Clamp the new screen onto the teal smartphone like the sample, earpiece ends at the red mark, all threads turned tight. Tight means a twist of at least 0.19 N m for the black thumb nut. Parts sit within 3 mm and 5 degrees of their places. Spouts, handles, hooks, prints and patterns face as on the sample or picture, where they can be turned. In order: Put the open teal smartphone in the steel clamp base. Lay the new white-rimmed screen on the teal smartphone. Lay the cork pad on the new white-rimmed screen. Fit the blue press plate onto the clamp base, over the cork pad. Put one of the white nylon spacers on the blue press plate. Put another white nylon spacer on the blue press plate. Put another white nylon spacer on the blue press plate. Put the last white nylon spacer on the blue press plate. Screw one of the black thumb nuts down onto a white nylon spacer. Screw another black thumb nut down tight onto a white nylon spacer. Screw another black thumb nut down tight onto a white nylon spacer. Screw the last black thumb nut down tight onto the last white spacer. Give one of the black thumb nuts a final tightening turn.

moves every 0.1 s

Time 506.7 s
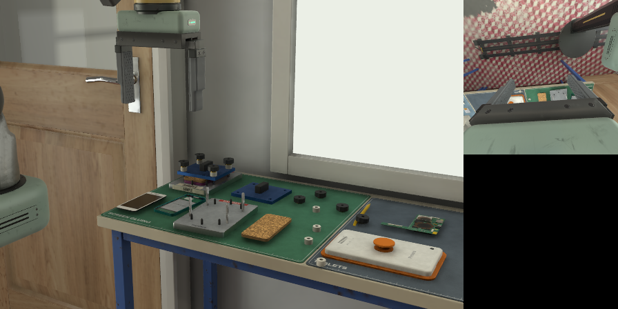C515 R475536456500600500414500551110e400450498

R500500500500500500461
R500504506
R499509516
R499517529500501500500
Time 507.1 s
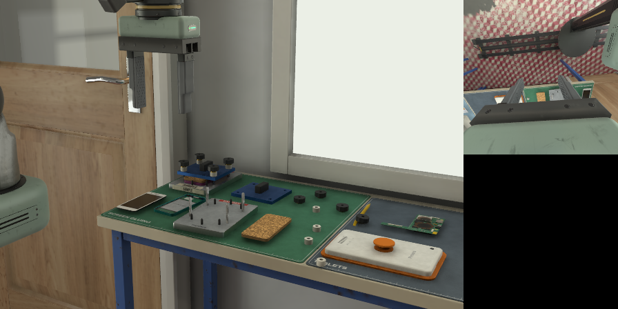C515 R475539460500600500414500551071e399450499

R499524540
R499529547500501500500
R499530550
R499530551500501500500
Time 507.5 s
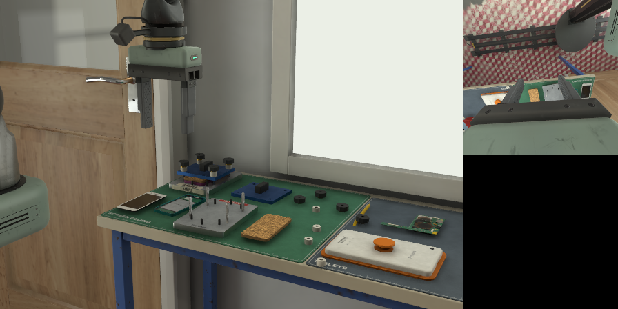C515 R474554484500600500415500553071e399449503

R499531550
R498531551501501500500
R498530551
R499530550500501500500
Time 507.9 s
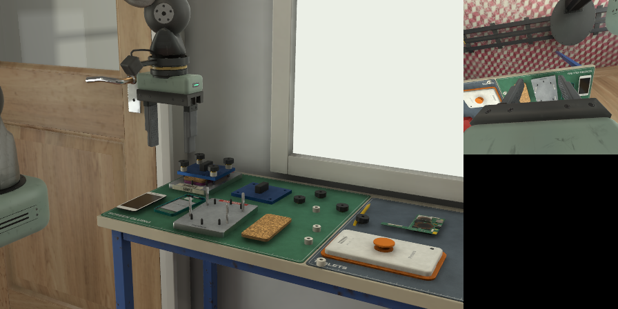C515 R473568507500600500416500554071e405450505

R499531550500501500500
R499531551
R499530551500501500500
R499530551500502500500
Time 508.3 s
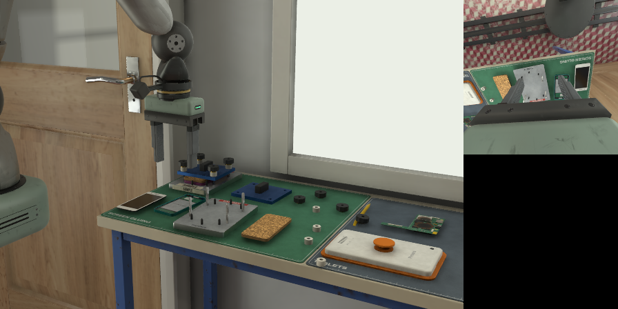C515 R473580526499600499417500555071e414453508

R498530551e532513513
R498531550501501499500e532515517
R499531549
R499531544500501500500
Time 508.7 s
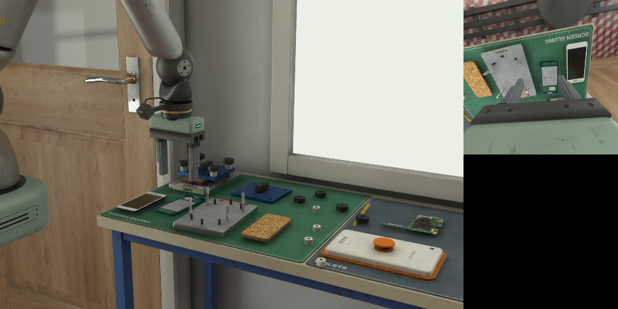C515 R472593548500600500418500557071e428460517

R499531535
R499527521
R500520509
R500512501
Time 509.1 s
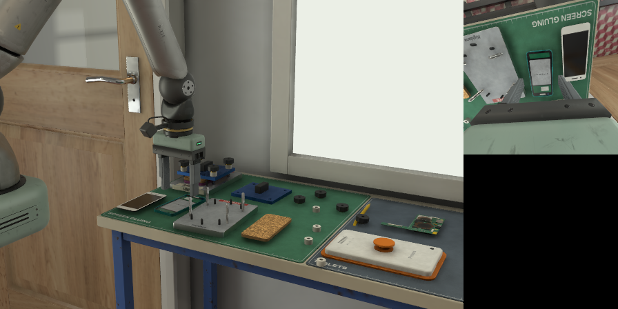C515 R472604556500600499418500557071e437467527

hold
hold
hold
R500500500
R500502500
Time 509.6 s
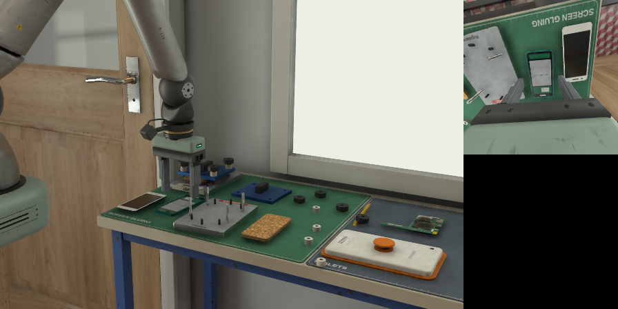C515 R472605556500600500418500557071e438467527

R500506502500501500500
R501511503
R501513502
R500513500
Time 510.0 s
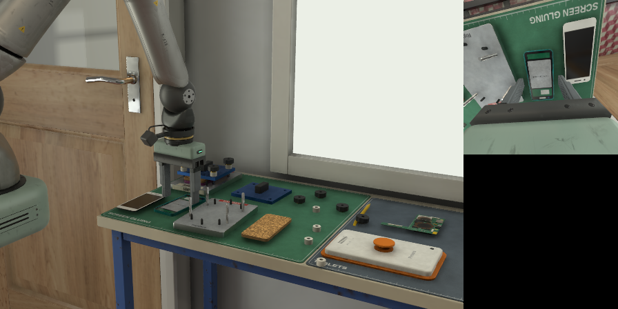C515 R472609557500600500418500558071e440470529

R500511500
R500508500
hold
R500501500501500500479
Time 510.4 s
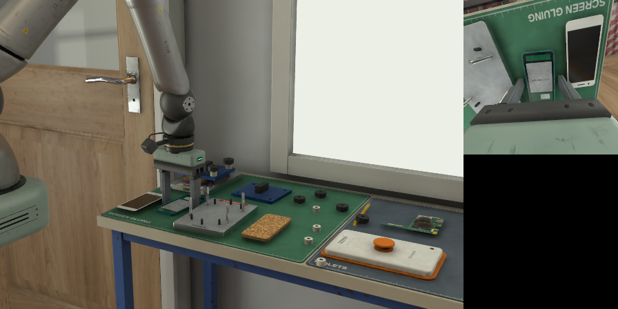C515 R472612557500600500418500558071e443472531

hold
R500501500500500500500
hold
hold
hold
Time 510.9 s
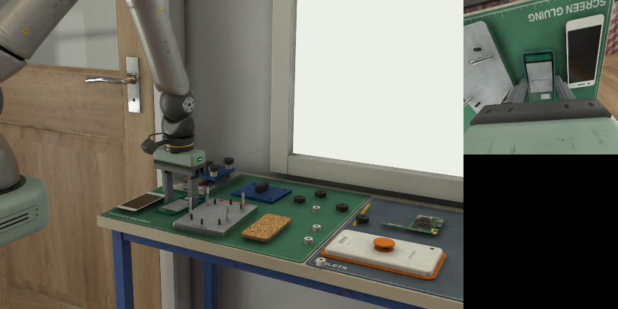C515 R472612557500600500418500558058e443472530

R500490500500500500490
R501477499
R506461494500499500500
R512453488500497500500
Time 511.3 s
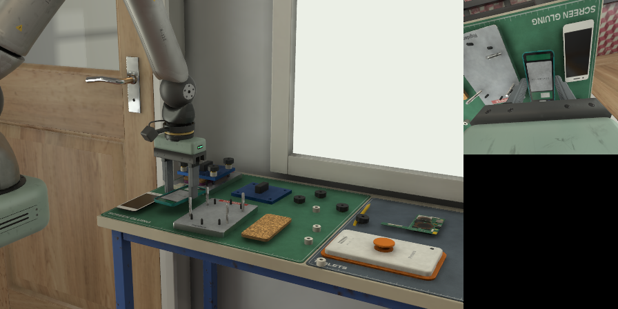C515 R473603556500600500418500557058e437466526

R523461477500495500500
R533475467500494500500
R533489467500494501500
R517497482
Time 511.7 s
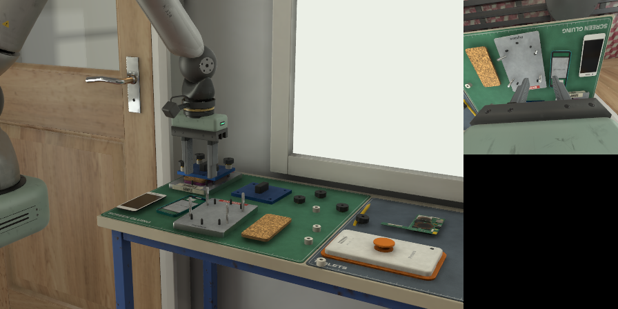C515 R485590544500600501413500550048e434463514

hold
hold
R491499507500502500520
R481499515500504500500
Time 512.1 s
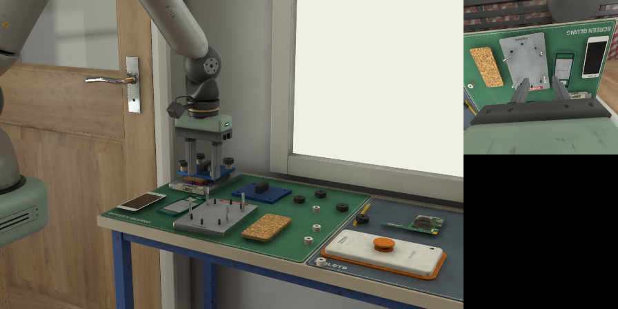C515 R485590544499600501414499551048e434463514

R470503525499506499500
R465510529499507500500
R475523521500505500500
R490535507
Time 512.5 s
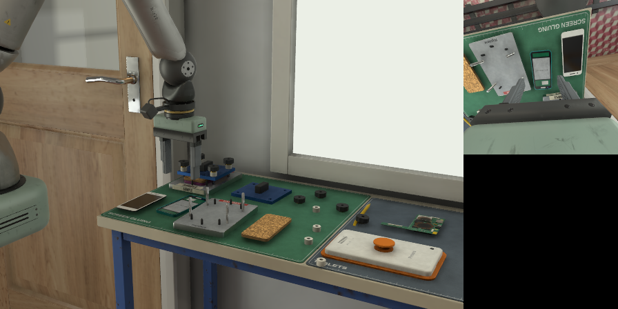C515 R472595554500600500418500558068e431462522

R498532501
R500521501
R500509500
hold
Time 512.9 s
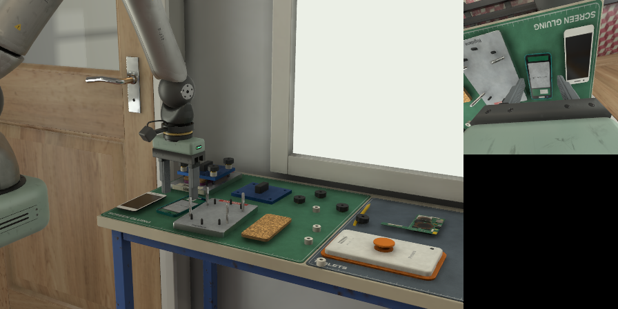C515 R472605554500600500419500558068e438467526

hold
R500500500
R500501500
R500505500
R500510500
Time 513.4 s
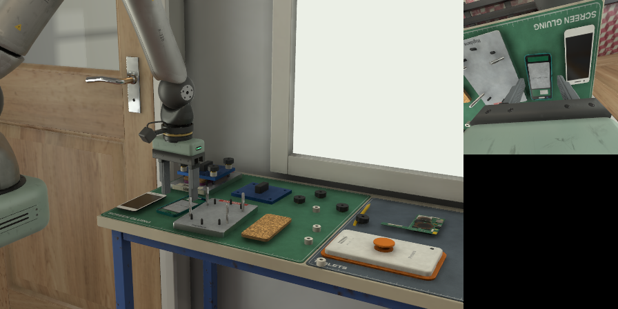C515 R472606554500600500419500558068e438468527

R500513500
R500513500
R500511500
R501507500
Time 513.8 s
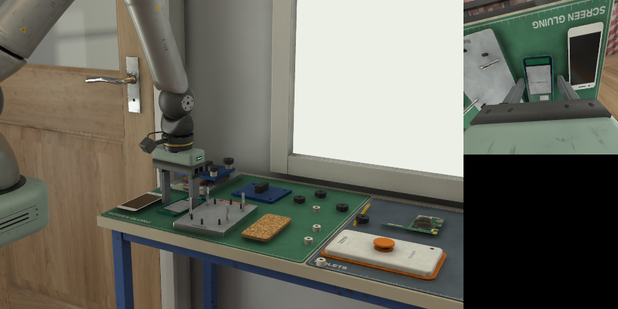C515 R472611554500600500419500558068e442471529

R500504500
hold
R500501500500501500483
hold
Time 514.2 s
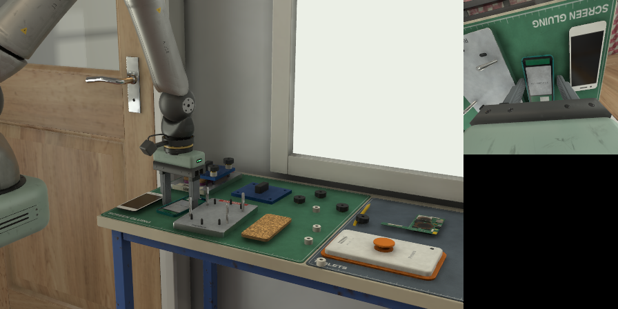C515 R472612554500600500419500558057e442472530

R499501500500500500500
hold
hold
R499501500500500500490
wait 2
R499490500
R500478500
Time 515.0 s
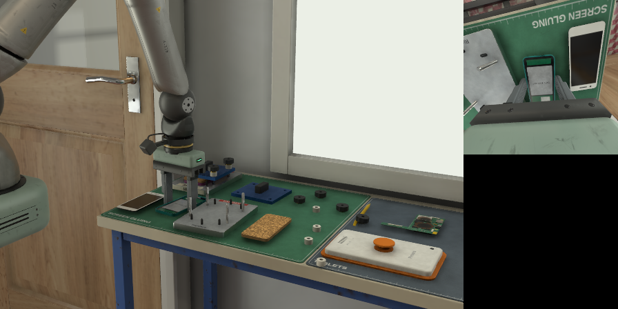C515 R472609554500600500419500558058e439469528

R504464496500499500500
R511458489500498500500
R523464477500495500500
R533476467500492501500
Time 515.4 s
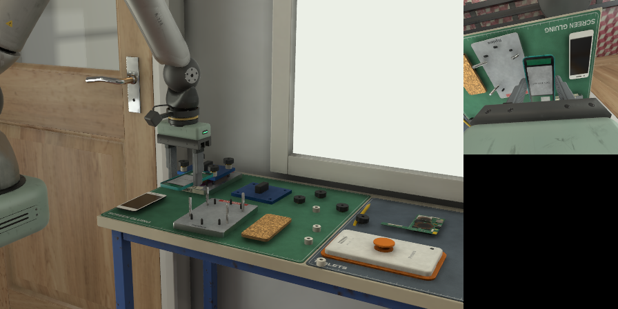C515 R477595549500600500417500555058e433463519

R539487462500491500500
R537498463500492500500
R523517477
R508532492e524518497
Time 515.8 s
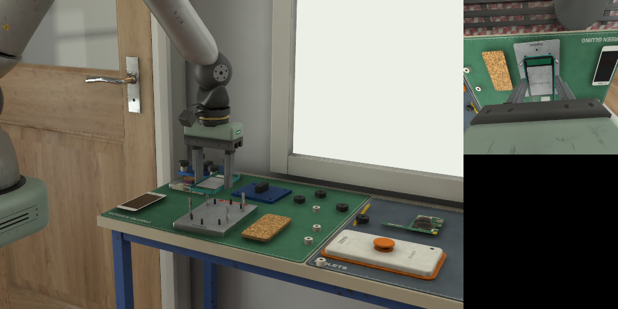C515 R492594535499600500411499546058e439466510

R501530500500499499500
R500520500
R500509500
hold
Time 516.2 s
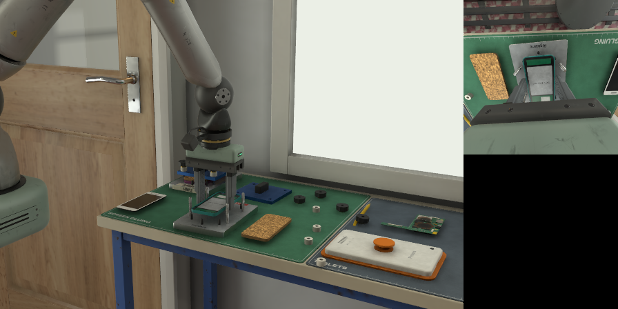C515 R492604534500600500411500545058e445471511

hold
R499501501
R499502501
R500503500
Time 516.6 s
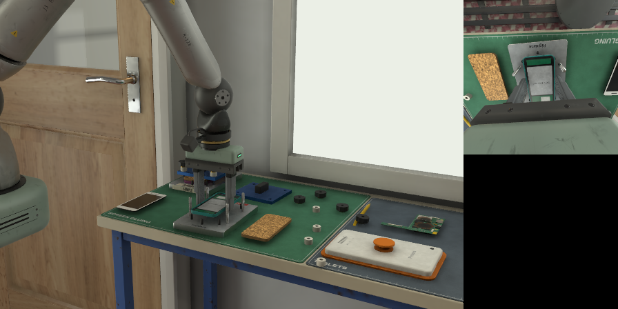C515 R492605535500600500411500545058e446471511

R500504500
R500506500
R500507500
R500507500
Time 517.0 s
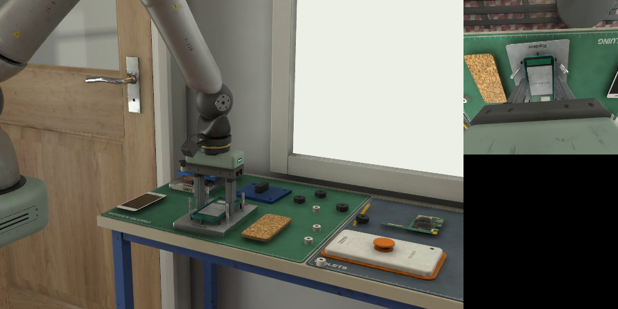C515 R492607535500600500411500545058e447473511

R500506500
R500504500
hold
hold
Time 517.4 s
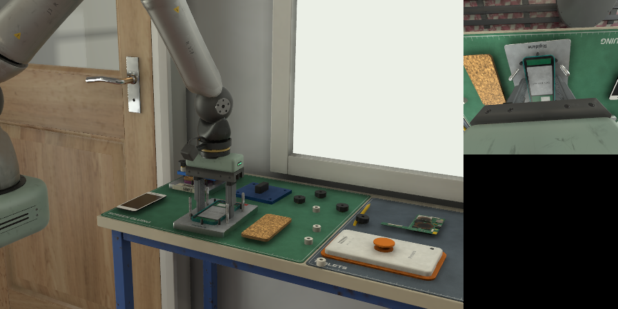C515 R492609535500600500411500545058e448474512

R500501500500500500510
R500501500500500500508
R499501500
hold
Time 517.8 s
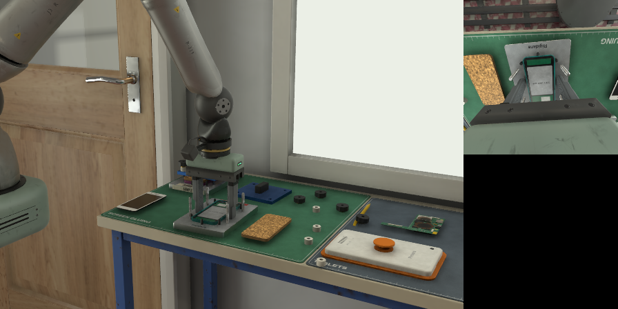C515 R492609535500600500411500545066e448474512

R499494500
R500482500
R493472504
R480468512500501500500
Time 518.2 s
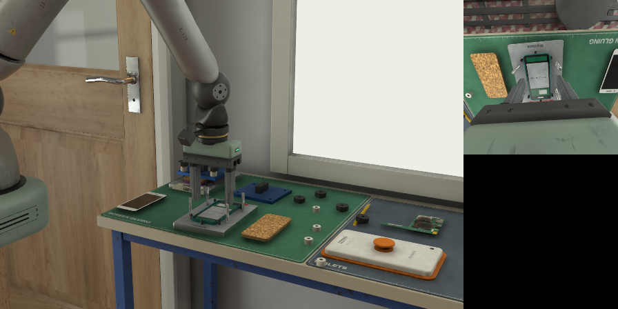C515 R488598537500600500411500546066e440467512

R466476521500502500500
R455495527
R450509530500502500500
R448513532500502500500
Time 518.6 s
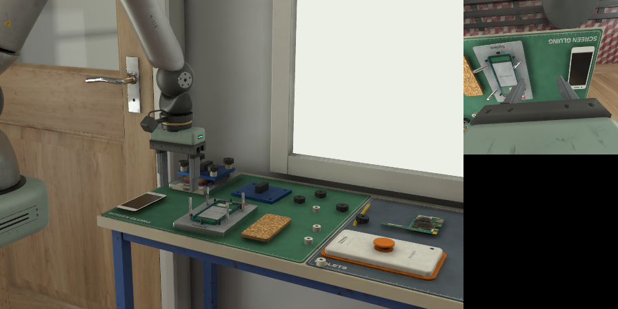C515 R469598548501600500412501548066e433462518

R450513530500502501500
R455512527500502501500
R466511520
R478511513500501500500
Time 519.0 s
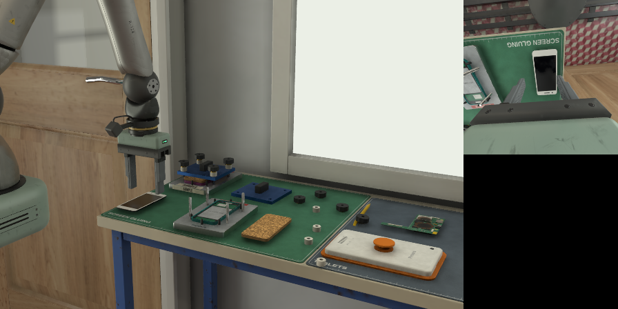C515 R452604558500600500413500550066e428462530

R489508507
R496504502
R500501500
hold
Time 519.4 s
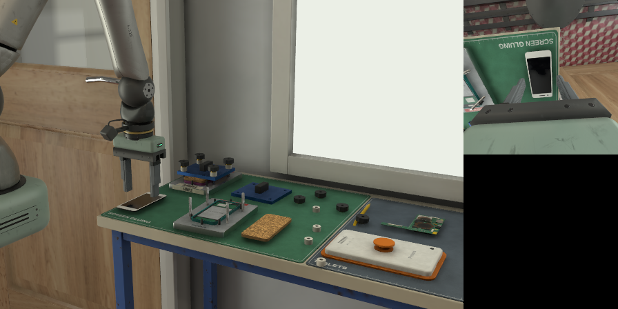C515 R450605559500600500414500550066e428463533

hold
R500503500
R500507500
R501509500
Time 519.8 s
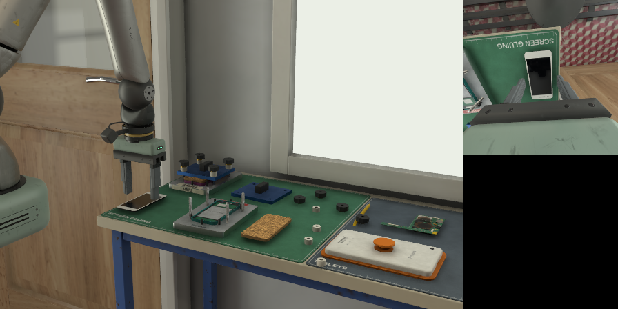C515 R450607559500600500414500550066e429464534

R501509500
R500507500
R500504500
R500503500
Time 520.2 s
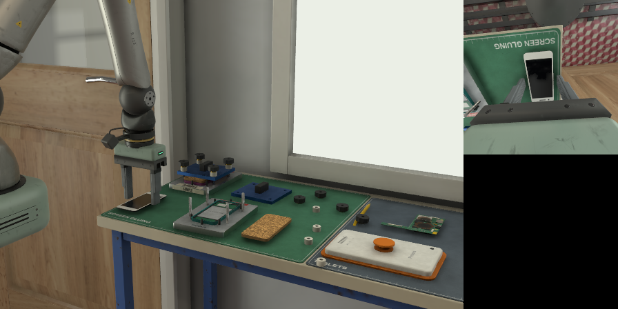C515 R450610559500600500414500550066e431466537

hold
hold
R500500500500500500483
hold
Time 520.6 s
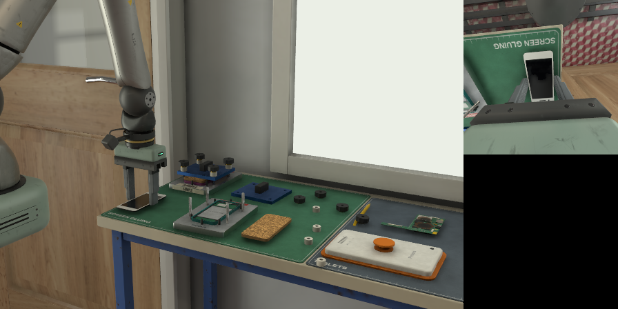C515 R450610559500600500414500550054e431466537

hold
hold
R500500500500500500492
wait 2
R500489500
R503478498
R519476489500499500500
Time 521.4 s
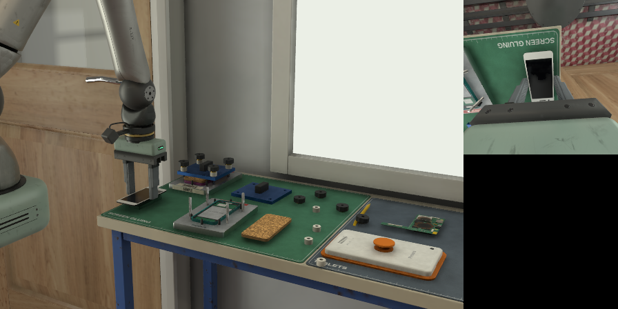C515 R451605559500600500414500550054e428463533

R537479480
R546481475500499501500
R547482474500498500500
R548483474e510502473
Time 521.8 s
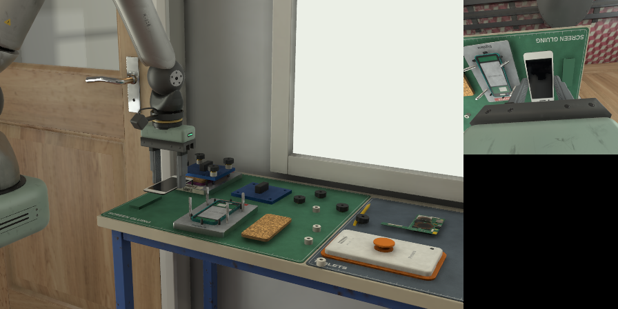C515 R469597549500600500412500548054e431461520

R549484473500498500500
R549489473500498500500
R545498476500498499500
R527516485
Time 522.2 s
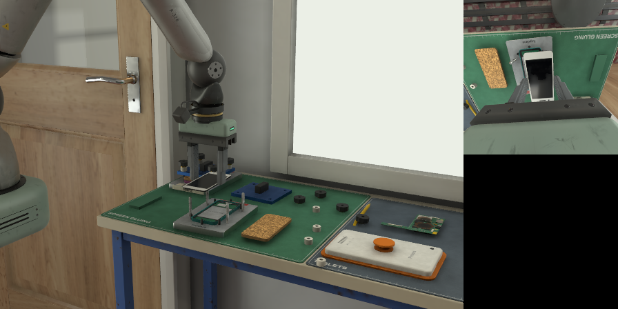C515 R490592538500600500411500546054e438465511

R510531494
R502530500
R500520501
R499509501500500500500
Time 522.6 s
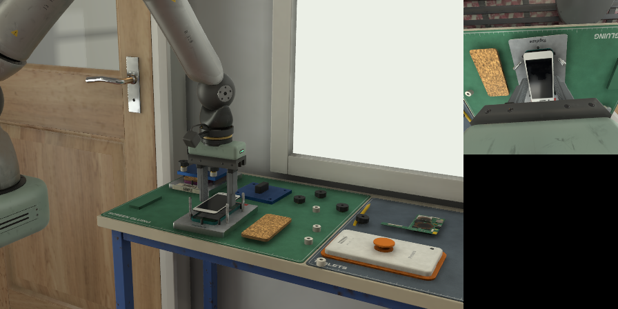C515 R493604537500600500411500545054e446472512

hold
hold
R500501500
R500502499
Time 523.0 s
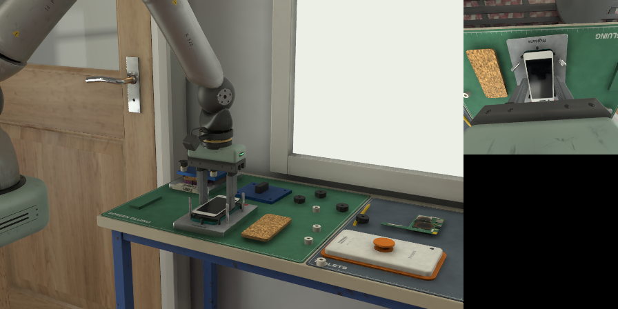C515 R493605537500600500411500545054e446472512

R500503499
R500503500
R500504501
R500504500
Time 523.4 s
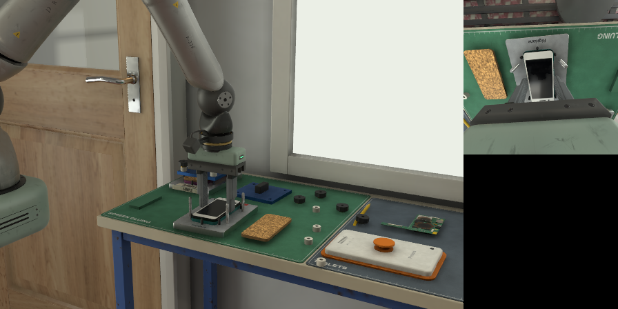C515 R493606537500600500411500545054e447473513

R500503500
R500502500
hold
hold
R500500500500500500510
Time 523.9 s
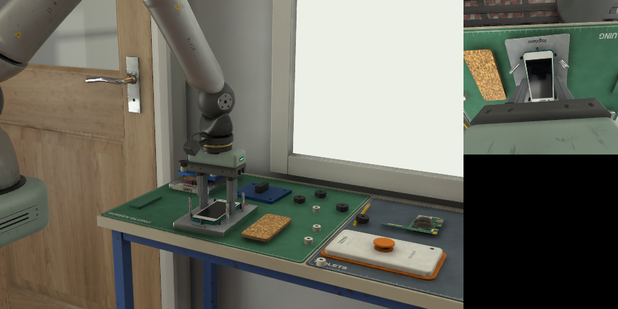C515 R493607536500600500411500545054e448473513

R500500500500500500508
hold
hold
hold
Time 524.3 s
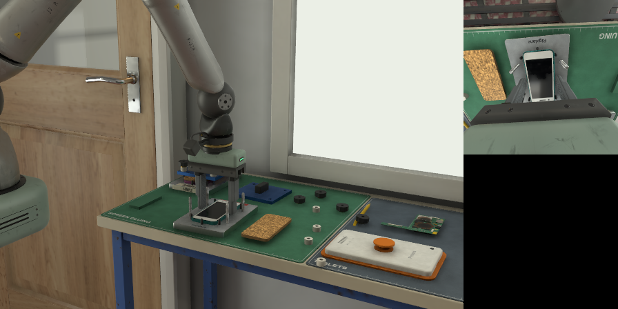C515 R493607536500600500411500545062e448473513

R499498500
R499496500
R500496500
hold
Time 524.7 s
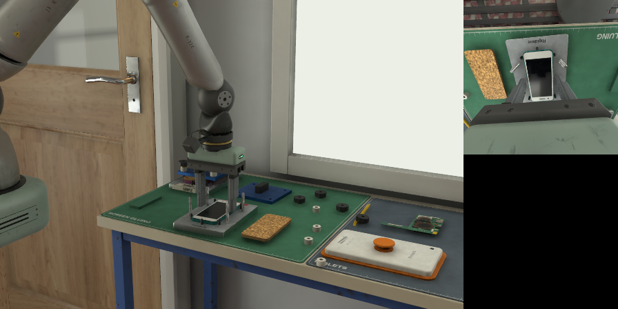C515 R493605537500600500411500545062e447473512

hold
R500500500500500500467
hold
hold
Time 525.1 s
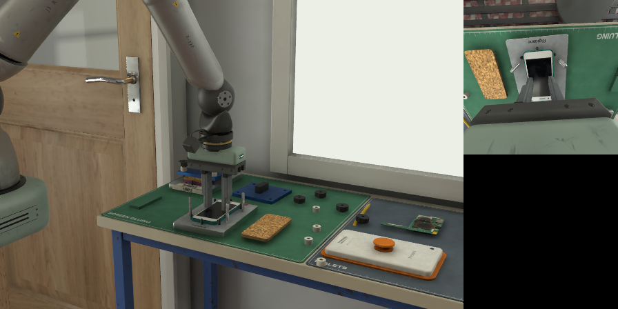C515 R493605537500600500411500545029e447473512

hold
hold
R500501500
R500502500
R500503500
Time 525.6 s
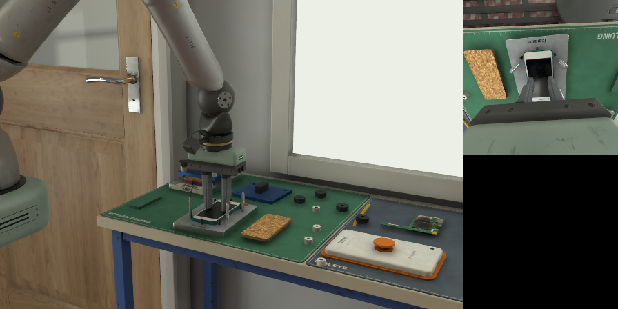C515 R493606537500600500411500545029e447473513

R500504500
hold
hold
R500491500
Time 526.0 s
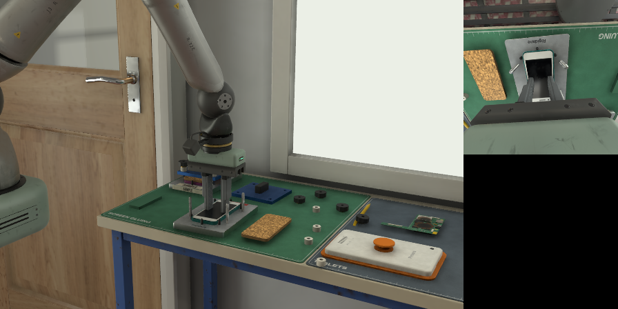C515 R493606536500600500411500545029e448473513

R503482498
R518482489
R535488478500501500540
R543493473500502500540
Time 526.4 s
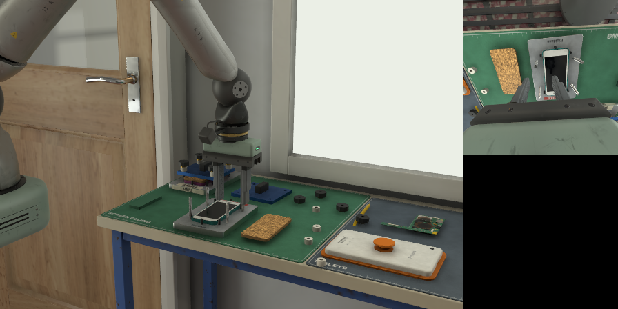C515 R506599529500600500412500547069e448474507

R543496472500502500525
R537504476
R528512482
R515514491
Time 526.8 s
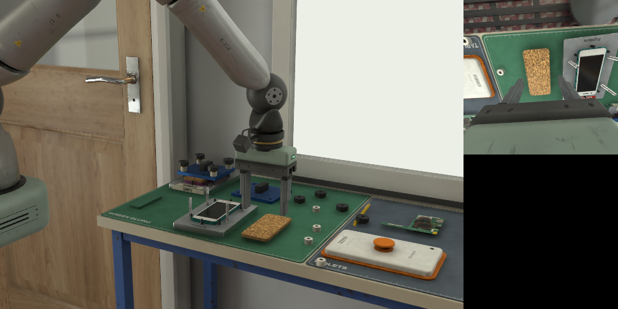C515 R518602521500600500412500548071e454480503

R505513497
R501508500
R500503501
hold
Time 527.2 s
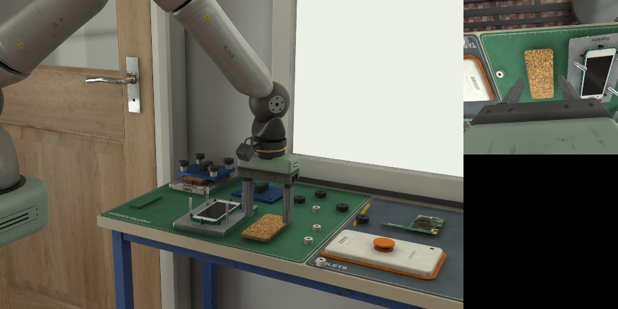C515 R518605521500600500412500547071e456483503

hold
R500504500
R500507499
R500509500
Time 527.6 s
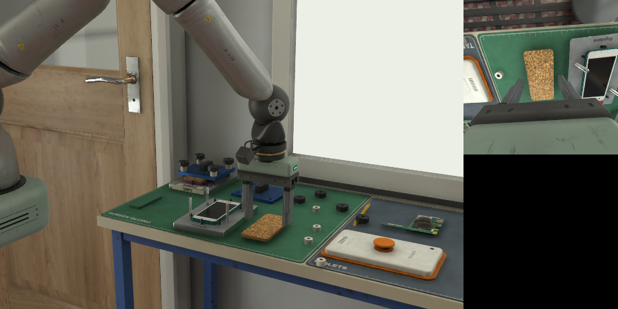C515 R518607521500600500412500547071e457483503

R500509500
R500508500
R500505500
hold
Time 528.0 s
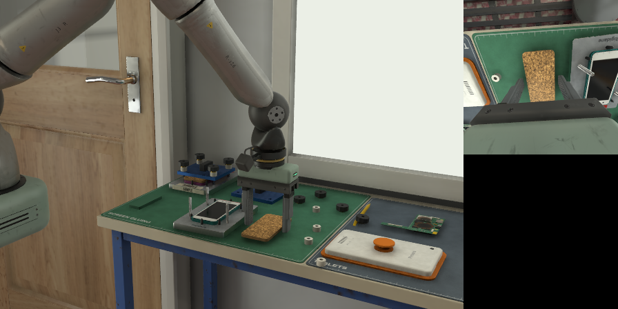C515 R518610521500600500412500548071e459485503

R500501500
R500501500500500500481
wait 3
R500500500500500500492
hold
hold
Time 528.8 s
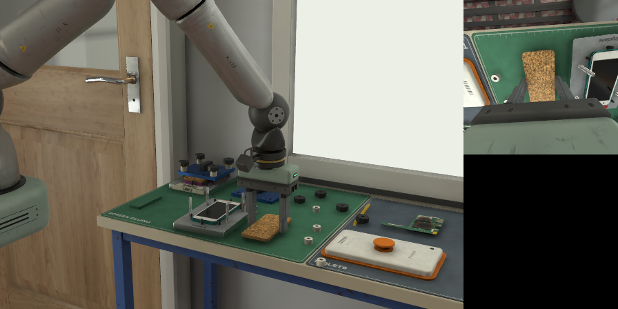C515 R518610521500600500412500548057e459485503

R499489501
R497477502e489486496
R490465506
R482459510
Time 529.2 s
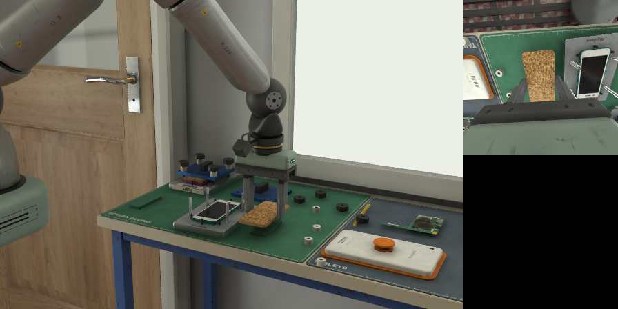C515 R516601522500600500412500548057e454479502

R469465519500499500500
R459478526
R455492529500499501500
R457503527500498501500
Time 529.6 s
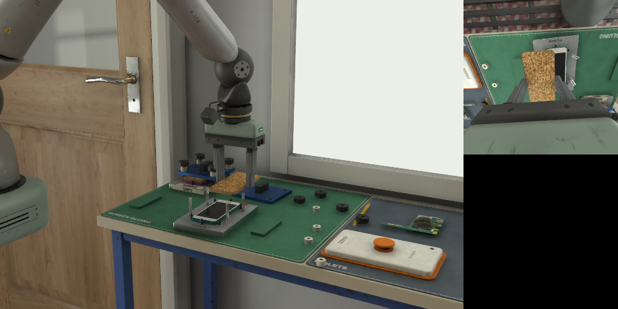C515 R497591534500600500411500546057e439466509

R474520516
R491532505
R500530500
R500519500
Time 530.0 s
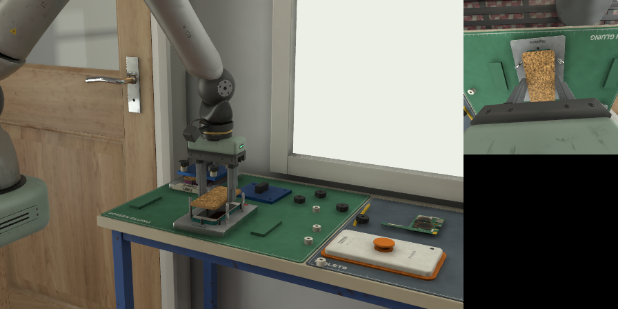C515 R493601536500600500411500545057e444470511

R500509500
R500503500
hold
hold
R501501500
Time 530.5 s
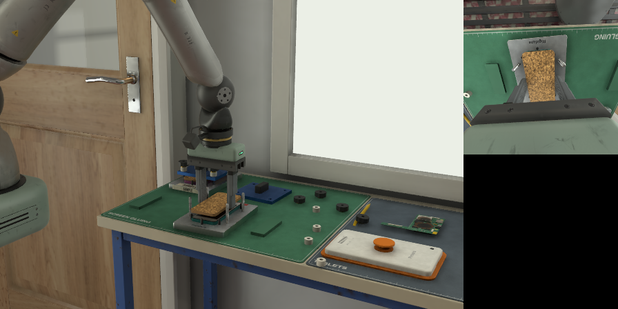C515 R493604536500600500411500545057e446471512

R501502500
R500503500
R500504500
R500504500
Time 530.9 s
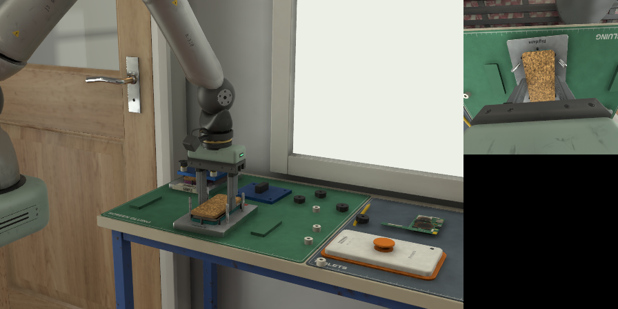C515 R493605536500600500411500545057e447472512

R500504500
R500504500
R500503500
hold
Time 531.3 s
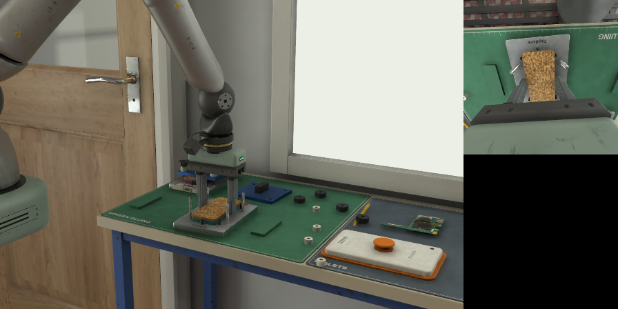C515 R493606536500600500411500545057e448473513

hold
R500500500500500500510
R500500500500500500508
hold
hold
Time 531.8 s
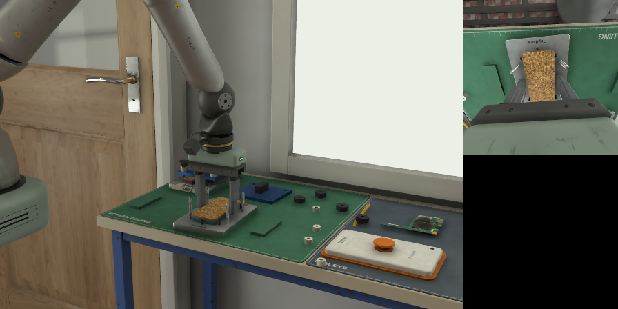C515 R493606536500600500411500545065e448473513

R500494500
R500482500
R504472507500501500500
R512467518500502500500
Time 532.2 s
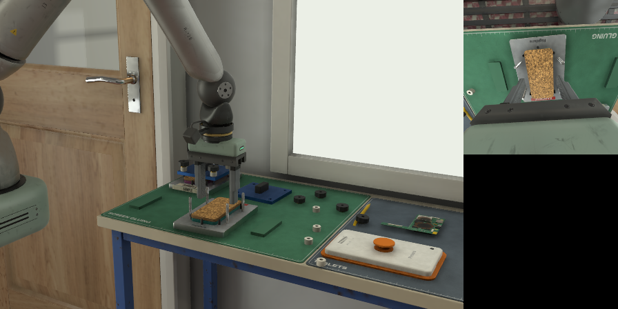C515 R493599537500600500411500546065e444470512

R521476533500502500464
R528495543500503500500e516516518
R532510550500504500500e526527524
R533513551500504500500
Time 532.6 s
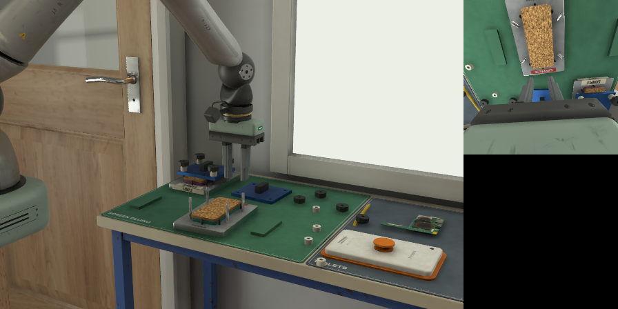C515 R505595555500600500413500550029e449475520

R530512548500504500500
R527513543500504500500
R521512533500503499500
R513511521500502499500
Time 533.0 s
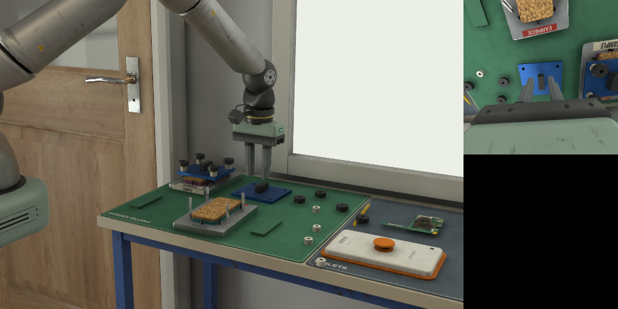C515 R516601574499600500416500555029e457488532

R507507510
hold
R500501500
hold
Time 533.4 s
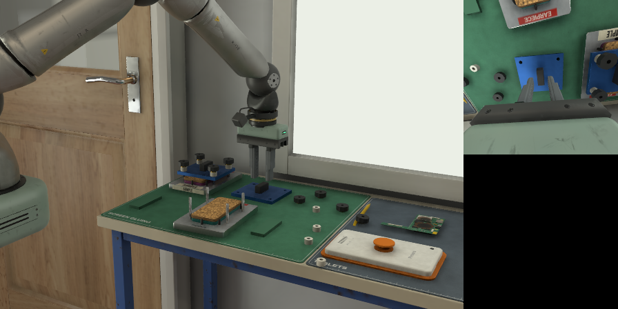C515 R518603577500600500417500555029e459491534

hold
R500505500
R500510500
R500513500
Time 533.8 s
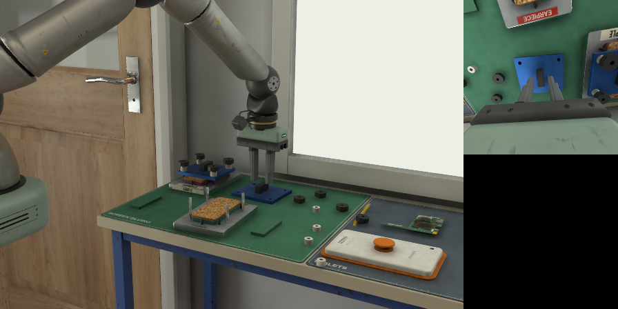C515 R518605577500600500417500555029e459492534

R501512500
R501510500
R500507500
R500503500
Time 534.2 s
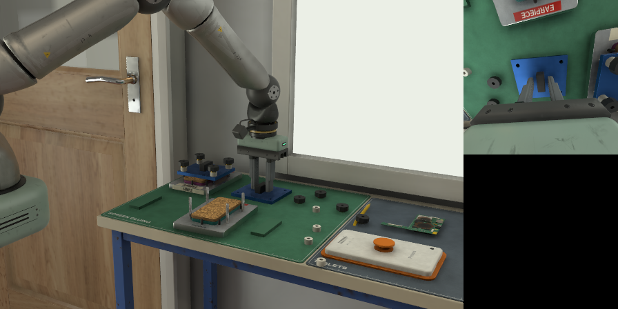C515 R518609576500600500417500555029e461495535

R500501500
R500500500500500500479
hold
R500500500
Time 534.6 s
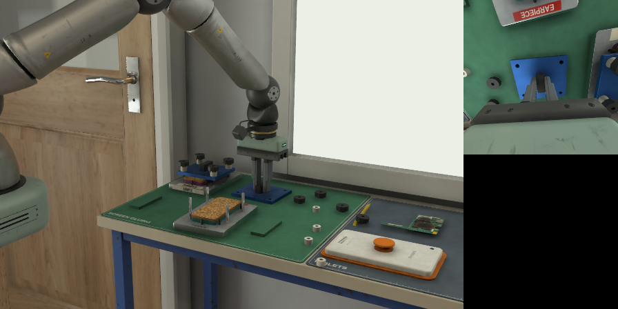C515 R518610576500600500417500555016e461495535

hold
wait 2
R499488499
R497475495
R489465482500498500500
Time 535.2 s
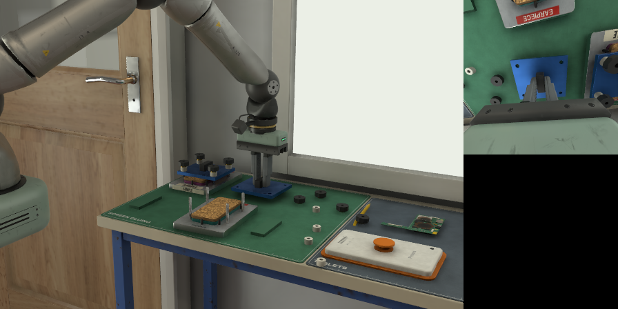C515 R518604576500600500417500555016e459491534

R480464468500497500500
R472471457500497500500
R468482451500496501500
R467487449500496501500e475470466
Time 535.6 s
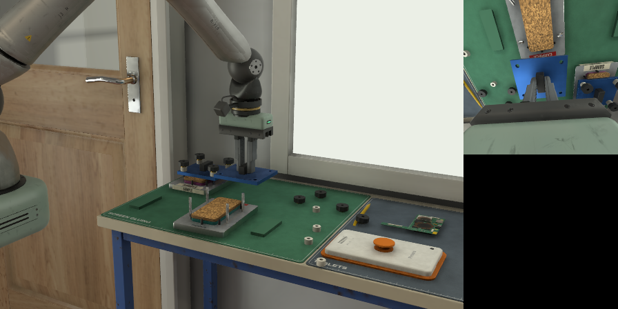C515 R507593558500600500414500551016e448475522

R467488449500496500500
R471494455500496500500
R476501463500497501500
R486509478
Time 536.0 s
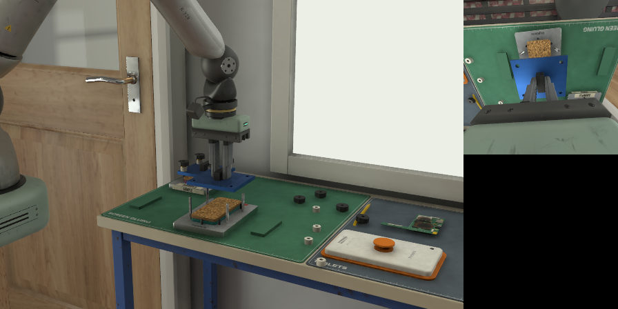C515 R494590538500600500411500546016e438466510

R495514493
R500511501
hold
hold
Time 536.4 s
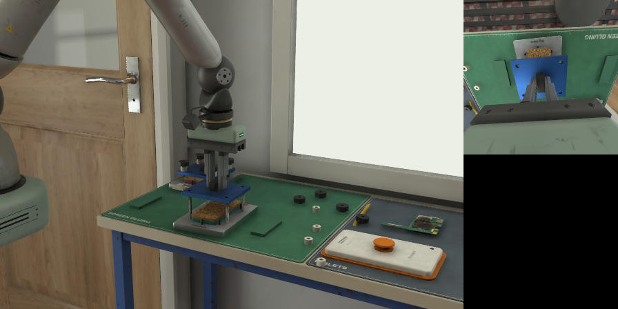C515 R493594536500600500411500546016e440467510

hold
R501501500
R500502499
R500504499
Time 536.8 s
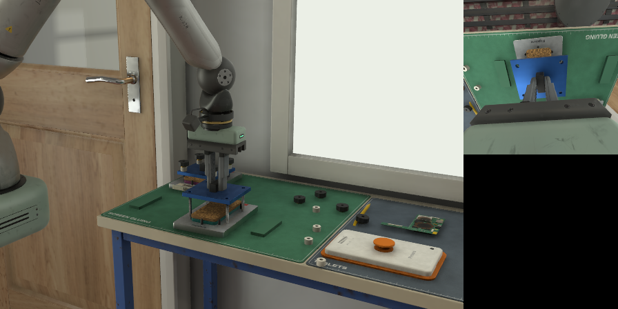C515 R493595536500600500411500546016e441467510

R500505500
R500507501
R500508500
R500509500
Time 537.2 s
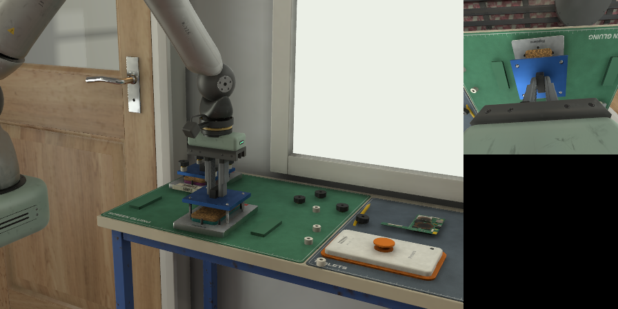C515 R493599536500600500411500546016e443469511

R500509500
R500508500
R500506500
R500504500
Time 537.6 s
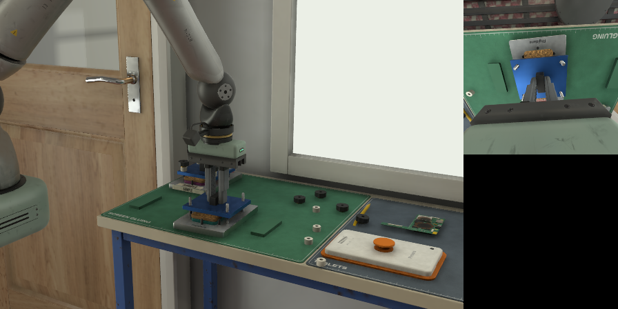C515 R493602536500600500411500546016e445471511

R500503500
hold
R500500500500499500500
hold
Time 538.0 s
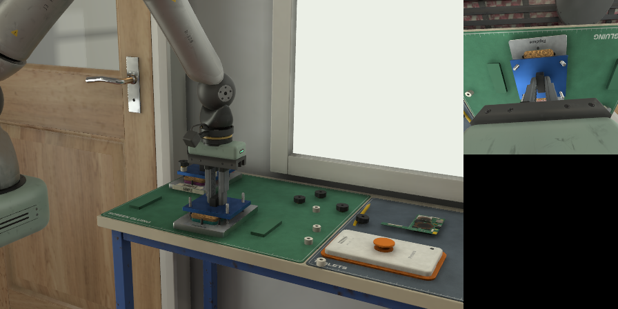C515 R493603536500600500411500545016e445471512

hold
R500501500500500500510
R500501500500500500508
hold
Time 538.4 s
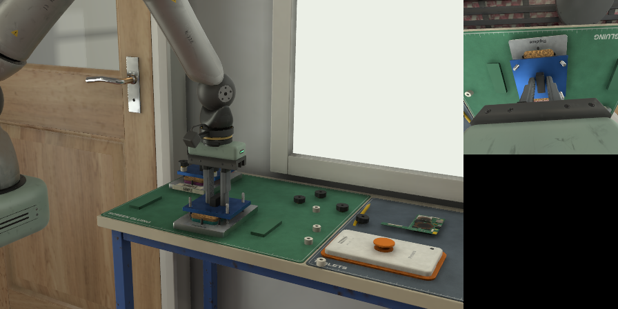C515 R493603536500600500411500545024e446471512

hold
R500493500
R500482500
R502468499500501500500
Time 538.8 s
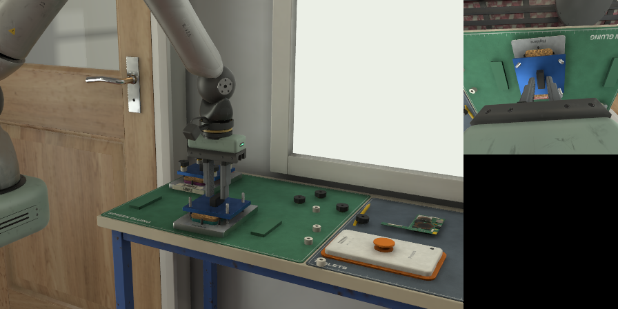C515 R493597536500600500411500545024e443469511

R505456498500503500500
R519465495500510500500
R539492489500521500500
R553514485500528500506
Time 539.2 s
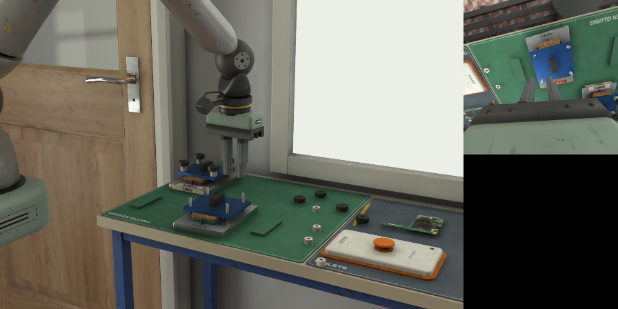C515 R505588533500600500423500564024e440467510

R555522483500530500500
R555523483500530500500e538537500
R556523484500530500500
R552522485500528499500
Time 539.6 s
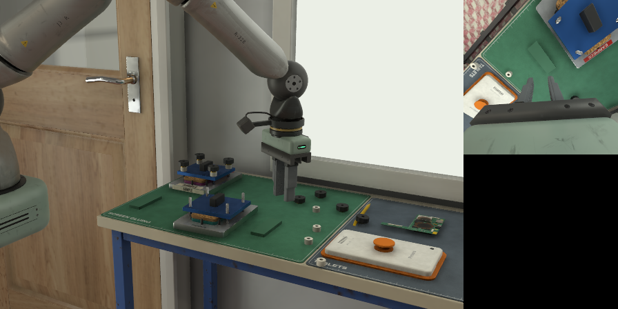C515 R529597526499600500459500591030e457483510

R546521487500525499500
R535518489500519499500
R522515493500512499500
R511509497500506499500
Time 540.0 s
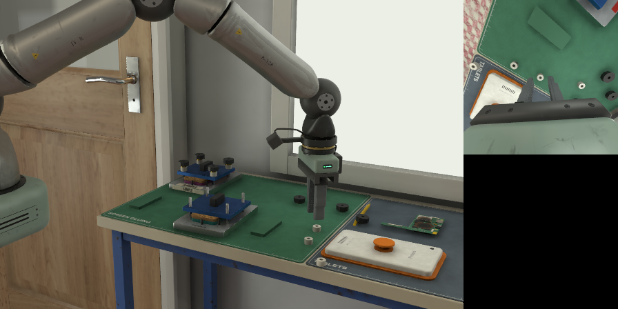C515 R542605522500600500483500599030e466497512

hold
R500501500
hold
R500500500
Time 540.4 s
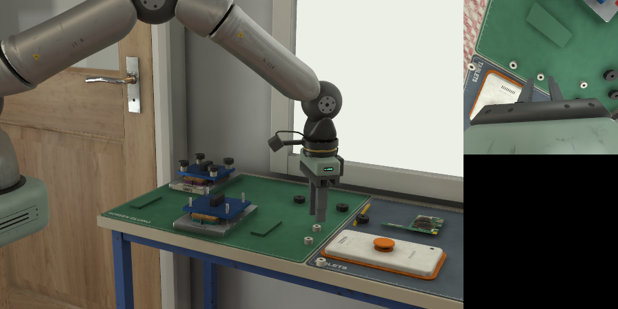C515 R543605522500600500484500599030e467498512

R500502500
R500507500
R500511500
R500512500
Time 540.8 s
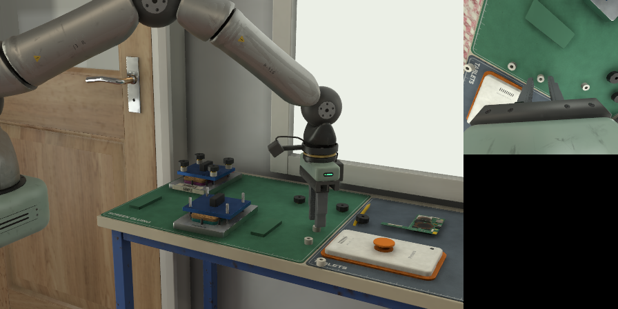C515 R543609522500600500484500599030e468500512

R500511500
R500508500
R500505500
hold
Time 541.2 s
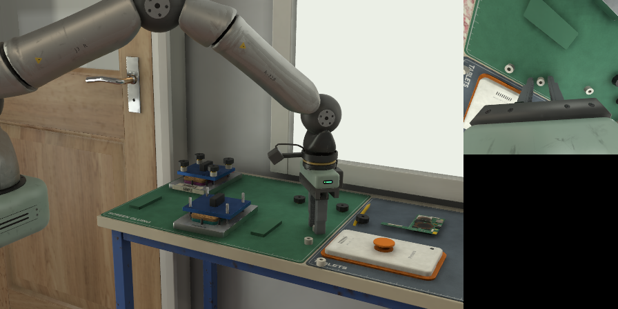C515 R543612522500600500484500599030e469502512

R500501500
R500501500500500500480
hold
hold
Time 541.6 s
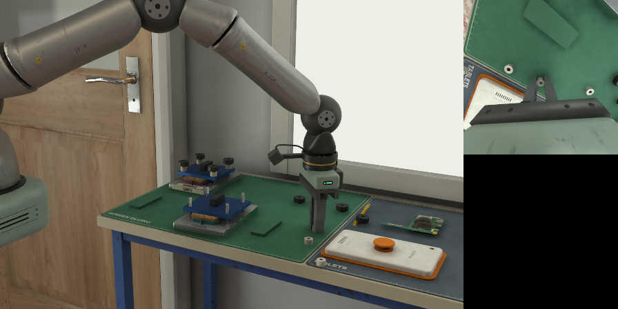C515 R543612522500600500484500599015e469502512

hold
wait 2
R490494505500500500490
R479486511
R466478517
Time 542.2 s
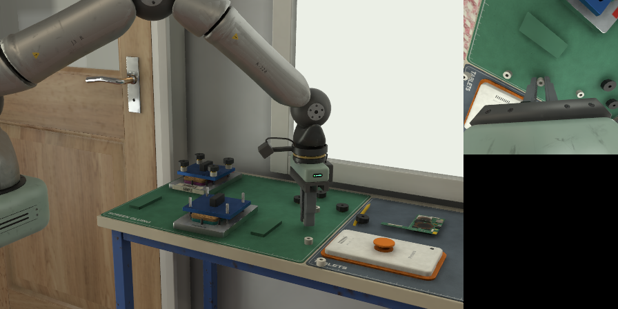C515 R534607526501600500484500599015e463492514

R457473521
R452470523
R452471523
R454477523e469468507
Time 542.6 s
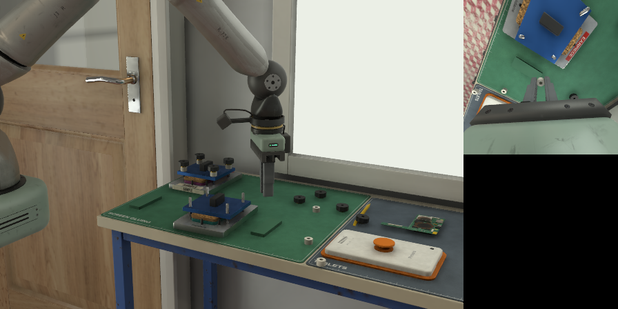C515 R516596535501600500484500599015e452478518

R460486520
R475500512
R490510506500500501500
R497510502
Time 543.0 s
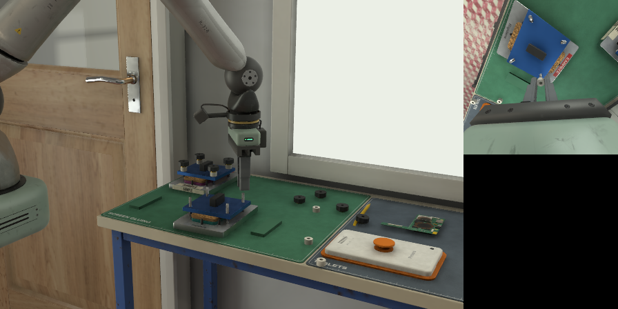C515 R507596540500600500484500599015e446473520

hold
hold
hold
R501501499
R501503499
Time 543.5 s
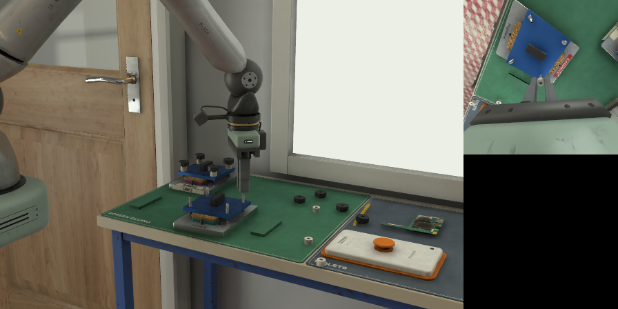C515 R506597539500600500484500599015e446473520

R501505500
R500506500
R500507500
R500509500
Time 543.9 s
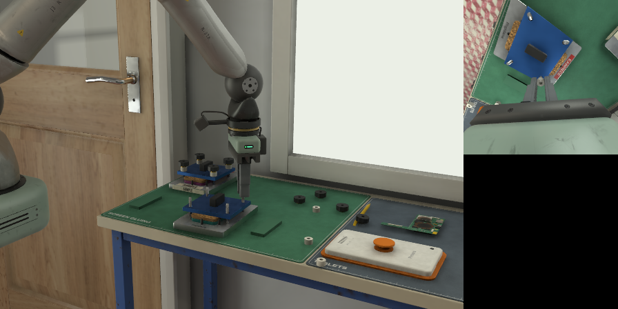C515 R507600539500600500484500599015e448474521

R500509500
R500508500
R500506500
R500503500
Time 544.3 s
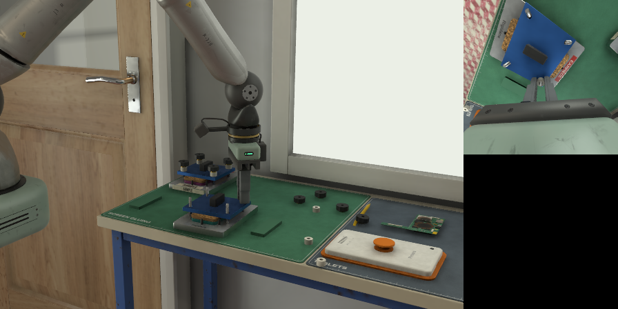C515 R507603539500600500484500599015e450476521

hold
hold
R500500500500500500510
R500500500500500500508
hold
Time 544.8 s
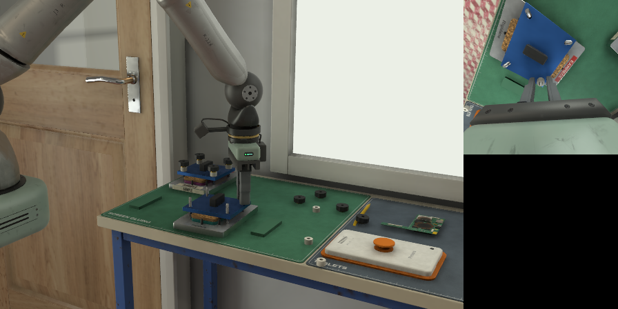C515 R507603539500600500484500599023e450476521

hold
R500494500
R500482500
R504472495
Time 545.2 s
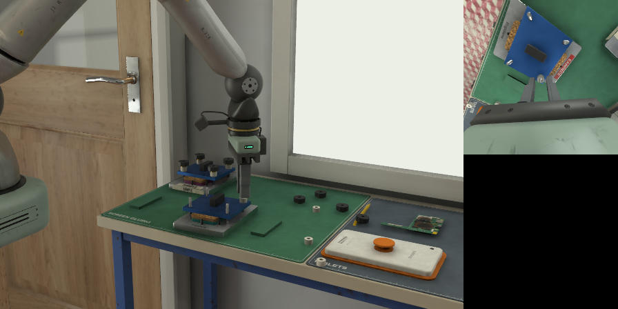C515 R507598539500600500484500599023e448474521

R512469487
R522480476500500500507
R532501465
R539517458
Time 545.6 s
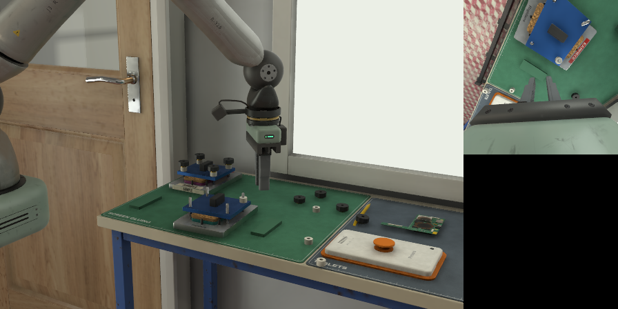C515 R520594525500600500484500599023e452478513

R540522456
R537521459
R533519463
R526517472
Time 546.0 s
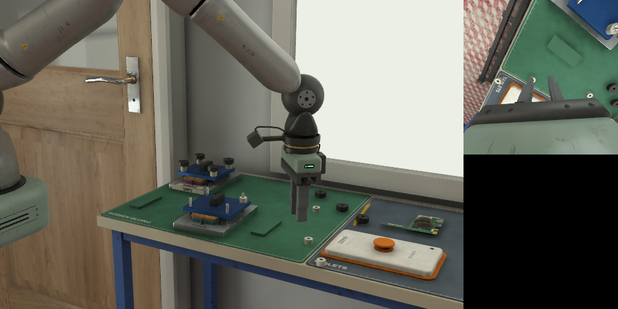C515 R534602510500600500484500599030e460488507

R516514482
R508509492
R503504497
hold
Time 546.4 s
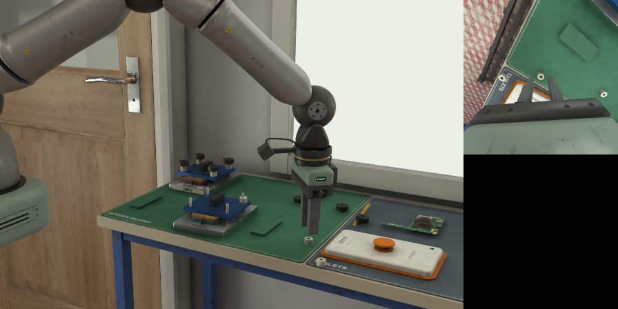C515 R537605506500600500484500599030e464493504

hold
R499505501
R499509501e503505497
R500512500
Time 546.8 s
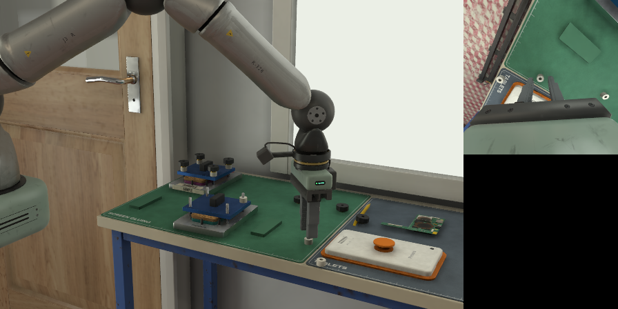C515 R537608507500600500484500599030e465494504

R500512499
R500510500
R500506500
R500504500
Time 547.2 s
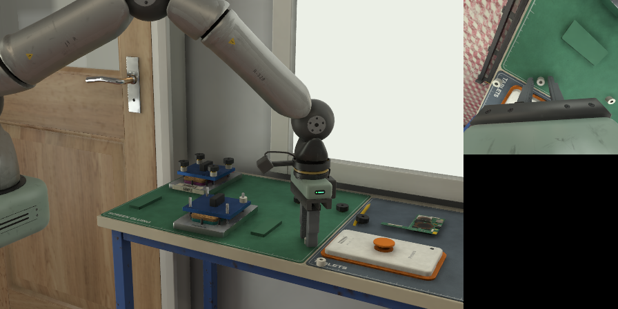C515 R537611506500600500484500599030e466496504

hold
hold
R500500500500500500480
hold
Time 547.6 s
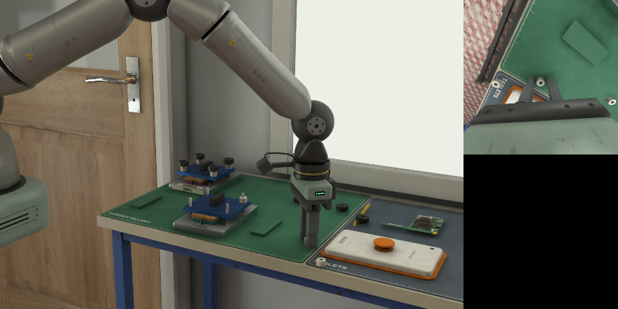C515 R537612506500600500484500599015e466497504

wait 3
R500500500500500500494
hold
hold
R490495505
R478488510
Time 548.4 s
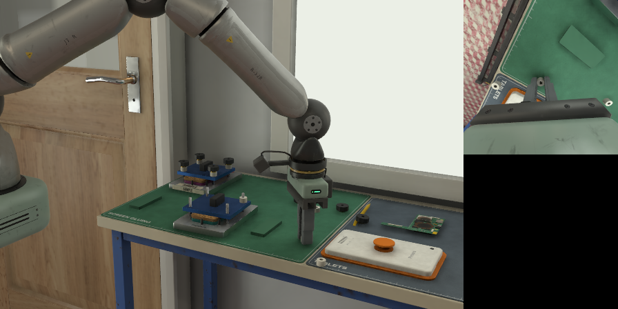C515 R534610508500600500484500599014e465495504

R464481516
R454477520
R449474523
R449474523
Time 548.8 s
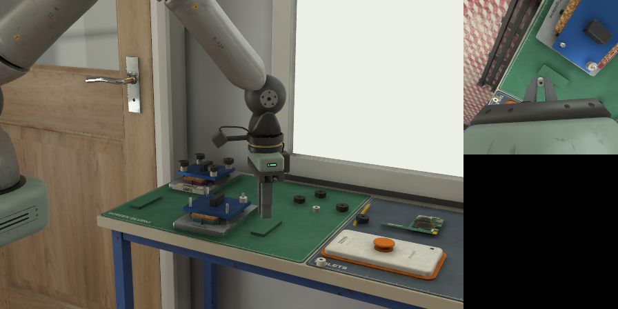C515 R514600517501600500484500599014e453478509

R453477521
R459483518
R473495512
R488505505
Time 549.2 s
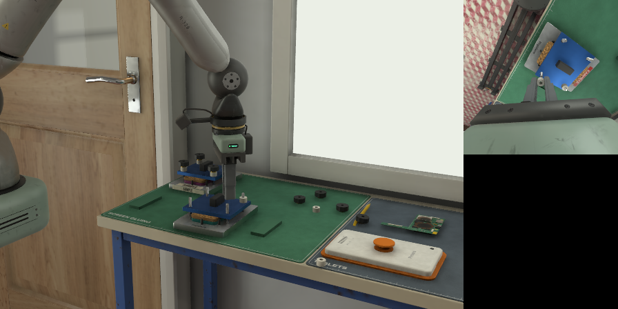C515 R499596523500600500484500599014e441468513

R497507502
R499503501
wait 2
R500501500
R500503499
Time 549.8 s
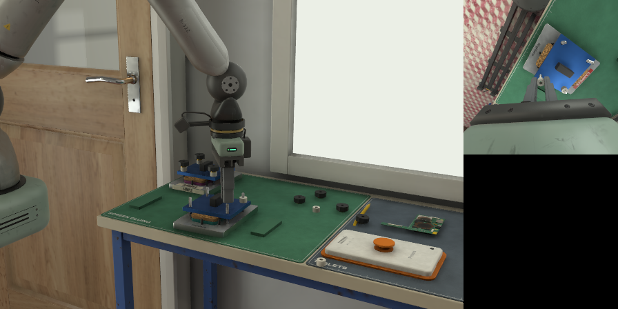C515 R498597523500600500484500599014e441468513

R500505499
R501506500
R500507500
R500509500
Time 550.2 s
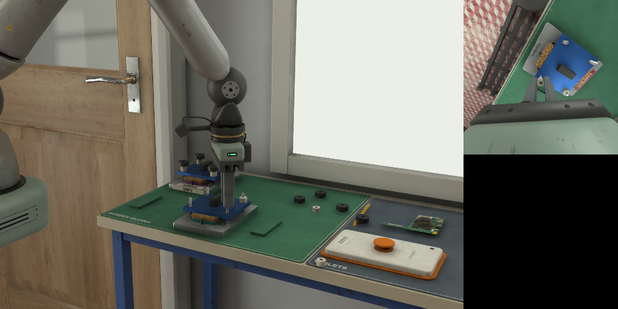C515 R498599523500600500484500599014e443469513

R500509500
R500508500
R500505500
R500503500
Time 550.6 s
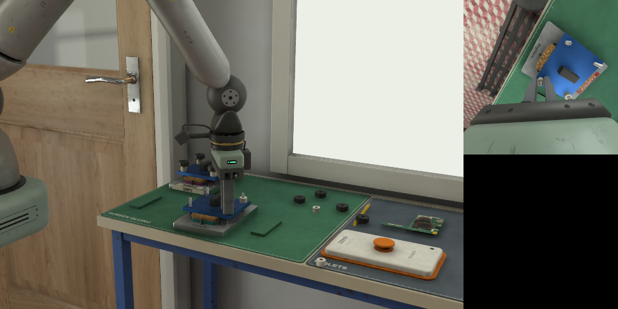C515 R498602523500600500484500599014e445471513

hold
hold
hold
R500500500500500500510
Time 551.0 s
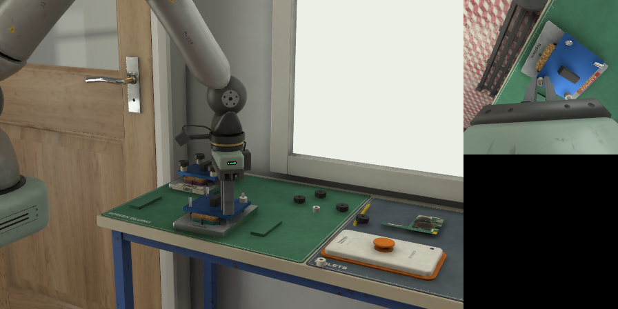C515 R498603523500600500484500599015e445471513

R500500500500500500509
hold
hold
R500495500
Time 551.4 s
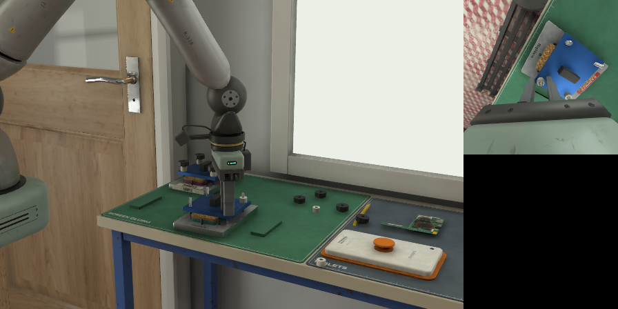C515 R498603523500600500484500599023e445471513

R500485500
R506477504
R517475509500498500500
R530485516500497500506e508507501
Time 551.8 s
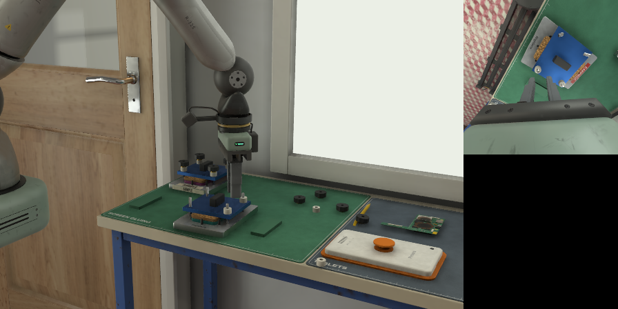C515 R503593526500600500482500598023e442469514

R542500521500496500500
R548510524500495500500
R549513526500495500500
R549513525500495500500
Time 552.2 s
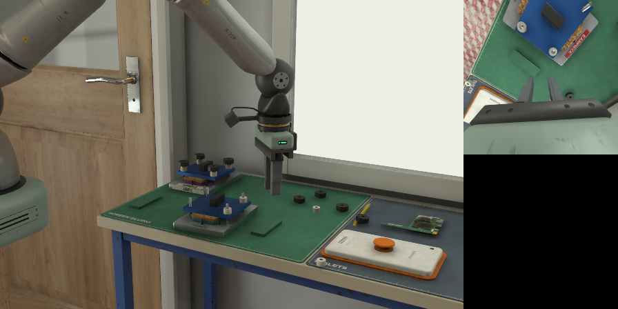C515 R524597537500600500475500597029e454480517

R550514525500495500500
R546513524500495499500
R539512521500496499500
R529511516500497499500
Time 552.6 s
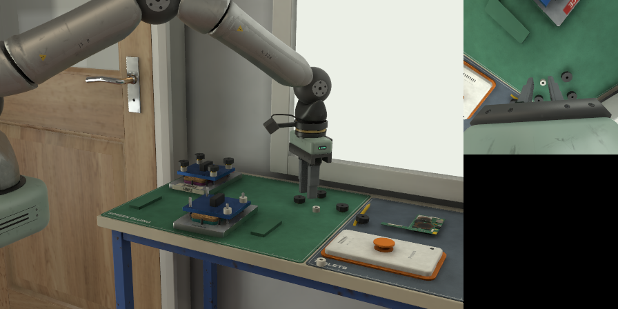C515 R543602547499600500469500595029e466499523

R518511510500498499500
R510507504
R504503501
hold
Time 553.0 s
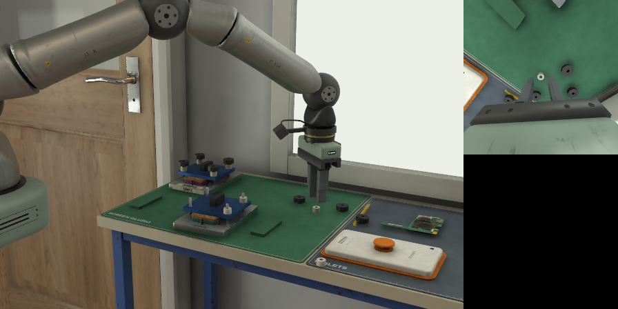C515 R547605548500600500467500595029e469506525

hold
hold
R500505500
R500509500
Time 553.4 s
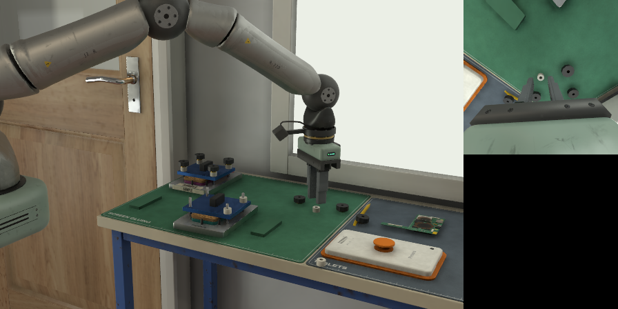C515 R546607548500600500467500595029e469506525

R500512500
R500512500
R500510500
R500507500
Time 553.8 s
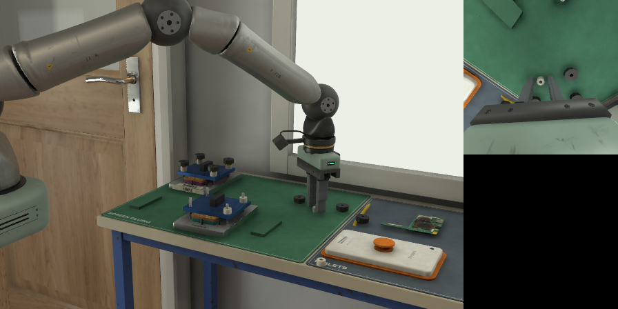C515 R547611548500600500467500595029e470509526

hold
R500502500
R500501500500500500480
hold
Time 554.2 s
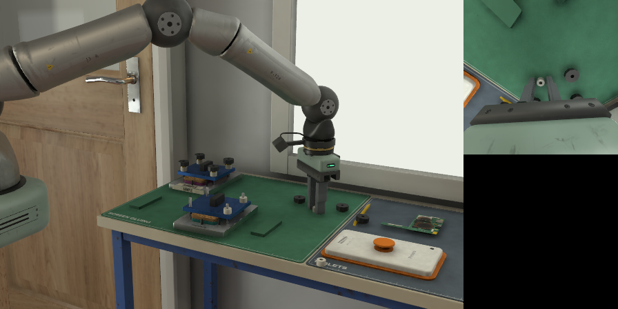C515 R547612548500600500467500595015e471509526

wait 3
R500500500500500500494
hold
hold
R488496500
R474492500
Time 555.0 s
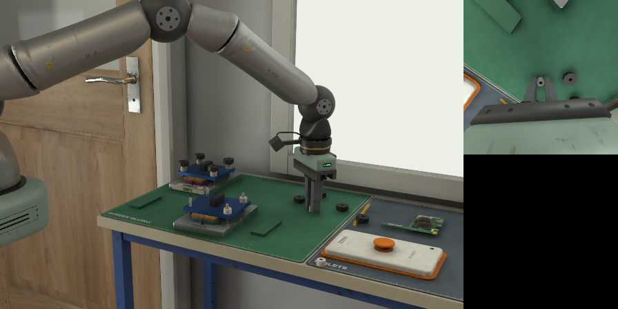C515 R543611548500600500467500595015e470507526

R459487501
R448485501
R441482501
R440482501
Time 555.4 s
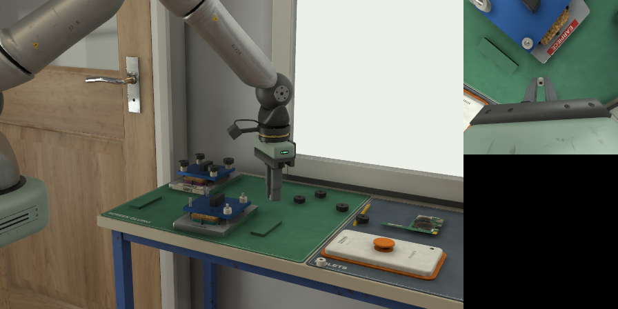C515 R520604549501600500467501595015e458487525

R440482501
R440482501e466463495
R445484501e468469495
R454488501
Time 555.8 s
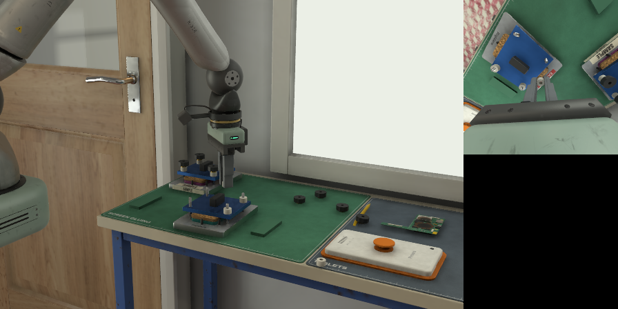C515 R495597549501600500467501595015e443471524

R467495502
R480500500
R491502500
hold
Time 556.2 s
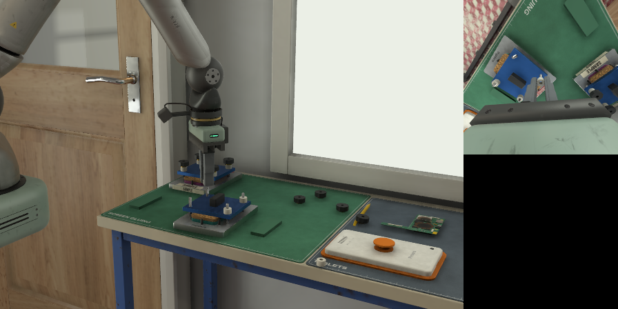C515 R487596549500600500467500595015e437466524

hold
hold
R500501500
R500503500
R500505500
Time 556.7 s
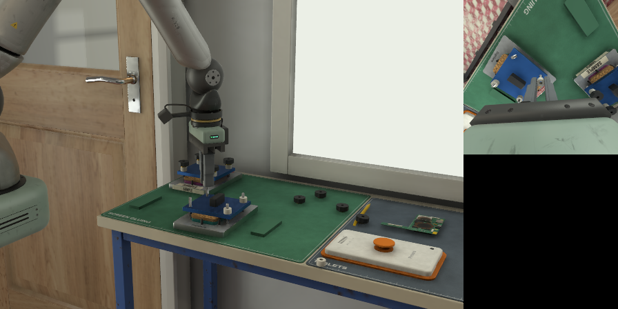C515 R487597549500600500467500595015e438467525

R500506500
R500508500
R500509500
R500509500
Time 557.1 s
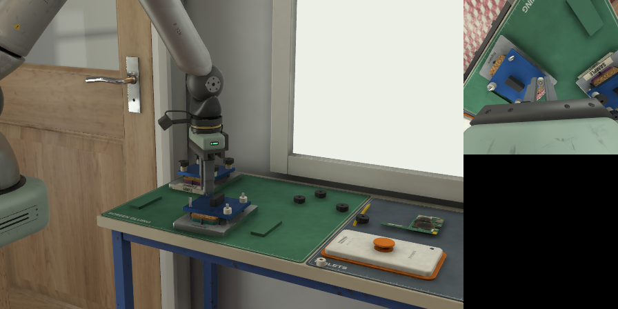C515 R487601549500600500467500595015e440468525

R500508500
R501506500
hold
R500501500
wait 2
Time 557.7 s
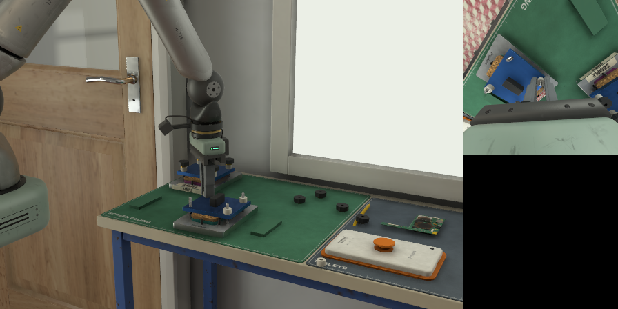C515 R487603549500600500467500595015e441470526

R500500500500500500510
R500500500500500500509
hold
hold
R500498500
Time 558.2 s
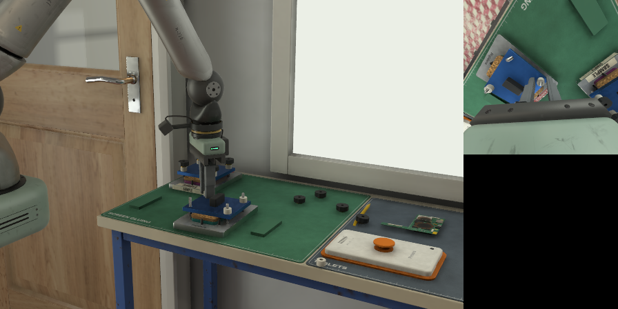C515 R487603549500600500467500595024e441470526

R500487500
R500474499
R503461496500499500500
R508456490500498500500
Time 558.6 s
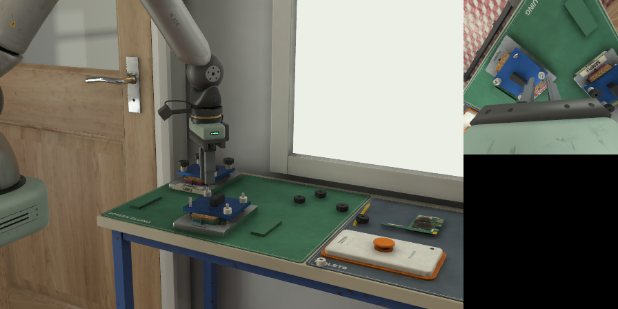C515 R488592549501600500467501594024e435465523

R520474474500496501500
R533499459500494501506
R539513452500493500500
R538515451500492500500
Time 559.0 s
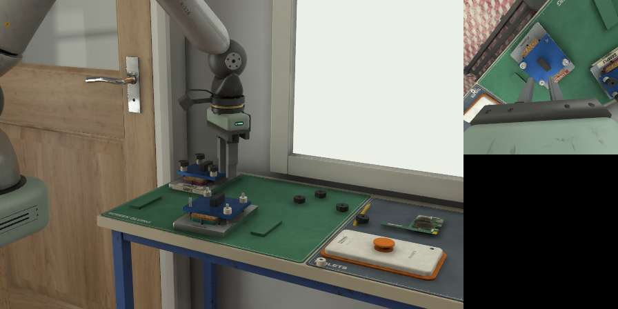C515 R500588533500600500459500591030e438466515

R537515451500493500500
R538516451500493500500
R538515452500493499500e525525471
R538515453500493499500
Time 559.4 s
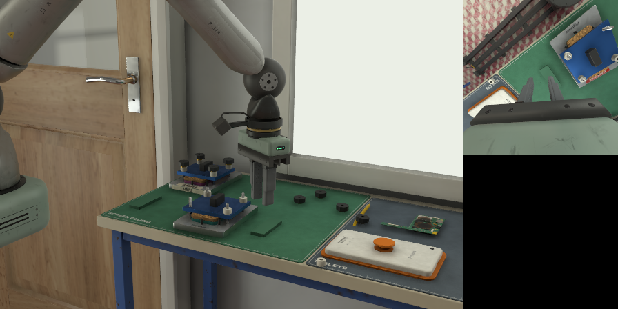C515 R517595512500600500449500586030e450476503

R537515452500493500500
R537515453500492500500
R534514457500493499500
R529513463500495499500
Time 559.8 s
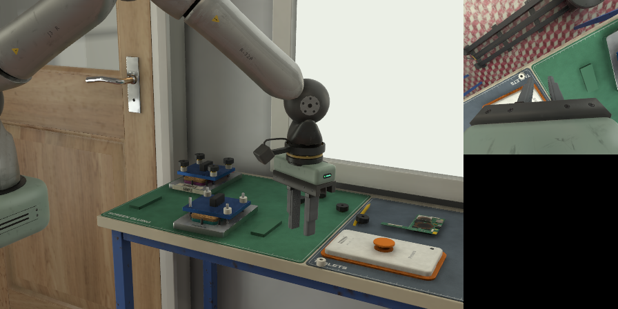C515 R533601491500600500440499580030e460490492

R520512475499496499500
R511510486
R505505495
R501502498500500500500
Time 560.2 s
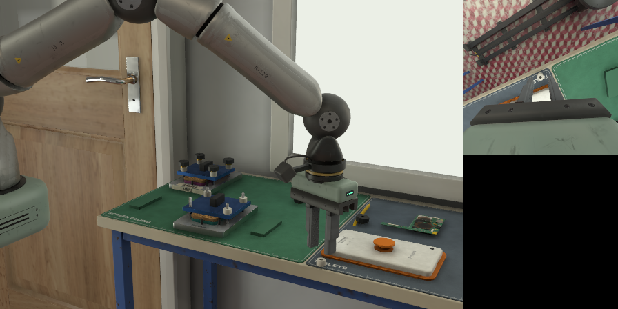C515 R539605484500600500437500578030e464497488

hold
hold
R501504501
R501509501
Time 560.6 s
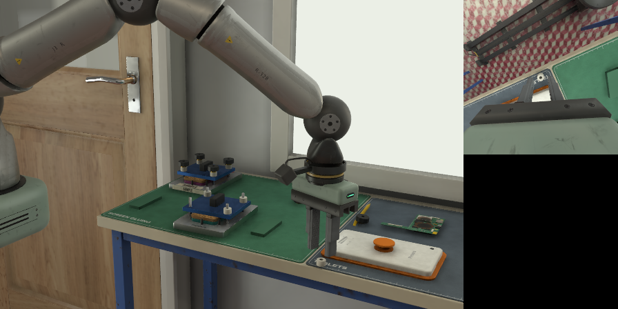C515 R539607484500600500437500578030e464498488

R500512500
R499511500
R499510500
R500507500
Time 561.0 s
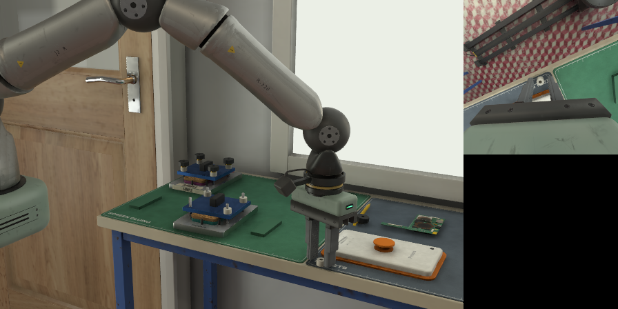C515 R539611484500600500437500578030e465500488

R501504500
hold
hold
R500500500500500500480
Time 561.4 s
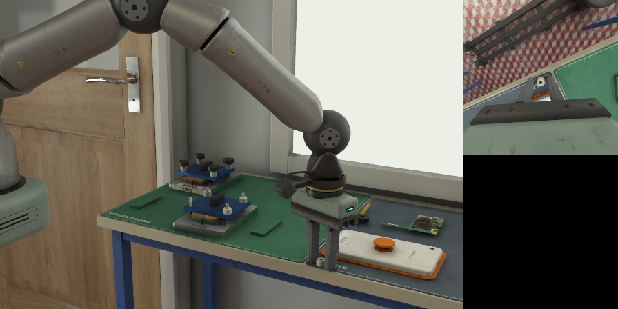C515 R539612484500600500437500578024e466501488

hold
hold
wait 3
R493492505
R485485511
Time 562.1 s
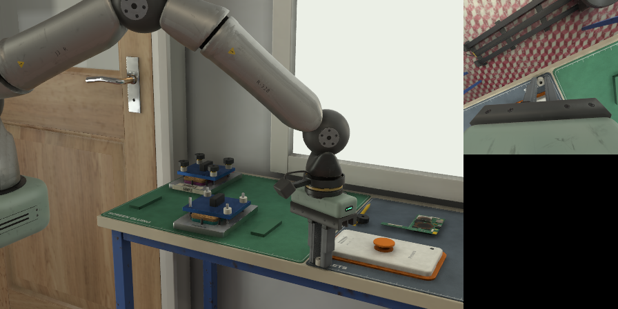C515 R537609485500600500437500578015e463496489

R474482522
R464484531
R457484536
R455485537
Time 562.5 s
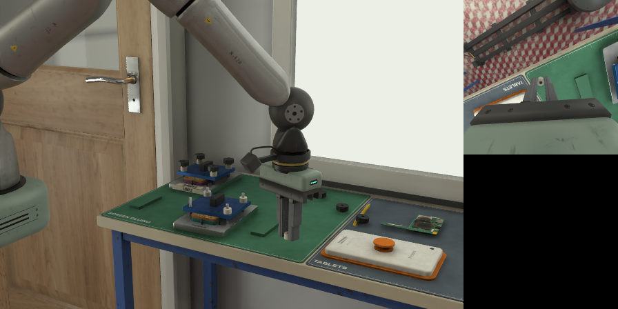C515 R524603497501600500437501578015e456484495

R455486538
R455486538e474471516
R455486537
R455486537
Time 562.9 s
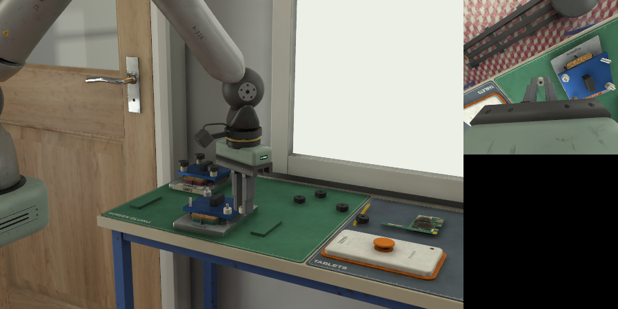C515 R503597513501600500437501578015e444470503

R456486538
R456487537
R461494532
R468502527
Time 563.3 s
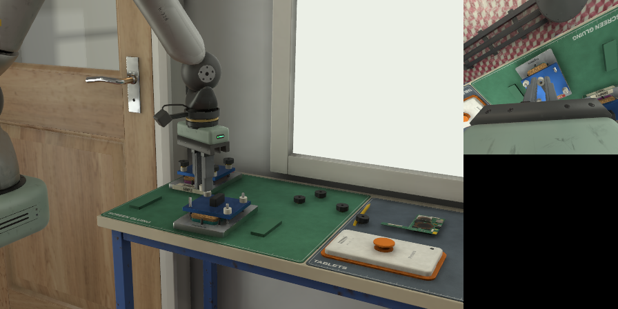C515 R484592529501600500437501577015e432462512

R481509516
R492512506
R498510501
hold
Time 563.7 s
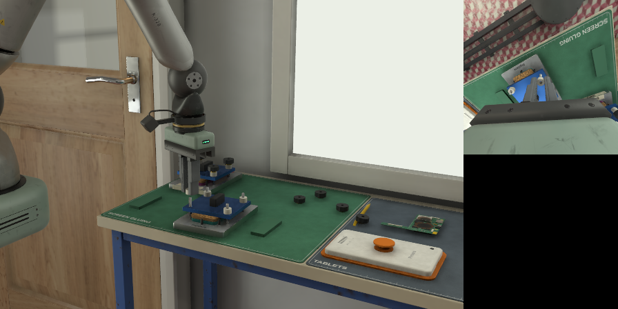C515 R479596533500600500437500578015e433462514

hold
hold
R501501500
R501503500
R500505500
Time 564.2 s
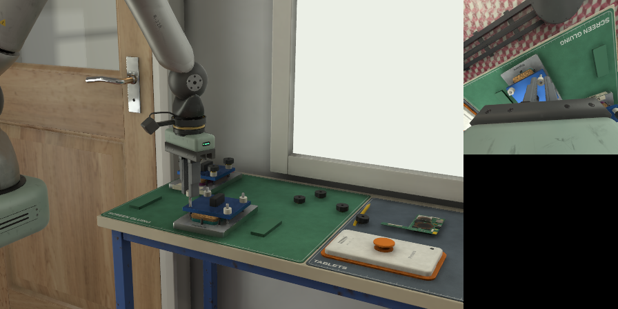C515 R479597533500600500437500578015e434463515

R500506500
R500507500
R500508500
R500509500
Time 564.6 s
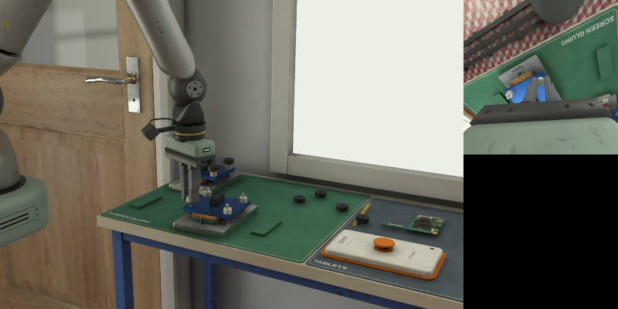C515 R479601533500600500437500578015e436464515

R500508500
R500505500
R500503500
R500502500
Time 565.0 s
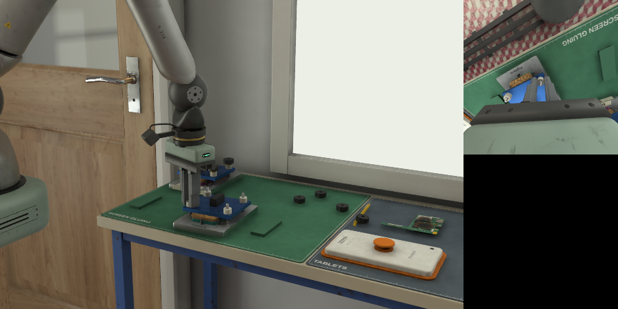C515 R479603533500600500437500577015e438465516

hold
hold
R500500500500500500510
R500500500500500500508
hold
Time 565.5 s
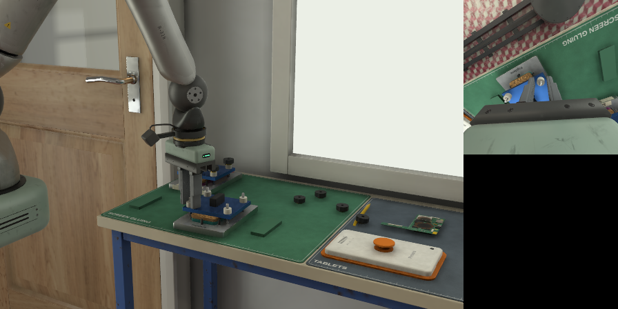C515 R479603533500600500437500577023e438466516

hold
R500498500
R500487500
R503477502500497500500
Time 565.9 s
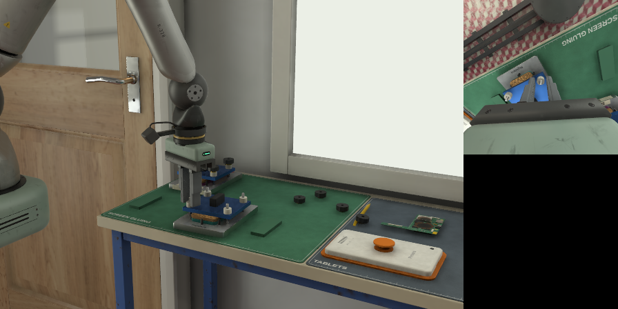C515 R479601533500600500437500578023e436464515

R521480510500482500500
R540490519500467500517
R552500524500458500500
R555505526500453500500
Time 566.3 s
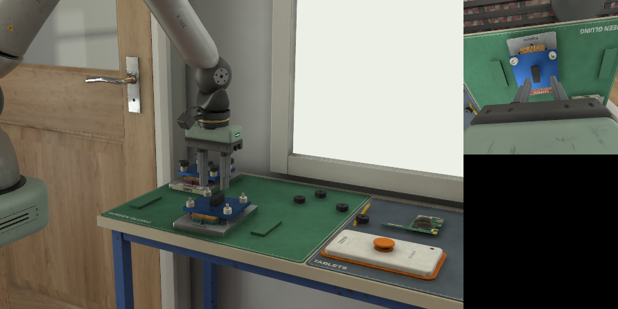C515 R494595541500600500410500543040e442468513

R557508527500452500500
R557508527500453500500e540541494
R556508527500453500500
R556508526501453499500
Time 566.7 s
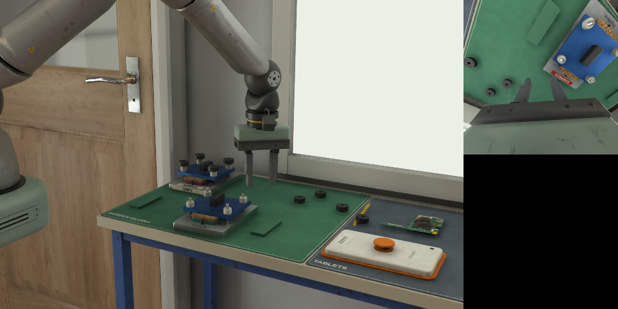C515 R519598552499600499404499472040e459486512

R551509525501457499500
R543511521500463499500
R528513514500476499500
R514513507500488499500
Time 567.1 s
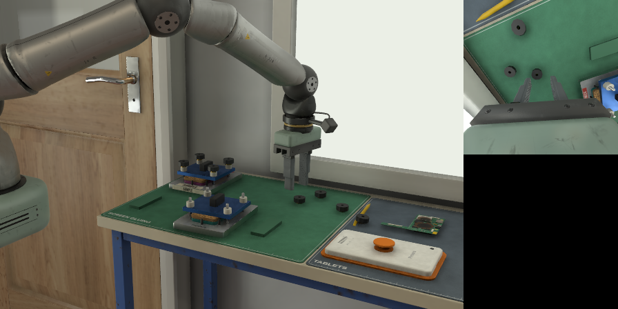C515 R538603561499600500432499427040e470505516

R505508503
hold
R500500500
hold
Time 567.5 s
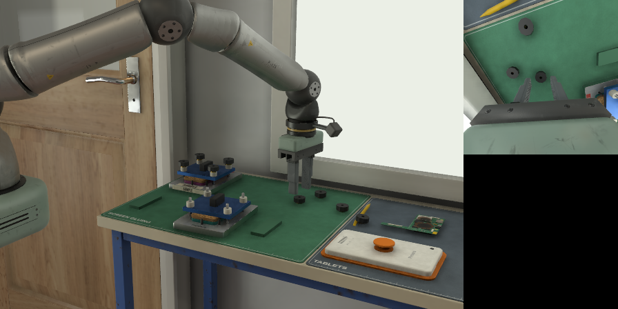C515 R539605562500600500434500425040e471508516

R500501500
R500504500
R500509500500499500500
R500511500
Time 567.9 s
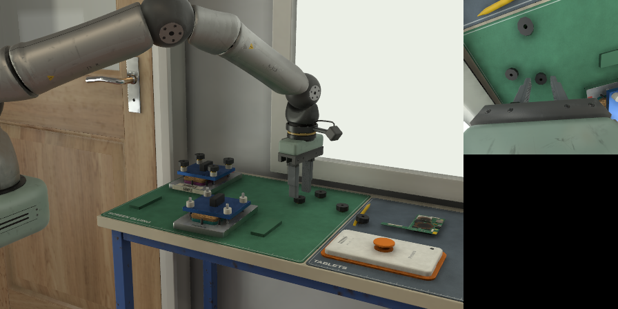C515 R539608562500600500435500424040e471509517

R499511500
R500509500
R500506501
R500503500
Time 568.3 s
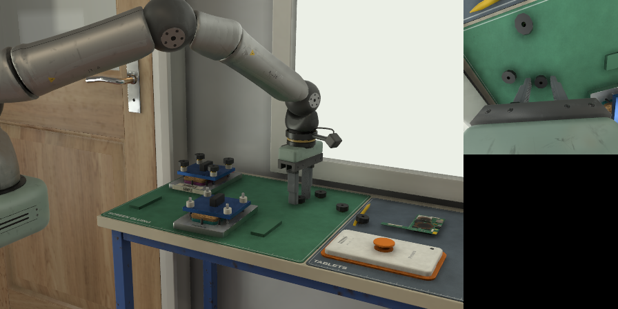C515 R539611562500600500435500424040e472511517

R500502500
hold
hold
R500499500500500500478
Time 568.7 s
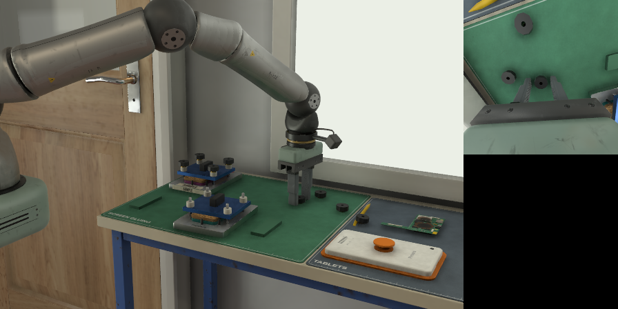C515 R539611562500600500435500424040e472511517

hold
R500500500
hold
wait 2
R491494494500490500490
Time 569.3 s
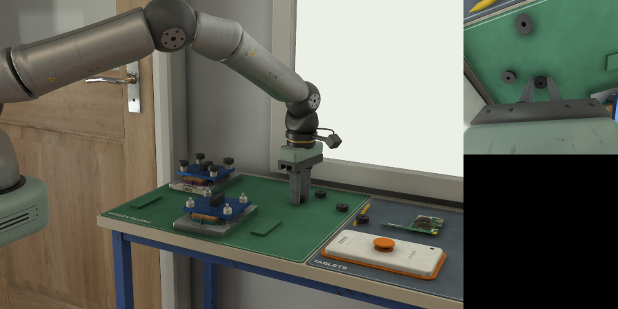C515 R537611561500600500440500420026e472509516

R480487487500477500500
R469477479500463500500
R461473473500452501500
R457470470500447501500e477465453
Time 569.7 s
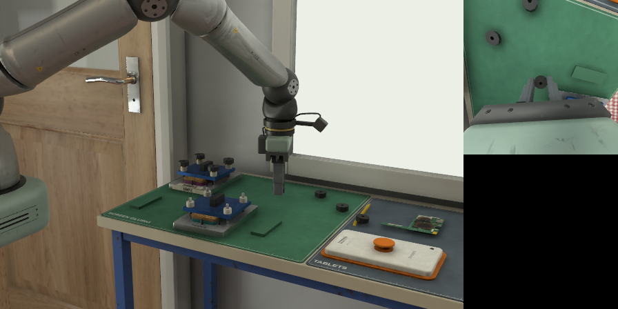C515 R524601552501600500493500400026e466497505

R457470470500446501500
R460477472500450501500
R465486476500457501500
R478500485500473501500
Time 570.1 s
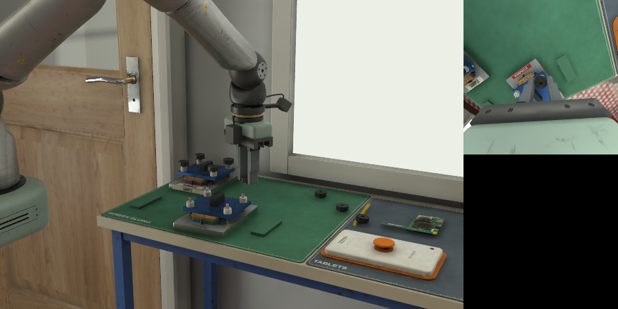C515 R508593540500600500558500419026e455485487

R491511494500488501500
R498510499
hold
hold
hold
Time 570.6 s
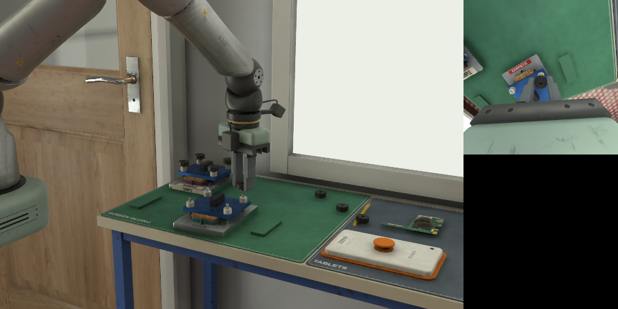C515 R507596540500600500563500422026e456486485

R500501500
R500503500
R500504500
R500505500
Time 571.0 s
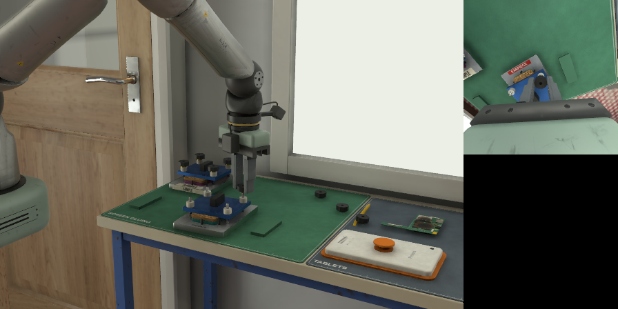C515 R507597540500600500563500422026e456487485

R500506500
R500506500
R500504500
R500502500
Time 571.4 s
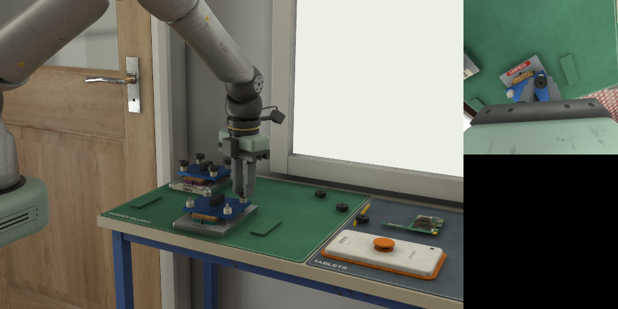C515 R506599539500600500563500422026e457488485

hold
hold
R500502500500523500500
R500502500500546500500
R500502500500554500500
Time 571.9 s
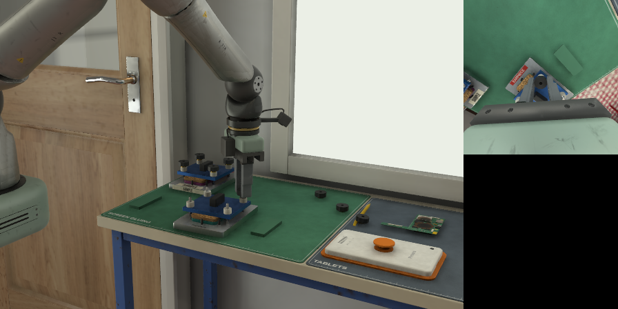C515 R506599539500600500524500403026e456485489

R500502500500556500500
R500502500500556500500e496490518
R500502500500555500500
R500502500499556500500
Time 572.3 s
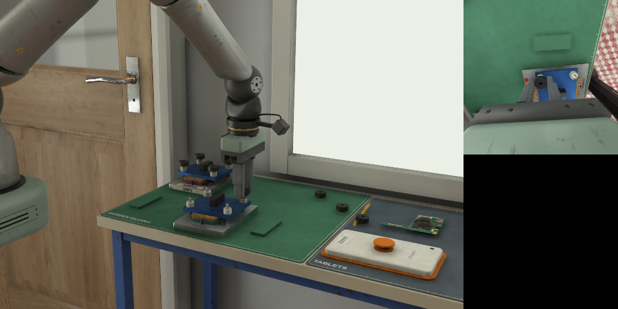C515 R506599539500600500443500418026e454480497

R500502500499556500500
R500502500500555500500
R500502500500555500500
R500502500500556500500
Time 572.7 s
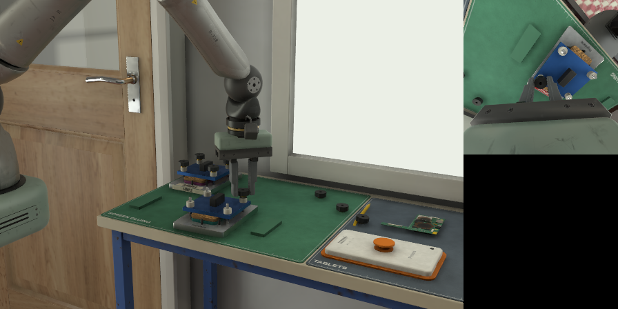C515 R506599539500600500401500487026e451477506

R500502500500556500500
R500502500500556500500e496497517
R500502500500555500500
R500502500500555500500
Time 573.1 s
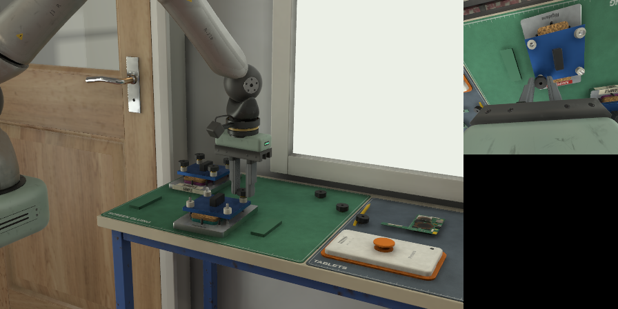C515 R506599539500600500424500565026e449475514

R500502500500555500500
R500502500500556500500
R500502500500556501500
R500502500500556501500
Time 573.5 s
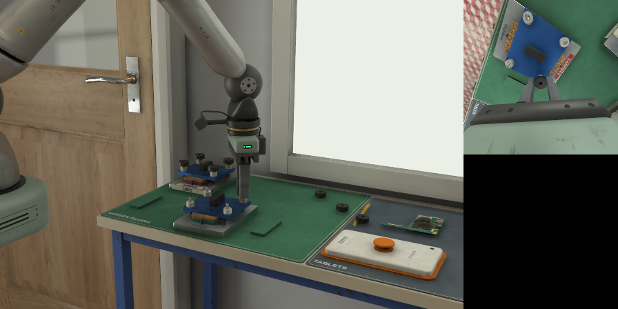C515 R506599539500600500497500600025e447474523

R500502500500556500500
R500502500500555500500
R500502500500555500500
R500502500500556500500
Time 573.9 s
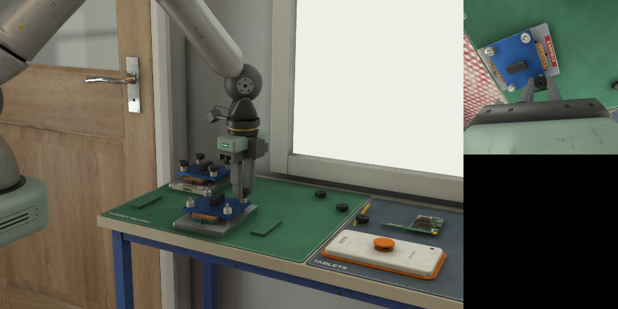C515 R506599540500600500572500569025e445475532

R500502500499556500500e497504518
R500502500499556500500
R500502500500555500500
R500502500500555500500
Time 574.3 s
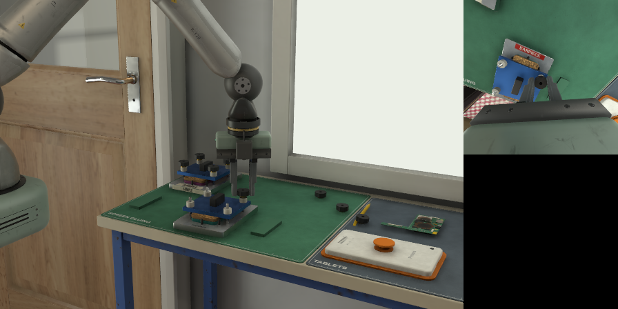C515 R506599540500600500600500492025e443476540

R500502500500555500500
R500502500500556500500
R500502500500552500500
R500501500500532500500
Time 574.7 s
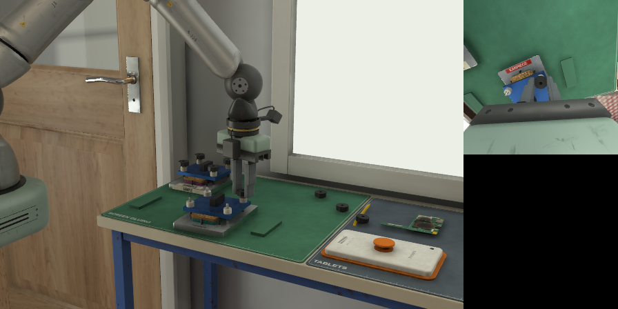C515 R506599540500600500566500425024e441479549

R500501500500512500500
hold
hold
R500501500500500500511
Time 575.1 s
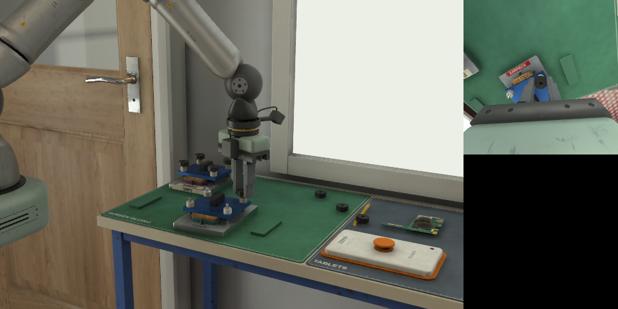C515 R506599540500600500563500422024e441479550

hold
hold
hold
R500500500500496500500
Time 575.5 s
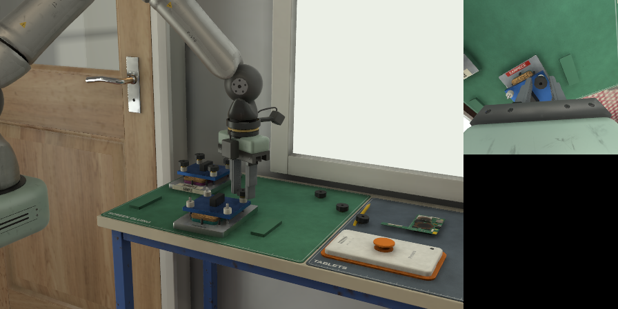C515 R506600539500600500563500423035e441480550

R500500500500476500500
R500500500500454500500
R500500499500444500500
R500500500500442500500
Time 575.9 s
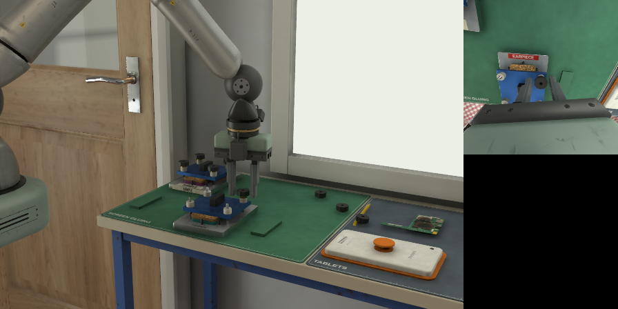C515 R506600539500600500598500481035e442477544

R500500500500443500500
R500500500500443500500
R500500500500443500500
R500500500500443500500e506496476
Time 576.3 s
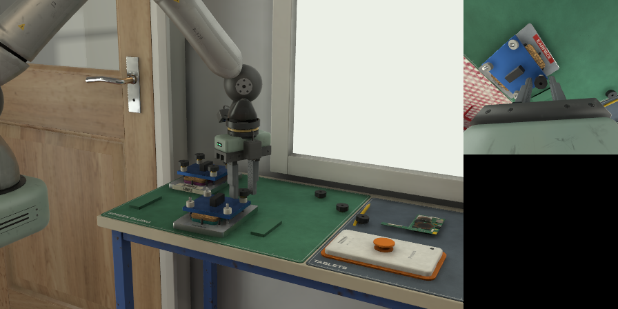C515 R506600539500600500578500563035e444475535

R500500500500442501500
R501500499500442500500
R500500500500443500500
R499500500500443500500
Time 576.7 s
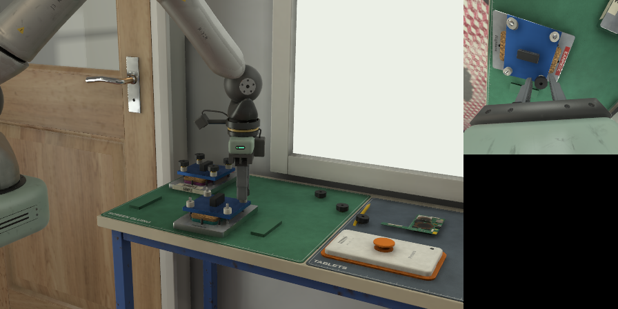C515 R506600539500600500501500600035e447474526

R500500500500443500500
R500500500500443500500
R500500500500442501500
R500500500500443501500
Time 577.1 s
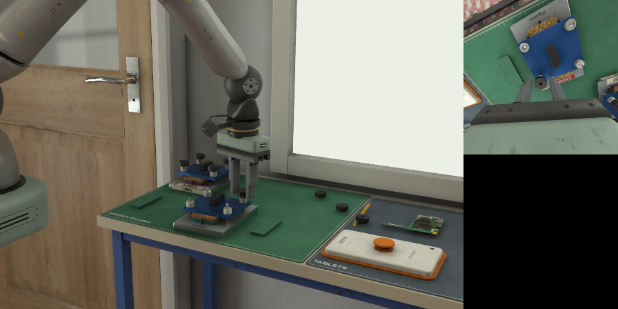C515 R506600539500600500423500564035e449475517

R500500500500443500500
R500500500500443500500
R500500500500443500500
R500500500500442500500e506507476
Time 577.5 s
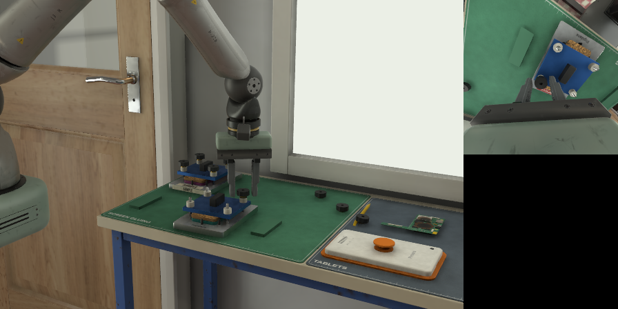C515 R506599539500600500402500482035e451476508

R499500500500442500500
R500500500501443500500
R500500501500443500500
R500500500500443500500
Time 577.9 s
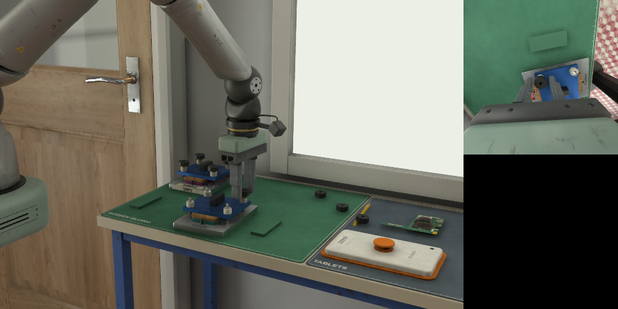C515 R506599540500600500451500413035e454480498

R500500500500443500500
R500500499500442500500
R500500500500442500500
R500500500500446500500
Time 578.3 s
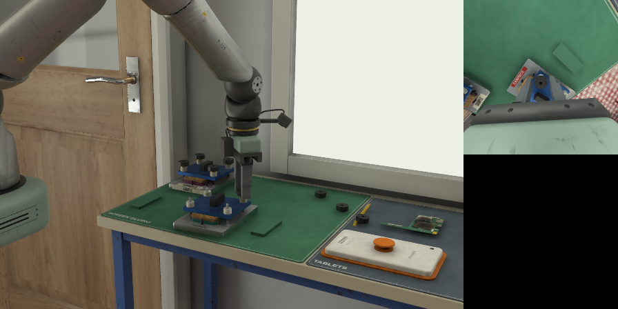C515 R506599539500600500536500407035e456484490

R500500500500461500500e504512484
R500500500500477500483
R500501500500490500500
R500500500500497500500
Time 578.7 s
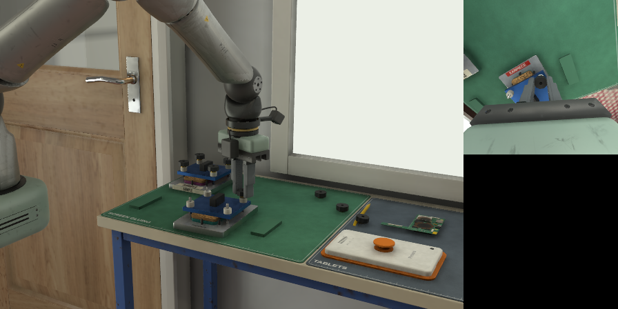C515 R506599539500600500563500422025e457488485

hold
R500500500500504500500
R500500500500524500500
R500500500500544500490
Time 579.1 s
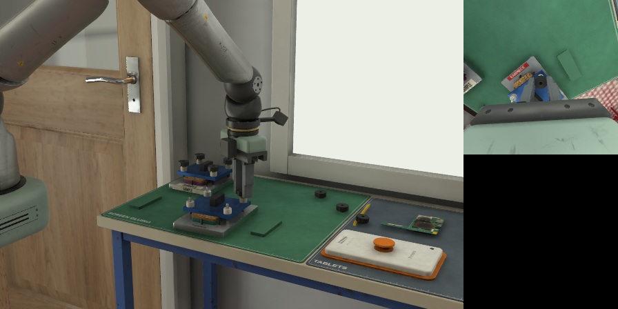C515 R506599539500600500542500409025e456487487

R500500500500553500500
R500500500500555500500
R500500500500555500500
R500500500500555500500
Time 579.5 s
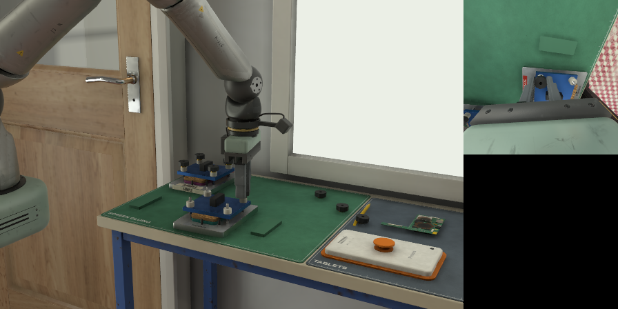C515 R506599539500600500461500408024e454481495

R500500500500555500500
R500500500500555500500
R500500500500555500500e496493517
R500501500500554500500
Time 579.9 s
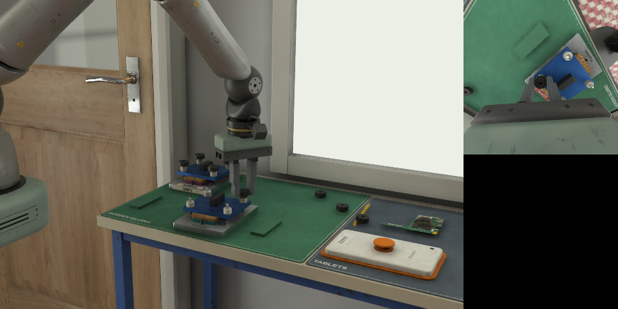C515 R506599539500600500405500468024e452478504

R500501500500554500500
R500501500500555500500
R500501500500555500500
R500501500500554500500
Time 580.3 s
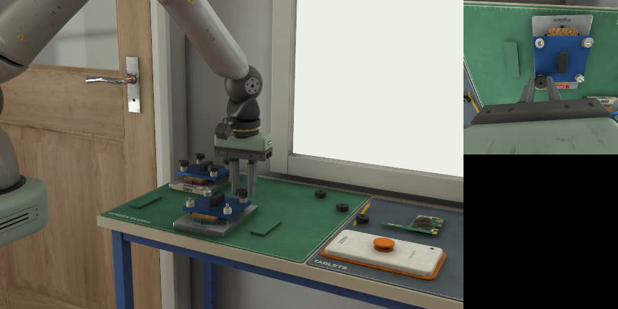C515 R506599539500600500412500548024e450475513

R500501500500555500500
R500501500500555500500
R500501500500554500500
R500501500500554500500
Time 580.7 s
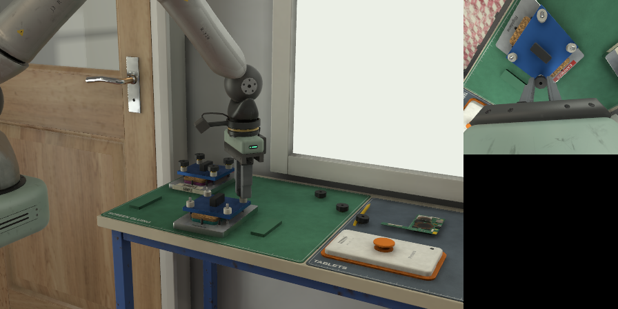C515 R506600539500600500478500597024e448474521

R500501500500555500500e496500516
R500501500500555500500
R500501500500554500500
R500501500500554500500
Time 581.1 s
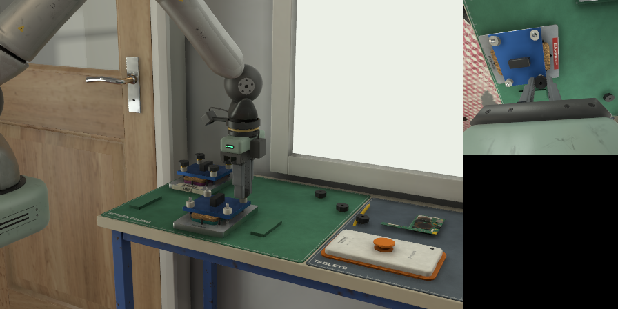C515 R506600539500600500557500582024e446475529

R500501500500554500500
R500501500500555500500
R500501500500555500500
R500501500500555500500
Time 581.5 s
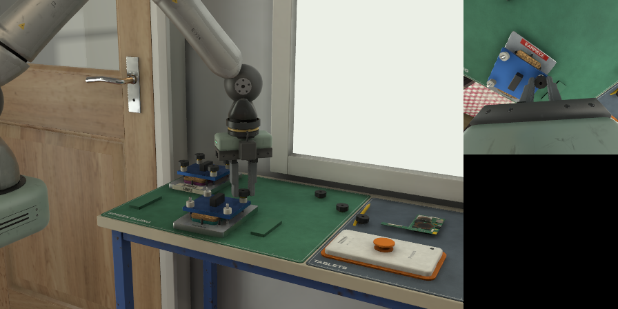C515 R506600539500600500599500512024e444476538

R500501500500554500500
R500501500500554500500e497505517
R500501500500554500500
R500501500500551500500
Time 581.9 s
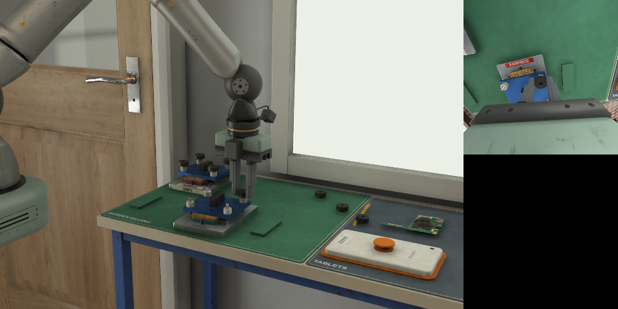C515 R506600539500600500576500435024e442478547

R500501500500532500500
R500501500500511500500
hold
hold
R500500500500499500511
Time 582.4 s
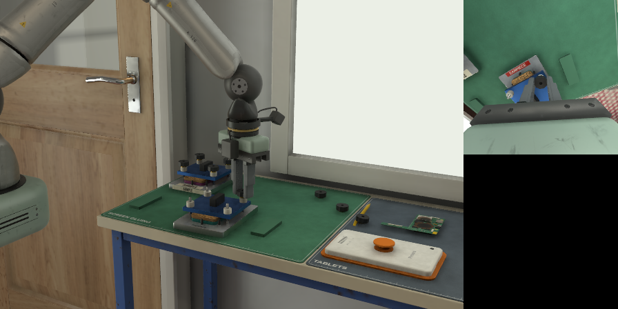C515 R506600539500600500562500422024e441479550

hold
R500501500500500500500
hold
R500500500500487500500
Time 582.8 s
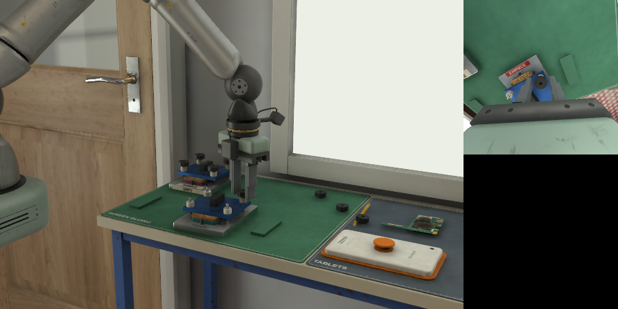C515 R506600539500600500562500422035e441479550

R500500500500463500500
R500500500500447500500
R500500500500443500500
R500499500500443500500
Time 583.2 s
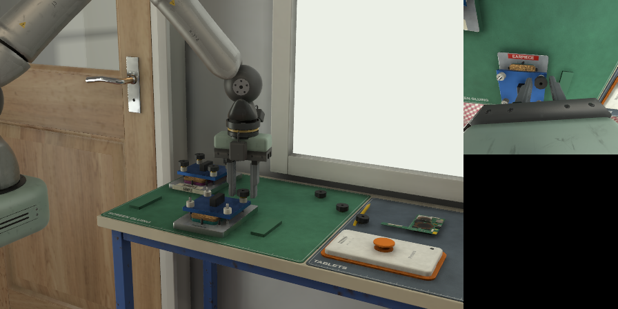C515 R506600539500600500598500480035e443477543

R500499499500443500500
R500500500500443500500
R500500500500442501500
R500500500500442501500e506498477
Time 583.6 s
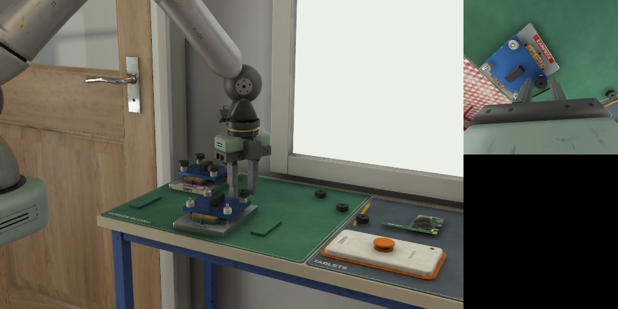C515 R506600539500600500578500563035e445475534

R500500500500443500500
R500500500500443500500
R500500501500442500500
R501500500500443500500
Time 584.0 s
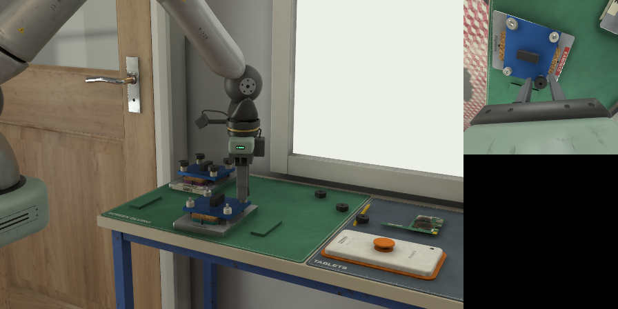C515 R506600540500600500500500600035e447474525

R500500499500443500500
R500501500500443500500
R500501500500443501500
R500500500500443501500e506504476
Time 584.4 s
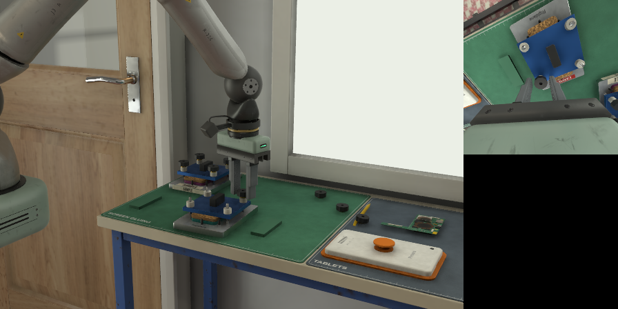C515 R506600539500600500423500564035e449475516

R500500500500443500500
R499500500500442500500
R500500501500442500500
R500500500500443500500
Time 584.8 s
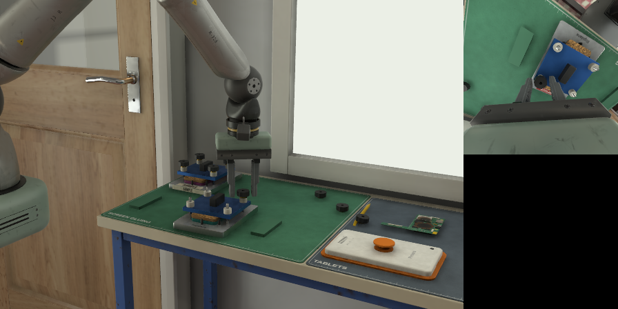C515 R506600539500600500402500482035e452477507

R500500500500443500500
R500500500501443500500
R500501499500443500500
R500500500500443500500
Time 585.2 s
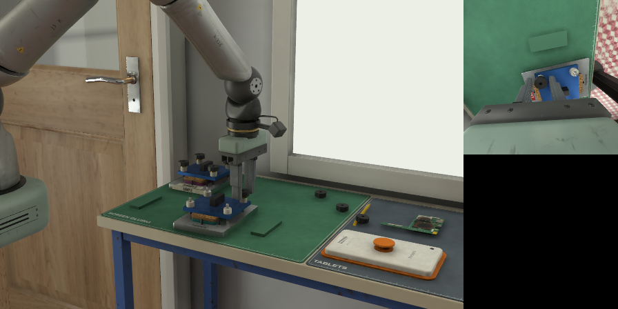C515 R507600539500600500451500413035e454480498

R500500501500443500500e507513476
R500500500500443500500
R500501499500442500500
R500500500500452500500
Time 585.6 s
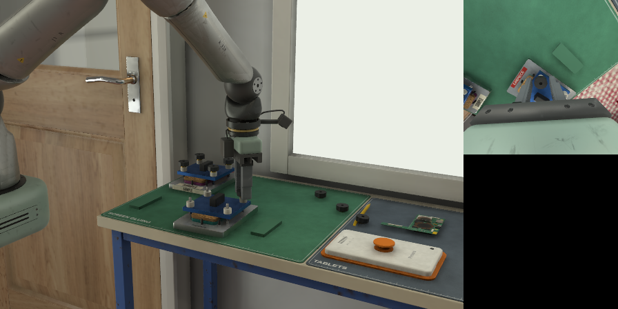C515 R506600539500600500536500407035e456486488

R500500500500469500500
R500500501500484500483
hold
hold
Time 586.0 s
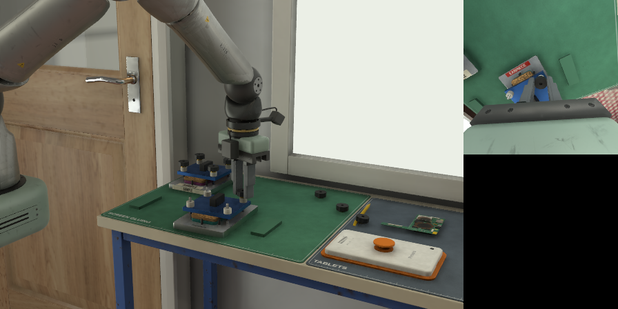C515 R507600539500600500563500422025e457488485

hold
R500500500500513500500
R500500500500536500490
R500500500500552500500
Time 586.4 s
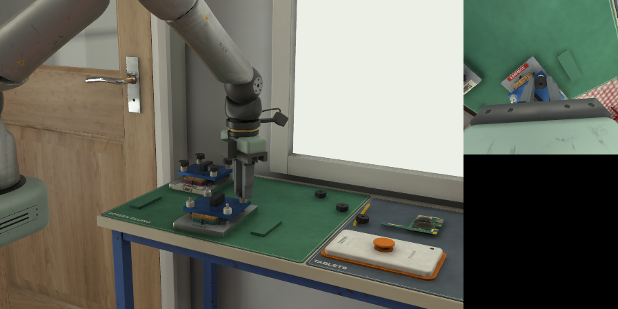C515 R507600539500600500541500409024e456486488

R500500500500556500500
R500500500501557500500
R500500500500557500500e495491517
R500500500500557500500
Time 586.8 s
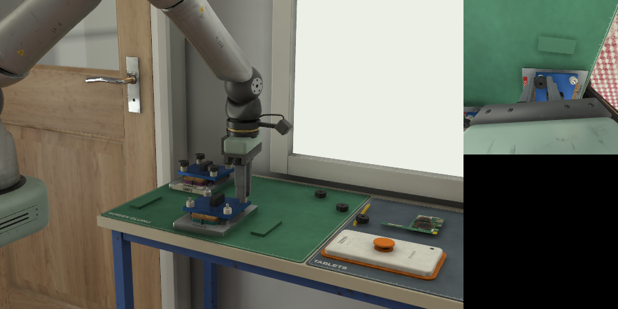C515 R507600539500600500457500410024e454481496

R500500500500557500500
R500500500500557500500
R500500500500557500500
R500500500500557500500
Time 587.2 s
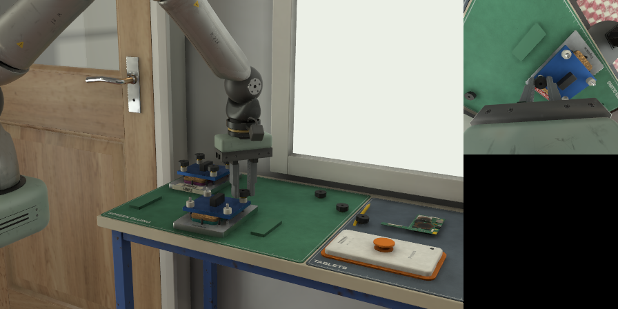C515 R506600539500600500403500475024e452477506

R500500500500557500500
R500500500500557500500
R500500500500557500500
R500500500500557500500
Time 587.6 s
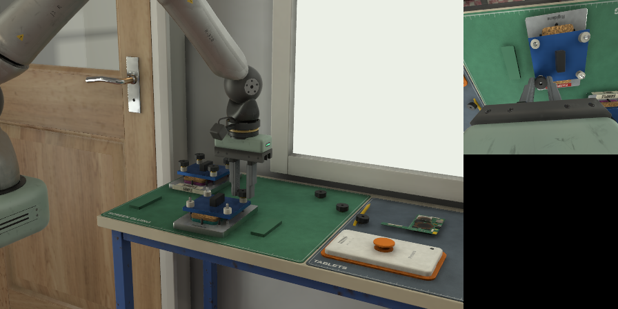C515 R506600539500600500419500558024e449475515

R500500500500557500500
R500500500500557500500e497499517
R500500500500557500500
R500500500500557500500
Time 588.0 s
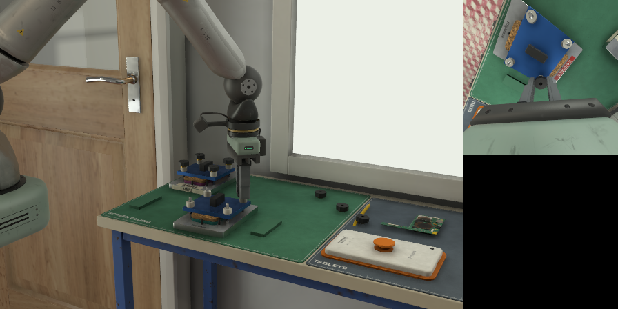C515 R506600539500600500493500600024e447474523

R500500500500557500500
R500500500500557500500
R500500500500556500500
R500500499500557500500
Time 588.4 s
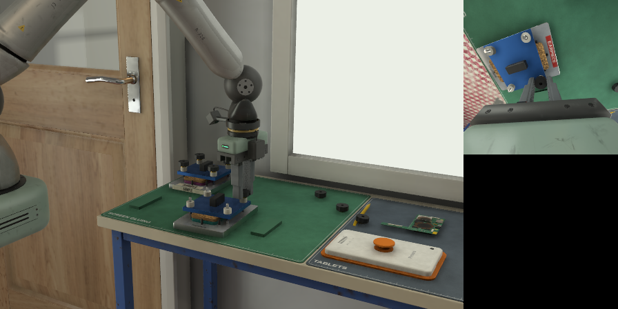C515 R506600540500600500579500562024e445475535

R500500499500557500500
R500500499500557500500
R500500499500557500500
R500500499500557500500e496505518
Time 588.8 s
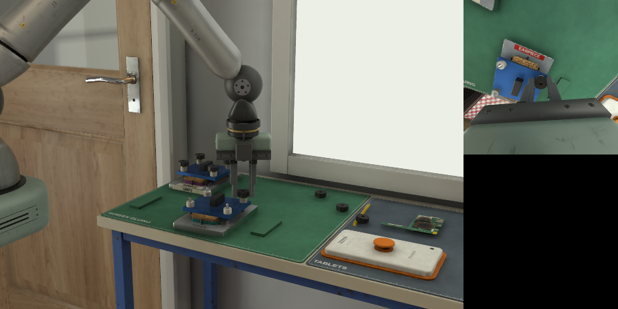C515 R506600540500600500600500490024e443477542

R500500499500557500500
R500500499500544500500
R500500499500520500500
R500500499500505500500
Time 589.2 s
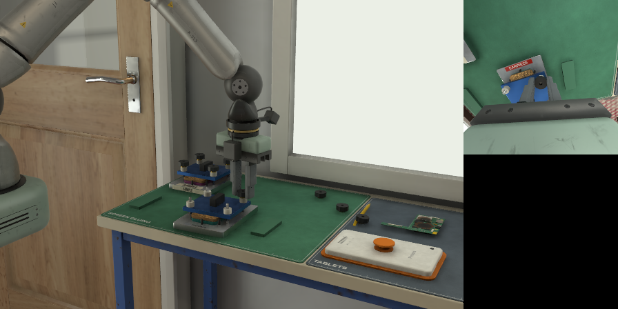C515 R506600540500600500575500434024e442479548

hold
hold
R500500499500499500511
hold
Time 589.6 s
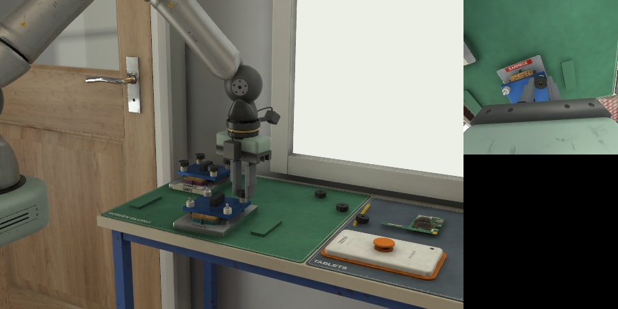C515 R506600540500600500575500434024e442479548

hold
hold
R499494501
R500482501
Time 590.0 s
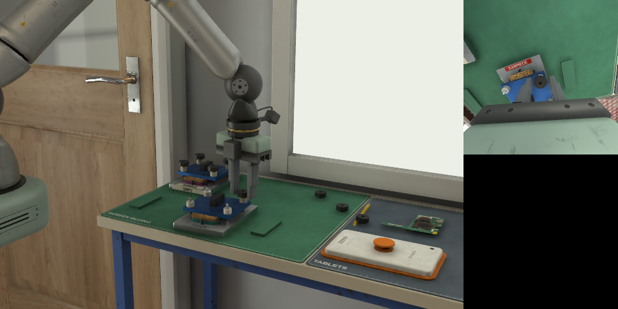C515 R506599539500600500575500434035e441478548

R502468502500497500500
R505456503500492500500
R513464508500479500500
R524488516499460500500
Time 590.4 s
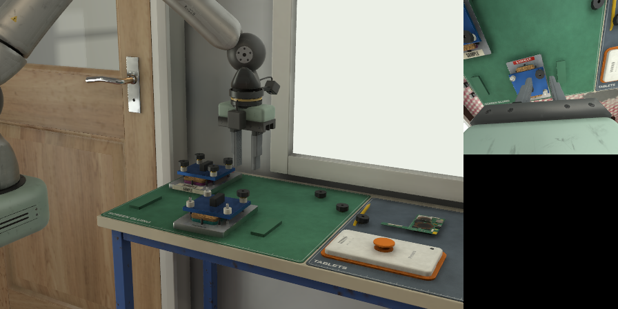C515 R509583541501600501585500447035e435472545

R532508522499448501505
R534514524500445501500
R534515523501445500500
R533516523501444500500
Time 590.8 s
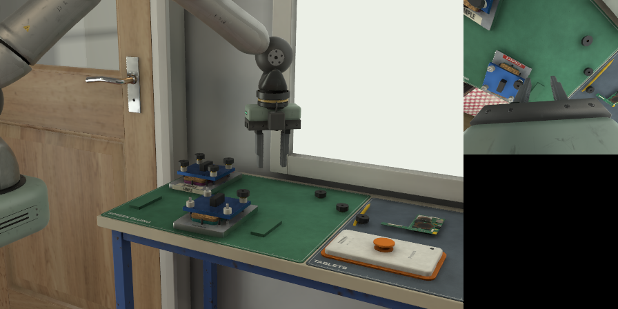C515 R524588551499600500597501525040e447482543

R533516523500444500500
R534516523500445499500
R534516523501445499500
R533516522501445500500
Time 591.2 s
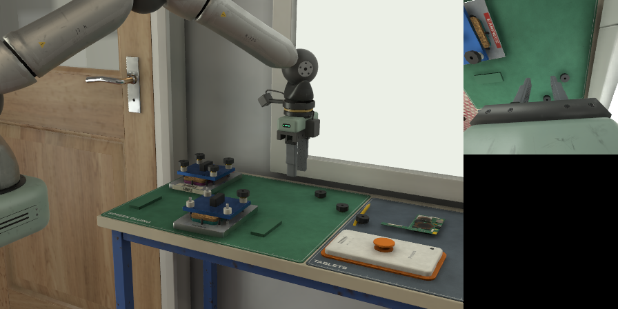C515 R540596563500600500535500594040e463502541

R531516521500448500500
R529517520500452499500
R522517515500463499500
R513516509500478500500
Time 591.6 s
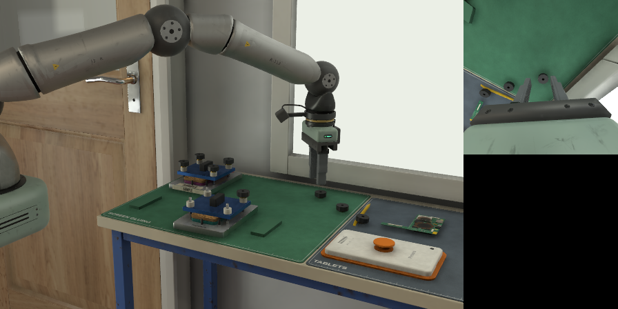C515 R550602570500600499476501597040e469517541

R506511505501490500500
R503505502
hold
hold
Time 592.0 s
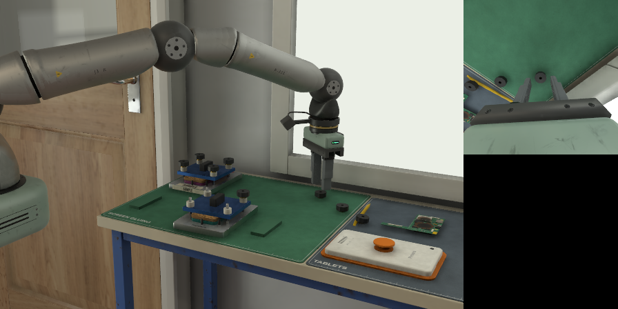C515 R552605571500600500467500594040e470523541

R500504499
R500508500
R500511500
R500510500
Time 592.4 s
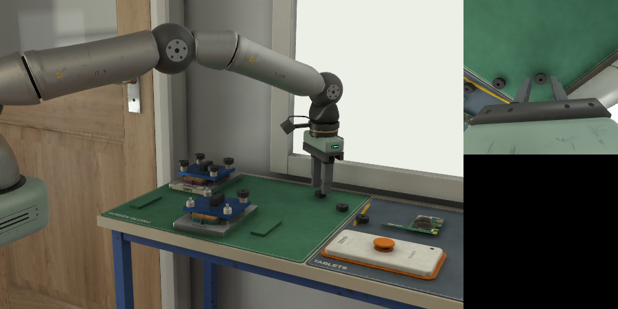C515 R552608571500600500467500595040e471524541

R500509500
R500506500
R500503500
hold
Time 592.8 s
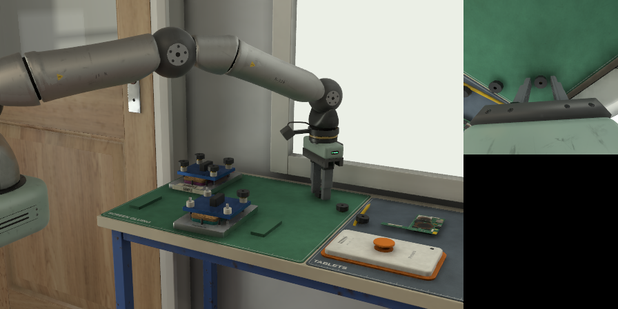C515 R552611571500600500467500595040e471526541

R500500500500500500478
R500500500
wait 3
R500500500500500500490
hold
hold
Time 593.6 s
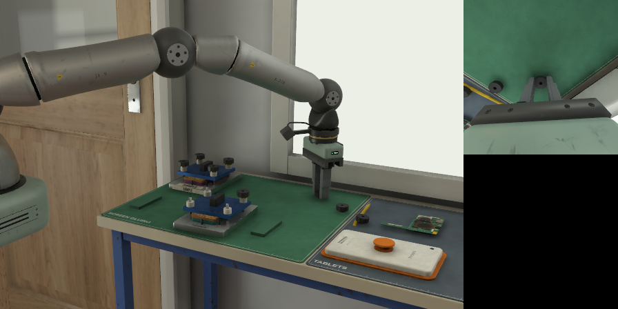C515 R552611571500600500467500595024e471526541

R494492497500492500500
R486484493500481500500
R476481487500468500500
R468484484500456500500
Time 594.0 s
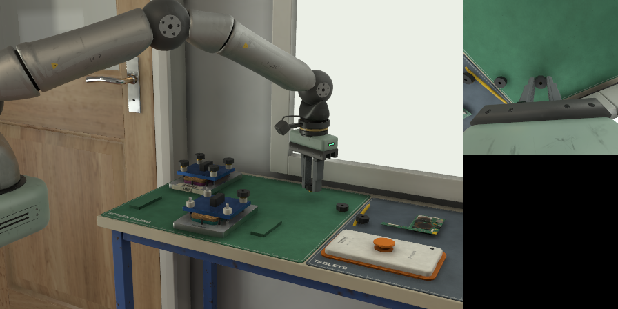C515 R545605567500600500435500576024e468512538

R463484482500450500500e485449474
R461484480499448500500e485455470
R461485480499448501500e484461471
R461486481500448501500
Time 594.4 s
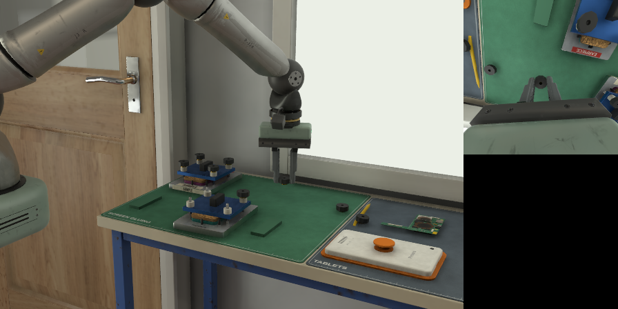C515 R528598558501600500400501507024e461491526

R462486481500448501500
R462486480500447501500
R462486481500447501500
R462485481500448500500
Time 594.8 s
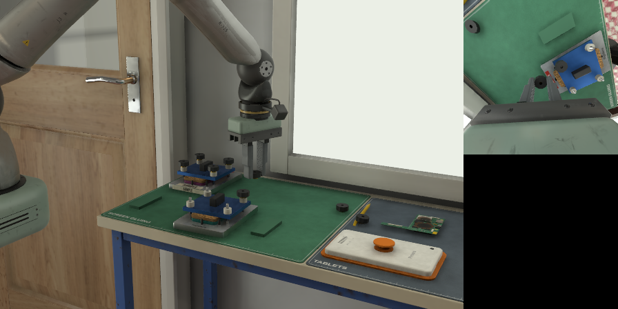C515 R511592550500600500426500433024e452478513

R462485481500448500500
R462485480500448501500
R462486480500448501500
R462487481500448500500
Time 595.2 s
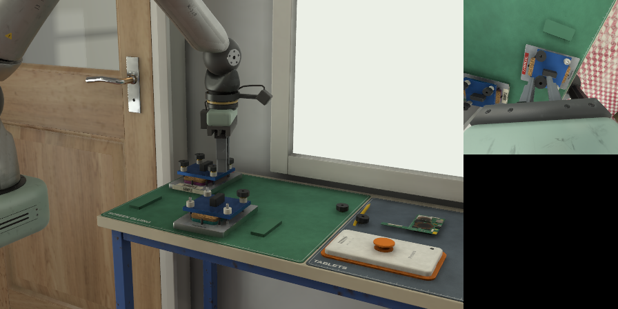C515 R494585541500600500496500400024e441468501

R462490481500448500500
R464498481500450501500e480491474
R473515486500462501500e499505474
R483530491500475501500e516517476
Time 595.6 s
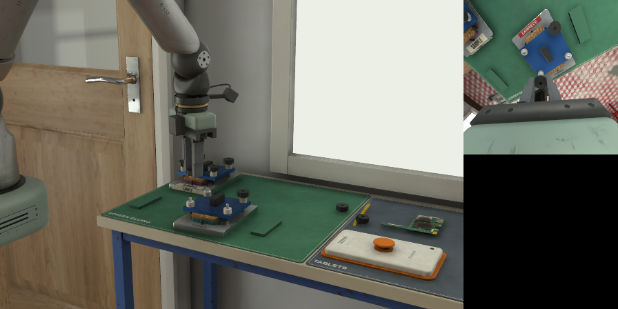C515 R480588534500600500558500418024e434465490

R492529496500488500500e520519483
R498520499e515513492
R500510500500500500500
hold
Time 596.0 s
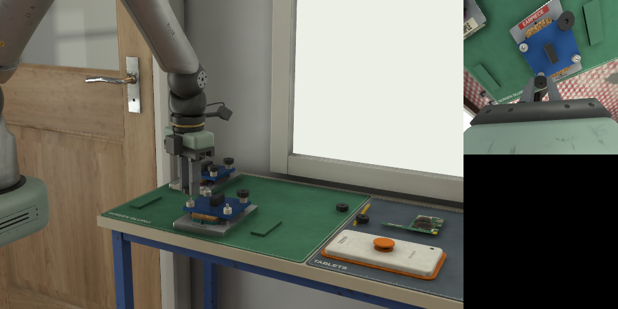C515 R479596533500600500563500423024e440471485

hold
hold
R500501500
R501502500
R501503500
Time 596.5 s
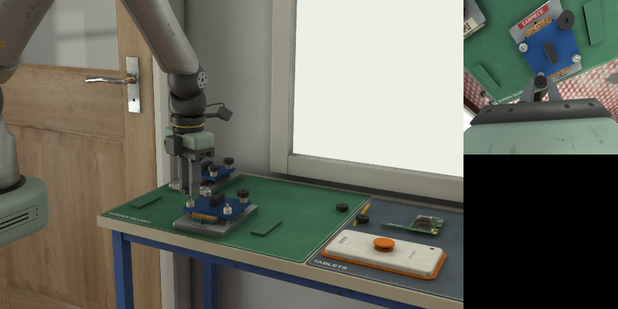C515 R479596533500600500563500422024e441471485

R500504500
R500505501
R500506500
R500505500
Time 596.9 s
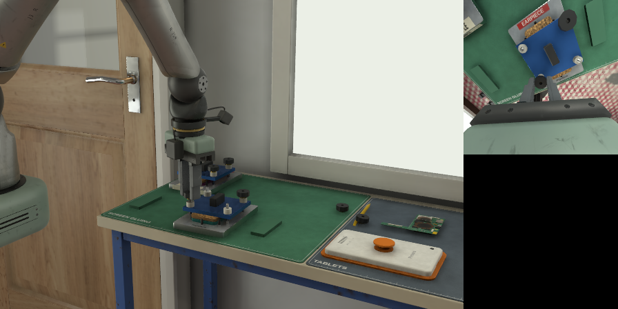C515 R479598533500600500563500422024e442472486

hold
R500501500
hold
hold
R500501500500524500500
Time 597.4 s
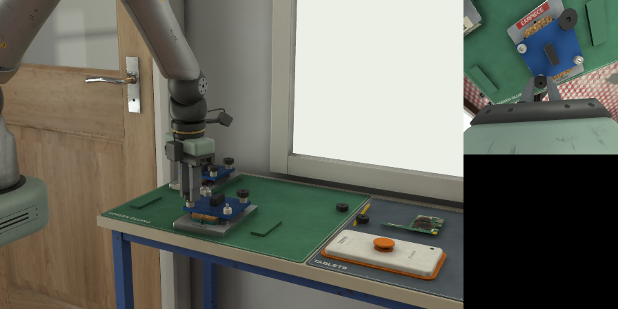C515 R479599533500600500559500419024e443472486

R500501500500549500500
R500501500500558500500
R500501500500558500500
R500501500500558500500
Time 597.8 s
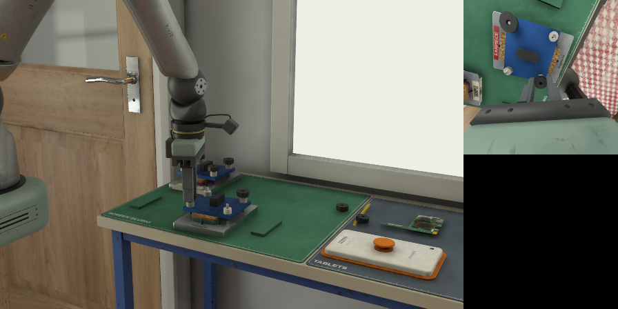C515 R479599533500600500477500403024e440468495

R500501500500558500500
R500501500500558500500
R500501500500557500500
R500501500500557500500
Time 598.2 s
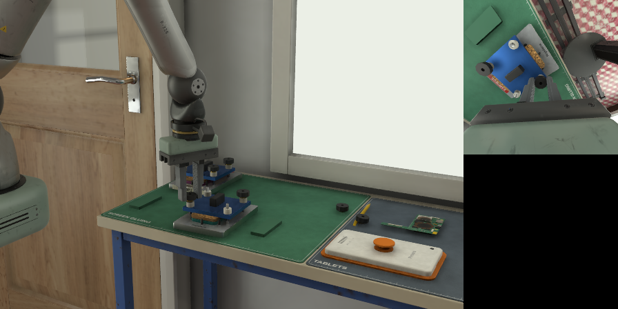C515 R479599533500600500410500456024e438465505

R500501500500558500500
R500501500500558500500
R500501500500557500500
R500501500500558500500
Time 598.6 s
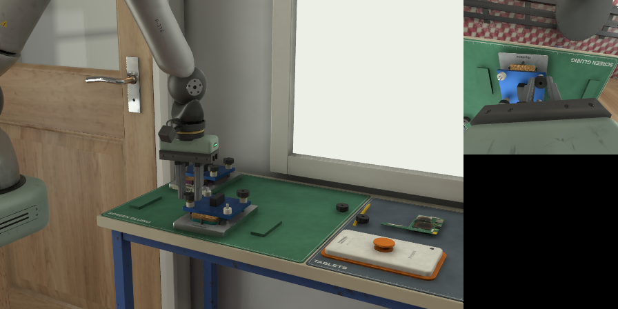C515 R479599533500600500414500552024e435463516

R500501500500558500500
R500501500500558500500
R500501500500558500500
R500501500500557500500e497501515
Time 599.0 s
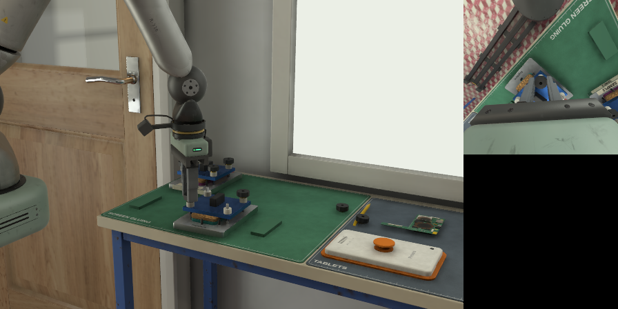C515 R479599533500600500475500597024e433463522

R500501500500557500500
R500501500500557500500
R500501500500557500500
R500501500500558500500
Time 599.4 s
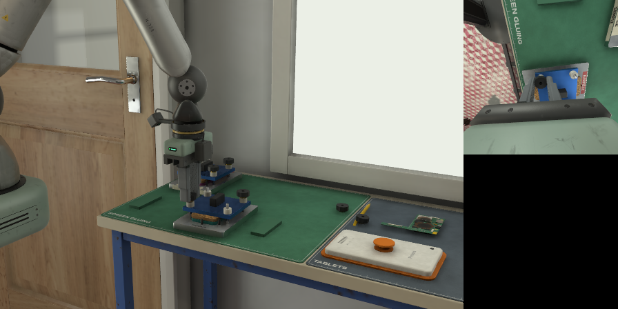C515 R479599533500600500559500581024e431464529

R500501500500558500500
R500501500500558500500
R500501500500557500500
R500501500500557500500
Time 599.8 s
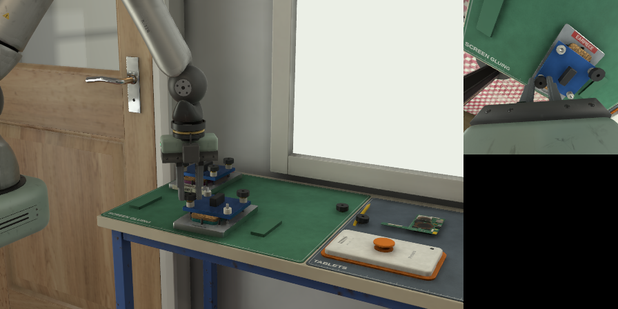C515 R479599533500600500600500506024e429465538

R500501500500558500500
R500501500500557500500e496506518
R500501500500557500500
R500501500500558500500
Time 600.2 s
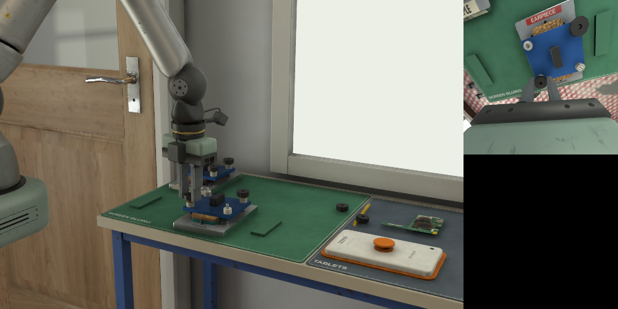C515 R479599533500600500568500427024e427468546

R500501500500558500500
R500501500499557500500
R500501500499553500500
R500501500500533500500
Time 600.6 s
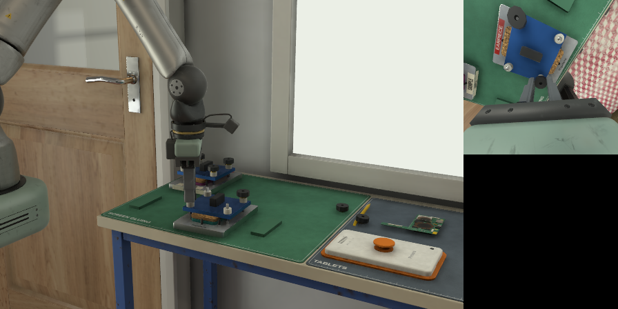C515 R479599533500600500494500400024e425472556

R500501500500512500500
hold
hold
R500501500500499500511
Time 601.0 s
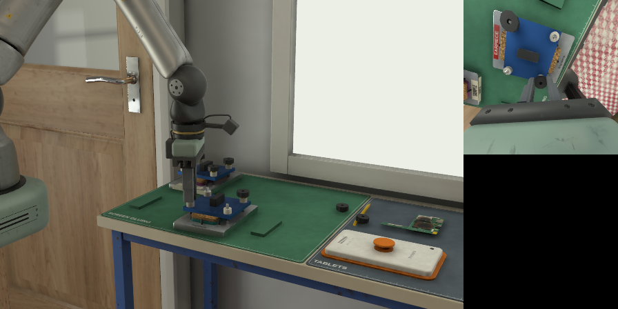C515 R479599533500600500489500401024e425473558

hold
hold
hold
R500500500500496500500
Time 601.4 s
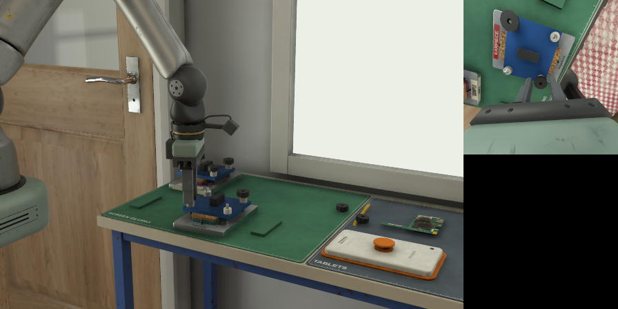C515 R479600533500600500491500400035e425473558

R500500500500476500500
R500500500500455500500
R500500500500445500500e506488476
R500500500500443500500
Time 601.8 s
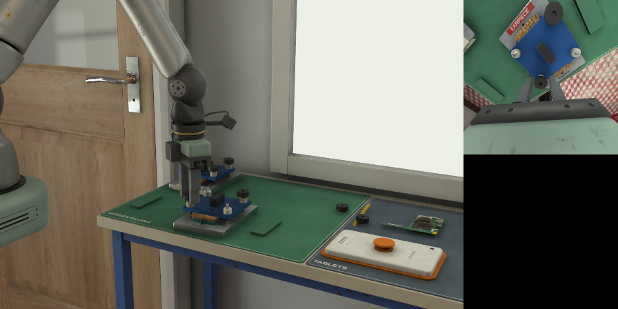C515 R479600533500600500555500417035e427469551

R500499500500443500500
R500499500500444500500
R500500500500444500500
R500500500500443500500
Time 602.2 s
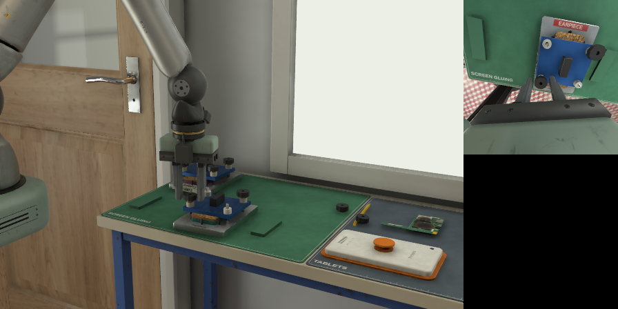C515 R479600533500600500599500488035e429466542

R500500500500443500500
R500500500500444500500
R500500500500444500500
R500500500500444501500
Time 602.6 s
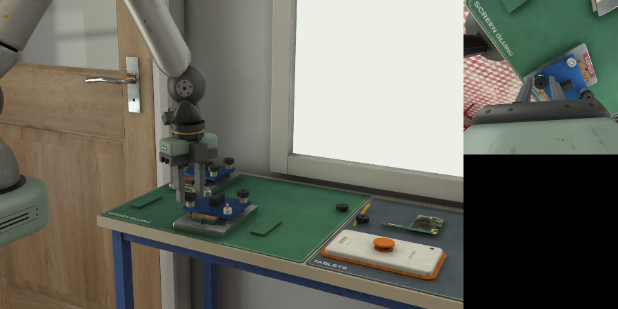C515 R479599533500600500573500568035e431464533

R500500500500444501500
R500500500500443500500
R500500500500443500500
R500500500500444500500
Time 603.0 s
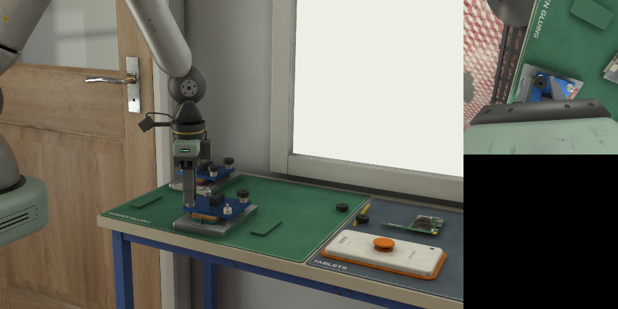C515 R479599533500600500495500600035e433464526

R500500500500444500500
R500500500500443500500
R500500500500443500500
R500500500500444501500
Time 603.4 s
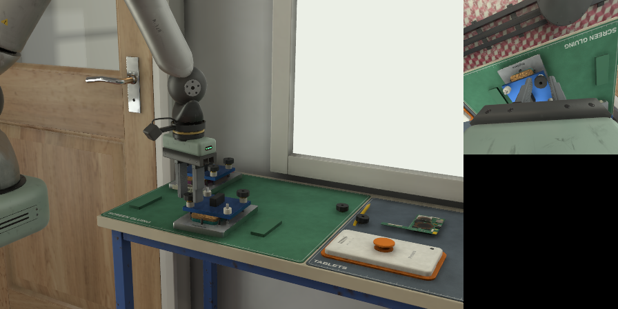C515 R479599533500600500420500561035e434463518

R499500500500444501500e505502478
R500500500500444500500
R500500499500444500500
R500500500500444500500
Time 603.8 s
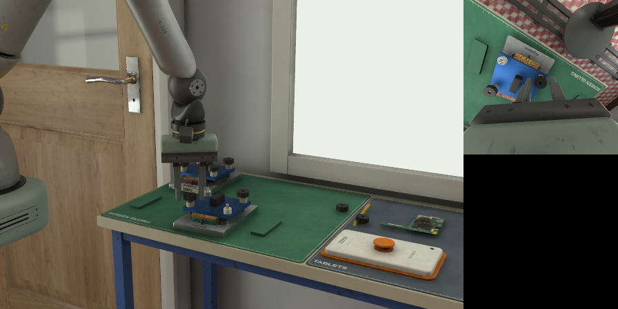C515 R479599533500600500402500479035e437465509

R500500500501443500500
R500500500500443500500
R500500500500444500500
R500500500500444500500
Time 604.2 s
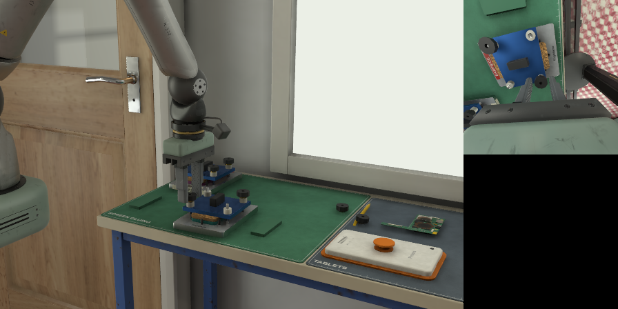C515 R479599533500600500463500407035e439467499

R500500500500443500500
R500500500500443500500
R500500500501444500500
R500500500501446500500
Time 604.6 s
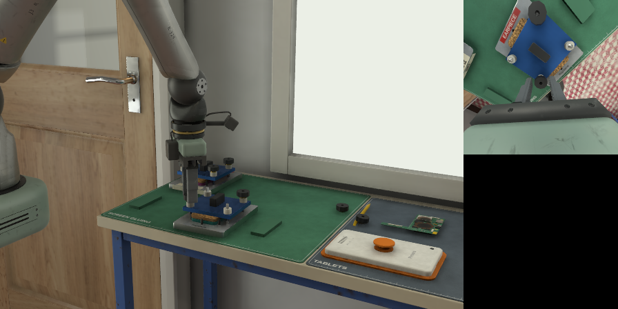C515 R479599533500600500536500407035e441470491

R500500500500461500500
R500500500500477500483
R500500500500490500500e503504493
R500500500
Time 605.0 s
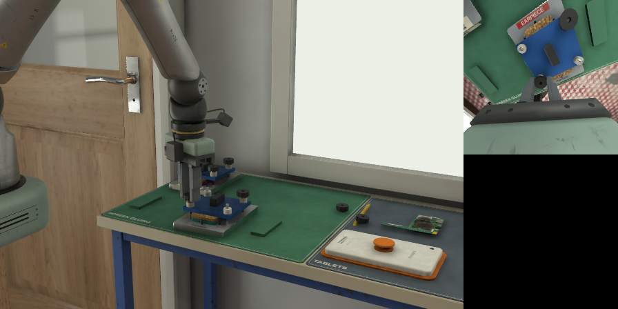C515 R479599533500600500563500423025e443472486

R500500500500500500500
R500500500500504500500
R500500500500525500500
R500500500500547500490
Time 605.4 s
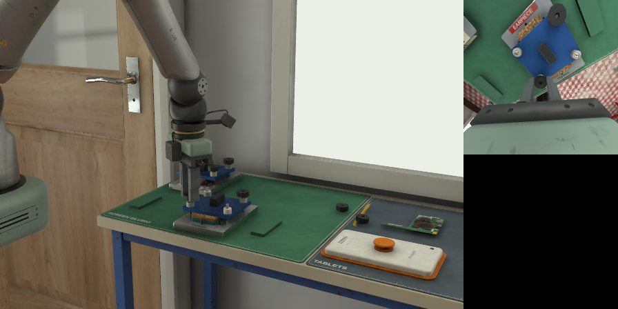C515 R479599533500600500541500409025e442471488

R500500500500556500500
R500500500500557500500
R500500500500558500500
R500500500500558500500
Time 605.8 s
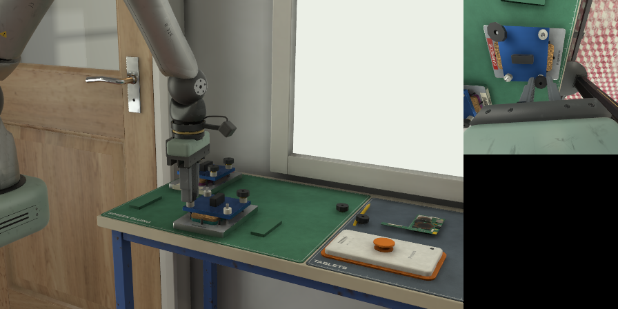C515 R479599533500600500456500410024e440467498

R500500500500557500500
R500500500500557500500
R500500500500558500500
R500500500500558500500
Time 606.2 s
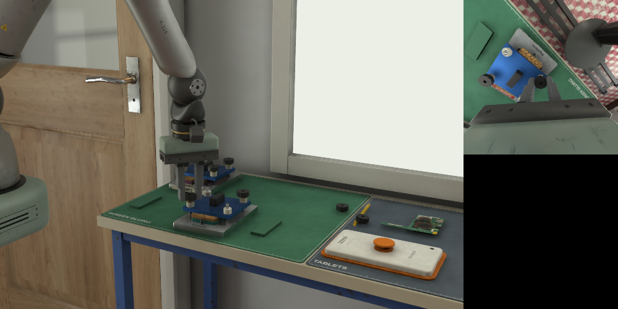C515 R479599533500600500403500478024e437465507

R500500500500557500500
R500500500500557500500
R500500500500557500500
R500500500500557500500
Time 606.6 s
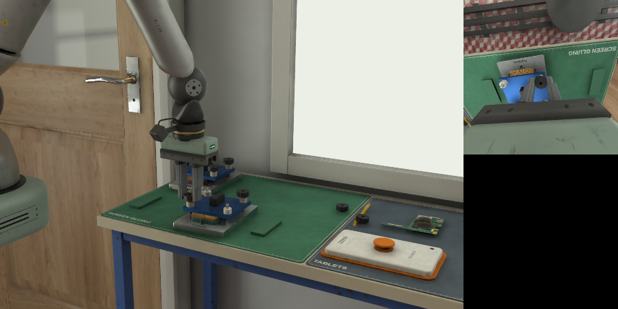C515 R479599533500600500420500560024e435464516

R500500500500558500500
R500500500500558500500
R500500500500557500500
R500500500500557500500
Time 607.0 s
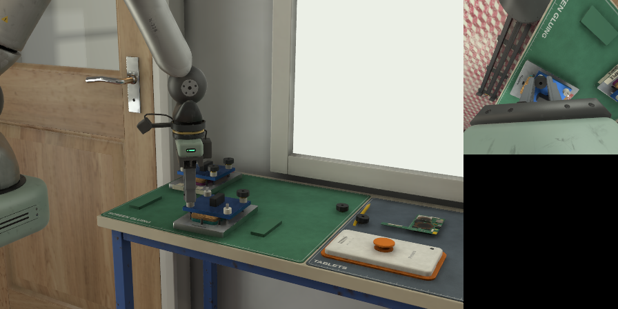C515 R479599533500600500496500600024e433463524

R500500500500557500500e497501514
R500500500500558500500
R500500500500558500500
R500500500500557500500
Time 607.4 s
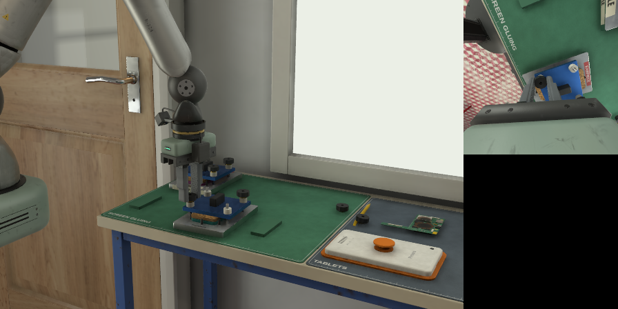C515 R479599533500600500575500566024e431464531

R500500500500557500500
R500500500500558500500
R500501500500558500500
R500501500500557500500
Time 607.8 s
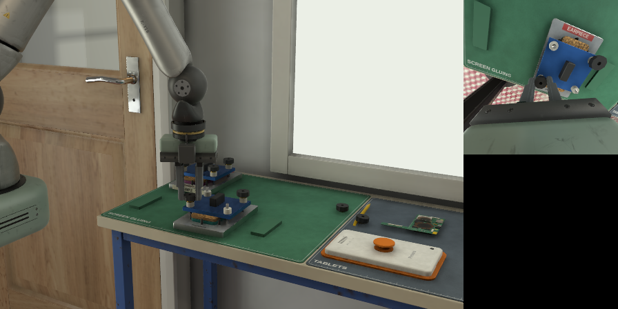C515 R479599533500600500599500484024e429466540

R500501500500557500500
R500501500500557500500
R500501500500558500500
R500501500500557500500e495509520
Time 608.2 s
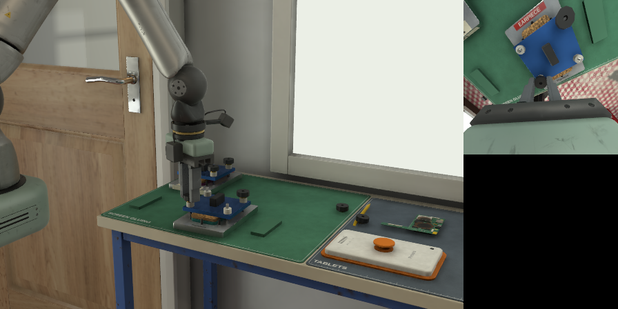C515 R479599533500600500540500409024e426470551

R500501500499557500500
R500500500500554500500
R500500500500533500500
R500500500500511500500
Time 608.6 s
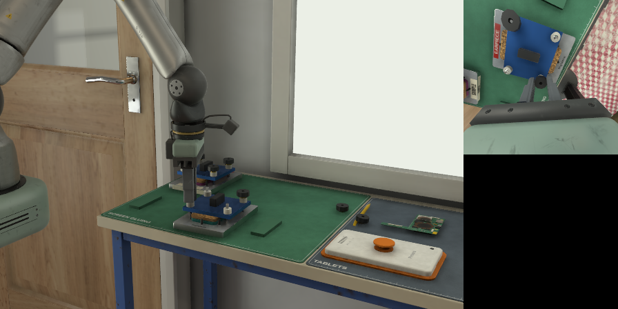C515 R479600533500600500490500401024e425473557

hold
hold
R500500500500499500511
hold
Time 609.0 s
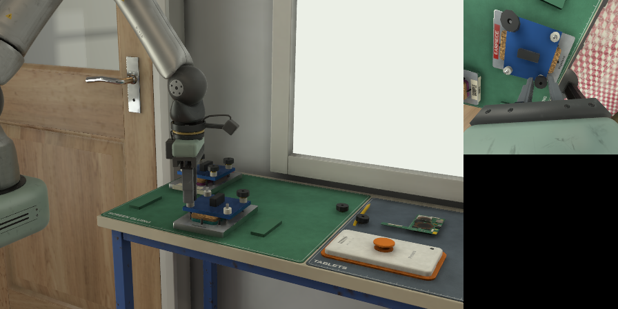C515 R479600533500600500490500400035e425473557

hold
hold
R500500500500496500500
R500500500500476500500
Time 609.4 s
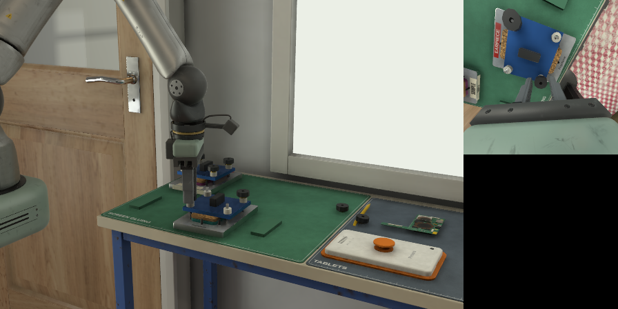C515 R479600533500600500498500400035e425472557

R500500500500455500500
R500500499500445500500
R500500500500444500500
R500500500500444500500
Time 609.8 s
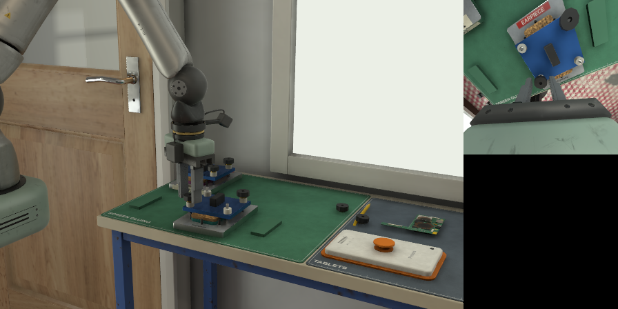C515 R479600533500600500572500430035e427469549

R500500500500443500500
R500500500500443500500
R500500500500444500500e506494477
R500500500500444500500
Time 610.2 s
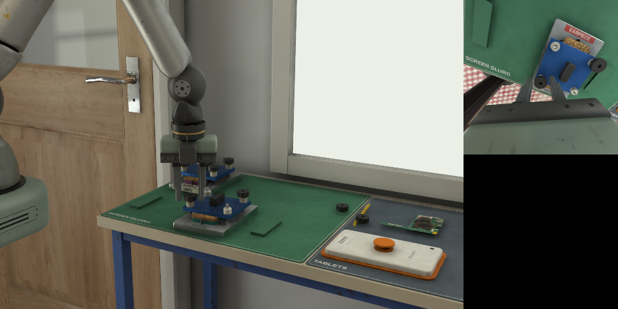C515 R479600533500600500600500510035e429466539

R500500500500444500500
R500500500500443500500
R500500500500443501500
R500500500500444501500
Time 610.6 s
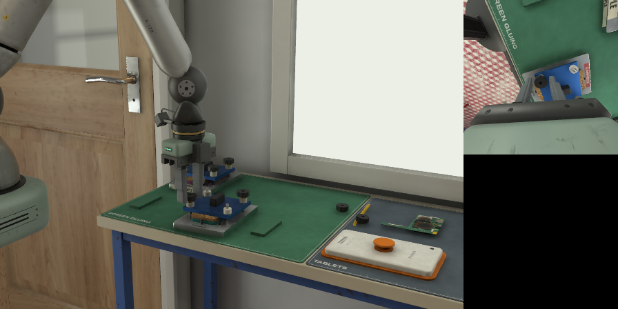C515 R479600533500600500556500583035e431464531

R500500500500444500500
R500500500500444500500
R500500500500443500500
R500500500500443500500
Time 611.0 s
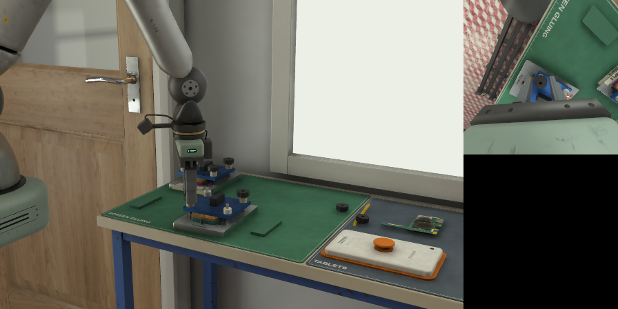C515 R479600533500600500473500596035e433464523

R499500500500444500500
R500500500500444500500
R500500500500443500500
R500500500500444501500
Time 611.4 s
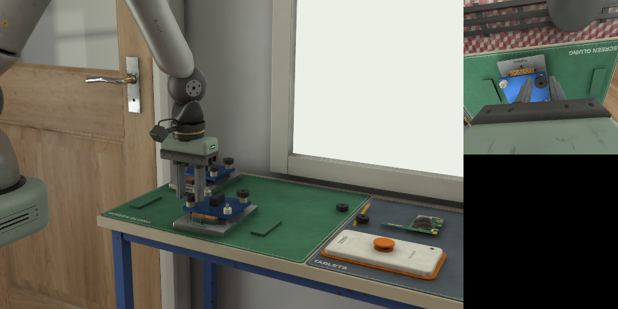C515 R479600533500600500409500542035e435464516

R500500500500444501500
R500500500500444500500
R499500500500443500500e505503478
R500500500500443500500
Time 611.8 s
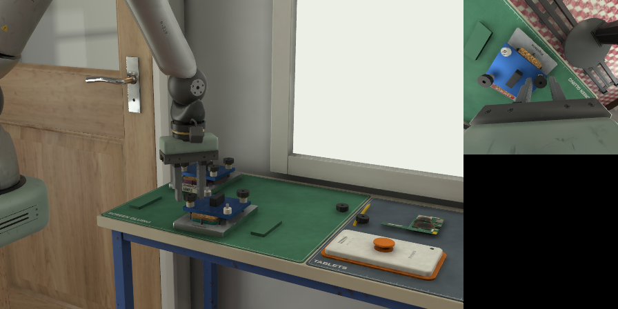C515 R479599533500600500409500458035e437465507

R501500499501444500500
R500500500501444500500
R500500500500444500500
R500501500500443500500
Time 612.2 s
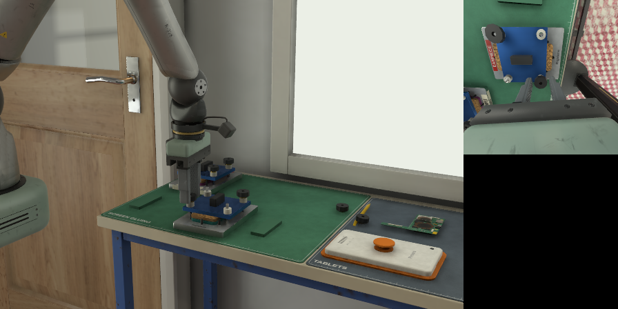C515 R479600533500600500473500404035e440467498

R500501500500443500500
R499500500500444500500
R500500501500447500500
R500500500500461500500
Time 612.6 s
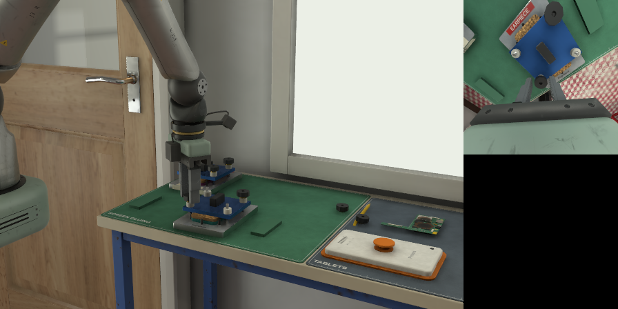C515 R479600533500600499556500417035e443472488

R500500500501477500483
R500500500501490500500
hold
R500500500
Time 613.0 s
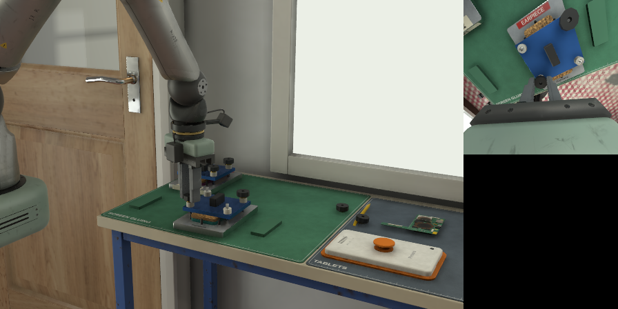C515 R479600533500600500564500423025e443472486

R500500500500504500500
R500500500500525500500
R500500500500547500490
R500500500500556500500
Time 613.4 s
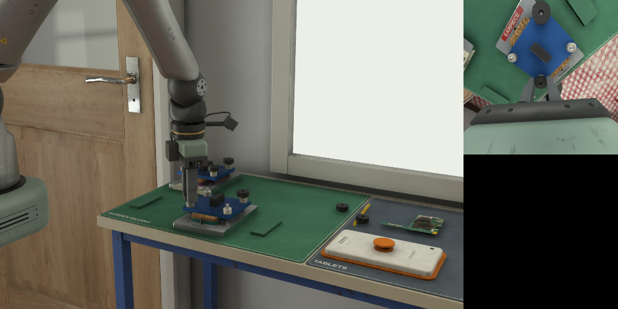C515 R479600533500600500521500402024e442470491

R500500500500558500500
R500500500500559500500
R500500500500558500500
R500500500500558500500
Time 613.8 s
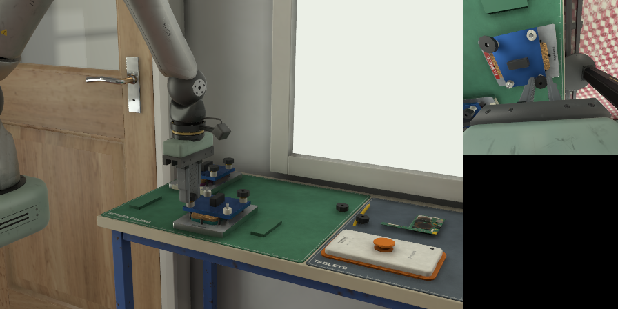C515 R479600533500600500428500430024e438466503

R500500500500558500500
R500500500500558500500
R500500500500558500500e497498515
R500500500500558500500
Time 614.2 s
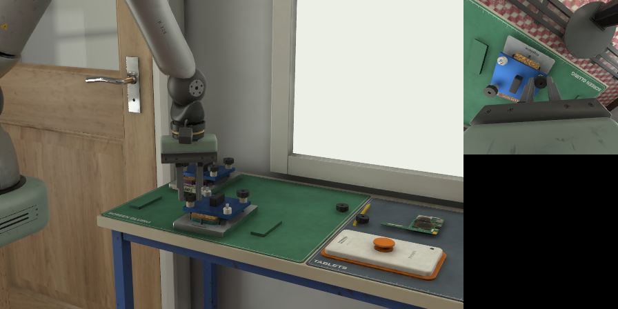C515 R479600533500600500400500501024e437465509

R500501500500558500500
R500501500500558500500
R500501500500558500500
R500501500500558500500
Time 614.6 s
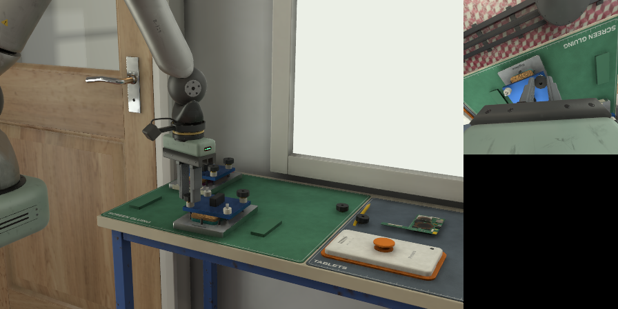C515 R479600533500600500438500578024e435464517

R500501500500558500500
R500501500500558500500
R500501500500558500500
R500501500500558500500
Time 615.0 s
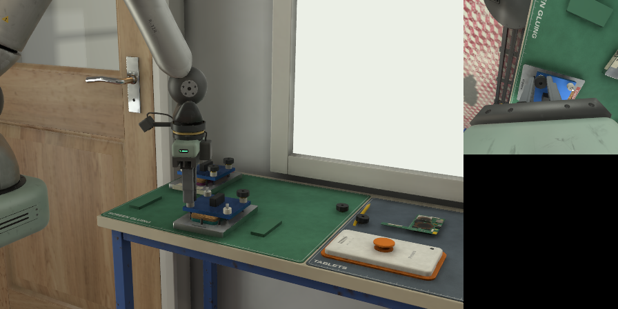C515 R479600533500600500522500598024e433464525

R500501500500558500500
R500501500500558500500
R500501500500558500500
R500501500500558500500
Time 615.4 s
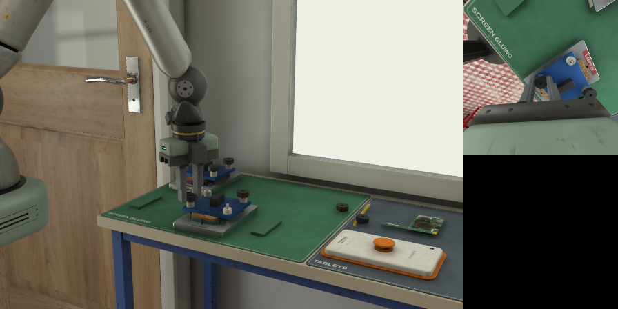C515 R479600533500600500589500545024e431465534

R500501500500559500500
R500501500500559500500
R500501500499557500500
R500501499499548500500
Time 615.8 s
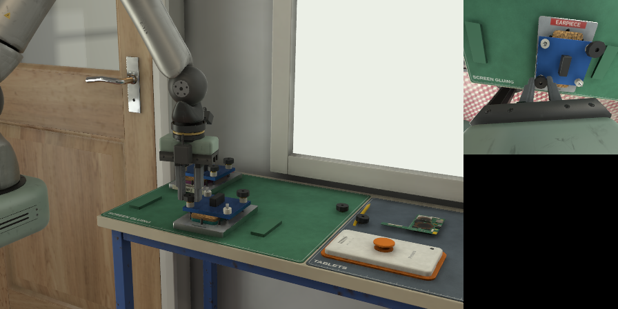C515 R479600533500600500590500457026e428467544

R500501499500537500500
R500501500500532500490e498503508
R500501500500531500490
R501500500500531500490
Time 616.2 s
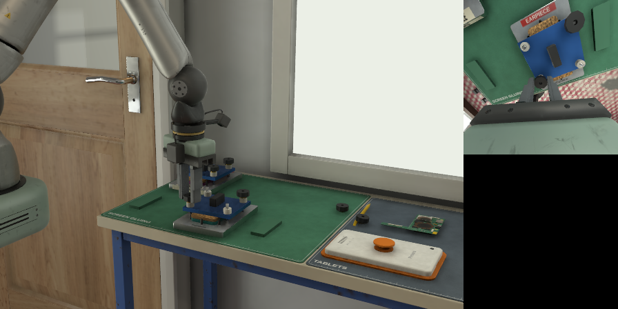C515 R479600533500600501565501424026e428468547

R500500500500531500500
R500500500499530500500
R500500499499527500500
R500501500500518500500
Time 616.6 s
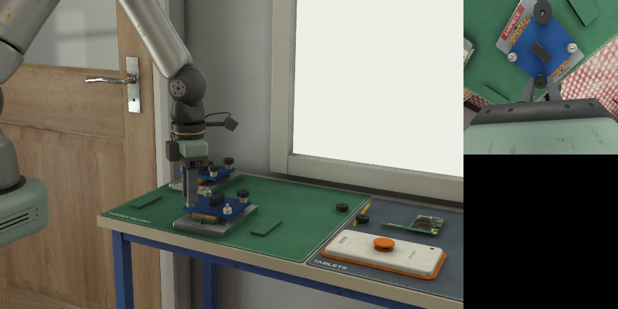C515 R479600533500600500530500405026e426470552

R500501500500508500500
hold
hold
R500501500500501500510
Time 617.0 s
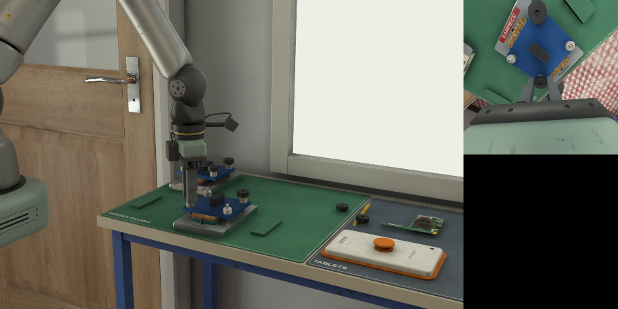C515 R479600533500600500527500404026e426471553

hold
hold
R500500500
R500497500
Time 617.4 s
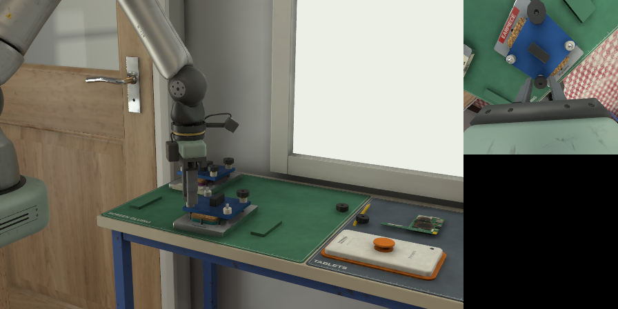C515 R479600533500600500526500403036e426471553

R500487500
R502476500500497500500
R511469502500484500500
R522470504500469500500
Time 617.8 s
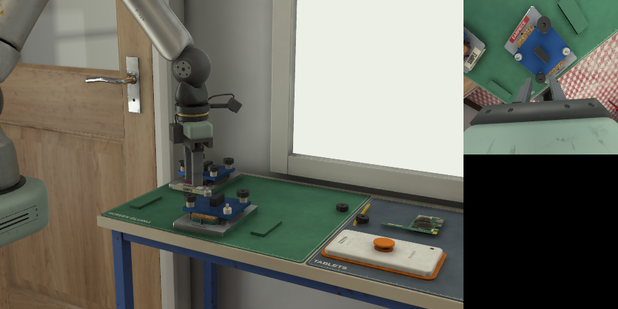C515 R482589534500600500542500409036e421467551

R530484505500457500500
R535499506500449500500
R538508507500446500500
R538509507500445500500
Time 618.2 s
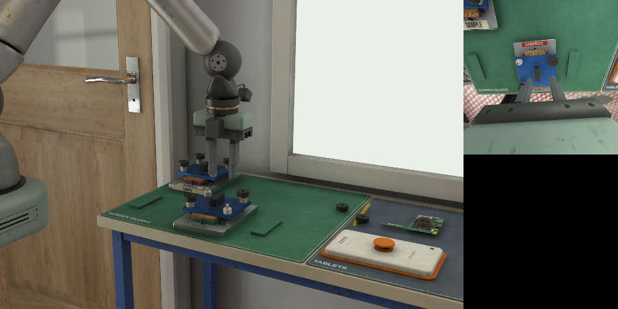C515 R498588537500600500594500465036e429469546

R538509507500445500500
R538509508500445500500
R538509508501445500500
R538509507501445500500
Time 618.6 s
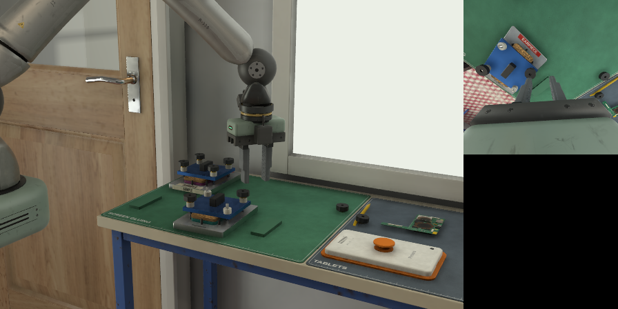C515 R515592540499600500588501547036e443476541

R538509506501445499500
R537509507500445499500
R537509508500445500500
R538509508500445500500
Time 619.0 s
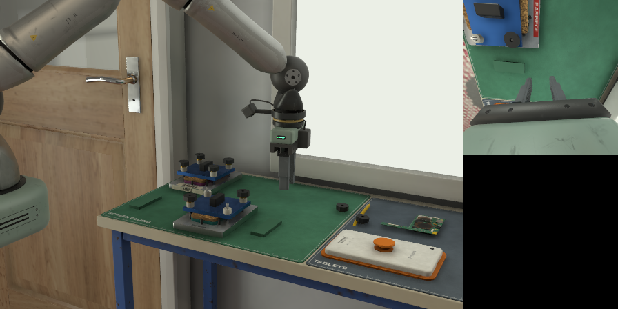C515 R532596543499600500523501597036e455487535

R538510507501445500500
R537509507500445500500
R537509507500445499500
R537509507501446499500
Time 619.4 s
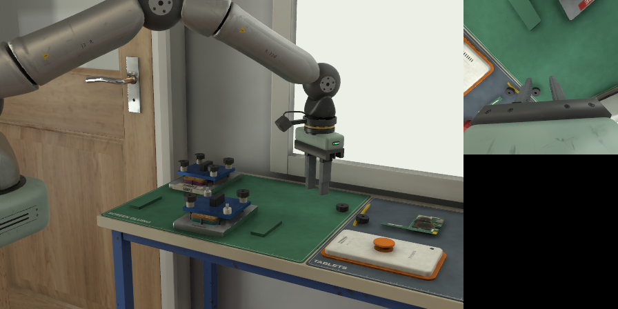C515 R548600547500600500443500582036e467502529

R535510506500451500500
R530510506500457500500
R521509505500469499500
R513508502500482499500
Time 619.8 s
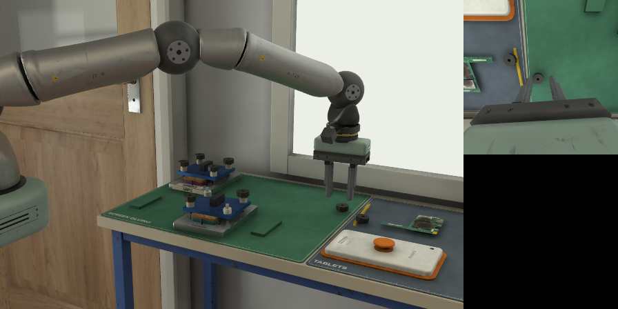C515 R559605548500600500408500539036e474522527

R506504501500492499500
hold
hold
hold
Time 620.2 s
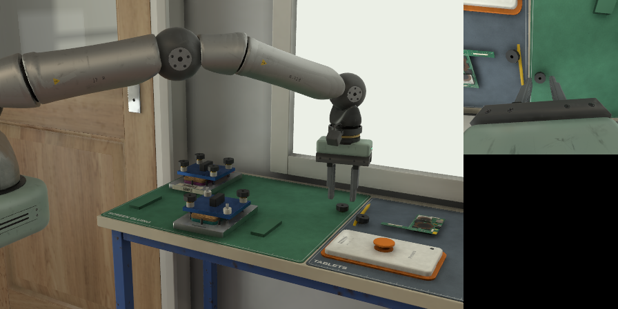C515 R560605549500600500406500535036e475525528

R500499501500490500500
R500499501500481500500
R500504500500478500500
R500511499500479500500
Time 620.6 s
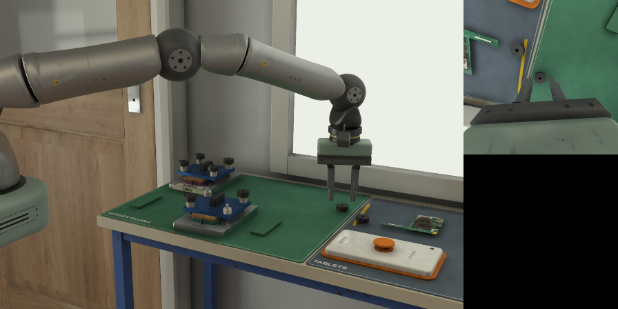C515 R560606549500600500400500509036e475525527

R500515500500486500500
R500514501
R500509500
R500504500500501500482
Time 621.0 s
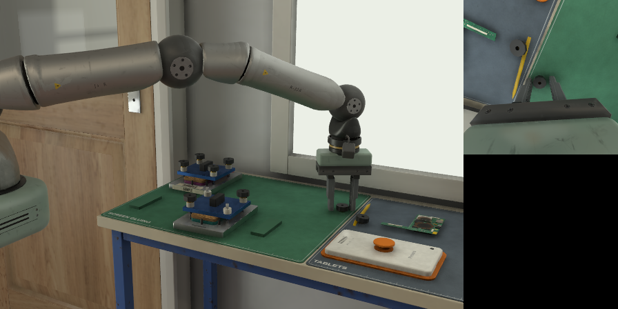C515 R560611549500600500400500501036e476529527

hold
hold
hold
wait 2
R490496495500489500490
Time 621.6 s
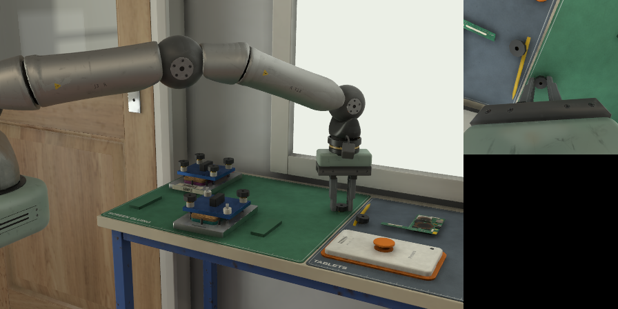C515 R560611549500600500400500499025e476529527

R478492491500477500500
R467486486500467500500
R459485484500460501500
R453483480500454501500
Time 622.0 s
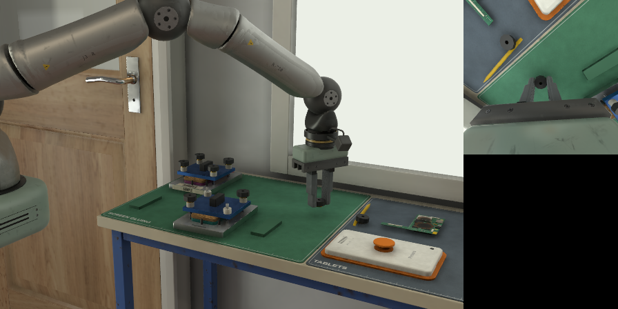C515 R544605542501600500415501448024e470506519

R448482479500449501500
R445481478500447501500
R444481478500446501500
R445481478500446501500
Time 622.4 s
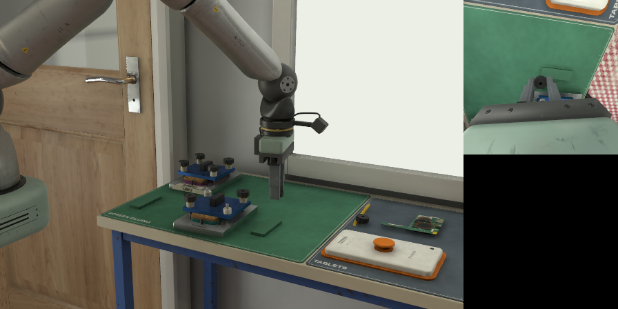C515 R520597532501600500480500402024e458484504

R445480478500446501500
R448486479500450501500e470477460
R455495482500456501500e479492452
R471504487500470501500e491505458
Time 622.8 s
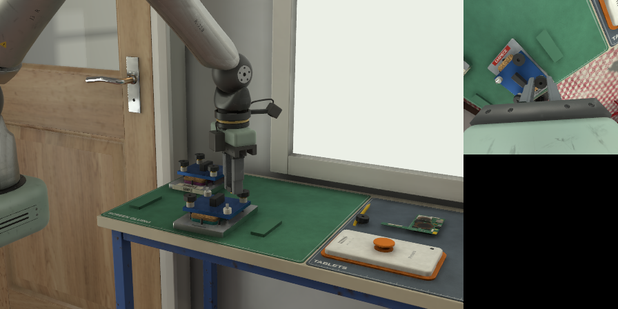C515 R500592524501600500548500413024e444473487

R488512495500487501500e504513474
R498513500e508513488
Re505507496
hold
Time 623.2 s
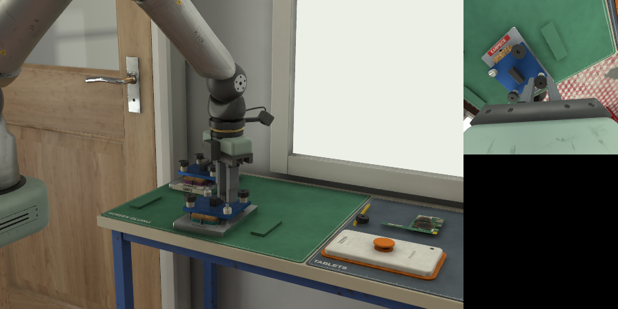C515 R498596524500600500554500416024e446478480

hold
hold
R500501500
R500503500e502504495
R500504500e503507492
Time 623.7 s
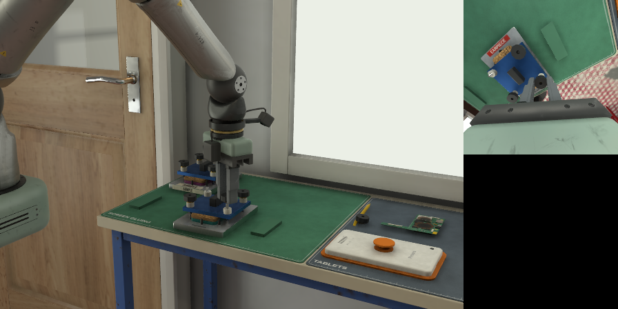C515 R498597523500600500553500415024e446478479

R500504499e503507493
R499505500e503505496
R500506500
R500505500
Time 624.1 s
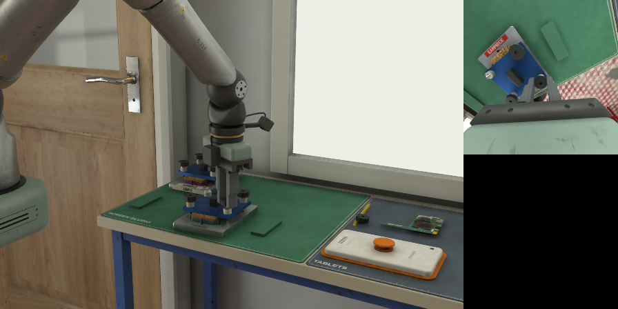C515 R498599523500600500553500415024e448481477

R500503500
hold
hold
R500501500500524500500
R500502500500549500500
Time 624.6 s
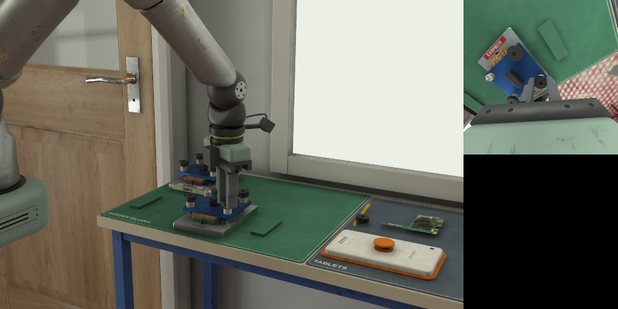C515 R498599523500600500541500409024e448480479

R500502500500558500500
R500502500500558500500
R500502500500558500500
R500502500500558500500
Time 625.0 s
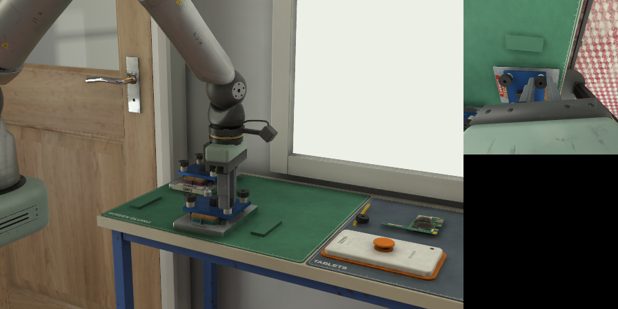C515 R498599523500600500456500410024e446475489

R500502500500558500500
R500502500500559500500
R501502500500559500500
R501502500500558500500e499497518
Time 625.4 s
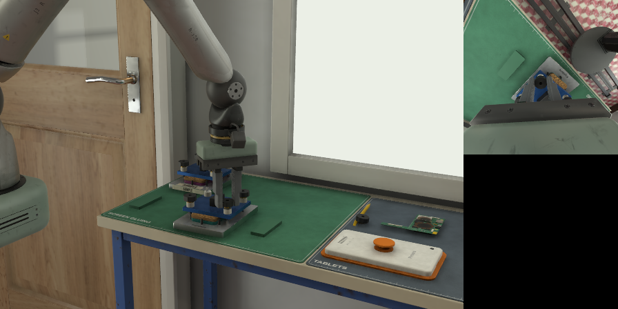C515 R498599523500600500403500478024e445471499

R500502500500558500500
R500502500500558500500
R500502500500558500500
R500502499500559500500
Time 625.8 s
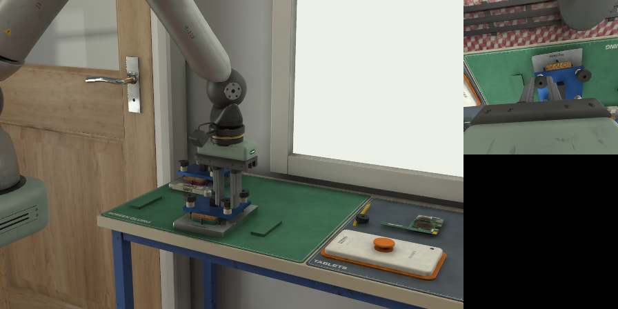C515 R498599523500600500421500561024e444470508

R500502499500559500500
R500502499500558500500
R500502499500558500500
R500502499500558500500
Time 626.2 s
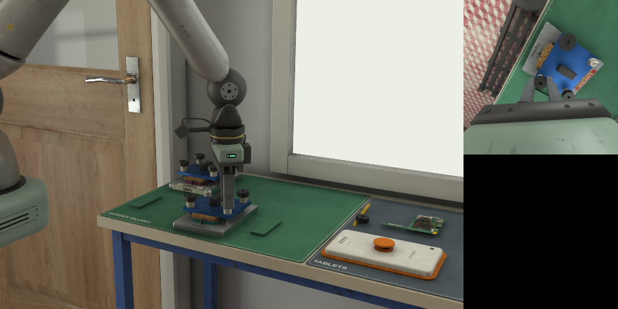C515 R498599523500600500496500600024e443470517

R500502499500559500500
R500502499500559500500
R500502500500558500500
R500502500500558500500
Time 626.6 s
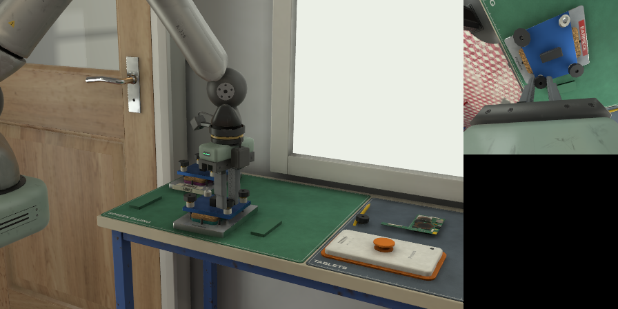C515 R498599523500600500575500566024e442470526

R500502500500559500500e499504518
R500502500500559500500
R500502500500558500500
R500502500500558500500
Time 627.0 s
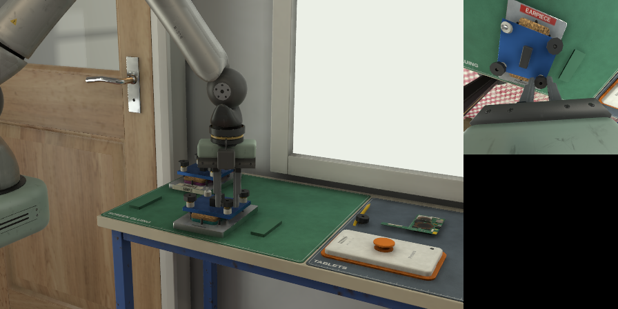C515 R498599523500600500599500484024e441472535

R500502500500559500500
R500502500500558500500
R500502500500558500500
R500502500500559500500
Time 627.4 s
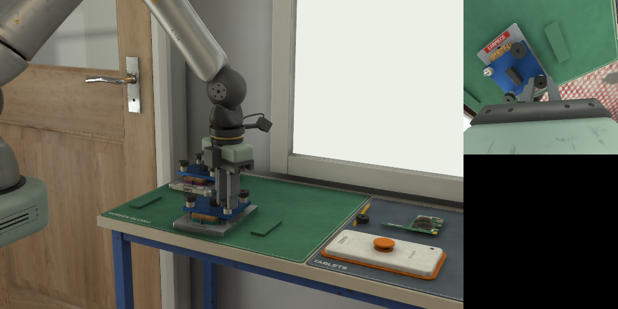C515 R498600523500600500550500413024e440475545

R500502500499558500500
R500502500500554500500
R500502500500534500500
R500502500500512500500
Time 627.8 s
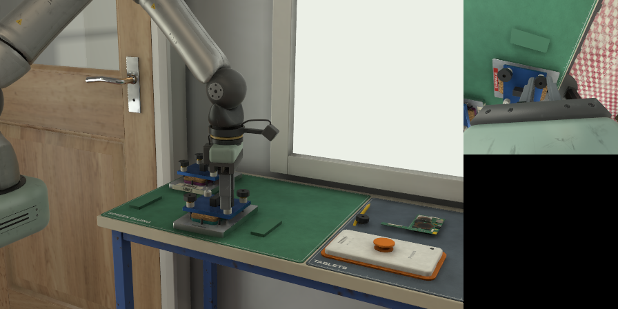C515 R498600523500600500480500402024e439480553

hold
hold
R500502500500500500511
hold
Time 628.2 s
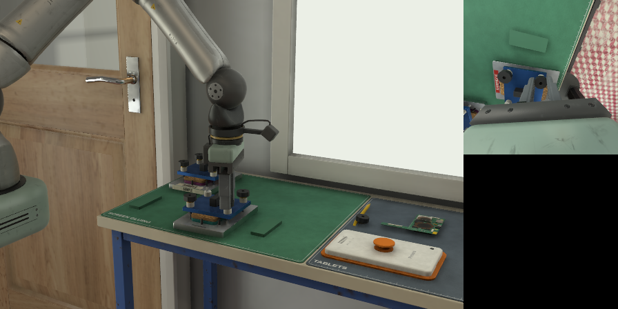C515 R498600523500600500478500402035e439480554

hold
R500500500
R500500500500487500500
R501500500500464500500e502491484
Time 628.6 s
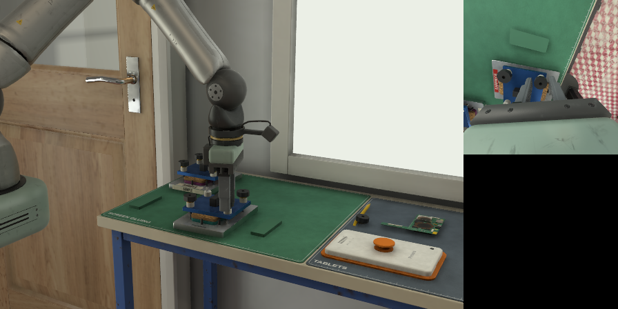C515 R498600523500600500486500401035e439480553

R501500499500449500500
R500499499500444500500
R500500500500443500500
R500500500500443500500
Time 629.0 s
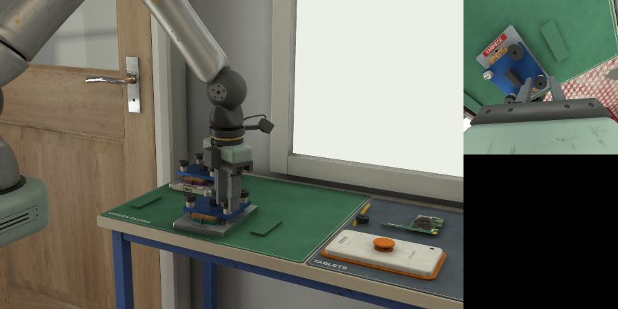C515 R498600523500600500563500422035e440475543

R500500500500443500500
R499500500500443500500
R500500500500444500500
R500499500500444500500
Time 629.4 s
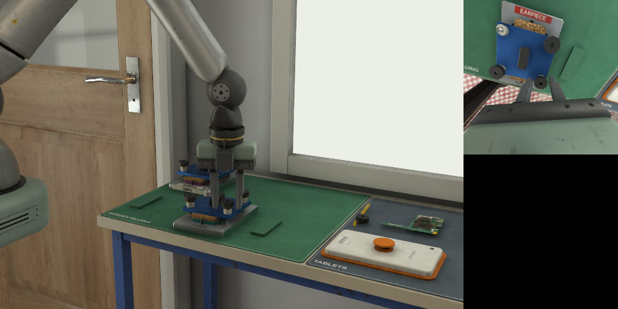C515 R498600523500600500600500498035e441472534

R500499500500443500500e503495476
R500500500500443501500
R500500500500444500500
R500500501500444500500
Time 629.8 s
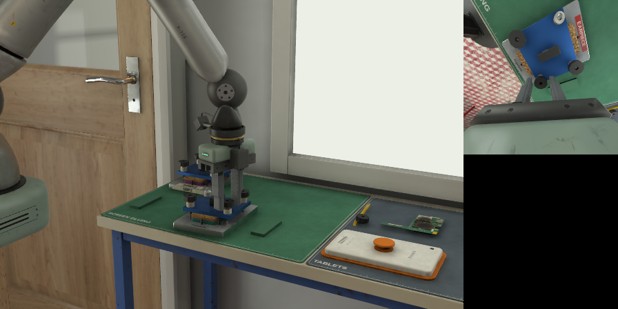C515 R498600523500600500566500575035e442470525

R500500500500444500500
R501500500500443501500
R500500500500444501500
R500500500500444500500
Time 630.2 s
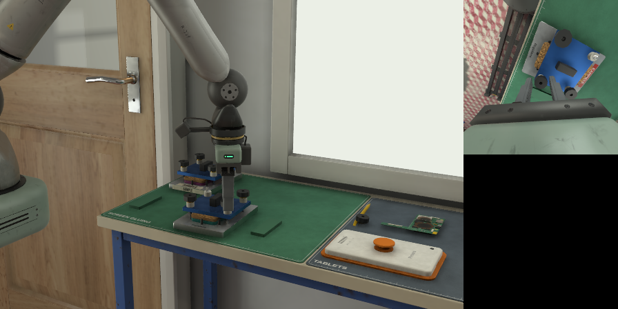C515 R498600523500600500485500599035e443470516

R499500500500444500500
R499500500500443500500
R500500500500443500500
R500500500500443500500e503503476
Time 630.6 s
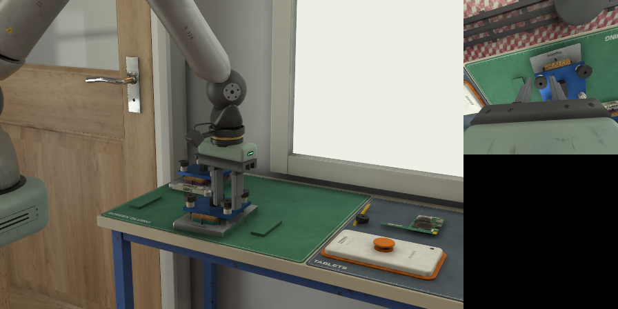C515 R498600523500600500415500553035e444470508

R500500500500444500500
R500500500500444500500
R500500500500443501500
R500500500500444501500
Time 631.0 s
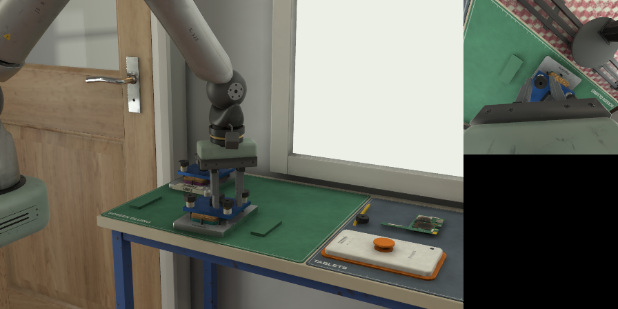C515 R498600523500600500405500469035e446472498

R501500500501444500500
R500500500501443500500
R500500500500443500500
R499501500500444500500
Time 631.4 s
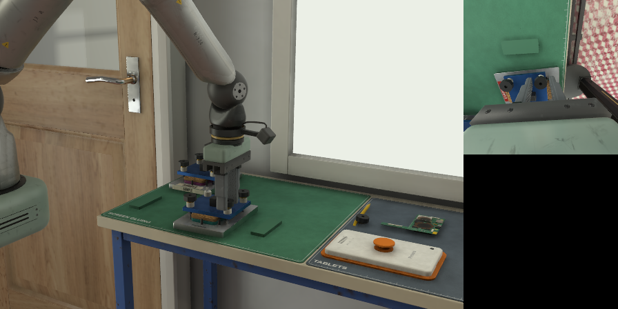C515 R498600523500600500462500407035e447475488

R500500500500444500500
R500500500500444500500
R500500501501453500500e502512478
R500500500501469500500
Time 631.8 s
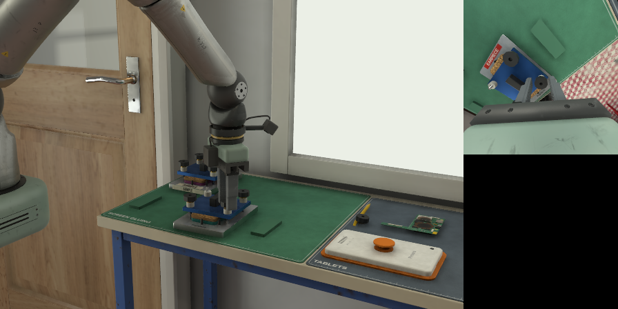C515 R498600523500600500541500409035e448480479

R500500499500484500483
hold
R500500500500499500500
hold
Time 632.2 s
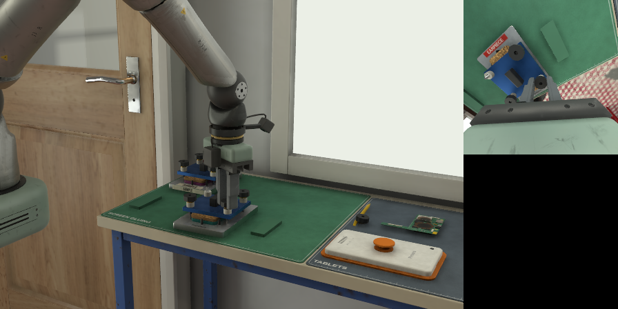C515 R498599523500600500554500416025e448481477

R500500500500514500500
R500501500500537500490
R500501500500552500500
R500501500500557500500
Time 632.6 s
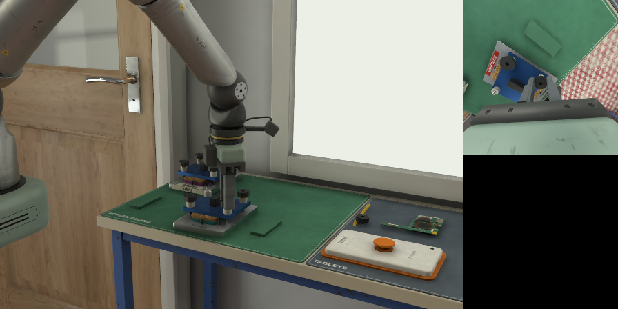C515 R498600523500600500509500400024e447478483

R500501500500558500500
R500501500500558500500
R500501500500558500500
R500501500500558500500
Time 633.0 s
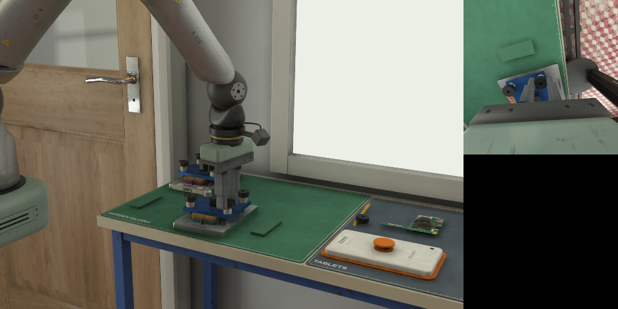C515 R498600523500600500429500430024e446474493

R500501500500558500500e498494519
R500501500500557500500
R500501500500557500500
R500501500500558500500
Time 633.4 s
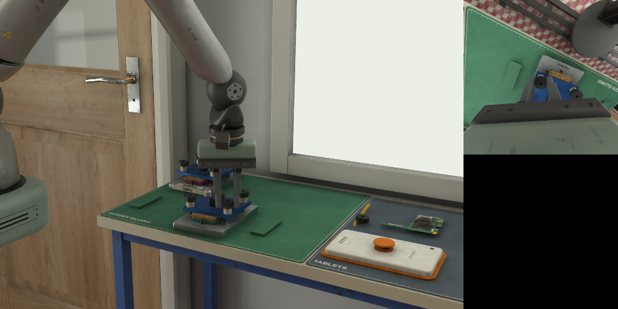C515 R498600523500600500402500522024e444470505

R500501500500558500500
R500501500500557500500
R500501500500558500500
R500501500500558500500
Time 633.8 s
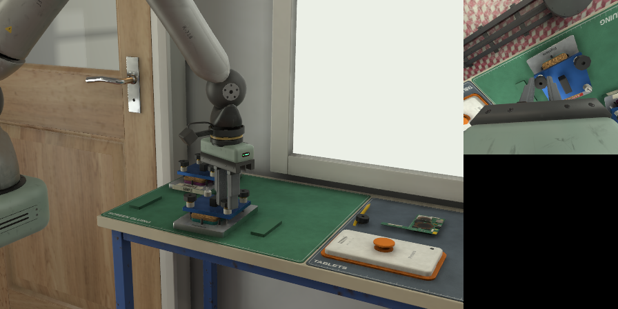C515 R498600523500600500445500584024e444470512

R500501500500557500500
R500501500500557500500
R501501500500558500500e499501517
R501501500500558500500
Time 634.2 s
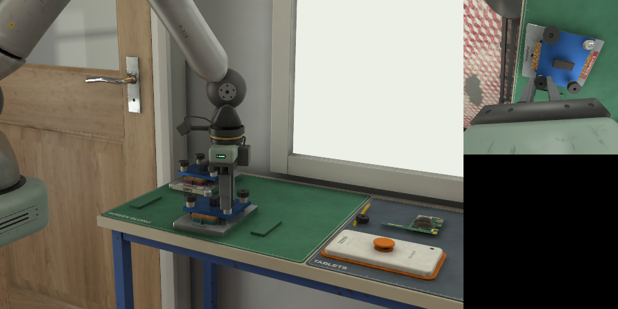C515 R498600523500600500540500592024e442470522

R500501500500557500500
R500501500500557500500
R500501499500558500500
R500501499500558500500
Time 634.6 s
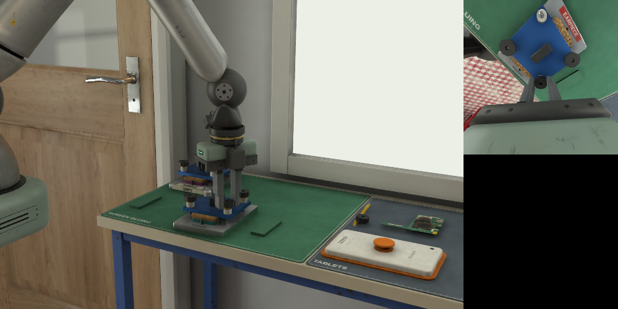C515 R498600523500600500593500538024e442471529

R500501499500558500500
R500501499500558500500
R500501499500557500500
R500501499500557500500
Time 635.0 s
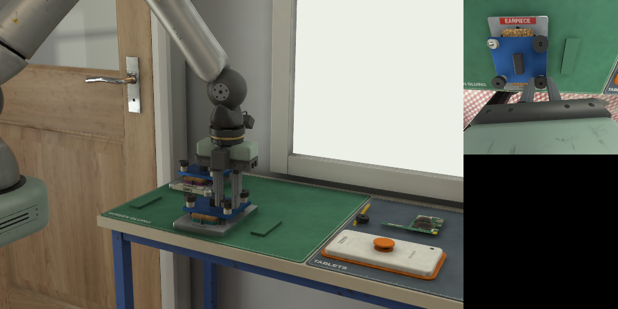C515 R498600523500600500588500452024e440473539

R500501499500557500500e498508519
R500501499500558500500
R500501499500558500500
R500501499500558500500
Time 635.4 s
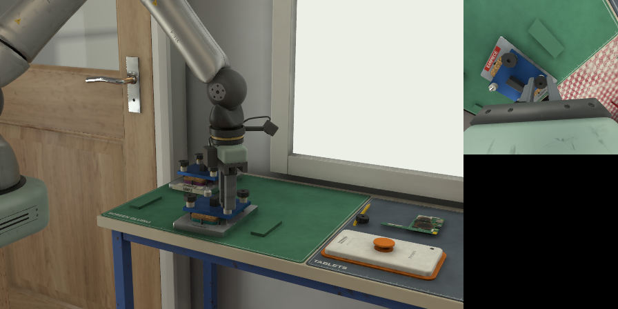C515 R498600523500600500519500402024e439477548

R500501499500545500500
R500501500500521500500
hold
hold
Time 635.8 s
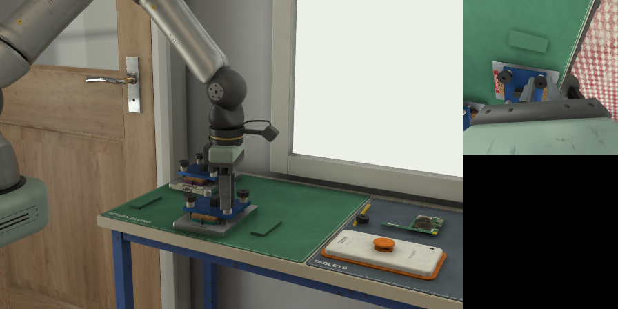C515 R498600523500600500478500402024e439480553

R500501500500500500511
hold
hold
hold
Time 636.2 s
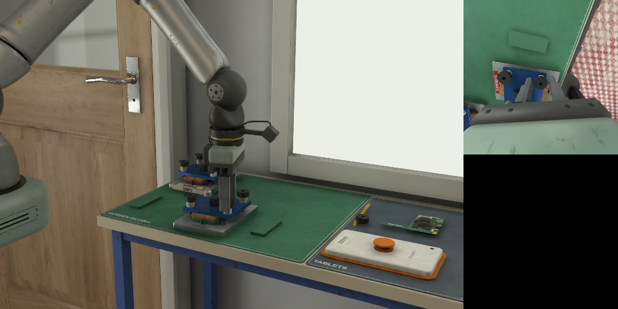C515 R498600523500600500478500402035e439480553

R500500500500496500500
R500500500500476500500
R500500499500454500500
R500500499500445500500
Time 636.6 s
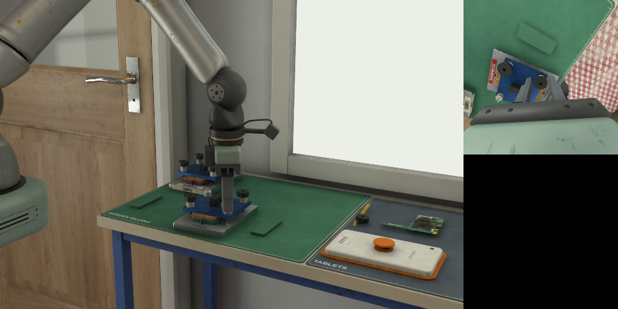C515 R498600523500600500514500401035e439478549

R500499500500444500500
R500499501500443500500e502489476
R500500500500443500500
R500500500500443500500
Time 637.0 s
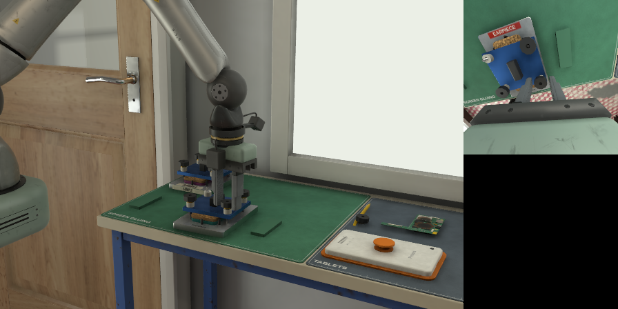C515 R498600523500600500585500447035e441474539

R500500500500443500500
R500500500500443500500
R500500500500444500500
R500500500500444500500
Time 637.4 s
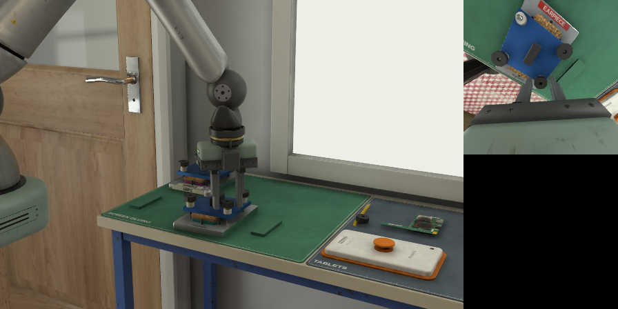C515 R498600523500600500595500531035e441471530

R500500500500444500500
R500500500500444501500
R500500500500443501500
R500500500500444500500
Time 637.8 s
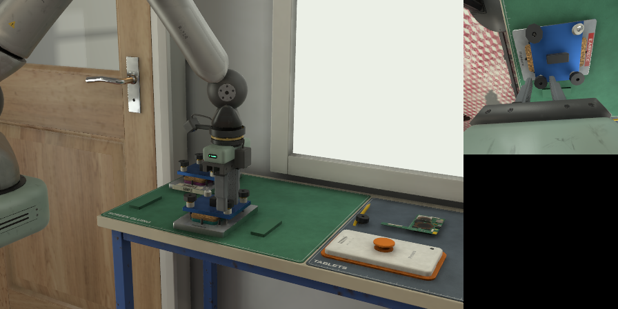C515 R498600523500600500538500592035e443470522

R500500500500444500500e503499477
R500500500500443500500
R500500499500443500500
R499500500500444500500
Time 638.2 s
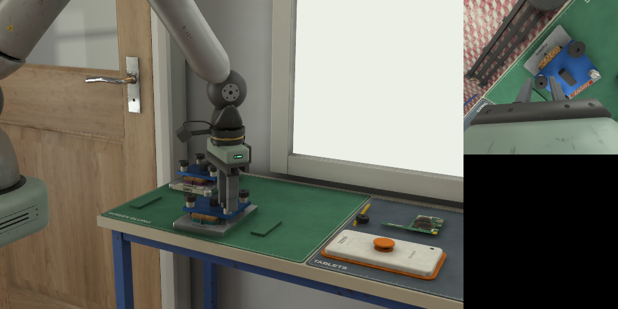C515 R498600523500600500454500589035e444470512

R500500500500444500500
R500500500500444500500
R500500501500444501500
R500500500500444501500
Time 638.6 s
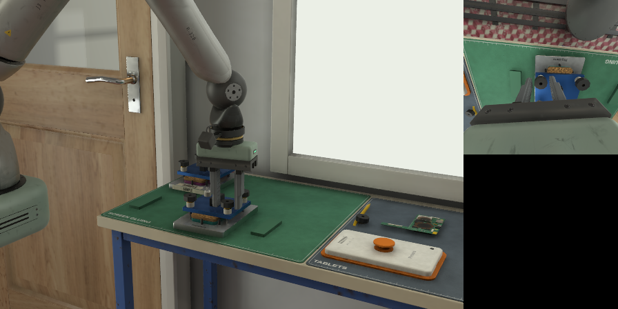C515 R498600523500600500403500523035e445471504

R500501500500443500500
R500500500500443500500
R500500500500444500500
R500500500501444500500
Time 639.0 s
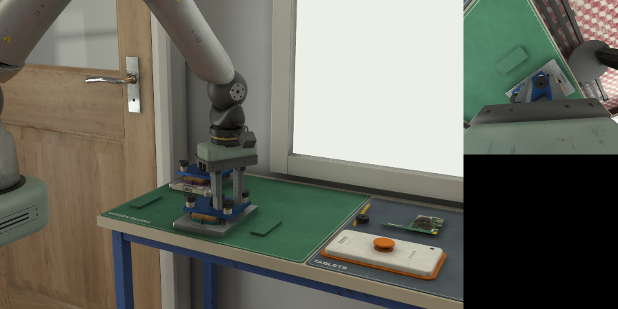C515 R498600523500600500420500440035e446473495

R499500500501443500500e503509474
R500500500500443500500
R500501500500443500500
R500501500500444500500
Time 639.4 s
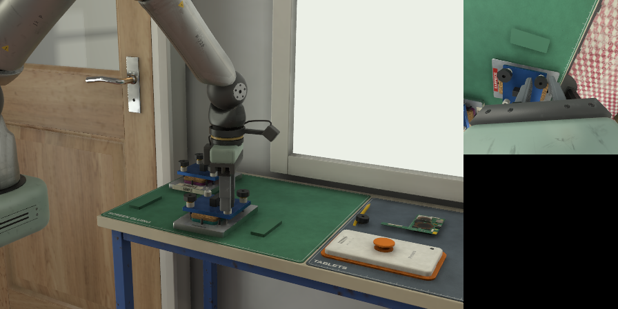C515 R498600523500600500494500400035e448477484

R500500500500447500500
R500500500500461500500
R500500500500477500483
R500500500501489500500
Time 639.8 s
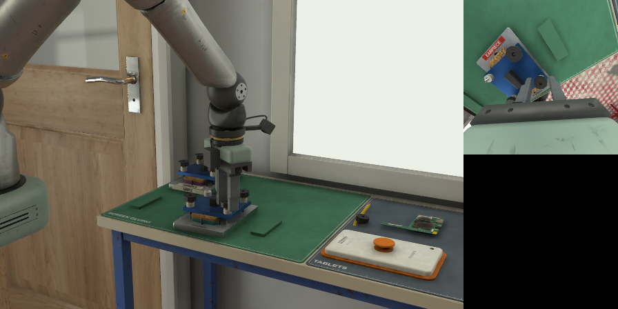C515 R498600523500600500552500414025e448481478

hold
hold
R500500500500505500500
R500500500500526500490
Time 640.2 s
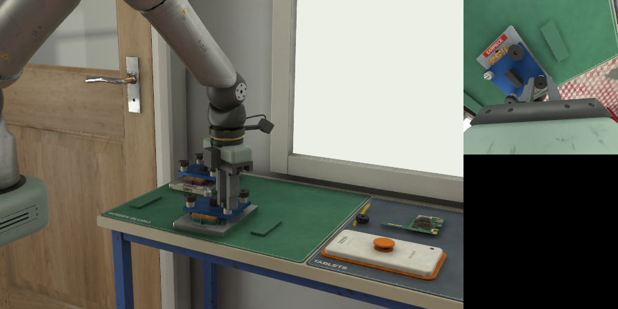C515 R498600523500600500552500415025e448481478

R500500500500547500500e498492516
R500500500500556500500
R500500500500558500500
R500500500500558500500
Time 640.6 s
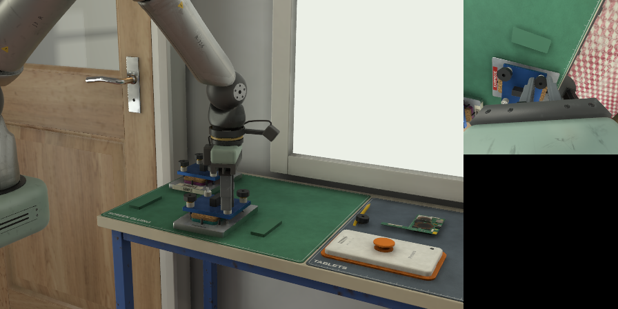C515 R498600523500600500476500403024e447476486

R500500500500558500500
R500500500500558500500
R500500500500558500500
R500500500500558500500
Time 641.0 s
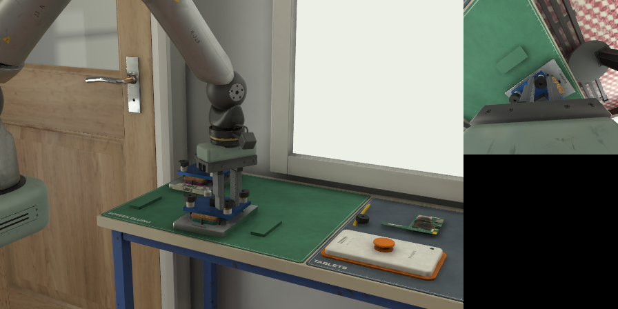C515 R498600523500600500409500458024e446473497

R500500500500558500500
R500500500500558500500
R500500500500559501500
R500500500500558501500
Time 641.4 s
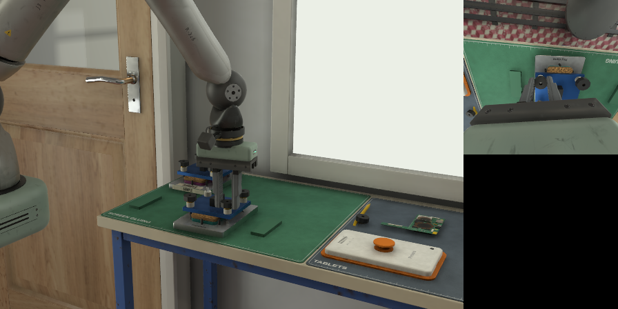C515 R498600523500600500416500554024e444470509

R500500500500558500500e499499517
R500500500500558500500
R500501500500558500500
R500501500500558500500
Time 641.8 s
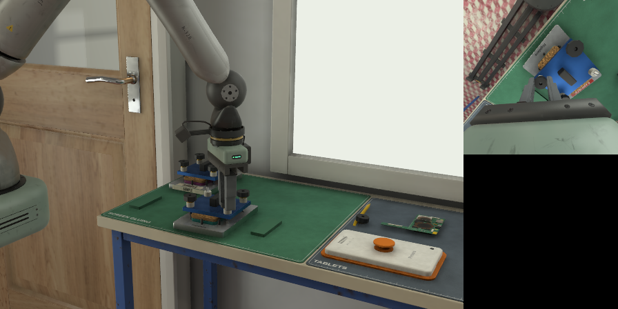C515 R498600523500600500478500598024e444470515

R500501500500558500500
R500501500500558500500
R500501500500558500500
R500501500500558500500
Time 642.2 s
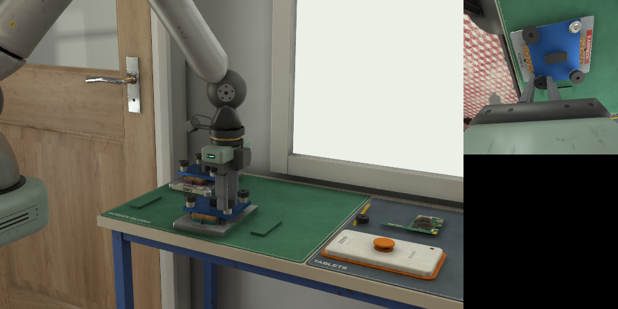C515 R498600523500600500562500578024e442470524

R500501499500558500500
R500501499500559500500
R500501499500559500500
R500501499500559500500e498505519
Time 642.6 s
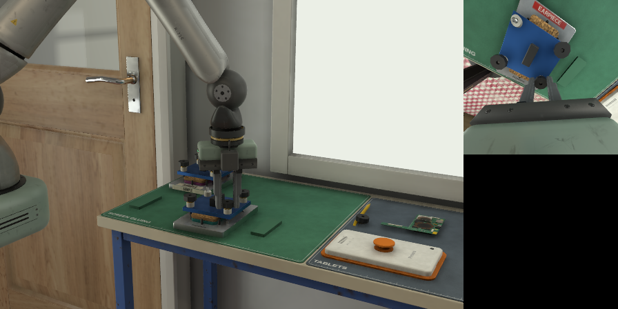C515 R498600523500600500600500502024e441472534

R500501499500558500500
R500501500499549500500
R501500501499538500490
R501500500500532500490
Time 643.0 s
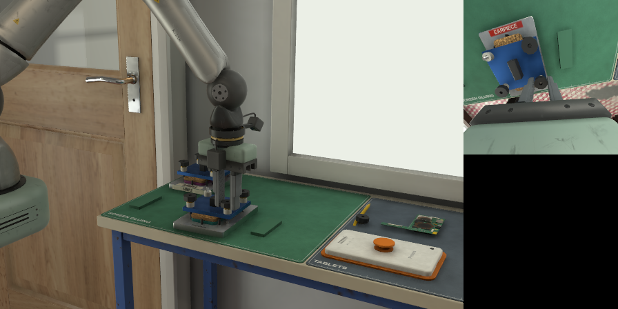C515 R498600524500600500577500436027e440474541

R500500499500530500490
R500501500500530500500
R501501500500530499500
R500501499500531500500
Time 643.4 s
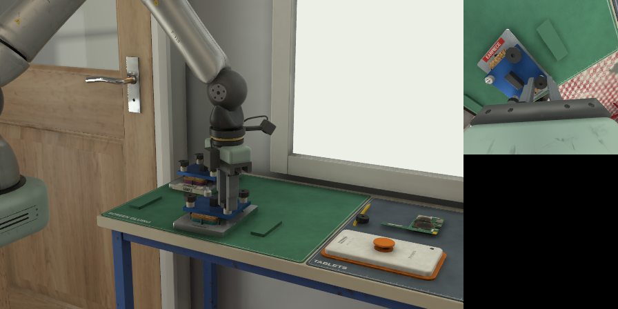C515 R498600524500600500541500409026e440476546

R500500499500529500500
R500500500499518500500
hold
hold
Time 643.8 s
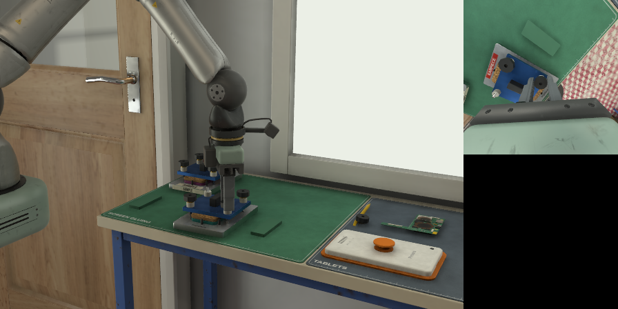C515 R498600523500600500515500401026e439478549

R500501499500501500510
R500501499500501500509
hold
hold
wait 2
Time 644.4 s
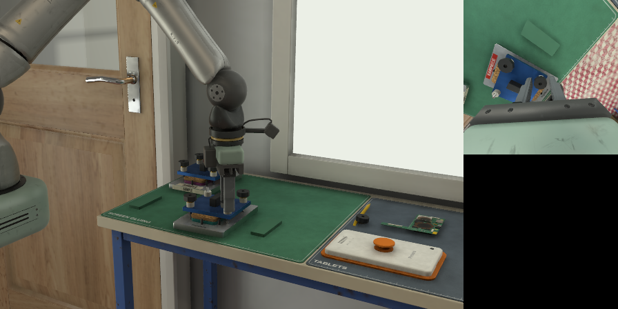C515 R498600523500600500515500401035e440478549

R500498501
R500487501
R501474500500499500500
R505461500500494500500
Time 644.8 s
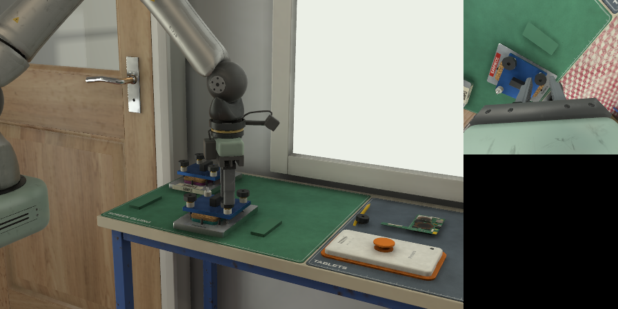C515 R499595523500600500515500401035e436475549

R512456502500487501500
R529474503499470502500
R546498504498453503505
R553511505497446504500
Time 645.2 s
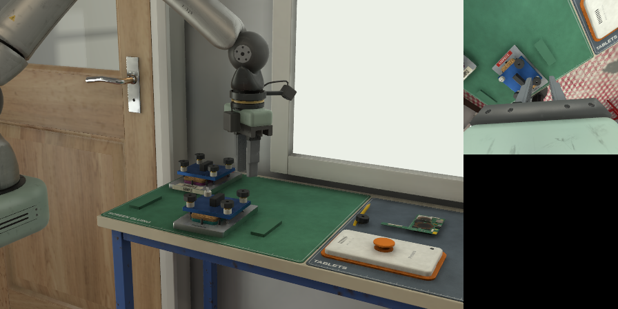C515 R511584525498600498556500417040e439475546

R553513506497445503500
R553515506497445502500
R554515506497444501500
R554515506497444500500
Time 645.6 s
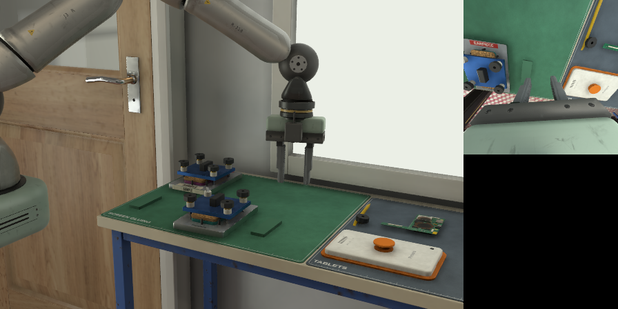C515 R534589527498600491599500487040e455490541

R553515506497445499500
R554515506497445498500
R553515506497445498500
R548519505498450497500
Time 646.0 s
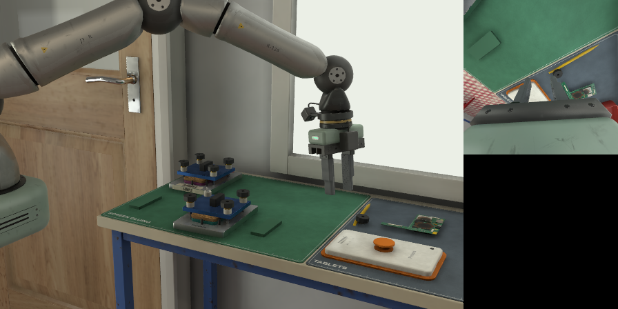C515 R558595530509599489576501565040e467507534

R539523504499459497500
R524522503499475498500
R510519502500490499500
R503511501
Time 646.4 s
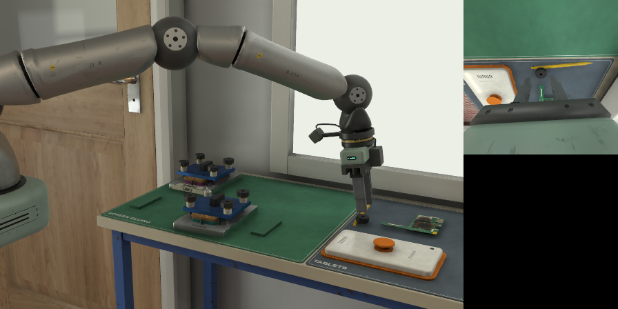C515 R569604531515599492543501590040e474521529

R501504500
R500501501500500499500
hold
hold
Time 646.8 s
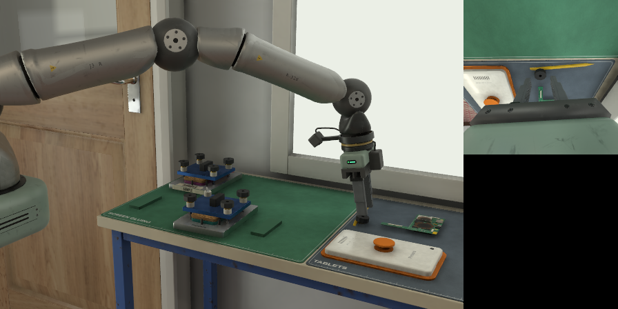C515 R569605531516598492543500590040e474521529

R500504500
R500508500
R500510500
R500510499
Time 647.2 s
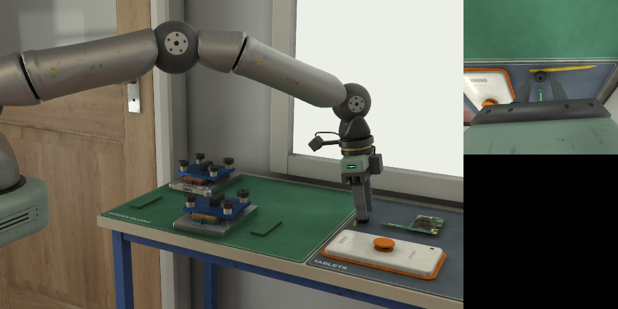C515 R569608531516598492543500590040e474522529

R500508500
R500505500
R500503500
hold
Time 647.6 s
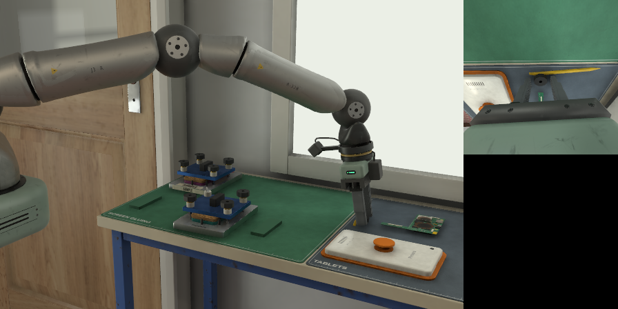C515 R569611531516598492543500590040e474524529

hold
R500500500500500500478
hold
hold
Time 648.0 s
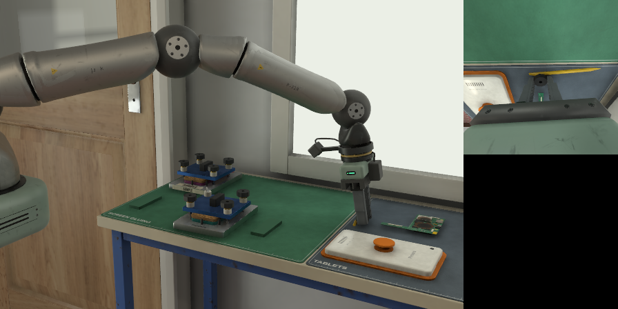C515 R569611531516598492543500590026e474524529

hold
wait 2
R500488500500500500490
R498475501500497500500
R489469502500484500500
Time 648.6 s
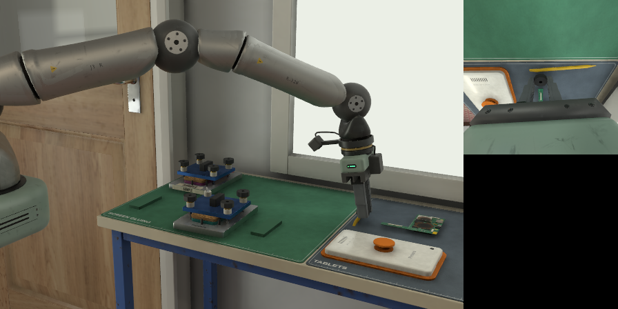C515 R569606531516598493541500591026e473520529

R480472504500469501500
R471480506500457501500
R466491507500449500500
R464495508500446500500
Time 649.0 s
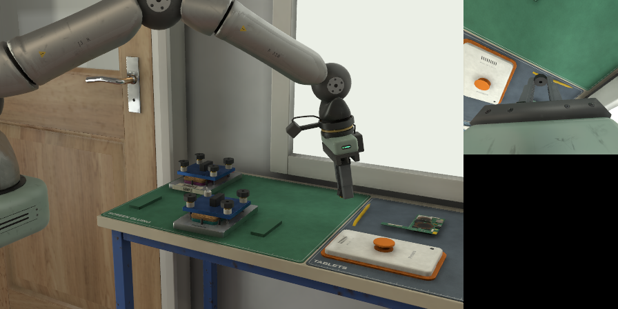C515 R557597533518598503481500598026e466499523

R464495508500445501500
R465496508500444501500
R464496507500444501500
R464496507500445501500e493489470
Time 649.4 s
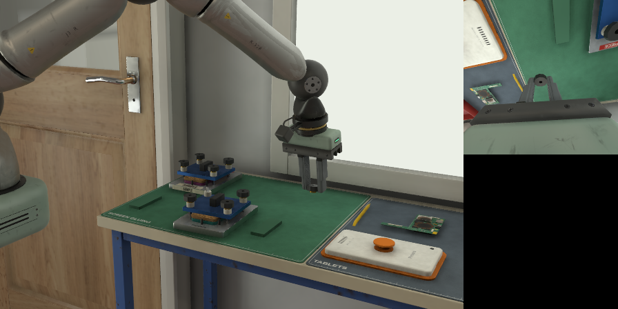C515 R541595537509599515414500551026e461489511

R464495508500445500500
R465496507500445500500
R465496508500445501500
R465496507500445501500
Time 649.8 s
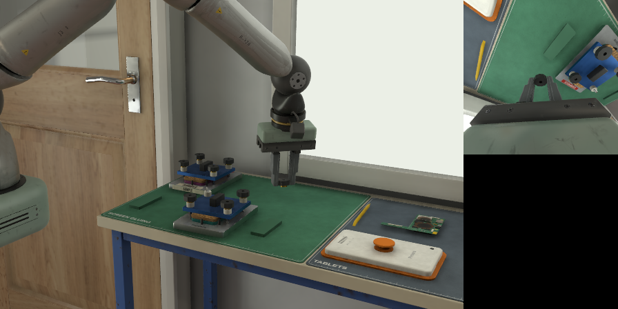C515 R525593540495599516405500470026e459485501

R464496507500445501500
R464496508500445500500
R465496508500445500500
R464495508500445501500
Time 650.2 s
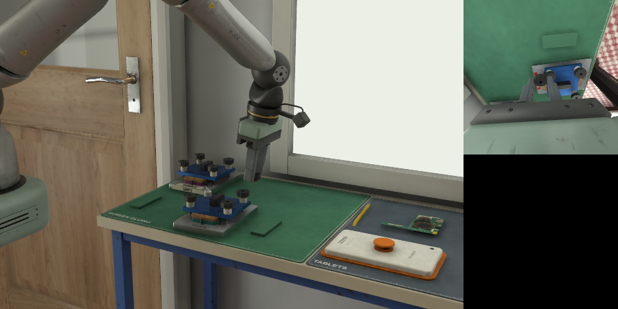C515 R509591544485599507460500409026e456483498

R464496507500445501500
R465496508500445500500
R465497508500446500500
R469502506500452501500
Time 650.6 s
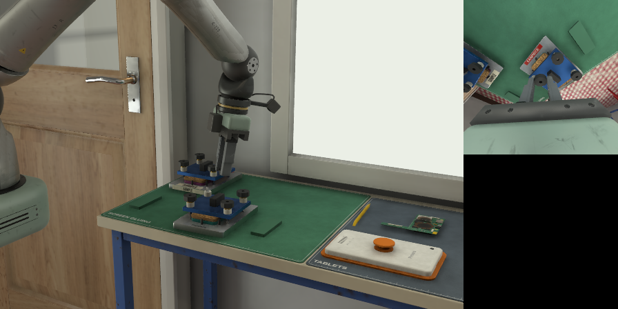C515 R494590547485599493542500409026e452478498

R474508505500460501500e501503494
R485513503500477501500e508512489
R495515501500493500500e510513493
R500511501e506507498
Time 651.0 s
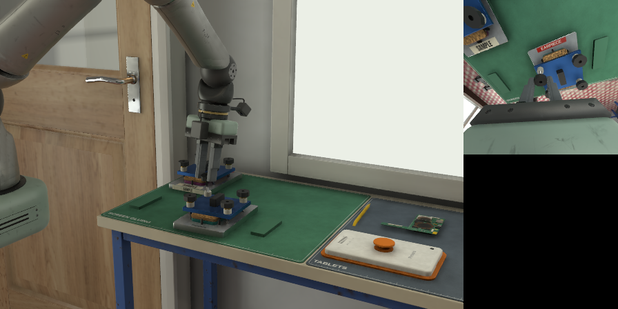C515 R486595548488598487573500431026e454482496

Re502502500
hold
hold
R500501500
R500502500
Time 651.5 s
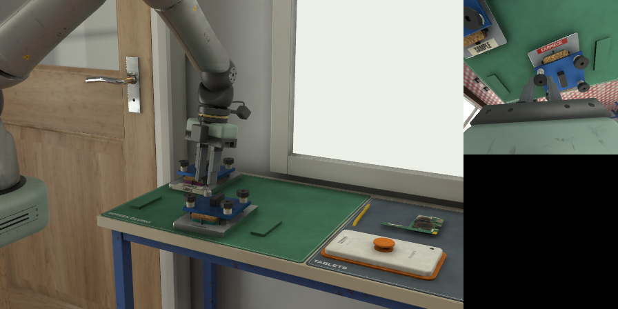C515 R486596548488598487572500431026e455482496

R500503500
R500504500
R500505500
R500506500
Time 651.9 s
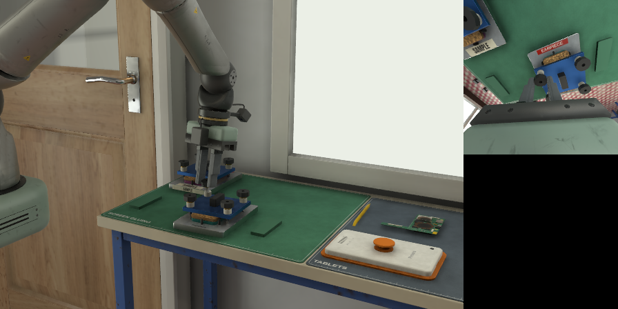C515 R486597548488598487572500431026e456483496

R500506500
R500507499
hold
hold
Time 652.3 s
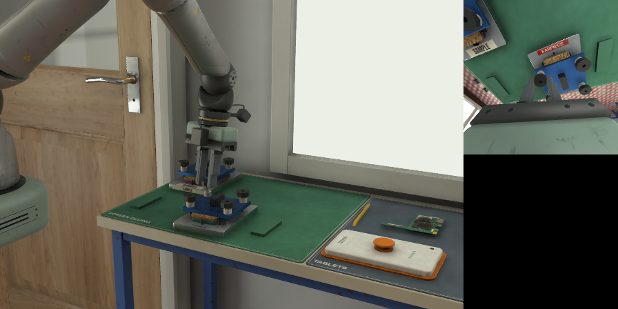C515 R487597549488599487572500431024e456483496

R500502499
R500498499
R500495499
R500493499
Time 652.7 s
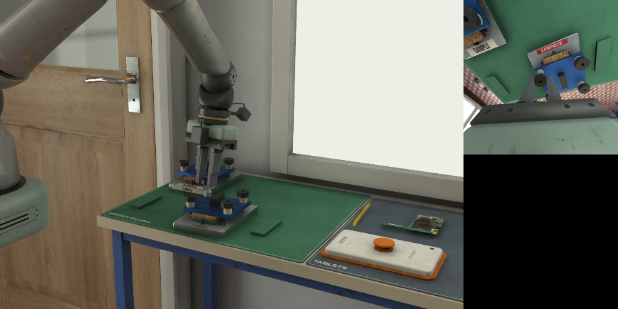C515 R487596548488598487572500431024e455483496

hold
R500499500
hold
hold
R500501500503500498500
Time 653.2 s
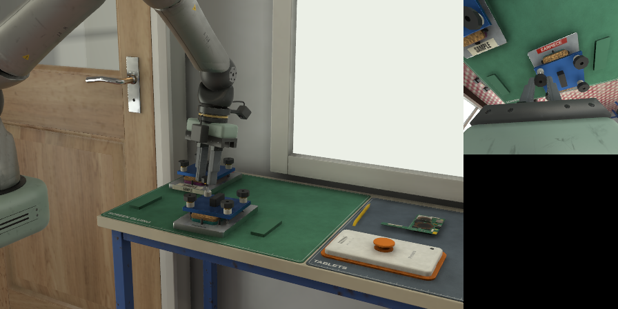C515 R487596548488599488572500431024e455482496

R500502500505500496500
R499502500
R500503500501500499500
hold
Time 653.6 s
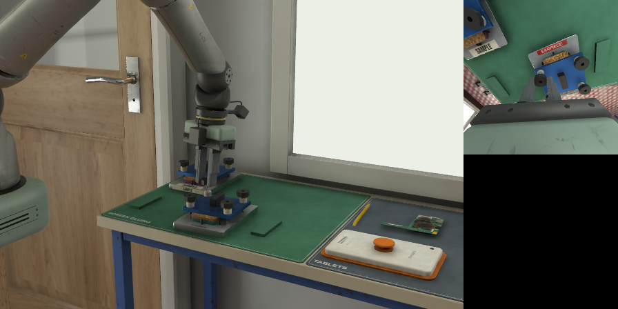C515 R487597548492599492572500431024e454481494

hold
hold
R500501500
R500502500
R500503500
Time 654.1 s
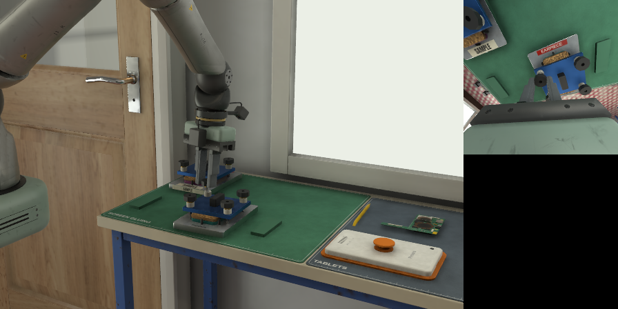C515 R487597548492599492572500431024e454481494

R500503500
R500504500
R500505501
hold
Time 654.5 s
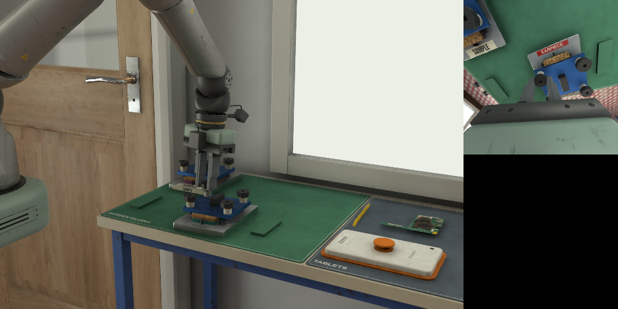C515 R486599548492599492572500431024e455482494

R500502500
hold
R501500500
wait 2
R501500500500500499511
hold
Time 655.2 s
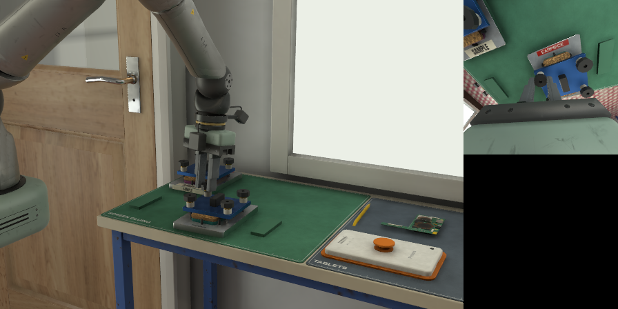C515 R486599548492599492572500431030e455482495

hold
hold
R500500501502500499500
R501500502504500496500
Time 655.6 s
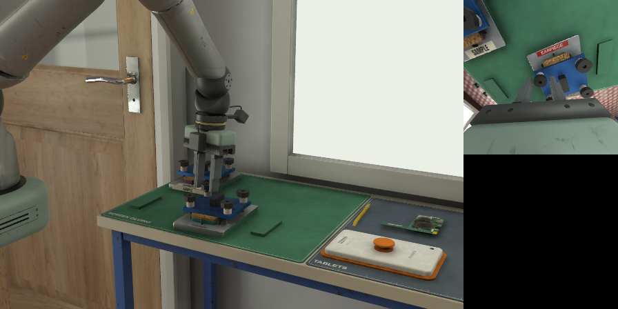C515 R487599548493599493572500431035e455482494

R502499502505500495500
R502499502505500495500
R501499502504500497500
hold
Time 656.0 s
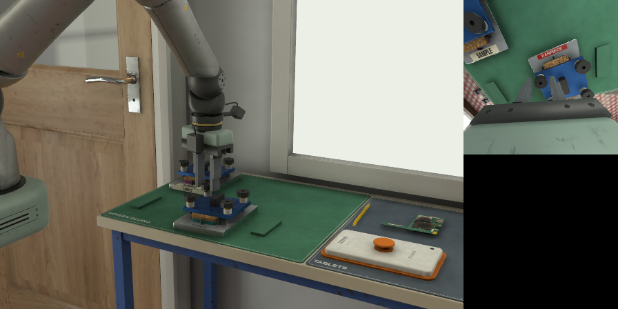C515 R487599549499600500572500431035e452480492

R500500500500500500483
hold
hold
hold
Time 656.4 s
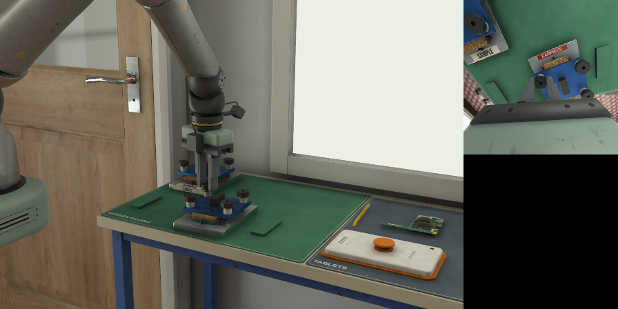C515 R487599549500600500572500431025e452480492

R500501500500513500500
R500501500500536500490
R500501500500552500500
R500501500500557500500
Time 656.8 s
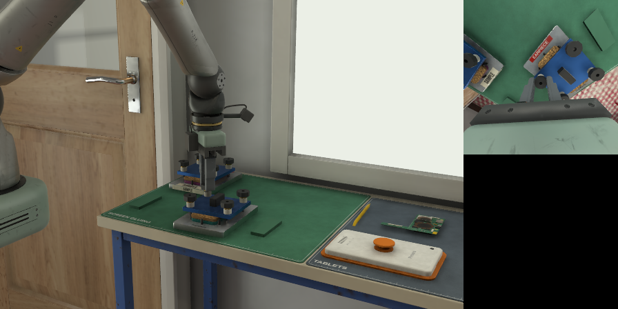C515 R487599549500600500523500403024e450476497

R499501500500558500500
R499501500500558500500
R499501500499558500500
R500501500499558500500
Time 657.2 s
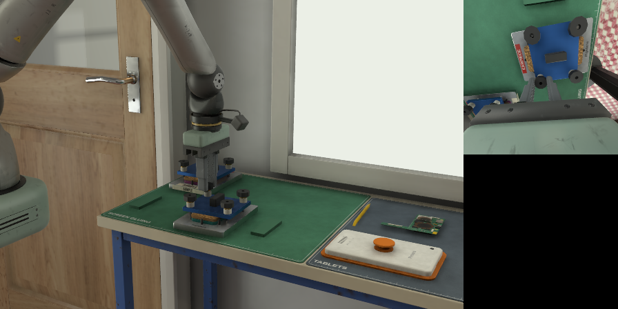C515 R487599549500600500439500421024e446472507

R500501500500558500500
R500501501500557500500
R500501501500558500500
R500501501500558500500
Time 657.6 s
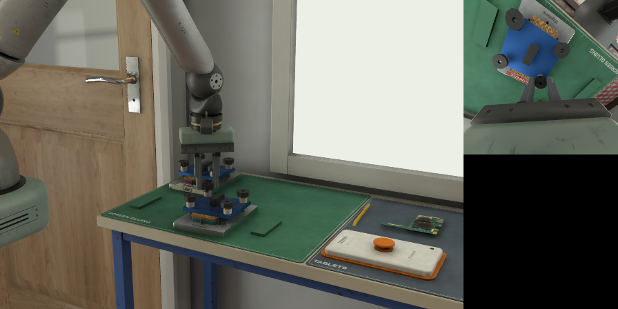C515 R487599549500600500400500497024e442469516

R500501501500558500500e495498517
R500501501500558500500
R500501501500558500500
R501501501500557500500
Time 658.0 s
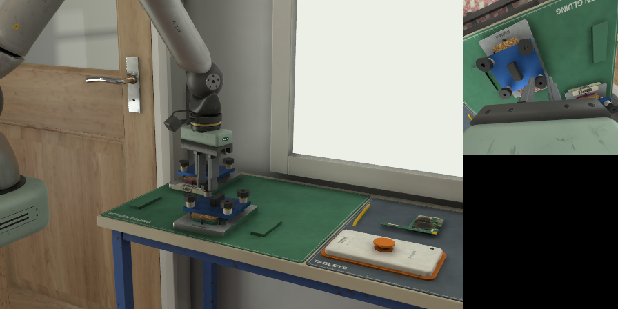C515 R487599549500600500434500575024e439468524

R501501500500557500500
R501501500500558500500
R501501500500558500500
R501501500500558500500
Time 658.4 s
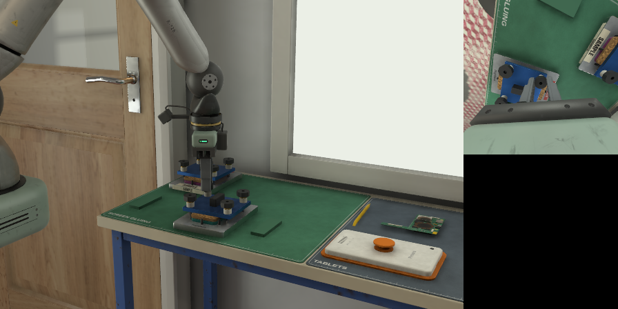C515 R487599549500600500517500599024e436468532

R501501500500558500500
R501501500500558500500
R501501500500558500500
R501501499500557500500
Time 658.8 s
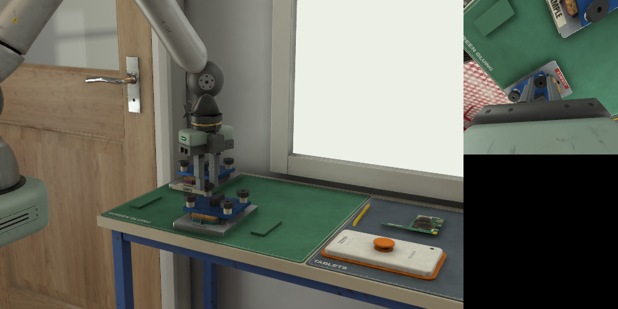C515 R487599549500600500587500550024e433469541

R501501499500557500500
R501501499500558500500e494504517
R500501499500558500500
R500501499500558500500
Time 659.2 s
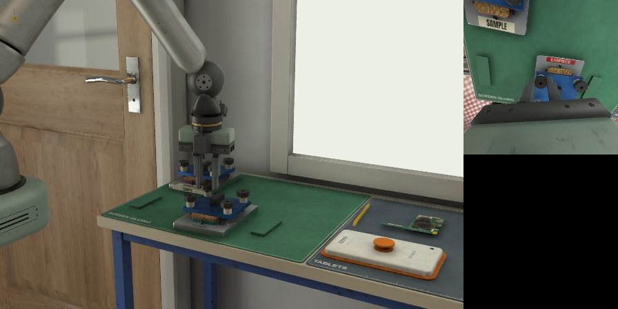C515 R487599549500600501593500464024e430471549

R500501499499558500500
R500501499499558500500
R500501499499557500500
R500501499499557500500
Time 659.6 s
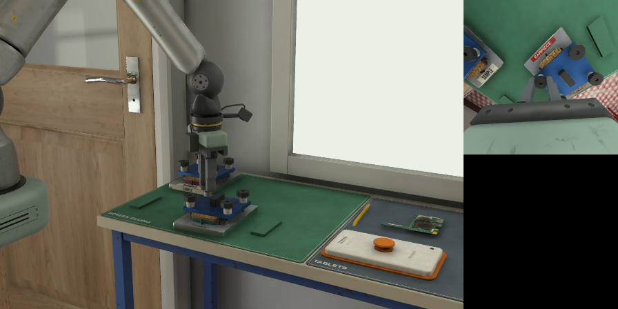C515 R487599549500600501532500405024e426474559

R500501499499544500500
R500501500500521500500
hold
hold
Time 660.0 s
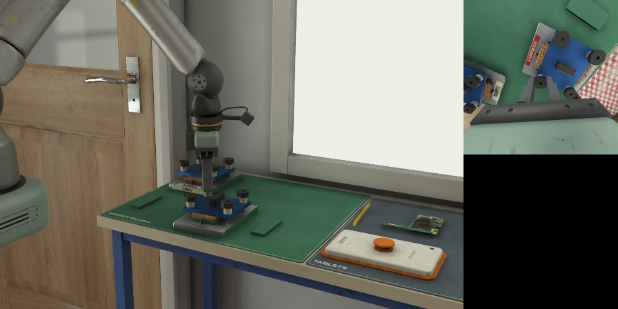C515 R487599549500600500503500400024e425477563

R500501500500500500511
hold
R500501500499496500500
R499500500499476500500
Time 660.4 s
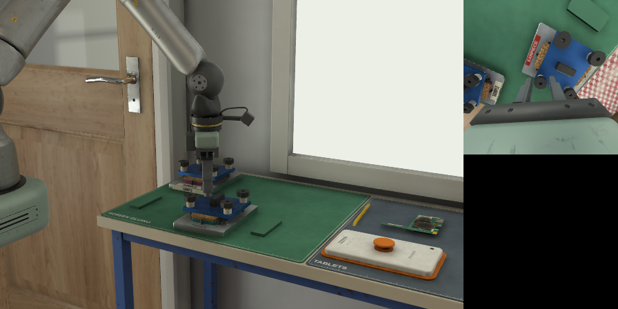C515 R487599549500600500510500400035e425477563

R499500500500454500500
R500500499500445500500e510488475
R500500500500443500500
R501499500500443501500
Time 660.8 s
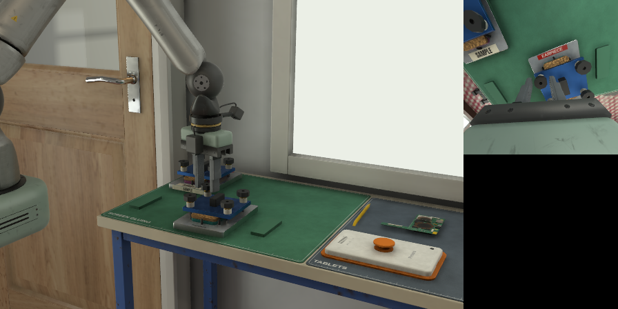C515 R487599549500600500580500440035e428472554

R500499500500443501500
R500500500500443500500
R500500500501444500500
R500500500500444500500
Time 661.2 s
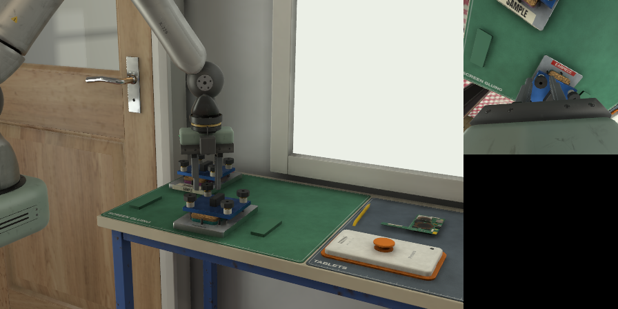C515 R487599549500600500597500522035e431470546

R500500500500443500500
R499500500500443501500
R500500500500443501500
R501500500500444500500
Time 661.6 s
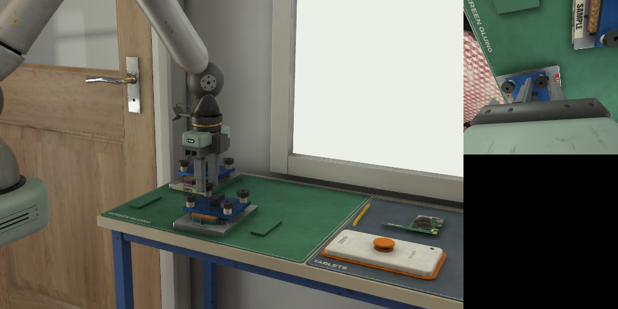C515 R487599549500600500545500589035e434468538

R500500500500444500500
R500500500500444500500
R500500500500443500500
R500500500500443501500
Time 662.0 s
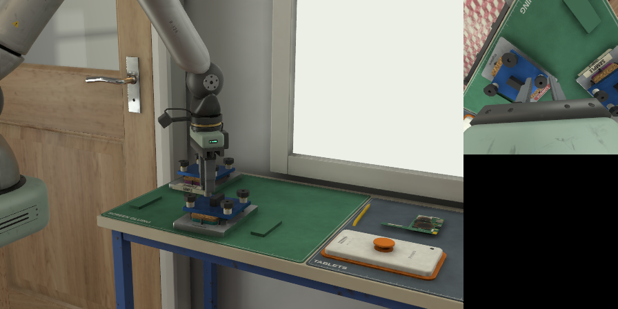C515 R487599549500600500461500592035e437468530

R500500500500444501500
R500500500500444500500
R499500500500444500500e508502478
R500501500500444500500
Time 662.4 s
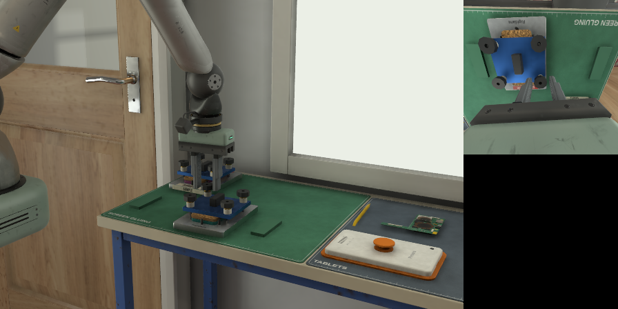C515 R487599549500600500405500530035e441468521

R501501500501443500500
R500500500500443500500
R500500499500444500500
R499500500500444500500
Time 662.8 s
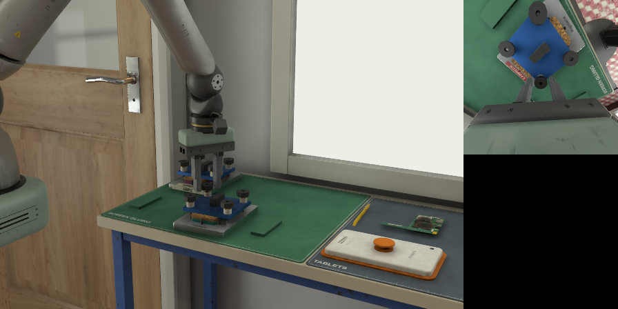C515 R487599549500600500415500447035e444470512

R500500500500444500500
R500500500500443500500
R500500500500443500500
R500500500500444500500
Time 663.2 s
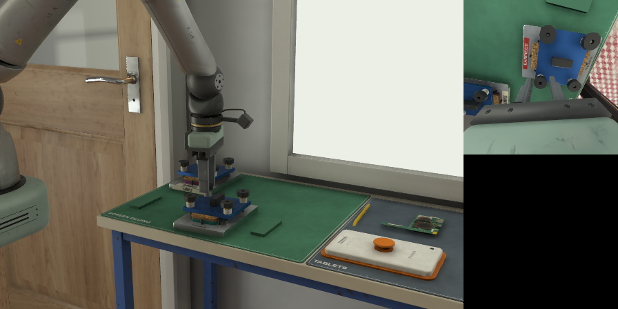C515 R487599549500600500486500401035e448473504

R500500501500444500500
R500501500500444500500
R500500500500446500500
R500500500500461500500
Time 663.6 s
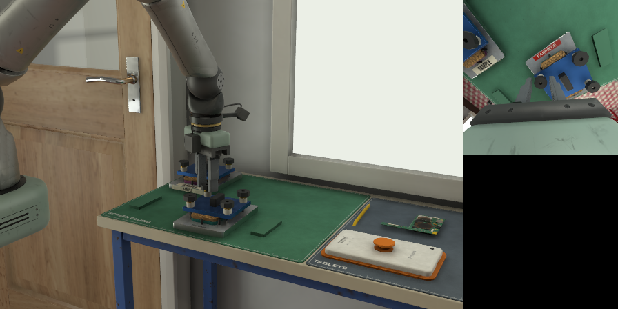C515 R487599549500600500562500422035e451478495

R500500500500477500483
R500500500500490501500
hold
R500500500500500500500
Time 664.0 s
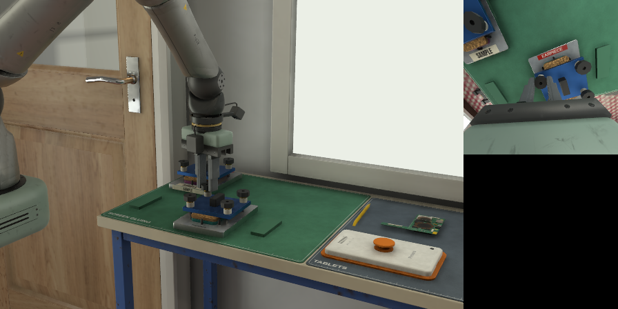C515 R487599549500600500573500431025e452479493

R500500500500504500500
R500500500500525500490e497496506
R500500500500547500500
R500500500500556500500
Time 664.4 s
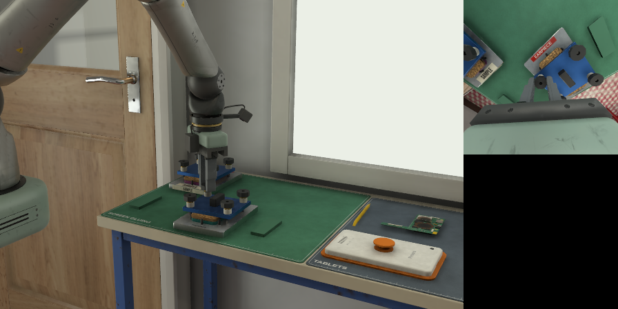C515 R487599549500600500533500406024e451477496

R500500500500557500500
R500500500500557500500
R500500500500558500500
R500500500500558500500
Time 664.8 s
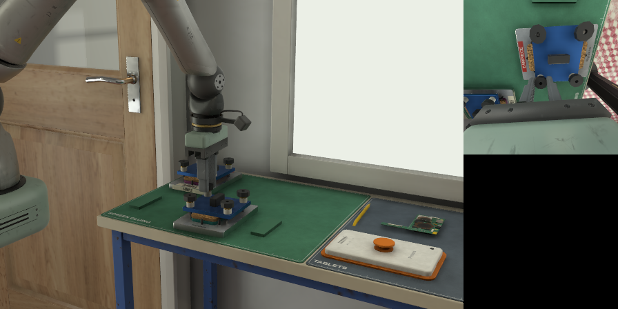C515 R487599549500600500448500415024e447473506

R500500500500558500500
R500500500499557500500
R500500500499557500500
R500500500500558500500
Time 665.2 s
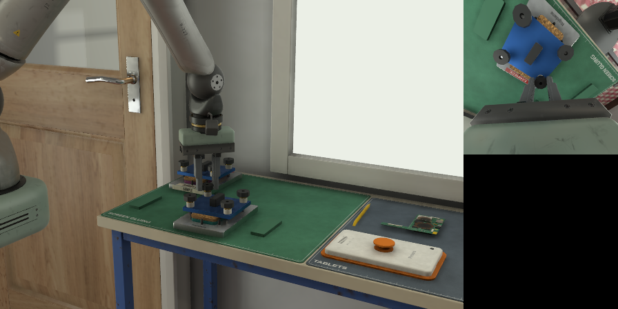C515 R487599549500600500401500486024e443470515

R500500500500558500500
R500500500500558500500
R500500500500557500500
R500500500500557500500e495499516
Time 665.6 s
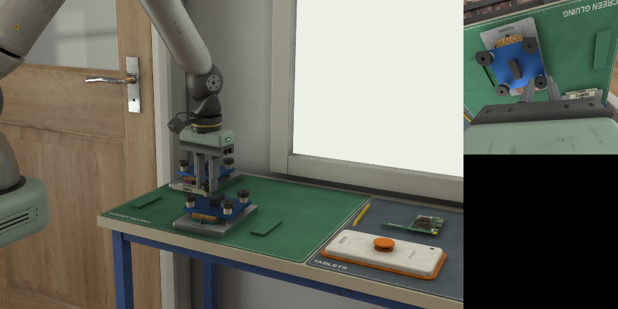C515 R487599549500600500426500568024e440468524

R500500500500557500500
R500500500500557500500
R500500500500558500500
R500501500500558500500
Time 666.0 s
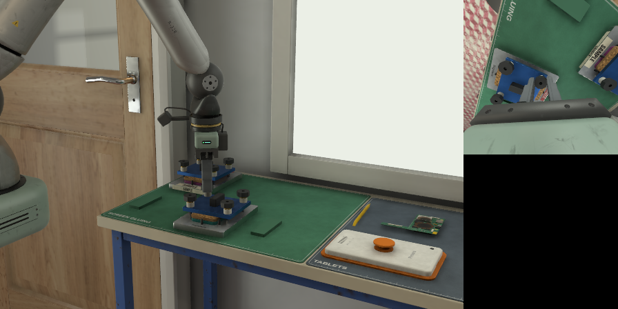C515 R487599549500600500505500600024e437468531

R500501500500558500500
R500501500500558500500
R500501500500558500500
R500501500500557500500
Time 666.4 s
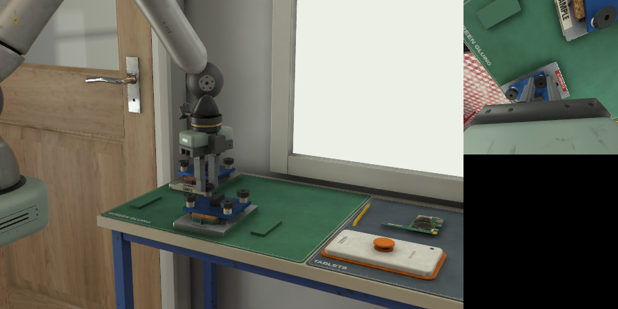C515 R487600549500600500581500559024e433469540

R500501499500557500500
R500501499500557500500
R500501499500558500500e494505517
R500501499500558500500
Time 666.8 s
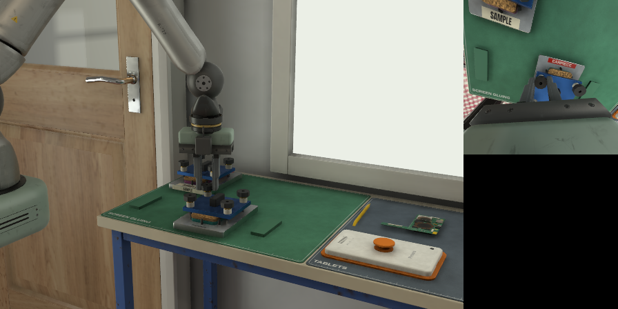C515 R487600549500600500597500475024e430471548

R500501499500557500500
R500501499500558500500
R500501499500558500500
R500501499500557500500
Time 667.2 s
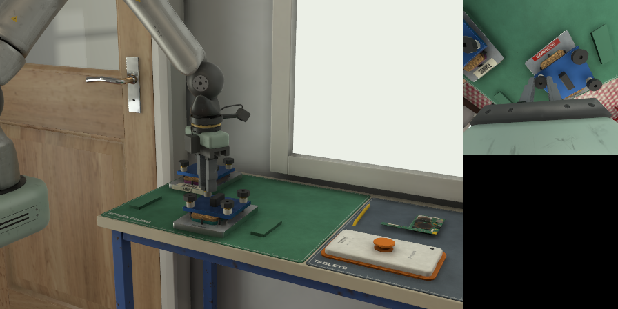C515 R487600549500600500542500409024e427474558

R500501500500554500500
R500500500500533500500
R500500500500511500500
hold
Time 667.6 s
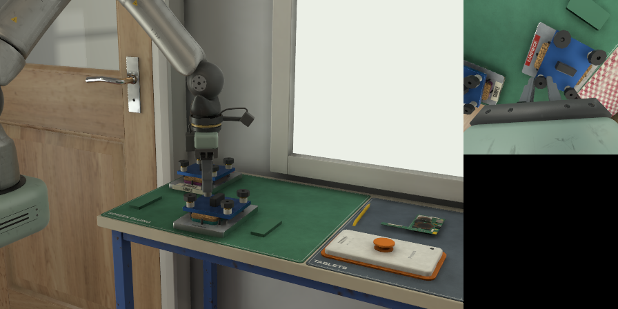C515 R487600549500600500503500400024e425477563

hold
R500500500500500500511
hold
hold
hold
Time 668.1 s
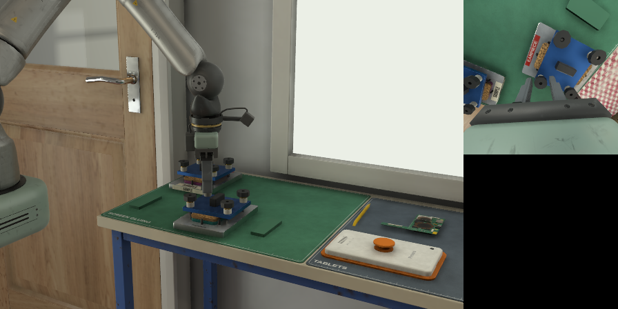C515 R487600549500600500502500400035e425477563

R500501500500496500500
R500501500500476500500
R500500499500454500500
R500499499500445500500
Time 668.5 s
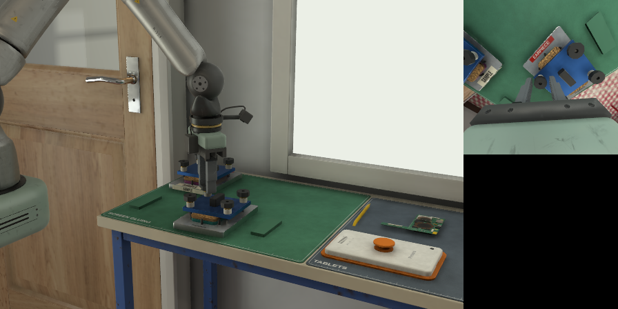C515 R487600549500600500547500412035e426475560

R500500500500443500500e509489477
R500500501500443500500
R500500500500443500500
R500500500500443500500
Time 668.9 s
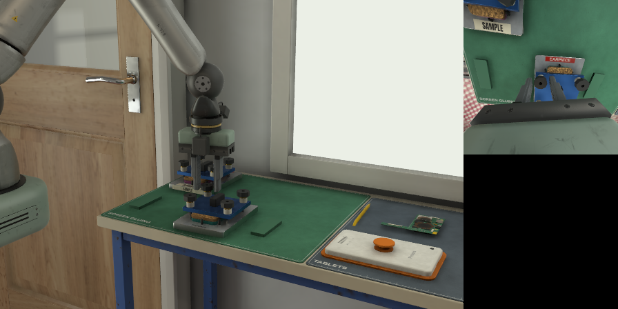C515 R487600549500600500598500480035e430471550

R500500500500444501500
R500500500500444500500
R500500500500443500500
R500499500500443500500
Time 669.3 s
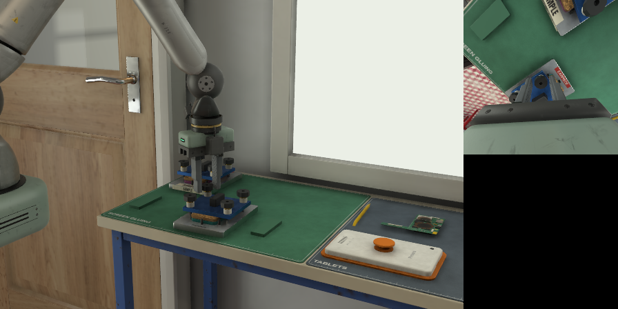C515 R487600549500600500579500562035e433469542

R500500500500444500500
R499500500500444500500
R500500500500444501500
R500500500500443501500e508500478
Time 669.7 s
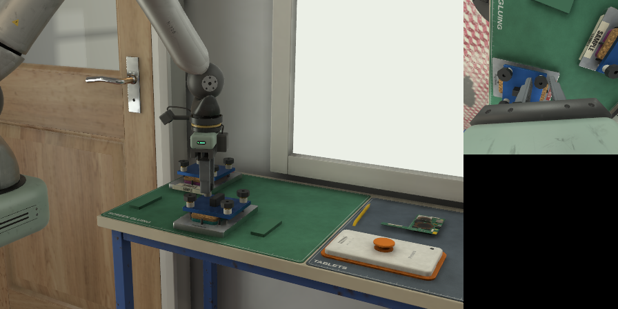C515 R487600549500600500504500600035e436468534

R500500500500444500500
R500500500500444500500
R500500500500443500500
R500500499500444500500
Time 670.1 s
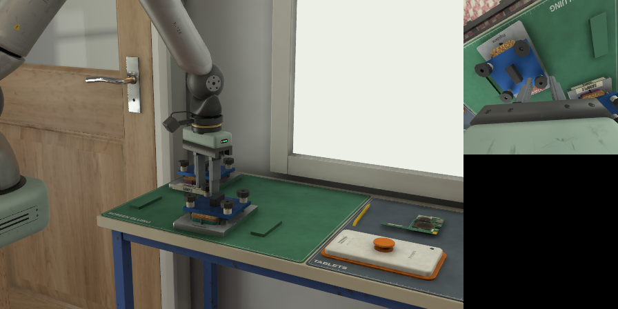C515 R487600549500600500426500567035e439468525

R499500500500444500500
R500500501500443500500
R500500500500443500500
R500500500500444500500
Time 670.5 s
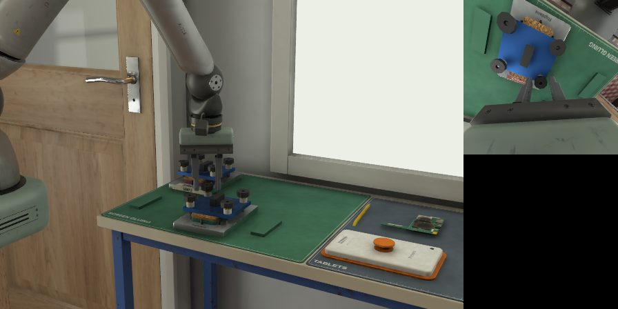C515 R487600549500600500403500476035e443470515

R500501500500444500500
R500500500500444500500
R500500500500443500500e510507476
R500500500500443500500
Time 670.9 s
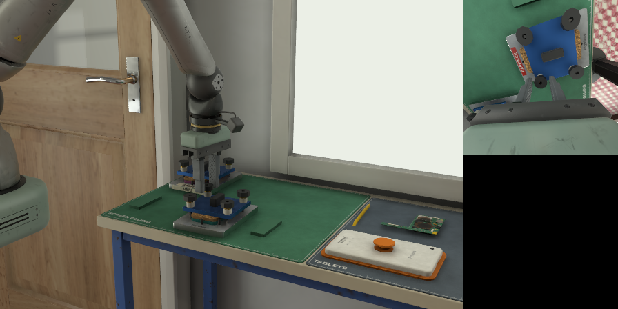C515 R487600549500600500446500416035e446472508

R501500500500444500500
R500500500500444500500
R500500500500444500500
R500501500500443500500
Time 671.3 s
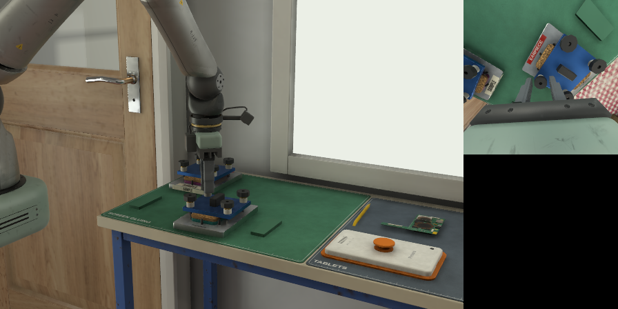C515 R487600549500600500529500404035e450476499

R499501500500446501500
R500500500500461500500
R500500500500478500483
R499500500500490500500
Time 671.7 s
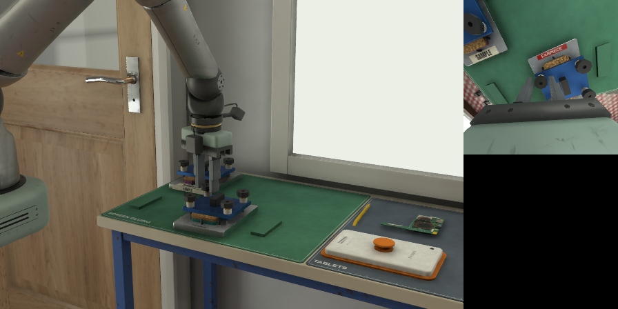C515 R487600549500600500572500431025e452480493

R500500500500497500500
R500500500
R500500500500504500500
R500500500500525500500
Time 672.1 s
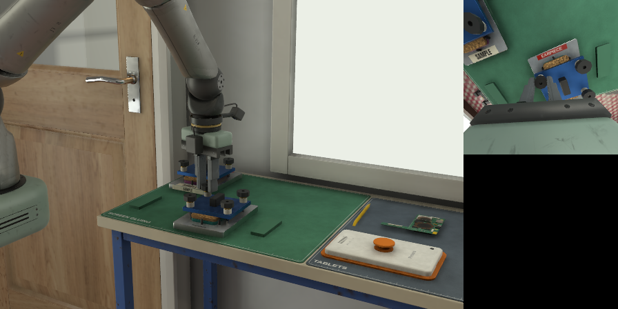C515 R487600549500600500568500426025e452479493

R500500500500547500490
R500500500500557500500
R500500500500558500500
R500500500500558500500
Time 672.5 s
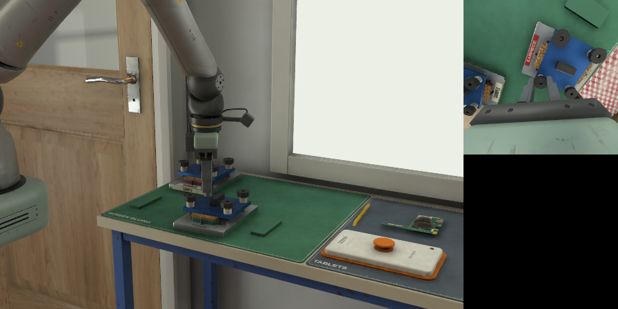C515 R487600549500600500489500401024e449475502

R500500500500558500500
R500500500500558500500e493493518
R500500500500559500500
R500500500500558500500
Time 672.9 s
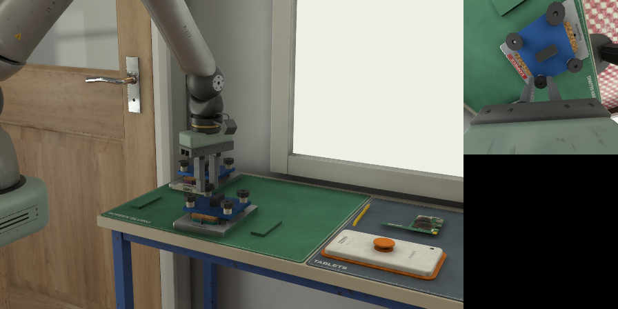C515 R487600549500600500416500446024e445471510

R500500500500558500500
R500500500500558500500
R500500500499558500500
R500500500499558500500
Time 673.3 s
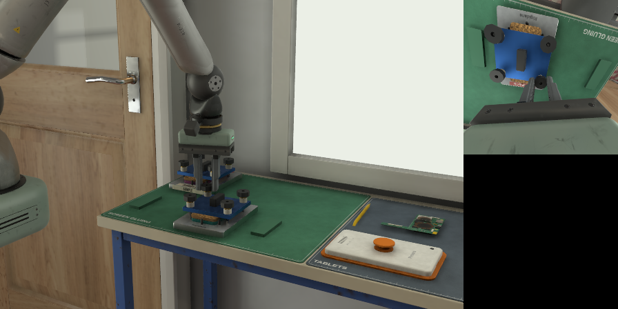C515 R487600549500600500405500532024e442469519

R500500500500558500500
R500500500500558500500
R500500500500558500500
R500500500500558500500
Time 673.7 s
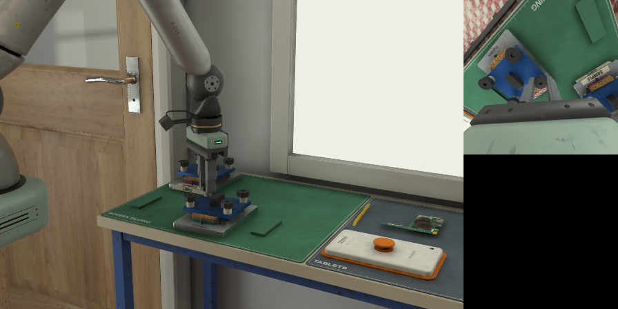C515 R487600549500600500466500594024e438468528

R500500500500558500500
R500500500500558500500
R500500500500558500500e495502515
R500500500500558500500
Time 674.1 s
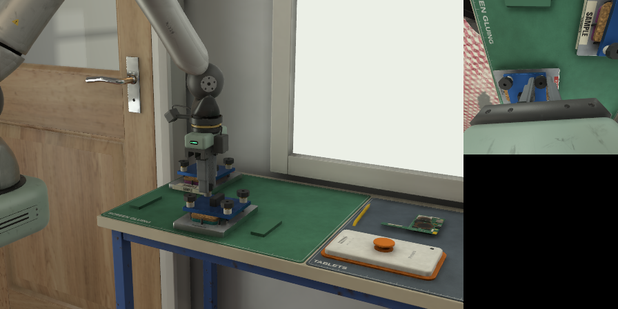C515 R487600549500600500551500586024e435468536

R500500500500558500500
R500501500500558500500
R500501500500558500500
R500501500500559500500
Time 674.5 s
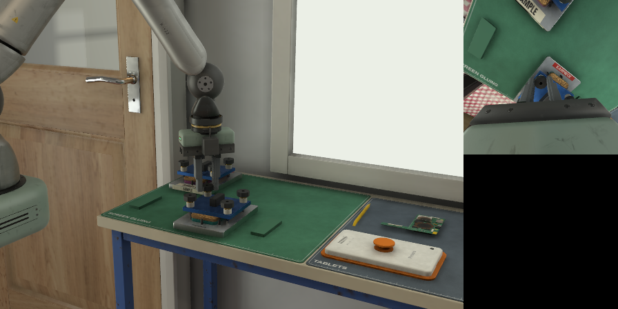C515 R487600549500600500599500516024e432470544

R500501500500557500500
R500501500500548500500
R500501500500538500500
R500500499500532500490
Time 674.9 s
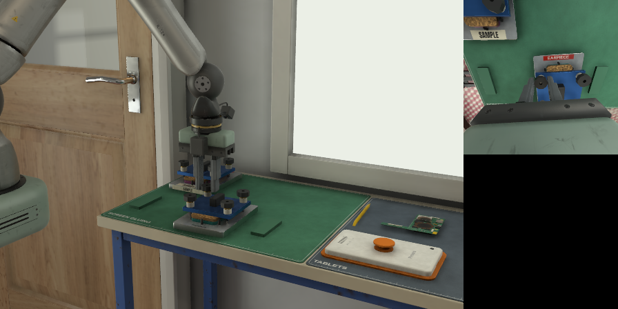C515 R487600549500600500585500447026e429472553

R500500499499531500490
R500500500499530500490
R501500500500530500500
R500501500500530500500
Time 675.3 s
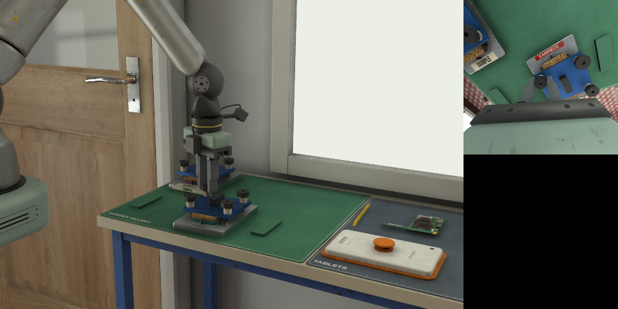C515 R487600549500600500558500418026e428474557

R500501499500529500500
R500500500500518500500
R500500500500507500500
hold
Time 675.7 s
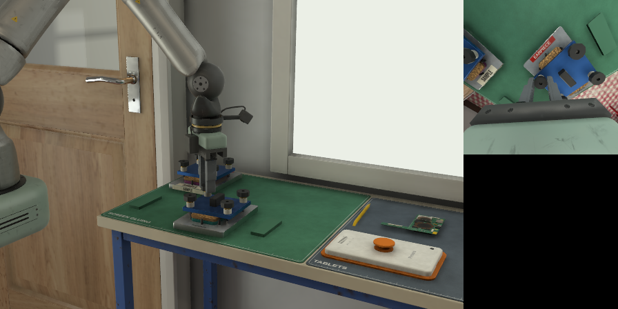C515 R487600549500600500539500408026e427475560

hold
R500500499500501500510
R500500499500501500509
hold
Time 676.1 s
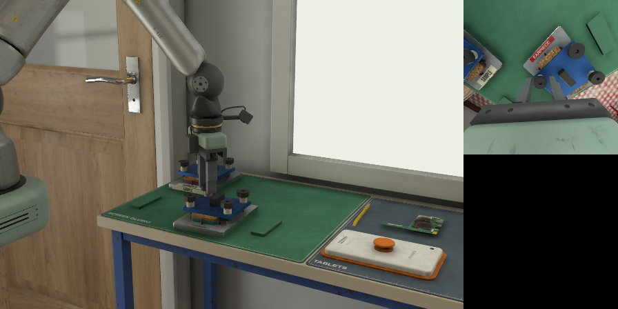C515 R487600549500600500539500408035e427475560

hold
R500494501
R500482500
R502474499500491500500
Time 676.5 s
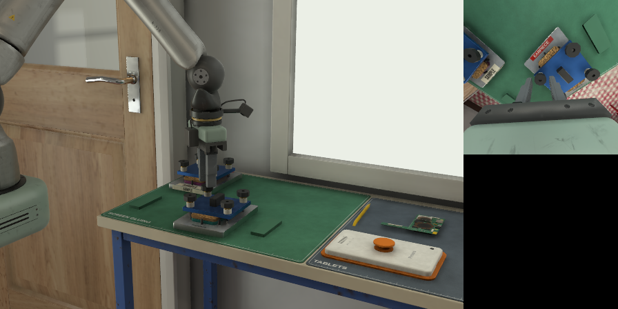C515 R487595549500600500540500408035e424473559

R507472496500476500500
R513477494500462500503
R516487492500452500500
R517494491500448500500
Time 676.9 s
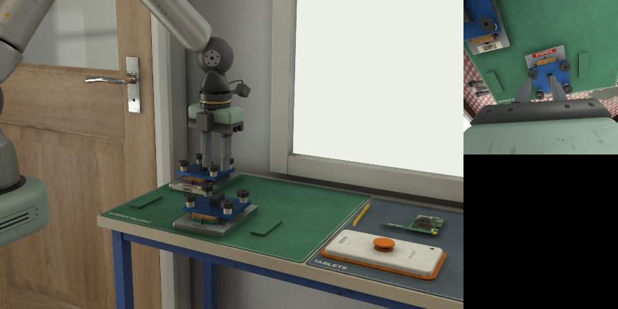C515 R493587546500600500586500448038e425468551

R518496491500446500500
R518497491500445500500
R518498491500445500500
R518500490500446500500
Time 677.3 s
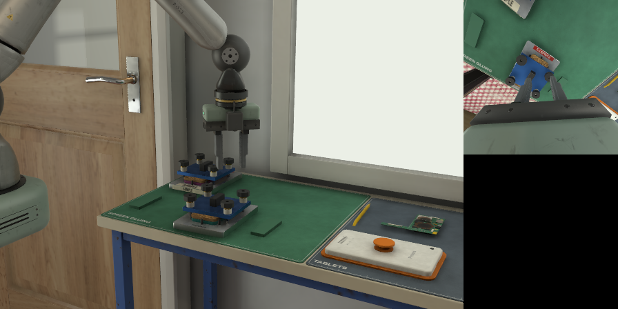C515 R501585542500600500596500529038e431468542

R518503491500446500500
R514514493500455500500
R508529496500473500500
R504534498500488500500
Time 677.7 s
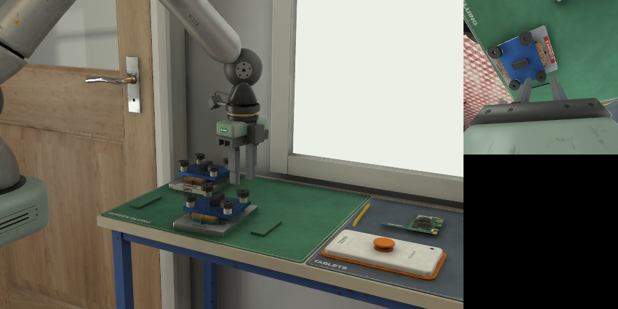C515 R506594539500600500566500575038e440472537

R501527499
R500515500
R499506500
hold
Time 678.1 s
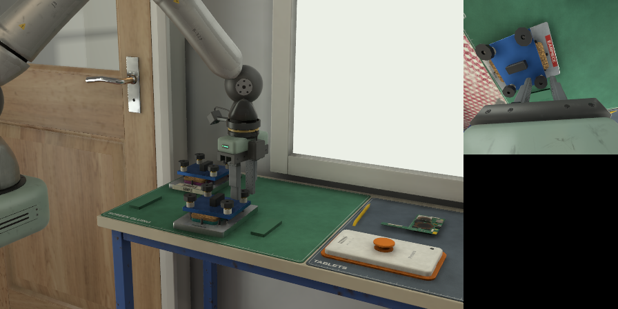C515 R506600539500600500565500576038e444476537

R500500500
hold
R500500500500500500480
hold
hold
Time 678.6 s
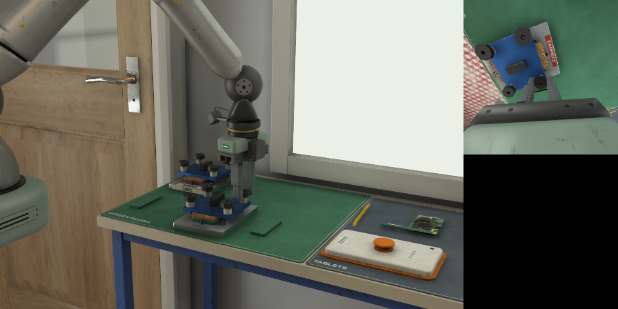C515 R506600539500600500565500576025e444476537

hold
R500500500500510500500e500500499
R500500500500528500500
R500500500500540500490
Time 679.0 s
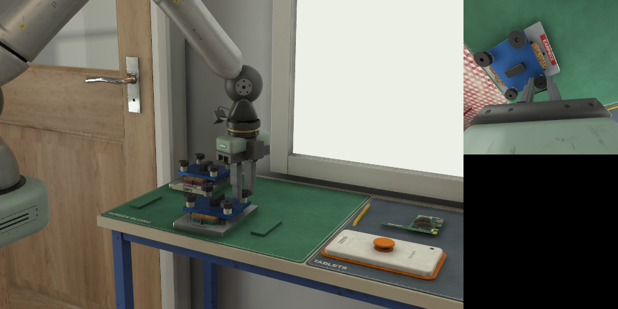C515 R506600539500600500579500562025e444476538

R500500500500544500500
R500500500500544500500
R500500500500544500500
R500500500500542500500
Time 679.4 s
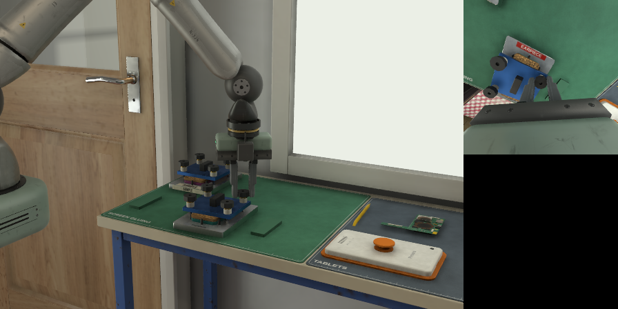C515 R506600539500600500600500500024e442478545

R500500500500536500500
R500500500500532500500
R500500500500532500500
R500500500499532500500
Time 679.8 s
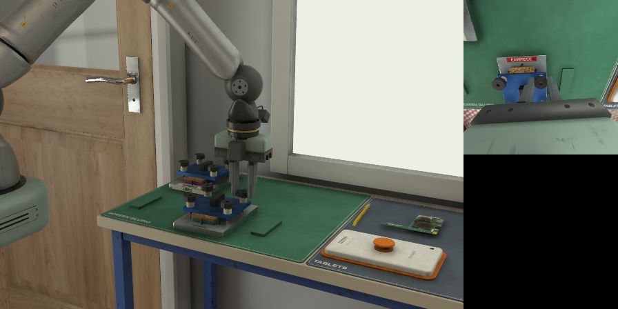C515 R506600539500600500588500453026e441480550

R500500500499531500490
R500500500500531500490
R500500500500531500490
R500500500500524500500
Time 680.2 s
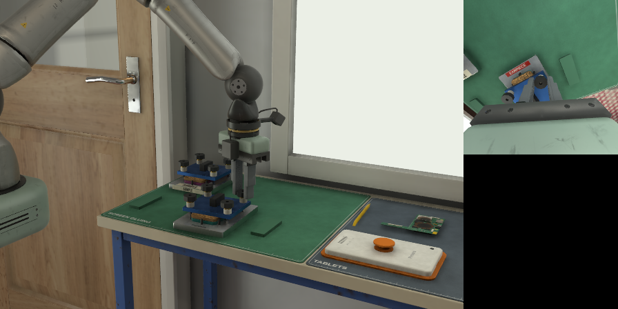C515 R506600539500600500558500418026e440483556

R500500500500511500500
hold
hold
R500500500500500500511
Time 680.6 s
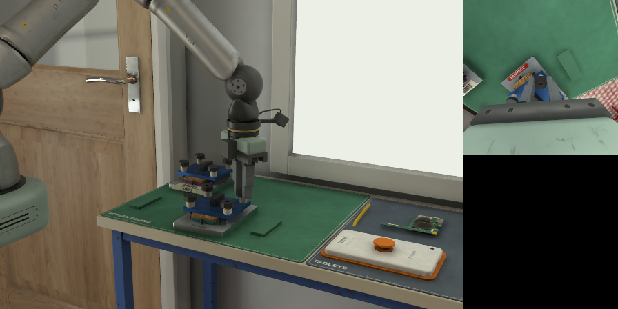C515 R506600539500600500549500413025e440483556

hold
R500498500
R500490500
R500480500
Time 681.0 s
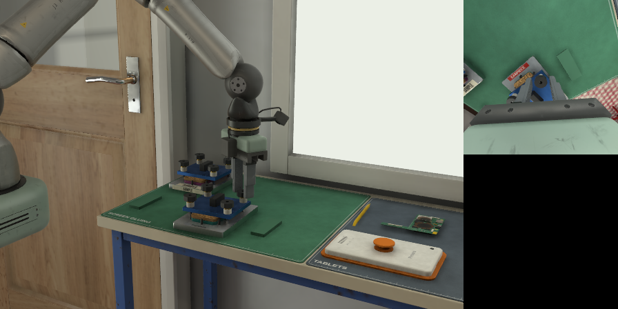C515 R506598539500600500549500413036e439482556

R500470500
R500464500
R499463500
R500465499
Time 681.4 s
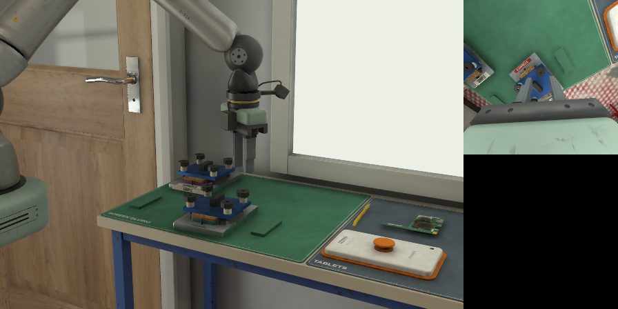C515 R506583539500600500549500413036e432475554

R500474500
R500483500
R500492500
hold
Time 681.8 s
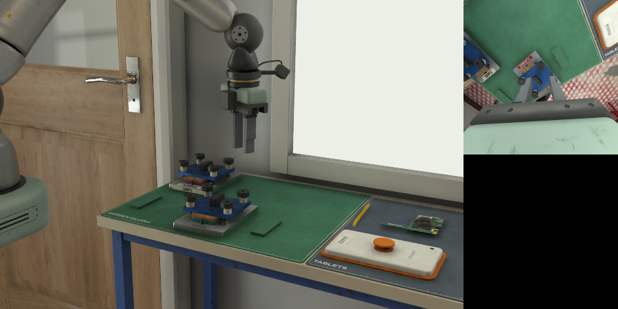C515 R506575539500600500549500413036e429472553

hold
R500509500500500500503
R500520500
R500532500
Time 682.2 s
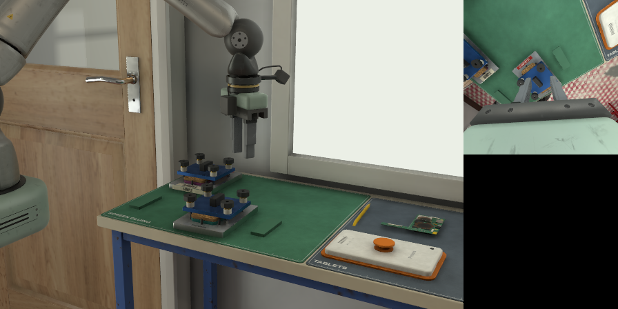C515 R506579539500600500549500413039e430474553

R501540500
R501540500
R500534500
R499524500
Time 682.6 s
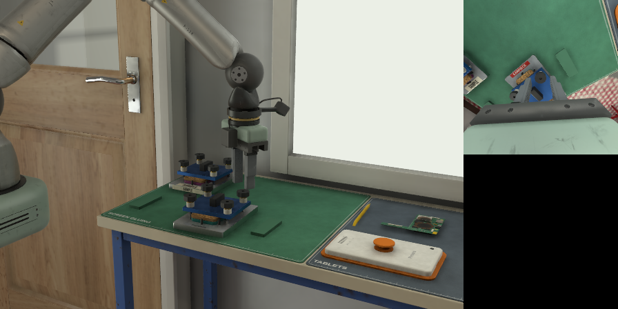C515 R506596539499600500549500413039e438481556

R500516500
R500507500
R500502500
hold
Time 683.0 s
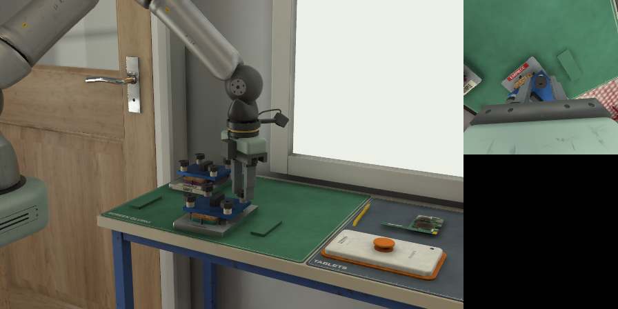C515 R506600539500600500549500413039e440483557

hold
R500499500500500500480
hold
hold
R500500500
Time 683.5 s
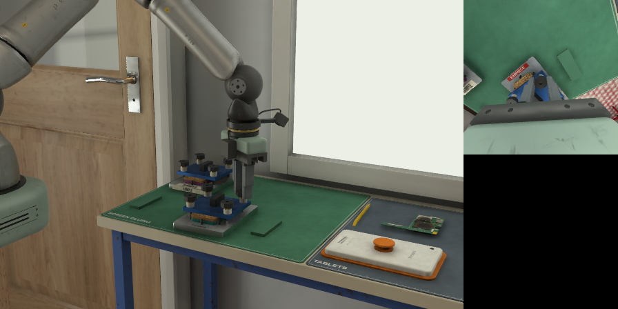C515 R506600539500600500549500413025e439483557

R500500500500501500500
R500500500500511500500
R500500500500521500490
R500500500500526500500
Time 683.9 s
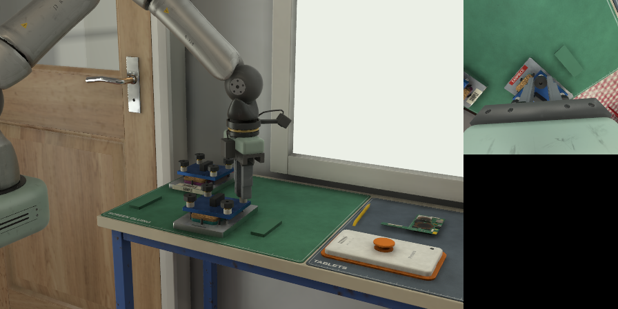C515 R506600539500600500531500405026e439484558

R500500500500526500500
R500500500500517500500
R500500500500507500500
hold
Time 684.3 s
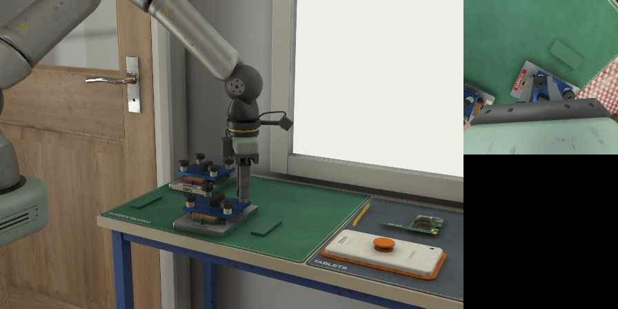C515 R506600539500600500512500401026e439485560

hold
R500500500500501500510
R500500500500501500509
hold
hold
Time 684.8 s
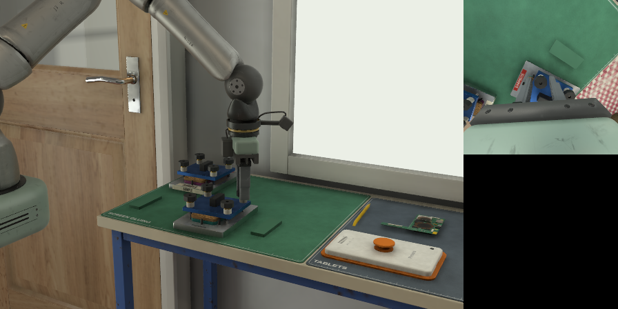C515 R506600539500600500511500401035e439485561

R500495500
R500485500
R500474500
R500467500
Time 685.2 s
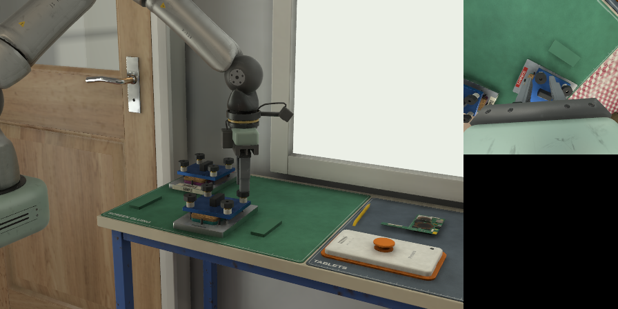C515 R506594539500600500511500401035e436482560

R500463500
R500463500
R500469499
R500479500
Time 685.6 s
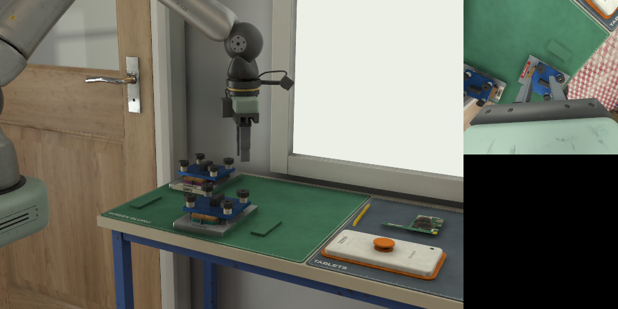C515 R506578539500600501511501401035e429476557

R500488500
R500495500
hold
hold
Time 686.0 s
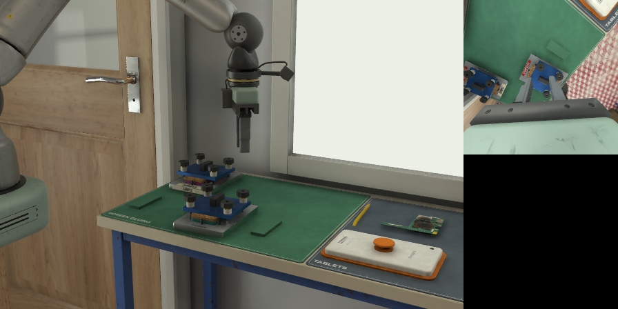C515 R506575539500600500511500401035e428474557

hold
hold
hold
hold
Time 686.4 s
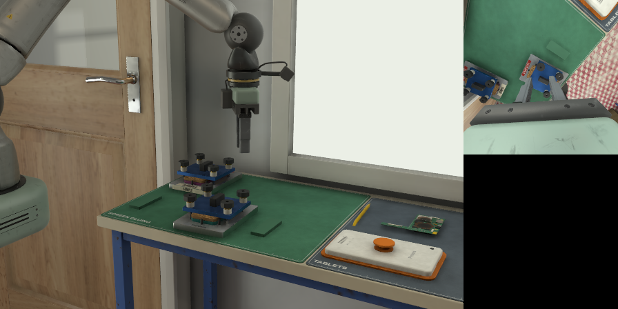C515 R506575539500600500511500401035e428474557

hold
hold
hold
hold
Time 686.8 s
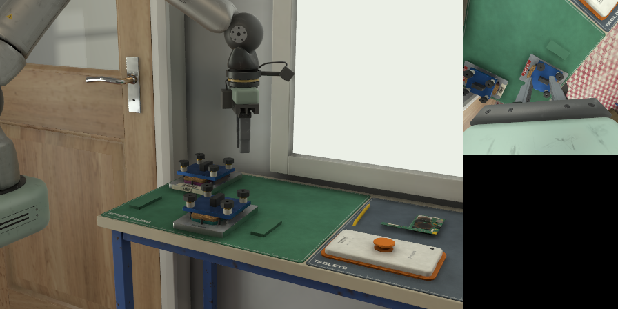C515 R506575539500600500511500401035e428474557

done
